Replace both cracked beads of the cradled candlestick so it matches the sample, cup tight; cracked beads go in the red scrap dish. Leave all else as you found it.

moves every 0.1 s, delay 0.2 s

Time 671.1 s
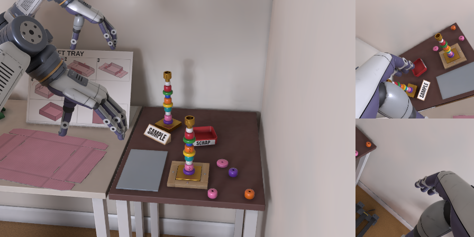C529 R456607436500600500600500507096t515488623i521606624m504606625r487607622l472604602e410589359 L436602551500600500400500493096t515512623i521394624m504394625r487393622l472396602e358602590

hold
R500497500 L500497500
R500491500e500491500 L500491500e500491500
R500483500e500483500 L500483500e500482500
R500476500e500477500 L500476500e501477500
R499472500e500475501 L499472500e502476499
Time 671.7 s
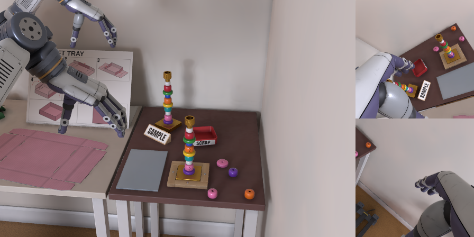C529 R456604436500600500600500507096t515488623i521606624m504606625r487607622l472604602e410588359 L436599551500600500400500493096t515512623i521394624m504394625r487393622l472396602e359601590

R500474500e500475501 L500474500e502476499
R500477500e500477500 L500477500e500477500
R500478500e500478500 L500479500e500477500
R500481500e500480499 L500481500e498479501
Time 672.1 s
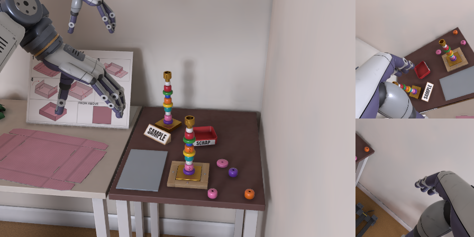C529 R456593436500600500600500507096t515488623i521606624m504606625r487607622l472604602e410578359 L436588551500600500400500493096t515512623i521394624m504394625r487393622l472396602e359591590

R500488500e500484498 L500488500e497483502
hold
hold
hold
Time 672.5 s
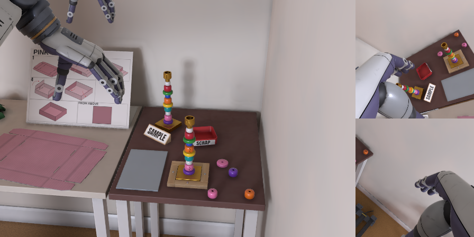C529 R455587436500600500600500507096t515488623i521606624m504606625r487607622l472604602e410569359 L436582551500600500400500493096t515512623i521394624m504394625r487393622l472396602e359582590

hold
hold
hold
B507499500
B520496500
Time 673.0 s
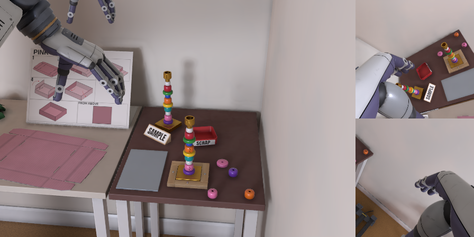C529 R456587436500600500600500507096t515488623i521606624m504606625r487607622l472604602e410569359 L436582551500600500400500493096t515512623i521394624m504394625r487393622l472396602e358582590

B535493500
B547492500
B555490500
B558489501
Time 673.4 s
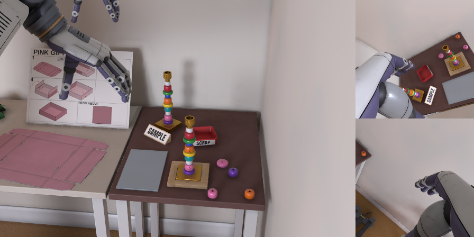C529 R461586435501600500600499507096t515488623i521606624m504606625r487607622l472604602e418569358 L442581550501600500400501493096t515512623i521394624m504394625r487393622l472396602e366582589

B557489501
B551490500
B542492500
B528495500
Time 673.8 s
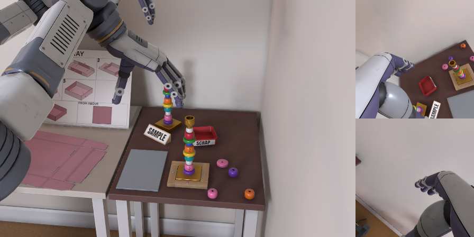C529 R488587432500600500600500507096t515488623i521606624m504606625r487607622l472604602e442569355 L468582547500600500400500492096t515512623i521394624m504394625r487393622l472396602e390582587

B513498500
hold
hold
hold
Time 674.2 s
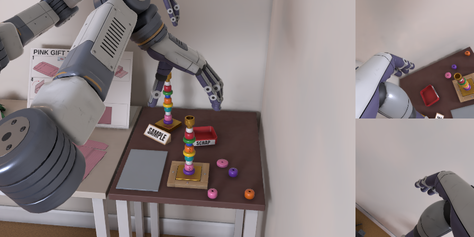C529 R502588431499600500600501507096t515488623i521606624m504606625r487607622l472604602e455569354 L482582546499600500400499493096t515512623i521394624m504394625r487393622l472396602e403582585

hold
hold
hold
hold
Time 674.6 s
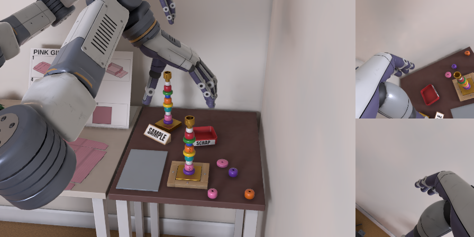C529 R500587431500600500600500507096t515488623i521606624m504606625r487607622l472604602e455569354 L480582546500600500400500492096t515512623i521394624m504394625r487393622l472396602e403582585

hold
hold
L501500500
hold
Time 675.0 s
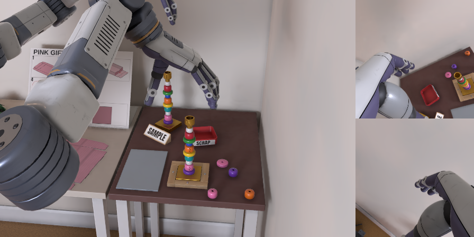C529 R500587431500600500600500507096t515488623i521606624m504606625r487607622l472604602e455569354 L480582546500600500400500492096t515512623i521394624m504394625r487393622l472396602e403582585

Li501500500r500505501
Lm501500500r500528499l501515506
Li502500500m502500500r501560478l505546502
Lr502558452l507563477
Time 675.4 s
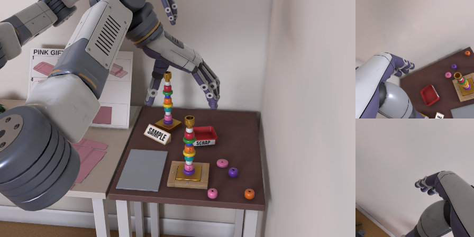C529 R500587431500600500600500507096t515488623i521606624m504606625r487607622l472604602e455569354 L481582546500600500400500492096t515512623i521394624m504394625r488394622l472396602e403582585

Lr504534448l506547454
Ll503518458
Ll500500480
Lr500499497l501500496
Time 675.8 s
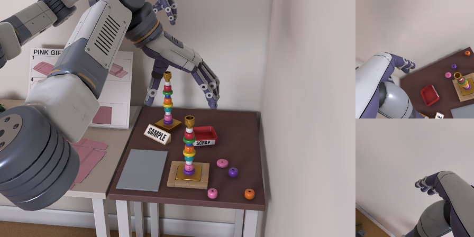C529 R500587431500600500600500507096t515488623i521606624m504606625r487607622l472604602e455569354 L480582546500600500400500492096t515512623i523394624m506394625r490460578l478461582e403582585

L501503499500501500500t500491501i501513501m500509500r500500499l501500497
L505509497500504500500t500488501i501515501m500512500r500500499
L510517495500508500500t500487501i500513500m500512500
L515527492500513500500t500488500i500511500m500512500
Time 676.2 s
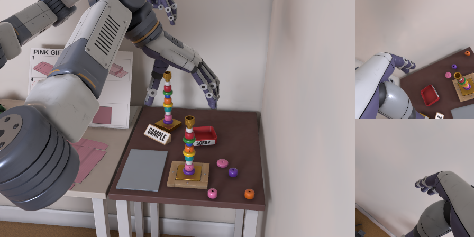C529 R500587431500600500600500507096t515488623i521606624m504606625r487607622l472604602e455569354 L481582546500600500400500493096t515510624i523398625m506396625r490460567l479462562e403582585

L518534490500516500500t500487500i500512500m500512500
L520537489500518500500t500488500i500512500m500512500
L518532490500515500500t500490500i500505500m500511500
L510518494500509500500t500496500i500503500m500505500
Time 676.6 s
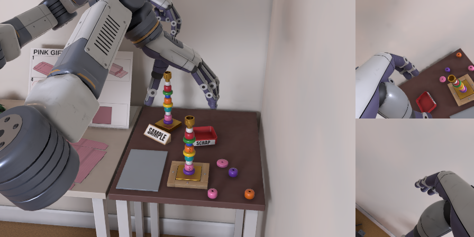C529 R500587431500600500600500507096t515488623i521606624m504606625r487607622l472604602e455569354 L486592543500600500400500510064t515493624i524416626m506413625r490460566l479461560e403586585

L503506498t500497500m500504500
L500499500499500499500t500499500i500502500
Lt500491499i499506499m500506499r500499498l500499498
L499500501t500498500i500502500m500502500r500499500l500499500
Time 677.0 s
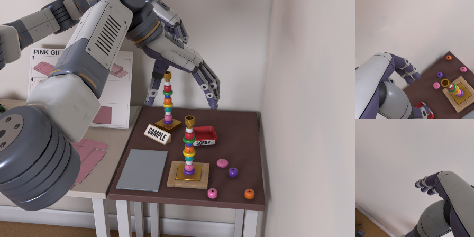C529 R501587431500600500600500507096t515488623i521606624m504606625r487607622l472604602e455569354 L491601540500600500403499524047t515485624i524423625m506422625r490460566l479461560e405589585

L500501500t500501500i500499500m500499500r500500501l500500501
L503507499500502500500l500501501
L506516496500505500500t500502500i500498500
L511531494500510500500
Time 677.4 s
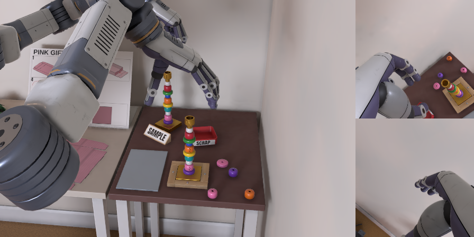C529 R500587431500600500600500507096t515488623i521606624m504606625r487607622l472604602e455569354 L491601540500600500403500524041t515481624i524426625m506425625r490459566l479460559e404589585

L516542492500514500500
L519549491500516500500e509512496
L520550489500516500500
L519549489500516500500
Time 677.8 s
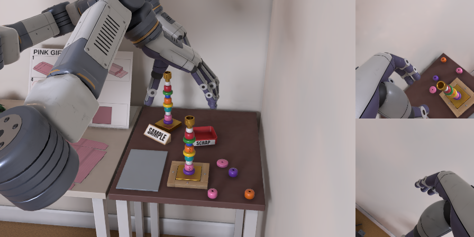C529 R500587431500600500600500507096t515488623i521606624m504606625r487607622l472604602e455569354 L495612538500600500407500536045t515483624i524424625m506423625r490460566l478461560e406593585

L518548490500516500500
L514539492500513499500
L510528494500510499500
L505514497500512499500
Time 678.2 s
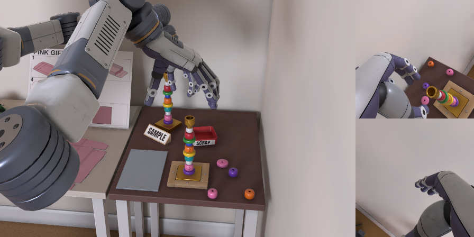C529 R500587431500600500600500507096t515488623i521606624m504606625r487607622l472604602e455569354 L503632534499600500417499556045t515483624i524424625m506423625r490460566l478461560e411599582

L502505499500519500500
L500500500500530500500
L500500500500541500500
L501501500500547500500e532500478
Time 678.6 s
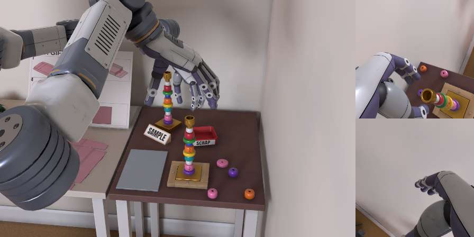C529 R500587431500600500600500507096t515488623i521606624m504606625r487607622l472604602e455569354 L506640532500600500430500572045t515483624i524424625m506423625r490460566l478461560e415603579

L501500500500548500500
L501499500500549500500
L500499499500549500500
L500500499501549500500
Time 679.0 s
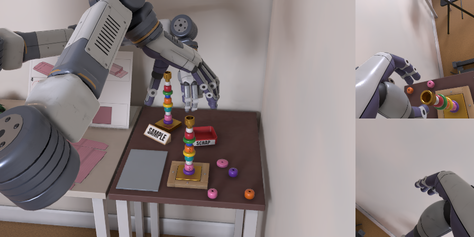C529 R500587431500600500600500507096t515488623i521606624m504606625r487607622l472604602e455569354 L506640532500600500485500599045t515483624i524424625m506423625r490460566l478461560e427603571

L500500500501548500500e534485459
L500500500501542500500e527477466
L500500500501534500500e519469474
Re500501500 L500500501501529500500e514467478
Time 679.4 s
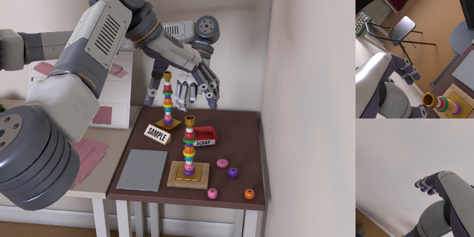C529 R500587431500600500600500507096t515488623i521606624m504606625r487607622l472604602e455569354 L506640532500600499551501586045t515483624i524424625m506423625r490460566l478461560e443600555

Re500501500 L500499501501527500500e512469477
L500500501501525500500e510474477
L500500501500521500500e508481481
L500500501500512500500
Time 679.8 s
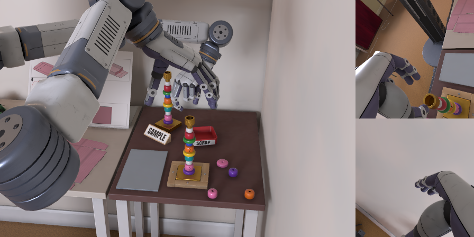C529 R500587431500600500600500507096t515488623i521606624m504606625r487607622l472604602e455569354 L506640532500600500584500555045t515483624i524424625m506423625r490460566l478461560e450587545

L500501501
hold
hold
L502510500
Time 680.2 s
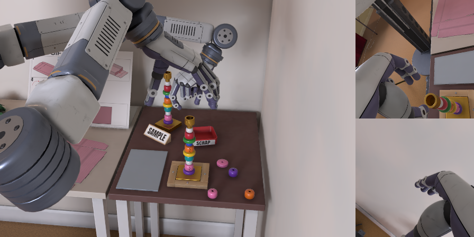C529 R500587431500600500600500507096t515488623i521606624m504606625r487607622l472604602e455569354 L506639532500600500593500537045t515483624i524424625m506423625r490460566l478461560e452582540

L504520500
L505527500
L504526500
L502523500
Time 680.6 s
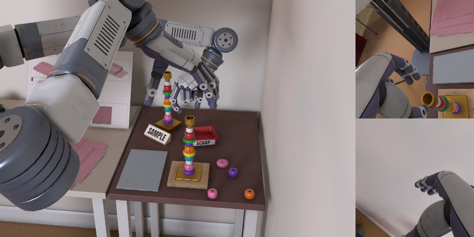C529 R500587431500600500600500507096t515488623i521606624m504606625r487607622l472604602e455569354 L506644532500600500593500538045t515483624i524424625m506423625r490460566l478461560e453585538

L501518500
L500510499
hold
L500500500
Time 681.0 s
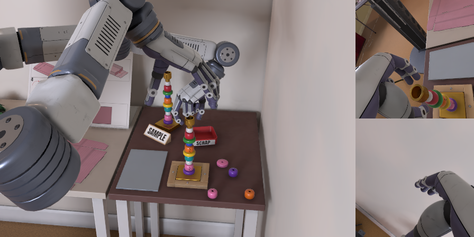C529 R500587431500600500600500507096t515488623i521606624m504606625r487607622l472604602e455569354 L508653532500600500593500538045t515483624i524424625m506423625r490460566l478461560e454592535

hold
hold
L500500500500501500500t500488500i500512500m500512500
L500500500500503500500t501488499i500505500m500505499r500500499l500499499
Lt500497500i500503500m500503500l501500500
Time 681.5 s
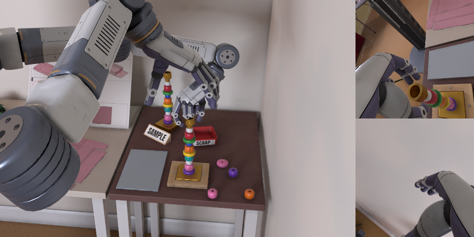C529 R500587431500600500600500507096t515488623i521606624m504606625r487607622l472604602e455569354 L508654532500600500593500538045t515483624i524424625m506423625r490460566l478461560e454592535

Lt500501500i500504500m500504500
Lt501483496i499511498m500510498r500500499l500500499
L500500500500499500500t504464486i498519494m500518493r500500497l500500497
L500500500500492500500t505459481i497520492m499518491l501500497
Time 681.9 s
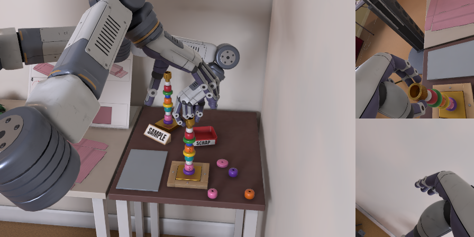C529 R500587431500600500600500507096t515488623i521606624m504606625r487607622l472604602e455569354 L508654532500600500594500535031t515476624i524430625m506430625r490460566l479461560e454592535

Re500500500 L499499500500482500500t504467486i498516494m499514493r500500497l501499497e496496511
L499499500500471500500t504470488m500514495r500500497
L499499500500463500500t503473490i498514496m501512496l500500498
L500499500500459500500t502478493i498511497m501509497r500500497l500500498
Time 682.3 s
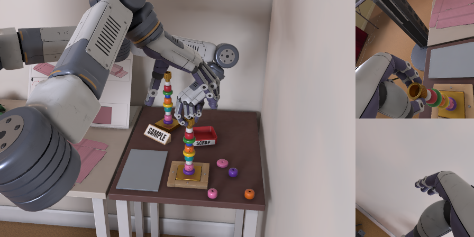C529 R501587431500600500600500507096t515488623i521606624m504606625r487607622l472604602e455569354 L508654532500600500589500546021t515471624i523435625m505435624r490460563l479461556e454592536

L500499500500459500500t502483495i498509498m500507498l500500498e475492542
L499500500499466499500t502487496i499507498m500506498r500499497l500499498
L500500500499475499500t502490498i499505499m500504499l500499498
L500499500499486500500t502493498i499504499m500503499
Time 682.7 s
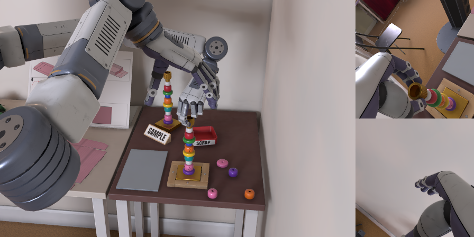C529 R500587431500600500600500507096t515488623i521606624m504606625r487607622l472604602e455569354 L508654532499600501552500585022t515472624i524435625m506435625r490460559l479460554e446589551

L500500500500495500500t502492498r499499499l500499499
L500500500t502491498l500499499
Lt502488497i499506498m500505498r500499499
Lt502485496i499508498m500507498r500499499
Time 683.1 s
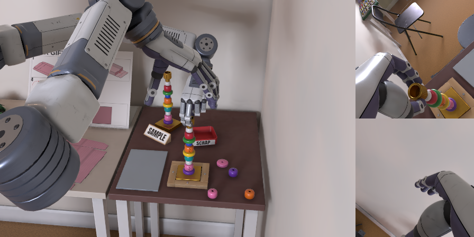C529 R500587431500600500600500507096t515488623i521606624m504606625r487607622l472604602e455569354 L507654532499600500530500595023t515473624i523434625m506434625r490459557l478459552e441588558

L500500500500495500500t502484496
L500500500500484500500t502483495i499509498m499508497r500499499
L500500500500471500500
L500500500500458499500t502485496i499508498m500507498
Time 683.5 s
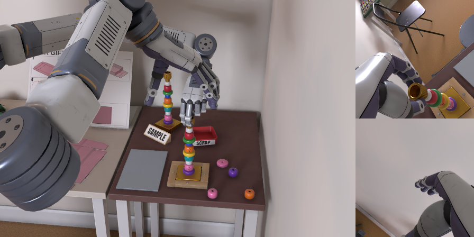C529 R500587431500600500600500507096t515488623i521606624m504606625r487607622l472604602e455569354 L508654532500600500525500597022t515472624i524435625m507435625r490458556l478458551e440588559

L500500500500450499500m500506498
L500500501500447499500t502486496i499507498m500505498e463482529
L500500500500451500500t502487497
L500500500500457500500t502488497i499506498m500505498
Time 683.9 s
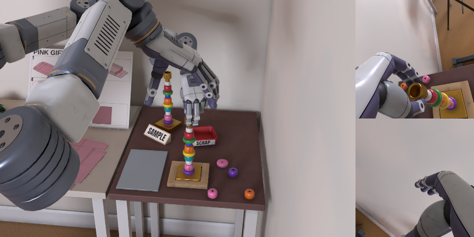C529 R500587431500600500600500507096t515488623i521606624m504606625r487607622l472604602e455569354 L508654532500600501466499594022t515472624i524435625m506435625r490457556l478458551e428586571

L500500500499461499500e489470502
L500500500499466499500
L500500500500471500500
L501500500500475501500t502486496i499508498m500506498e507472486
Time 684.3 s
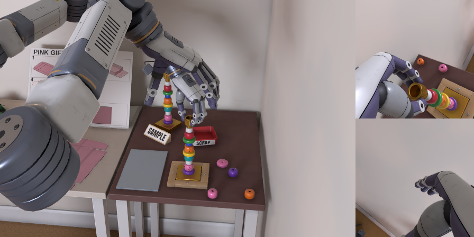C529 R500587431500600500600500507096t515488623i521606624m504606625r487607622l472604602e455569354 L507654532500600500419500559023t515472624i524435625m506435625r490457556l478458551e419576576

L500500500500476501500e504484491
L500500500500475500500e501497498
L500500500500472500500e501509503
L501500500500468500500e502520506
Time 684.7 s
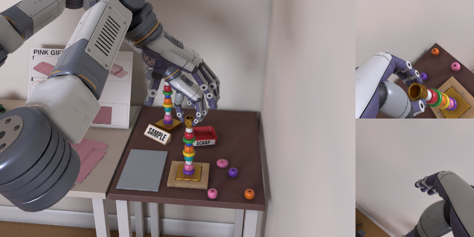C529 R500587431500600500600500507096t515488623i521606624m504606625r487607622l472604602e455569354 L507654532500600500404500526022t515472624i524435625m506435625r490457556l478458551e421564572

L501500500500464500500e505526505
L501500500500457500500e512528499
L501500500500451500500
L501500500501447500500
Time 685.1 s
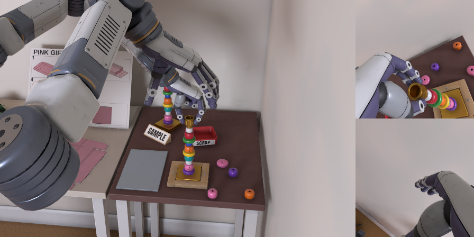C529 R500587431500600500600500507096t515488623i521606624m504606625r487607622l472604602e455569354 L507654532500600500402500481022t515472624i524435625m506435625r490457556l478458551e422570573

L501500500501446500500
L501500500500446500500
L500500501500446501500e532504465
L500500501500446501500
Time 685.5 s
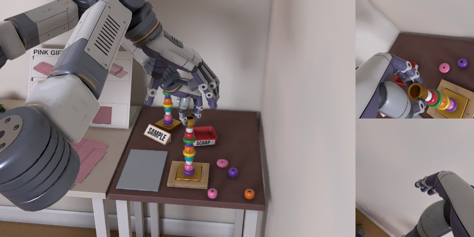C529 R500587431500600500600500507096t515488623i521606624m504606625r487607622l472604602e455569354 L508654532501600500440500420022t515473624i524435625m506435625r490457556l478458551e432575566

L500500500500446501500t504486496i498506498e527507464
L500500499500446501500
L500500500500448501500e520513469
L499500500500457501500t503485496i499508498
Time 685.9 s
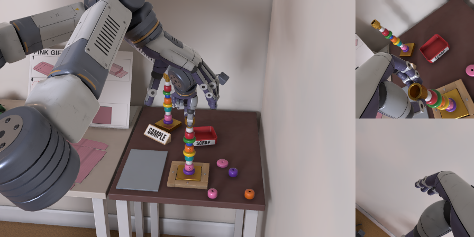C529 R500587431500600500600500507096t515488623i521606624m504606625r487607622l472604602e455569354 L508654532501600500511500401023t515473624i524435625m506435625r490457556l478458551e444578552

L499500500499468501500t503483496m500507498
L499500500499482501500i499509498
hold
Lt502485496i499508498m499506498
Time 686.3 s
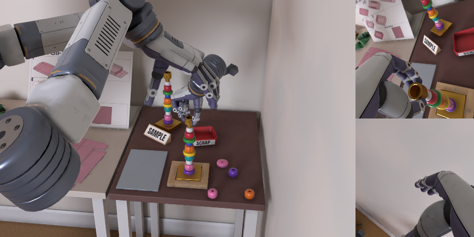C529 R500587431500600500600500507096t515488623i521606624m504606625r487607622l472604602e455569354 L508654532501600501561500421022t516472624i524435625m506435625r490457556l478458551e451583543

Lt502488497i499506498m499505498
Lt502491498i499505499m500503499
L500500500500499500500t501495499i499502499m500502499
L500500500500497500500t500499500i500501500m501500500
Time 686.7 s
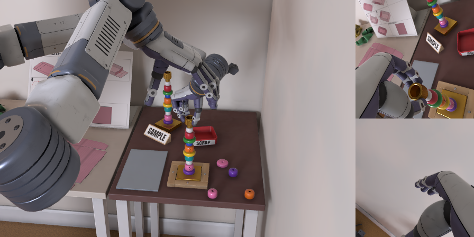C529 R500587431500600500600500507096t515488623i521606624m504606625r487607622l472604602e455569354 L508654532500600500563500422022t516473624i524435625m506435625r490457556l478458551e451584542

L500500501500497500500t500502500i500498500m500498500
Lt500503500i500496500m500496500
L500500500500505500500t500506500i500493500m500493500r500501502l500501501
L500500500500516500500r500503503l501503503
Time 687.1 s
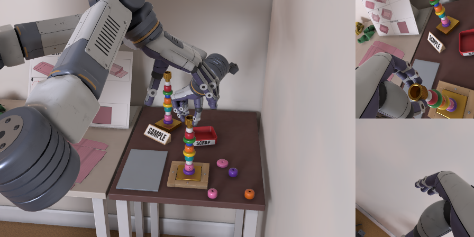C529 R500587431500600500600500507096t515488623i521606624m504606625r487607622l472604602e455569354 L508654532500600500565500424026t515475625i524433625m506434625r490457556l478458551e451584541

L500500500500530500500t500502500i500497500r500502506l501502505
L499500500500543500500r500501504l500501503e487483521
L499500500500551500500r500500503l500500502
L500500500500554500500r500500502l500500502
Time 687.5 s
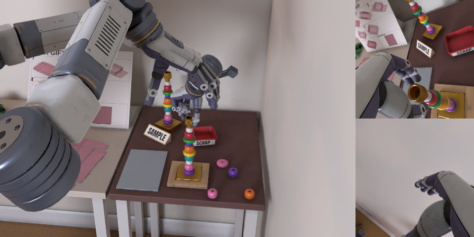C529 R500587431500600500600500507096t515488623i521606624m504606625r487607622l472604602e455569354 L508654532500600500541500409037t515479625i524427625m506427625r490460560l479461555e449582545

L500500500500554501500r500500502e475487532
L500500500500554500500r500500502
L499500500500554500500r500500502l501500502e468493535
L499500500499554500500r500500502
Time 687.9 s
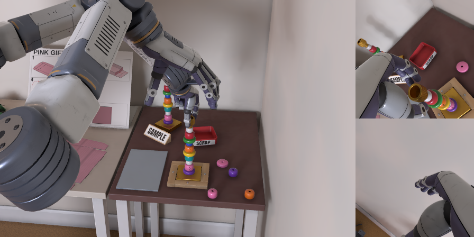C529 R500587431500600500600500507096t515488623i521606624m504606625r487607622l472604602e455569354 L508654532500600500466500406037t516479625i524427625m506427625r490460563l478461557e441576556

L500499500499554500500r500500502e463510536
L500500501500553500500l500500501
L500501501500550500500
L500500501499543500500
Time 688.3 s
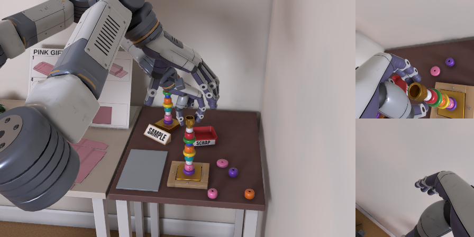C529 R500587431500600500600500507096t515488623i521606624m504606625r487607622l472604602e455569354 L507654532499600500410500457037t516479625i524427625m506427625r490460565l479461559e427575570

L501500501499538500500e486501509
L501500501499535500500
L501500501499533500500
L501500501500532499500e496519505
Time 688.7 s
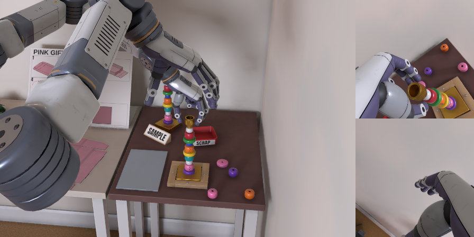C529 R500587431500600500600500507096t515488623i521606624m504606625r487607622l472604602e455569354 L507654532499600501401499517037t516479625i524427625m506427625r490460566l479461559e418578578

L501500501500533499500e499530504
L500501501500536500500e504536501
Re500500500 L500500500500539500500e510536495
L500500500500543500500
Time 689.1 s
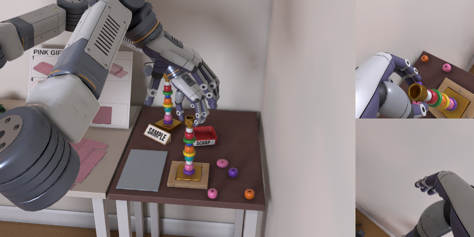C529 R500587431500600500600500507096t515488623i521606624m504606625r487607622l472604602e455569354 L508654532500600500420500559037t516479625i524427625m506427625r490460566l479461559e416585579

L500500500500549500500
L501500499500553500500
L501501499500554500500
L501500499500555500500
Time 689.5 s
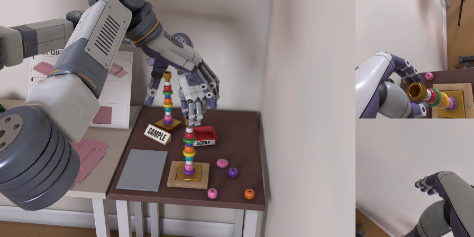C529 R500587431500600500600500507096t515488623i521606624m504606625r487607622l472604602e455569354 L507654532500600500471500596037t516479625i524427625m506427625r490460566l479461559e423596575

L500500500501555500500e544496450
L500499500501554500500
L500499500501555500500
L500499500502550500500
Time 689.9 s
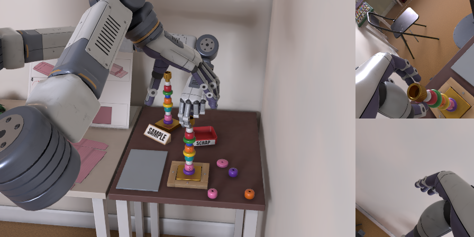C529 R500587431500600500600500507096t515488623i521606624m504606625r487607622l472604602e455569354 L507654532500600499546501589037t516479625i524427625m506427625r490460566l479461559e441598558

L501499500502540500500e518489461
L501499501502526500500
L501498502502513500500
L500499502501504500500
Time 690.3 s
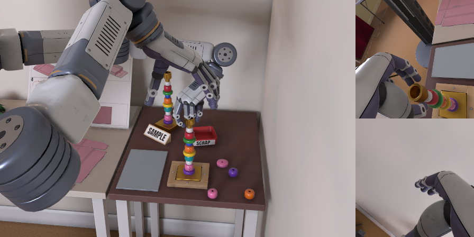C529 R500587431500600500600500507096t515488623i521606624m504606625r487607622l472604602e455569354 L507654532500600499590501544037t516479625i524427625m506427625r490460566l479461559e452596539

hold
hold
L500500500501502500500t499494500i500505500m500505500
L500500499501503500500e502495497
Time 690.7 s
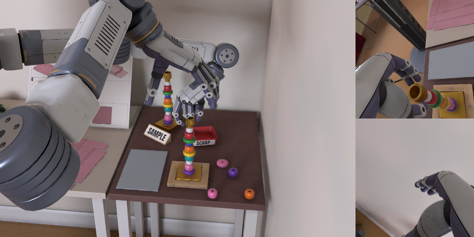C529 R500587431500600500600500507096t515488623i521606624m504606625r487607622l472604602e455569354 L507654532500600500593500538037t516479625i524427625m506427625r490460566l479461559e454595536

Lt500494500i500505500m500505500
Lt500496499i500502500m500501500
Lt501485496i499506499m500505498r500500498l500500499
L500500501500499500500t502475492i499511497m500510496r500500497l501500497
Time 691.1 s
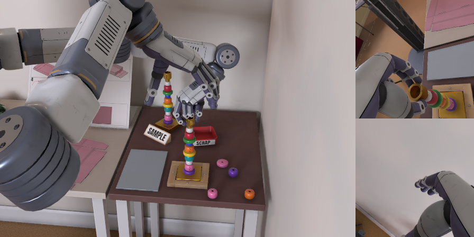C529 R500587431500600500600500507096t515488623i521606624m504606625r487607622l472604602e455569354 L508654532500600501594500535027t515474625i524433625m506432625r490460566l479461559e454594535

L500500500500490500500t502477492
L500500500500478500500t502478493i499512497m500511497r500500497l501499497
L499500500500463499500t502480494i498511497m499510497r500500497
L499500501500452499500t502481494i498510497m499509497l500500498
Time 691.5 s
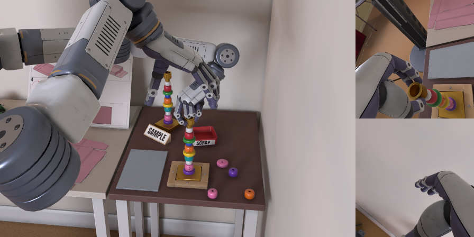C529 R500587431500600500600500507096t515488623i521606624m504606625r487607622l472604602e455569354 L508654532500600501590500544022t515471624i524434625m507434625r490460563l479461557e454594536

L499500501499447499500t502484496i498507498m499507498r500500497l500500498e467495557
L500500500499444500500t502487496i499505498m500505498l500500498
L500500500499445500500t502490498i499504499m500504499r500499497l500499498
Re500501500 L500500500499445499500t502491498i499504499m500503499l500499498e455492548
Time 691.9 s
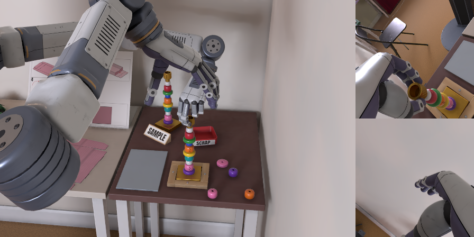C529 R500587431500600500600500507096t515488623i521606624m504606625r487607622l472604602e455569354 L508654532500600501543499590022t514471624i524435625m506434625r491460560l479460554e445593553

L500500500500445499500
L500500500500446499500r499499499l500499499
L500500499499451499500l500499499e468486523
L500500499499458499500e479478513
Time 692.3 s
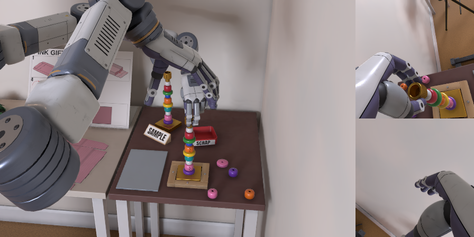C529 R500587431500600500600500507096t515488623i521606624m504606625r487607622l472604602e455569354 L508654532499600501467499594023t515472624i524434625m506434625r491459557l479459552e428590572

L500500500500461499500r500499499
L500500500500465500500
L500500500499467500500
L500500499500468500500e499490499
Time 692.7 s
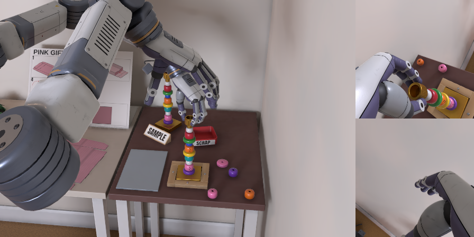C529 R500587431500600500600500507096t515488623i521606624m504606625r487607622l472604602e455569354 L507654532500600501420500559023t515472624i524434625m506434625r490458556l478458551e418582578

L500501499500467500500i499505499r500499499e499503501
L501501500500464500500e501516502
L501500500500462500500m500504499e505522500
L501500501500456500500
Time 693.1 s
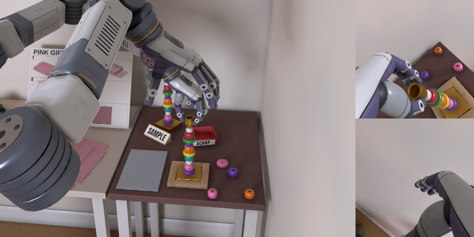C529 R500587431500600500600500507096t515488623i521606624m504606625r487607622l472604602e455569354 L507654532500600500402500518023t515472624i523434625m506434625r490457556l478458551e417578578

L501500500500450500500
L501500500501445500500
L501500500501445500500e537500470
L501500501500445500500t501491498
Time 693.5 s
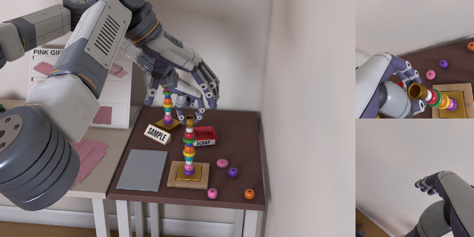C529 R500587431500600500600500507096t515488623i521606624m504606625r487607622l472604602e455569354 L507654532500600500411500455023t515472624i523434625m506434625r490457556l478458551e422584576

L501500501500444501500t501492498e536500464
L500500501500445501500i500504499e534500462
L500500500500445501500m501502499
L500500500500445501500e525508465
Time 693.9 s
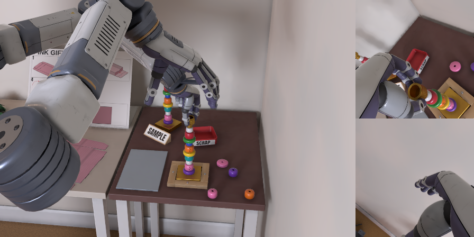C529 R500587431500600500600500507096t515488623i521606624m504606625r487607622l472604602e455569354 L508653532500600500468500405023t515473624i523434625m506434625r490457556l478458551e437585563

L500501500500445501500i499503499r500500501e524498462
L499500500500454501500t502491498m500503499e518493468
L500500500500466500500t502490498i499504499e512496477
L500500501500479500500t502488497m499505498r499500500
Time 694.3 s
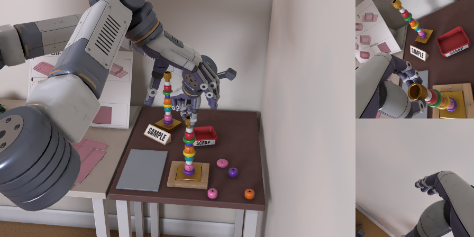C529 R500587431500600500600500507096t515488623i521606624m504606625r487607622l472604602e455569354 L508654532500600500542500409023t514473624i524434625m507434625r490457556l478458551e448585548

Li499505499
hold
hold
L499500500500498500500t501493498i500503499m500503499
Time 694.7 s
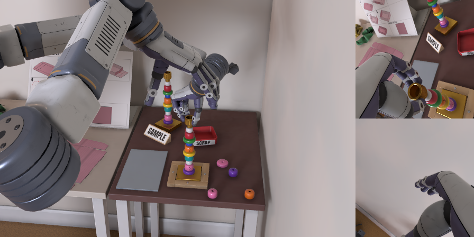C529 R500587431500600500600500507096t515488623i521606624m504606625r487607622l472604602e455569354 L508653532500600500563500423023t515472624i524434625m506434625r490457556l478458551e451585542

L499500501500497500500t500499500i500501500m500501500
Lt500502500i500498500m500498500e501497498
L500500500500501500500t500503500i500496500m500496500
L500500500500510500500t500505500i500493500m500493500r500501501l500501501
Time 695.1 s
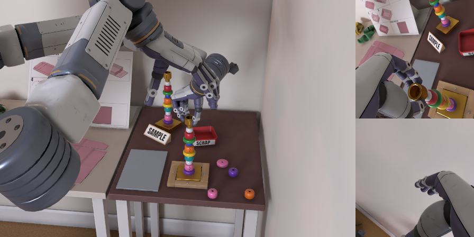C529 R500587431500600500600500507096t515488623i521606624m504606625r487607622l472604602e455569354 L508654532500600500565500424025t514474625i524434625m506434625r489457556l478458551e451585542

L500500500500522500500t501505500i500495500m500495500r500502504
L500500500500537500500t501503500r500501504l501502505
L500500500500548500500r501502504l501501504e485484524
L500500500500553500500r500501506
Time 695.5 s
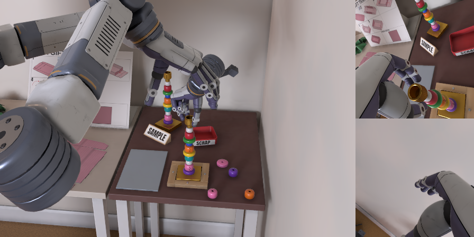C529 R500587431500600500600500507096t515488623i521606624m504606625r487607622l472604602e455569354 L508654532500600500548500412036t515479625i524428625m506428625r490459559l478459552e450583544

L500499500500554500500l501501503e476484532
L499500500500553500500r500499503
L499500500500554500500r500500502l500501502e470491534
L500500500500554500500r500500501l500500502
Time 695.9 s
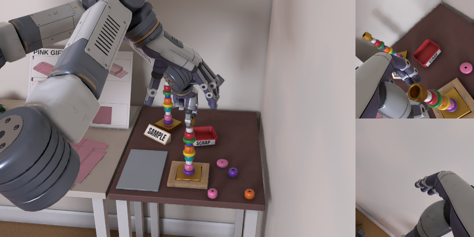C529 R500587431500600500600500507096t515488623i521606624m504606625r487607622l472604602e455569354 L508653532500600500475500403037t515479624i524428625m506428625r490460565l479461557e442577555

L500499500499554500500
L500500500499554500500
L500500501500552500500
L501500501500547500500
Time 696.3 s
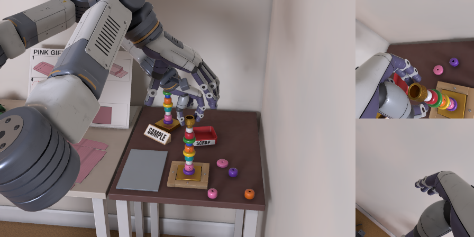C529 R500587431500600500600500507096t515488623i521606624m504606625r487607622l472604602e455569354 L507653532500600500414500449037t515479624i524428625m506427625r490460566l479461559e429575569

L501500501499541500500
L501500501499537500500
L501500501499534500500
L501499501500533500500
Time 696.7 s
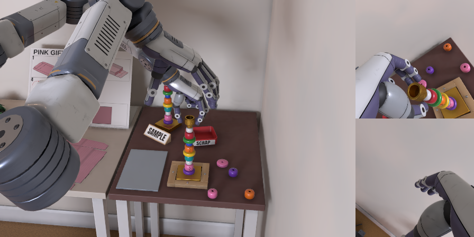C529 R500587431500600500600500507096t515488623i521606624m504606625r487607622l472604602e455569354 L507654532499600501401499512037t515479624i524428625m506427625r490460566l479461559e418578577

L501499500500532499500e498523504
L500500500500535500500e500533503
Re500500500 L500501501500538500500e506538498
L500501501500541500500
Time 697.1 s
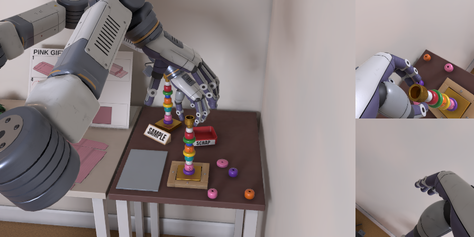C529 R500587431500600500600500507096t515488623i521606624m504606625r487607622l472604602e455569354 L508653532500600501417500555037t515479624i524428625m506427625r490460566l479461559e417582579

L500501500500546500500
L501499499500552500500
L501500499500554500500
L500501499500555500500
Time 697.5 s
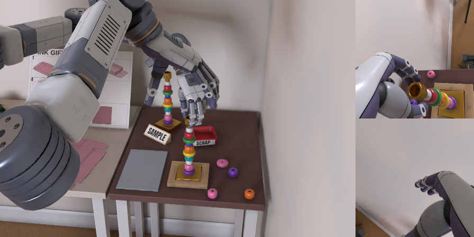C529 R500587431500600500600500507096t515488623i521606624m504606625r487607622l472604602e455569354 L507653532500600501463499593037t515479624i524428625m506427625r490460566l479461559e422594576

L500501499500555500500e546500452
L500500500501554500500
L501498500502555500500
L500499500502554500500
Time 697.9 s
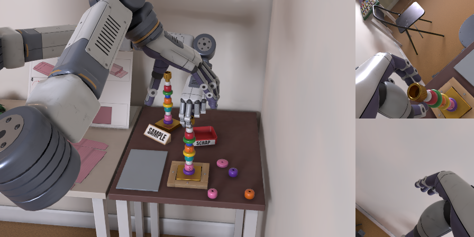C529 R500587431500600500600500507096t515488623i521606624m504606625r487607622l472604602e455569354 L508654532500600499538501592037t515479624i524428625m506427625r490460566l479461559e439598561

L500499500502544501500e522493455
L500499501502533501500e514490468
L501498502502518500500
hold
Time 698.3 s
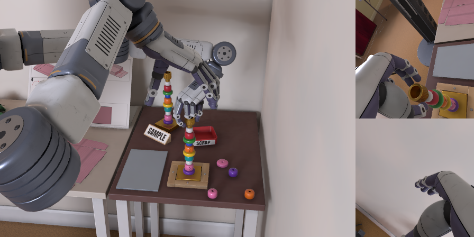C529 R500587431500600500600500507096t515488623i521606624m504606625r487607622l472604602e455569354 L507654532500600499588501548037t515479624i524428625m506427625r490460566l479461559e452596540

hold
hold
hold
L500500500500502500500t500495500i500505500m501504501
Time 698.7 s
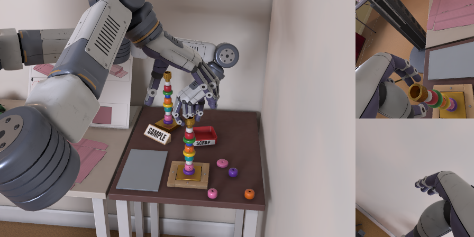C529 R500587431500600500600500507096t515488623i521606624m504606625r487607622l472604602e455569354 L507653532500600500593500538037t515479624i524428625m506427625r490460566l479461559e454595536

L500500500500503500500
Lt500495500i500505500m500504500
L500500500500501500500t500495500i500504500m500505500
Lt500490498i499505499m500505498r500500499l500500499
L500500500500498500500t502479493i499510497m500510496r500500497l500500498
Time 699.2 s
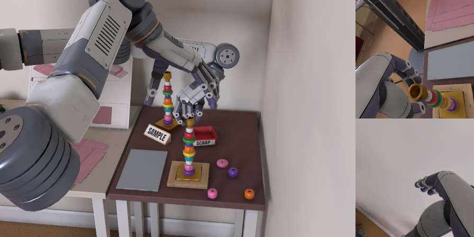C529 R500587431500600500600500507096t515488623i521606624m504606625r487607622l472604602e455569354 L508653532500600500593500536028t515475625i524432625m507431626r490460566l479461559e454595535

L500500500500489500500t503473490i498512496m499512495l501500497e497498506
L500500500500478500500t502477492i499510497m499510496r500500497l501499497
L500500500500464499500t502478493i498511497m499510497r500500497
L499500500500452499500t502480494r500500497l501499498e476497550
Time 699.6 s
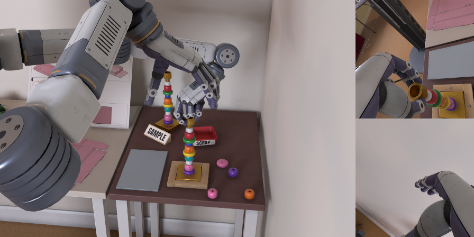C529 R500587431500600500600500507096t515488623i521606624m504606625r487607622l472604602e455569354 L508654532500600500591500541022t515472624i524435625m506435625r490460564l479461557e454594536

L499500501500447500500t501482494i498510497m500509497r500500497l500500498
L500500501499445500500t501484496i499508498m500507498r500500497l500500498e463494555
L500500500499446499500t501487496i499506498m500505498l500500498
L500500500500445499500t501489497i499505498r500499498l500499498
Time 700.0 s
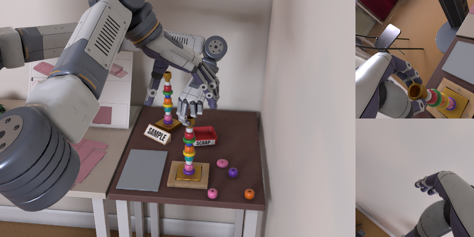C529 R500587431500600500600500507096t515488623i521606624m504606625r487607622l472604602e455569354 L508654532500600501551499586022t515472624i523435625m506435625r490460561l479460554e445593553

Re500500500 L500500500500446499500t501490498i499504499m500504499r500499498e457489539
L500500500499446499500l500499499
L500500500499452499500t502486496i499507498m500506498r500499499l500499499
L501500500500457500500i499507498e478479513
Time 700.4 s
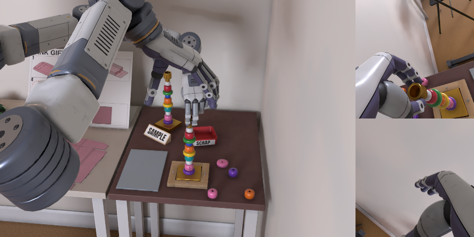C529 R500587431500600500600500507096t515488623i521606624m504606625r487607622l472604602e455569354 L508654532500600501476499597023t515472624i524435625m506435625r490460558l478459552e428590572

L501500500500461500500t502488497i499506499m500506498r500499499
L501500500500464500500r499499499e493473501
L500500500499467499500r499499499
L500500500500469500500r500498499e499490499
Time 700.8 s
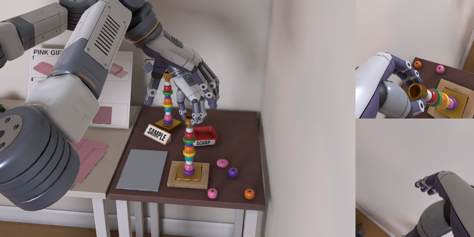C529 R500587431500600500600500507096t515488623i521606624m504606625r487607622l472604602e455569354 L508653532500600501423499564022t515472624i524435625m506435625r490459557l478458551e418582578

L500501500500468501500t501489497m500505498e500506501
L500501500500464500500t502490497i499505498e501516502
L500500500500461499500t502491498m500504499e505521500
L501500501500455500500
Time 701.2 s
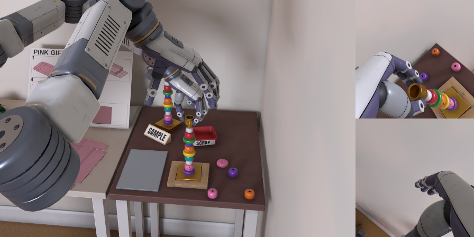C529 R500587431500600500600500507096t515488623i521606624m504606625r487607622l472604602e455569354 L507653532499600500403499524023t515472624i524435625m506434625r490457556l478458551e417578578

L501500501500450500500t502487497i499507498m500507498
L501500500501446500500t502485496i499508498m500508497
L501500500500445500500t501484496
L501500501500445500500t501485496e537502467
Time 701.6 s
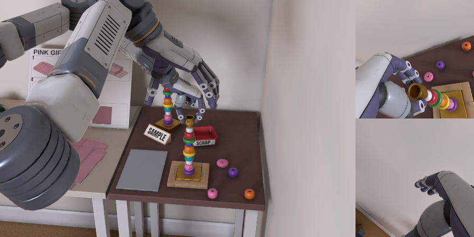C529 R500587431500600500600500507096t515488623i521606624m504606625r487607622l472604602e455569354 L508653532500600500407500464023t515472624i524435625m506435625r490457556l478458551e422583576

L500500501500445501500m500506498e536496463
L500500500500445501500t502486496i499506498
L500500500500445501500t502487497i499506499m500505499
L500500500500445501500t502488497i499505499m500505498e526511465
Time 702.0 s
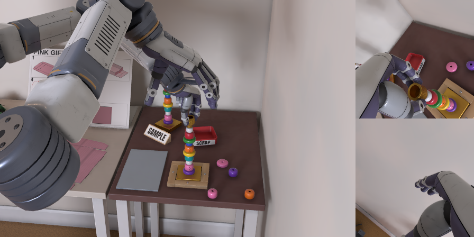C529 R500587431500600500600500507096t515488623i521606624m504606625r487607622l472604602e455569354 L508653532501600500458500409022t515472624i524435625m506435625r490457556l478458551e437584563

L499500500500446501500e524500463
L499501500500454501500t502490498e517491468
L500500500500465500500i499504499m500503499e511491476
L500500500500480500500t501491498
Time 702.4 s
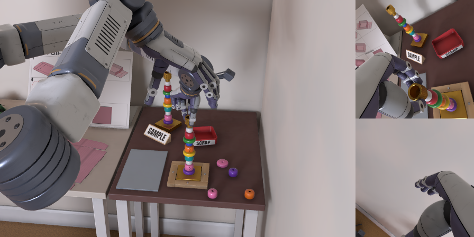C529 R500587431500600500600500507096t515488623i521606624m504606625r487607622l472604602e455569354 L508653532500600500534500406023t515473624i524435625m506435625r490457556l478458551e448586549

L500500500500492500500
hold
hold
hold
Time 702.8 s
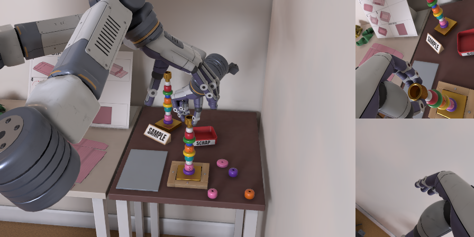C529 R500587431500600500600500507096t515488623i521606624m504606625r487607622l472604602e455569354 L508653532500600500563500423023t515473624i524435625m506434625r490457556l478458551e451584542

L500500500500499500500t501495499i500502499m500502499
L500500500500497500500t500499500i500501500m500501500
Lt500502500i500498500m500498500
L500500500500501500500t500504500i500496500m500496500
L500500500500511500500t500506500i500493500m500494500r500501501l500501501
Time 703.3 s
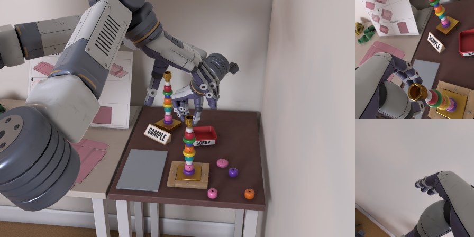C529 R500587431500600500600500507096t515488623i521606624m504606625r487607622l472604602e455569354 L508653532500600500566500424025t515474625i524434625m506434625r490457556l478458551e451584542

L500500501500522500500r500501502e494489510
L500500501500537500500t500502500r500502506l501502505
L500499500500548500500r500501504l501501504
L499500500500554500500r500502506e479482530
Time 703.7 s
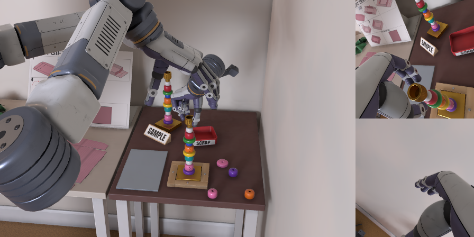C529 R500587431500600500600500507096t515488623i521606624m504606625r487607622l472604602e455569354 L508653532500600500548500412036t514479625i524428625m506428625r490458557l478459552e450583543

L499500500500553500500r500501505l500500502
L500500500500553500500
L500500500500554500500l500500502e470494535
L500500500500554500500l500500502
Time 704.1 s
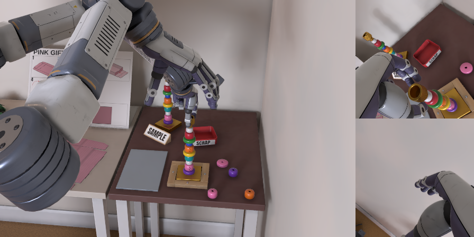C529 R500587431500600500600500507096t515488623i521606624m504606625r487607622l472604602e455569354 L508653532500600500475500403037t514479625i524427625m506428625r491460564l479460556e442576555

L499500500499554500500r500500501
L499500500499554500500
L500500501500553500500l500500501
L501499501500546500500
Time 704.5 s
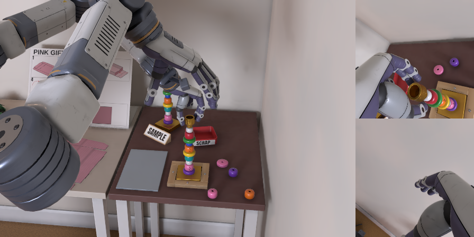C529 R500587431500600500600500507096t515488623i521606624m504606625r487607622l472604602e455569354 L507653532500600500414500449037t514479625i524427625m506428625r490460566l478460558e429575569

L501500501499541500500
L501500501499537500500
L501500501499534500500
L501499501500532500500
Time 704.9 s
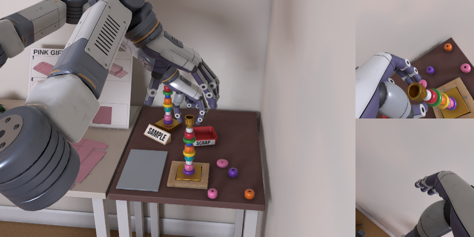C529 R500587431500600500600500507096t515488623i521606624m504606625r487607622l472604602e455569354 L507653532499600501401499511037t514479625i524427625m506428625r490460566l478460559e418578577

L501499501500532499500e500522503
L501501500500534500500e500533503
Re500500500 L500501501500537500500e506537498
L500500501500540500500
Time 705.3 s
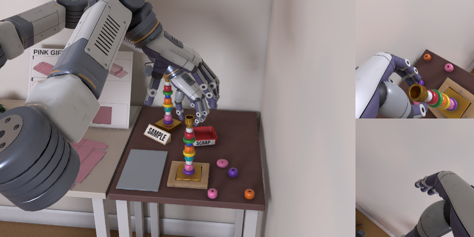C529 R500587431500600500600500507096t515488623i521606624m504606625r487607622l472604602e455569354 L508653532500600501416500554037t514479625i524427625m506428625r490460566l478460559e416582579

L500500500500546500500
L501500499500552500500
L501501499500555500500
L500500499500555500500
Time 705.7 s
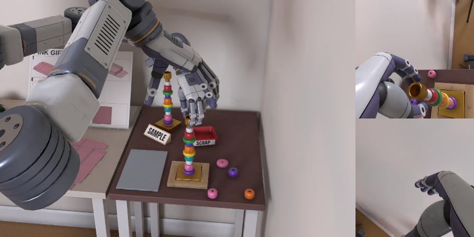C529 R500587431500600500600500507096t515488623i521606624m504606625r487607622l472604602e455569354 L508653532500600501461499592037t514479625i524427625m506428625r490460566l478460559e422594576

L500500499500554500500e543500454
L500500500501555500500
L501499500501555500500
L500499500502554500500
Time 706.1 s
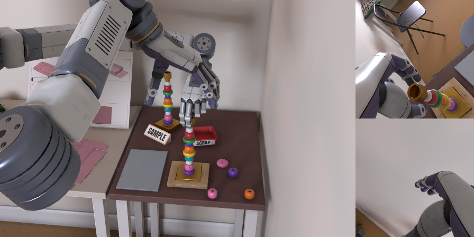C529 R500587431500600500600500507096t515488623i521606624m504606625r487607622l472604602e455569354 L508654532501600499537501593037t514479625i524427625m506428625r490460566l478460559e439597561

L500499500502545500500e525493455
L500499501502534500500
L501499502502520500500e508492481
hold
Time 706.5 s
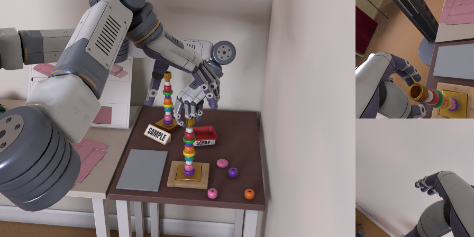C529 R501587431500600500600500507096t515488623i521606624m504606625r487607622l472604602e455569354 L508653532500600499587500549037t514479625i524427625m506428625r490460566l478460559e452596541

hold
hold
hold
L499500500500502500500t501494500i500505500m500505500
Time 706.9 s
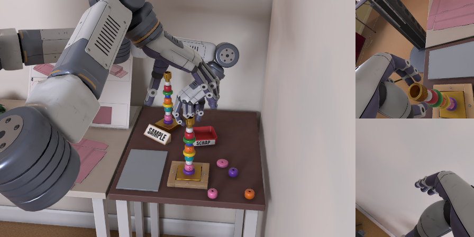C529 R500587431500600500600500507096t515488623i521606624m504606625r487607622l472604602e455569354 L508653532500600500593500538037t514479625i524427625m506428625r490460566l478460559e454594536

L500500500500503500500
Li500505500m500505500
L500500500t500496499m500502499
Lt501485496i499507498m500507497r500500498l501500499
L500500500500499500500t502474491i498512496m499511495r500500497l501500497
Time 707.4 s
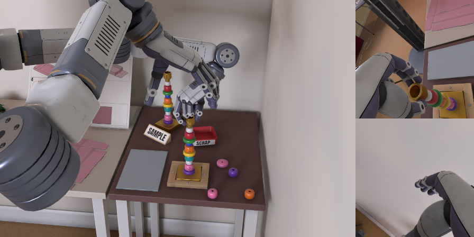C529 R500587431500600500600500507096t515488623i521606624m504606625r487607622l472604602e455569354 L508653532500600500593500535027t515474625i524432625m506432625r490460566l478460559e454594535

L500500500500490500500t503473490i498512496m499512495
L499499500500478500500t503473490i498512496m499513495r500500497e495498516
L499500500500463500500r500500497l500500498
L499500500500452500500t503475491i498512497m500512496l500500498
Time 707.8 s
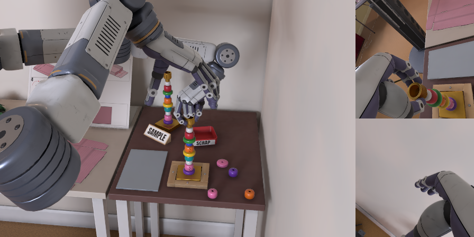C529 R500587431500600500600500507096t515488623i521606624m504606625r487607622l472604602e455569354 L508653532500600500592500540021t515471624i524435625m506434624r491460564l479460557e454594536

L499499500500446500500t502477492i499510497m500510496r499500497l500499498e469494555
L500499500499446499500t502480493m500509497l501499498
L500500500499445499500t502482495i499508498m500508498r500499497l500499498
L500500500499445499500t501485496i499506499m501507498l500499498e456493548
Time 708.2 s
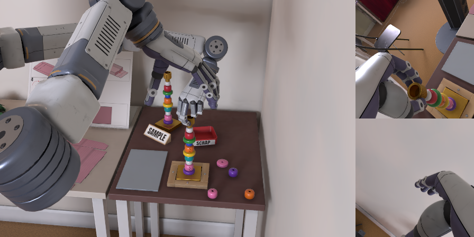C529 R500587431500600500600500507096t515488623i521606624m504606625r487607622l472604602e455569354 L508653532500600501551499586021t515471624i524435625m505435624r490460560l479460555e445593553

L500499500500446499500t501487496m501506498r500499498l500500498
L500500500500447499500t501488497i499505499m500505498l500499498
L500500499499452499500t501490498i499504499m500504499r499499499e469485522
L500500499499456499500t501491498
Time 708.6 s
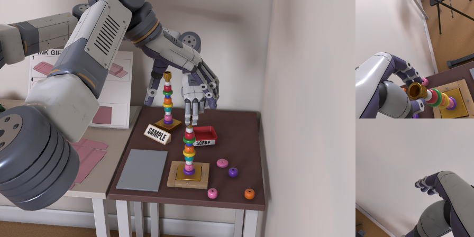C529 R500587431500600500600500507096t515488623i521606624m504606625r487607622l472604602e455569354 L508653532500600501476499597022t515471624i524434625m506434625r490459558l478459552e428590572

L501500500500460500500r500499499e486473506
L501500500500465500500t502491498i499503499r500499499
L501500500500468500500
L500500500499469500500e499491499
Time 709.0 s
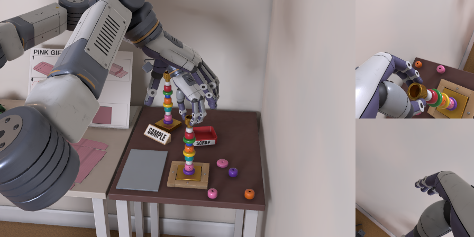C529 R500587431500600500600500507096t515488623i521606624m504606625r487607622l472604602e455569354 L507653532500600501423499564023t514472624i524434625m506434625r490458556l478458551e418582578

L500501500499468500500i499504499e498504502
L500501500500465500500t502490497m500505498e501515502
L501500500501463500500e505520500
L501500500501457500500t502489497i499505499m499506498
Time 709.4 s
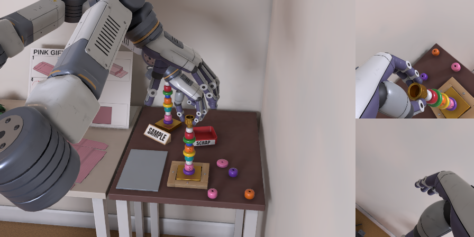C529 R500587431500600500600500507096t515488623i521606624m504606625r487607622l472604602e455569354 L507653532500600500403500525023t515472624i524434625m507434625r490457556l478458551e417577578

L501500500500451500500t502487496i499506498m499507497
L501500500500446500500t502484495i499508498m500508497
L501500501500445500500t502483495m500508497
L501500501501445500500t502480494i498509498m500509497e537501467
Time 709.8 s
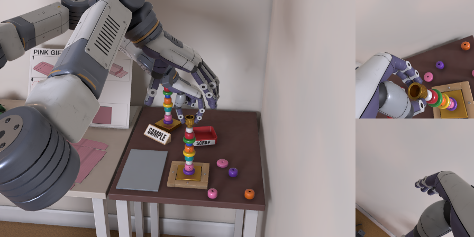C529 R500587431500600500600500507096t515488623i521606624m504606625r487607622l472604602e455569354 L507653532500600500406500466023t515472624i524434625m506434625r490457556l478458551e422583575

L500500501501445501500t502481494e536498464
L500500500500444501500t502481495i498508498
L500500500500444501500t502483495m500508497e530505463
L500500500500446501500t502484496i499507498m500507498
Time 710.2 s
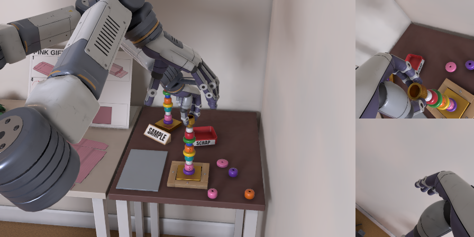C529 R500587431500600500600500507096t515488623i521606624m504606625r487607622l472604602e455569354 L508653532501600500456500410022t515472624i524435625m506435625r490457556l478458551e436583563

L500500501501446501500t502486496i499506498m500506498e523504464
L499500500500454500500t502487496i499505498e519494468
L500500500500464500500t502488497i499504499m500505499
L500498501500479500500t502487497m500505498e507497486
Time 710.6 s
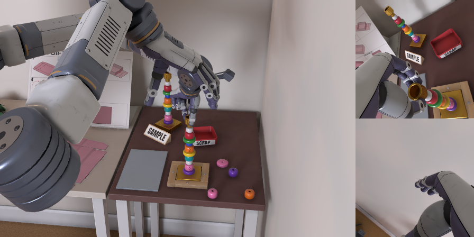C529 R500587431500600500600500507096t515488623i521606624m504606625r487607622l472604602e455569354 L508653532500600500532500405022t515472624i524435625m506435625r490457556l478458551e447586549

L499496501500491500500t502485496i499506498m500506497
Lt501486496e501491497
Lm500506498
Li499506499
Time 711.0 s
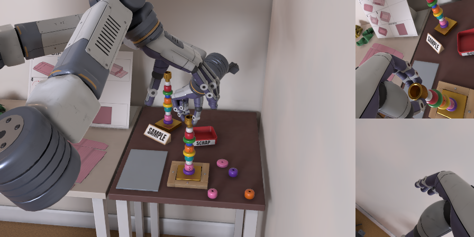C529 R500587431500600500600500507096t515488623i521606624m504606625r487607622l472604602e455569354 L508653532500600500563500423023t515472624i523434625m506434625r490457556l478458551e451584542

L500497499t502485496i499507499m500507498
Li499507498
L500498500t501490498i499505499m500505498
L499500500500498500500t500498499i500501499m500501499
L499501500500497500500t500501500i500498500m500498500
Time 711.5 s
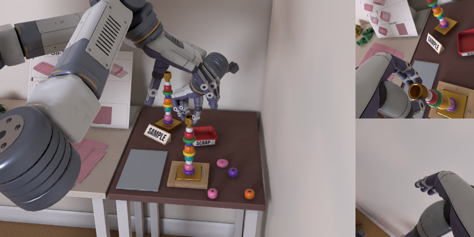C529 R501587431500600500600500507096t515488623i521606624m504606625r487607622l472604602e455569354 L508653532500600500563500423022t515472624i524434625m506434625r490457556l478458551e451582542

Lt500503500i500496500m500496500
L500501500500502500500t500505500i500493500m500494500r500500501l500500501
L500501500500512500500t500505500i500495500r500500503l500502504
L500500500500525500500r500501504l500501503
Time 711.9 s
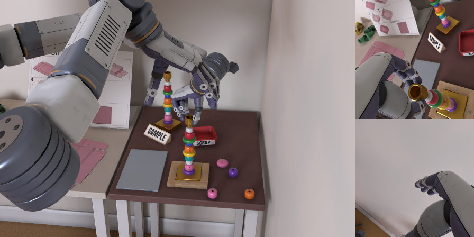C529 R500587431500600500600500507096t515488623i521606624m504606625r487607622l472604602e455569354 L508653532500600500565500424027t515475624i524432625m506432625r490457556l478458551e451583541

L500500500500540500500t500501500r500502506l500501504
L499500500500550500500r500501504e483482526
L499500501500553500500r500499504l501502504
L500499500500554500500r500500502
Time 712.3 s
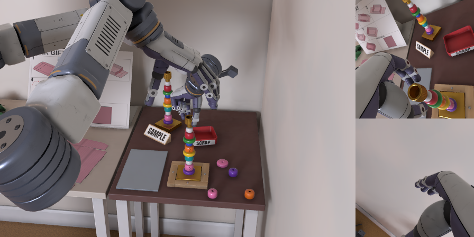C529 R500587431500600500600500507096t515488623i521606624m504606625r487607622l472604602e455569354 L508653532500600500537500407036t515479624i524428625m506428625r490459560l478459554e449580546

L500500500500554500500r500500502l501501503e472489534
L500500500500553500500
L499500500500553500500r500501501
L499500500499555500500r500501501e462510538
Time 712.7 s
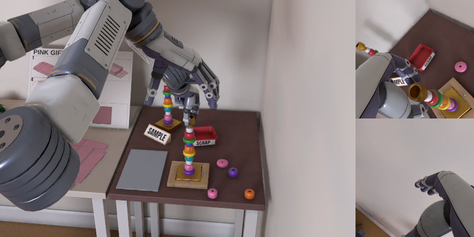C529 R500587431500600500600500507096t515488623i521606624m504606625r487607622l472604602e455569354 L508653532500600500462500408036t515479624i524428625m506428625r490459564l479461558e439574559

L500500500499554500500
L500500501500552500500
L501500501500545500500
L501500501499539500500e483500511
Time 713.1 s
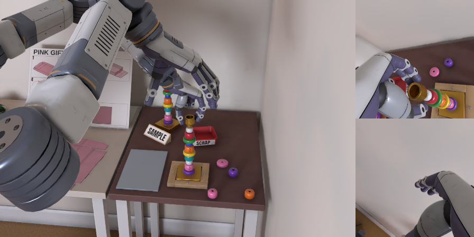C529 R500587431500600500600500507096t515488623i521606624m504606625r487607622l472604602e455569354 L507653532499600500408500461036t515479624i524428625m506428625r490460566l479461559e424576573

L501500501499536500500
L501500501499534500500
L501500501500532500500e496517505
L501500501500532499500e498529505
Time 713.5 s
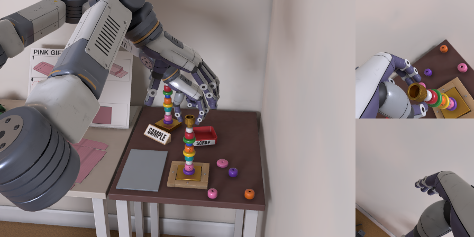C529 R500587431500600500600500507096t515488623i521606624m504606625r487607622l472604602e455569354 L507653532500600501402499519036t515479624i524428625m506428625r490460566l479461559e417577578

L500500500500535500500e502535502
Re500501500 L500501501500539500500e508535497
L500500500500542500500e515533490
L500500500500547500500
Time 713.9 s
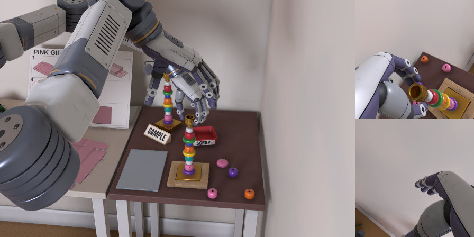C529 R500587431500600500600500507096t515488623i521606624m504606625r487607622l472604602e455569354 L508653532500600501421499561036t515479624i524428625m506428625r490460566l479461559e417587579

L500500499500552500500
L501500499500555500500
L501500499500555500500e545502458
L501500499500555500500e546494451
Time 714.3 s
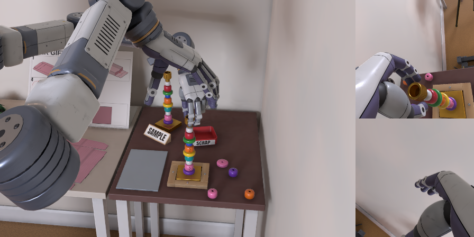C529 R500587431500600500600500507096t515488623i521606624m504606625r487607622l472604602e455569354 L507653532500600500474500597036t515479624i524428625m506428625r490460566l479461559e426598573

L501499500501555500500
L500498500502555500500
L500498500502552500500
L501499500502542500500e521492458
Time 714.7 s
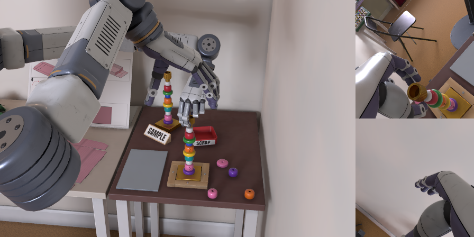C529 R500587431500600500600500507096t515488623i521606624m504606625r487607622l472604602e455569354 L508654532500600499550501587036t515479624i524428625m506428625r490460566l479461559e444598554

L501499501502531500500e513487471
L501498502502517500500
hold
hold
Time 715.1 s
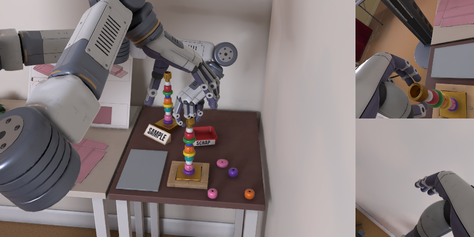C529 R500587431500600500600500507096t515488623i521606624m504606625r487607622l472604602e455569354 L508653532500600499590500543036t515479624i524428625m506428625r490460566l479461559e453595538

L500500501
hold
Lt500495500i500504500m500505500
L500500500500502500500
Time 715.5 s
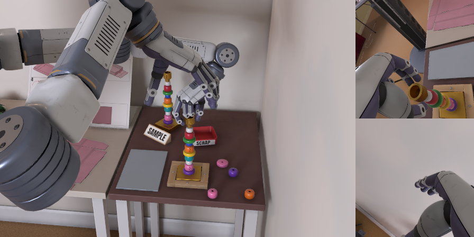C529 R500587431500600500600500507096t515488623i521606624m504606625r487607622l472604602e455569354 L508653532500600500593500538036t515479624i524428625m506428625r490460566l479461559e454594536

L500500500500503500500t500495500i500504500m500505500
Lt500496500i500504500m500504500
L500500500500501500500t500495499i500502500m500502500
Lt501483495i499507498m500507497r500500498l500500498
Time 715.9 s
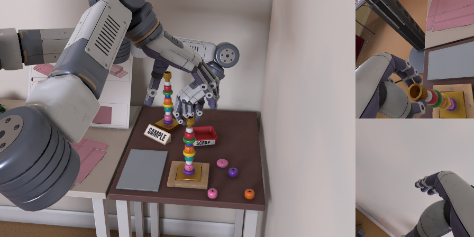C529 R500587431500600500600500507096t515488623i521606624m504606625r487607622l472604602e455569354 L508653532500600500593500536028t515475624i524431625m506432625r490460566l479461559e454594536

L500500500500498500500t503471489i498512496m499512494r500500497
L500500500500489500500t503473490l501500497
L500499500500478500500t502474491i499512497m500513495r500500497e493497515
L499499500500464500500t502475491r500500497l501499497
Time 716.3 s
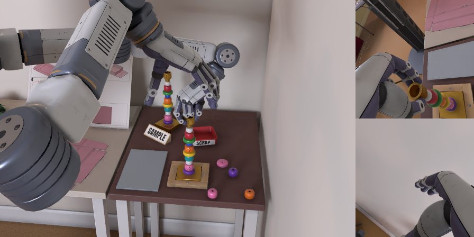C529 R500587431500600500600500507096t515488623i521606624m504606625r487607622l472604602e455569354 L508653532500600500593500536022t515471624i523434625m506434625r490460564l479461558e454594535

L499500500500454500500t502477492i498511497m500512496
L499500500499450499500t502480494i498508498m499510497r500500497l500500498e470495554
L500499500499449499500t502483495i498506498m499508497l500500498
L500500500500450499500t502487496i499505498m500506498r500499497l500500498
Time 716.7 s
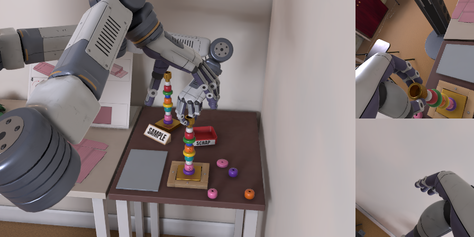C529 R500587431500600500600500507096t515488623i521606624m504606625r487607622l472604602e455570354 L508653532500600501568500574021t515471624i524435625m507435625r490460561l479460555e449593547

L500500500500449499500t501489497i499504499m500505498l500499498e459494546
L500499500499449499500t501490497
Re500499501 L500500500499450499500t501487497i499505499m500507498r499499499l500499499e462488532
L500500500500451499500t501484496i499507498m500508497l500499499
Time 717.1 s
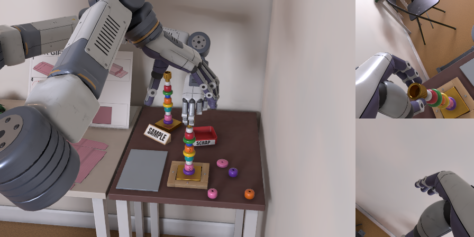C529 R500587431500600500600500507096t515488623i521606624m504606625r487607622l472604602e455569354 L508653532500600501502499600023t515472624i523434625m506434625r490459558l479460552e433591567

L500499500500452499500t501483495i499508498r500499499
L501500500499459499500m500509497r500498499e482480510
L501500500499464500500t502484496
L501499500499467500500t502485496i499507498
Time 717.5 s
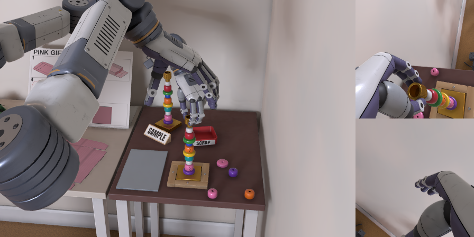C529 R500587431500600500600500507096t515488623i521606624m504606625r487607622l472604602e455569354 L507653532500600501437499578022t515471624i524434625m506434625r490458557l478459551e420585577

L501500500500470500500t502486496m500508497e498486499
L501500500500473500500t501487496i499506498e499496500
L501498500500481500500t501487497m500507498e498504502
L501496500i499505499
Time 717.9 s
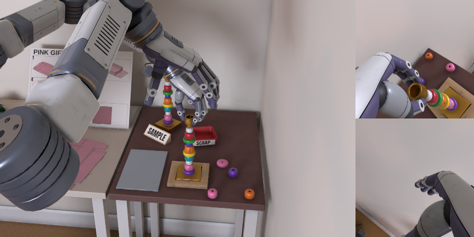C529 R500587431500600500600500507096t515488623i521606624m504606625r487607622l472604602e455569354 L507653532500600500409500541022t515472624i524435625m506434625r490457556l478459551e417577578

hold
hold
L500497500t501489497i499505499m499506498
Lt501492498i499504499m499505498
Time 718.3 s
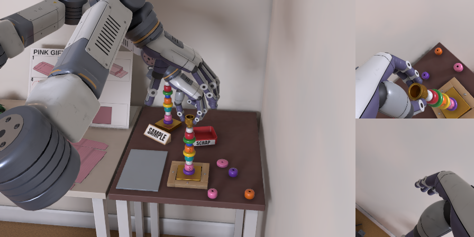C529 R500587431500600500600500507096t515488623i521606624m504606625r487607622l472604602e455569354 L508653532500600500403500525023t515472624i524434625m507434626r490457556l478459551e416579578

Lt501493498i499503499m500504498
L500497500500496500500t501495498i500502499l500500501
L500498500500487500500r500501501
L500499499500477500500t501491498i500503499e503504499
L499500499500465500500t501486497i499506499m499506498l501500501e509510496
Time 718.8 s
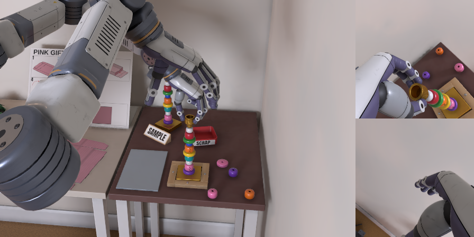C529 R500587431500600500600500507096t515488623i521606624m504606625r487607622l472604602e455569354 L508652532500600500402500521024t515473624i524434625m506435625r490457556l478459551e416578578

L500500500500456500500t502479494i498509498m499509497
L500500500501452500500t503478493i498510497m499511496r500499500l501500500
L501500500501451500500t502480494m500510496r500499499l500500499e532498476
L500501499501449500500t502483495i499508498m500508497
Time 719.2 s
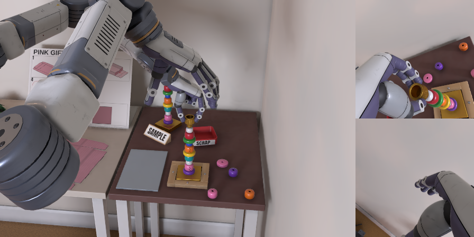C529 R500587431500600500600500507096t515488623i521606624m504606625r487607622l472604602e455569354 L508652532500600500405500470022t515472624i524435625m506435625r490458557l478459552e420581577

L500501500500449500500t502484496i499507499m500507498e535499468
L500501500500449501500t502486496i499506499m500506498
L500501501500449501500t502487497i499505499e531499465
L500502500501449501500t502490498i499504499m500504499
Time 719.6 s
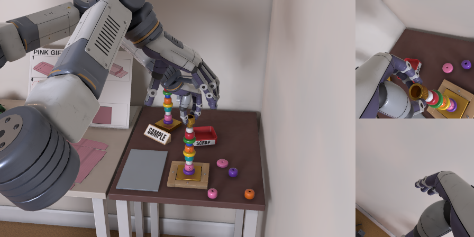C529 R500587431500600500600500507096t515488623i521606624m504606625r487607622l472604602e455569354 L508652532501600499447500415022t515472624i524435625m506435625r490457556l478459551e433581566

L500502500501450501500t502492498i500503499m500503499
L499503500500450501500t502493499i500502499e522513469
L499503501499452501500t502494499i500501499m500502499r500501502l501500501e519503469
L499502500499460501500t502495499l501501502e514498474
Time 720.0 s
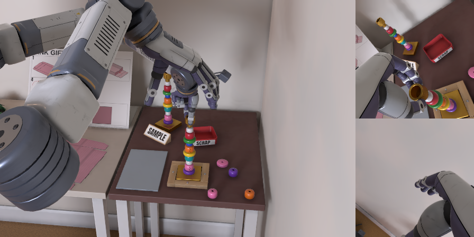C529 R500587431500600500600500507096t515488623i521606624m504606625r487607622l472604602e455569354 L508652532501600501516500401023t514473624i524435625m506435625r490457556l478459551e445583553

L500502500500471501500t502493498i499502499m500503499r500501502
L500500500500485501500t502490497i499504499m500505498l500500501
L500498500t502486497i499506499m500506498r500499499l500499499
Lt503482495i499509498m500509497
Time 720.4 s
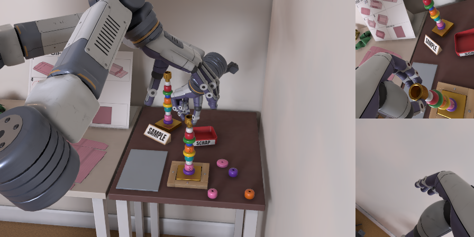C529 R500587431500600500600500507096t515488623i521606624m504606625r487607622l472604602e455569354 L508652532500600501562500422023t515473624i524434625m506435625r490458558l479460553e450584543

Lt503480494i499510497m500510496r500499498
Lt503482495i499509498m500509497l500500499
Lt502485496i499507498m500507497
Lt502487497i499506499m500506498
L500500501500499500500t501494499i499503499m500503499
L500502501500497500500t500500499i500500499m500499500
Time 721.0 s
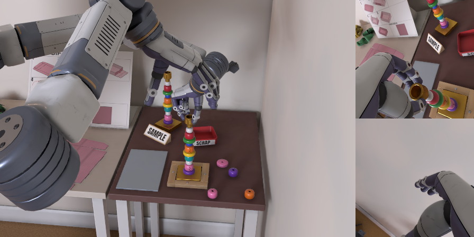C529 R500587431500600500600500507096t515488623i521606624m504606625r487607622l472604602e455569354 L508652532500600500563500422022t515472624i524435625m506435625r490457557l478459551e451584542

L500503500500497500500t500502500i500498500m500498500
Lt500503500i500495500m500496500
L500502500500506500500t501505500i500493500m500493500r500501502l501501502
L500501500500517500500i500495500r500500504l501502505
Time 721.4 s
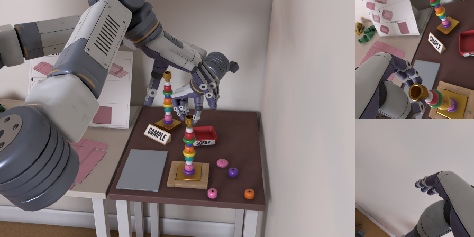C529 R500587431500600500600500507096t515488623i521606624m504606625r487607622l472604602e455569354 L508652532500600500565500424026t515474624i524433625m506433625r490457556l478459551e451585542

L499500500500531500500t500503500m500497500r500501504l500501504e491487515
L499499500500544500500r500503504l500501502
L500499500500552500500r500502504l500500502
L500500500500554500500r500501505e477483531
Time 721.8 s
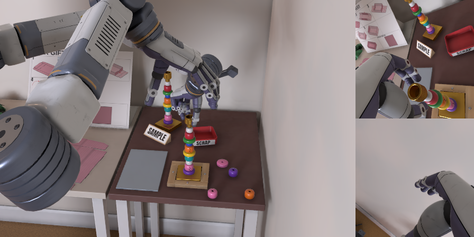C529 R500587431500600500600500507096t515488623i521606624m504606625r487607622l472604602e455569354 L508653532500600500539500408036t515479624i524428625m506427625r490458561l478460555e449582545

L500500501500554500500
L500500500500554500500l500500502
L500500500500554500500e467495536
L499500500500554500500
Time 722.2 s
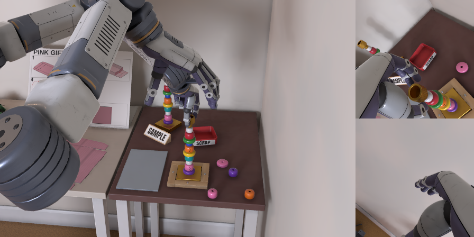C529 R500587431500600500600500507096t515488623i521606624m504606625r487607622l472604602e455569354 L508653532500600500464500407037t515479624i524428625m506427625r490460566l478460557e440576557

L499500500499554500500l501500501
L500500501499554500500e466504528
L501500501500550500500
L501499501500542500500
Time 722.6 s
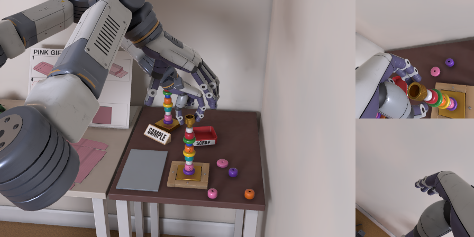C529 R500587431500600500600500507096t515488623i521606624m504606625r487607622l472604602e455569354 L507653532500600500409500459037t515479624i524428625m506427625r490460566l479461559e427576571

L500501501499537500500
L501500501499535500500
L501500501500533500500
L501499501500532500500e498519504
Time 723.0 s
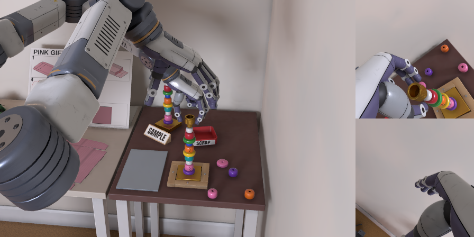C529 R500587431500600500600500507096t515488623i521606624m504606625r487607622l472604602e455569354 L507653532500600500402499518037t515479624i524428625m506427625r490460566l479461559e418577577

L501500501500534500500
L500501500500537500500e505533500
Re500501500 L500500500500541499500e510536495
L499501500500546500500
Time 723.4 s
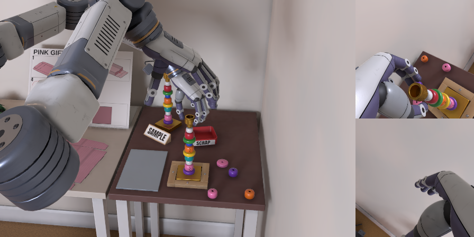C529 R500587431500600500600500507096t515488623i521606624m504606625r487607622l472604602e455569354 L508653532500600501420499560037t515479624i524428625m506427625r490460566l479461559e417583579

L501500500500550500500
L501500499500554500500
L501500499500555500500
L500500499500555500500e545501455
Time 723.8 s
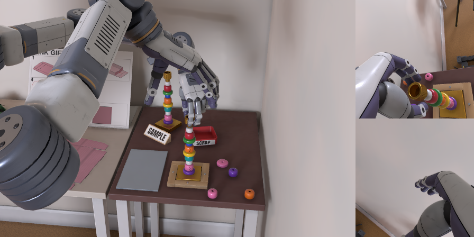C529 R500587431500600500600500507096t515488623i521606624m504606625r487607622l472604602e455569354 L508653533500600501474499597037t515479624i524428625m506427625r490460566l479461559e424594574

L500500500501555501500
L500499500501555500500e542495444
L500499500501555500500
L501498500502548500500
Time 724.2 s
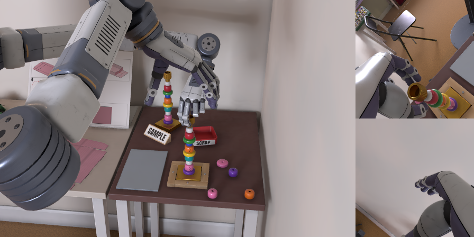C529 R500587431500600500600500507096t515488623i521606624m504606625r487607622l472604602e455569354 L508653532500600499549501587037t515479624i524428625m506427625r490460566l479461559e442596557

L501499500502538500500e517493463
L500499501502523500500
L500499502502511500500
hold
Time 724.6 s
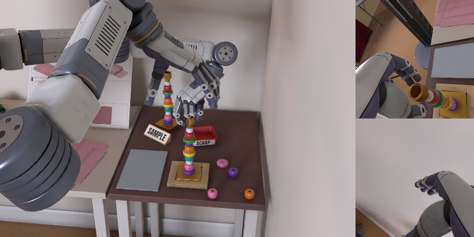C529 R500587431500600500600500507096t515488623i521606624m504606625r487607622l472604602e455569354 L508653532500600499591500542037t515479624i524428625m506427625r490460566l479461559e453595538

hold
hold
L500499500500501500500t500495500i500504500m500505500
L500499500500503500500e502495497
Lt500495500i500504500m500505500
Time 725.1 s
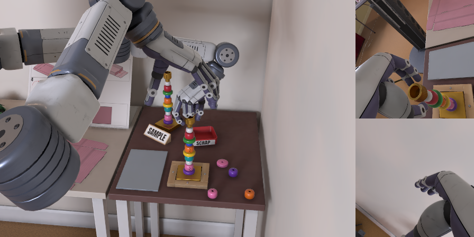C529 R500587431500600500600500507096t515488623i521606624m504606625r487607622l472604602e455569354 L508653532500600500593500537037t515479624i524428625m506428625r490460566l479461559e454594536

Lt500496500i500504500m500504500
Lt500497499i499501500m500501499
L500500500500498500500t501484495i499506498m500506497r500500498l500500499
L500500500500490500500t502474491i498510497m500511495r500500497l500500497
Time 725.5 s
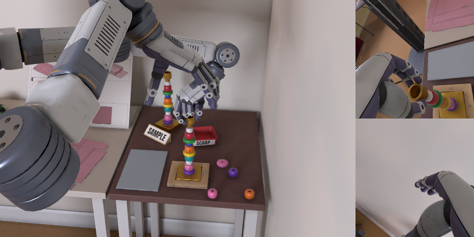C529 R500587431500600500600500507096t515488623i521606624m504606625r487607622l472604602e455569354 L508653532500600500594500535026t515474625i524433625m506434625r490460566l479461559e454593535

L500500500500479500500t503471489i498513496m500513495
L499500500500465500500t504469488i498514496m499515494r500500497l501500498
L499500500500456499500i498515496m499516494r500500497l501499498
L499500501500450499500t504471489i498514496m499515495l500500498e472495553
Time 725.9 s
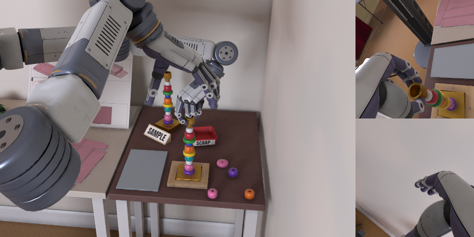C529 R500587431500600500600500507096t515488623i521606624m504606625r487607622l472604602e455569354 L508653532500600501585500553021t515471623i523434624m506435624r490460563l479460556e453593538

L500500500499449500500t503474490i498512496m500512495r500500497l500500498
L500500500499449500500t502479493i499509497m500509497l500500498
Re499500500 L500500500500449499500t502484495i499506498m501507497r500500497l500499498e458493547
L500500500500448499500t501487497i499505499m500505499l500499498
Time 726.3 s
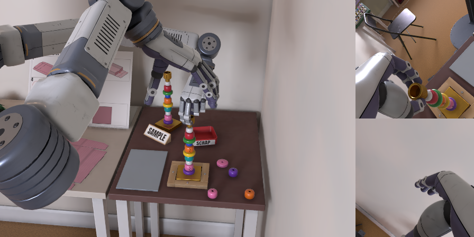C529 R500587431500600500600500507096t515488623i521606624m504606625r487607622l472604602e455569354 L508653532499600501531500595021t515471624i523435625m506436624r491460560l479460554e442592556

L500500500499449499500t501489497i499504499m500505498r499499498e461486533
L500500500499450499500t501490497l500499499
L500500500500453499500t501490498l500499499
L500500499499459500500t501488497i499506499m500506498r500498499
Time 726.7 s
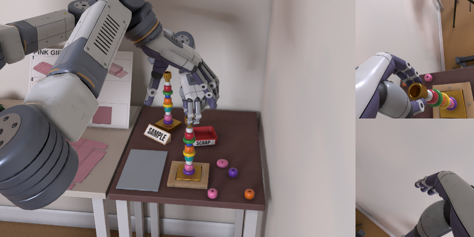C529 R500587431500600500600500507096t515488623i521606624m504606625r487607622l472604602e455569354 L508653532500600501460499592022t515472624i524434625m506435625r490460557l479459552e426588573

L500500499499464500500t502483495i499508498m500509497
L501500500500467500500t502482495e494475500
L501500500500469500500i499509498r500499499e498480498
L500500499500472500500i499508498e500494499
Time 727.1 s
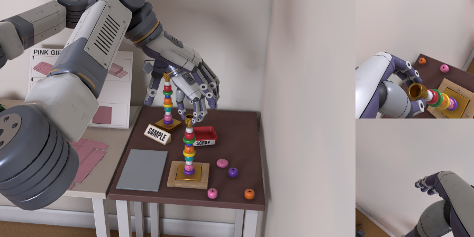C529 R500587431500600500600500507096t515488623i521606624m504606625r487607622l472604602e455569354 L507653532500600500417500556022t515472624i524435625m506435625r490458556l478458551e417582578

L500499500500480500500t502484496
L501497500500490500500t503485496i498506498m500508498e498504502
L501496500t503487496m500507498
Lt503488497i499505498m500506498
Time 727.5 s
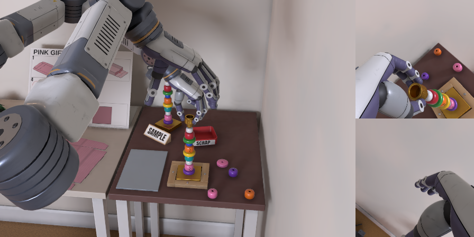C529 R500587431500600500600500507096t515488623i521606624m504606625r487607622l472604602e455569354 L507653532500600500403500526022t514472624i524435625m506435625r490457556l478458551e417577578

Lt502489498i499504499m500505499
Lt501490498m500505498
Li499504499
L500498500500498500500t501492498i500504499m500504498
L500498500500489500500t501493498i500503499r500500501
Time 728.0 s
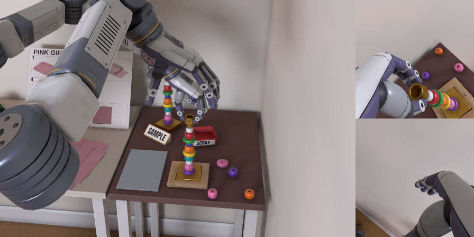C529 R500587431500600500600500507096t515488623i521606624m504606625r487607622l472604602e455569354 L508652532500600500403500525023t516473625i523434625m506435626r490457556l478458551e416578578

L499498499500478500500t501494498m500503499l500501501
L500499499500466500500i499502499r500501502l500501502e507507497
L500499500500457500500t501491498i499503499m500504498
L500500500500451500500t501487497i499505499m500506498l501500500
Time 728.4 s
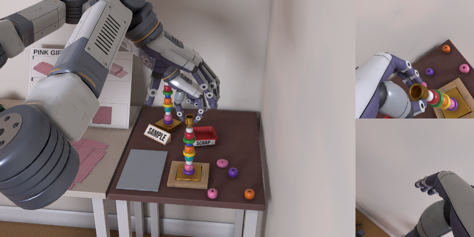C529 R500587431500600500600500507096t515488623i521606624m504606625r487607622l472604602e455569354 L508652532500600500400500504024t515473624i524434625m506434626r490457557l478459551e417578578

L500500499501450500500t502483495i499508498m499508497r499499499
L500500500501449500500t502482495m499508497l500499499e534497472
L500501500501449500500t502483495r500499498l500499499
L500501500501449500500t502485496e534500466
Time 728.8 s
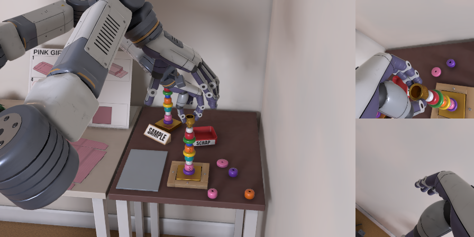C529 R500587431500600500600500507096t515488623i521606624m504606625r487607622l472604602e455569354 L508652532500600500420500440022t515472624i524435625m506435625r490458557l479459552e426580572

L500502500500450501500t501485496e531499465
L500502500500449501500i499507498
L499502501500450501500t501486497m500506498
L499502500500450501500e522511469
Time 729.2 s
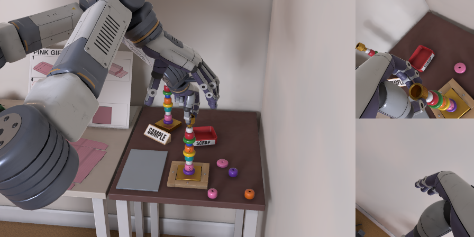C529 R500587431500600500600500507096t515488623i521606624m504606625r487607622l472604602e455569354 L508652532501600500479500402022t516472624i524435625m506436625r490457556l478458551e439579560

L499502500500451501500i499506499
L499502500500459501500t501487497e515505474
L499502500500470501500t501489497i499505499m501505498e511499479
L500500500500484500500t501491498i499504499m501504499
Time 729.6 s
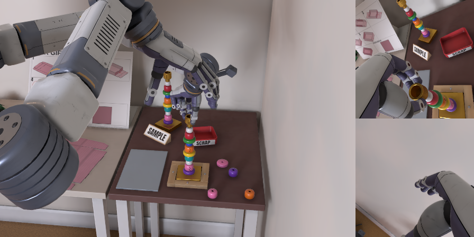C529 R500587431500600500600500507096t515488623i521606624m504606625r487607622l472604602e455569354 L508652532501600500546500411022t515472624i524435625m506435625r490457556l478458551e448584547

L500498500t501492498i499503499m500503499
L500498501t500493498
Lt500494499r500500501l500501501
hold
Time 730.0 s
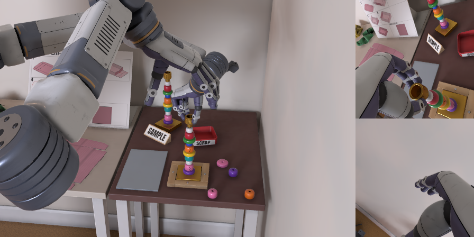C529 R500587431500600500600500507096t515488623i521606624m504606625r487607622l472604602e455569354 L508652532500600501563500422023t516472624i523434625m506435626r490457556l478458551e451583542

Lt501491498i500505499m500505498
Lt501490498
L500497500r500500499l501499499
L500492500t500491498i499504499m500504499
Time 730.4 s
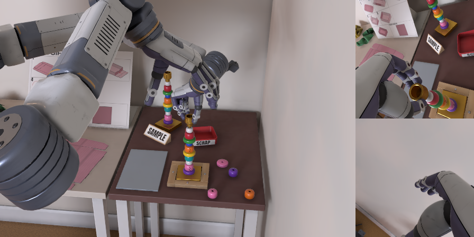C529 R500587431500600500600500507096t515488623i521606624m504606625r487607622l472604602e455569354 L508652532500600501563500422023t515473625i524434625m506435625r490457557l478459552e451583542

L498487499500503500500t500492498e499488501
L494485497500508500500t500493498i499503499m500503499e496480504
L486495493500513500500r499500501l500500501e492481510
L476515488500515501500t500494499l500501501e491493514
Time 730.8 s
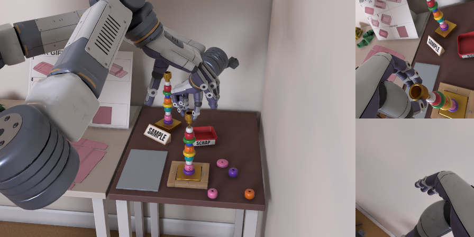C529 R500587431500600500600500507096t515488623i521606624m504606625r487607622l472604602e455569354 L507648532500600501561500420023t515473625i524434625m506435625r490457556l479458551e450581542

L470532485500516501500t500491498i500504499m500504498e492503515
L468541484499516501500t501489497i499505498m500505498
L468544484499516500500i499505499r500500499l500499499
L468544484500516500500t501489497
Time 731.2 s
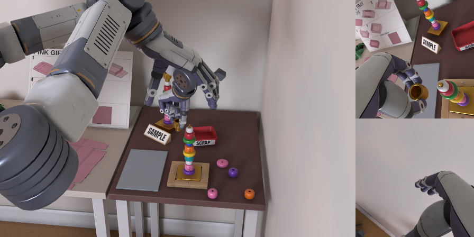C529 R500587431500600500600500507096t515488623i521606624m504606625r487607622l472604602e455569354 L497655527500600501542501409023t515473624i524434625m506435625r489457557l478459552e447577547

L470544485500516500500t501486497i499507499m500507498
L473545486500516500500i499508498
L477549488500513501500
L484550491500507500500t500489497i499506498m500506498e502537496
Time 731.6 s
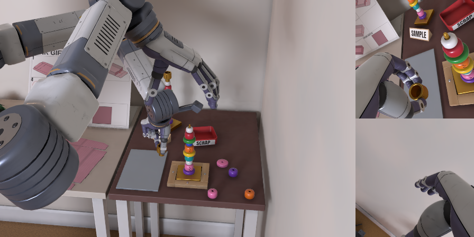C529 R500587431500600500600500507096t515488623i521606624m504606625r487607622l472604602e455569354 L485674520500600500520500402022t515472624i523434625m506435625r490457556l478458551e446584550

L491546496t500491498i499504499m500504499e498541500
L497534499t500494498i500503499m500503499e497533500
L500520500t500495499r500500501l501501501
L500508500i500502499m500502499r500501502l501501502
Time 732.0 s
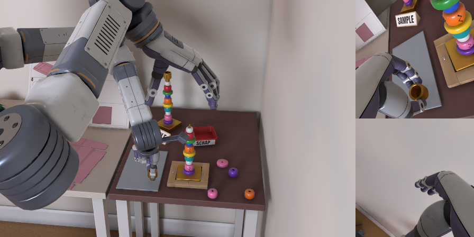C529 R500587431500600500600500507096t515488623i521606624m504606625r487607622l472604602e455569354 L479693517500600501511501401023t515472625i523434625m506435626r490457556l478458551e447598549

Lt500494499i499503500m500503499
Lt500492498i499503499
Lt500491498i499505499m500505498r500499499
L500500500t500492498i499504499m500504498l500500499
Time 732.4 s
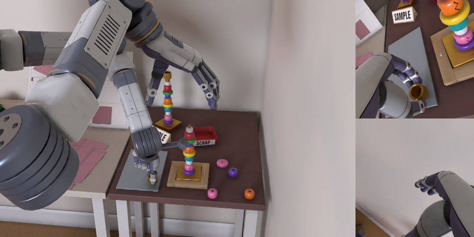C529 R500587431500600500600500507096t515488623i521606624m504606625r487607622l472604602e455569354 L479697517500600501511500401024t515473625i524434625m506435626r490458558l478459553e447603549

L500503500
L500505499t501492498
L500505499
L500504500t501490498i500505499m500505499r500500499l500499499
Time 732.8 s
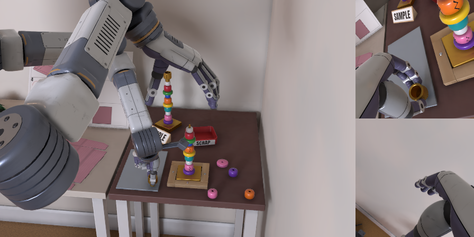C529 R500587431500600500600500507096t515488623i521606624m504606625r487607622l472604602e455569354 L479698517500600500511500401023t515473624i523434625m506435625r490457557l478459552e447603549

Lt501489498
Lt501488497i499506498m500506498
Lt501489497
Lt501491498i499505499m500505499r500499499
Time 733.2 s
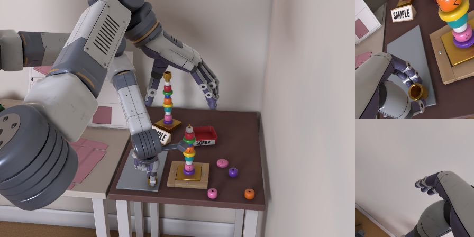C529 R500587431500600500600500507096t515488623i521606624m504606625r487607622l472604602e455569354 L479698517500600500511500401022t515472624i524435625m506435625r490457556l478458551e447604548

Li499504499
Lt500495499i500502499m500502499
L500501500t500499500i500500499m500500499r500501501
Lt500502500i500498500m500498500
Lt500504500i500496500m500496500
L500500500t500508500i500492501m500491500r500501502l500501501
L500499500l501502505
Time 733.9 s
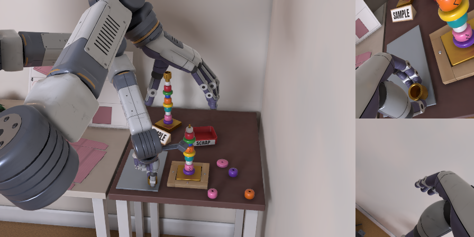C529 R500587431500600500600500507096t515488623i521606624m504606625r487607622l472604602e455569354 L479699517500600500511500401026t515474625i524433625m506433625r490458557l478458551e447604548

L500495500r500502506l501501503
L500488500t500501500r500501505l501501505
L501480500l501501504
L500472500r500500502
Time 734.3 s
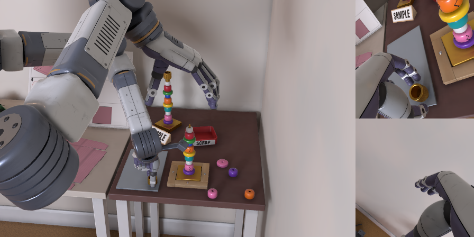C529 R500587431500600500600500507096t515488623i521606624m504606625r487607622l472604602e455569354 L479697517500600501511500401041t514481625i524426625m506425625r490460561l478460555e447603548

L500471501r500500502l500500502
L500475500r500500502l500500502e499484504
L500485500r500500502
hold
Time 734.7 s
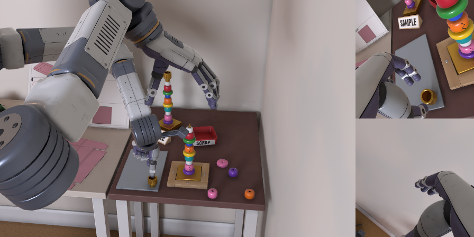C529 R500587431500600500600500507096t515488623i521606624m504606625r487607622l472604602e455569354 L479686517500600500511500401041t515481625i524426625m506425625r490460564l479461559e446598552

hold
hold
Lt501501500i500498500m500501500
Lt500507501i498491502m500509496
Lt500518501i495480501m499524479
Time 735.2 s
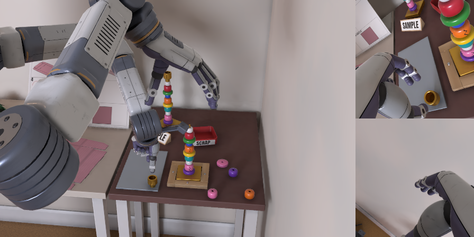C529 R500587431500600500600500507096t515488623i521606624m504606625r487607622l472604602e455569354 L479684517500600500511500401041t515481625i524426625m506425625r490460566l479461560e445595552

Lt500526499i495474498m500530459
Lt501524497i494479496m501520460
Lm501505476
Li497496499m501502491
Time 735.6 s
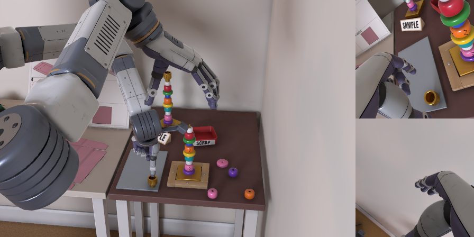C529 R500587431500600500600500507096t515488623i521606624m504606625r487607622l472604602e455569354 L479684517500600500511500401059t515502625i519402626m505454594r490460566l479461560e445595552

Lt500502500m500500494
hold
hold
L500499500500501500500t500497501i500501500
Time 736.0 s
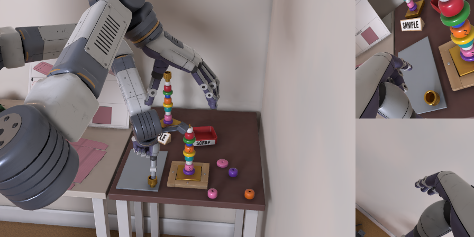C529 R500587431500600500600500507096t515488623i521606624m504606625r487607622l472604602e455569354 L479684517500600500511500401072t515512623i515394624m506457576r490460566l479461560e445595552

L502496503499503499500t500488501i500511501
L505491507499506497500i500512501
L508484511498510495500t500487500i500515501
L511479515498514493500t500489500i500514500
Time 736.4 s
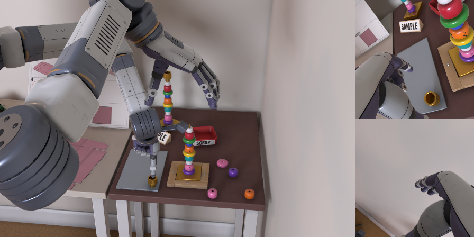C529 R500587431500600500600500507096t515488623i521606624m504606625r487607622l472604602e455569354 L479683518501600500508500400061t515505625i515402625m506456574r490460566l479461560e445595553

L512476517498516492500t500487500i500513500
L512476517498517492500t500486500i500512500
L513476517498517492500t500488500i500512500e473493528
L513476518497516492500t500490500i500505500
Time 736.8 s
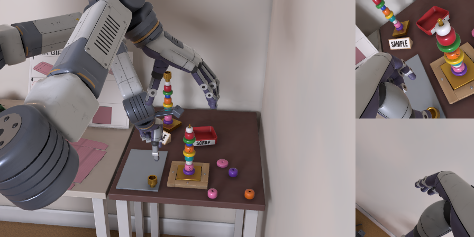C529 R500587431500600500600500507096t515488623i521606624m504606625r487607622l472604602e455569354 L484674524511599496488497401037t515490624i515419625m506456574r490460566l479461560e439589561

L513476519497516492500t500493500i500505500
L513475518498516492500t500498499i500506499l500500499
L513476518498517492500t501483496i502522495m500500498r500500498l500500498
L513477517497516491500t500495499i500505499m500501500r499500500l501500500
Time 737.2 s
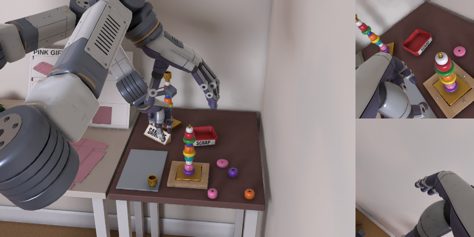C529 R500587431500600500600500507096t515488623i521606624m504606625r487607622l472604602e455569354 L490664531520597489465496407021t515478624i515428625m506456574r490460566l479461560e427585572

L514480515497516491500t501482496i502515496m500500498r500500498l501500498
L516486510498515492500t499508502i498489503m500500501r500500501l500500501
L523499500499511495500e499500501
L528513489499506497500e521501489
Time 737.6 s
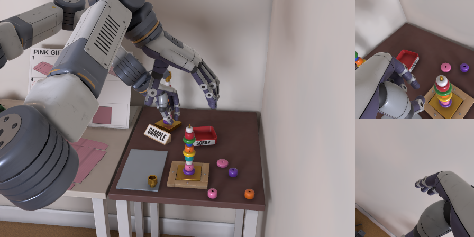C529 R500587431500600500600500507096t515488623i521606624m504606625r487607622l472604602e455569354 L496655537527594480444499417000t516465622i517443622m506457573r490460565l479461558e413584581

L526519485
L518516487i500498500
L509509493i500499500
hold
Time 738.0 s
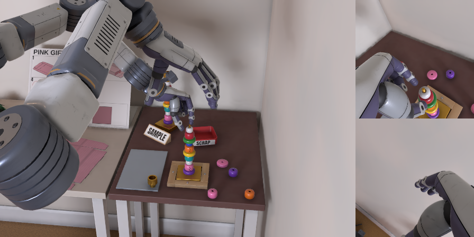C529 R501587431500600500600500507096t515488623i521606624m504606625r487607622l472604602e455569354 L506660534529593477437500422018t515476624i515431626m506456574r490460566l478461560e418584578

hold
hold
hold
Lt500495500i500506500
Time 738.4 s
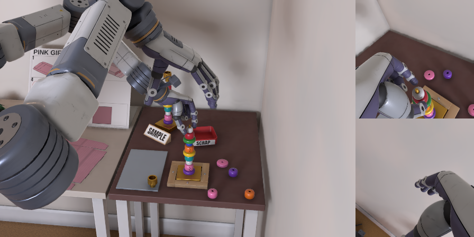C529 R500587431500600500600500507096t515488623i521606624m504606625r487607622l472604602e455569354 L507661533529593477437500422019t515477624i515430626m506456574r490460566l478461560e421585577

hold
Li500506500
Lt500496500i500506500
Lt500496500i500506500
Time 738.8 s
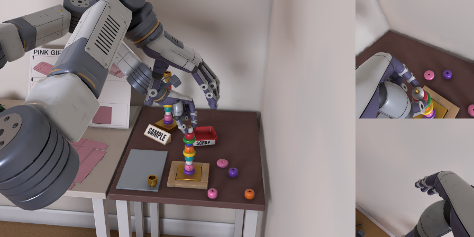C529 R500587431500600500600500507096t515488623i521606624m504606625r487607622l472604602e455569354 L507661533529593477437500422012t515473624i515435626m506457574r490460566l478461560e421585577

Lt500496500i501507500
Lt501496499i501506498
Lt501491497i502511496m500500497r500500497l501500498
Lt501486495i502515494
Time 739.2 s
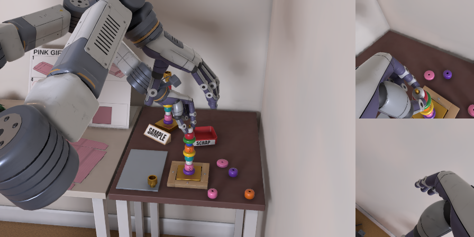C529 R500587431500600500600500507096t515488623i521606624m504606625r487607622l472604602e455569354 L507661533529593477437500422009t515471625i515438627m506457574r490460566l478461560e421585577

Lt501486496i502514495m500500497r500500497l501500497
L500496500t501485496i502515495m500500497r500500497l501500497
L500490500m500500497
L500482500t502485496m500500497r500500497l500500498
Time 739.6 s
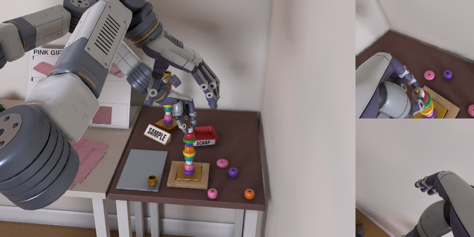C529 R500587431500600500600500507096t515488623i521606624m504606625r487607622l472604602e455569354 L507661533529593477437500422008t515470624i515440626m506456571r490460563l479461557e421585577

L499476500m500500497r500500497l500500498
L494475499
L484477497m500500497r500499497l500499498e488490506
L473491496e485495508
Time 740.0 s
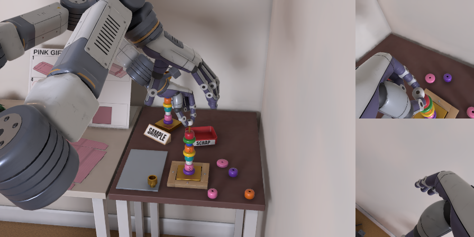C529 R500587431500600500600500507096t515488623i521606624m504606625r487607622l472604602e455569354 L507653533530593477437500422008t515470624i515440626m506456567r490460559l479461554e419583577

L463511494m500500497l500499498e484504509
L457528494e485514508
L456534493m500499498r499499499l500499499e486517508
L457535493
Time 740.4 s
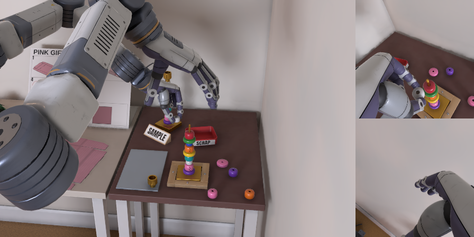C529 R500587431500600500600500507096t515488623i521606624m504606625r487607622l472604602e455569354 L495652530530593477437501422008t515470624i515440626m506456564r490459557l478459552e413582581

L457534493e487522507
Re501501500 L457535493r500498499e487524506
L457534493e485527506
L459536493e489526503
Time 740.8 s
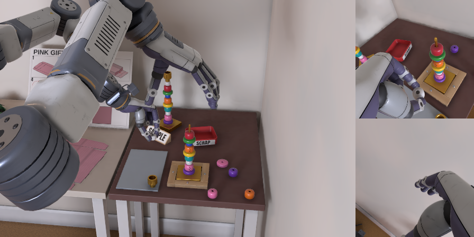C529 R500587431500600500600500507096t515488623i521606624m504606625r487607622l472604602e455569354 L477666528530593477437501422008t515470624i515440626m506455563r490458556l478459551e408589584

L463539494e491529500
L470543495
L478549497e500530495
L487546498e504527493
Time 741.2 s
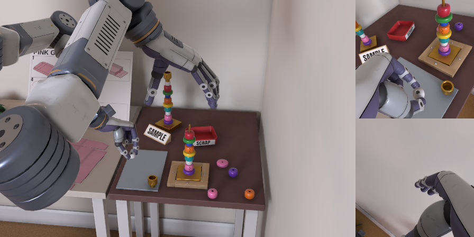C529 R500587431500600500600500507096t515488623i521606624m504606625r487607622l472604602e455569354 L461682525529593477437500422008t515470624i515440626m506455563r490457556l478459551e403601585

L494537499e504522493
L499526500e501517495
L500515500e498511498
L500507500e498506499
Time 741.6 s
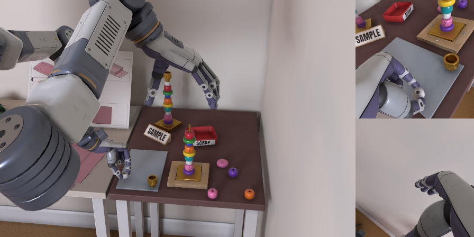C529 R500587431500600500600500507096t515488623i521606624m504606625r487607622l472604602e455569354 L456699524529593477437500422008t515470624i515440626m506455563r490457556l478459551e404612582

hold
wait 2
Lt501493498i501508498
L500499500t499500500i500501500
Lt500502500i500498500
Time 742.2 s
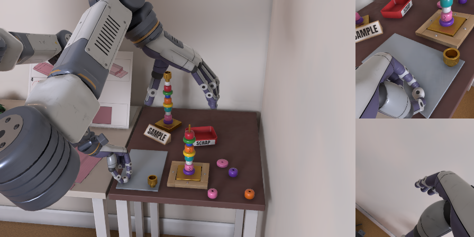C529 R500587431500600500600500507096t515488623i521606624m504606625r487607622l472604602e455569354 L456702524529593477437500422008t515470624i515440626m506455563r490457556l478459551e403615582

L500497501t500504500i500496500
L500489500t501510500i500487499m500500502r500501502l500501501
L502478501t501511500i500487499m500499504r500504503l501503503
L509466503t500505500i499491499m500501505r500501505l501502505
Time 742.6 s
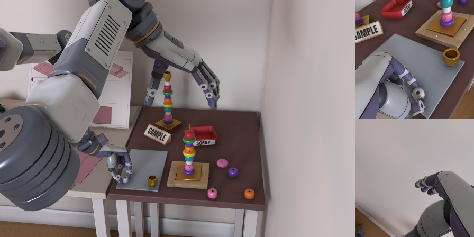C529 R500587431500600500600500507096t515488623i521606624m504606625r487607622l472604602e455569354 L456701524529593477437500422012t515473624i515437626m506455563r490457556l478459551e403615582

L518458507i500498500m500500506r500501504
L529459511m500500505r500500506
L538462515m500501505r500501505l500500502e498478505
L542465517m500501504e502479503
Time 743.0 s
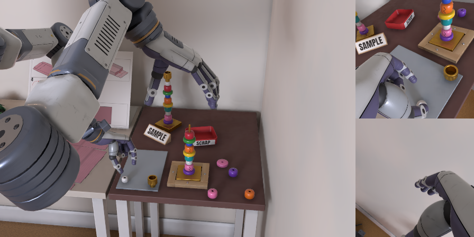C529 R500587431500600500600500507096t515488623i521606624m504606625r487607622l472604602e455569354 L460689525529593477437500422026t515481624i515425625m506455568r490459560l479461555e400609585

L543465517r500500502l500500502
L542465516
L542465516l501500502
L542467515
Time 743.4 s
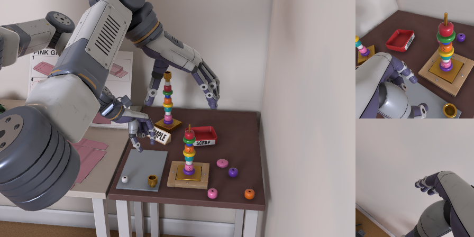C529 R500587431500600500600500507096t515488623i521606624m504606625r487607622l472604602e455569354 L476674532529593477437500422025t515481624i515426625m506456574r490460565l478461558e400600586

L544471512
L543490500e530495488
L540509488e537503483
L530518484e532509483
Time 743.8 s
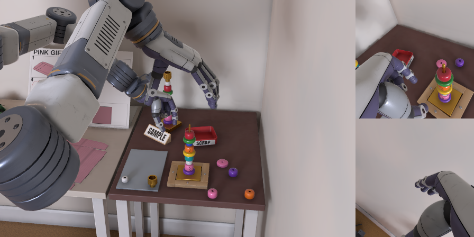C529 R500587431500600500600500507096t515488623i521606624m504606625r487607622l472604602e455569354 L493660538529593477437500422025t515481624i515426625m506456574r490460566l479461559e404596585

L519517487e522509487
L509510493
hold
hold
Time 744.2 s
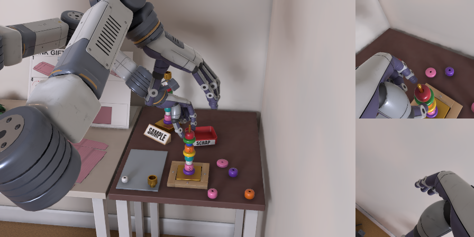C529 R501587431500600500600500507096t515488623i521606624m504606625r487607622l472604602e455569354 L507665533529593477437500422025t515481624i515426625m506456574r490460566l479461559e417598579

hold
hold
Lt500495500i500504500
hold
Li500504500
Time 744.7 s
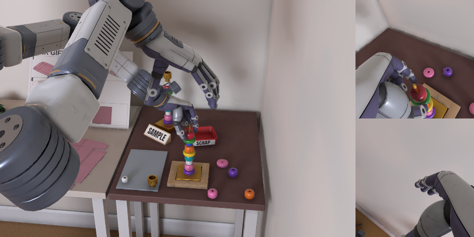C529 R500587431500600500600500507096t515488623i521606624m504606625r487607622l472604602e455569354 L507666533529593477437500422025t515481624i515426625m506456574r490460566l479461559e418599578

Lt500496500i500504500
Li500504500
Lt500496500i500504500
Lt500501500i500505500
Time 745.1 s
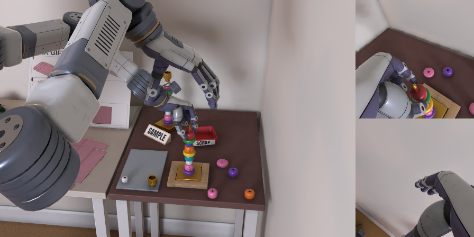C529 R500587431500600500600500507096t515488623i521606624m504606625r487607622l472604602e455569354 L507666533529593477437500422017t515476624i515430625m506456574r490460566l479461559e418599578

Lt500498500i500502500
Lt501492498i501507498m500500499r500500498l500500499
Lt501486496i501511496m500500497r500500497l500500497
L500494500t501485496i501513496l501500497
L500483500m500500497r500500497
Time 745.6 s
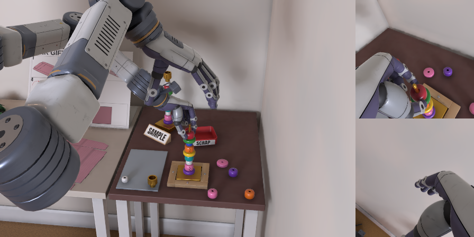C529 R500587431500600500600500507096t515488623i521606624m504606625r487607622l472604602e455569354 L507666533529593477437500422014t515474624i516434625m506456573r490460565l479461559e418599578

L500471500m500500497r500500497l501499498
L500463500m500500497l500500498
L495465500m500500497r500500497l500500498
L487476499m500500497l500500498e489489507
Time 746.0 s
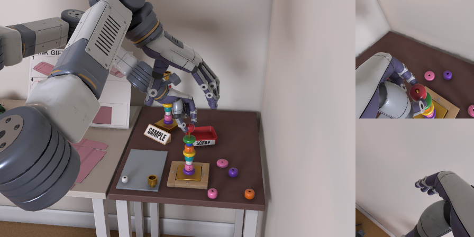C529 R500587431500600500600500507096t515488623i521606624m504606625r487607622l472604602e455569354 L507658533529593477437500422013t515473624i515434625m507456569r490460561l479460555e417597579

L478499499m500500497r500499497l500499498e487497507
L472521500e485506507
L469537499m500500497r500499498l500499498e486512506
L469542499e486512506
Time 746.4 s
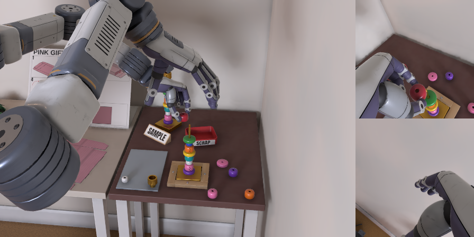C529 R500587431500600500600500507096t515488623i521606624m504606625r487607622l472604602e455569354 L501652532529593477437500422013t515473624i515434625m507456566r490460558l479460553e413593581

L469543499
L470542499m500499499r499499499l500499499
L472543499
L476545499
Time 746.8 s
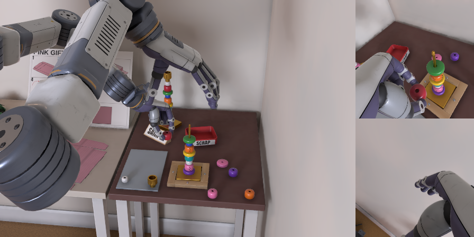C529 R500587431500600500600500507096t515488623i521606624m504606625r487607622l472604602e455569354 L488669532529593477437500422013t515473624i515434625m507456563r490459557l478459551e407598584

L482547499r500498499e503516496
L488548500
L493542500
L496535500
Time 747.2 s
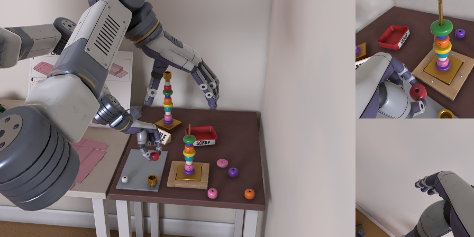C529 R500587431500600500600500507096t515488623i521606624m504606625r487607622l472604602e455569354 L479687532529593477437500422013t515473624i515434625m507455563r490457556l478458551e405605583

L499523500
L500514500
L501507500
hold
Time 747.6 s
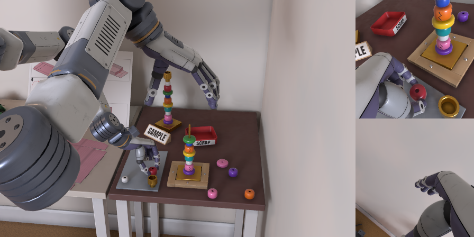C529 R500587431500600500600500507096t515488623i521606624m504606625r487607622l472604602e455569354 L478701532529593477437500422013t515473624i515434625m507455563r490457556l478458551e408612581

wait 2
L500499500t500493499i501507499
Lt500499500i500500501
L500499500t500502500i500498500
L500497500t500504500i500496500
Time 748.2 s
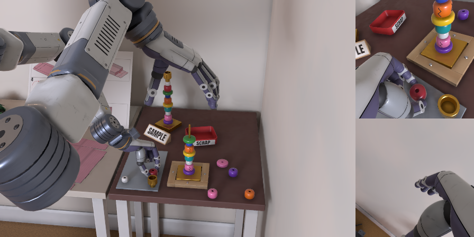C529 R500587431500600500600500507096t515488623i521606624m504606625r487607622l472604602e455569354 L478701531529593477437500422014t515473624i515434625m507455563r490457556l478458551e408613580

L500490500t500511500i500490499m500501503r500501502l500501501
L501481500t500511500i500489500m500501507r500504504l501502505e498489504
L504469502t500508500i500492500m500502507r500501505l500501504e497481506
L509460504m499501507r500501503l501502504e492481508
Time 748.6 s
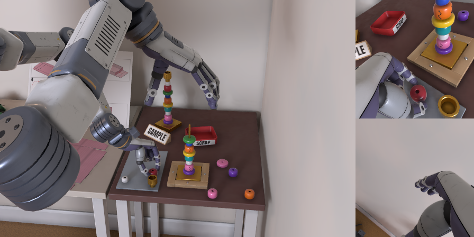C529 R500587431500600500600500507096t515488623i521606624m504606625r487607622l472604602e455569354 L478700532529593477437500422021t515478624i515429625m507455563r490457556l478459551e408612581

L516457507m499500505r500499504l501501504e493481507
L523457511l501501504e496481505
L526458512r500499503e499481503
L528459512m500500501r500500502
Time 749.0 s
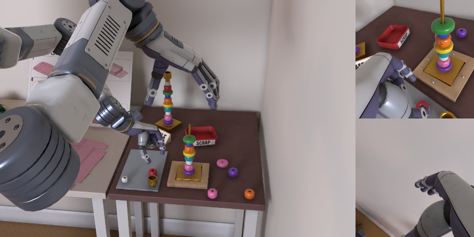C529 R500587431500600500600500507096t515488623i521606624m504606625r487607622l472604602e455569354 L482685533529593477437500422032t515486624i515421625m506457572r490459561l479461556e405605583

L530461509l500500501
L533467506r500501501
L533488495r500501501
L532510486
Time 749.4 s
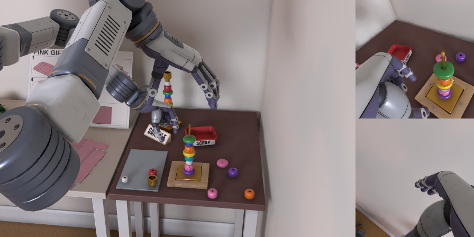C529 R500587431500600500600500507096t515488623i521606624m504606625r487607622l472604602e455569354 L493668538529593477437500422032t515486624i515421625m506457574r490459565l479461559e406598584

L525518484
L516514488
L507507494
L501503498
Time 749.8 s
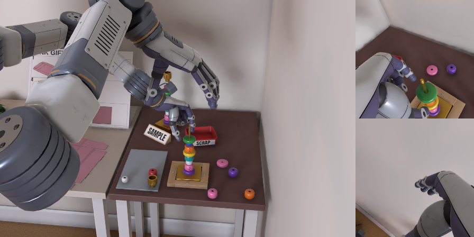C529 R500587431500600500600500507096t515488623i521606624m504606625r487607622l472604602e455569354 L506668534529593477437500422032t515486624i515421625m506457574r490460566l479461560e416599579

hold
hold
hold
Lt500495500i500505500
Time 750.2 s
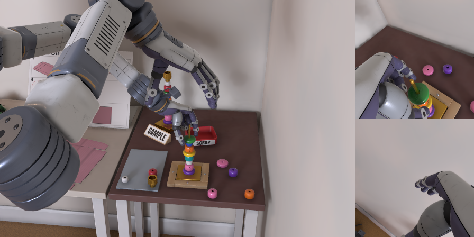C529 R500587431500600500600500507096t515488623i521606624m504606625r487607622l472604602e455569354 L507670533529593477437500422032t515486624i515421625m506457574r490460566l479461560e418601578

hold
Lt500495500i500505500
Lt500496500i500505500
Lt500496500i500505500
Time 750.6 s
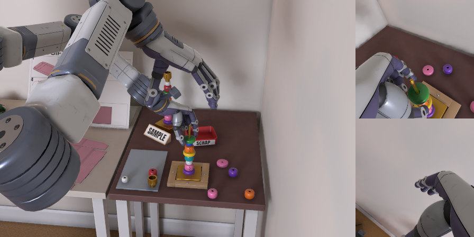C529 R500587431500600500600500507096t515488623i521606624m504606625r487607622l472604602e455569354 L507670533529593477437500422027t515483624i515424625m506457574r490460566l479461560e418601578

Lt500496500i500506500
Lt500499500i500503500
Lt501496499i501506499
Lt501490498i501511497m500500497r500500497l500499498
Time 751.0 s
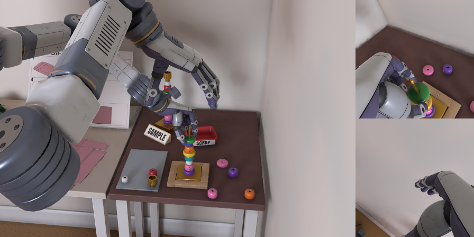C529 R500587431500600500600500507096t515488623i521606624m504606625r487607622l472604602e455569354 L507670533529593477437500422022t515479624i515428626m506457574r490460566l479461560e418601578

Lt501485497i502514496l501500497
L500496500m500500497r500500497l501499497e501495500
L500489500t501485497i502513497m500500497r500500497l501499497
L500479500i501513497m500500497r500500497
L500472500m500500497r500500497l500500498
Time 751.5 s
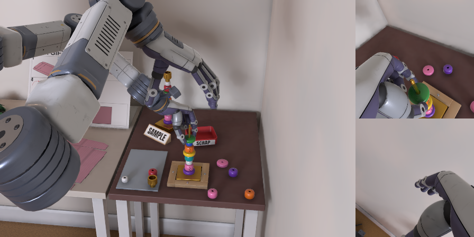C529 R500587431500600500600500507096t515488623i521606624m504606625r487607622l472604602e455569354 L507669533529593477437500422020t515479624i516430625m506457571r490460562l479461557e418600578

L500467499m500500497r500500497l500500498
L500467500
L494471501m500500497r500499498l500499498e494487504
L482478503
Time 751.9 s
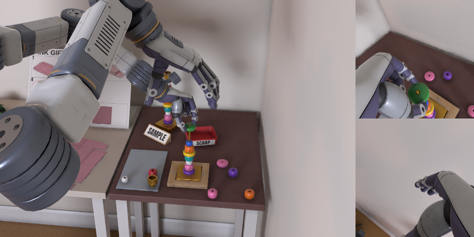C529 R500587431500600500600500507096t515488623i521606624m504606625r487607622l472604602e455569354 L507657533529593477437500422020t515478624i515430625m506457567r490460559l479460554e417596579

L469495504
L460517506m500499498r499499499l500499499
L456534506
L455540506
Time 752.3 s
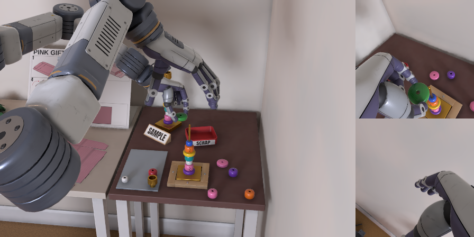C529 R500587431500600500600500507096t515488623i521606624m504606625r487607622l472604602e455569354 L499651534530593477437501422020t515478624i515430625m506457564r491459557l479459552e411593582

L456539506m500499499r500499499l500500499e472508509
L455540506e474506507
L456541506
L459543506
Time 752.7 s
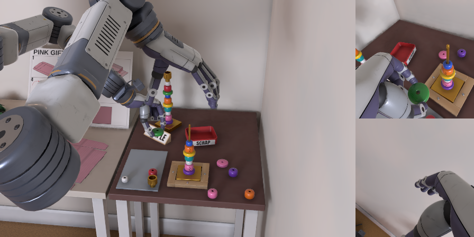C529 R500587431500600500600500507096t515488623i521606624m504606625r487607622l472604602e455569354 L480667536530593477437501422021t515478624i515430625m506455562r490458556l478458551e399597587

L466546505
L475552504
L485550502500500501500
L494541500e515515494
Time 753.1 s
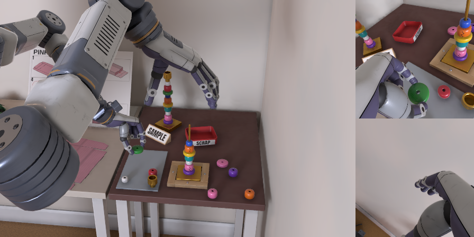C529 R500587431500600500600500507096t515488623i521606624m504606625r487607622l472604602e455569354 L464686538530593477437500422021t515478624i515430625m506455562r490457556l478458551e391601588

L499528500e514510495
L500516501
L499507501
L500502500
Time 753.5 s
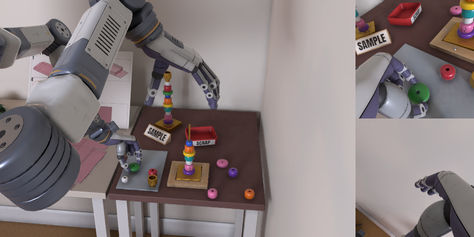C529 R500587431500600500600500507096t515488623i521606624m504606625r487607622l472604602e455569354 L462701539529593476437500422021t515478624i515430625m506455562r490457556l478458551e396607586

hold
hold
hold
Lt501492499i501507499
L500499500t500499500i500501500
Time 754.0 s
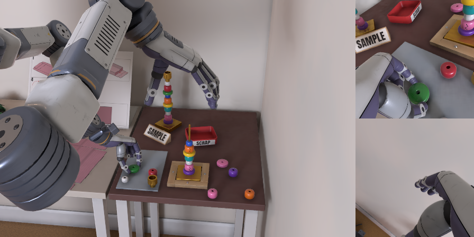C529 R500587431500600500600500507096t515488623i521606624m504606625r487607622l472604602e455569354 L462702539529593477437500422021t515478624i515430625m506455562r490457556l478458551e397608586

Lt500502500i500498500
L500497500t500504500i500496500
L500488500t500507500i500493500m500501503r500501502l500501501
L502478500i500493500m500501506r500503503l501503503
L510466500t500503500r500502506l501502505
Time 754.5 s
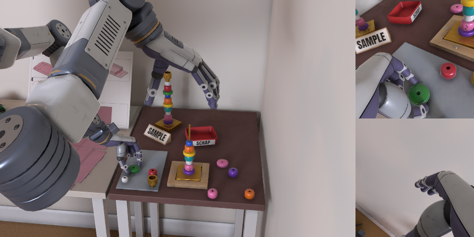C529 R500587431500600500600500507096t515488623i521606624m504606625r487607622l472604602e455569354 L462701539529593477437500422026t515481624i515427625m506455562r490457556l478458551e396608586

L521458500m500500506r500501504
L533458501m500500506r500500503l500500502
L542462502r500500502l500499503e513488498
L545466502m500500503r500500502e519489496
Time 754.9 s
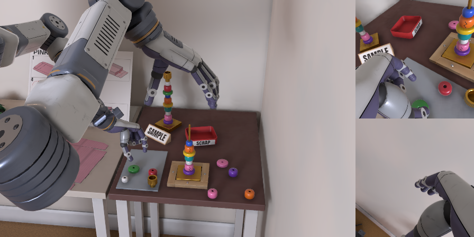C529 R500587431500600500600500507096t515488623i521606624m504606625r487607622l472604602e455569354 L467686539529593477437500422032t515486624i515421625m506456570r490460561l478461556e393603588

L547466502r500500502e521490495
L547467501r500500502l500500501e524491493
L547471498r500500502e527493491
L545489490r500500502e536498485
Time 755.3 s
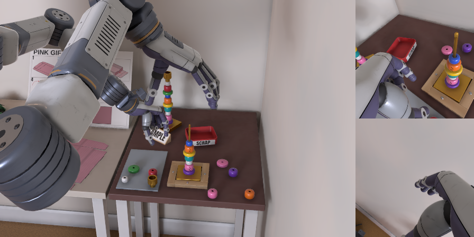C529 R500587431500600500600500507096t515488623i521606624m504606625r487607622l472604602e455569354 L486672540529593477437500422032t515486624i515421625m506456574r490460564l478460558e400598586

L541509483l501501501
L531518482
L520517486
L508510493
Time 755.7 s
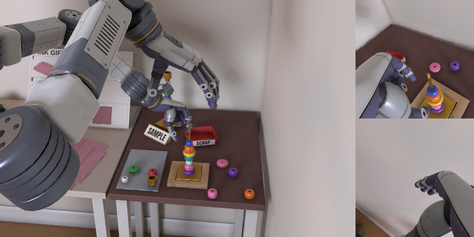C529 R500587431500600500600500507096t515488623i521606624m504606625r487607622l472604602e455569354 L504670535528593477437500422032t515486624i515421625m506456574r490460566l479461559e413598581

hold
L499500500500500499500
L500500500
hold
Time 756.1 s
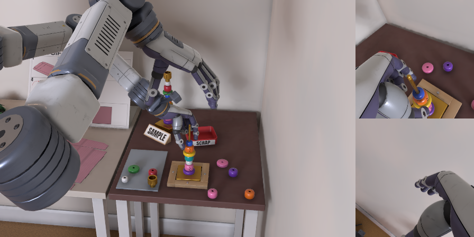C529 R500587431500600500600500507096t515488623i521606624m504606625r487607622l472604602e455569354 L507673533529593477437500422032t515486624i515421625m506456574r490460566l479461559e420600577

Lt500495500i500505500
hold
Lt500495500i500505500
Lt500496500i500505500
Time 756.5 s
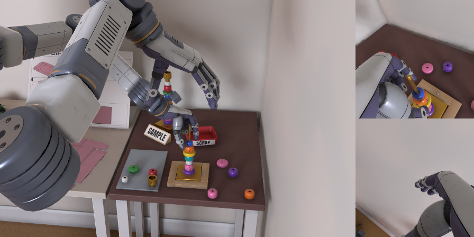C529 R500587431500600500600500507096t515488623i521606624m504606625r487607622l472604602e455569354 L507673533529593477437500422029t515484624i515423625m506456574r490460566l479461559e420601577

Lt500496500i500505500
Lt500496500i500505500m500500501
Lt500496500i500505500
Lt500496500i500505500
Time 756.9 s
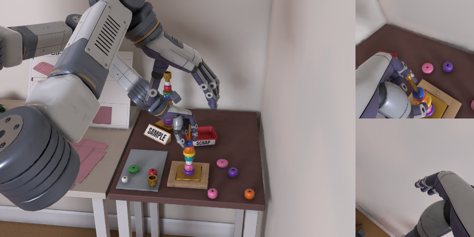C529 R500587431500600500600500507096t515488623i521606624m504606625r487607622l472604602e455569354 L507673533529593477437500422021t515478624i515428625m506456574r490460566l479461559e419601577

Lt500496500i500505500
Lt500495500i500505500
Lt500495500i500505500
Lt500495500i500505500
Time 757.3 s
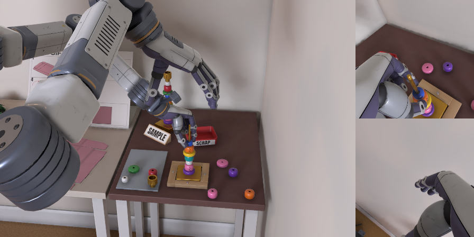C529 R500587431500600500600500507096t515488623i521606624m504606625r487607622l472604602e455569354 L507673533529593477437500422014t515474624i515434625m506456574r490460566l479461559e419601577

Lt500495500i501505500
Lt500497499i500504499m500500499
Lt500491497i501509497m500500497r500499498l500500498
Lt501486496i502514495r500500497
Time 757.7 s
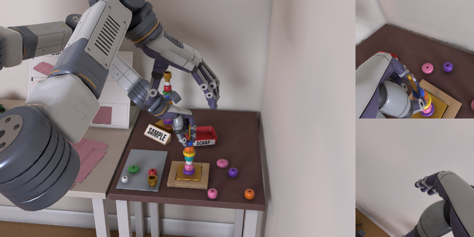C529 R500587431500600500600500507096t515488623i521606624m504606625r487607622l472604602e455569354 L507673533529593477437500422009t515470625i516437626m506456574r490460566l479461559e419601577

L500495500t501486495m500500497r500500497l501500497
L500485500t502485495i503514495m500500497r500500497
L500473500m500500497r500500497l501499497
L500465500t502485496i502514495m500500497r500500497
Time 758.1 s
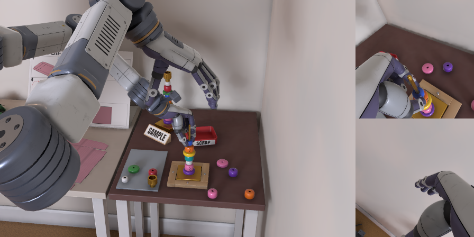C529 R500587431500600500600500507096t515488623i521606624m504606625r487607622l472604602e455569354 L507672533529593477437500422007t515470624i515439625m506456571r490460563l479461557e419600577

L500461500e497483503
L500460499m500500497r500500497l500500498e497481503
L495469502
L485483508
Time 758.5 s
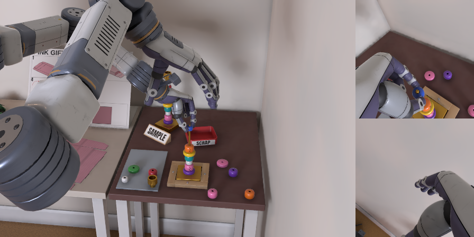C529 R500587431500600500600500507096t515488623i521606624m504606625r487607622l472604602e455569354 L507658533529593477437500422007t515470624i516439625m506456568r490460560l479460554e417595579

L477505513m500500497r499499498l500499498
L472527516
L470544516
L470550516m500499499r500498499l500499499
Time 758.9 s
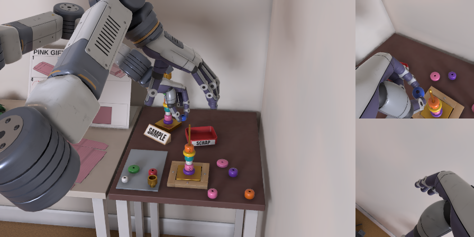C529 R500587431500600500600500507096t515488623i521606624m504606625r487607622l472604602e455569354 L501654536529593477437500422007t515470624i516439625m506456565r490459557l479460552e411592582

L471551515
L473551514e486511504
L477553511e494511501
L483555509
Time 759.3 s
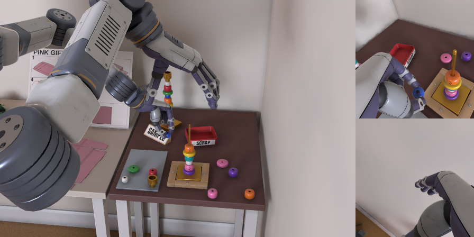C529 R500587431500600500600500507096t515488623i521606624m504606625r487607622l472604602e455569354 L488674542529593477437500422008t515470624i516439625m506455563r490458556l478458551e402598586

L490551505
L496543502
L500528500
L500516500
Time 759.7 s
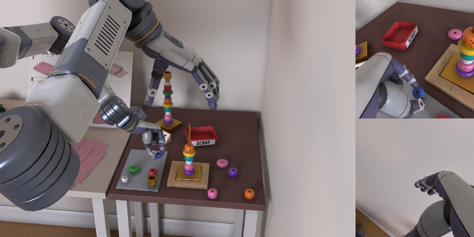C529 R500587431500600500600500507096t515488623i521606624m504606625r487607622l472604602e455569354 L482696546529593476437500422008t515470624i516439625m506455563r490458556l478458551e401605585

L500507500
hold
hold
hold
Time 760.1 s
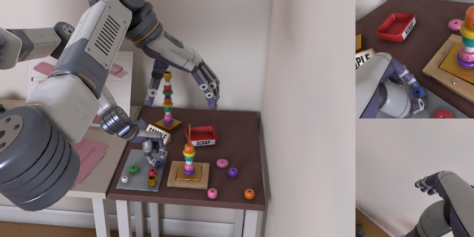C529 R500587431500600500600500507096t515488623i521606624m504606625r487607622l472604602e455569354 L482702546529593477437500422008t515470624i516439625m506455563r490458556l478458551e404609583

L500499500t501493498i501507498
Lt500501500i500501500
L500498500t500502500i500498500
L500497500t500504500i500496500
L500490500t500510500i500489500m500500502r500501502l500501501
L501481500i500489500m500502506r500503503l500502505e496489504
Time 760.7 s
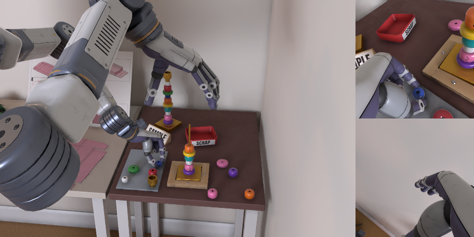C529 R500587431500600500600500507096t515488623i521606624m504606625r487607622l472604602e455569354 L482701545529593477437500422011t515472624i515437625m506455563r490458556l478458551e404609583

L505468498t500506500m500500506r500502506l500501504e497484504
L510458496m500500506r500501504l501502504
L518454494m500500505r500500503l501501504
L525457491m500501504r500500502l501501504
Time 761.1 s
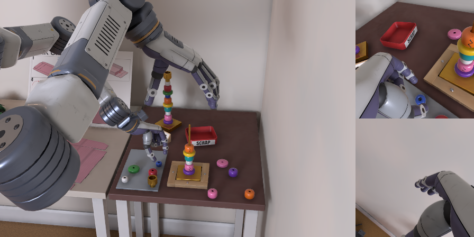C529 R500587431500600500600500507096t515488623i521606624m504606625r487607622l472604602e455569354 L484692545529593477437500422025t515481624i515426625m506456569r490460561l478460555e402605585

L531460488m500501503r500500502
L534467485r500500502e526490490
L535488481r500500502l500500501
L533509478r500500502
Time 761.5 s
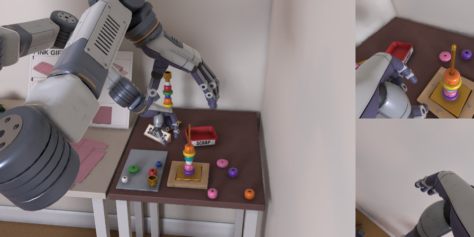C529 R500587431500600500600500507096t515488623i521606624m504606625r487607622l472604602e455569354 L494674541529593477437500422025t515481624i515425625m506457574r490460564l479461559e405600584

L524519482
L517515488
L507508494
L502502498
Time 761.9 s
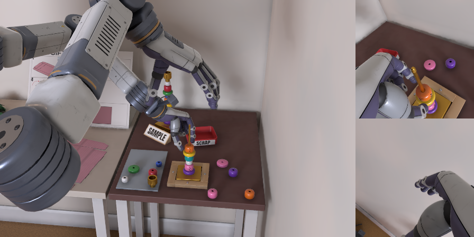C529 R501587431500600500600500507096t515488623i521606624m504606625r487607622l472604602e455569354 L506677534529593477437500422025t515481624i516425625m506457574r490460566l479461560e418601578

hold
hold
L500500500
Lt500495500i499505500
hold
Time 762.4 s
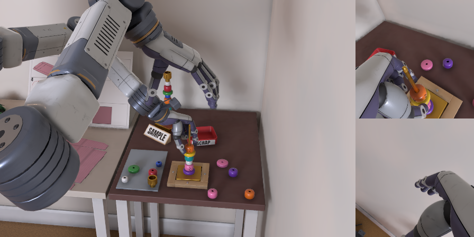C529 R500587431500600500600500507096t515488623i521606624m504606625r487607622l472604602e455569354 L507678533529593477437500422025t515481624i516425625m506457574r490460566l479461560e420602576

Lt500495500i500505500
Lt500496500i500506500
Lt500496500i500506500
Lt500496500i500506500
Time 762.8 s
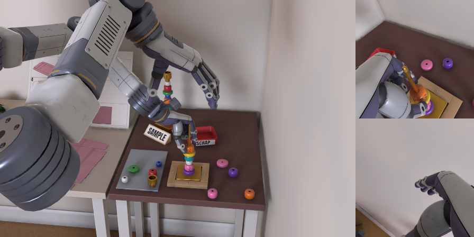C529 R500587431500600500600500507096t515488623i521606624m504606625r487607622l472604602e455569354 L507678533529593477437500422018t515476624i515430626m506457574r490460566l479461560e420602576

Lt500499499i500503499
Lt500493498i501508498m500500499r500499499l500499499
Lt501487497i502512496m500500497r500500497l501500497
Lt501485497i502514496
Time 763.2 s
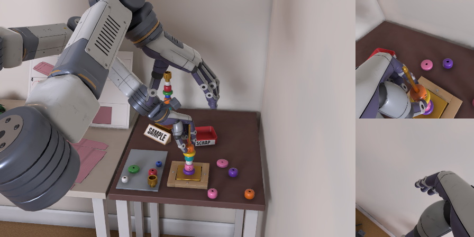C529 R500587431500600500600500507096t515488623i521606624m504606625r487607622l472604602e455569354 L507678533529593477437500422015t515475625i515434626m506457574r490460566l479461560e420602576

L500495500i502514496m500500497r500500497l501500497
L500487500m500500497r500500497l501500497
L500477500t501486496m500500497r500500497
L500469500m500500497r500500497l500500498e497484504
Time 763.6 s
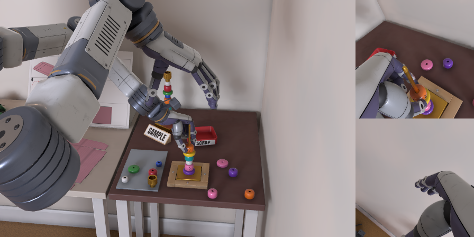C529 R500587431500600500600500507096t515488623i521606624m504606625r487607622l472604602e455569354 L507678533529593477437500422013t515474624i515435625m507456571r490460563l479461557e420602576

L500466500
L500464500m500500497r500499497l500499498
L500464500
L500464500m500500497
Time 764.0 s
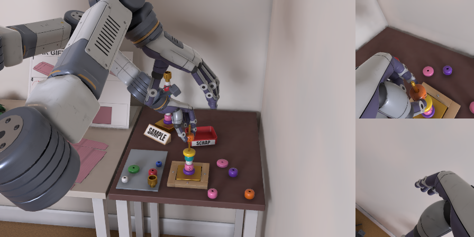C529 R500587431500600500600500507096t515488623i521606624m504606625r487607622l472604602e455570354 L507666533529593477437500422013t515473624i515435625m507456568r490460559l479461554e419597578

L501468506r499499499l500499499
L504474517
L507490530m500499498r499499499e487493508
L508511542
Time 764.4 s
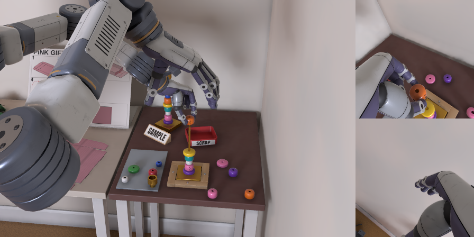C529 R500587431500600500600500507096t515488623i521606624m504606625r487607622l472604602e455569354 L507652533529593477437500422013t515473624i515435625m507456564r490459557l479460552e416592580

L509527547r500498499l500499499
L509533549
L510534548
L509534548
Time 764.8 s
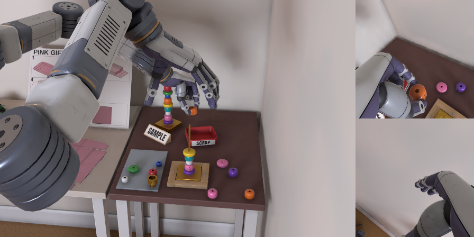C529 R500587431500600500600500507096t515488623i521606624m504606625r487607622l472604602e455569354 L510654548529593477437500422013t515473624i515435625m507455562r490458556l478459551e411592582

L509534547e501508499
L509533547e506507497
L509534545
L508537544
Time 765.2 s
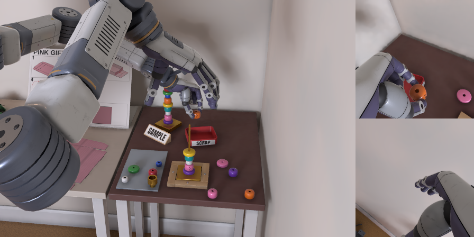C529 R500587431500600500600500507096t515488623i521606624m504606625r487607622l472604602e455569354 L514668568529593476437500422013t515473624i515435625m507455562r490457556l478458551e409596583

L507542537
L505548525
L503548513
L501541504e516520486
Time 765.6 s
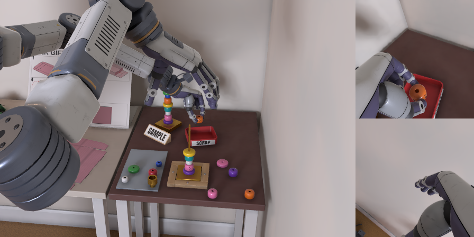C529 R500587431500600500600500507096t515488623i521606624m504606625r487607622l472604602e455569354 L517683586529593476437500422013t515473624i515435625m507455562r490457556l478458551e413602580

L501528500
L500516499
L500508500
hold
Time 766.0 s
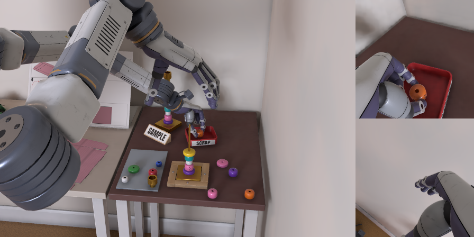C529 R500587431500600500600500507096t515488623i521606624m504606625r487607622l472604602e455569354 L518699590529593476437500422013t515473624i515435625m507455562r490457556l478458551e419610575

hold
hold
Lt500493498i501507498
L500499500t499500500i500501500
L500498500t500502500i500498500
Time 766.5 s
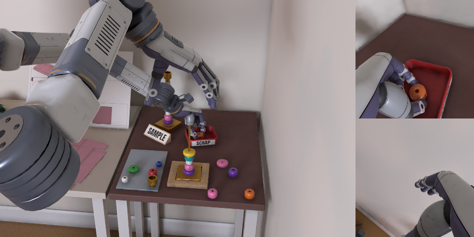C529 R500587431500600500600500507096t515488623i521606624m504606625r487607622l472604602e455569354 L518702590529593477437500422013t515473624i515435625m507455562r490457556l478458551e420612574

L500496500t500504500i500496500
L499489500t501506500i500493500m500501503r500501502l500501501
L499480498m500501507r500503503l501503503
L494470490t500502500m500501509r500501505l500501504
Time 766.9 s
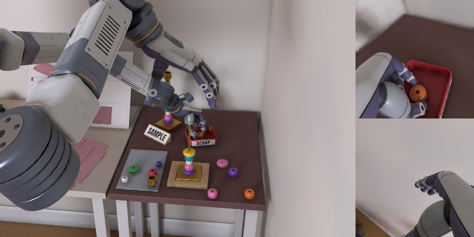C529 R500587431500600500600500507096t515488623i521606624m504606625r487607622l472604602e455569354 L518700590529593477437500422018t515477624i515432625m507455562r490457556l478458551e420611574

L488465480r500501503l500501503
L482469468m499500505r500500502l500501506
L477478460r500499504e478487513
L475482455r500500504l501500504e482489510
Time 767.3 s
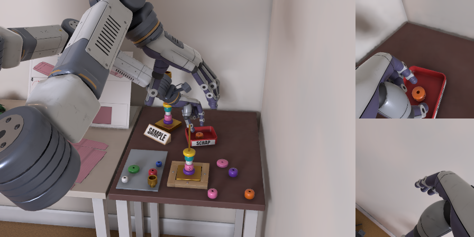C529 R500587431500600500600500507096t515488623i521606624m504606625r487607622l472604602e455569354 L515688584529593477437500422023t515480624i515426626m507457572r490459561l478460555e413605580

L475483454r500500503
L475483455
L474484456r500501501
L475484457
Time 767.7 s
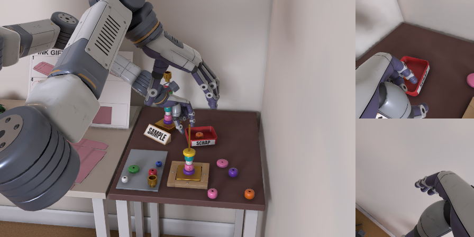C529 R500587431500600500600500507096t515488623i521606624m504606625r487607622l472604602e455569354 L505680566530593477438501422023t515480624i515426626m506457573r490459565l479461560e405601584

L477485458r500501501
L482488467r500500501
L488492478
L494497490
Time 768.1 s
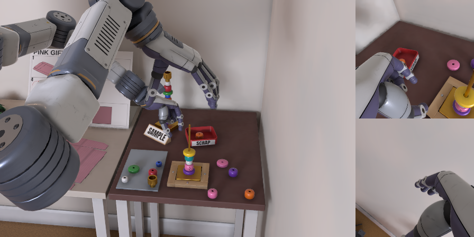C529 R500587431500600500600500507096t515488623i521606624m504606625r487607622l472604602e455569354 L495673548530593477437501422024t515480624i515426626m506457574r490460566l479461560e402600585

L498499496
hold
hold
hold
L505503496t500506500i500495500e508500497
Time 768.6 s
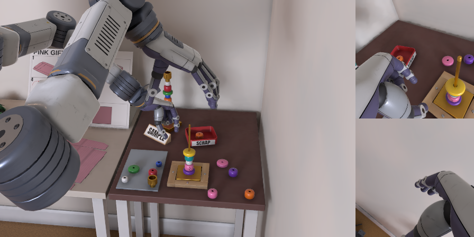C529 R500587431500600500600500507096t515488623i521606624m504606625r487607622l472604602e455569354 L493672544529593477437500422024t515480624i515426626m506457574r490460566l479461560e402600585

L510507492e515502494
L514510488e519504492
L515511488m500500501e519507491
L515511487e520507490
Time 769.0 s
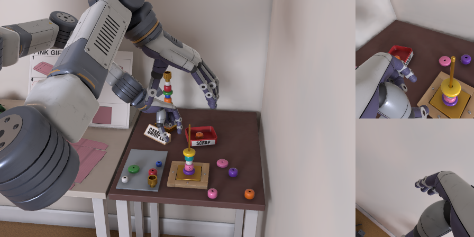C529 R500587431500600500600500507096t515488623i521606624m504606625r487607622l472604602e455569354 L495673542529593477437500422030t515485624i515422626m506457574r490460566l479461560e405600584

L515511488
L516510488
L515510488
L514509488
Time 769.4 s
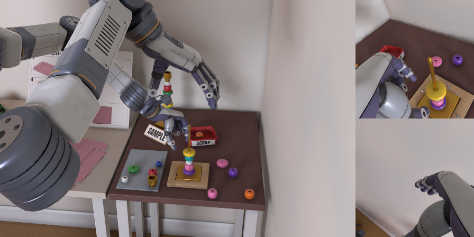C529 R500587431500600500600500507096t515488623i521606624m504606625r487607622l472604602e455569354 L502678537529593477437500422032t515486624i515421626m506457574r490460566l479461560e413603581

L512508490
L507505494
hold
hold
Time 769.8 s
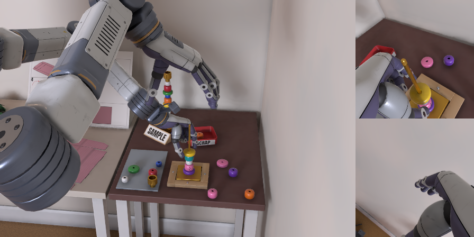C529 R500587431500600500600500507096t515488623i521606624m504606625r487607622l472604602e455569354 L507682533529593477437500422032t515486624i515421626m506457574r490460566l479461560e419606576

hold
hold
Lt500494500i500505500
hold
Li500505500
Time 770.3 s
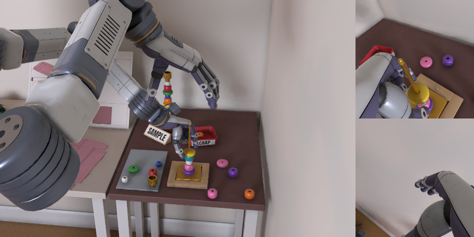C529 R500587431500600500600500507096t515488623i521606624m504606625r487607622l472604602e455569354 L507682533529593477437500422032t515486624i515421626m506457574r490460566l479461560e420606576

Lt500496500i500506500
Lt500497500i500506500
Lt500497500i500506500
Lt500498500i500504499
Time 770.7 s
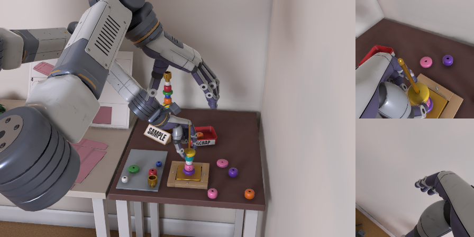C529 R500587431500600500600500507096t515488623i521606624m504606625r487607622l472604602e455569354 L507682533529593477437500422023t515480624i515427626m506457574r490460566l479461560e420606576

Lt501492499i501508498m500500498r500500498l500500498
Lt501487497i502513496m500500497r500500497
Lt501485497i502514497m500500497l501500497
L500499500t501485497i501514497m500500497r500500497
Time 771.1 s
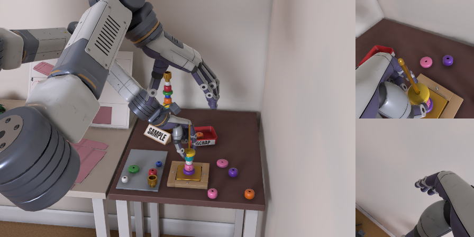C529 R500587431500600500600500507096t515488623i521606624m504606625r487607622l472604602e455569354 L507682533529593477437500422021t515479624i515429625m506457574r490460566l479461559e420606576

L500490500m500500497r500500497l501499497
L500479500m500500497r500500497
L500469500m500500497r500500497l500500498e496486505
L500463500m500500497r500500497l500500498e496483505
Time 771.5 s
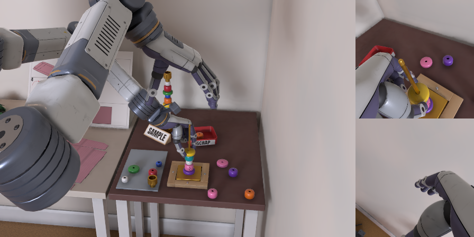C529 R500587431500600500600500507096t515488623i521606624m504606625r487607622l472604602e455569354 L507681533529593477437500422020t515478624i515430625m506457570r490460562l479460556e420606576

L500461500e496482505
L500461500m500500497r500499498l500499498e495485505
L500460500e497485503
L499461501e495485504
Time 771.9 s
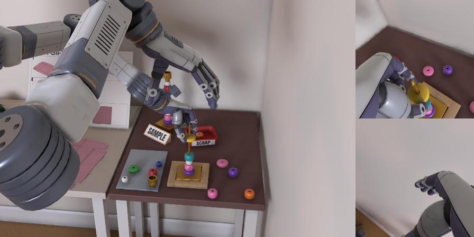C529 R500587431500600500600500507096t515488623i521606624m504606625r487607622l472604602e455569354 L507666533529593477437500422020t515478624i515430625m506457566r490460559l479460553e418600578

L490469504m500499498r499499499l500499499e490488506
L481480508
L470502513
L463519517m500499500r500499499
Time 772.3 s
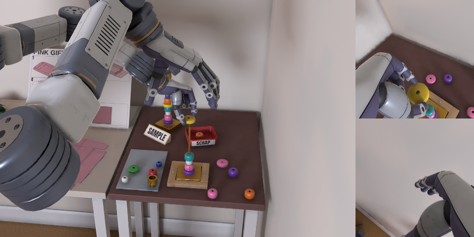C529 R500587431500600500600500507096t515488623i521606624m504606625r487607622l472604602e455569354 L506651533529593477437500422020t515478624i514430625m506456564r490459557l479459552e415594580

L460531519
L460534518
L460535517
L460534517
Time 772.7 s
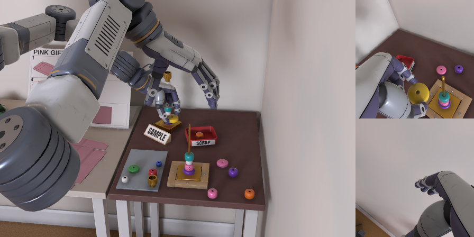C529 R500587431500600500600500507096t515488623i521606624m504606625r487607622l472604602e455569354 L492656539529593477437500422021t515478624i514430625m506455563r490458556l478458551e402595586

L461534517
L462534517
L464537516
L468541514
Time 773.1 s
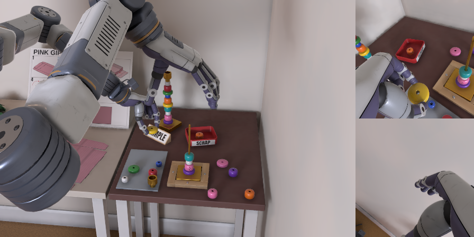C529 R500587431500600500600500507096t515488623i521606624m504606625r487607622l472604602e455569354 L475670546529593477437500422021t515478624i514430625m506455563r490458556l478458551e387597589

L477545510e502505499
L485547507
L493541503
L497532501
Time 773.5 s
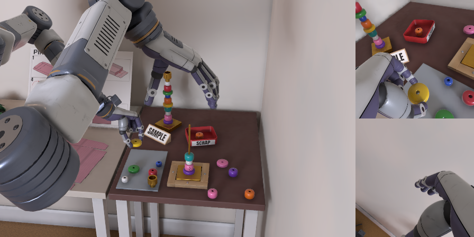C529 R500587431500600500600500507096t515488623i521606624m504606625r487607622l472604602e455569354 L462687552529593477437500422021t515478624i514430625m506455563r490458556l478458551e381598590

L500519500
L500511500
hold
Lt500486497i503515497r500499500
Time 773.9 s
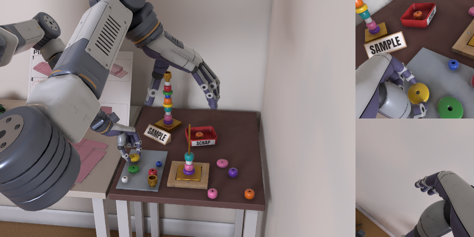C529 R500587431500600500600500507096t515488623i521606624m504606625r487607622l472604602e455569354 L460701553529593476437500422021t515478624i514430625m506455563r490458556l478458551e386603589

hold
hold
Lt500493499i500507499
Lt501500500i499500500r500501500
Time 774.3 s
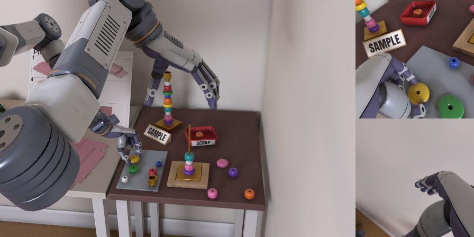C529 R500587431500600500600500507096t515488623i521606624m504606625r487607622l472604602e455569354 L460702553529593477437500422021t515478624i516430626m506455563r490457556l478458551e387603589

L500499500t500502500i499498500
L500497500t500504500i500496500
L500489500t500508500i500491499m500501503r500501502l500501501
L502479500t500506500m500501507r500501504l500500503
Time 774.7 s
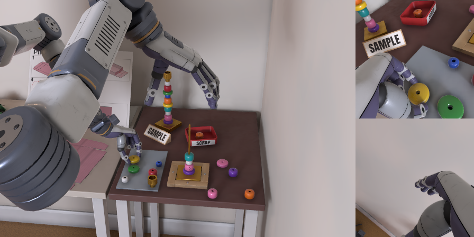C529 R500587431500600500600500507096t515488623i521606624m504606625r487607622l472604602e455569354 L460702553529593477437500422023t515480624i515428626m506455563r490458556l478458551e387603589

L511469497t500503500i500496500m500502507l500501504
L523464494m500500506r500501506
L536467490m500500505l501503504
L545474487r500500504l501502503e529500495
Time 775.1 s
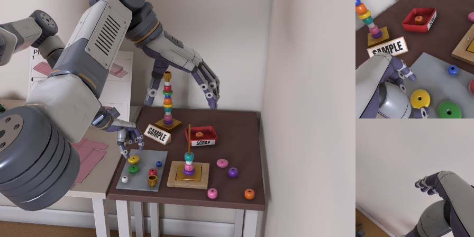C529 R500587431500600500600500507096t515488623i521606624m504606625r487607622l472604602e455569354 L462694552529593477437500422033t515486624i515420625m506456569r490459560l478459554e384600589

L549479486r500500502l501501503e537502492
L550481486r500500502e539501490
L548489482e541504487
L548497478l500500501e546507482
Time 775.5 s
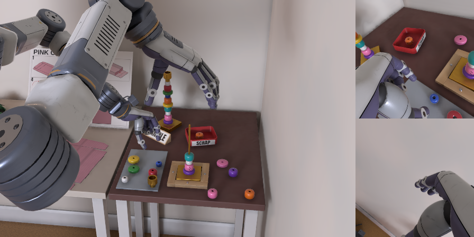C529 R500587431500600500600500507096t515488623i521606624m504606625r487607622l472604602e455569354 L479682548529593477437500422032t515486624i515421626m506456574r490460565l479461558e393600588

L543509474e546511478
L538517474e542514476
L528517478e532513479
L519513485
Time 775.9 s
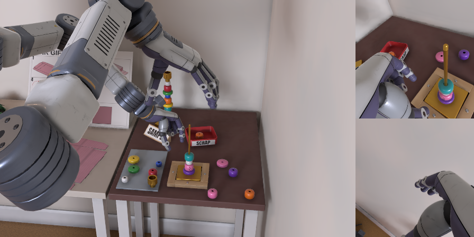C529 R500587431500600500600500507096t515488623i521606624m504606625r487607622l472604602e455569354 L498681539529593477437500422032t515486624i515421626m506456574r490460566l479461559e412602581

L509506492
hold
hold
hold
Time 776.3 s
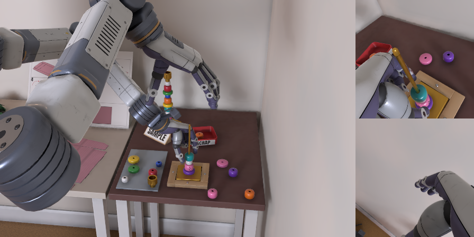C529 R500587431500600500600500507096t515488623i521606624m504606625r487607622l472604602e455569354 L507686533529593477437500422032t515486624i515421626m506456574r490460566l479461560e421607574

hold
Lt500495500i500505500
hold
Lt500495500i500506500
Lt500496500i500507500
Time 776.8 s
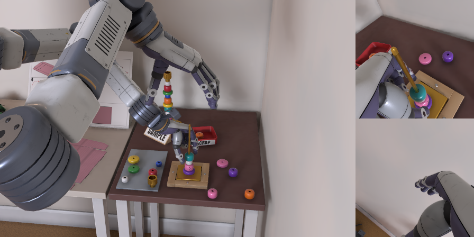C529 R500587431500600500600500507096t515488623i521606624m504606625r487607622l472604602e455569354 L507686532529593477437500422031t515485624i515422626m506456574r490460566l479461560e421607574

Lt500496500i500507500
Lt500496500i500507500
Lt500496500i500507500
Lt500496500i500507500
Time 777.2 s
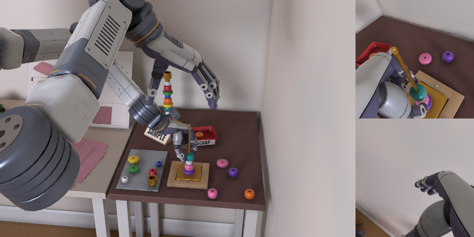C529 R500587431500600500600500507096t515488623i521606624m504606625r487607622l472604602e455569354 L507686532529593477437500422021t515479624i515430626m506456574r490460566l479461560e421607574

Lt500495500i500502499
L500500500t500495500
Lt500495499i501509498
Lt501491498i502516497m500500497r500500497l500499498
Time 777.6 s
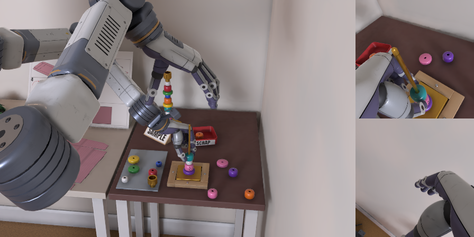C529 R500587431500600500600500507096t515488623i521606624m504606625r487607622l472604602e455569354 L507686533529593477437500422015t515475625i515434626m506456574r490460566l479461560e421607575

Lt501486496i503520495l501500497
Lm500500497r500500497l501500497
L500495499i503517494m500500497r500500497l501499497
L500487499m500500497r500500497l500500498
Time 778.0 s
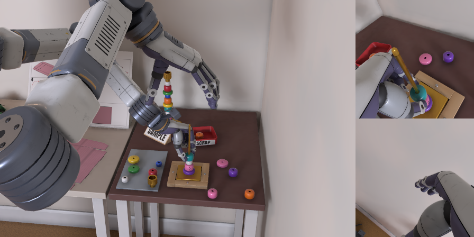C529 R500587431500600500600500507096t515488623i521606624m504606625r487607622l472604602e455569354 L507686533529593477437500422014t515475625i515436626m506456572r490460564l479461558e421607575

L500477499m500500497r500500497l500500498
L499469500i502516495m500500497r500500497l500500498
L500463500e496481506
L500462500m500500497r500499497l500499498
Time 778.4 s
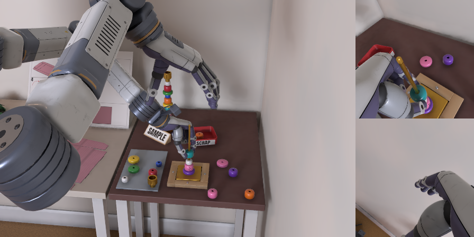C529 R500587431500600500600500507096t515488623i521606624m504606625r487607622l472604602e455569354 L507682533529593477437500422013t515475624i516437626m506456568r490460561l479461555e420605575

L500462500
L500464500
L500463500t502485496m500499498r499499499l500499499
L500463500
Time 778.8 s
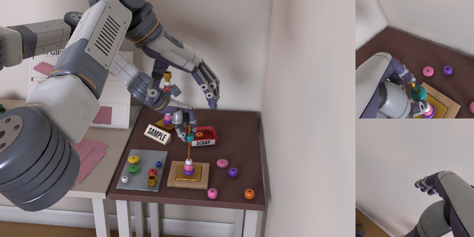C529 R500587431500600500600500507096t515488623i521606624m504606625r487607622l472604602e455569354 L507666533529593477437500422014t515475624i515437626m506456565r491459557l479460552e418598578

L496469504
L490478510r500498499l500499499e485489509
L482497518
L477520523
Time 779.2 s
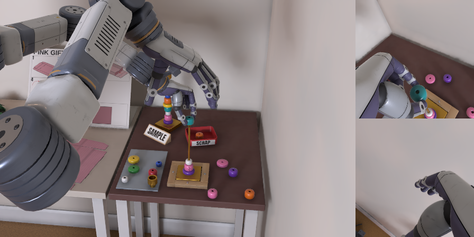C529 R500587431500600500600500507096t515488623i521606624m504606625r487607622l472604602e455569354 L507652533529593477437500422014t515475624i515437626m506455563r490458557l478459551e416593580

L474536526
L474541526
L475541525
L474541525
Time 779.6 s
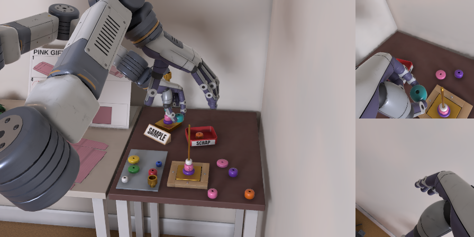C529 R500587431500600500600500507096t515488623i521606624m504606625r487607622l472604602e455569354 L498657542529593477437500422014t515475624i515437626m506455563r490457556l478458551e405594585

L475543524
L478544522e487505503
L483547517
L489549512
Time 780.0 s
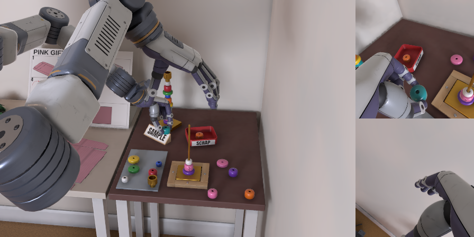C529 R500587431500600500600500507096t515488623i521606624m504606625r487607622l472604602e455569354 L488674552529593477437500422014t515475624i515437626m506455563r490457556l478458551e395598588

L493546506
L497537502
L499524501
L500515500
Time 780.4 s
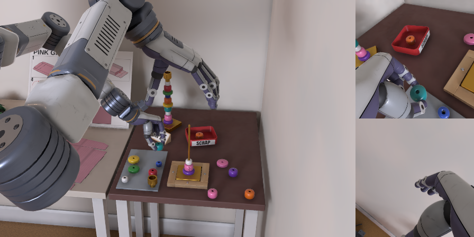C529 R500587431500600500600500507096t515488623i521606624m504606625r487607622l472604602e455569354 L482694557529593476437500422014t515475624i515437626m506455563r490457556l478458551e395603587

L500506500
L500502500
hold
hold
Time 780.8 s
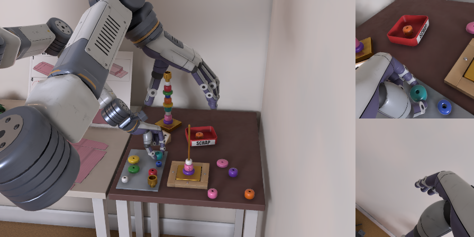C529 R500587431500600500600500507096t515488623i521606624m504606625r487607622l472604602e455569354 L482702557529593476437500422014t515475624i515437626m506455563r490457556l478458551e398606586

Lt500492499i501508498
L500499500t499500500i500500501
Lt500502500i500498500
L500497500t500504500i500496500
L501490500t501508500i500489499m500500502r500501502l500501501
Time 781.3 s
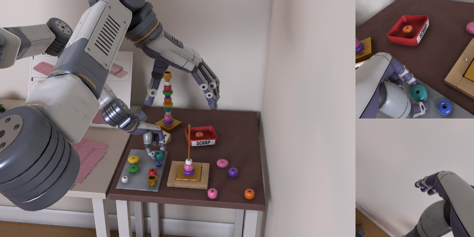C529 R500587431500600500600500507096t515488623i521606624m504606625r487607622l472604602e455569354 L482701557529593477437500422016t515476625i515435627m506455563r490457556l478458551e398606586

L501481499t500507500i500490499m500503504r500504504l501503503
L505471494t500501500i500494499m500500506r500501505l500501504e497487503
L510465487m500500506r500501503l501502504e503487501
L519468477i500501500m500500506r500499505l501501506
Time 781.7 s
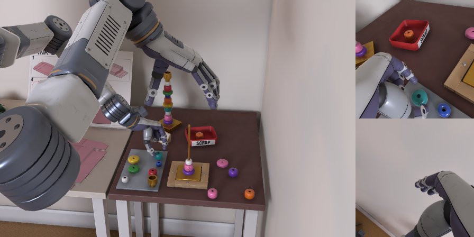C529 R500587431500600500600500507096t515488623i521606624m504606625r487607622l472604602e455569354 L482696557529593477437500422027t515483625i515425626m507457566r490459559l478460553e396605586

L526477469m500500505
L532489466l500500503
L535500466r500500502
L534511468
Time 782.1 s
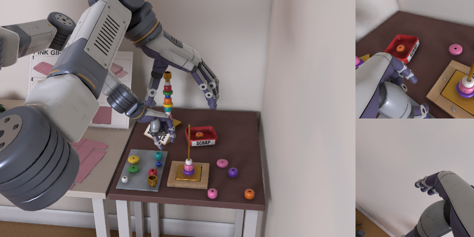C529 R500587431500600500600500507096t515488623i521606624m504606625r487607622l472604602e455569354 L491684547529593477437500422025t515481625i515426625m507457573r490459564l479461559e401602585

L531517473r500501501e537513477
L524515480r500501501e529509480
L517510487
L508506494
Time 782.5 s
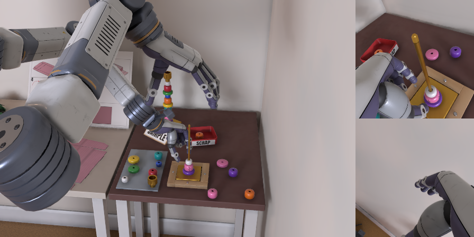C529 R500587431500600500600500507096t515488623i521606624m504606625r487607622l472604602e455569354 L504689535529593477437500422025t515481625i515426625m507456574r490459566l478461559e417606577

hold
hold
hold
hold
Lt500494500i500505500
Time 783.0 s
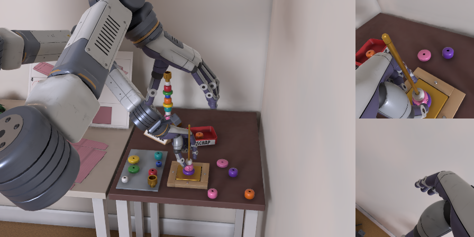C529 R500587431500600500600500507096t515488623i521606624m504606625r487607622l472604602e455569354 L507691533529593477437500422025t515481625i515426625m507456574r490460566l479461559e423608573

hold
Li500505500
Lt500495500i500505500
Lt500495500i500505500
Lt500495500i500505500
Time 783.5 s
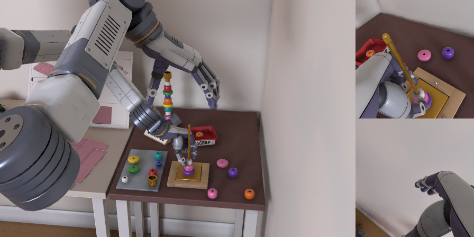C529 R500587431500600500600500507096t515488623i521606624m504606625r487607622l472604602e455569354 L507691533529593477437500422017t515476625i515430625m507456574r490460566l479461559e422608573

Lt499495500i500505500
Lt499500500i500505500
L500500500i501505500
Lt500495499i500503499
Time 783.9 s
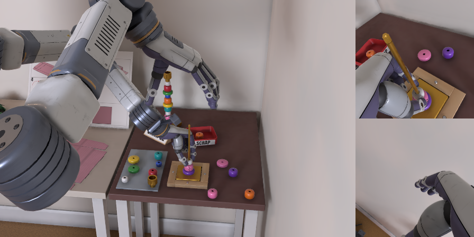C529 R500587431500600500600500507096t515488623i521606624m504606625r487607622l472604602e455569354 L507691533529593477437500422010t515471625i515436626m507456574r490460566l479461559e422608573

Lt501488497i501507497m500500499r500500498l500500499
Lt502483495i502511496m500500497r500500497l501500497
L500494500t502483495i502514496
L500484500m500500497r500500497l501499497
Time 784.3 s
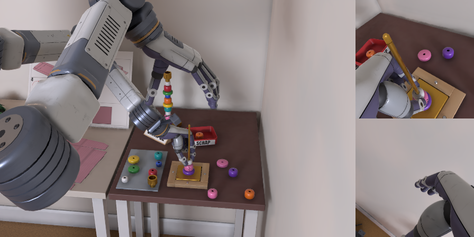C529 R500587431500600500600500507096t515488623i521606624m504606625r487607622l472604602e455569354 L507691533529593477437500422008t515471625i515438625m507456574r490460566l478461559e422608573

L500473501i502514495m500500497r500500497
L500465501m500500497r500500497l500500498
L500460500m500500497r500500497l500500498e495481507
L500459500e495479507
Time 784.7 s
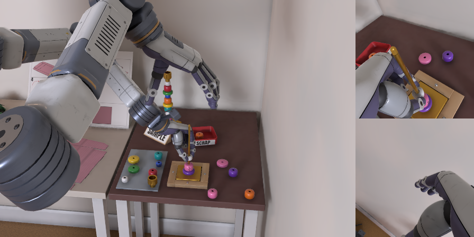C529 R500587431500600500600500507096t515488623i521606624m504606625r487607622l472604602e455569354 L507685533529593477437500422007t515469624i515439626m507456570r490460562l479460555e421606575

L500459500m500500497r500499497l500499498
L500459500
L500460500
L501459500m500500497r499499499l500499499
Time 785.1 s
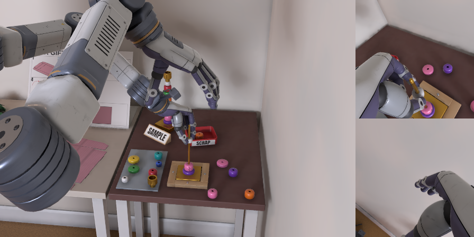C529 R500587431500600500600500507096t515488623i521606624m504606625r487607622l472604602e455569354 L507668533529593477437500422007t515469624i515439625m507456567r490460559l479460553e419598578

L495464504e491484506
L486472510
L475490518m500499499r500499499l500499499
L466511525
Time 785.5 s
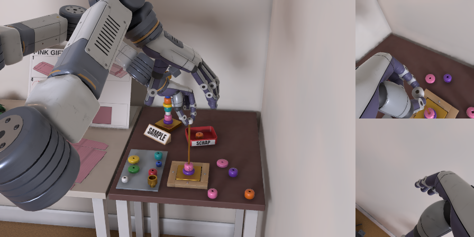C529 R500587431500600500600500507096t515488623i521606624m504606625r487607622l472604602e455569354 L507652533529593477437500422007t515469624i515439625m507456563r490459557l478459552e416592580

L461527529
L460533530
L462533528
L462533527
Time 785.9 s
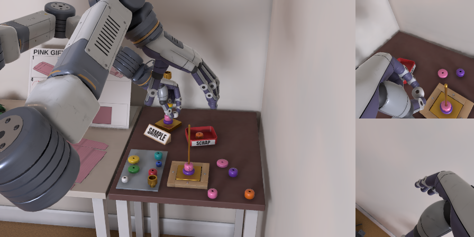C529 R500587431500600500600500507096t515488623i521606624m504606625r487607622l472604602e455569354 L494654542529593477437500422008t515469624i515439625m507455562r490458556l478458551e401593586

L461534528
L460534529
L462534528
L464537526
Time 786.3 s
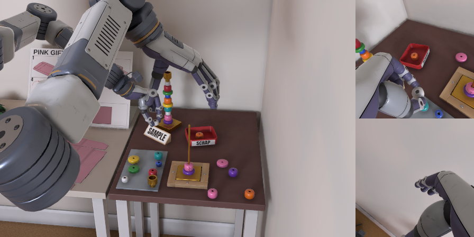C529 R500587431500600500600500507096t515488623i521606624m504606625r487607622l472604602e455569354 L478668554529593477437500422008t515469624i515439625m507455562r490458556l478458551e384595590

L470543521
L479548516
L487547509
L494541504
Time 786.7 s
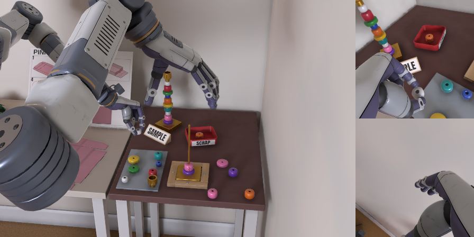C529 R500587431500600500600500507096t515488623i521606624m504606625r487607622l472604602e455569354 L463683564529593477437500422008t515469624i515439625m507455562r490458556l478458551e373594591

L499528501
L500516500e514505499
L500507500
L501502500
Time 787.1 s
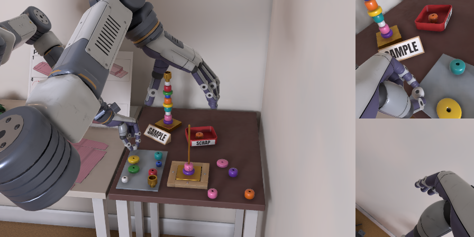C529 R500587431500600500600500507096t515488623i521606624m504606625r487607622l472604602e455569354 L460700567529593476437500422008t515469624i515439625m507455562r490458556l478458551e379599590

hold
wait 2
Lt500492498i501507498
L500499500t499500500i500501500
L500498500t500502500i500498500
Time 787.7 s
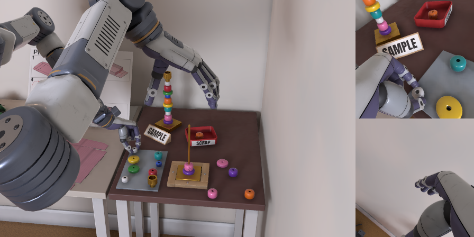C529 R500587431500600500600500507096t515488623i521606624m504606625r487607622l472604602e455569354 L460702567529593477437500422008t515469624i515439625m507455562r490458556l478458551e382599590

L500496500t500504500i500496500
L500488500t501510500i500490500m500500502r500501502l500501501
L503479498t501510500i500489500m500503504r500503503l501502504
L513472491t500507500i500493500m500502508r500501506l500501503
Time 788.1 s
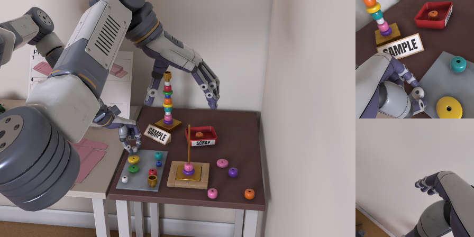C529 R500587431500600500600500507096t515488623i521606624m504606625r487607622l472604602e455569354 L460701567529593477437500422013t515473625i515435625m507455562r490458556l478458551e381599590

L526470482t500502500m499502508r500501504l501502505
L538478473m499500506r500500503l500500503
L545488468m500499504r500500502l500500503
L548494467r500500502l500500502
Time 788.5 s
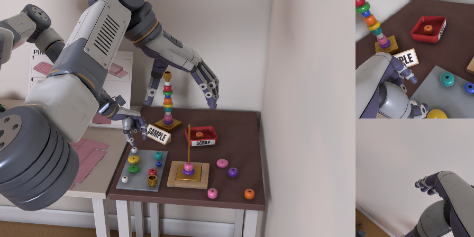C529 R500587431500600500600500507096t515488623i521606624m504606625r487607622l472604602e455569354 L466690562529593477437500422024t515481625i515426625m506457571r490460562l478460556e379597590

L548495468m500499502r500500502e552507486
L547500467r500500502e553508482
L546505466r500500502l501500501e554510477
L542515467e550513474
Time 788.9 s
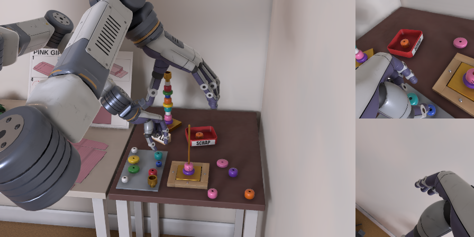C529 R500587431500600500600500507096t515488623i521606624m504606625r487607622l472604602e455569354 L486687549529593476437500422025t515481625i515426625m506456574r490460564l478460558e398600587

L539519469
L529518476l500501501
L520513483
L510507492
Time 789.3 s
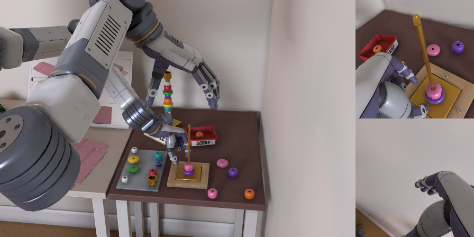C529 R500587431500600500600500507096t515488623i521606624m504606625r487607622l472604602e455569354 L503693536529593477437500422025t515481625i515426625m506456574r490460566l479460559e419605576

hold
L500500500
hold
hold
Lt500494500i500505500
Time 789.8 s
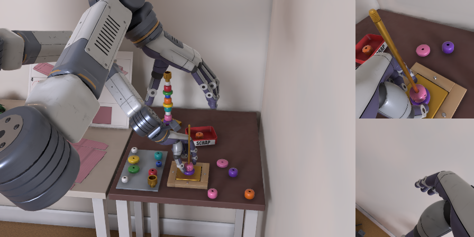C529 R500587431500600500600500507096t515488623i521606624m504606625r487607622l472604602e455569354 L507696532529593477437500422025t515481625i515426625m506456574r490460566l479461560e425608572

hold
Lt500494500i500505500
Lt500495500i500505500
Lt500495500i500505500
Lt500499500i500505500
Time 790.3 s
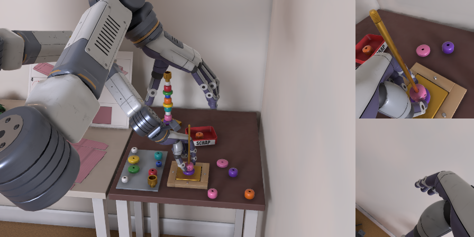C529 R500587431500600500600500507096t515488623i521606624m504606625r487607622l472604602e455569354 L507696532529593477437500422016t516475625i515431625m506456574r490460566l479461560e425608572

Lt500496499i500504499
Lt500490497i501509497m500500497r500499498l500499498
Lt501484495i502513496r500500497l501500497
Lm500500497l501500497
L500495500t501485496i502514496m500500497r500500497l501499497
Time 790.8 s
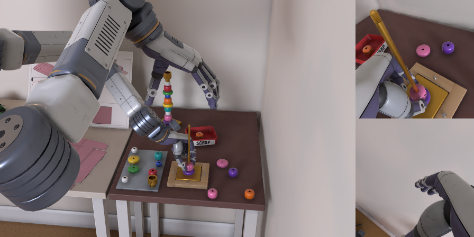C529 R500587431500600500600500507096t515488623i521606624m504606625r487607622l472604602e455569354 L507696532529593477437500422013t515473625i515434625m506456573r490460565l479461559e425608572

L500486500m500500497r500500497l501500497
L500475500m500500497r500500497l500500498
L500467500m500500497r500500497l500500498
L500462501e494480508
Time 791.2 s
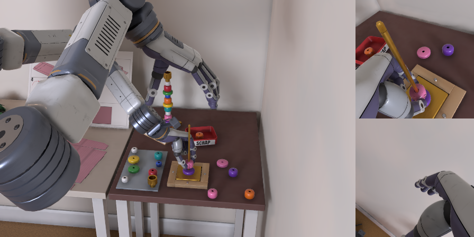C529 R500587431500600500600500507096t515488623i521606624m504606625r487607622l472604602e455569354 L507692532529593477437500422012t515472624i516434625m506456569r490460561l479460555e424607572

L500462500m500500497r500499497l500499498e495479507
L500462500e494480507
L500462500m500500497l500499498
L500462501
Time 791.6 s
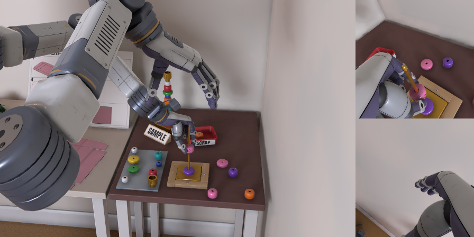C529 R500587431500600500600500507096t515488623i521606624m504606625r487607622l472604602e455569354 L507677532529593477437500422012t515472624i516434625m506456566r490460558l479460553e422600576

L500461500m500499498r499499499l500499499
L500461500
L501462500e495484504
L503466506500497500500r500498499e496485502
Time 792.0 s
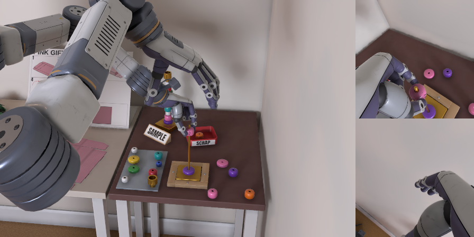C529 R500587431500600500600500507096t515488623i521606624m504606625r487607622l472604602e455569354 L507661532529593477437500422013t515472624i516434625m506455563r490459556l478459551e419594578

L506474517500492500500e498489501
L510491530500490500500e496496502
L514510541500490500500
L516527546500490500500
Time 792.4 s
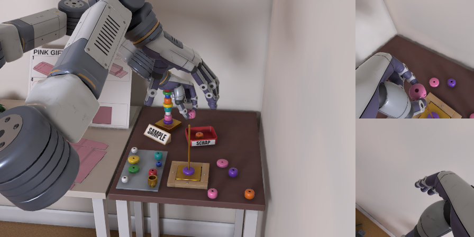C529 R500587431500600500600500507096t515488623i521606624m504606625r487607622l472604602e455569354 L509648537531593479443500418013t515472624i516434625m506455563r490457556l478458551e417588579

L516532547500491500500
L516534546500491500500
L516534546500491500500e508510495
L516534546500491500500
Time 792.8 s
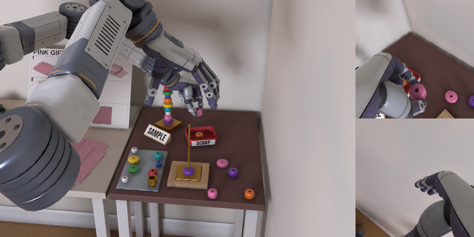C529 R500587431500600500600500507096t515488623i521606624m504606625r487607622l472604602e455569354 L515659556533593483454500411013t515472624i516434625m506455563r490457556l478458551e416592580

L515533546501491500500
L515535545501490500500
L515536544500490499500
L513541536500490499500
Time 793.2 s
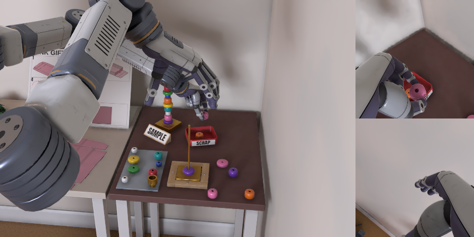C529 R500587431500600500600500507096t515488623i521606624m504606625r487607622l472604602e455569354 L521673575535593487466500406013t515472624i516434625m506455563r490457556l478458551e420597577

L509549526501490500500e523527475
L505549513501491500500e521528474
L503541505500493499500e516525477
L501530500500495500500
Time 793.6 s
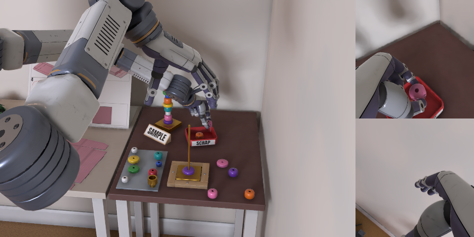C529 R500587431500600500600500507096t515488623i521606624m504606625r487607622l472604602e455569354 L526691589536593492479500402013t515472624i516434625m506455563r490457556l478458551e428607570

L500517499t502485496
L499507499
hold
hold
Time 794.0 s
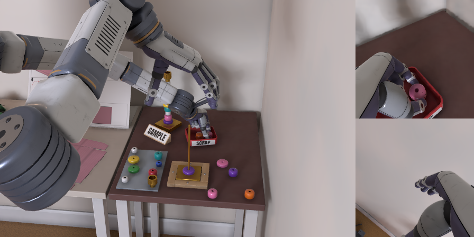C529 R500587431500600500600500507096t515488623i521606624m504606625r487607622l472604602e455569354 L526701589537593494485500401013t515472624i516434625m506455563r490457556l478458551e433615562

L501500500
hold
L500500500
Lt502489497i501511497
Lt500496499i500504499
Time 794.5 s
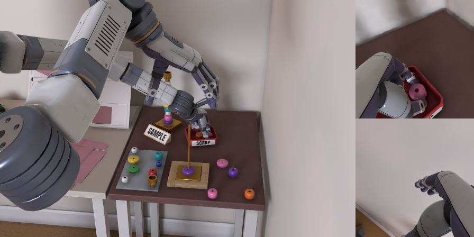C529 R500587431500600500600500507096t515488623i521606624m504606625r487607622l472604602e455569354 L526702589537593494485500401013t516472624i516434625m506455563r490457556l478458551e433615562

L500499500t500501500i500499500
L500498500t500503500i501497500
L500496500t500505500i501495500
L500489500t500508500i500493500m500501505r500502504l500501504
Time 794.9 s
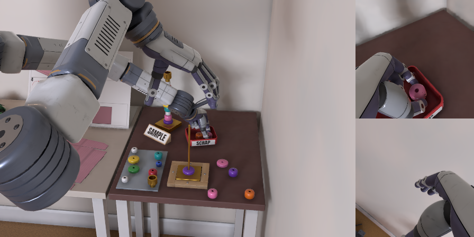C529 R500587431500600500600500507096t515488623i521606624m504606625r487607622l472604602e455569354 L526701589537593494485500401015t516473624i515433625m506455563r490457556l478458551e433615562

L501480498t499505500i499495500m500501506l500501503
L503469489500502500500m500500506r500502507l501502506
L506462478500505500500m500500506r500500504l500501503
L510465464500507500500m500500505r500500504l500500503e500478506
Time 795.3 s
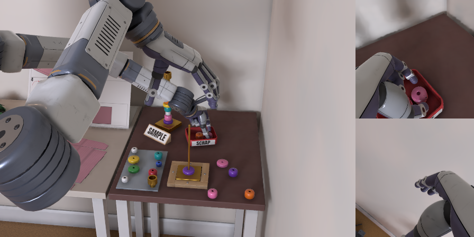C529 R500587431500600500600500507096t515488623i521606624m504606625r487607622l472604602e455569354 L526697589537593494485500401024t515480624i516426625m506456567r490459559l478459554e432612564

L512472456500509500500m500501504r500500502l500500502e505482500
L513477452500509500500r500500502e507487496
L513478451500509500500r500500502e508490494
L511480449500510500500l501500501e509491493
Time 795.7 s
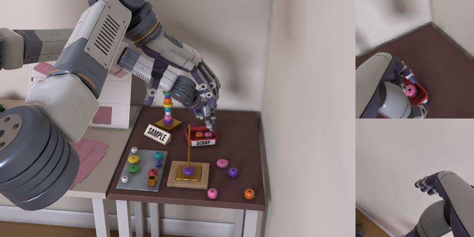C529 R500587431500600500600500507096t515488623i521606624m504606625r487607622l472604602e455569354 L530683576536593491476500403025t515481624i515426625m506456573r490459564l478460558e432604567

L508483449500510500500r500501501e509491492
L503487447500510500500e509493492
L499490447500510500500e507495493
L494495446499510500500e507498493
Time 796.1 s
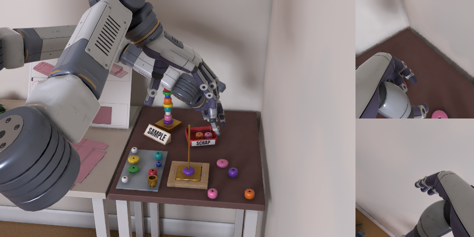C529 R500587431500600500600500507096t515488623i521606624m504606625r487607622l472604602e455569354 L534675555535593487463500407025t515481624i515425625m506457574r490459566l479461559e435600564

L492498445499510500500e507499492
L487504447500509500500e507502491
L485509449500510500500e508504490
L485517452500510501500e507509489
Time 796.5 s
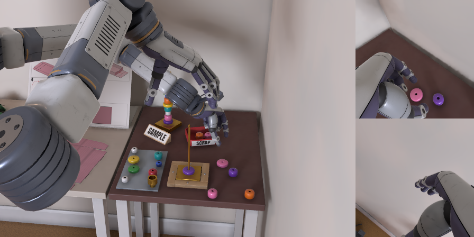C529 R500587431500600500600500507096t515488623i521606624m504606625r487607622l472604602e455569354 L533672533533593481451500413025t515481624i515425625m506457574r490460566l479460559e438599561

L486527457500509501500e508515486
L489538467499506500500e508520484
L493544479e507525483
L497538490e504521487
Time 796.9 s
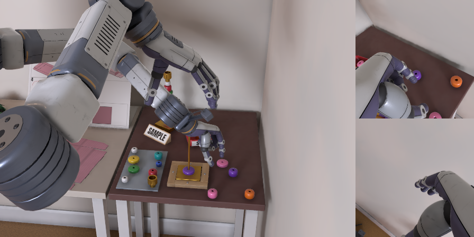C529 R500587431500600500600500507096t515488623i521606624m504606625r487607622l472604602e455569354 L527679512529593478439500421025t515481624i515425625m506457574r490460566l479460559e442602556

L498528496500500500500
L500513500
hold
hold
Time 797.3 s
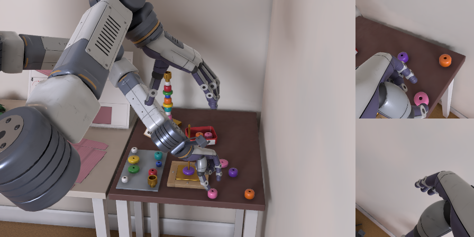C529 R500587431500600500600500507096t515488623i521606624m504606625r487607622l472604602e455569354 L525694506529593477438500422025t515481624i515425625m506457574r490460566l479460559e444611550

L500500500
hold
L500503501
L500509501
L500515500
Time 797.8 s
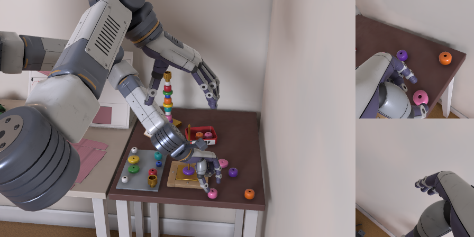C529 R500587431500600500600500507096t515488623i521606624m504606625r487607622l472604602e455569354 L525695506529593477437500422025t515481624i515425625m506457574r490460566l479460559e444611550

L500518499
L499515500
L500508500
L500502500
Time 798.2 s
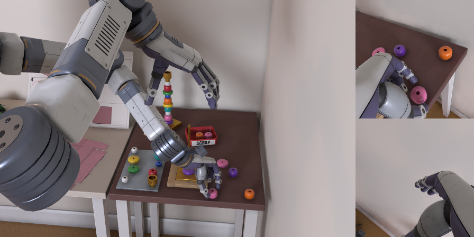C529 R500587431500600500600500507096t515488623i521606624m504606625r487607622l472604602e455569354 L525701506529593477438500422025t515481624i515425625m506457574r490460566l479460559e444615548

hold
hold
Lt500495500i500505500
hold
Lt500495500i500505500
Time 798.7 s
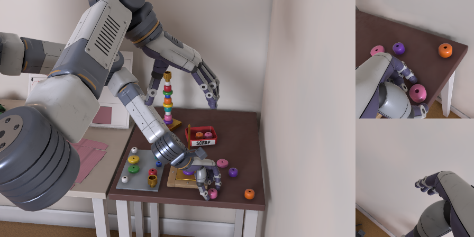C529 R500587431500600500600500507096t515488623i521606624m504606625r487607622l472604602e455569354 L525702506529593477437500422025t515481624i515426625m506457574r490460566l479460559e444616548

Lt500496500i500505500
Lt500496500i500505500
Lt500496500i500505500
Lt500499500i500502500
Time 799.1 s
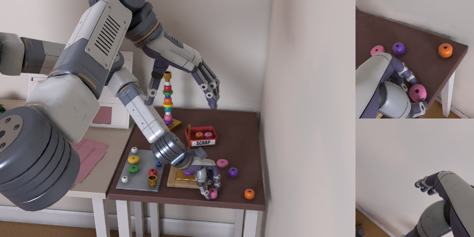C529 R500587431500600500600500507096t515488623i521606624m504606625r487607622l472604602e455569354 L525702506529593477438500422015t515475624i515432625m506457574r490460566l479460559e444616548

Lt501494498i501506498m500500499r500500499
Lt501489497i502512497m500500497r500500497l500500497
Lt501486496i502514496
L500495500m500500497r500500497
L500486500t501486496m500500497r500500497l501499498
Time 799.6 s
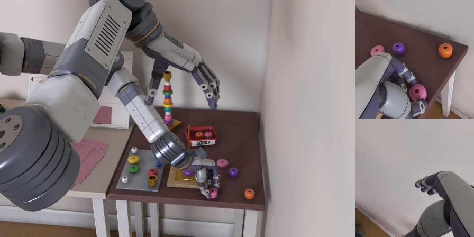C529 R500587431500600500600500507096t515488623i521606624m504606625r487607622l472604602e455569354 L525702506529593477438500422013t515473624i516434625m507457572r490460564l479460558e444616548

L500473502t501486497i502514496m500500497l501499498e500482509
L500461504m500500497r500500497l501499498e499475513
L501453510m500500497r500500497l500500498e496471518
L501452516e492472521
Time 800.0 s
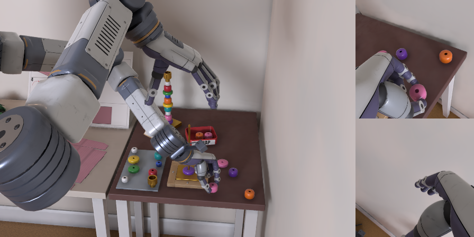C529 R500587431500600500600500507096t515488623i521606624m504606625r487607622l472604602e455569354 L525695507529593477438500422012t515473624i516434625m507457568r490460561l479460555e443613550

L502452522m500500497r500499498l500500498e488473523
L501454526e486473523
L499455527e483476523
L495456527m500499498r499499499l500499499e481476523
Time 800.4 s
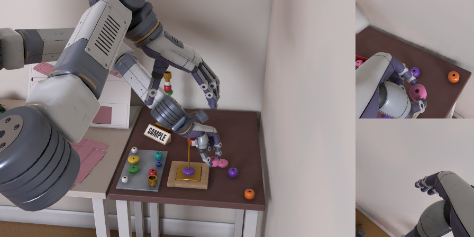C529 R500587431500600500600500507096t515488623i521606624m504606625r487607622l472604602e455569354 L525675514529593477438500422012t515473624i516434625m507457565r490460558l479459552e440601558

L488458527
L478462526
L470467523m500499500r500499499
L463479519
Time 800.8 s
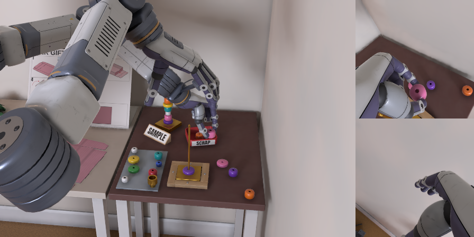C529 R500587431500600500600500507096t515488623i521606624m504606625r487607622l472604602e455570354 L522657525529593477438500422013t515473624i516434625m507456563r490459557l478458551e432591568

L467493513e472496519
L479507507e483500511
L492512502
L498509501
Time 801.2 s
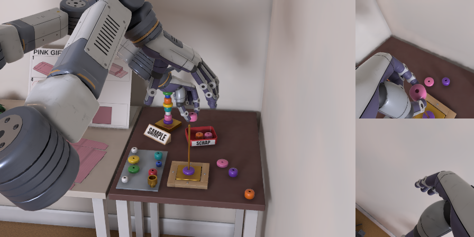C529 R500587431500600500600500507096t515488623i521606624m504606625r487607622l472604602e455569354 L508650532530593477438500422013t515473624i516434625m507455563r490458556l478458551e419588578

hold
hold
hold
L500501499
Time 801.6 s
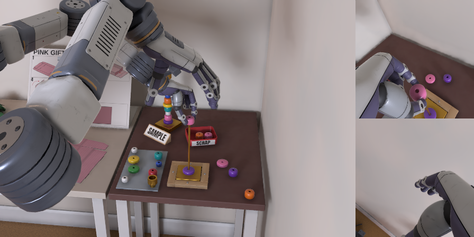C529 R500587431500600500600500507096t515488623i521606624m504606625r487607622l472604602e455570354 L507653533529593477438500422013t515473624i516434625m507455563r490458556l478458551e417589579

L501503499
L501504500
L500504500
L500504500
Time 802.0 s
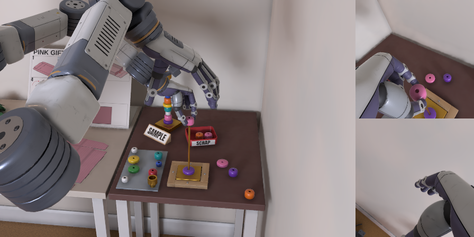C529 R500587431500600500600500507096t515488623i521606624m504606625r487607622l472604602e455570354 L507654532529593477438500422013t515473624i516434625m507455563r490458556l478458551e418589579

L500504500
L500503500
Lt502486496r500499499
hold
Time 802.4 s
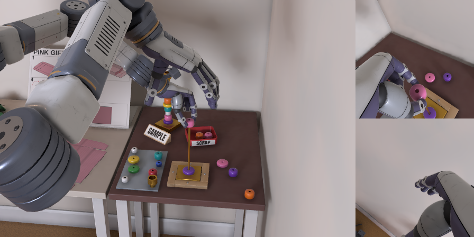C529 R500587431500600500600500507096t515488623i521606624m504606625r487607622l472604602e455570354 L507655532529593477438500422013t515473624i516434625m507455563r490458556l478458551e418590579

hold
L500510500
L500522500
L500534500
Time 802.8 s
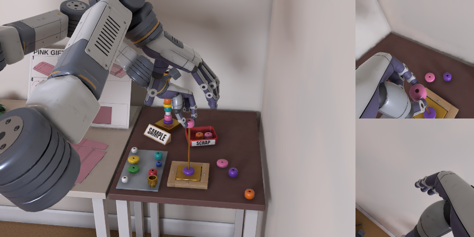C529 R500587431500600500600500507096t515488623i521606624m504606625r487607622l472604602e455570354 L507656532529593477438500422013t516473624i516434625m507455563r490457556l478458551e418590579

L500540500e507515495
L500543500e508516494
L500544500e509516493
L500543500
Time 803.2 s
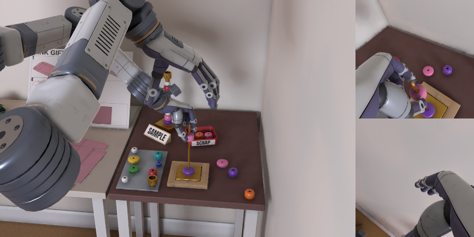C529 R500587431500600500600500507096t515488623i521606624m504606625r487607622l472604602e455570354 L507670532529593477438500422013t516473624i516434625m507455563r490457556l478458551e420595577

L500542500
L499537500
L499531500
L500520500e505509494
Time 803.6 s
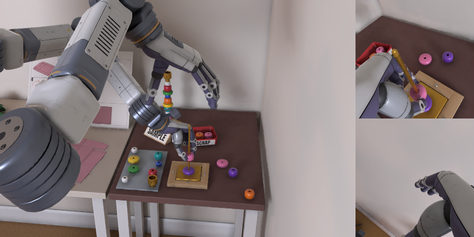C529 R500587431500600500600500507096t515488623i521606624m504606625r487607622l472604602e455570354 L507688532529593477437500422013t516473624i516434625m507455563r490457556l478458551e424603574

L500511500e504503496
hold
hold
hold
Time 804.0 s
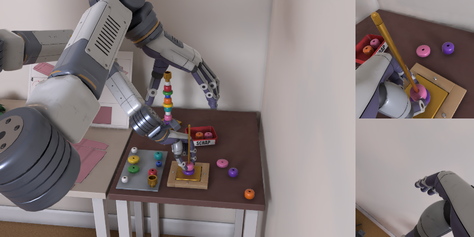C529 R500587431500600500600500507096t515488623i521606624m504606625r487607622l472604602e455570354 L507695532529593476437500422013t516473624i516434625m507455563r490457556l478458551e426607572

Lt501493498i501507498
L500499500t500499500i500501500
L500498500t500502500i500498500
L499497501t500504500i500496500
L494495505t500507500i500493500m500501503r500501502l500501501
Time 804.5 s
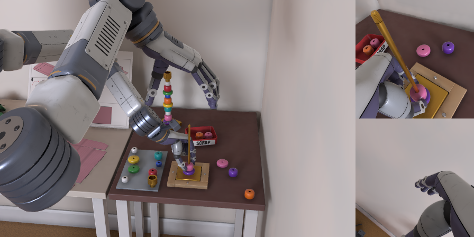C529 R500587431500600500600500507096t515488623i521606624m504606625r487607622l472604602e455570354 L507695532529593477438500422015t516474624i516433626m507455563r490457556l478458551e426607572

L487491511m500501507r500503503l500501504
L478485519m500502507r500502506l500501503
L469481525m500501507r500501504l501501505
L463485529i499500500m500500505l500500503
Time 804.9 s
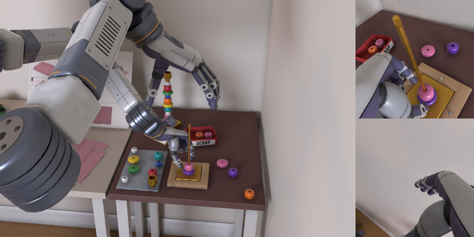C529 R500587431500600500600500507096t515488623i521606624m504606625r487607622l472604602e455570354 L503692535529593477438500422024t516480624i516426626m507456568r490459558l478459553e423606574

L460491530r500500502l500500503
L459500530r500500502l500500502e456491519
L458508530r500500502e459491515
L458512530t499499500r500500502e458495512
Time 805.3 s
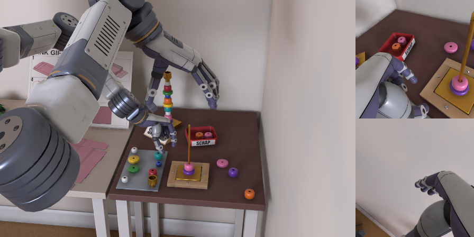C529 R500587431500600500600500507096t515488623i521606624m504606625r487607622l472604602e455570354 L488687547529593477438500422025t516481624i515426626m507456574r490460562l478460557e406601584

L458513530r500500502l501501501
L460513528r500500502
L463512526
L470510520
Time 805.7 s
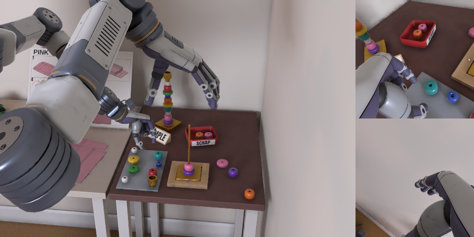C529 R500587431500600500600500507096t515488623i521606624m504606625r487607622l472604602e455570354 L471692559529593477438500422024t515480624i515426626m507456574r490460565l479461559e388599589

L480507514
L491503507
hold
L500500500
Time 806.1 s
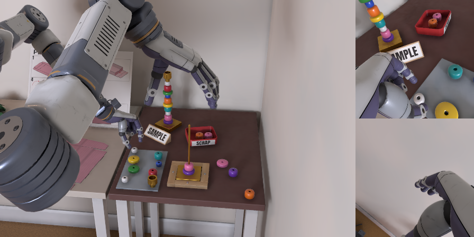C529 R500587431500600500600500507096t515488623i521606624m504606625r487607622l472604602e455570354 L460695567529593477437500422024t515480624i515426626m507456574r490460566l479461559e377597590

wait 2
L500506499t500498500i500503500
L500511499t501493499i501508499m500500499r500500499l500500499
L500516500t500498500i500503500m500500501r500500501l500500501
L500515501t501493499i501507499m500500499r500500499l500500499
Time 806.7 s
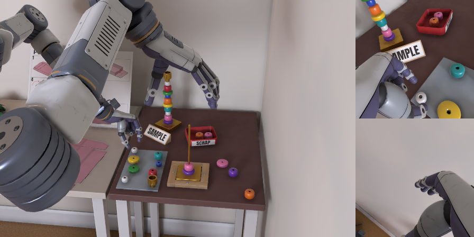C529 R500587431500600500600500507096t515488623i521606624m504606625r487607622l472604602e455570354 L459696567529593477438500422024t515480624i515426626m507456574r490460566l479461559e377597590

L500510500t500499500i500502500m500500501r500500501l500500501
Lt500501500i500499500
hold
hold
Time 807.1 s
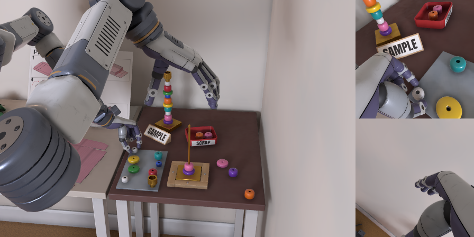C529 R500587431500600500600500507096t515488623i521606624m504606625r487607622l472604602e455570354 L460702567529593476437500422014t516474624i516433625m507456573r490460565l479461559e380599590

hold
Lt500496500i500504500
hold
Li500504500
Lt500497500i500504500
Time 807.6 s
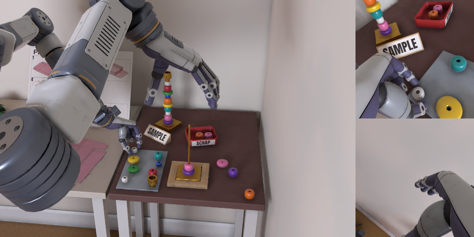C529 R500587431500600500600500507096t515488623i521606624m504606625r487607622l472604602e455570354 L459702567529593477438500422015t515475624i515432625m507456574r490460566l479461560e381599590

Lt500497500i500504500
Li500505500
Lt499497500i500505500
Lt500498500i500504499l500500499
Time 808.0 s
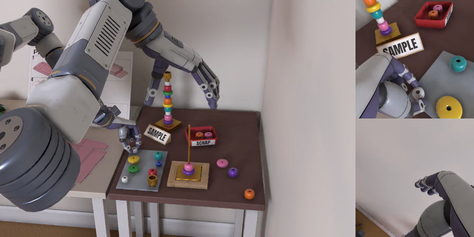C529 R500587431500600500600500507096t515488623i521606624m504606625r487607622l472604602e455570354 L459702567529593477438500422009t515471624i515437626m507456574r490460566l479461560e381599590

Lt500492498i501508497m500500498r500500497l500500498
Lt501487496i502513495m500500497l501500497
L500496500t501486496m500500497r500500497
L500486500t501485496i502513496m500500497r500500497l501499497
L502473498m500500497r500500497
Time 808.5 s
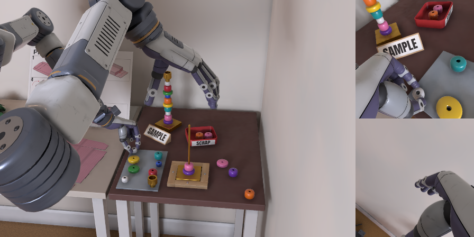C529 R500587431500600500600500507096t515488623i521606624m504606625r487607622l472604602e455570354 L459702567529593477438500422008t515470624i515439625m507456573r490460564l479461558e380599590

L506461496m500500497r500500497l500500498
L514456490t502486496m500500497r500500497l500500498
L524458483
L531465477m500500497r500499497l500499498
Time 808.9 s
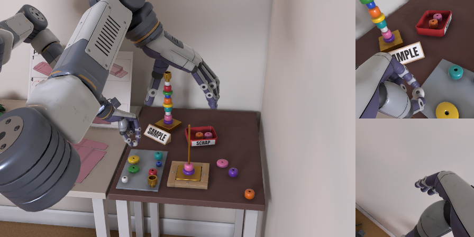C529 R500587431500600500600500507096t515488623i521606624m504606625r487607622l472604602e455570354 L460692566529593477438500422007t515470624i515439625m507456569r490460561l479460555e375596590

L535469475
L536470474m500500497l500499498e534499498
L536470474m500500497r499499499
L536470474
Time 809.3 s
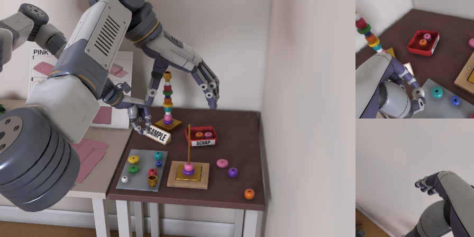C529 R500587431500600500600500507096t515488623i521606624m504606625r487607622l472604602e455570354 L472676558529593477438500422007t515470624i515439625m507456566r490459558l479460553e379596590

L535471474
L536470474m499499500r500498499l500499499
L536470474
L536471473e541490486
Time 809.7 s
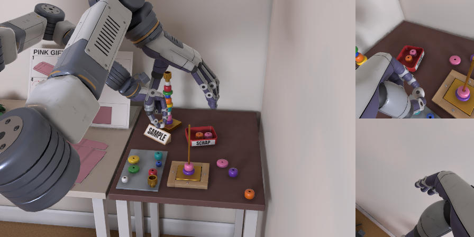C529 R500587431500600500600500507096t515488623i521606624m504606625r487607622l472604602e455570354 L487664547529593477437500422007t515470624i515439625m507456563r490459557l478459551e395594588

L535476474e539490483
L530486479e531493485
L519501486e523500488
L509508494e510501494
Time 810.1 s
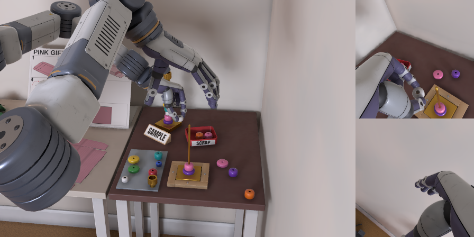C529 R500587431500600500600500507096t515488623i521606624m504606625r487607622l472604602e455570354 L502652536529593477438500422008t515470624i515439625m506455563r490457556l478458551e411591582

L503506498e504501498
hold
hold
hold
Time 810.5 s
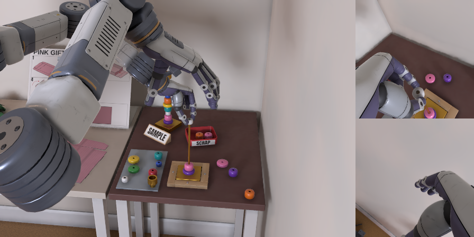C529 R500587431500600500600500507096t515488623i521606624m504606625r487607622l472604602e455570354 L507653532529593476437500422008t515470624i515439625m506455563r490457556l478458551e417591579

L500501501
L500503501
L500504501
L500504500
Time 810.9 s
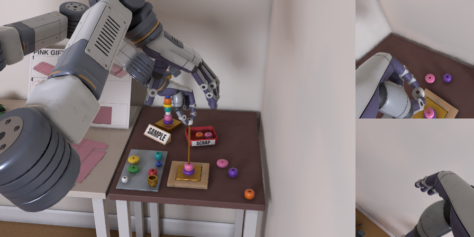C529 R500587431500600500600500507096t515488623i521606624m504606625r487607622l472604602e455570354 L507654532529593477437500422008t515470624i515439625m506455563r490457556l478458551e417591579

L500504500
L500504500
L500503500
hold
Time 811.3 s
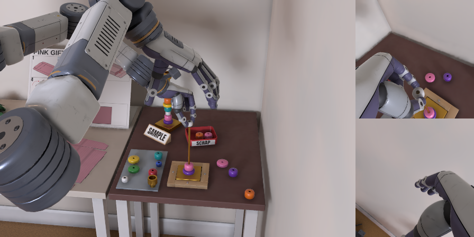C529 R500587431500600500600500507096t515488623i521606624m504606625r487607622l472604602e455570354 L507655533529593477437500422008t515470624i515439625m506455563r490457556l478458551e417592579

hold
hold
L500508500
L500518500
L500529500
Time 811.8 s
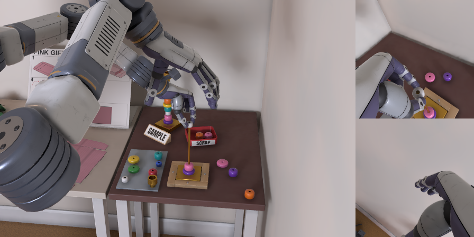C529 R500587431500600500600500507096t515488623i521606624m504606625r487607622l472604602e455570354 L507656533529593477438500422008t515470624i515439625m506455563r490457556l478458551e417592579

L500535500
L500538500e507512495
L500539500
L500538500
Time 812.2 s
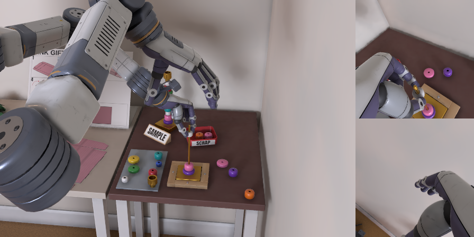C529 R500587431500600500600500507096t515488623i521606624m504606625r487607622l472604602e455570354 L507666533529593477438500422008t515470624i515439625m506455563r490457556l478458551e419597578

L499537500
L500533500
L500526500
L500517500
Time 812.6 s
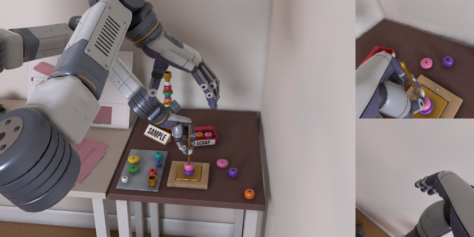C529 R500587431500600500600500507096t515488623i521606624m504606625r487607622l472604602e455570354 L507682533529593477437500422008t515470624i515439625m506455563r490457556l478458551e422603575

L500510500
hold
hold
hold
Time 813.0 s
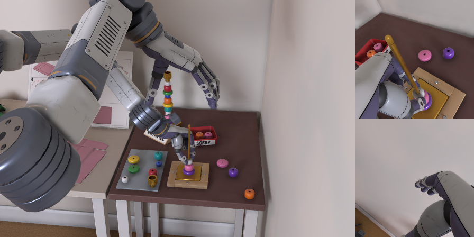C529 R500587431500600500600500507096t515488623i521606624m504606625r487607622l472604602e455570354 L507690533529593477438500422008t515470624i515439625m506455563r490457556l478458551e423607574

Lt501493498i501507498
L500499500t499500500i500501500
Lt500502500i500498500
L499497501t500504500i500496500e500495501
L494493505t500510500i500489500m500500502r500501502l500501501
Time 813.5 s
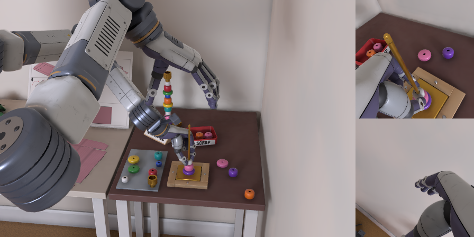C529 R500587431500600500600500507096t515488623i521606624m504606625r487607622l472604602e455570354 L507690532529593477438500422009t515470624i515438625m506455563r490457556l478458551e423607574

L488488510i500489500m500499504r500500504l501503503
L478482519t500506500m500501504r500501505l500501504
L471481526i500497500m500500506r500503505l500501503
L466494531m500500505r500503504l501501506
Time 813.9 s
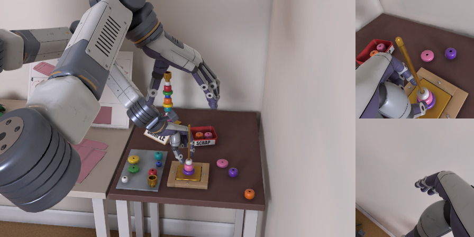C529 R500587431500600500600500507096t515488623i521606624m504606625r487607622l472604602e455570354 L505688534529593477438500422022t515479624i515428626m506455565r490458558l478459552e421605576

L467511533m500500505r500501504
L468522533m500501504e468498513
L471525531m500500502r500500502
L478520524m500501501
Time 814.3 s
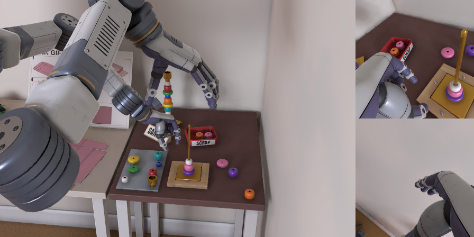C529 R500587431500600500600500507096t515488623i521606624m504606625r487607622l472604602e455570354 L492685546529593477438500422025t515481624i515425626m506455571r490460564l479461558e405602584

L484515517r500500501
L492507509
Lm500500501
hold
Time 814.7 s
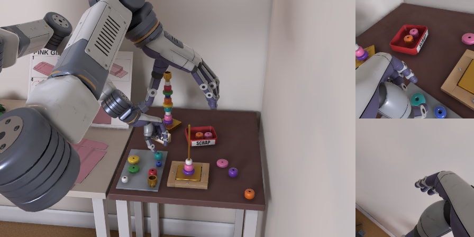C529 R500587431500600500600500507096t515488623i521606624m504606625r487607622l472604602e455570354 L482693557529593476438500422025t515481624i515425626m506456574r490460566l479461559e396602587

hold
hold
L500506499
L499513499
L499518499
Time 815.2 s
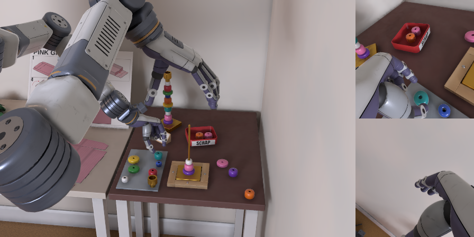C529 R500587431500600500600500507096t515488623i521606624m504606625r487607622l472604602e455570354 L481694557529593477438500422025t515481624i515425626m506457574r490460566l479461559e396602587

L500518500
L500512500
hold
hold
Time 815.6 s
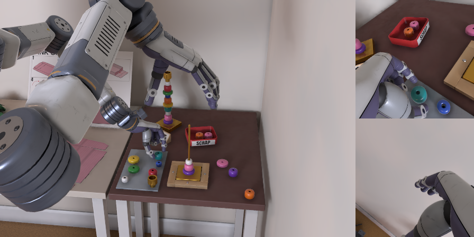C529 R500587431500600500600500507096t515488623i521606624m504606625r487607622l472604602e455570354 L481700557529593477437500422025t515481624i515425626m506457574r490460566l479461559e398605586

hold
Lt500495500i500505500
hold
Li500506500
Lt500496500i500506500
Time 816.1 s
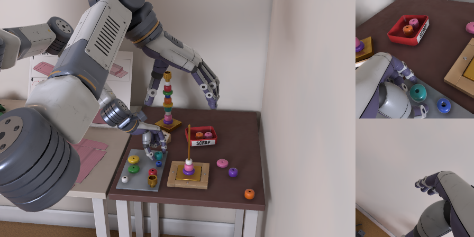C529 R500587431500600500600500507096t515488623i521606624m504606625r487607622l472604602e455570354 L481701557529593477438500422024t515480624i515426626m506457574r490460566l479461559e399606586

Li500506500
Lt500496500i500506500
Lt500499500i500503499
Lt500493498i501508497m500500498r500500499l500500499
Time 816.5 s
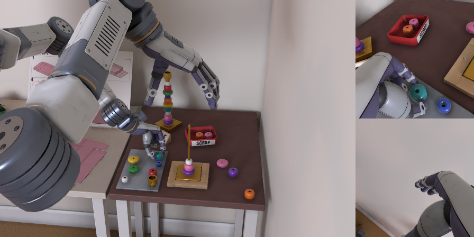C529 R500587431500600500600500507096t515488623i521606624m504606625r487607622l472604602e455570354 L481701557529593477438500422015t515475624i515433626m506457574r490460566l479461559e399606586

Lt501488497i502513496m500500497r500500497l500500497
Lt501485496i502514496m500500497l501500497
L500495500m500500497r500500497
L500485500m500500497r500500497l501499497
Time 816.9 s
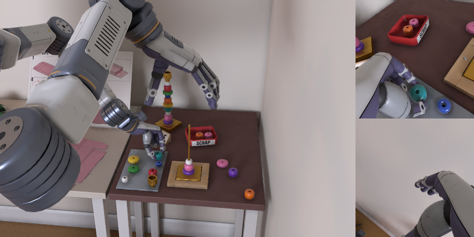C529 R500587431500600500600500507096t515488623i521606624m504606625r487607622l472604602e455570354 L481701557529593477438500422014t515474624i516435625m506456573r490460565l479461558e399606586

L502471498m500500497
L505457495m500500497r500500497l500500498e491481505
L511451490m500500497r500500497l500500498e496482503
L518452483
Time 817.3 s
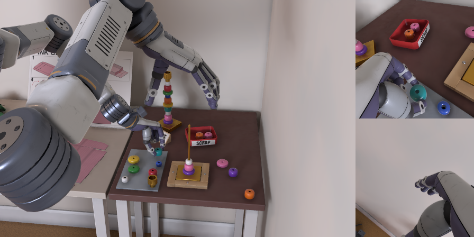C529 R500587431500600500600500507096t515488623i521606624m504606625r487607622l472604602e455570354 L481695557529593477438500422013t515474624i516435625m506456569r490460561l479460555e396603587

L524456477m500500497r500499498l500499498
L527457474
L528458474
L527458474m500499498r499499499l500499499
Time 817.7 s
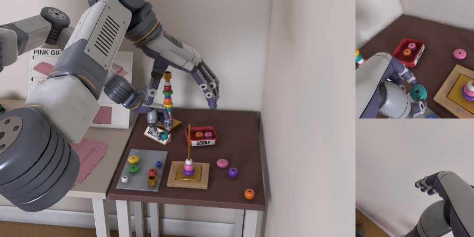C529 R500587431500600500600500507096t515488623i521606624m504606625r487607622l472604602e455570354 L488676550529593477438500422013t515474624i516435625m506456566r490460558l479460552e397597587

L527459474e529486489
L527461474
L524473477r500499499l500499500
L517492483
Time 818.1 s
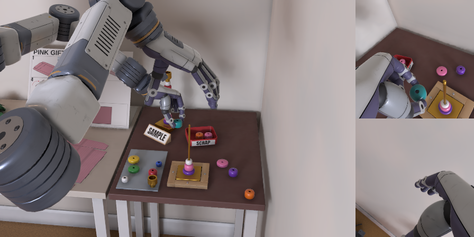C529 R500587431500600500600500507096t515488623i521606624m504606625r487607622l472604602e455570354 L499658540529593477438500422013t515474624i516435625m506455563r490459557l479459551e408593584

L509504491
hold
L500501500
hold
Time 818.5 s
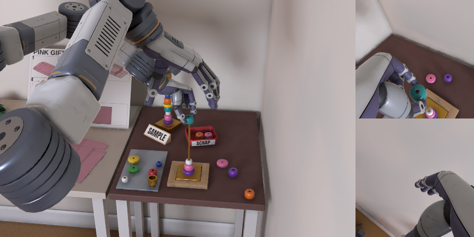C529 R500587431500600500600500507096t515488623i521606624m504606625r487607622l472604602e455570354 L507653532529593477438500422014t515474624i516435625m506455563r490458556l478458551e417591579

hold
L501502500
L501503501
L501504501
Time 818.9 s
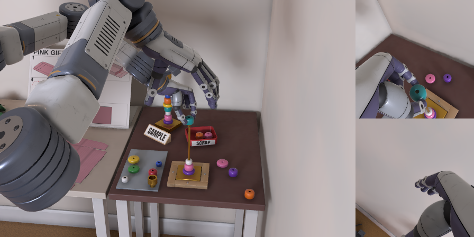C529 R500587431500600500600500507096t515488623i521606624m504606625r487607622l472604602e455570354 L507653532529593477438500422014t515474624i516435625m506455563r490458556l478458551e417591579

L500504500
L500504500
L500504500
L500503500
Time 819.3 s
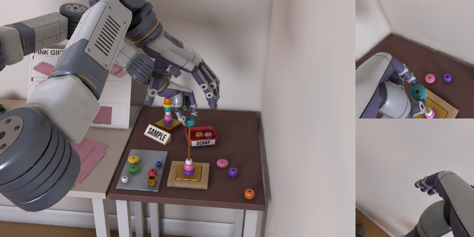C529 R500587431500600500600500507096t515488623i521606624m504606625r487607622l472604602e455570354 L507654533529593476438500422014t515474624i516435625m506455563r490458556l478458551e417592579

hold
hold
hold
L500510500t502486496r500499499
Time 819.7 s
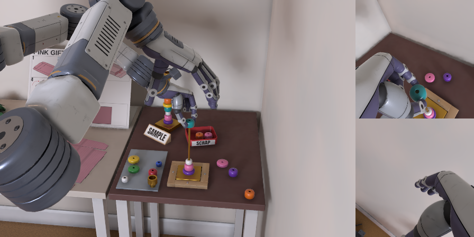C529 R500587431500600500600500507096t515488623i521606624m504606625r487607622l472604602e455570354 L507655532529593477437500422014t515474624i516435625m506455563r490458556l478458551e417592579

L500522500
L500534500e506511496
L500540500e507512495
L500542500
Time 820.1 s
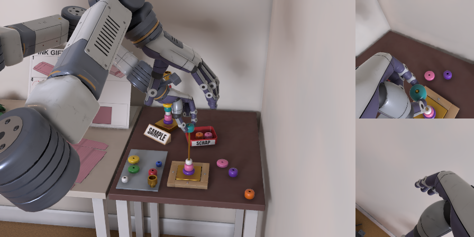C529 R500587431500600500600500507096t515488623i521606624m504606625r487607622l472604602e455570354 L507661532529593477438500422013t516474624i516435625m506455563r490457556l478458551e418594579

L499542500
L499539500
L500531500
L500519500
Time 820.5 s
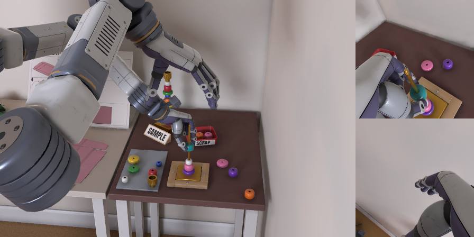C529 R500587431500600500600500507096t515488623i521606624m504606625r487607622l472604602e455570354 L507679532529593477437500422013t516474624i516435625m506455563r490457556l478458551e421601576

L500510500
hold
L500501500
L500500500
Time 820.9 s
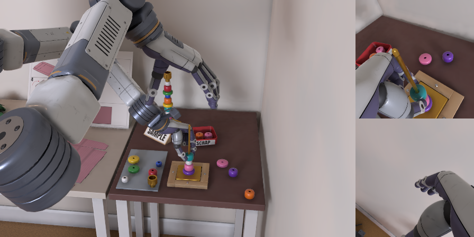C529 R500587431500600500600500507096t515488623i521606624m504606625r487607622l472604602e455570354 L507686533529593476437500422013t516474624i516435625m506455563r490457556l478458551e422605575

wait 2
Lt501493499i501507499
L500499500t499500500i500501500
L500498500t500502500i500498500
L499497501t500504500i500496500e500495501
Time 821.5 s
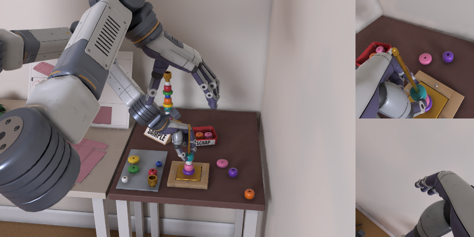C529 R500587431500600500600500507096t515488623i521606624m504606625r487607622l472604602e455570354 L507686532529593477438500422014t516474624i516434626m506455563r490457556l478458551e422606575

L493492506t500510500i500488500m500501503r500501502l500501501
L486486511t500511500i500488500m500500506r500503503l501502505
L473482519t500507500m500500506r500502506l500501503
L463482524m500500506r500501504l501501505
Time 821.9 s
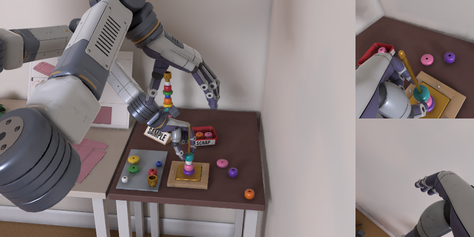C529 R501587431500600500600500507096t515488623i521606624m504606625r487607622l472604602e455570354 L505684534529593477438500422025t515481624i516426626m506456565r490458557l478459552e421604575

L454497525m500501505l500501504
L451514520m500501504r500500502e459498517
L451526517r500500502l500501502e464499513
L451528517r500500502
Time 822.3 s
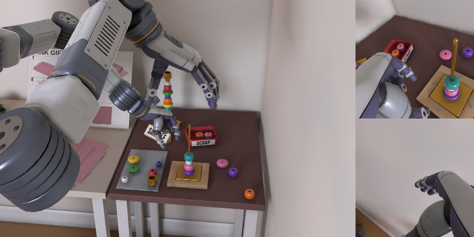C529 R500587431500600500600500507096t515488623i521606624m504606625r487607622l472604602e455570354 L489680543529593477438500422032t515486624i516420626m506456572r490460562l478461558e406600584

L452528517m500500501r500500502l501500501
L454526516r500500502
L464520512r500500502
L474514509
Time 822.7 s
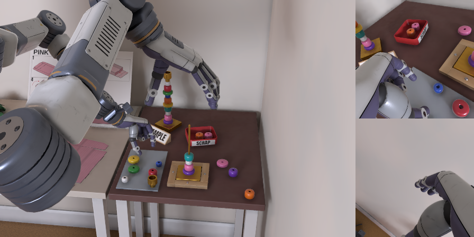C529 R500587431500600500600500507096t515488623i521606624m504606625r487607622l472604602e455570354 L469691550529593477438500422032t515486624i516420626m506457574r490460564l479461559e391601588

L487507504
hold
hold
L501500500
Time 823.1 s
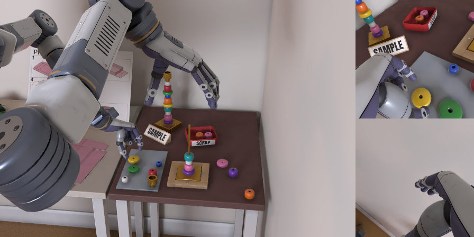C529 R500587431500600500600500507096t515488623i521606624m504606625r487607622l472604602e455570354 L460696553529593477438500422032t515486624i516420626m506457574r490460566l479461559e384601590

hold
L501503500
L500508500
L500512500
L500514500
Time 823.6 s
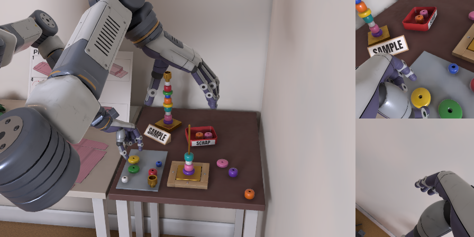C529 R500587431500600500600500507096t515488623i521606624m504606625r487607622l472604602e455570354 L460697553529593477437500422032t515486624i516420626m506457574r490460566l479461559e384601590

L500512499
L500506500
hold
Li499500500
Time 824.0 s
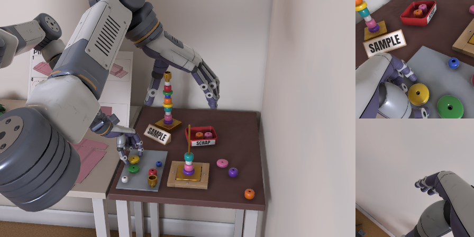C529 R500587431500600500600500507096t515488623i521606624m504606625r487607622l472604602e455570354 L460702553529593477437500422032t515486624i516420626m506457574r490460566l479461559e387603589

hold
Lt500495500i500505500
hold
Li500506500
Lt500496500i500506500
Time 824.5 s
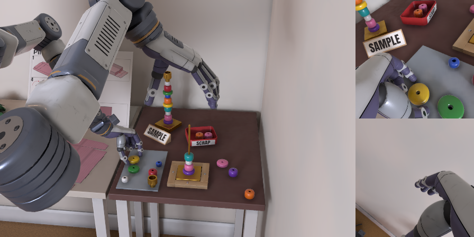C529 R500587431500600500600500507096t515488623i521606624m504606625r487607622l472604602e455570354 L460702553529593477438500422029t516484624i515423626m506457574r490460566l479461559e387603589

Li500506500
Lt500497500i500506499
Lt499500500i500503499
Lt500494499i501507498m500500499r500500499l500500499
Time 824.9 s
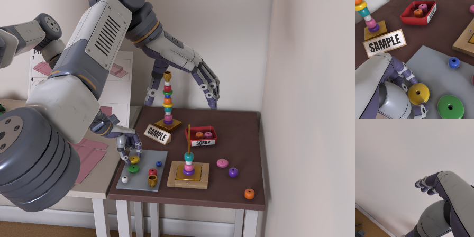C529 R500587431500600500600500507096t515488623i521606624m504606625r487607622l472604602e455570354 L460702553529593477438500422022t516480624i515429626m506457574r490460566l479461559e387603589

Lt500488498i501511498m500500497r500500497l500500497
Lt501485497i502514497
L500499500m500500497r500500497
L500491500t501485497i502514497m500500497r500500497l501499498
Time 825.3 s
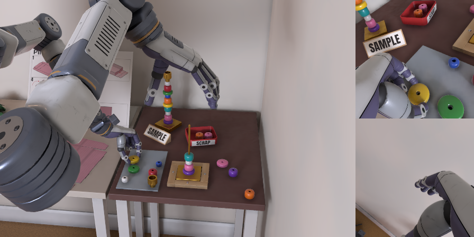C529 R500587431500600500600500507096t515488623i521606624m504606625r487607622l472604602e455570354 L460702553529593477438500422021t515479624i515431625m507457572r490460564l479461558e387603589

L501479499m500500497l501499498
L505464498m500500497r500500497l501499498
L512454495m500500497l500500498
L523454490m500500497r500499497l500500498
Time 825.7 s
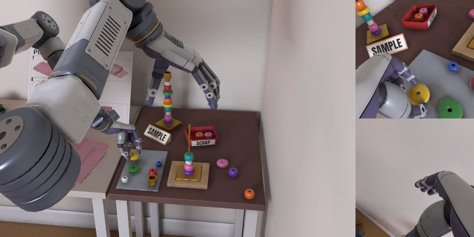C529 R500587431500600500600500507096t515488623i521606624m504606625r487607622l472604602e455570354 L461696553529593476438500422020t515479624i516431625m507457569r490460561l479460555e385602589

L533458485500501500500
L539464482m500500497l500499498e527496497
L541466482
L541466482t502485497m500499498r499499499
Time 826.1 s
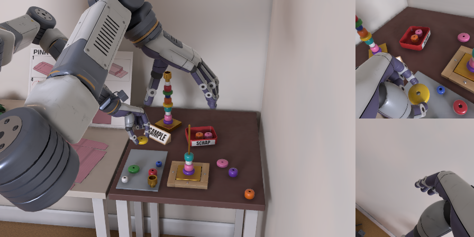C529 R500587431500600500600500507096t515488623i521606624m504606625r487607622l472604602e455570354 L471678548529593476437500422020t515479624i516431625m507457565r491459558l479460553e384598590

L540465482
L541464482
L540466482m500499500r500499499l500499499
L541469482e538488485
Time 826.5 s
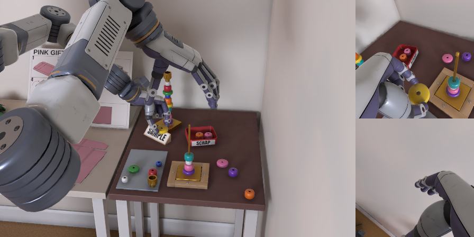C529 R500587431500600500600500507096t515488623i521606624m504606625r487607622l472604602e455570354 L488664541529593476437500422020t516479624i516431625m507456563r490458557l478459552e397596587

L539474483
L529488487
L516504492
L507508497
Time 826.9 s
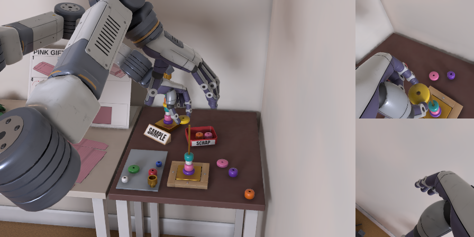C529 R500587431500600500600500507096t515488623i521606624m504606625r487607622l472604602e455570354 L504652534529593476437500422021t516479624i516431625m507455563r490458556l478458551e412592582

hold
hold
hold
L500500500
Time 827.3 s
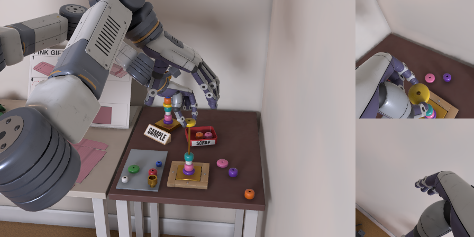C529 R500587431500600500600500507096t515488623i521606624m504606625r487607622l472604602e455570354 L507654532529593476437500422021t516479624i516431625m507455563r490458556l478458551e417593579

L500501501
L500503501
L500504501
L500504500
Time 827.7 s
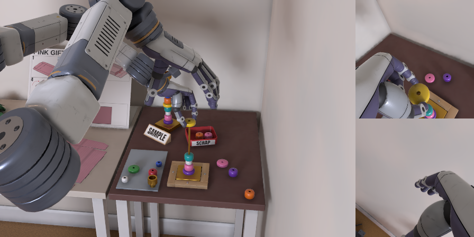C529 R500587431500600500600500507096t515488623i521606624m504606625r487607622l472604602e455570354 L507654533529593476437500422021t516479624i516431625m507455563r490458556l478458551e417593579

L500504500
L500503500
hold
hold
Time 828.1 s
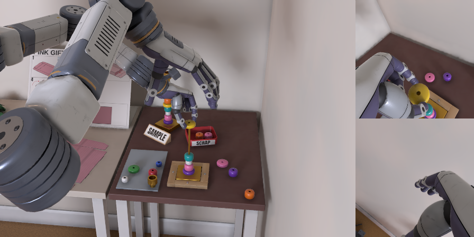C529 R500587431500600500600500507096t515488623i521606624m504606625r487607622l472604602e455570354 L507656533529593476437500422021t516479624i516431625m507455563r490458556l478458551e417594579

hold
L500508500
L500517500
L500527500
L500533500
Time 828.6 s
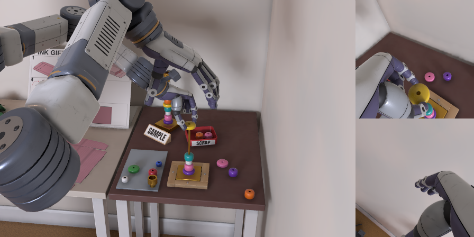C529 R500587431500600500600500507096t515488623i521606624m504606625r487607622l472604602e455570354 L507658533529593476437500422021t516479624i516431625m507455563r490458556l478458551e417594579

L500537500e507511495
L500536500
L500530500
L499525500
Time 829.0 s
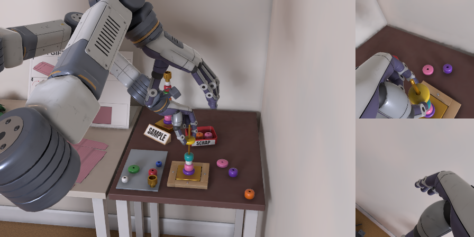C529 R500587431500600500600500507096t515488623i521606624m504606625r487607622l472604602e455570354 L507672533529593476437500422021t516479624i516431625m507455563r490458556l478458551e419599578

L500516500
L500509500
L500504500
hold
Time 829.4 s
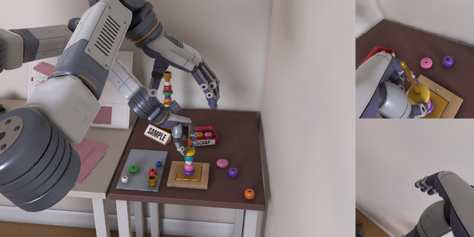C529 R500587431500600500600500507096t515488623i521606624m504606625r487607622l472604602e455570354 L507681533529593476437500422021t516479624i516431625m507455563r490458556l478458551e421603576

hold
L500499500t502489498i501510498
Lt501496499i500503499
L500498500t500501500i500499500
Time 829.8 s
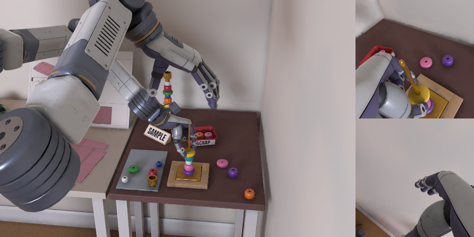C529 R500587431500600500600500507096t515488623i521606624m504606625r487607622l472604602e455570354 L507681533529593476437500422021t516479624i516431625m507455563r490458556l478458551e421604576

L500497500t499503500i500497500
L500489500t499505500i500495500
L500479500t499507500i500491500m500501505r500500503l500502504
L500465500t500504500i500493500m500500506r500501504l500501503e495484505
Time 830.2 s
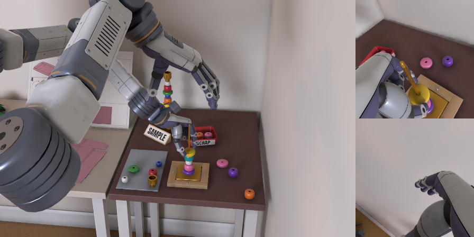C529 R500587431500600500600500507096t515488623i521606624m504606625r487607622l472604602e455570354 L507680533529593476437500422024t516481624i516428626m507455563r490458556l478458551e421604576

L500454500t500502500m500500506r500502507l501502506e494478506
L500446499m500500506r500501504l500500503
L502450498r500500504l500500503
L515472491m500501504r500500502l500500502
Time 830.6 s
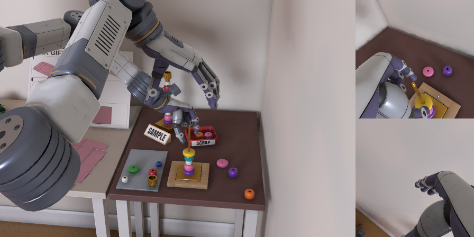C529 R500587431500600500600500507096t515488623i521606624m504606625r487607622l472604602e455570354 L507665533529593477437500422033t515486624i515421626m507455569r490459562l478460556e419598578

L529498483r500500502
L537520478r500500502e537507473
L540529476r500500502l501500501e539511468
L539532477r500501501
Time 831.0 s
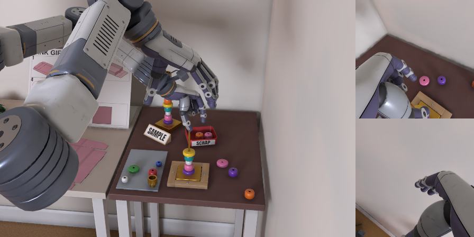C529 R500587431500600500600500507096t515488623i521606624m504606625r487607622l472604602e455570354 L515656528529593476437500422032t515486624i515420626m507456574r490459564l478460558e422594576

L537532477l500501501
L537531477l500501501
L538533476
L539533477e527520454
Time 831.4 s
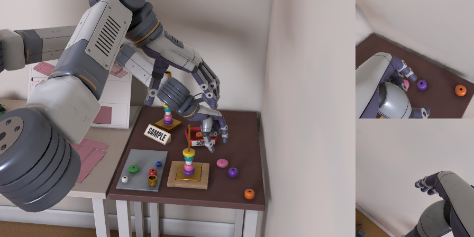C529 R500587431500600500600500507096t515488623i521606624m504606625r487607622l472604602e455570354 L531669519529593476437500422032t515486624i515420626m507456574r490460566l479461559e437600563

L539534477e525521449
L534535480e520522449
L527537483
L517533490
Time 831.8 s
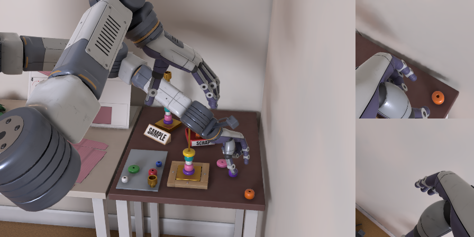C529 R500587431500600500600500507096t515488623i521606624m504606625r487607622l472604602e455570354 L547683509529593476437499422032t515486624i515420626m507456574r490460566l479461560e448608544

L507525496
L502514500
hold
hold
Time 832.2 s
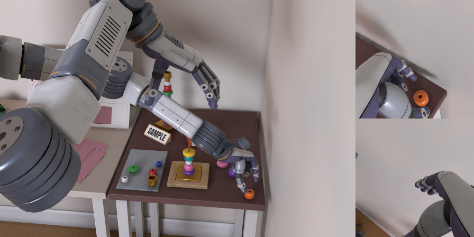C529 R500587431500600500600500507096t515488623i521606624m504606625r487607622l472604602e455570354 L553695506529593476437500422032t515486624i515420626m507456574r490460566l479461560e452618528

hold
hold
L500507501t500495500i500505500
L500513501
L499518500t500499500i500501500
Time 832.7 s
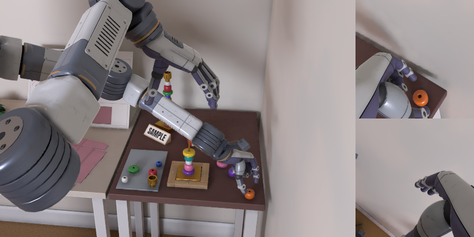C529 R500587431500600500600500507096t515488623i521606624m504606625r487607622l472604602e455570354 L553695506529593476437500422032t515486624i515421626m507456574r490460566l479461560e452618527

L500517499t500495499i500505499m500500499l500500499
L500512499t500498500i500501500m499500500l501500500
Lt500496500i500505500m500500499
Lt500501500i500499500m500500501
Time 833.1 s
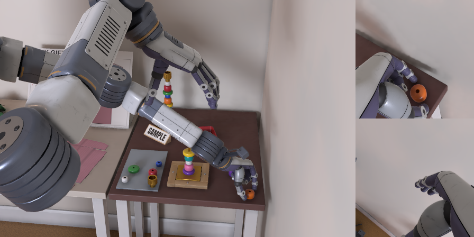C529 R500587431500600500600500507096t515488623i521606624m504606625r487607622l472604602e455570354 L553702505529593476437500422024t515481624i515426625m507456574r490460566l478461559e452622524

hold
hold
Lt499496500i499504500
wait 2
Lt500497500i500505500
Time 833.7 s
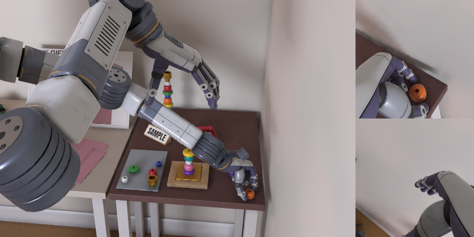C529 R500587431500600500600500507096t515488623i521606624m504606625r487607622l472604602e455570354 L553702506529593476437500422024t515480624i515427625m506457575r490460566l479461560e452623523

Lt500497500
Li500505500
Lt500497500i500502500
Li501504499m500500499
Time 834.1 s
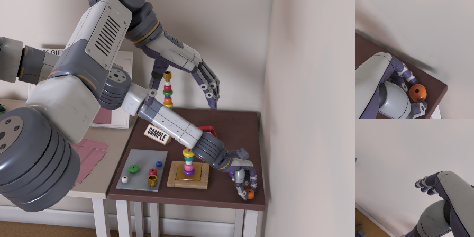C529 R500587431500600500600500507096t515488623i521606624m504606625r487607622l472604602e455570354 L553702506529593476437500422016t515475624i515432625m506457575r490460566l479461560e452623523

Lt501492499i501509498m500500497r500499498l500500498
Lt501487497i502514496r500500497l500500497
L500495500m500500497
L500485500t501485496i502514496m500500497r500500497l501500497
L497470502m500500497r500500497
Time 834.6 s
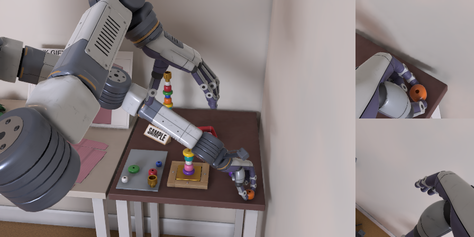C529 R500587431500600500600500507096t515488623i521606624m504606625r487607622l472604602e455570354 L553702506529593476437500422014t515474624i515435625m506456572r490460564l479461558e452623523

L492457506m500500497l501499498e501470535
L483452511m500500497r500500497l500500498
L472455517
L464460521m500500497r500499497l500500498
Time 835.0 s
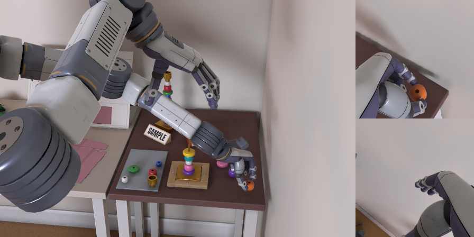C529 R500587431500600500600500507096t515488623i521606624m504606625r487607622l472604602e455570354 L551692506529593477437500422013t515474624i515435625m507456569r490460561l479461555e452616532

L462464523
L460464524m500500497l500499499e473475546
L460465523m500499498r499499499l500499499e472474541
L461465523
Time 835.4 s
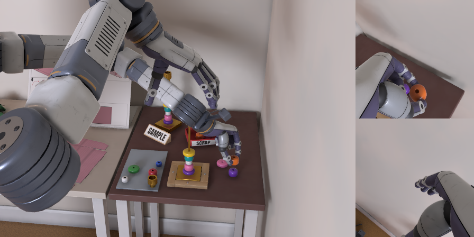C529 R500587431500600500600500507096t515488623i521606624m504606625r487607622l472604602e455570354 L538674514530593477437501422013t515474624i515435625m507456565r491459558l479461553e444605553

L461466524
L460466524m500499499r500499499l500499499
L460469524
L466479521
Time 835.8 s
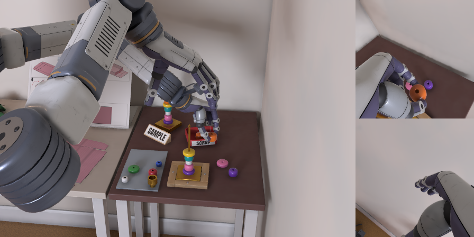C529 R500587431500600500600500507096t515488623i521606624m504606625r487607622l472604602e455570354 L522660524530593477437501422014t515474624i515435625m507455563r490459557l479460552e431596569

L477496514
L488507507
L496507503
hold
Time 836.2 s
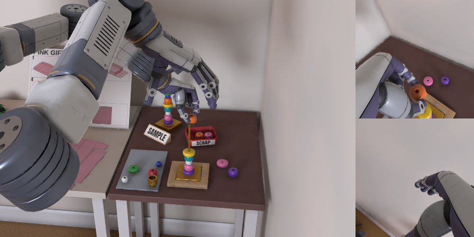C529 R500587431500600500600500507096t515488623i521606624m504606625r487607622l472604602e455570354 L508651532530593476437500422014t515474624i515435625m507455562r490458556l478459551e418592579

L500500500
hold
hold
L500501500
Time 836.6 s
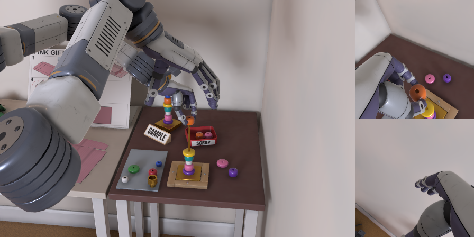C529 R500587431500600500600500507096t515488623i521606624m504606625r487607622l472604602e455570354 L507653532529593476437500422014t515474624i515435625m507455562r490458556l478459551e416593579

L501503500
L501504500
L500504500e502497499
L500504500e502497499
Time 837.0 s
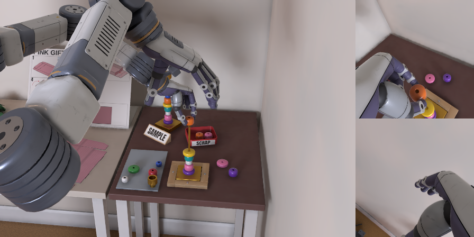C529 R500587431500600500600500507096t515488623i521606624m504606625r487607622l472604602e455570354 L507653532529593476437500422014t515474624i515435625m507455562r490458556l478459551e417593579

L500504500e501500499
hold
hold
hold
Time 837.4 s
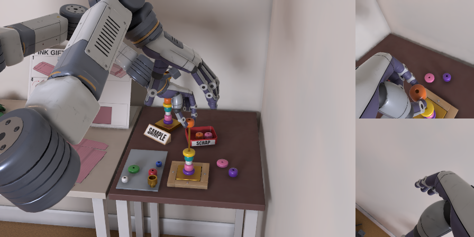C529 R500587431500600500600500507096t515488623i521606624m504606625r487607622l472604602e455570354 L507655532529593476437500422014t515474624i515435625m507455562r490458556l478459551e417593579

hold
L500511500
L500523500
L500535500
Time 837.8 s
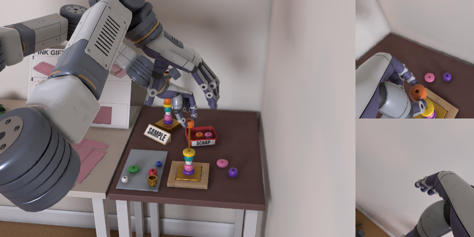C529 R500587431500600500600500507096t515488623i521606624m504606625r487607622l472604602e455570354 L507656532529593476437500422014t515474624i515435625m507455562r490458556l478459551e417593579

L500540500
L499539500e506514495
L499532500e506510495
L500520500
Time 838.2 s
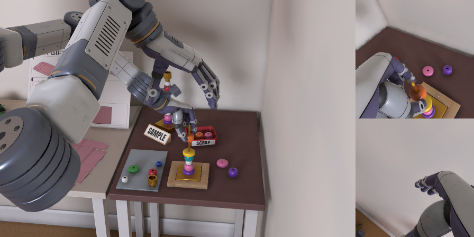C529 R500587431500600500600500507096t515488623i521606624m504606625r487607622l472604602e455570354 L507670532529593476437500422014t515474624i515435625m507455562r490458556l478459551e419599578

L500511499
hold
hold
hold
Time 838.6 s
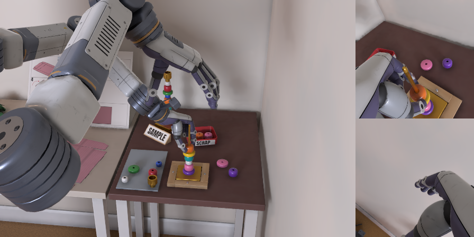C529 R500587431500600500600500507096t515488623i521606624m504606625r487607622l472604602e455570354 L507678532529593476437500422014t515473624i515434625m507455562r490458556l478459551e421602576

Lt501489497i502511497r500499500
L500499500t500496499i500504499
L500498500t500501500i500499500r500501500
L499497501t500503500i500497500r500501500
L494492506t500505500i500495500
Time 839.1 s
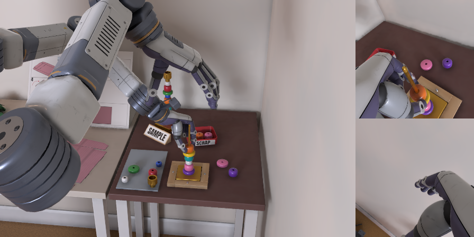C529 R500587431500600500600500507096t515488623i521606624m504606625r487607622l472604602e455570354 L507678532529593476437500422015t515474624i515434625m507455562r490457556l478459551e421602576

L486487511t500507500i500493500m500501505r500500503l500500503
L475485519t500504500m500501506r500501504l500501503
L466491524i500497500m500500506r500501508l501502506
L465512521m500500506l500501503
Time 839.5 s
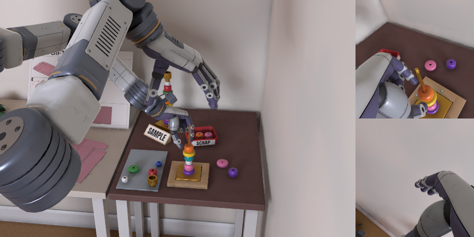C529 R500587431500600500600500507096t515488623i521606624m504606625r487607622l472604602e455570354 L503674535529593476437500422024t515480624i515427625m507455565r490458558l478459552e417600579

L469535514m500501505
L473548510m500501504r500500502l500500502e490513502
L476547509e494510501
L480537507r500500501e496509500
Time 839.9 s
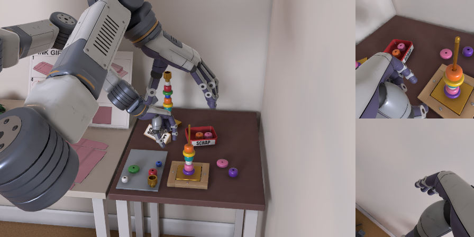C529 R500587431500600500600500507096t515488623i521606624m504606625r487607622l472604602e455570354 L490681543529593476437500422025t515481624i515426625m507456572r490459565l478460556e404601585

L486524505l500500501
L493513502
L498505501m500500501l501500501
hold
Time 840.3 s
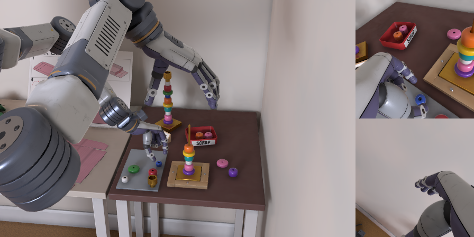C529 R500587431500600500600500507096t515488623i521606624m504606625r487607622l472604602e455570354 L482695545529593476437500422025t515481624i515426625m507456573r490459566l478460558e402605585

hold
hold
L499505500t500498500i500502500
L499511499t501493499i501507499m500500498r500500499l500500499
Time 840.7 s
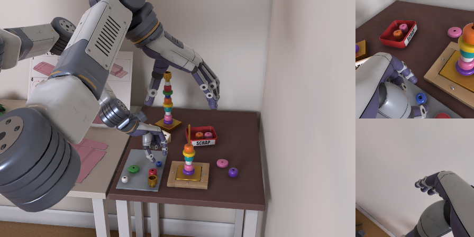C529 R500587431500600500600500507096t515488623i521606624m504606625r487607622l472604602e455570354 L482695545529593476437500422025t515481624i515425625m507456574r490459566l479460559e402606585

L500515499t500498500i500502500m499500500r500501500l500501500
L501515499t501494499i501506499m500500499r500500499l500500499
L500510499t500500501i500501500m500500501r500500501l500500501
Lt500494499i500506499m500500499r500500499l500500499
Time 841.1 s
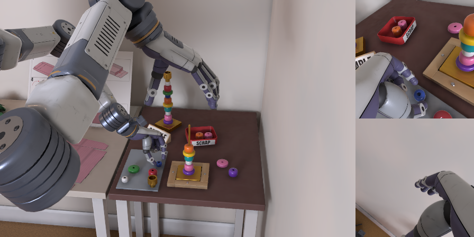C529 R500587431500600500600500507096t515488623i521606624m504606625r487607622l472604602e455570354 L482700545529593476437500422019t515477624i515429625m506457573r490460566l479461559e403607584

Lt499500500i499500500m500500501r500500501l500500501
Lt499502501i499498501
hold
Lt500497501i500503501
Lt500494500i500506500
Lt500493500i500507500
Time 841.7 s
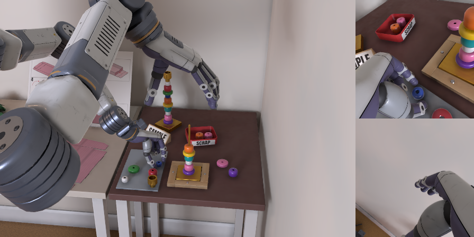C529 R500587431500600500600500507096t515488623i521606624m504606625r487607622l472604602e455570354 L482702545529593476437500422018t515476625i515430626m507457574r490460566l479461559e404609583

Lt500494500i500507500
Lt500495500i501506500
Lt501496499i501505499
L500501500t501491497i502509497m500500498r500500498l500500498
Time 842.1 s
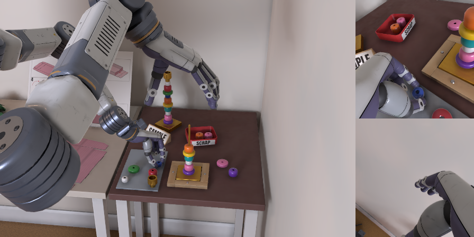C529 R500587431500600500600500507096t515488623i521606624m504606625r487607622l472604602e455570354 L482702545529593476437500422008t515470625i515437626m507457574r490460566l479461559e404609583

Lt501485495i502514495m500500497r500500497
L500495500i502514495m500500497l501500497
L500486500t501484495i502516495m500500497r500500497
L502474500t502484495m500500497r500500497l501499498
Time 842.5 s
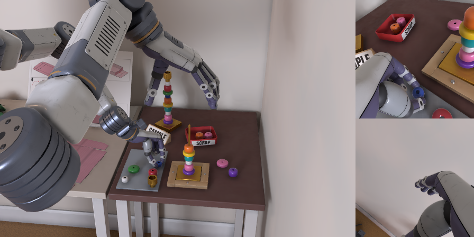C529 R500587431500600500600500507096t515488623i521606624m504606625r487607622l472604602e455570354 L482702545529593476437500422007t515469625i516438626m507456572r490460564l479461558e404609583

L504461498m500500497r500500497l500500498
L509453495m500500497r500500497l500500498e495480505
L516452491
L522455488m500500497r500499497l500499498
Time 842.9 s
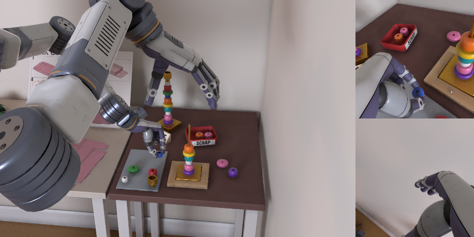C529 R500587431500600500600500507096t515488623i521606624m504606625r487607622l472604602e455570354 L483689545529593476437500422006t515469624i515438626m507456569r490460561l479460555e401605585

L526455486
L527457486m500500497l500499498
L528457486m500500497r499499498
L528458486e522485491
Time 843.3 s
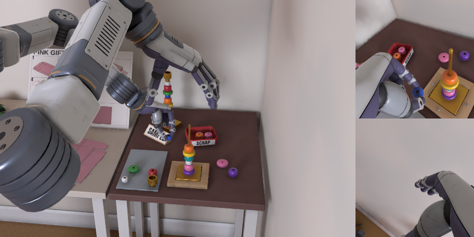C529 R500587431500600500600500507096t515488623i521606624m504606625r487607622l472604602e455570354 L492670540529593476437500422007t515469624i515438626m507456566r491459558l479459553e404599585

L527460486
L524471487m500499499r500498499l500499499
L516491491
L509503495
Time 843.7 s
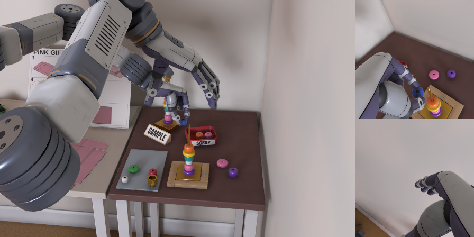C529 R500587431500600500600500507096t515488623i521606624m504606625r487607622l472604602e455570354 L504653534529593476437500422007t515469624i515438626m507456563r490458556l478459552e412593582

L503505499
hold
hold
L500500500
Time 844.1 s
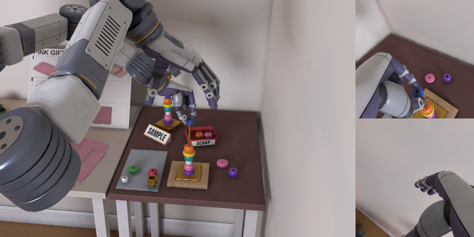C529 R500587431500600500600500507096t515488623i521606624m504606625r487607622l472604602e455570354 L507653532529593476437500422007t515469624i515438626m507455562r490457556l478458551e417593579

hold
L500501500
L500502500
L500504500
L500504500
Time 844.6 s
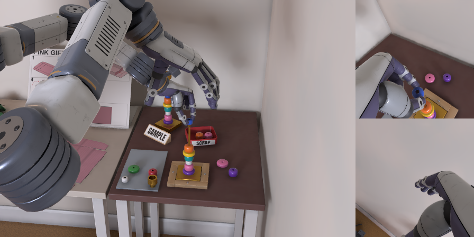C529 R500587431500600500600500507096t515488623i521606624m504606625r487607622l472604602e455570354 L507654532529593476437500422007t515469624i515438626m507455562r490457556l478458551e417593579

L500505500
L500505500
hold
hold
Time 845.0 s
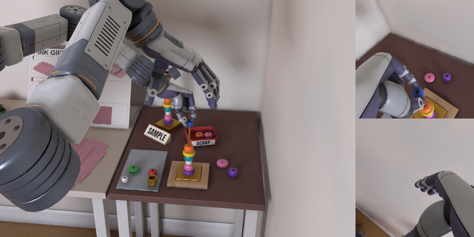C529 R500587431500600500600500507096t515488623i521606624m504606625r487607622l472604602e455570354 L507655532529593476437500422007t515469624i515438626m507455562r490457556l478458551e417594579

hold
L500507500
L500516500
L500526500
L500532500e506508496
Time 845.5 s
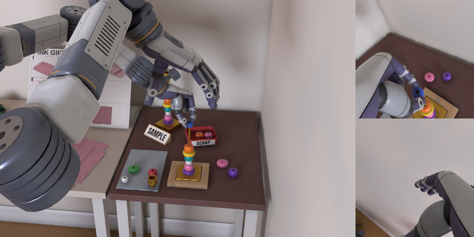C529 R500587431500600500600500507096t515488623i521606624m504606625r487607622l472604602e455570354 L507657532529593476437500422007t515468624i515438626m507455562r490457556l478458551e417594579

L500530500e505509496
L500524500e505508496
L499516500e503508497
L499509500
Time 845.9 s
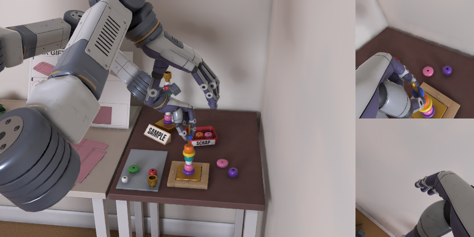C529 R500587431500600500600500507096t515488623i521606624m504606625r487607622l472604602e455570354 L507668532529593476437500422007t515468624i515438626m507455562r490457556l478458551e419598578

hold
hold
L500500500
hold
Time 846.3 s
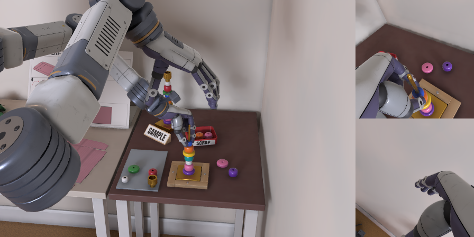C529 R500587431500600500600500507096t515488623i521606624m504606625r487607622l472604602e455570354 L507673532529593476437500422007t515468624i515438626m507455562r490457556l478458551e419600577

hold
Lt501492498i501508497
L500499500t500501500i500501500
Lt500502500i500498500
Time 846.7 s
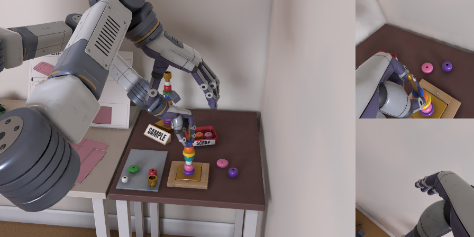C529 R500587431500600500600500507096t515488623i521606624m504606625r487607622l472604602e455570354 L507673532529593476437500422007t515468624i515438626m507455562r490457556l478458551e419600577

L499497500t500504500i500496500
L494493504t500510499i500490499m500500502r500501502l500501501
L488488510t500516500i500483499m500501507r500504504l501503503
L478482517t500512500i500487500m500502508r500501505l500501504
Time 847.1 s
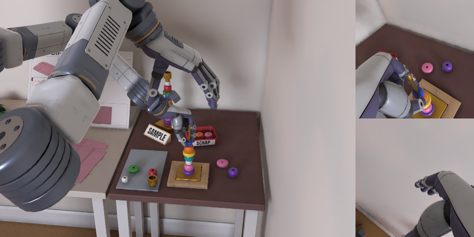C529 R500587431500600500600500507096t515488623i521606624m504606625r487607622l472604602e455570354 L507672532529593476437500422011t515471625i515435626m507455562r490457556l478458551e419600577

L469483519i500494500m499501507r500501503l500501503
L462499515m499500505r500499505l501500505
L459519507
L459533501m500500502l501501504e480505507
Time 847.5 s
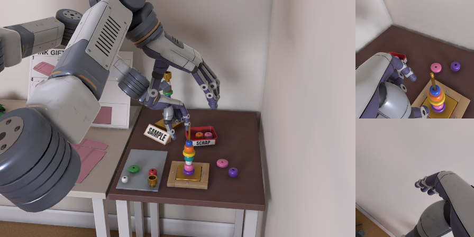C529 R500587431500600500600500507096t515488623i521606624m504606625r487607622l472604602e455570354 L498666538529593477437500422031t515485624i515420626m507457570r490459560l478460554e409597583

L462537499r500500502l500500502e485508504
L463536499m500500501l500500501e487511502
L461537499r500501501e489511501
L463535499r500501501e489510502
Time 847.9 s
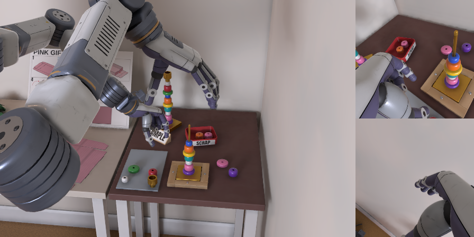C529 R500587431500600500600500507096t515488623i521606624m504606625r487607622l472604602e455570354 L482677539530593477437500422032t515486624i515420625m506457573r490459565l479461559e400600586

L465534499e492510501
L473526499e495510499
L482517499
L491509500
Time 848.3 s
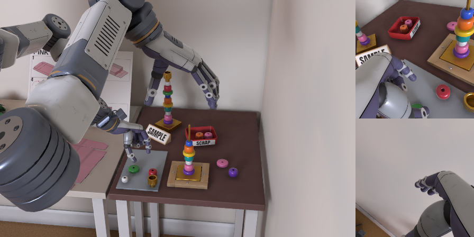C529 R500587431500600500600500507096t515488623i521606624m504606625r487607622l472604602e455570354 L467692539529593476437500422032t515486624i515420625m506457574r490460566l479461559e395604587

hold
L500500500
hold
hold
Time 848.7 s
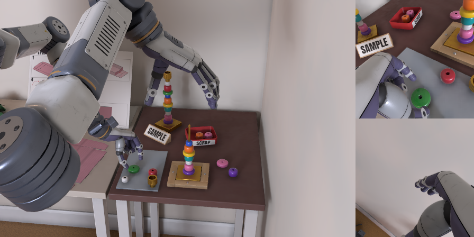C529 R500587431500600500600500507096t515488623i521606624m504606625r487607622l472604602e455570354 L462696539529593476437500422032t515486624i515420625m506457574r490460566l479461559e394606587

L500505500
L499510499
L499514499
L500514500
L500510500
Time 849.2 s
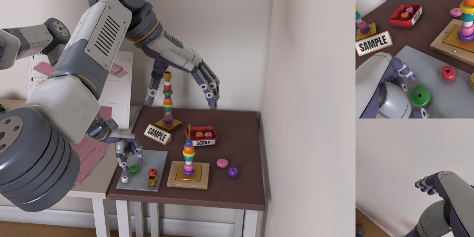C529 R500587431500600500600500507096t515488623i521606624m504606625r487607622l472604602e455570354 L461699538529593476437500422032t515486624i515420625m506457574r490460566l479461559e395607587

hold
hold
hold
hold
Lt500495500i500505500
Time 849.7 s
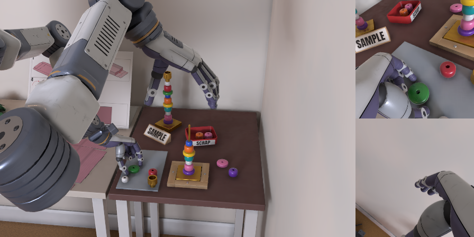C529 R500587431500600500600500507096t515488623i521606624m504606625r487607622l472604602e455570354 L461702538529593476437500422032t515486624i515420625m506457574r490460566l479461559e396609586

hold
Li500505500
Lt500495500i500505500
Li500505500
Li500505500
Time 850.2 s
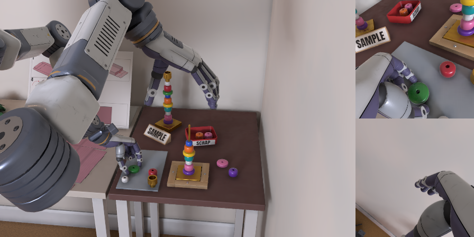C529 R500587431500600500600500507096t515488623i521606624m504606625r487607622l472604602e455570354 L461702538529593476437500422027t515483624i515425626m506457574r490460566l479461559e396609586

Lt500495500i500506500
Lt500495500i500506500
Lt500498500i500501500
Lt500494499i501506499r500500499
Lt500488498i501511497m500500497r500500497l500500498
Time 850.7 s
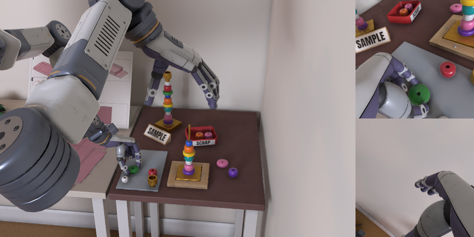C529 R500587431500600500600500507096t515488623i521606624m504606625r487607622l472604602e455570354 L461702538529593476437500422023t516481625i515430626m506457574r490460566l479461559e396609586

Lt500484497i501515496
L500495500m500500497r500500497l501500497
L501486500t500483496i502515496m500500497r500500497
L503473500t501485497i502513497m500500497r500500497l501499498
L507461499t501490498i501509498m500500497r500500497l500500498
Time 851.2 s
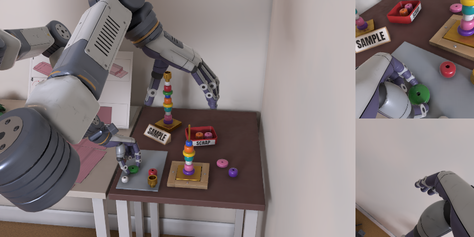C529 R500587431500600500600500507096t515488623i521606624m504606625r487607622l472604602e455570354 L461701538529593476437500422021t515480625i515432625m506457571r490460563l479461557e396608586

L515455498t501492499i501507499m500500497r500500497l500500498e495482503
L525457496m500500497r500499498l500500498
L534461495m500499498
L540463494i501508498l500499499
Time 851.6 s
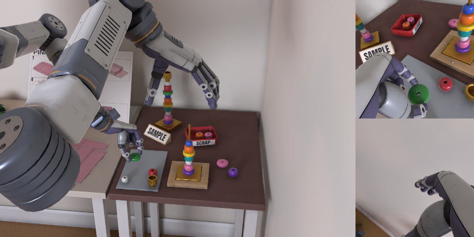C529 R500587431500600500600500507096t515488623i521606624m504606625r487607622l472604602e455570354 L464687538529593477437500422021t515480625i515431626m506456567r490460560l479461554e392602588

L541464494r499499499
L540465494
L541464494
L540465494e526488491
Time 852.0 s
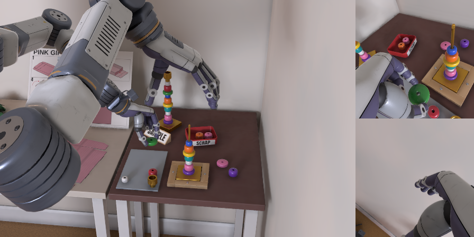C529 R500587431500600500600500507096t515488623i521606624m504606625r487607622l472604602e455570354 L480671536529593476437500422022t515480625i515431626m506456565r490459558l479460553e398599587

L541466494e528485489
L540469495e528487487
L534480495e524493488
L523497497e516502491
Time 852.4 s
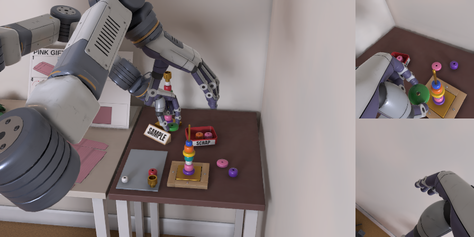C529 R500587431500600500600500507096t515488623i521606624m504606625r487607622l472604602e455570354 L496657534529593476437500422022t515480625i515431625m506456565r490458558l478459553e409594583

L511507499t501491498i501509498r500499500e510504494
L504506500t501492499i501508499
hold
hold
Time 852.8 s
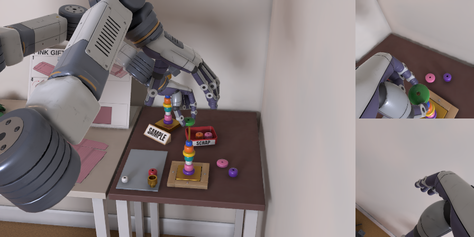C529 R500587431500600500600500507096t515488623i521606624m504606625r487607622l472604602e455570354 L507654532529593476437500422022t515480625i515431625m506456565r490458558l478459553e416593579

Li501508498
hold
L500501502
L500501502
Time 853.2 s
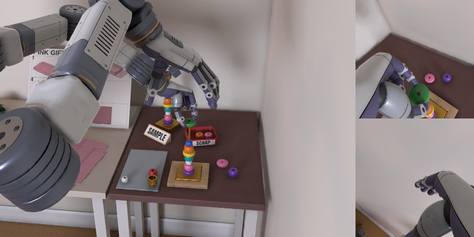C529 R500587431500600500600500507096t515488623i521606624m504606625r487607622l472604602e455570354 L507654532529593476437500422022t515480625i515431626m506456565r490458558l478459553e417593579

L500502502
L500504500
L500505500
L500505500
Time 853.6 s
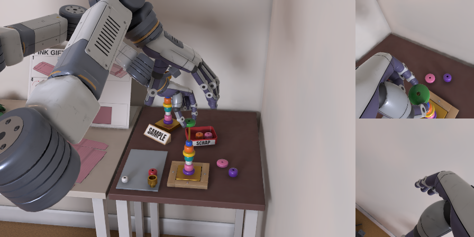C529 R500587431500600500600500507096t515488623i521606624m504606625r487607622l472604602e455570354 L507654533529593476437500422022t515480625i515432626m506456565r490458558l478459553e416593579

L500503500
hold
hold
hold
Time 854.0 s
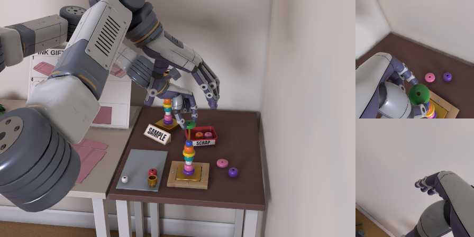C529 R500587431500600500600500507096t515488623i521606624m504606625r487607622l472604602e455570354 L507656533529593476437500422022t515480625i515431626m506456565r490458558l478459553e417594579

L500511500
L500522500
L500529500
L500529500
L500520500
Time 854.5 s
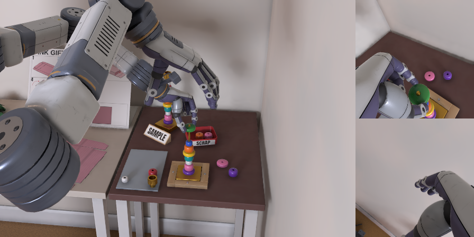C529 R500587431500600500600500507096t515488623i521606624m504606625r487607622l472604602e455570354 L507660533529593476437500422022t516480625i515431626m506456565r490458558l478459553e417596579

L500510500
L500503500
hold
hold
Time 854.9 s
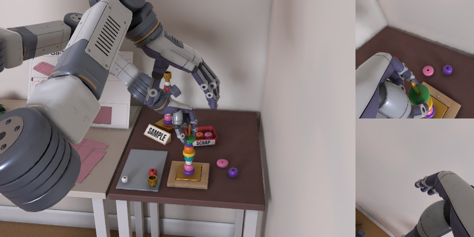C529 R500587431500600500600500507096t515488623i521606624m504606625r487607622l472604602e455570354 L507669533529593476437500422022t516480625i515431626m506456565r490458558l478459553e418600578

Lt500493499i500506499
L500499500t500498500i500502500
L500498500t500501500i500499500
L499497501t500503500i500497500
L494493505t500505500i500495500
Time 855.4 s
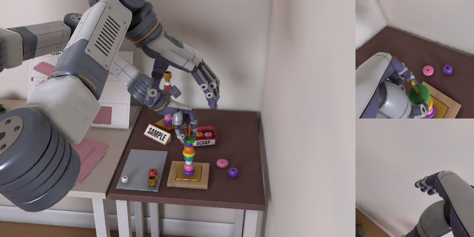C529 R500587431500600500600500507096t515488623i521606624m504606625r487607622l472604602e455570354 L507669533529593476437500422022t515480625i515431626m506456565r490458558l478459553e418600578

L487488509t500506500i500490500m500501504r500502503l500500502e486490509
L476484515t500503500i500493500m500500506r500501505l500500503
L467488517m500500506r500500504l500501503
L465509509m500500505r500500503l500500503
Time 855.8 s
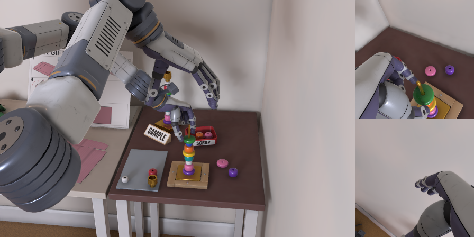C529 R500587431500600500600500507096t515488623i521606624m504606625r487607622l472604602e455570354 L505666535529593477437500422030t515485625i515425626m506456566r490458559l478459553e415598580

L469532497r500500502
L473546489r500500502l500500502
L475548488m500500501r500500502e503516497
L475545488
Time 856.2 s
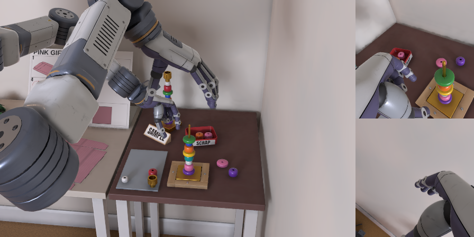C529 R500587431500600500600500507096t515488623i521606624m504606625r487607622l472604602e455570354 L492669538529593477437500422033t515486625i515421626m506456573r490459563l478460557e405598585

L476542489r500501501l501500501
L481533492r500501501
L487523495l501501501
L494511497
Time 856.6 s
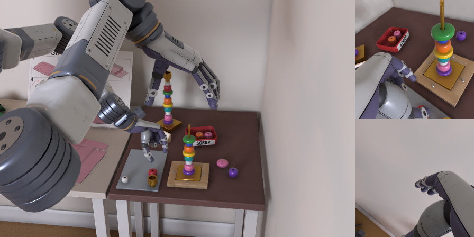C529 R500587431500600500600500507096t515488623i521606624m504606625r487607622l472604602e455570354 L481688533529593476437500422033t515486625i515421626m506456574r490459565l478460558e406606583

L498504499
hold
hold
L500506500t500498499i501503499
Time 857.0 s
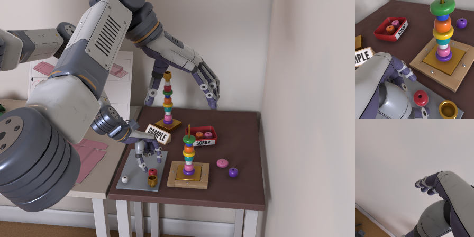C529 R500587431500600500600500507096t515488623i521606624m504606625r487607622l472604602e455570354 L478694532529593476437500422033t515486625i515421626m506456574r490460566l479461559e407609582

L500513500t500493499i501508499m500500499r500500499l500500499
L499518500t500498500i500502500m500501500r500499500l500500501e507506495
L500517500t500494500i500506500m500500499r500500499l500500499
L500510500t500499500i499500500m500500501r500500501l500500501
L500504500t500495499i500505499m500499500r500500499l500500499
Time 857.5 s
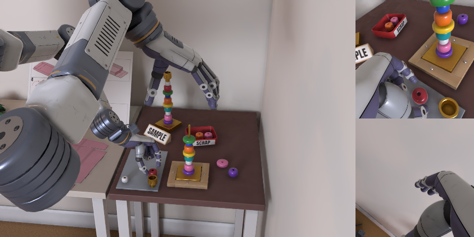C529 R500587431500600500600500507096t515488623i521606624m504606625r487607622l472604602e455570354 L478699532529593476437500422025t515482624i516426625m506457574r490460566l479461559e408611581

Lt500501500i500498500m500500501r500500501l500500501
L500500500
hold
Lt500496500i500504500
hold
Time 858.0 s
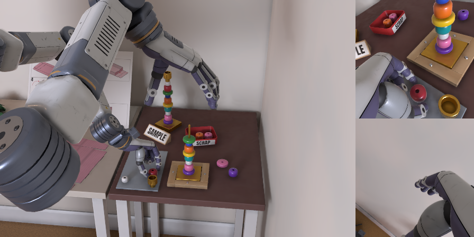C529 R500587431500600500600500507096t515488623i521606624m504606625r487607622l472604602e455570354 L478701532529593476437500422024t515480624i515426625m506457574r490460566l478461560e409612581

Lt500495500
Lt500496500i500504500
Lt500497500i500504500
Lt500497500i500504500
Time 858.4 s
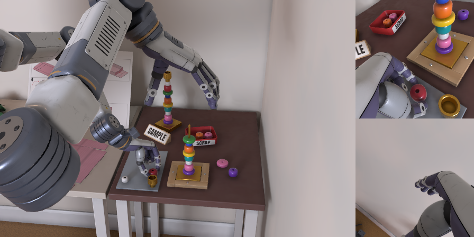C529 R500587431500600500600500507096t515488623i521606624m504606625r487607622l472604602e455570354 L478701532529593476437500422017t516476624i515430625m506457574r490460567l478461560e409612581

Lt499496500i499500500
Lt500497499i500503499r500500499l501500499
Lt500492498i501509498m500500497r500500497l501500498
Lt501488496i502515496l501500497
L500495500t501487497m500500497r500500497
L500486500m500500497r500500497l501500497
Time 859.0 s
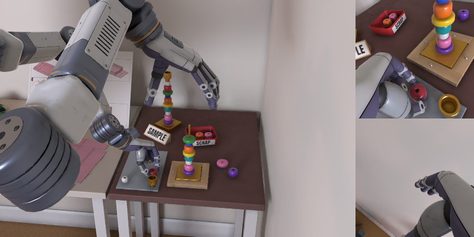C529 R500587431500600500600500507096t515488623i521606624m504606625r487607622l472604602e455570354 L478701532529593476437500422013t515473624i515433625m506457574r490460565l479461559e409612581

L502473500t501487497m500500497r500500497
L505461500m500500497r500500497l500500498
L511453500m500500497r500500497l500500498e496480505
L520451500e501479503
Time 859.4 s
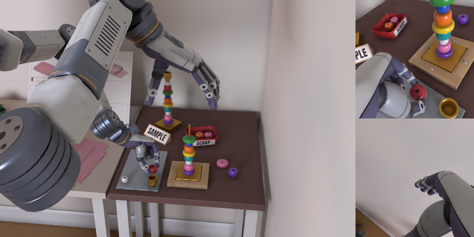C529 R500587431500600500600500507096t515488623i521606624m504606625r487607622l472604602e455570354 L478696532529593476437500422012t515473624i515434625m506456570r490460562l479461556e407610582

L526454500m500500497r500499497l500499498e506480500
L530456501e508484498
L532457501m500500497l500499498e511486496
L532457501e512487495
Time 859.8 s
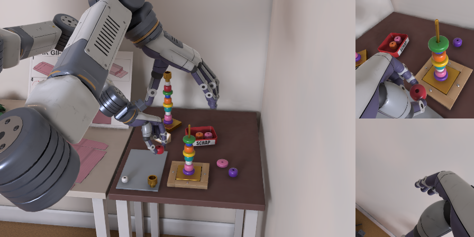C529 R500587431500600500600500507096t515488623i521606624m504606625r487607622l472604602e455570354 L485676532529593476437500422012t515473624i515434625m507456566r490460559l479461553e407601584

L532457500m500499498r499499499l500499499e514486494
L532460501e515486493
L528472500e516489492
L520491500m500499500r500498499l500499499
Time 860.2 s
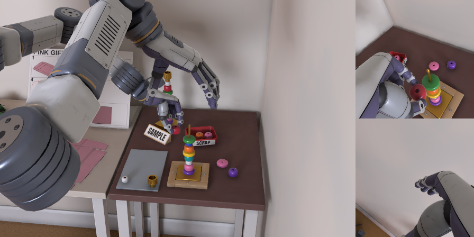C529 R500587431500600500600500507096t515488623i521606624m504606625r487607622l472604602e455570354 L498659532529593476437500422013t515473624i515434625m507456563r490459557l478459552e411595582

L511504500
hold
hold
hold
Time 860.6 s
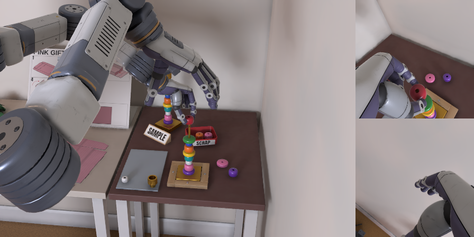C529 R500587431500600500600500507096t515488623i521606624m504606625r487607622l472604602e455570354 L507653532529593476437500422013t515473624i515434625m507455563r490457556l478458551e416593579

hold
L500502500
L500503501
L500504501
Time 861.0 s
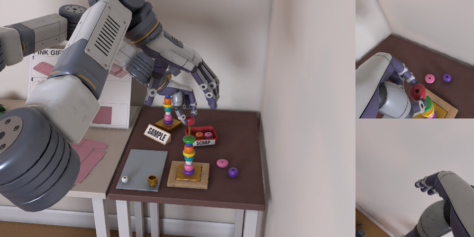C529 R500587431500600500600500507096t515488623i521606624m504606625r487607622l472604602e455570354 L507653532529593476437500422013t515473624i515434625m507455563r490457556l478458550e417593579

L500504500
L500504499
L500504499
L500503500
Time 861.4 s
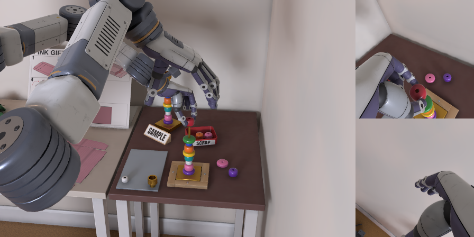C529 R500587431500600500600500507096t515488623i521606624m504606625r487607622l472604602e455570354 L507654533529593476437500422013t515473624i515434625m507455563r490457556l478458550e417594579

hold
hold
hold
L500508500
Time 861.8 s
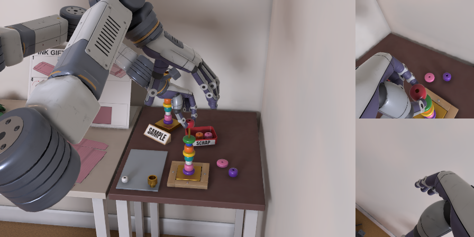C529 R500587431500600500600500507096t515488623i521606624m504606625r487607622l472604602e455570354 L507655532529593476437500422013t515473624i515434625m507455563r490457556l478458550e417594579

L500516500
L500522500
L500522501
L499516500
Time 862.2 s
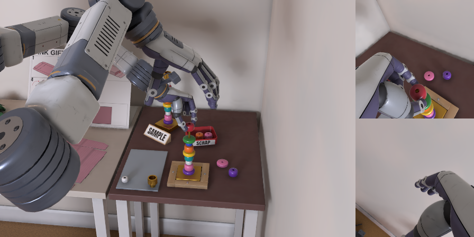C529 R500587431500600500600500507096t515488623i521606624m504606625r487607622l472604602e455570354 L507660532529593476437500422013t515473624i515434625m507455563r490457556l478458550e417595579

L499509500
L500503500
hold
hold
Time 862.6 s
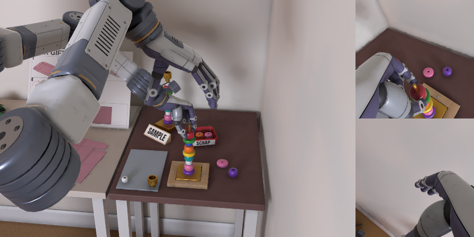C529 R500587431500600500600500507096t515488623i521606624m504606625r487607622l472604602e455570354 L507665532529593476437500422013t515473624i515434625m507455563r490457556l478458550e418598578

Lt501493499i501507499
Lt499500500i500501500
L500499500t500502500i500498500
L499498500t500504500i500496500
L494493504t500506500i500493500m500501503r500501502l500501501
L488488509t500506500m500501506r500503504l501502505
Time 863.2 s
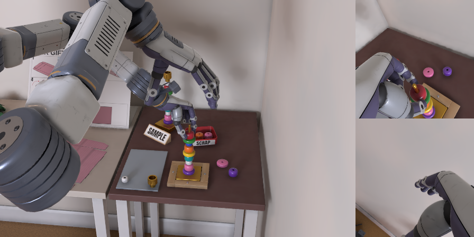C529 R500587431500600500600500507096t515488623i521606624m504606625r487607622l472604602e455570354 L507665532529593476437500422016t515475624i515432625m507455563r490457556l478458550e418598578

L477482516t500504500r500501505l500501504
L468482517i500499500m500500506r500501503l501501506e466490517
L462498508m500500505r500499504e469495514
L461519496m500501505l501501504e479505508
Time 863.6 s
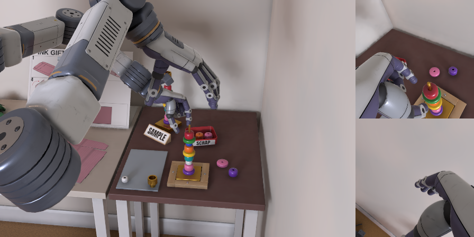C529 R501587431500600500600500507096t515488623i521606624m504606625r487607622l472604602e455570354 L500660537529593477437500422025t515481624i515426625m507456568r490459560l478460555e412597582

L461533489r500500503e487510504
L463536486
L464535486r500500502
L464535486r500501501
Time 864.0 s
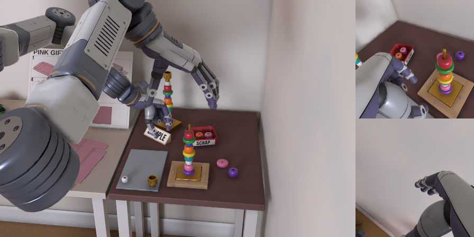C529 R500587431500600500600500507096t515488623i521606624m504606625r487607622l472604602e455570354 L484668535529593477437500422025t515481624i515426625m507457574r490459564l479461559e402597586

L463536486r500501501
L464536485r500501501
L466534486e505515496
L468532487
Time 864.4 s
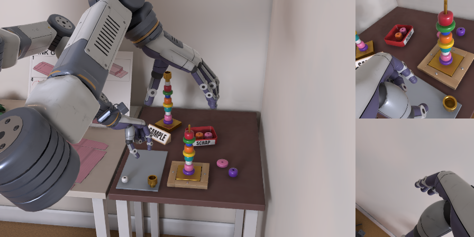C529 R500587431500600500600500507096t515488623i521606624m504606625r487607622l472604602e455570354 L469682529529593476437500422025t515481624i515426625m507457574r490460565l479461559e400603586

L474525490
L482517494
L491509497
hold
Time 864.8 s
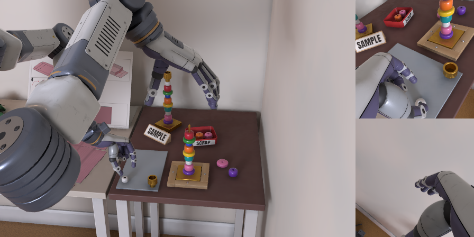C529 R500587431500600500600500507096t515488623i521606624m504606625r487607622l472604602e455570354 L457694524529593476437500422025t515481624i515426625m507457574r490460566l479461559e402610584

L500500500
hold
hold
L500505500t500498500i500502500
L500511500t501493499i501507499m500500499r500500499l500500499
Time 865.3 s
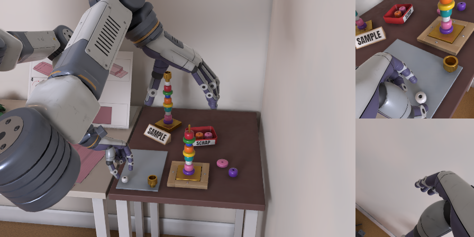C529 R500587431500600500600500507096t515488623i521606624m504606625r487607622l472604602e455570354 L456695524529593476437500422025t515481624i515426625m507457574r490460566l479461559e402612583

L500515500t500498500i500502500m500499500r499500500l500500501
L500515499t500493499i500507499m500500499r500500499l500500499
L500510499t500499500i500501500m500500501r500500501l500500501
L500504500t500494499i500507499m500500499r500500499l500500499
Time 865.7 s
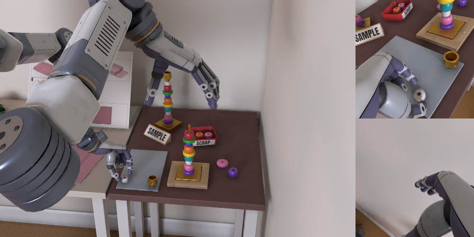C529 R500587431500600500600500507096t515488623i521606624m504606625r487607622l472604602e455570354 L456700524529593476437500422019t515477624i515430625m507457574r490460566l479461559e403614583

Lt500502501i500498501m500500501r500500501l500500501
hold
hold
Lt500495500i500505500
hold
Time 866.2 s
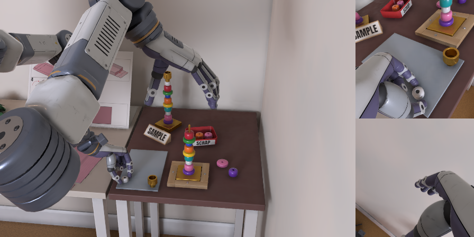C529 R500587431500600500600500507096t515488623i521606624m504606625r487607622l472604602e455570354 L456702524529593476437500422016t515475624i515431625m507457574r490460566l478461560e404615582

Lt500494500i500506500
Lt500496500i500506500
Lt500496500i501506500
Lt500496499i501506498m500500499r500500499l501500499
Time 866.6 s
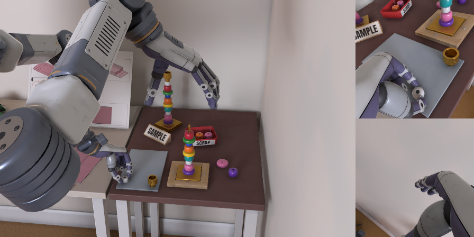C529 R500587431500600500600500507096t515488623i521606624m504606625r487607622l472604602e455570354 L456702524529593476437500422010t515471624i515436626m507457574r490460566l478461560e404615582

Lt501490497i502510496m500500497r500500497l501500497
Lt501485495i502514495
L500494500m500500497r500500497l501500497
L500485500i502514496m500500497r500500497l501500497
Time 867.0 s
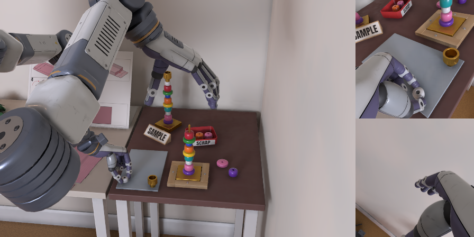C529 R500587431500600500600500507096t515488623i521606624m504606625r487607622l472604602e455570354 L456702524529593476437500422008t515470625i516438625m507457573r490460565l479461559e404615582

L504471501i502515495m500500497r500500497e496485505
L509459501m500500497r500500497l500500498e495478507
L519453503m500500497r500500497l500500498
L530456505
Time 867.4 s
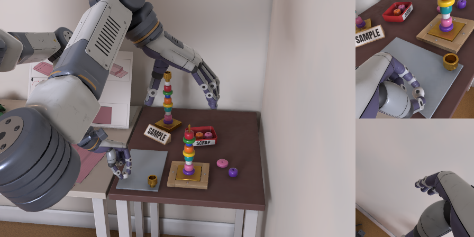C529 R500587431500600500600500507096t515488623i521606624m504606625r487607622l472604602e455570354 L456696524529593476437500422007t515469624i516438626m507457569r490460561l479461555e402612583

L539461506t502486496m500500497r500499498l500499498
L544465507
L545466507
L545466507m500499498r499499499l500499499e516484495
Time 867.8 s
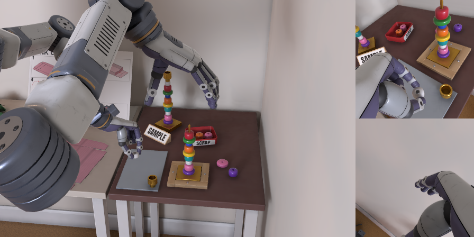C529 R500587431500600500600500507096t515488623i521606624m504606625r487607622l472604602e455570354 L468678526529593477437500422007t515469624i516438625m507456566r490460558l479460553e401603585

L544465507
L545465507
L545467507r500499499l500499499
L544470507
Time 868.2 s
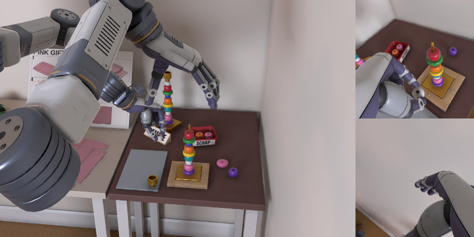C529 R500587431500600500600500507096t515488623i521606624m504606625r487607622l472604602e455570354 L486663529529593476437500422007t515469624i516438625m507456563r490459557l478459552e407597584

L538480506
L526496504r500498499e515495492
L513507503e509498495
Le503500498
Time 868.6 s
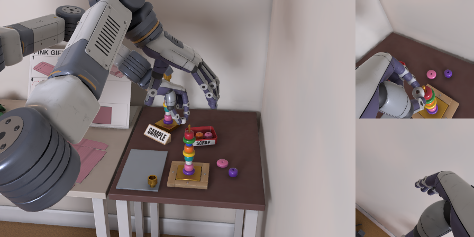C529 R500587431500600500600500507096t515488623i521606624m504606625r487607622l472604602e455570354 L504652532529593476437500422007t515469624i516438625m507455563r490458556l478458551e414594581

hold
hold
hold
L501502500
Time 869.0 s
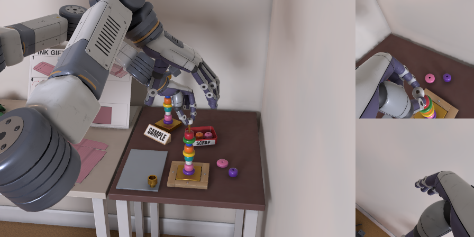C529 R500587431500600500600500507096t515488623i521606624m504606625r487607622l472604602e455570354 L507653532529593476437500422007t515469624i516438625m507455563r490457556l478458551e416593579

L501503500
L500504500
L499504500
L500504500
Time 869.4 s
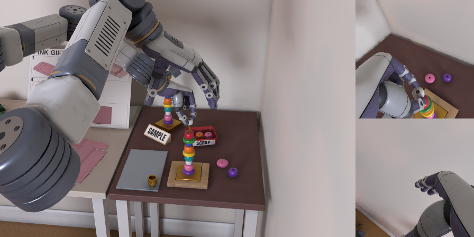C529 R500587431500600500600500507096t515488623i521606624m504606625r487607622l472604602e455570354 L507654532529593476437500422007t515469624i516438625m507455563r490457556l478458551e417594579

L500504500
L500503500
hold
L500500500500499500500
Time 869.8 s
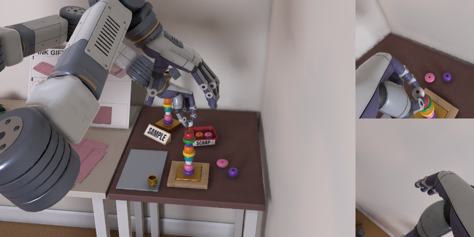C529 R500587431500600500600500507096t515488623i521606624m504606625r487607622l472604602e455570354 L507655532529593476437500422007t515469624i516438625m507455563r490457556l478458551e417594579

hold
hold
L500507500
L500513500
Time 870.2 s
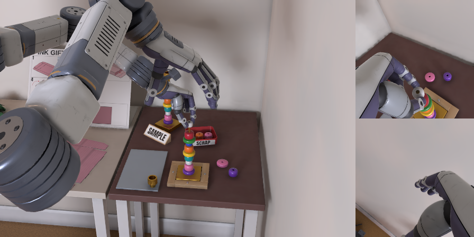C529 R500587431500600500600500507096t515488623i521606624m504606625r487607622l472604602e455570354 L507656532529593477438500422007t515469624i516438625m507455563r490457556l478458551e417594579

L500514500
L500509500
hold
hold
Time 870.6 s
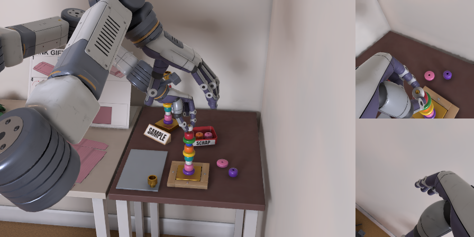C529 R500587431500600500600500507096t515488623i521606624m504606625r487607622l472604602e455570354 L507660532529593477438500422007t515469624i516438625m507455563r490457556l478458551e417596579

hold
Lt501493498i501507498
L500499500t500499500i500501500
Lt500502500i500498500
L500496500t500504500i500496500
L500487500t500510500i500490500m500500502r500501502l500501501
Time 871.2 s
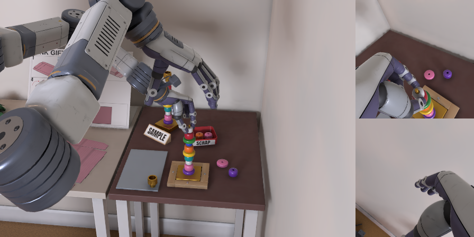C529 R500587431500600500600500507096t515488623i521606624m504606625r487607622l472604602e455570354 L507661532529593477438500422008t515470624i516438626m507455563r490457556l478458551e418597579

L500477500i500490500m500501505r500504504l501503503
L500472500t500505500i500494500m500502507r500501505l500501504
L500474500m499501507r500501503l500501503
L500483500m499500506r500500506l501501506
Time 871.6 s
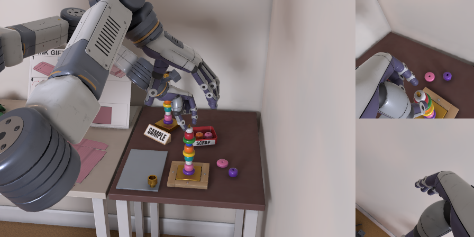C529 R500587431500600500600500507096t515488623i521606624m504606625r487607622l472604602e455570354 L507656532529593477438500422021t515478624i515429626m507456565r490458557l478459552e417595579

hold
Lr500501504
Lr500500502
hold
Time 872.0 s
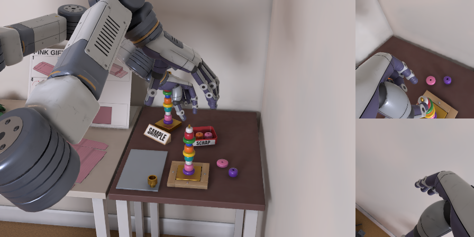C529 R500587431500600500600500507096t515488623i521606624m504606625r487607622l472604602e455570354 L507648532529593477438500422022t515479624i516427626m506457573r490460564l479461558e416593580

Lt500501500i500499500m500500501
Lt500508501i501490501m500499512
Lt500519501i502481501m499487534
Lt500527500i504476500m498456548
Lt500525497i506478497m501442537
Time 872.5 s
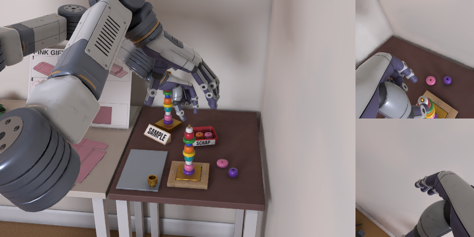C529 R500587431500600500600500507096t515488623i521606624m504606625r487607622l472604602e455570354 L507649532529593477438500422030t515484625i516421626m506457581r490460566l479461559e416593580

Lt500515497i506486497m502453516
Lm502474501
hold
hold
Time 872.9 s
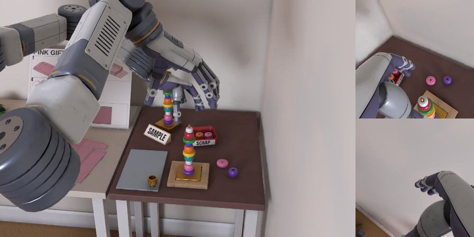C529 R500587431500600500600500507096t515488623i521606624m504606625r487607622l472604602e455570354 L507649532529593477438500422096t515511623i523395624m506400626r490460566l479461559e416593580

Lm500499500
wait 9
L495502497501497502500t500494501i500505501m500504500
L489504494501493504500t500483501i500516501m500513500
L483509489502489506500t500484501i500515501e513497493
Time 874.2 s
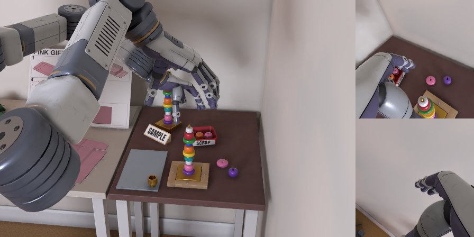C529 R500587431500600500600500507096t515488623i521606624m504606625r487607622l472604602e455570354 L507649532529593477438500422096t515512623i524394624m507394625r490460566l479461559e416593580

L478513487502485507500t500487500i500512500m500512500
L475518485503483508500t500486500i500512500m500512500
L476521486503483509500t500487500i500512500m500512500
L477525487503483509500t500492500i500511500m500512500
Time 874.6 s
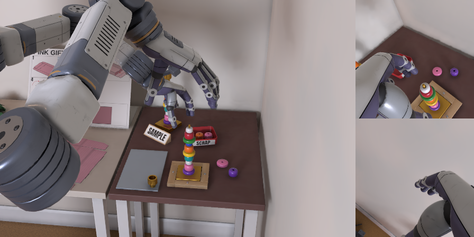C529 R500587431500600500600500507096t515488623i521606624m504606625r487607622l472604602e455570354 L500652529525595483450498414072t515495624i523410625m506407625r490460566l479461559e421592577

L478527488502483509500t500496500i500505500m500505500
L479531488502482509500t500498500i500503500m500505500e521515480
L480533488503482509500t500499500m500501500e520515480
L481536489503483509500t500495499i500504499m500504499r500500499l500500499
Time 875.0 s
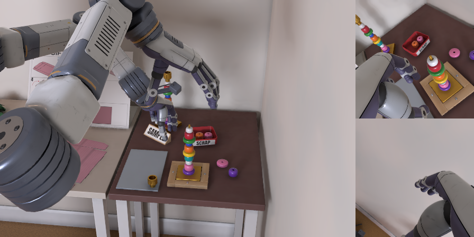C529 R500587431500600500600500507096t515488623i521606624m504606625r487607622l472604602e455570354 L490662524517598491473496404047t515484624i523424625m506421625r490460566l479461559e430597570

L484536490503483508500t500499500i500501500m500501500r499500500l500499500
L486537492502484508500t500493500i500503500m500504500r500500499l500499499
L489536494502487507500t500502501i500498501m500501501r500500501l500500501
L493532497501492504500i500498500
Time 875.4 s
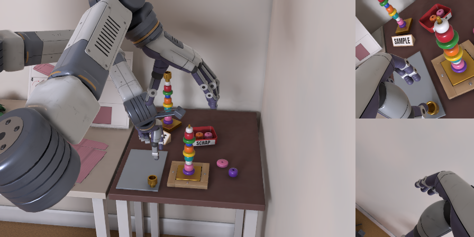C529 R500587431500600500600500507096t515488623i521606624m504606625r487607622l472604602e455570354 L482676519506600498498498400040t515480624i523426625m506424625r490460565l479461559e437605561

L497526498t500504500m500499500e503510492
L499515499e501504497
hold
hold
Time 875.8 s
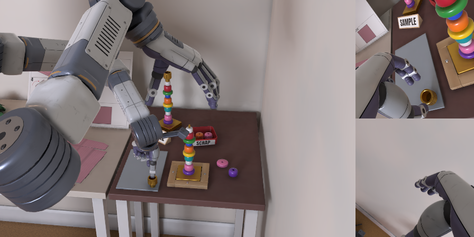C529 R500587431500600500600500507096t515488623i521606624m504606625r487607622l472604602e455570354 L479690518500600500511500401042t515481625i523425625m506425625r490460566l479461560e440613556

hold
hold
L501506500
L501514499
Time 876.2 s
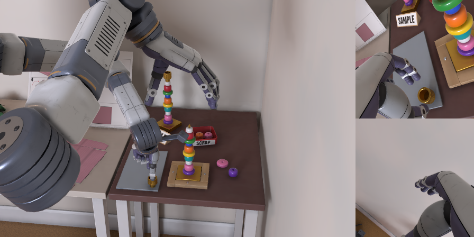C529 R500587431500600500600500507096t515488623i521606624m504606625r487607622l472604602e455570354 L479691517500600500511500401043t515482624i524424625m506424625r490460566l479461560e440614555

L500519499
L500519500
L500512500
hold
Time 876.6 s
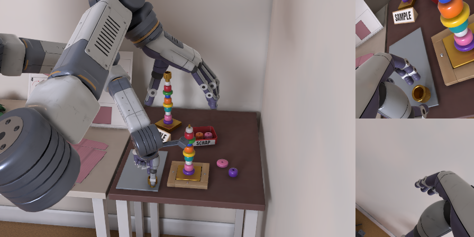C529 R500587431500600500600500507096t515488623i521606624m504606625r487607622l472604602e455570354 L479697517500600500511500401043t515482624i524424625m506424625r490460566l479461560e440616554

hold
hold
Lt500494500i500505500m500505500
hold
Li500505500m500505500
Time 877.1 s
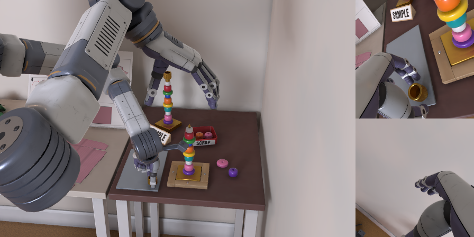C529 R500587431500600500600500507096t515488623i521606624m504606625r487607622l472604602e455570354 L479699517500600500511500401043t515482624i524424625m506424625r490460566l479461560e440618553

Lt500496500i500505500m500505500
Lt500496500i500504500m500505500
Lt500496500i500505500m500505500
Lt500496500i500505500m500505500
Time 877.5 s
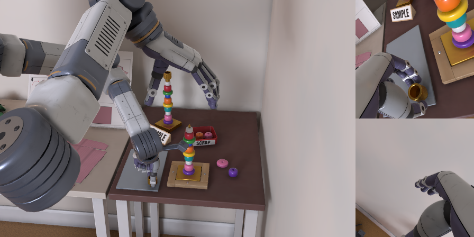C529 R500587431500600500600500507096t515488623i521606624m504606625r487607622l472604602e455570354 L479699517500600500511500401029t515475624i524431625m506431625r490460566l479461560e440618553

Lt500501500i500505500m500500499
Lt500495499i500501500m500502499
Lt501486496i499504498m500505497r500500497l500500498
Lt501483495i499505498m500507498l501500497
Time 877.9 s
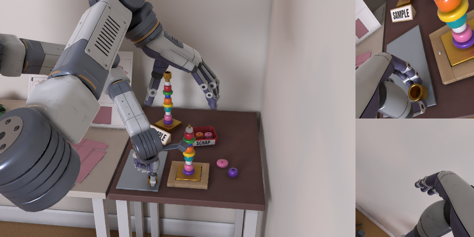C529 R500587431500600500600500507096t515488623i521606624m504606625r487607622l472604602e455570354 L479699517500600500511500401025t515475625i524435626m506434625r490460566l479461560e440618553

Lt501485496i499506498r500500497
L500494500i499508498m499508498r500500497l501499497
L500484500r500500497
L503470501500499500500t501485496r500500497l500500498
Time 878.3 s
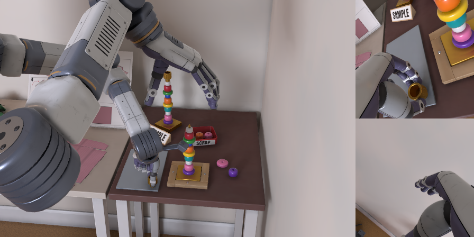C529 R500587431500600500600500507096t515488623i521606624m504606625r487607622l472604602e455570354 L479699517500600500511500401023t515472624i524434625m507434625r490460563l479461557e440618553

L506457503500498500500m500508497r500500497l500500498e502477507
L513450506500494500500t501482495i499509498m500509497l500500498e504474505
L521450511500488500500t502480494i499510497m500510496r500499497l500499498e507470501
L527454514500483501500l500499498e511463495
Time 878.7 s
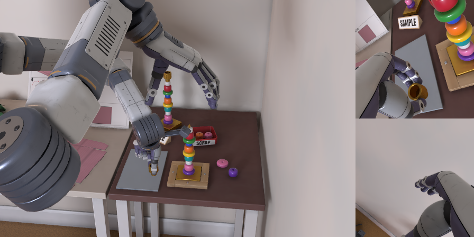C529 R500587431500600500600500507096t515488623i521606624m504606625r487607622l472604602e455570354 L481685518500600500513500401022t515472624i524435625m506435625r490460559l479460554e440612556

L532454515500481500500i498510497m500511496e514455489
Re500499500 L533455516500481500500r500499499l500499499e513454485
L532455516500481500500e513456481
L531458516500482500500e512462478
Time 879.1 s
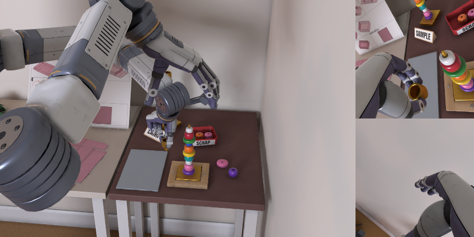C529 R500587431500600500600500507096t515488623i521606624m504606625r487607622l472604602e455570354 L492666524500600500536500407022t515472624i524435625m506435625r490459557l478459552e444597555

L530463515500483500500m500510496r499499499e511468475
L525476513500486500500e510481477
L516495508501491500500e508494482
L507506504e505501490
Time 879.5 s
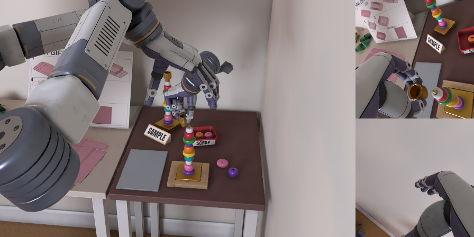C529 R500587431500600500600500507096t515488623i521606624m504606625r487607622l472604602e455570354 L505649530500600499559500419022t516472624i524435625m506435625r490458556l478459551e449581546

Le501501497
L500501501500500499500
L500500500
hold
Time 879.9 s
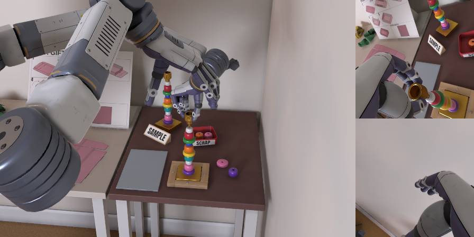C529 R500587431500600500600500507096t515488623i521606624m504606625r487607622l472604602e455570354 L507650532499600500563501422022t516472624i524435625m506435625r490458556l478458551e451580541

hold
L500502500
L500504500
L500505500
L500505500
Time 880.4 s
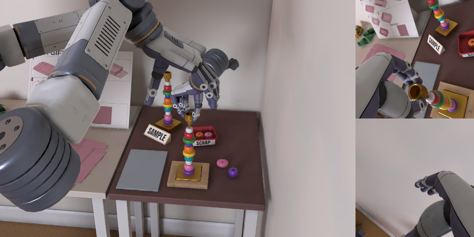C529 R500587431500600500600500507096t515488623i521606624m504606625r487607622l472604602e455570354 L508650532500600500563500422022t516472624i524435625m506435625r490458556l478458551e451580541

L500504500
L500503500
L500503500
L500502500
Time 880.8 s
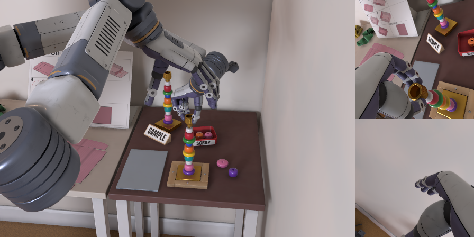C529 R500587431500600500600500507096t515488623i521606624m504606625r487607622l472604602e455570354 L508652532500600500563500422022t516472624i524435625m506435625r490458556l478458551e451581541

L500502500
hold
hold
L500502500500510500500
L500502500500523500500
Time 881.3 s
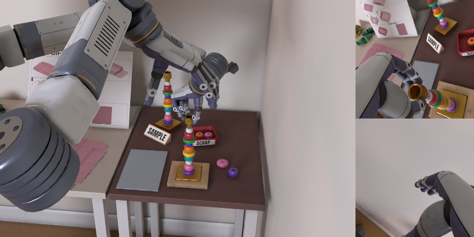C529 R500587431500600500600500507096t515488623i521606624m504606625r487607622l472604602e455570354 L508653532500600500563500422022t516472624i524435625m506435625r490458556l478458551e451582541

L500502500500538500500t500480494e489484517
L500502500499548500500
L500502500499553501500
L500502500500555501500e476485531
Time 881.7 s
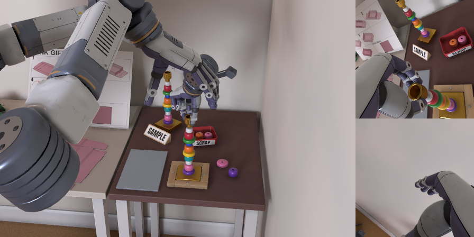C529 R500587431500600500600500507096t515488623i521606624m504606625r487607622l472604602e455570354 L508653532500600501530501405022t516472624i524435625m506435625r490458556l478458551e449578545

L500502500500555500500e472494536
L500502500500555500500
L500502500499554500500
L500502500499555500500
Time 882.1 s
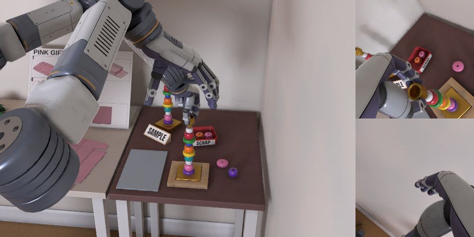C529 R500587431500600500600500507096t515488623i521606624m504606625r487607622l472604602e455570354 L508653532500600500456500410022t515472624i524436625m506435625r490458556l478458551e439573557

L500502500499554500500e463514535
L500502500500553500500
L500502500500548499500
L500502500499542500500
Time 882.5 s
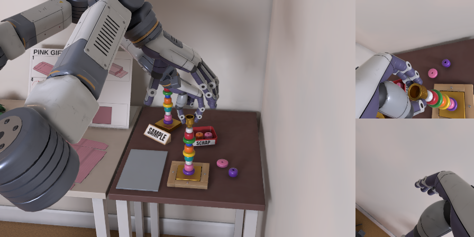C529 R500587431500600500600500507096t515488623i521606624m504606625r487607622l472604602e455570354 L508653532499600500406499466022t515472624i524436625m506435625r490458556l478458551e425576572

L500502500499537500500
L500502500499535500500
L500502500499534500500
L500501500500533500500e501518502
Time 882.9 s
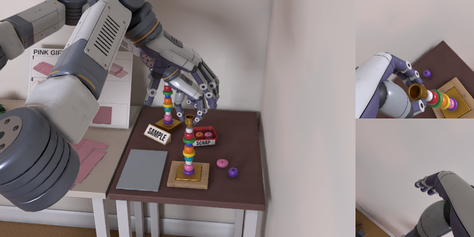C529 R500587431500600500600500507096t515488623i521606624m504606625r487607622l472604602e455570354 L507653532500600500403499524022t515472624i524436625m506435625r490458556l478458551e417579578

L501501500500536500500e503529501
L501501500499539500500e509537498
Re500501499 L500501500499542500500e515536491
L500502500499547500500
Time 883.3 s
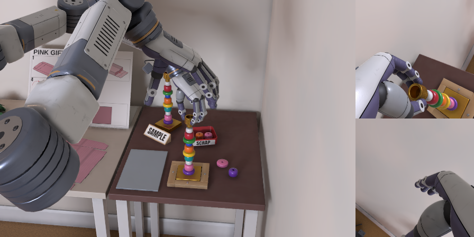C529 R500587431500600500600500507096t515488623i521606624m504606625r487607622l472604602e455570354 L508653532500600501426499567022t515472624i524436625m506436625r490458556l478458551e417586579

L501502500500552500500
L501501500500554500500
L501501500500555501500
L501502500500554501500e547496450
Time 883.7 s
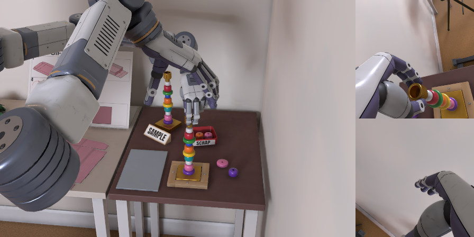C529 R500587431500600500600500507096t515488623i521606624m504606625r487607622l472604602e455570354 L507653532501600500485500599022t515472624i524436625m506436625r490458556l478458551e426597573

L501501500501555501500
L501501500501555500500
L500501500501552500500
L500501499501543500500e522492458
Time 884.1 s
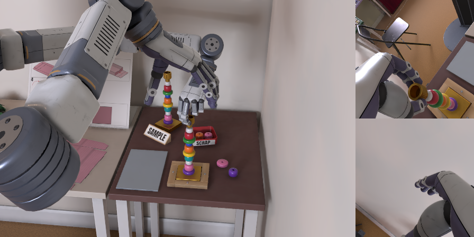C529 R500587431500600500600500507096t515488623i521606624m504606625r487607622l472604602e455570354 L507653532500600499558500582022t515472624i524436625m506436625r490458556l478458551e444597554

Re500500500 L501501499501531501500e513488469
L501501500501517500500
L501501501502506500500
hold
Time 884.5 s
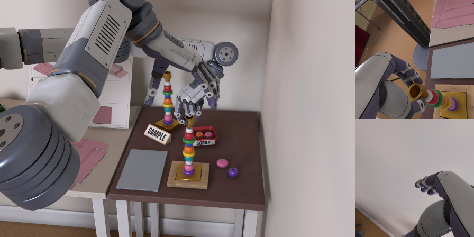C529 R500587431500600500600500507096t515488623i521606624m504606625r487607622l472604602e455569354 L507653532500600499592500540022t515472624i524436625m506436625r490458556l478458551e453594537

hold
Li499509497
L500501500500501500500t500490498i499504499m500504499
L500501500500503500500t500501500i500499500m500499500
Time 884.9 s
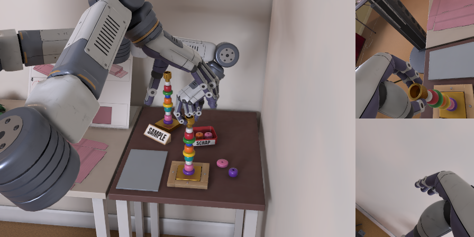C529 R500587431500600500600500507096t515488623i521606624m504606625r487607622l472604602e455570354 L507653532500600500593500538022t515472624i524436625m506436625r490458556l478458551e454594536

Lt500502500i500497500m500498500
L501501500501499500500t500504500i500496500m500496500
L501500500501489500500t499505500i500493500m500493500r500501502l500501502
L500500500501478500500i500495500r500501504l501503503e495497515
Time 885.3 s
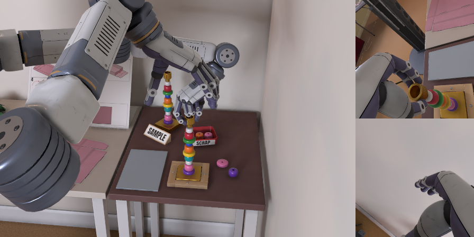C529 R500587431500600500600500507096t515488623i521606624m504606625r487607622l472604602e455570354 L507653532500600499594500535026t516475625i524434625m506434625r490458556l478458551e454594536

L500500501500464500500r501503505l501502505
L500500502500452500500r500501506
L500499502500446499500e468493557
L499499501500444499500r500499503l500500502
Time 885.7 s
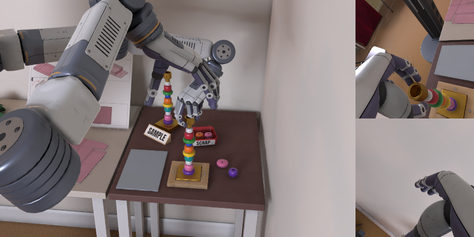C529 R500587431500600500600500507096t515488623i521606624m504606625r487607622l472604602e455570354 L508653532500600500574500567036t515479625i524428625m506428625r490460561l479461555e452594541

Re500499501 L499498500499445499500t500499500r500500502e457490553
L500499499499445499500r500500502l500500502
L500499499499445499500
L500499500500445499500e461486532
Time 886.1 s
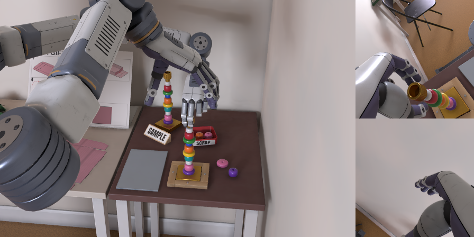C529 R500587431500600500600500507096t515488623i521606624m504606625r487607622l472604602e455570354 L508653532499600501506499600036t515479625i524428625m506427625r490460565l478461558e437591563

L499499500499451499500l501500501
L500499500499458499500e478479513
L500500500500462499500
L501499499500466500500
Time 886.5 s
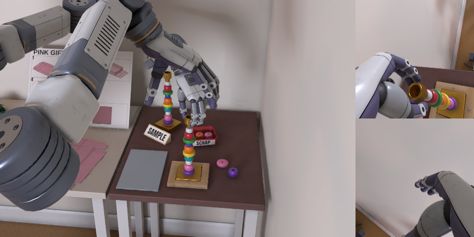C529 R500587431500600500600500507096t515488623i521606624m504606625r487607622l472604602e455570354 L507653532499600500438499578036t515479625i524428625m506427625r490460566l479461559e421586576

L500500499500468500500
L500500500500470500500e499484497
L499500499500469500500e499498500
L500500500500468500500e501512502
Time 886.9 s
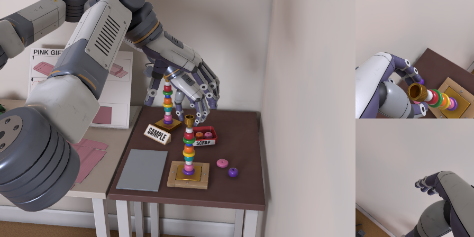C529 R500587431500600500600500507096t515488623i521606624m504606625r487607622l472604602e455570354 L508653532499600500409499541036t515479625i524428625m506427625r490460566l479461560e418576577

L501499500500465499500e503519502
L501500501500461500500e509521498
L501500501500454500500
L501500500500448500500
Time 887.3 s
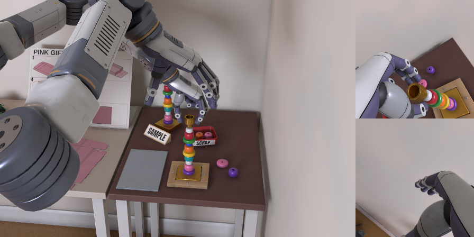C529 R500587431500600500600500507096t515488623i521606624m504606625r487607622l472604602e455570354 L507653532500600500400500495036t515479625i524428625m506427625r490460566l479461560e418579577

L501500499501445500500
L501500499501445500500e538499467
L501500499501445500500
L500500500500445501500e535497461
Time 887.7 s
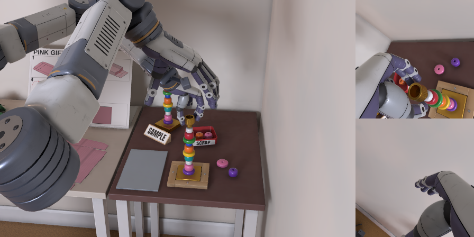C529 R500587431500600500600500507096t515488623i521606624m504606625r487607622l472604602e455570354 L508653532500600500428500430036t515479625i524428625m506427625r490460566l479461560e428582571

L500501500500445501500
L500499500501445501500
L499501499500446501500e524511466
L500501499500451501500e519500467
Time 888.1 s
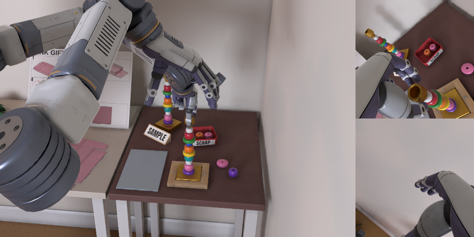C529 R500587431500600500600500507096t515488623i521606624m504606625r487607622l472604602e455570354 L508653532500600500499500400036t515479625i524428625m506427625r490460566l479461560e442582556

L500500500500461500500e515493472
L500499500500474500500
L500499500500488500500
L500500500500497500500
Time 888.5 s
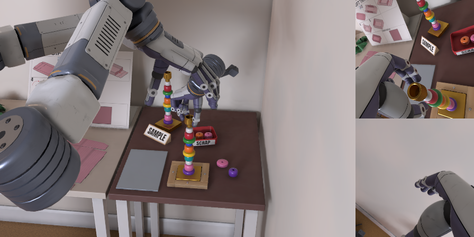C529 R500587431500600500600500507096t515488623i521606624m504606625r487607622l472604602e455570354 L508653532500600500558500419036t515479625i524428625m506427625r490460566l479461560e450584544

hold
hold
L500500500500499500500t500495500i500504500m500504500
L500500501500497500500
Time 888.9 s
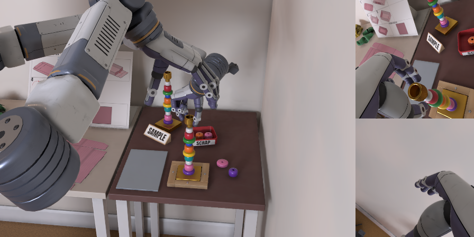C529 R500587431500600500600500507096t515488623i521606624m504606625r487607622l472604602e455570354 L508653532500600500563500423036t515479625i524428625m506427625r490460566l479461560e451584542

Lt500495500i500504500m500504500
Lt500496500i500504500m500504500
Lt500496499i500501500m500501500
L500500500500502500500t501484495i499506498m500505498r500500498l500500498
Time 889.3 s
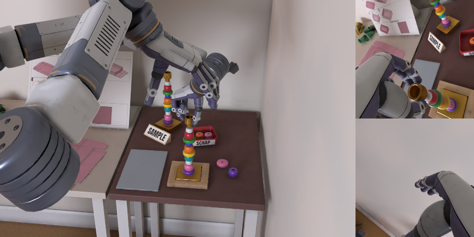C529 R500587431500600500600500507096t515488623i521606624m504606625r487607622l472604602e455570354 L508653532500600500565500424027t515474625i524433625m506432625r490460566l479461560e451584542

L500500500500510500500t502475491i498510497m500509496r500500497
L500500500500522500500t502475491i498511497m499510496l501500497
L499500501500537500500t502475491i498512496m499511496r500500497
L499500501500548500500t502475491i498514496m500513496r500500497l501499497e484481524
L500500501500552500500m500512496
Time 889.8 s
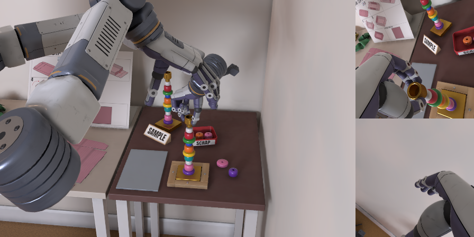C529 R501587431500600500600500507096t515488623i521606624m504606625r487607622l472604602e455570354 L508653532500600500553500415022t515470624i523434625m506433624r490460563l479461557e450583544

L500500501500554500500t502476491i499512496m500511496r500500497l500500498
L500500501499554500500t501478493i499510497m500509497l500500498e472490535
L500500500499555500500t501481494i499509498m500507497r500499497l500500498
L500500500500555500500t501483495i499507498m500506498l500499498e466497536
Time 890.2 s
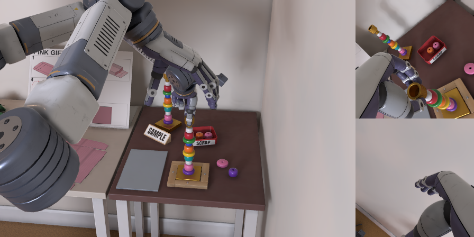C529 R500587431500600500600500507096t515488623i521606624m504606625r487607622l472604602e455570354 L508653532500600500485500401021t515471624i523435625m505435624r490460560l479460554e442577555

L501500500500554500500t500485496r500499498
L501500500499555500500t500487496i499506498m501505498r500499498l500499499
L500500500499553500500t500487497l500499499
L500500500499547499500i500505499r499499499
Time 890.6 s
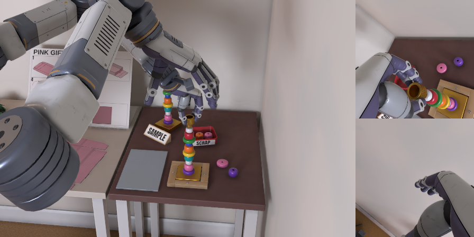C529 R500587431500600500600500507096t515488623i521606624m504606625r487607622l472604602e455570354 L507653532499600501420500440022t515471624i523435625m505434625r490459558l479459552e429575569

L501500500499541499500t501486496i499506499m500506498r499498499
L501500500500538500500t501485496
L501500499500536500500t501486496
L501500499500535499500t501487496m500505498
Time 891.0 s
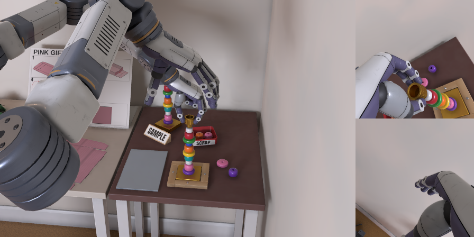C529 R500587431500600500600500507096t515488623i521606624m504606625r487607622l472604602e455570354 L507653532499600500400499504022t515471624i524434625m506434624r490458556l478458551e418579578

L501500499500534499500t501488497i500505499e498524504
L501500500500536500500m500504499e502535502
Re500500500 L500500500500538500500e508537497
L500500499500541500500t500489497
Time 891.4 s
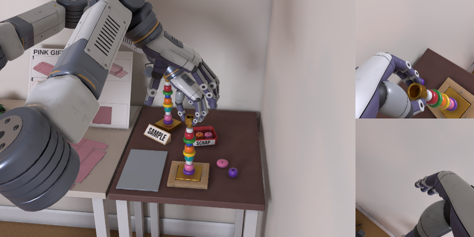C529 R500587431500600500600500507096t515488623i521606624m504606625r487607622l472604602e455570354 L508653532500600500414500551022t515471624i523434625m506434624r490457556l478458551e416584579

L500501499500547500500
L500500499500552500500t500490498i499504499
L500500499500555501500t500491498m500503499
L500501499500556501500
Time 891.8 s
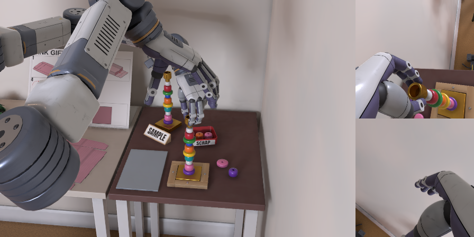C529 R500587431500600500600500507096t515488623i521606624m504606625r487607622l472604602e455570354 L508653532500600500456500590022t515471624i524434625m506434625r490457556l478458551e422595576

L500501498501555501500t500492498e546498450
L500500498501555500500i499503499
L500500499501555500500m500502499
L499500499501553501500t500490498
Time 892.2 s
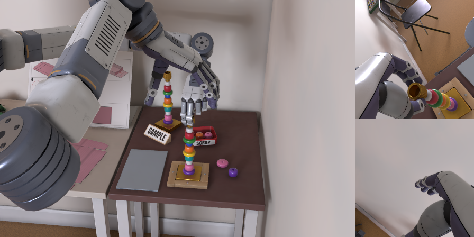C529 R500587431500600500600500507096t515488623i521606624m504606625r487607622l472604602e455570354 L508653532500600499531501595023t515472624i524434625m506434625r490457556l478458551e440598560

L499500499502544501500t500489497i500504499m500503499e523491456
L499500500502533501500t500487496i500506498m500504498e514488469
L500500501502517500500t500486496m500505498
L500500501t500485495i499506498
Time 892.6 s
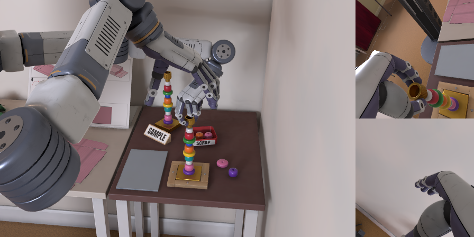C529 R500587431500600500600500507096t515488623i521606624m504606625r487607622l472604602e455570354 L508653531500600498586501551023t515472624i524434625m506434624r490457556l478458551e452596540

L499500501502501500500t500482495i498507498m500507498
Lt501480494i498508498
Lt501479493i498509497m499508497
Lt501480494i499509498
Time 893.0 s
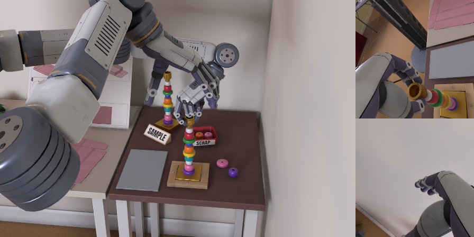C529 R500587431500600500600500507096t515488623i521606624m504606625r487607622l472604602e455570354 L508653532500600499592500538022t515472624i524435625m506434624r490457556l478458551e454595536

L500500501501501500500t500490498i499504499m500504499
L500500501501503500500t500501500i500499500m501500500
Lt500502500i500497500m501497500
Lt500504500i500495500m500495500
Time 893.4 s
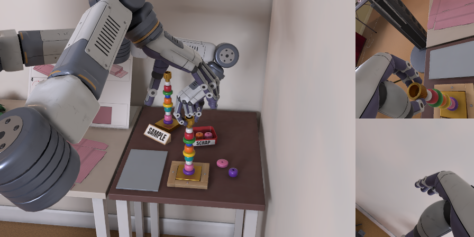C529 R500587431500600500600500507096t515488623i521606624m504606625r487607622l472604602e455570354 L508653532500600499593500538022t515472624i524435625m506435624r490457556l478458551e454594536

L500499500501494501500m500495500
L500499500501483501500t500502500i500498500e497497507
L500500501501469500500t500502500r500501502l500501501
L500500502501456499500t500502500i500499501m500499501r500502504l500501503
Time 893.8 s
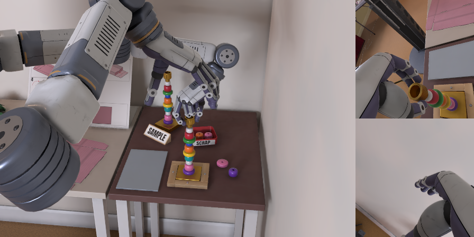C529 R500587431500600500600500507096t515488623i521606624m504606625r487607622l472604602e455570354 L508653532500600499592500538031t515476624i524430625m506430624r490457556l478458551e454595536

L500500502500448499500m500499501r501503505e470495555
L499499501499445500500i500499500r500501506l501502506
L499498500499445500500t500501500i500499500m500499500l500500503e460493555
L500499500499445499500r500499503l500500503
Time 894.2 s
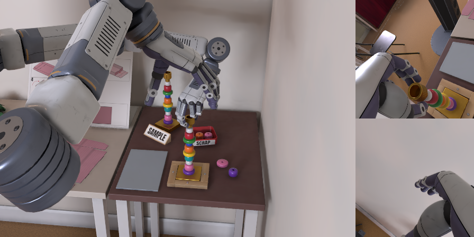C529 R500587431500600500600500507096t515488623i521606624m504606625r487607622l472604602e455570354 L508654532500600501559499581035t515478624i524429626m506428625r490459559l478459553e447593550

L500499500500445499500r500500502l500500502e455489543
L500499500500445499500r500500502
L500499500499449499500e464481526
L500499500499455499500r500501501l501500501
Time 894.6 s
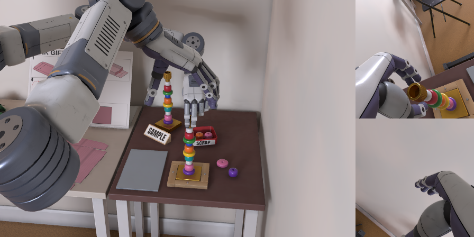C529 R500587431500600500600500507096t515488623i521606624m504606625r487607622l472604602e455569354 L508654532499600501485499599036t515479624i524428626m506427625r490459564l478460558e430590570

L500499500500459499500
L500500499500463499500
L500500499500467499500
L500500500500470500500e498483498
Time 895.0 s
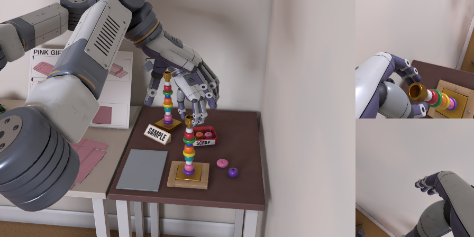C529 R500587431500600500600500507096t515488623i521606624m504606625r487607622l472604602e455570354 L508653532499600501427499568036t515479624i524428626m506427625r490460566l479461559e419582577

L499500499500469501500e500495499
L500500499500467501500e501508501
L501500500500464499500e502517502
L502499501500461499500e506521500
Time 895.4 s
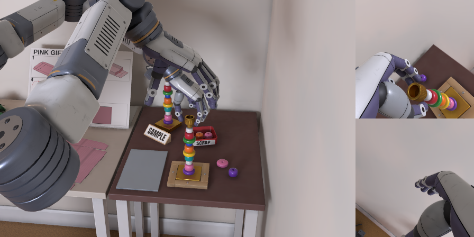C529 R500587431500600500600500507096t515488623i521606624m504606625r487607622l472604602e455570354 L507654532499600500405499530036t515479624i524428626m506427625r490460566l479461559e417576577

L501500501500454500500
L501500501500449500500
L501500499501446500500
L501500499501446500500
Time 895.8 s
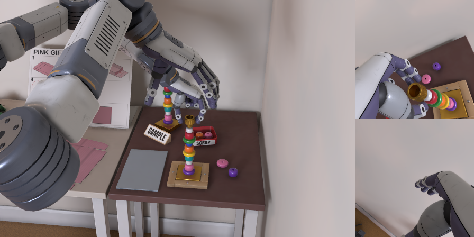C529 R500587431500600500600500507096t515488623i521606624m504606625r487607622l472604602e455570354 L507653532499600500403499474036t515479624i524428626m506427625r490460566l479461559e421583576

L501500499501445500500e537500465
L500501500500445501500e535496462
L500500500500446501500
L500499500500445501500
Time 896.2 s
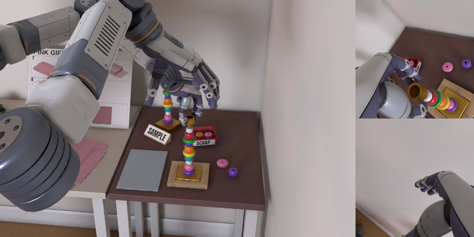C529 R500587431500600500600500507096t515488623i521606624m504606625r487607622l472604602e455570354 L508653532500600500449500414036t515479624i524428626m506427625r490460566l479461559e435584565

L500500499500446501500e524507465
L500501499500449501500e521495464
L500500500501459500500
L500499500501471500500e509501482
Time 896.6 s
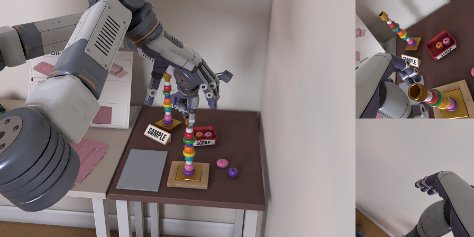C529 R500587431500600500600500507096t515488623i521606624m504606625r487607622l472604602e455570354 L508653532500600499524499403036t515479624i524428626m506427625r490460566l479461559e446586551

L499500500500486500500
L500500500500496500500
L500500501
hold
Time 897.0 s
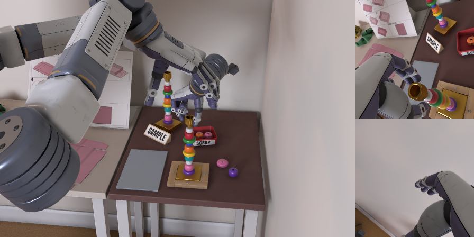C529 R500587431500600500600500507096t515488623i521606624m504606625r487607622l472604602e455570354 L508653532500600500563500422036t515479624i524428626m506427625r490460566l479461559e451585542

Lt500498500i500503500m500502500
L500500500500499500500t500495500i500506500m500505500
L500500500500497500500e501497497
Lt500496500i500505500m500505500e501497497
Li500502500m500501500
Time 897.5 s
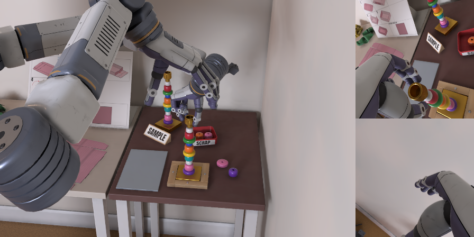C529 R500587431500600500600500507096t515488623i521606624m504606625r487607622l472604602e455570354 L508653532500600500564500423032t515477624i524430626m506429625r490460566l479461559e451585542

Lt501483495i499509497m500507497r500500498l500500499
Lt503473490i498514495m499511495r500500497l500500497
L500500500500507500500t502479493i498511496m499509496e499493501
L500499500500518500500t502481494i498512497m500508498r500500497l501500497
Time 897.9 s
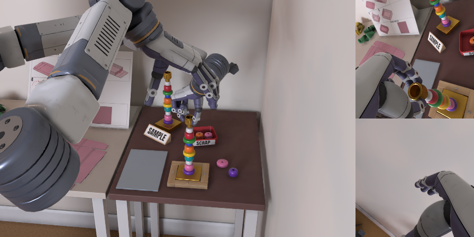C529 R500587431500600500600500507096t515488623i521606624m504606625r487607622l472604602e455570354 L508653532500600500565500424023t515472624i524434625m506435624r490460565l479461559e451584541

L500499501500533500500t502482495r500500497
L500499501499546500500t501484495i499511497m500507498l501499498
L500500501499552500500t501485496i499510497m500506498r500500497l500500498
L500500500500554500500t501488497i499508498m500504499l500500498
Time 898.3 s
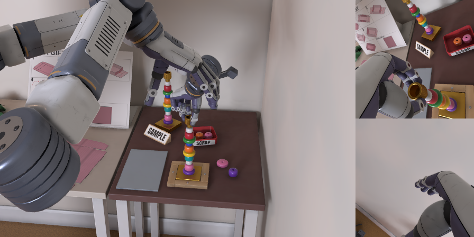C529 R500587431500600500600500507096t515488623i521606624m504606625r487607622l472604602e455570354 L508653532500600500537500407022t515472624i524434625m506435625r490460561l479460555e449581544

L500500500500554500500r500499497l500500498e474488533
L500500500500554500500l500499498
L500500500499554500500t501489497i499507498e467494535
L500500500499553500500t501490498m500503499r500499499l500499499
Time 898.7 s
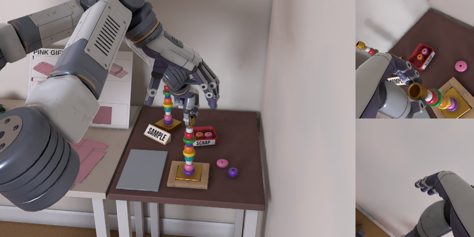C529 R500587431500600500600500507096t515488623i521606624m504606625r487607622l472604602e455570354 L508653532499600500462500408023t515472624i524435625m506435625r490460558l479460553e440576557

L500500499499554500500t500491498i499506498l500499499
L500500499500555500500r499499499
L500500499500550499500r499499499
L500500500499543499500t501490498
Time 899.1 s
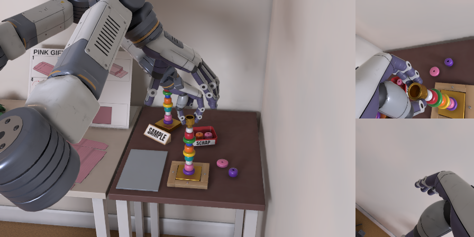C529 R500587431500600500600500507096t515488623i521606624m504606625r487607622l472604602e455570354 L507653532499600500408499460023t515473624i524435625m506435625r490459557l478459551e426576571

L500500500499537500500t501489497i499507498r500498499
L500500500500534500500e494501504
L500500499500533500500t501493498i499505499m500502499e496509504
L501500500500533500500e499523504
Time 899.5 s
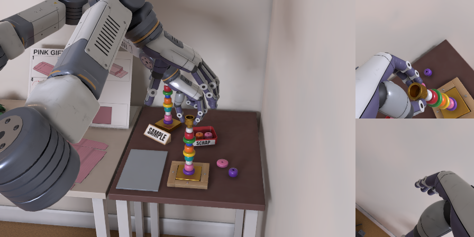C529 R500587431500600500600500507096t515488623i521606624m504606625r487607622l472604602e455570354 L507653532499600500402499519023t515472624i524434625m506435625r490457556l478458551e417578578

L500500500500534500500t501491498i499506499m500503499e499531504
L500500500499537500500t501489497e505535500
Re500500500 L500500499499539500500t501488497i499507498m500503499e511535494
L500500499500544500500t501489497
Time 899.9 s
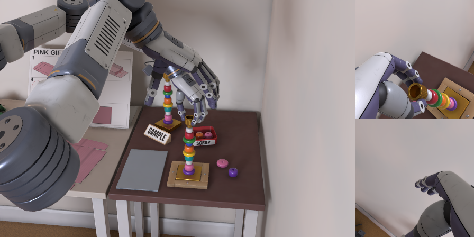C529 R500587431500600500600500507096t515488623i521606624m504606625r487607622l472604602e455570354 L508653532500600501421499561023t515473624i524435626m506435625r490457556l478458551e416586579

L500500499500550500500t501488497m500504499
L500500499500554500500
L500500499500555499500t501487497i499508498
L500500499500555500500t501485496m500505498
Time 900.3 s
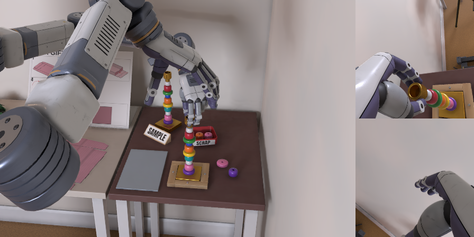C529 R500587431500600500600500507096t515488623i521606624m504606625r487607622l472604602e455570354 L508654532499600500474500597023t515473624i524435625m506435625r490457556l478458551e424597574

L500500499501555500500e545495448
L500500499501555500500t501486496
L500500500501555500500m500504499
L500500500501548500500e526493451
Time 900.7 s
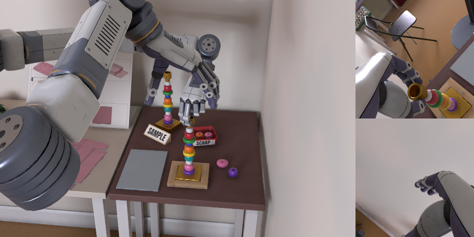C529 R500587431500600500600500507096t515488623i521606624m504606625r487607622l472604602e455570354 L508654532500600499550501587022t515473624i524435625m506436624r490457556l478458551e442599557

L500500500502538500500e516488465
L500499501502523500500
L500500501502511500500
L500500502t500487497
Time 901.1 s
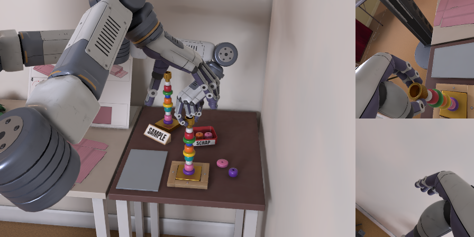C529 R500587431500600500600500507096t515488623i521606624m504606625r487607622l472604602e455570354 L508654532500600498591501542022t515473624i524435625m506436625r490457556l478458551e453596538

hold
hold
Lt500488497i499506498m500503499
Lt500491498i499505499m500502499
L500500500500502500500t500497500i500501500m500501500
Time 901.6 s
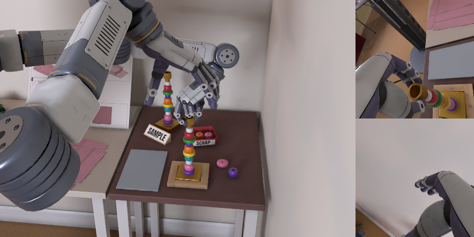C529 R500587431500600500600500507096t515488623i521606624m504606625r487607622l472604602e455570354 L508654532500600500593500538023t515473624i524435625m506436625r490457556l478458551e454595536

L500500500500503500500t500501500i500499500m500499500e501496497
Lt500503500i500497500m500497500
L500500500500498500500t500505500i500494500m500494500
L500500500500488500500t500506500i500494500m500493500r500501502l500501501
L500500501500476500500t500503500r500502506l501502505
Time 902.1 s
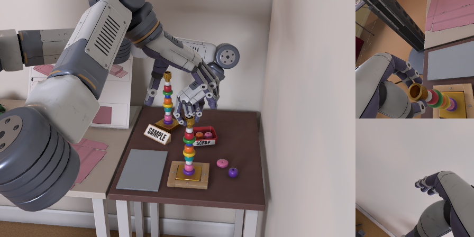C529 R500587431500600500600500507096t515488623i521606624m504606625r487607622l472604602e455570354 L508654532500600500594500535026t515475624i524433626m506434625r490457556l478458551e454594535

L500500501500462500500r500502504l500502504
L500500501500452500500t500499500r500502506e476495547
L500500501500447500500r500501505l501501503
L499499501500445499500l501501503
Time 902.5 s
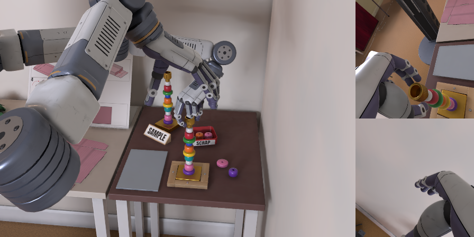C529 R500587431500600500600500507096t515488623i521606624m504606625r487607622l472604602e455570354 L508654532500600500578500563037t515480624i524428626m506427625r490459560l478460555e451594542

L499499500499446499500e457493554
L500499500499445499500r500500501l500500502
L500500500500446499500r500500501e457488538
L500499500500446499500
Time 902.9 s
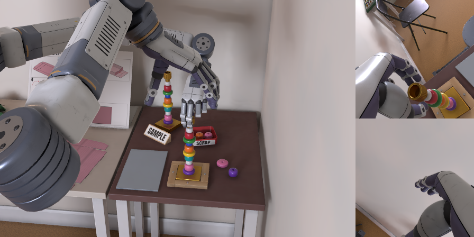C529 R500587431500600500600500507096t515488623i521606624m504606625r487607622l472604602e455570354 L508654532500600501513499599036t515479624i524427626m506427625r490460565l479462558e436592564

L499499499499451499500e468481522
L500499499499457499500
L500500499500461499500e486471505
L500500499500466500500
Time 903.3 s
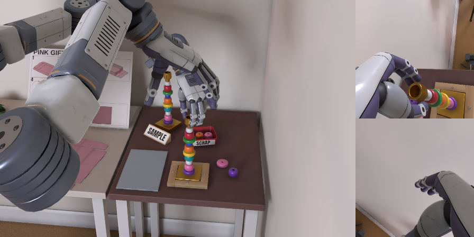C529 R500587431500600500600500507096t515488623i521606624m504606625r487607622l472604602e455570354 L508654532499600501443499582036t515479624i524427626m506427625r490460566l479461559e421586576

L500500499500468500500
L500500500500470500500e499488498
L500500500500469500500e499502501
L500501501500466500500e500513503
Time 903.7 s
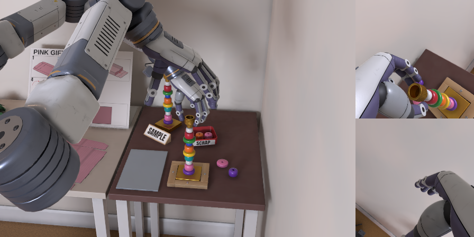C529 R500587431500600500600500507096t515488623i521606624m504606625r487607622l472604602e455570354 L508654532500600501410499544036t515479624i524427626m506427625r490460566l479461559e418575577

L501500500500464499500e503519502
L501500500500459499500
L501500500500452500500
L502499499500448500500
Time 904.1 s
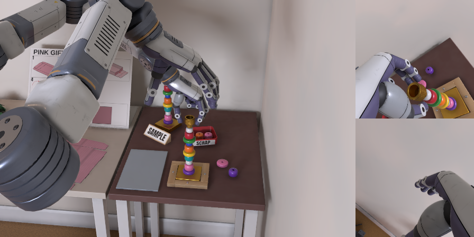C529 R500587431500600500600500507096t515488623i521606624m504606625r487607622l472604602e455570354 L507654532500600500400500500036t515479624i524427626m506427625r490460566l479461559e418579577

L501499499500445500500
L500500500500446500500e537498466
L500501500501445501500
L500500500501446501500e534502462
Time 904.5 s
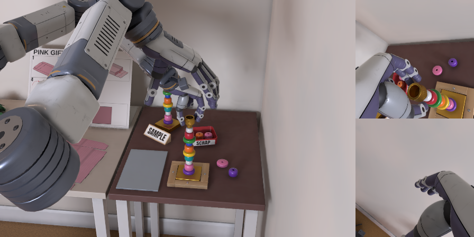C529 R500587431500600500600500507096t515488623i521606624m504606625r487607622l472604602e455570354 L508653532500600499425500434036t515479624i524427626m506427625r490460566l479461559e429581570

L500500499500446501500e530504463
L500500500500445501500
L500500500500445501500
L500501500500453501500e518510471
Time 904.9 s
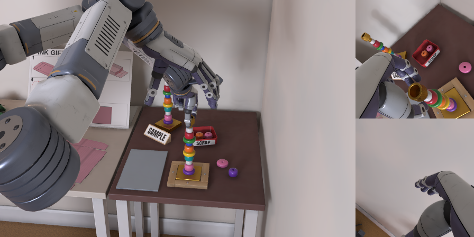C529 R500587431500600500600500507096t515488623i521606624m504606625r487607622l472604602e455570354 L508654532500600500492500400036t515479624i524427626m506427625r490460566l479461559e443581555

L500501500500463500500e513500476
L500499500501477500500
hold
L500500500500498500500
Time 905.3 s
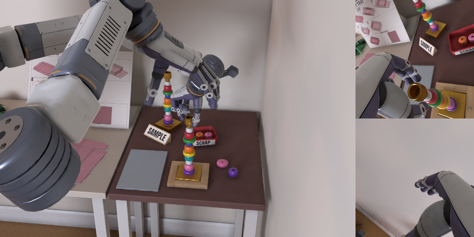C529 R500587431500600500600500507096t515488623i521606624m504606625r487607622l472604602e455570354 L508654532500600500556500417036t515479624i524427626m506427625r490460566l479461559e450585544

hold
hold
L500500500500499500500t500495500i500506500m500504500
L500500500500497500500
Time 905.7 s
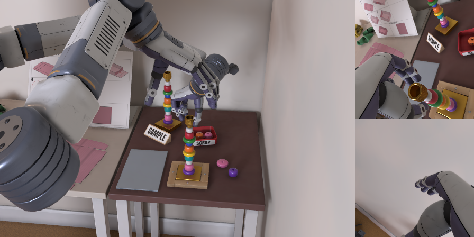C529 R500587431500600500600500507096t515488623i521606624m504606625r487607622l472604602e455570354 L508654532500600500563500423036t515479624i524427626m506427625r490460566l479461559e451585542

Lt500495500i500506500m500504501
L500500500t500496500i500503500m500504501
Lt500495499i499504499m500502499
L500500500500502500500t501481494i498510497m500508496r500500498l500499498
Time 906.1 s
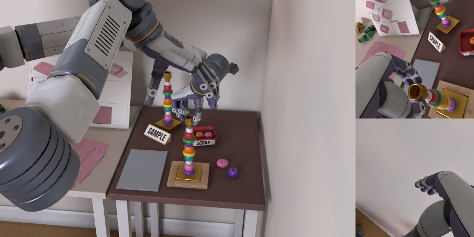C529 R500587431500600500600500507096t515488623i521606624m504606625r487607622l472604602e455570354 L508654532500600500565500424027t515475625i524433626m506431625r490460566l479461559e451585542

L500500500500511500500t503470489i498516495m500512495r500500497l501500497
L500500500500522500500t502475491i498514495m500509496l501499497
L500499501500536500500t502477492i498515496m500509497r500500497l501499498
L500499501500548500500t502479493i498513496m500508497r500500497l501499498e483483526
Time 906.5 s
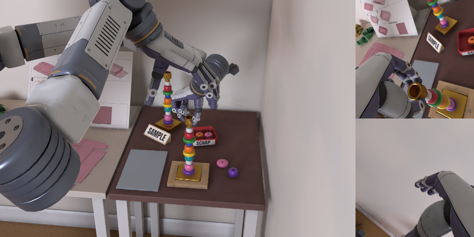C529 R500587431500600500600500507096t515488623i521606624m504606625r487607622l472604602e455570354 L508654532500600500561500421022t515471624i524434625m506435624r490460564l479461557e451585542

L500500501499553500500t502481494i499512497m500507498l500500498
L500500500499554500500t501484495i499510497m500505498r500500497l500500498e476485532
L500500500500553500500t501487497i499508498m500504499l500500498
L500500500500554499500t501489497i498507498m500503499r500499497l500499498e469492535
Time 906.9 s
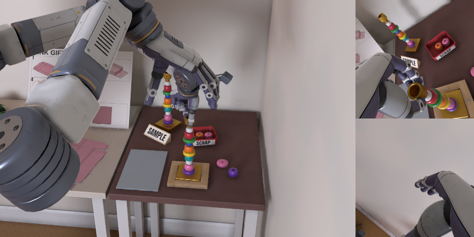C529 R500587431500600500600500507096t515488623i521606624m504606625r487607622l472604602e455570354 L508654532500600500503500400022t515471624i524435626m506435624r490460561l479460555e445579552

L500500500499554500500t501491498i498506499m500502500l500499498
L500500500499554500500t501492498r500499498e464499534
L500500500500554500500l500499499
L500500500500553500500t501492498i500505498m500501499r499499499
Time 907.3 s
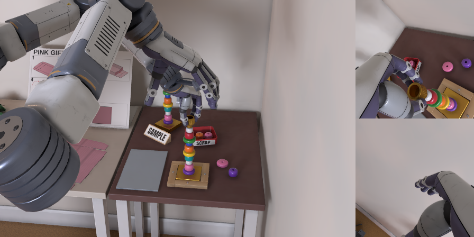C529 R500587431500600500600500507096t515488623i521606624m504606625r487607622l472604602e455570354 L508654532500600500433500426023t515472624i524435626m506434625r490459558l479459552e432576566

L500500499499548500500t500494498e474503519
L500500499499541500500t500494499m500501500l500500501
L500500499499537500500t501491498i499507498m500502499r500499500
L500500500500534500500t502485496i498509497m500505498
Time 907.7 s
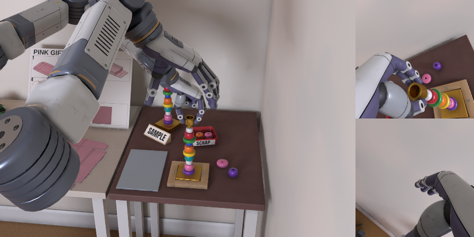C529 R500587431500600500600500507096t515488623i521606624m504606625r487607622l472604602e455570354 L507654532499600500400499490023t515472624i524434625m506434624r490458557l478458551e420577576

L501500500500533499500t502482494i498511497m500507497e496515505
L501500500500533499500t502483495m500507498l500500499e497524505
L500500500500534500500t502482494r500500499e500531503
L500499499500537500500t502482495e507536499
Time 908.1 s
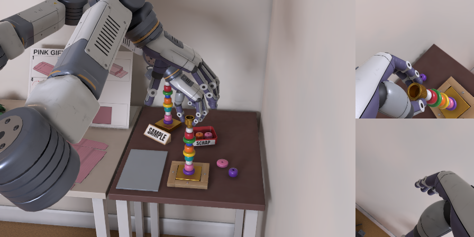C529 R500587431500600500600500507096t515488623i521606624m504606625r487607622l472604602e455570354 L508654532499600500408499539022t515472624i524435625m506434624r490457557l478458552e417580579

Re500499500 L501499499500541500500t501483495i498510497m500505498e513536492
L500500500500546500500t501484496i498509498
L500500499500551500500t501486496m500504499
L501500499500555500500t500487497i499508498r500499500
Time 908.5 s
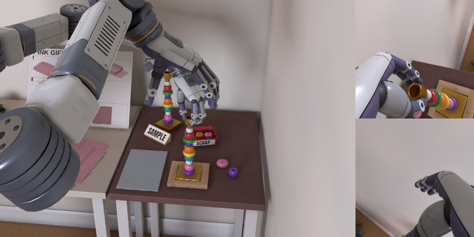C529 R500587431500600500600500507096t515488623i521606624m504606625r487607622l472604602e455570354 L508654532500600501439499579022t516472624i524435625m506435624r490457556l478458551e419594578

L501500499500556500500t500489497m500504499
L500500499500556500500t500490497i499507498m501503499e547497452
L500500499501555500500t500491497i499506498m501502499
L500500499501555500500t500491498
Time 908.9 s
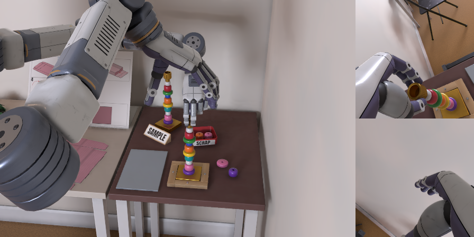C529 R500587431500600500600500507096t515488623i521606624m504606625r487607622l472604602e455570354 L508654532500600500509500600022t516472624i524435626m506435625r490457556l478458551e434599566

L500500499501555500500t500489497
L500500499502545500500t501484496i499508498m500504499e525492455
L500500499502534500500t501481495i499509498m500505499e516487468
L500499501502520500500m499506498
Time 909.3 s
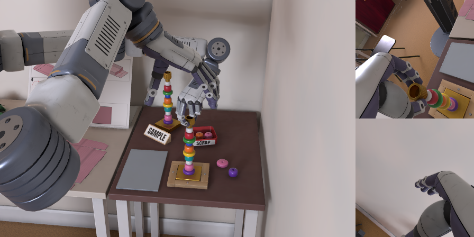C529 R500587431500600500600500507096t515488623i521606624m504606625r487607622l472604602e455570354 L508654532501600498576501565023t516473624i524436625m506435624r490457556l478458551e450598545

Lt501482495
Lt501485496i498508497m500504498
Lt500488497i498507498m500503499
Lt500489497i499506498m500502499
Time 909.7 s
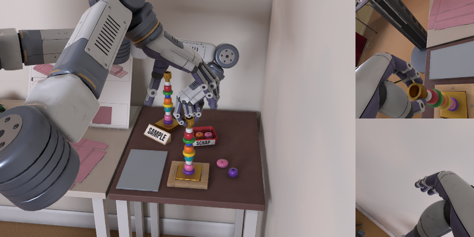C529 R500587431500600500600500507096t515488623i521606624m504606625r487607622l472604602e455569354 L507654532500600498593501538022t516472624i524436626m506435625r490457556l478458551e454595536

Lt500490498
Lt500494499i499503499m500501500
L501500501502502500500t500499500i499500500m500501500
L501500501501503500500t500501500i500498500m500498500
Lt500503500i500496500m500496500
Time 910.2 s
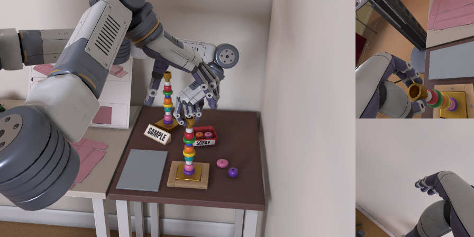C529 R500587431500600500600500507096t515488623i521606624m504606625r487607622l472604602e455569354 L507654532500600499593501537023t516473624i524435625m506435625r490457556l478458551e454595536

L500500500501496500500t499505500i500493500m500493500r500501502l500500501e498497503
L500500500501485500500t499505500r500502503l501501504e495496510
L500499501500472500500t499503500r500502506l501503504
L500500501500458499500t500501500i500499500r500500504l501501504
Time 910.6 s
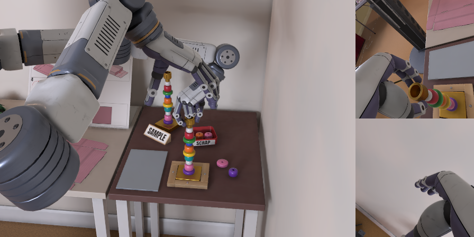C529 R500587431500600500600500507096t515488623i521606624m504606625r487607622l472604602e455569354 L508654532500600500592500539033t516477625i524430625m506429625r490457557l478458551e454595535

L500501501500450500500m501500501r500501503l500500503e471497552
L500499501500445500500r500500502l500500503
L499499501499445500500r500500502
L499498500499445499500r500500502e455491553
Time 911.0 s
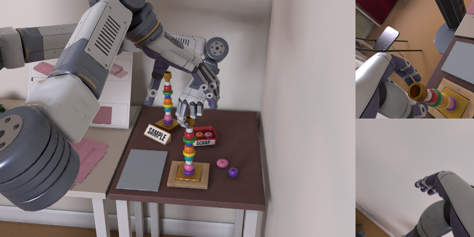C529 R500587431500600500600500507096t515488623i521606624m504606625r487607622l472604602e455569354 L508654532500600501554500584037t515479625i524427625m506427625r490459562l478460556e447594549

L499499500500444499500r500500502l501500501
L500499500500445499500l501500501
L500500500499448499500r500501501e464487528
L500500500499454499500r500501501l500500501
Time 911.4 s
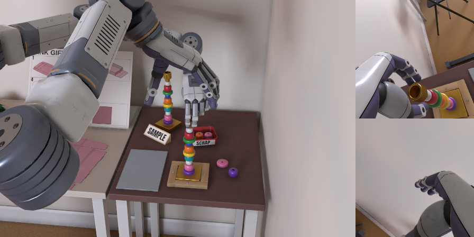C529 R500587431500600500600500507096t515488623i521606624m504606625r487607622l472604602e455569354 L508654532499600501478499598037t515479625i524427625m507428626r490459565l479461558e431591569

L500500500500459499500e481477511
L500500499500463499500
L500499499500467499500
L499500499500469500500
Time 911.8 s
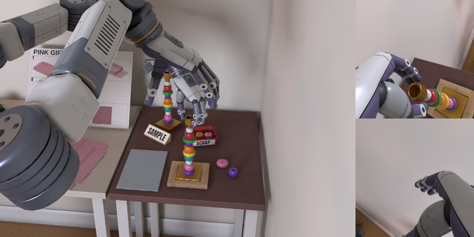C529 R500587431500600500600500507096t515488623i521606624m504606625r487607622l472604602e455569354 L508654532500600501424499565037t515479625i524427625m507428626r490460566l479461560e419584578

L500500499500469500500e499492499
L500500500500467500500e499509502
L501500501500464500500e502520502
L502500501500462500500e508521498
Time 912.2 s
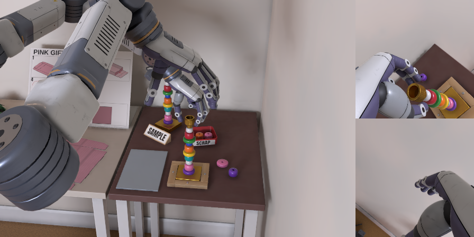C529 R500587431500600500600500507096t515488623i521606624m504606625r487607622l472604602e455569354 L507654532500600500404500527037t515479625i524427625m507428626r490460566l479461560e417577578

L501500500500456500500
L501500500500450500500
L501499500500446499500
L501500500501445500500e537498469
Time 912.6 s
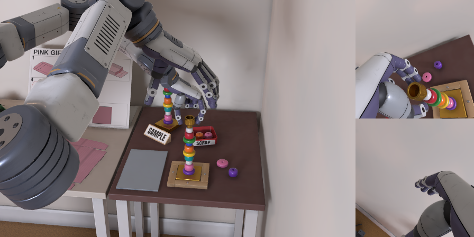C529 R500587431500600500600500507096t515488623i521606624m504606625r487607622l472604602e455569354 L507654532499600500405499469037t515479625i524427625m507428626r490460566l479461560e420584577

L501500500501445500500
L500500500501445501500e536499463
L500501499500445501500e533500462
L500500499500446501500
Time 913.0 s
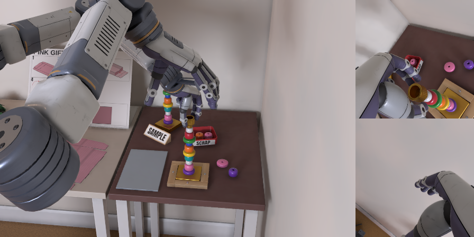C529 R500587431500600500600500507096t515488623i521606624m504606625r487607622l472604602e455569354 L508654532501600500454500411037t515479625i524427625m507428626r490460566l479461560e434584566

L500501499500446501500e525511465
L500501500500447501500e521500465
L500500500500456501500e517493469
L500498500500469500500e511491478
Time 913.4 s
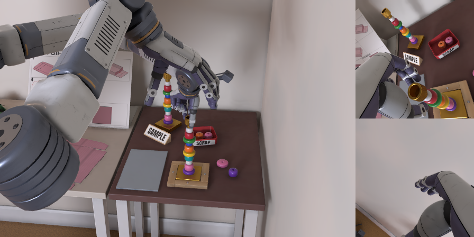C529 R500587431500600500600500507096t515488623i521606624m504606625r487607622l472604602e455569354 L508654532500600500529500404037t515479625i524427625m507428626r490460566l479461560e446587552

L500499500500483500500
L500500500
L500500500500499500500
hold
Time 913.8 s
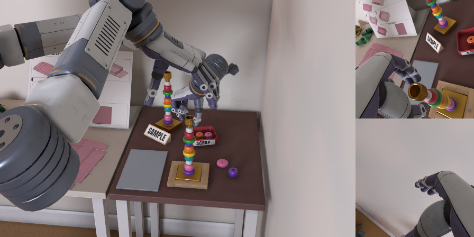C529 R500587431500600500600500507096t515488623i521606624m504606625r487607622l472604602e455569354 L508654532500600500563500422037t515479625i524427625m507428626r490460566l479461560e451584542

hold
L500500500500499500500t500494500i500505500m500506500
L500500500500497500500
Li500505500m500506500
Lt500496499m500503499
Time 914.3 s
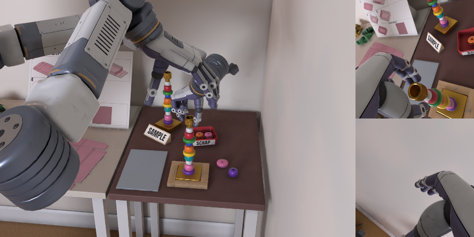C529 R500587431500600500600500507096t515488623i521606624m504606625r487607622l472604602e455569354 L508654532500600500564500423035t515478625i524428625m507429626r490460566l479461560e451584542

Lt501486496i499507498m499508497r500500498l500500498
L500500500500502500500t501481494i499509497m499510496r500500497l501500497
L500500500500511500500t501483495
L500500501500522500500i499508498r500500497l501499497e495489509
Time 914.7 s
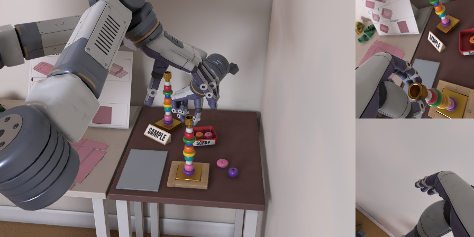C529 R500587431500600500600500507096t515488623i521606624m504606625r487607622l472604602e455569354 L508654532500600500565500424023t515472624i524434625m506434625r490460565l478461559e451585542

L500500501500537500500t501485496r500500497
L500500501500548500500m500508497l500500498
L500500501500553500500r500500497l500500498e479482530
L500500500500554500500t501484495l500500498
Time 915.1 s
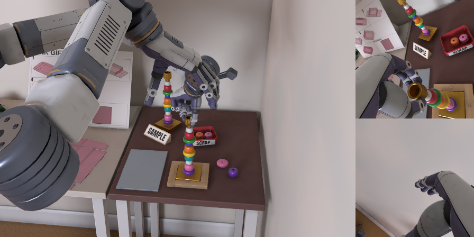C529 R500587431500600500600500507096t515488623i521606624m504606625r487607622l472604602e455569354 L508654532500600500532500405022t515472624i524434625m506435625r490460561l479460555e449581545

L500500500500555500500t501483495r500499497l500499498
L500500500500554500500t501482495i499508498m500508497l500499498e470494535
L500500500499554500500t500489497i499505499m500505498
L500500500499553500500r499499499l500499499
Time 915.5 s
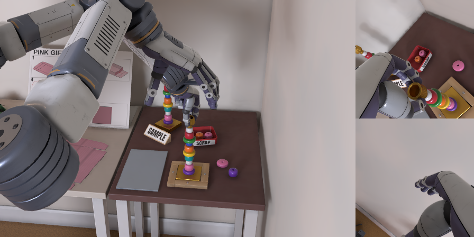C529 R500587431500600500600500507096t515488623i521606624m504606625r487607622l472604602e455569354 L507654532500600500456500410022t515472624i524434625m506435625r490460558l479459553e440575558

L500500500499554500500t500490498l500499499
L500500499500553499500t500489497r500499499
L501500499500547499500t500487497i499507499m501507498r500499499
L500500499500541500500t500486496i499507498r500498499
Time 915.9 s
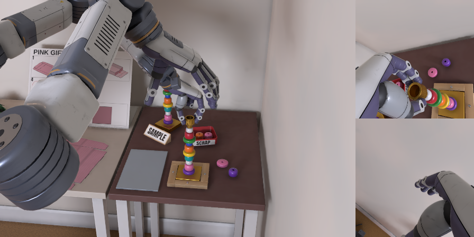C529 R500587431500600500600500507096t515488623i521606624m504606625r487607622l472604602e455569354 L507654532499600500406499465023t515472624i524434625m506435625r490459557l478458551e425576572

L500500500499537500500
L500501500499535500500t500492498i499504499m500505498
L501500500500533500500t501493498m500504498e497515504
L501500499500532500500t501492498e498525504
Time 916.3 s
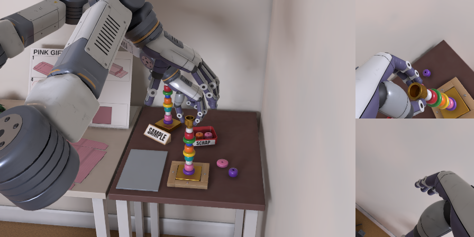C529 R500587431500600500600500507096t515488623i521606624m504606625r487607622l472604602e455569354 L507654532499600500403500523022t515472624i524434625m507435625r490457556l478458551e417578578

L500500499500535500500t501490498e501531502
Re500500500 L500500500500538499500t501488497i500505499m500505499e506534498
L500500499500541499500t501487497e512535492
L500500500500546500500i499506498m500506498
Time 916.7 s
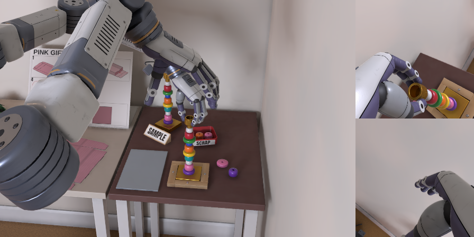C529 R500587431500600500600500507096t515488623i521606624m504606625r487607622l472604602e455569354 L508654532499600500424499565023t515473624i523434625m507435625r490457556l478458551e417587579

L500500499500552500500
L500500499500555500500
L500500499500555500500t500492498i499503499m500503499
L500501499500555500500t500491498i500504499m500504499e546496452
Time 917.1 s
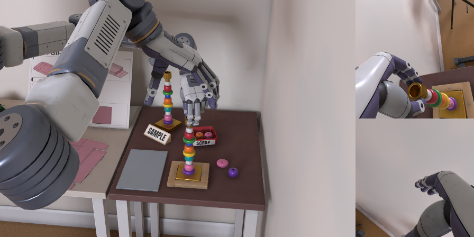C529 R500587431500600500600500507096t515488623i521606624m504606625r487607622l472604602e455569354 L508654532500600500480500598023t515472624i523435625m507435625r490457556l478458551e425598573

L500500499501555500500t500489497
L500500500502555500500t501485496i499506499m500506498
L500500500501554500500
L500500500501545500500e523493455
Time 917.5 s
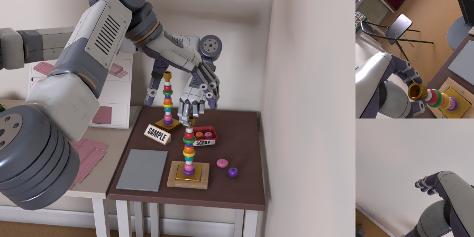C529 R500587431500600500600500507096t515488623i521606624m504606625r487607622l472604602e455569354 L508654532501600499555501584023t515473624i524435625m507435625r490457556l478458551e443598555

L499500500502534500500t500486496m499505498e515488470
L500500501502519500500t500487497i499505498
L500500501t500488497m500504498
hold
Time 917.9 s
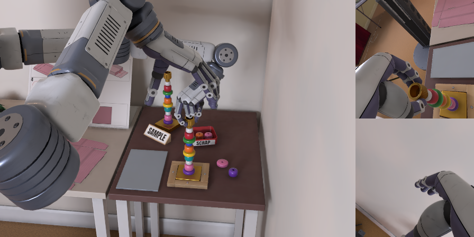C529 R500587431500600500600500507096t515488623i521606624m504606625r487607622l472604602e455569354 L508654532500600499591501540023t516473624i523435625m506435625r490457556l478458551e453595537

Lt500486496m500505498
Lt500483495i499507498m500506498
L500500501502501500500t500490498i500504499m500504499
L500500501501503500500t500499500i500501500m500501500
L500500501501503500500t500502500i500498500m500498500
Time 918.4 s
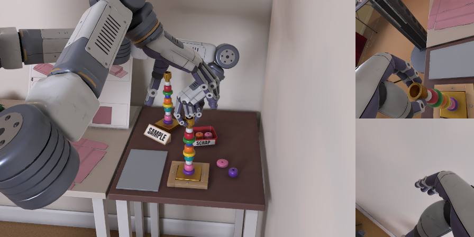C529 R500587431500600500600500507096t515488623i521606624m504606625r487607622l472604602e455568354 L508654532500600499592501538022t516472624i523434625m506435625r490457556l478458551e454595535

Lt500504500i500496500m500496500
L500500501501496500500t500504500i500495500m500495500
L500499501501485500500t500503500i500497500m500496500e496496510
L500500501501472499500i500498500m500496500r500501502l500501501
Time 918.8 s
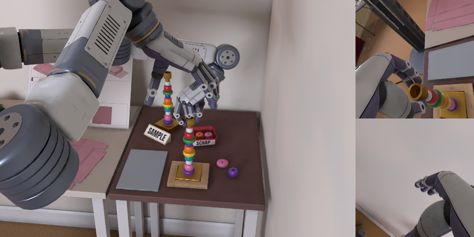C529 R500587431500600500600500507096t515488623i521606624m504606625r487607622l472604602e455568354 L508654532499600499594501535027t516475624i523433625m506434625r490457556l478458551e454595535

L500500501500458499500t499501500r500502506l501502505
L500500501500450500500i500499500r500501504l500501503
L500499501500446500500r500503504l501502505e466495555
L500499500499445499500i500499500r500502504l500501504
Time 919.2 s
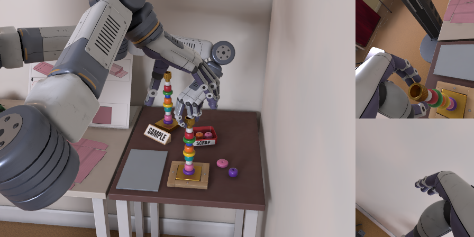C529 R500587431500600500600500507096t515488623i521606624m504606625r487607622l472604602e455569354 L508654532500600501575500566035t516478624i523429625m506428625r490458558l478459553e450594544

L500499500499444499500
L499499500499446499500e456493545
L500499500500446499500r500500502l501500501
L500499500500447499500l501500501
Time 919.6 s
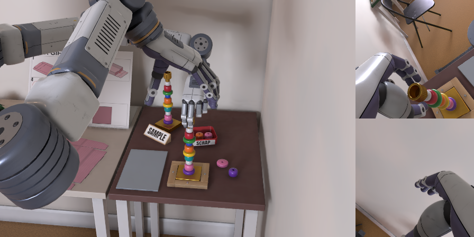C529 R500587431500600500600500507096t515488623i521606624m504606625r487607622l472604602e455568353 L508654532499600501507499600036t515479624i524428625m506428625r490461564l478461558e435593565

L500499499499453499500r500499501e472482519
L500499500499459499500r500499501
L500500500500463499500e489475505
L500500500500466499500
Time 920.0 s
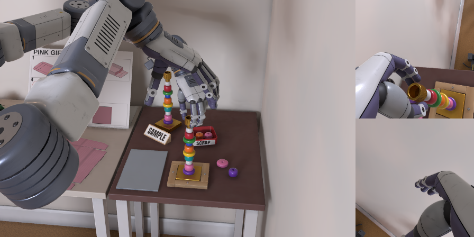C529 R500587431500600500600500507096t515488623i521606624m504606625r487607622l472604602e455568353 L507654532499600500439499579036t515479624i524428625m506428625r490460565l479461559e420587577

L500499499500468500500e497485500
L500500499500469500500e497501502
L500500499500466500500e501513501
L501500501500463500500
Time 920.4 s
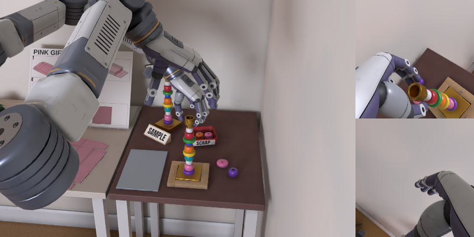C529 R500587431500600500600500507096t515488623i521606624m504606625r487607622l472604602e455568354 L507654532500600500409500541036t515479624i524428625m506428625r490460566l479461559e417579578

L502499501500460500500
L502499500500454500500
L501500499500448500500
L501500500501446499500
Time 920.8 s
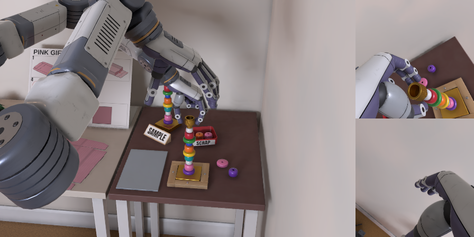C529 R500587431500600500600500507096t515488623i521606624m504606625r487607622l472604602e455568354 L507654532499600500400499492036t515479624i524428625m506428625r490460566l479461559e419582578

L500501500501445500500e537502469
L500500500500445500500
L500500499500445501500e535503463
L500501500500445501500
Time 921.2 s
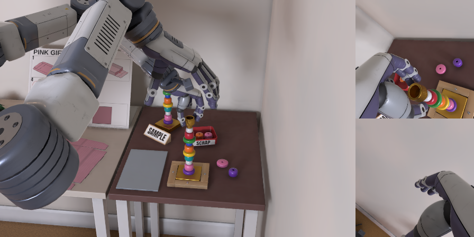C529 R500587431500600500600500507096t515488623i521606624m504606625r487607622l472604602e455568354 L508654532501600500432500426036t515479624i524428625m506428625r490460566l479461559e431583569

L500500500500444501500
L499501500500444501500e525508464
L499501499500449502500e522497464
L500500499500459501500e517489469
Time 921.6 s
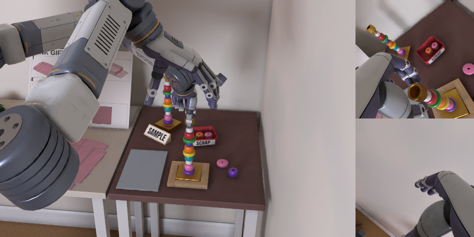C529 R500587431500600500600500507096t515488623i521606624m504606625r487607622l472604602e455569354 L508654532501600500504500400036t515479624i524428625m506428625r490460566l479461559e444586555

L500499499500471500500e510490479
L500500500500485500500
L501499501500495500500
L500500501
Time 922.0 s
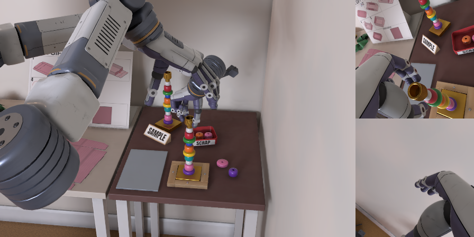C529 R500587431500600500600500507096t515488623i521606624m504606625r487607622l472604602e455569354 L507654532500600500560500420036t515479624i524428625m506428625r490460566l479461559e451584543

hold
Lt500498500i500501500m500502500
L500500500500499500500t500495500i500503500m500505500
L500500500500498500500
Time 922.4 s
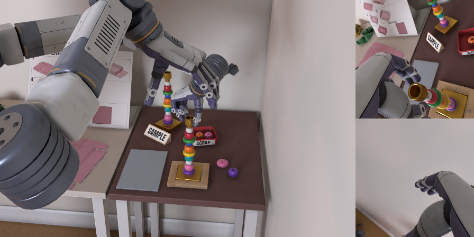C529 R500587431500600500600500507096t515488623i521606624m504606625r487607622l472604602e455568354 L507654532500600500563500423036t515479624i524428625m506428625r490460566l479461559e451584542

L500501500500498500500t500495500i500504500m500505500
Li500503500
L500500500t500501500i500503500
Lt500499499i500499500
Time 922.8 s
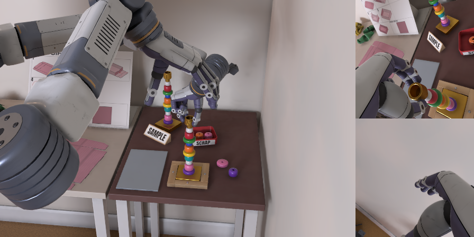C529 R500587431500600500600500507096t515488623i521606624m504606625r487607622l472604602e455568354 L508654532500600500565500424027t515474624i524431625m506433625r490460566l479461559e451584542

Lt500494499i500501500m500503499r500500499l500500499
Lt501490498i500502499m500504498r500500497l500500497
L500500500500507500500
L500500500500518500500i500503499m500505498r500500497
L500500501500533500500r500500497l501499498
L500500501500545500500m500505499l501499498e486484523
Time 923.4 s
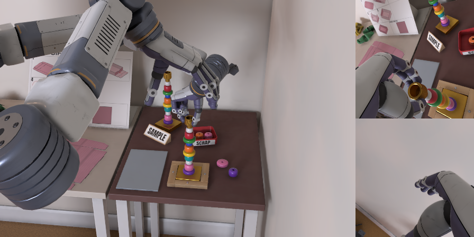C529 R500587431500600500600500507096t515488623i521606624m504606625r487607622l472604602e455568354 L508654532500600500563500422024t515472624i524433625m506434625r490460564l479461557e451584542

L500500501500552500500t500493498i499503500r500500497l501499498
L500500501500555500500r500500497l500500498e477484532
L500500500500554500500
L501500500500554500500r500499497l500500498e471491534
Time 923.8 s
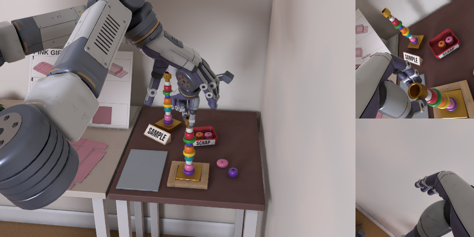C529 R500587431500600500600500507096t515488623i521606624m504606625r487607622l472604602e455568353 L508654532500600500509500400023t516472624i524433625m506435625r490460561l479460555e446579551

L501500500499554500500
L500500500499554500500e465496534
L500500499499554500500t499492498r499499499l500499499
L500500499500554500500e465511530
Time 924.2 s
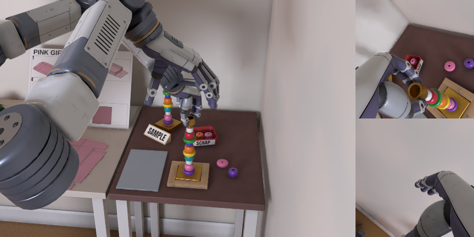C529 R500587431500600500600500507096t515488623i521606624m504606625r487607622l472604602e455568353 L508654532499600500437500422023t516473624i523433625m506435625r490459557l479460552e434575564

L500500499500549499500
L500500500499542499500r500498499
L500500499499537500500
L500500499500536500500
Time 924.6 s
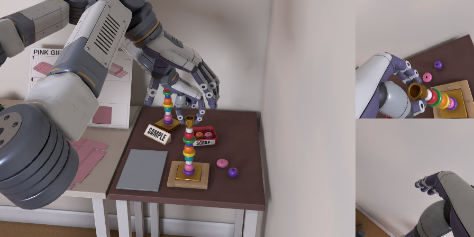C529 R500587431500600500600500507096t515488623i521606624m504606625r487607622l472604602e455568353 L507654532499600501401499486023t515472624i523433625m506435625r490458556l478459551e420578576

L500500500500534500500
L501500500500532500500e498516503
L500500500500533500500e501527502
Re500500500 L500500499500536499500e504533499
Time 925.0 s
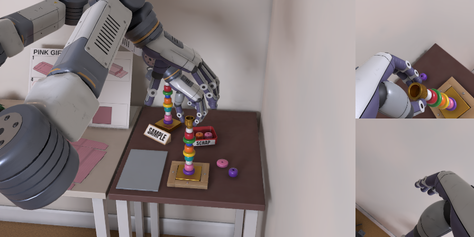C529 R500587431500600500600500507096t515488623i521606624m504606625r487607622l472604602e455568353 L507654532499600500407499536023t515472624i523433625m506435625r490457556l478459551e417579579

L500500499500539499500e510533494
L500500499500543500500
L500500499500548500500
L500500499500553500500
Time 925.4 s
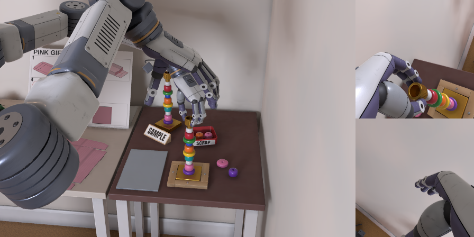C529 R500587431500600500600500507096t515488623i521606624m504606625r487607622l472604602e455568353 L508654532500600500435500576023t515473624i523433625m506435625r490457556l478459551e418591578

L500500499500555500500
L499500499500555500500e546502455
L499500499501555500500
L500500499502556500500e542494443
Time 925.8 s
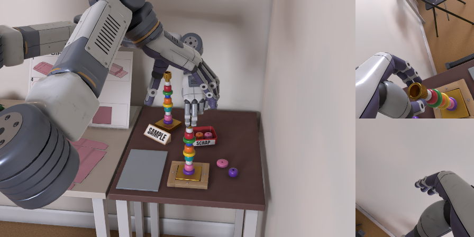C529 R500587431500600500600500507096t515488623i521606624m504606625r487607622l472604602e455568354 L508654532500600500501500600023t516473624i523433625m506435625r490457556l478459551e432597567

L500500499502556500500
L500499500501550500500
L499499500502539501500t496492499m500503499e519495462
L499499501502525500500
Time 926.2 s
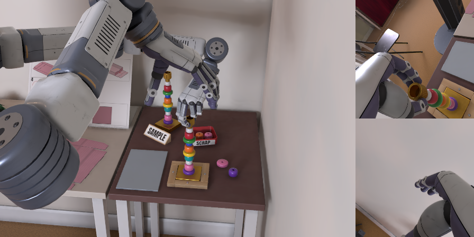C529 R500587431500600500600500507096t515488623i521606624m504606625r487607622l472604602e455569354 L508654532501600499571500570023t517473624i523434625m506436625r490457556l478459551e449596546

L500499502502512500500
Lt497491497i500502499m500501499
hold
hold
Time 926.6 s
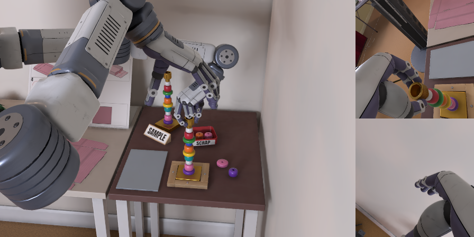C529 R500587431500600500600500507096t515488623i521606624m504606625r487607622l472604602e455568354 L508654532500600499592501538023t516473625i523433625m506436625r490457556l478459551e454595536

hold
hold
L499499500500502500500t499496500i500502500m500502500
L499499500500504500500t501500500i500501500m500501500e501495499
Lt500502500i500498500m500498500
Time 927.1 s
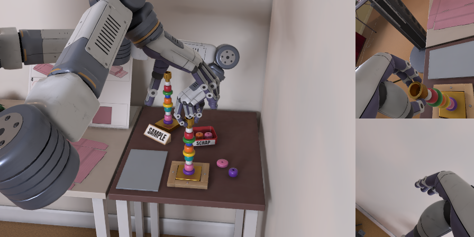C529 R500587431500600500600500507096t515488623i521606624m504606625r487607622l472604602e455568353 L508654532500600500592500538023t515472624i523433625m506435625r490457556l478459551e454595535

L500500501501499500500t500503500i500495500m500495500
L500500500500490500500t500503500i500496500
L500500500500478499500i500499500
L500500501500464499500m500497500r500502502l500501502
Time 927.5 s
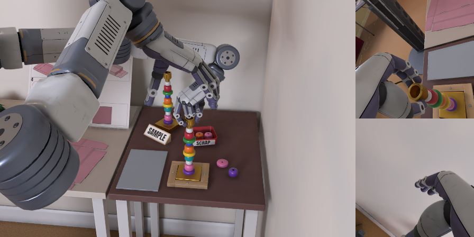C529 R500587431500600500600500507096t515488623i521606624m504606625r487607622l472604602e455569354 L508654532500600500593500536028t515475624i523431625m506433625r490457556l478459551e454594535

L500500501500453500500t500501500i500499500r500501504l501503503
L500500501499447500500t500501500m500498500r500502507l500502505e468497554
L500500500499445500500l500501503
L499499500499446500500m500499500r500500504l500500502
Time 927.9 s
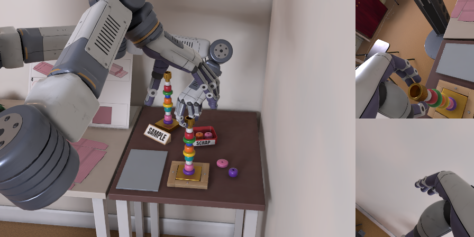C529 R500587431500600500600500507096t515488623i521606624m504606625r487607622l472604602e455569354 L508654532500600501568499573033t515478624i523429625m506429625r490458558l478460553e449595547

L499500499499446499500r500500502l501500502e456492548
L500500500500446499500r500500502
L500500500500447499500
L500500500499452499500r500500502l500500502
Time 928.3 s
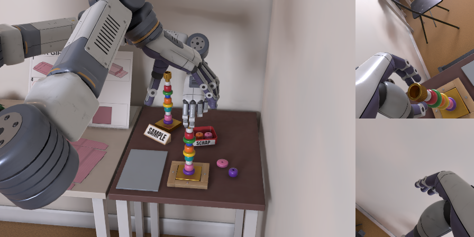C529 R500587431500600500600500507096t515488623i521606624m504606625r487607622l472604602e455568353 L508654532500600501498499600035t515478624i524428625m506428625r490459564l478461557e433592567

L500499499499458499500r500501501e476480515
L500500500500461499500
L500500500500465500500t500501500
L499500499499468500500
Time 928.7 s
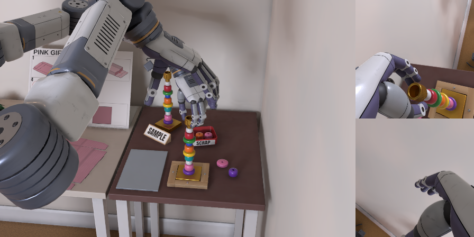C529 R500587431500600500600500507096t515488623i521606624m504606625r487607622l472604602e455568353 L508654532500600500434499575035t515478624i524428625m506427625r490459566l479461559e419587578

L499500499499469500500
L500500500500468500500e500500500
L501500500500465500500
L501500501500462500500
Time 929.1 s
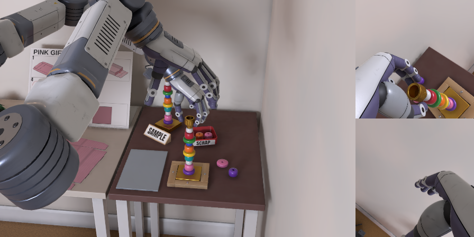C529 R500587431500600500600500507096t515488623i521606624m504606625r487607622l472604602e455568354 L507654532500600500407500537036t515479624i524428625m506427625r490460566l479461559e417579579

L501499500500457500500
L501500500501450500500
L501500500501447500500
L501500499500446500500e536500471
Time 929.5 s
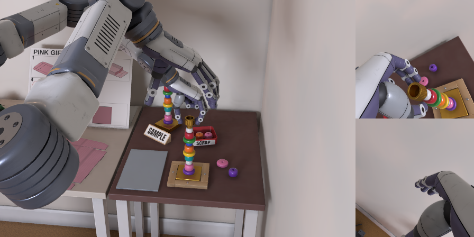C529 R500587431500600500600500507096t515488623i521606624m504606625r487607622l472604602e455568354 L507654532499600499401499485036t515479624i524428625m506427625r490460566l479461559e420581577

L501501500500446500500
L500500500501446500500e535501465
L499501500501454501500
L500500499500466501500
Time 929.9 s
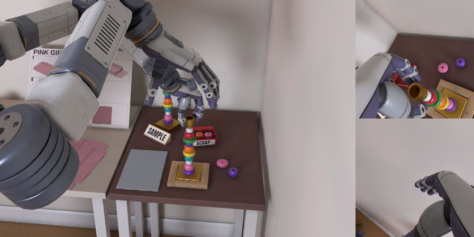C529 R500587431500600500600500507096t515488623i521606624m504606625r487607622l472604602e455568354 L508654532501600499438500421036t515479624i524428625m506427625r490460566l479461559e433581567

L500500499500479501500
hold
hold
hold
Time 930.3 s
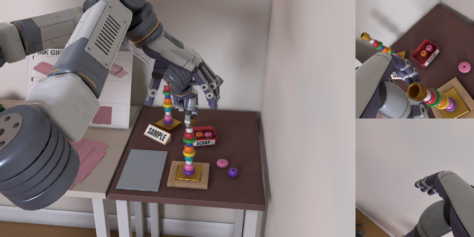C529 R500587431500600500600500507096t515488623i521606624m504606625r487607622l472604602e455568354 L508654532500600500485500401036t515479624i524428625m506427625r490460566l479461559e442583557

hold
L500500500500499500500t500495500i500504500m500505500
L500500500500497500500
Lt500495500m500505500
Lt500496500i500504500m500504500
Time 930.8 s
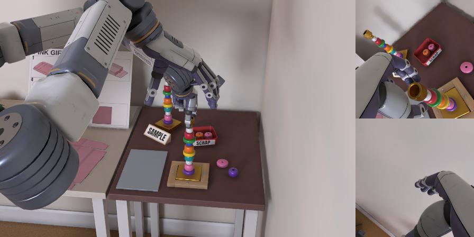C529 R500587431500600500600500507096t515488623i521606624m504606625r487607622l472604602e455568354 L508654532500600500487500401035t515478624i524429625m506428625r490460566l479461559e442583557

Lt501500500i500499500m501500500
Lt501496499i500501500m500502499r500500499l500500499
Lt501495499r500500497l501500498
L500500500500501500500i500502500m500503499l501500497
L500500501500510500500t500497500r500500497
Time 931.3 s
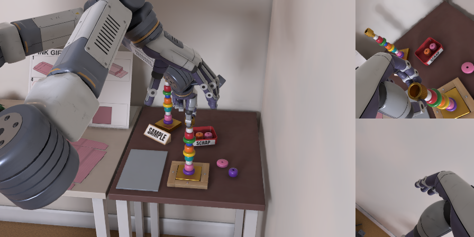C529 R500587431500600500600500507096t515488623i521606624m504606625r487607622l472604602e455569354 L508654532500600500489500401026t515473624i524432625m506433625r490460566l478461559e442583556

L500500501500523500500t500497499r500499497l500499498
L500500501499537500500t500495499l500499498e479492524
L500500500499548500500r500499498
L499500500500553500500t498494498i500502499m500503499r500499498l500499498
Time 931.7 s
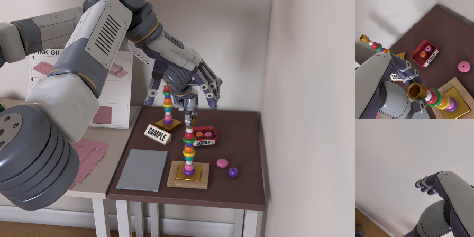C529 R500587431500600500600500507096t515488623i521606624m504606625r487607622l472604602e455569354 L508654532500600500474500403025t516473624i524433625m506433625r490460562l479461556e440583559

L499501500500555500500t498493498i500503499m500504499r500499498e463499533
L500501501500555500500t498492498m500505499r500499498l500499498
L500500500499554500500r499499498l500499498e467500524
L500500500499547499500t497493499r499499498e477496515
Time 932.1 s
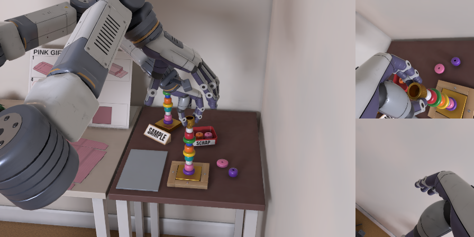C529 R500587431500600500600500507096t515488623i521606624m504606625r487607622l472604602e455569354 L507654532499600500417500444024t517472624i524433625m506433625r490458559l479459554e427581571

L500500500499541499500r500499498
L500500500499536500500
L501500501499532500500
L501500500500529499500t495493498l500500499
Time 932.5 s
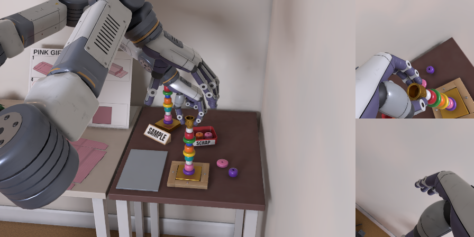C529 R500587431500600500600500507096t515488623i521606624m504606625r487607622l472604602e455568353 L507654532500600500400500509023t517472624i524434625m506433625r490457557l478458552e418580578

L501500501500519499500e501504500
hold
hold
hold
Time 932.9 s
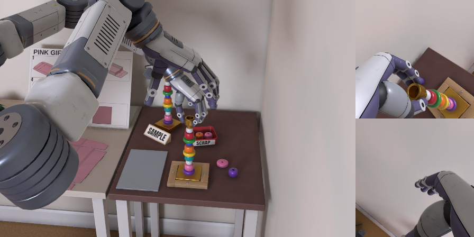C529 R500587431500600500600500507096t515488623i521606624m504606625r487607622l472604602e455568353 L507654532500600500411500546023t517472625i524435625m506434625r490457556l478458551e416582579

L500500501500508500500t495490497m500505498
L500500501500518500500t495486496i499503500m500507498
L501501501500528500500i499504499m500507497e506520498
L501501500500535500500t495485496i499505499m500508497
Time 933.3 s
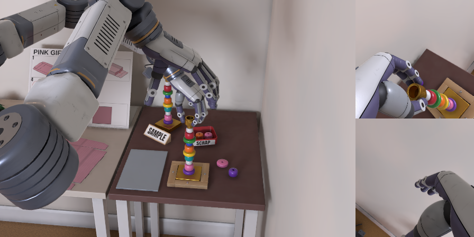C529 R500587431500600500600500507096t515488623i521606624m504606625r487607622l472604602e455568353 L507654532500600500413500550023t517472624i524435625m506434625r490457556l478458551e417582579

L500501500500539500500t495486496
L500500499500540500500t495487496
L501500499500535500500
L500500498500527500500t494488496i500504499m500506498
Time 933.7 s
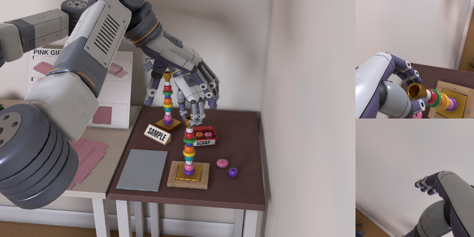C529 R500587431500600500600500507096t515488623i521606624m504606625r487607622l472604602e455568353 L507654532500600500444500583022t517471624i523434625m506434625r490457556l478458551e420590577

L499500498500515500500t494489497m500504499
L498500499500506501500t496489497
L499500499
Lt497490497
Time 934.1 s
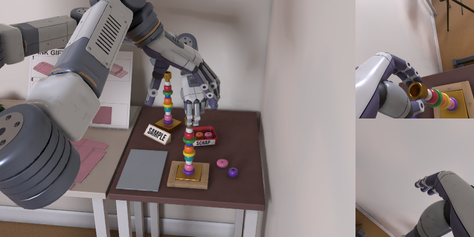C529 R501587431500600500600500507096t515488623i521606624m504606625r487607622l472604602e455568354 L508654532501600500478501597022t515472624i524434625m506436625r490457556l478458551e427593572

Li499504499
L499500500500503500500
L499500500500509500500
L500500499500516500500t498489497m501504498e512500489
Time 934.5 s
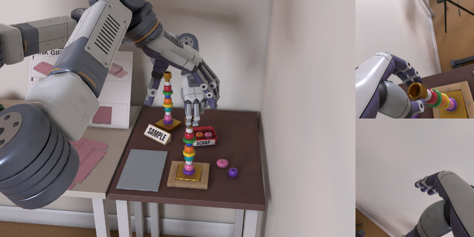C529 R500587431500600500600500507096t515488623i521606624m504606625r487607622l472604602e455568354 L508654532500600500479500598023t514472624i524434625m506435625r490457556l478458551e428593572

L500500499501524500500t498488497i499505499
L500500499501526500500
L499500499500522500500t500487497i499506499
L499500500500515500500
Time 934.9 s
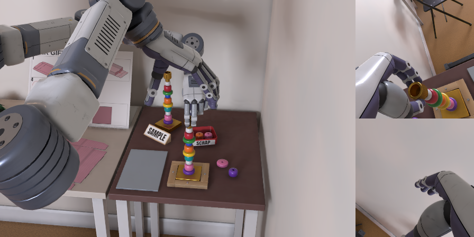C529 R500587431500600500600500507096t515488623i521606624m504606625r487607622l472604602e455569354 L508654532500600500499500600022t513472624i524434625m506436625r490457556l478458551e432594568

L499500500500508500500
Lt501490497m500501500
Lt501491498i500505499
Lt501492498i500504499m500500501
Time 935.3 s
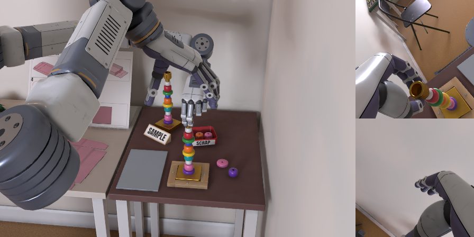C529 R500587431500600500600500507096t515488623i521606624m504606625r487607622l472604602e455569354 L508654532500600500522500598021t513471624i523433625m507437624r490457556l478458551e438595562

Lt500494498i500503499
L499501500500497501500t500498500i500501500
L499501500500494501500t500501500i500499500m500499499
L499500500500493500500t500502500i500497500m500497499
L499499500500493500500t501504500i500495500m500495500
L500498500500495500500t502515500i500486500m500483500r500502504l500501501e496494504
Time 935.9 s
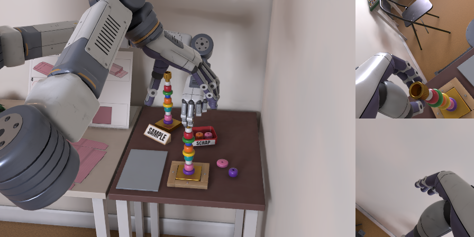C529 R500587431500600500600500507096t515488623i521606624m504606625r487607622l472604602e455569354 L508654532500600500519501598024t512473624i524433626m506436625r490457556l478458551e437595563

L500496500500496500500t503520499i500485500m500480500r500501503l501502505e498493503
L500489500t502514500m500486501r500503504l501501504e498493503
L499480500t501505500r500501505l500500505
L495466497m500499500l500501504
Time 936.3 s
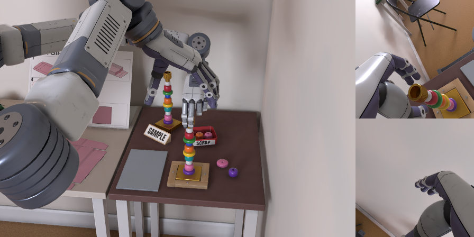C529 R500587431500600500600500507096t515488623i521606624m504606625r487607622l472604602e455568354 L508653532500600500511500599051t514487624i524420626m507421625r490459559l478460552e435593565

L489456494r500500504l500501504
L479455489t500499500
L472459485r500500502e480481517
L474470485500500500500e482483514
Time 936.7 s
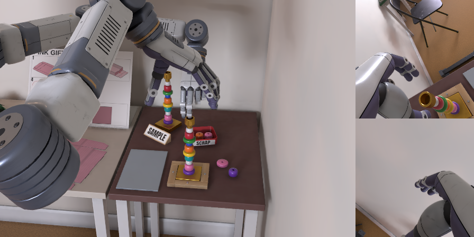C529 R500587431500600500600500507096t515488623i521606624m504606625r487607622l472604602e455568354 L505641531500600500510500599061t515492624i524415625m507415625r490460564l478461558e433588568

L481481489e488490509
L490491494
hold
L500500500
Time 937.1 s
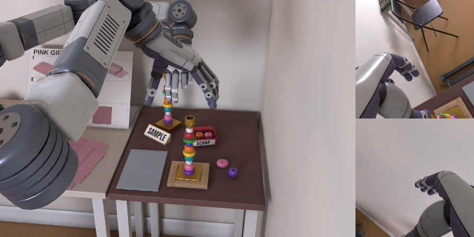C529 R500587431500600500600500507096t515488623i521606624m504606625r487607622l472604602e455568354 L495627525500600500510500599061t515491624i524415625m507415625r490460566l478461559e425582573

L500500500
hold
hold
hold
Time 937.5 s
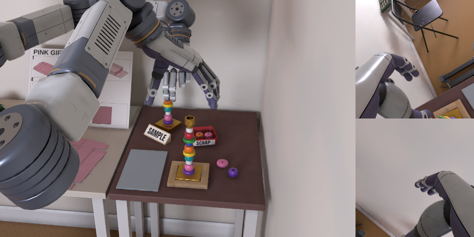C529 R500587431500600500600500507096t515488623i521606624m504606625r487607622l472604602e455568354 L495627525500600500510500599061t515491624i524415625m507415625r490460566l478461559e424582574

hold
hold
hold
hold
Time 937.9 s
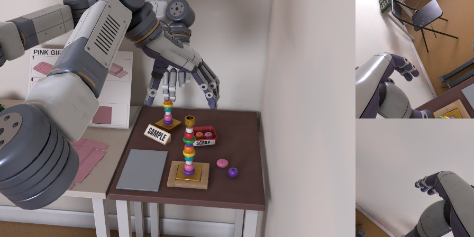C529 R500587431500600500600500507096t515488623i521606624m504606625r487607622l472604602e455568354 L495627525500600500510500599061t515491624i524415625m507415625r490460566l478461559e424582574

hold
hold
hold
hold
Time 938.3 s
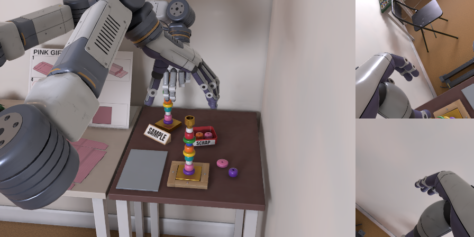C529 R500587431500600500600500507096t515488623i521606624m504606625r487607622l472604602e455568354 L495627525500600500510500599061t515491624i524415625m507415625r490460566l478461559e424582574

done
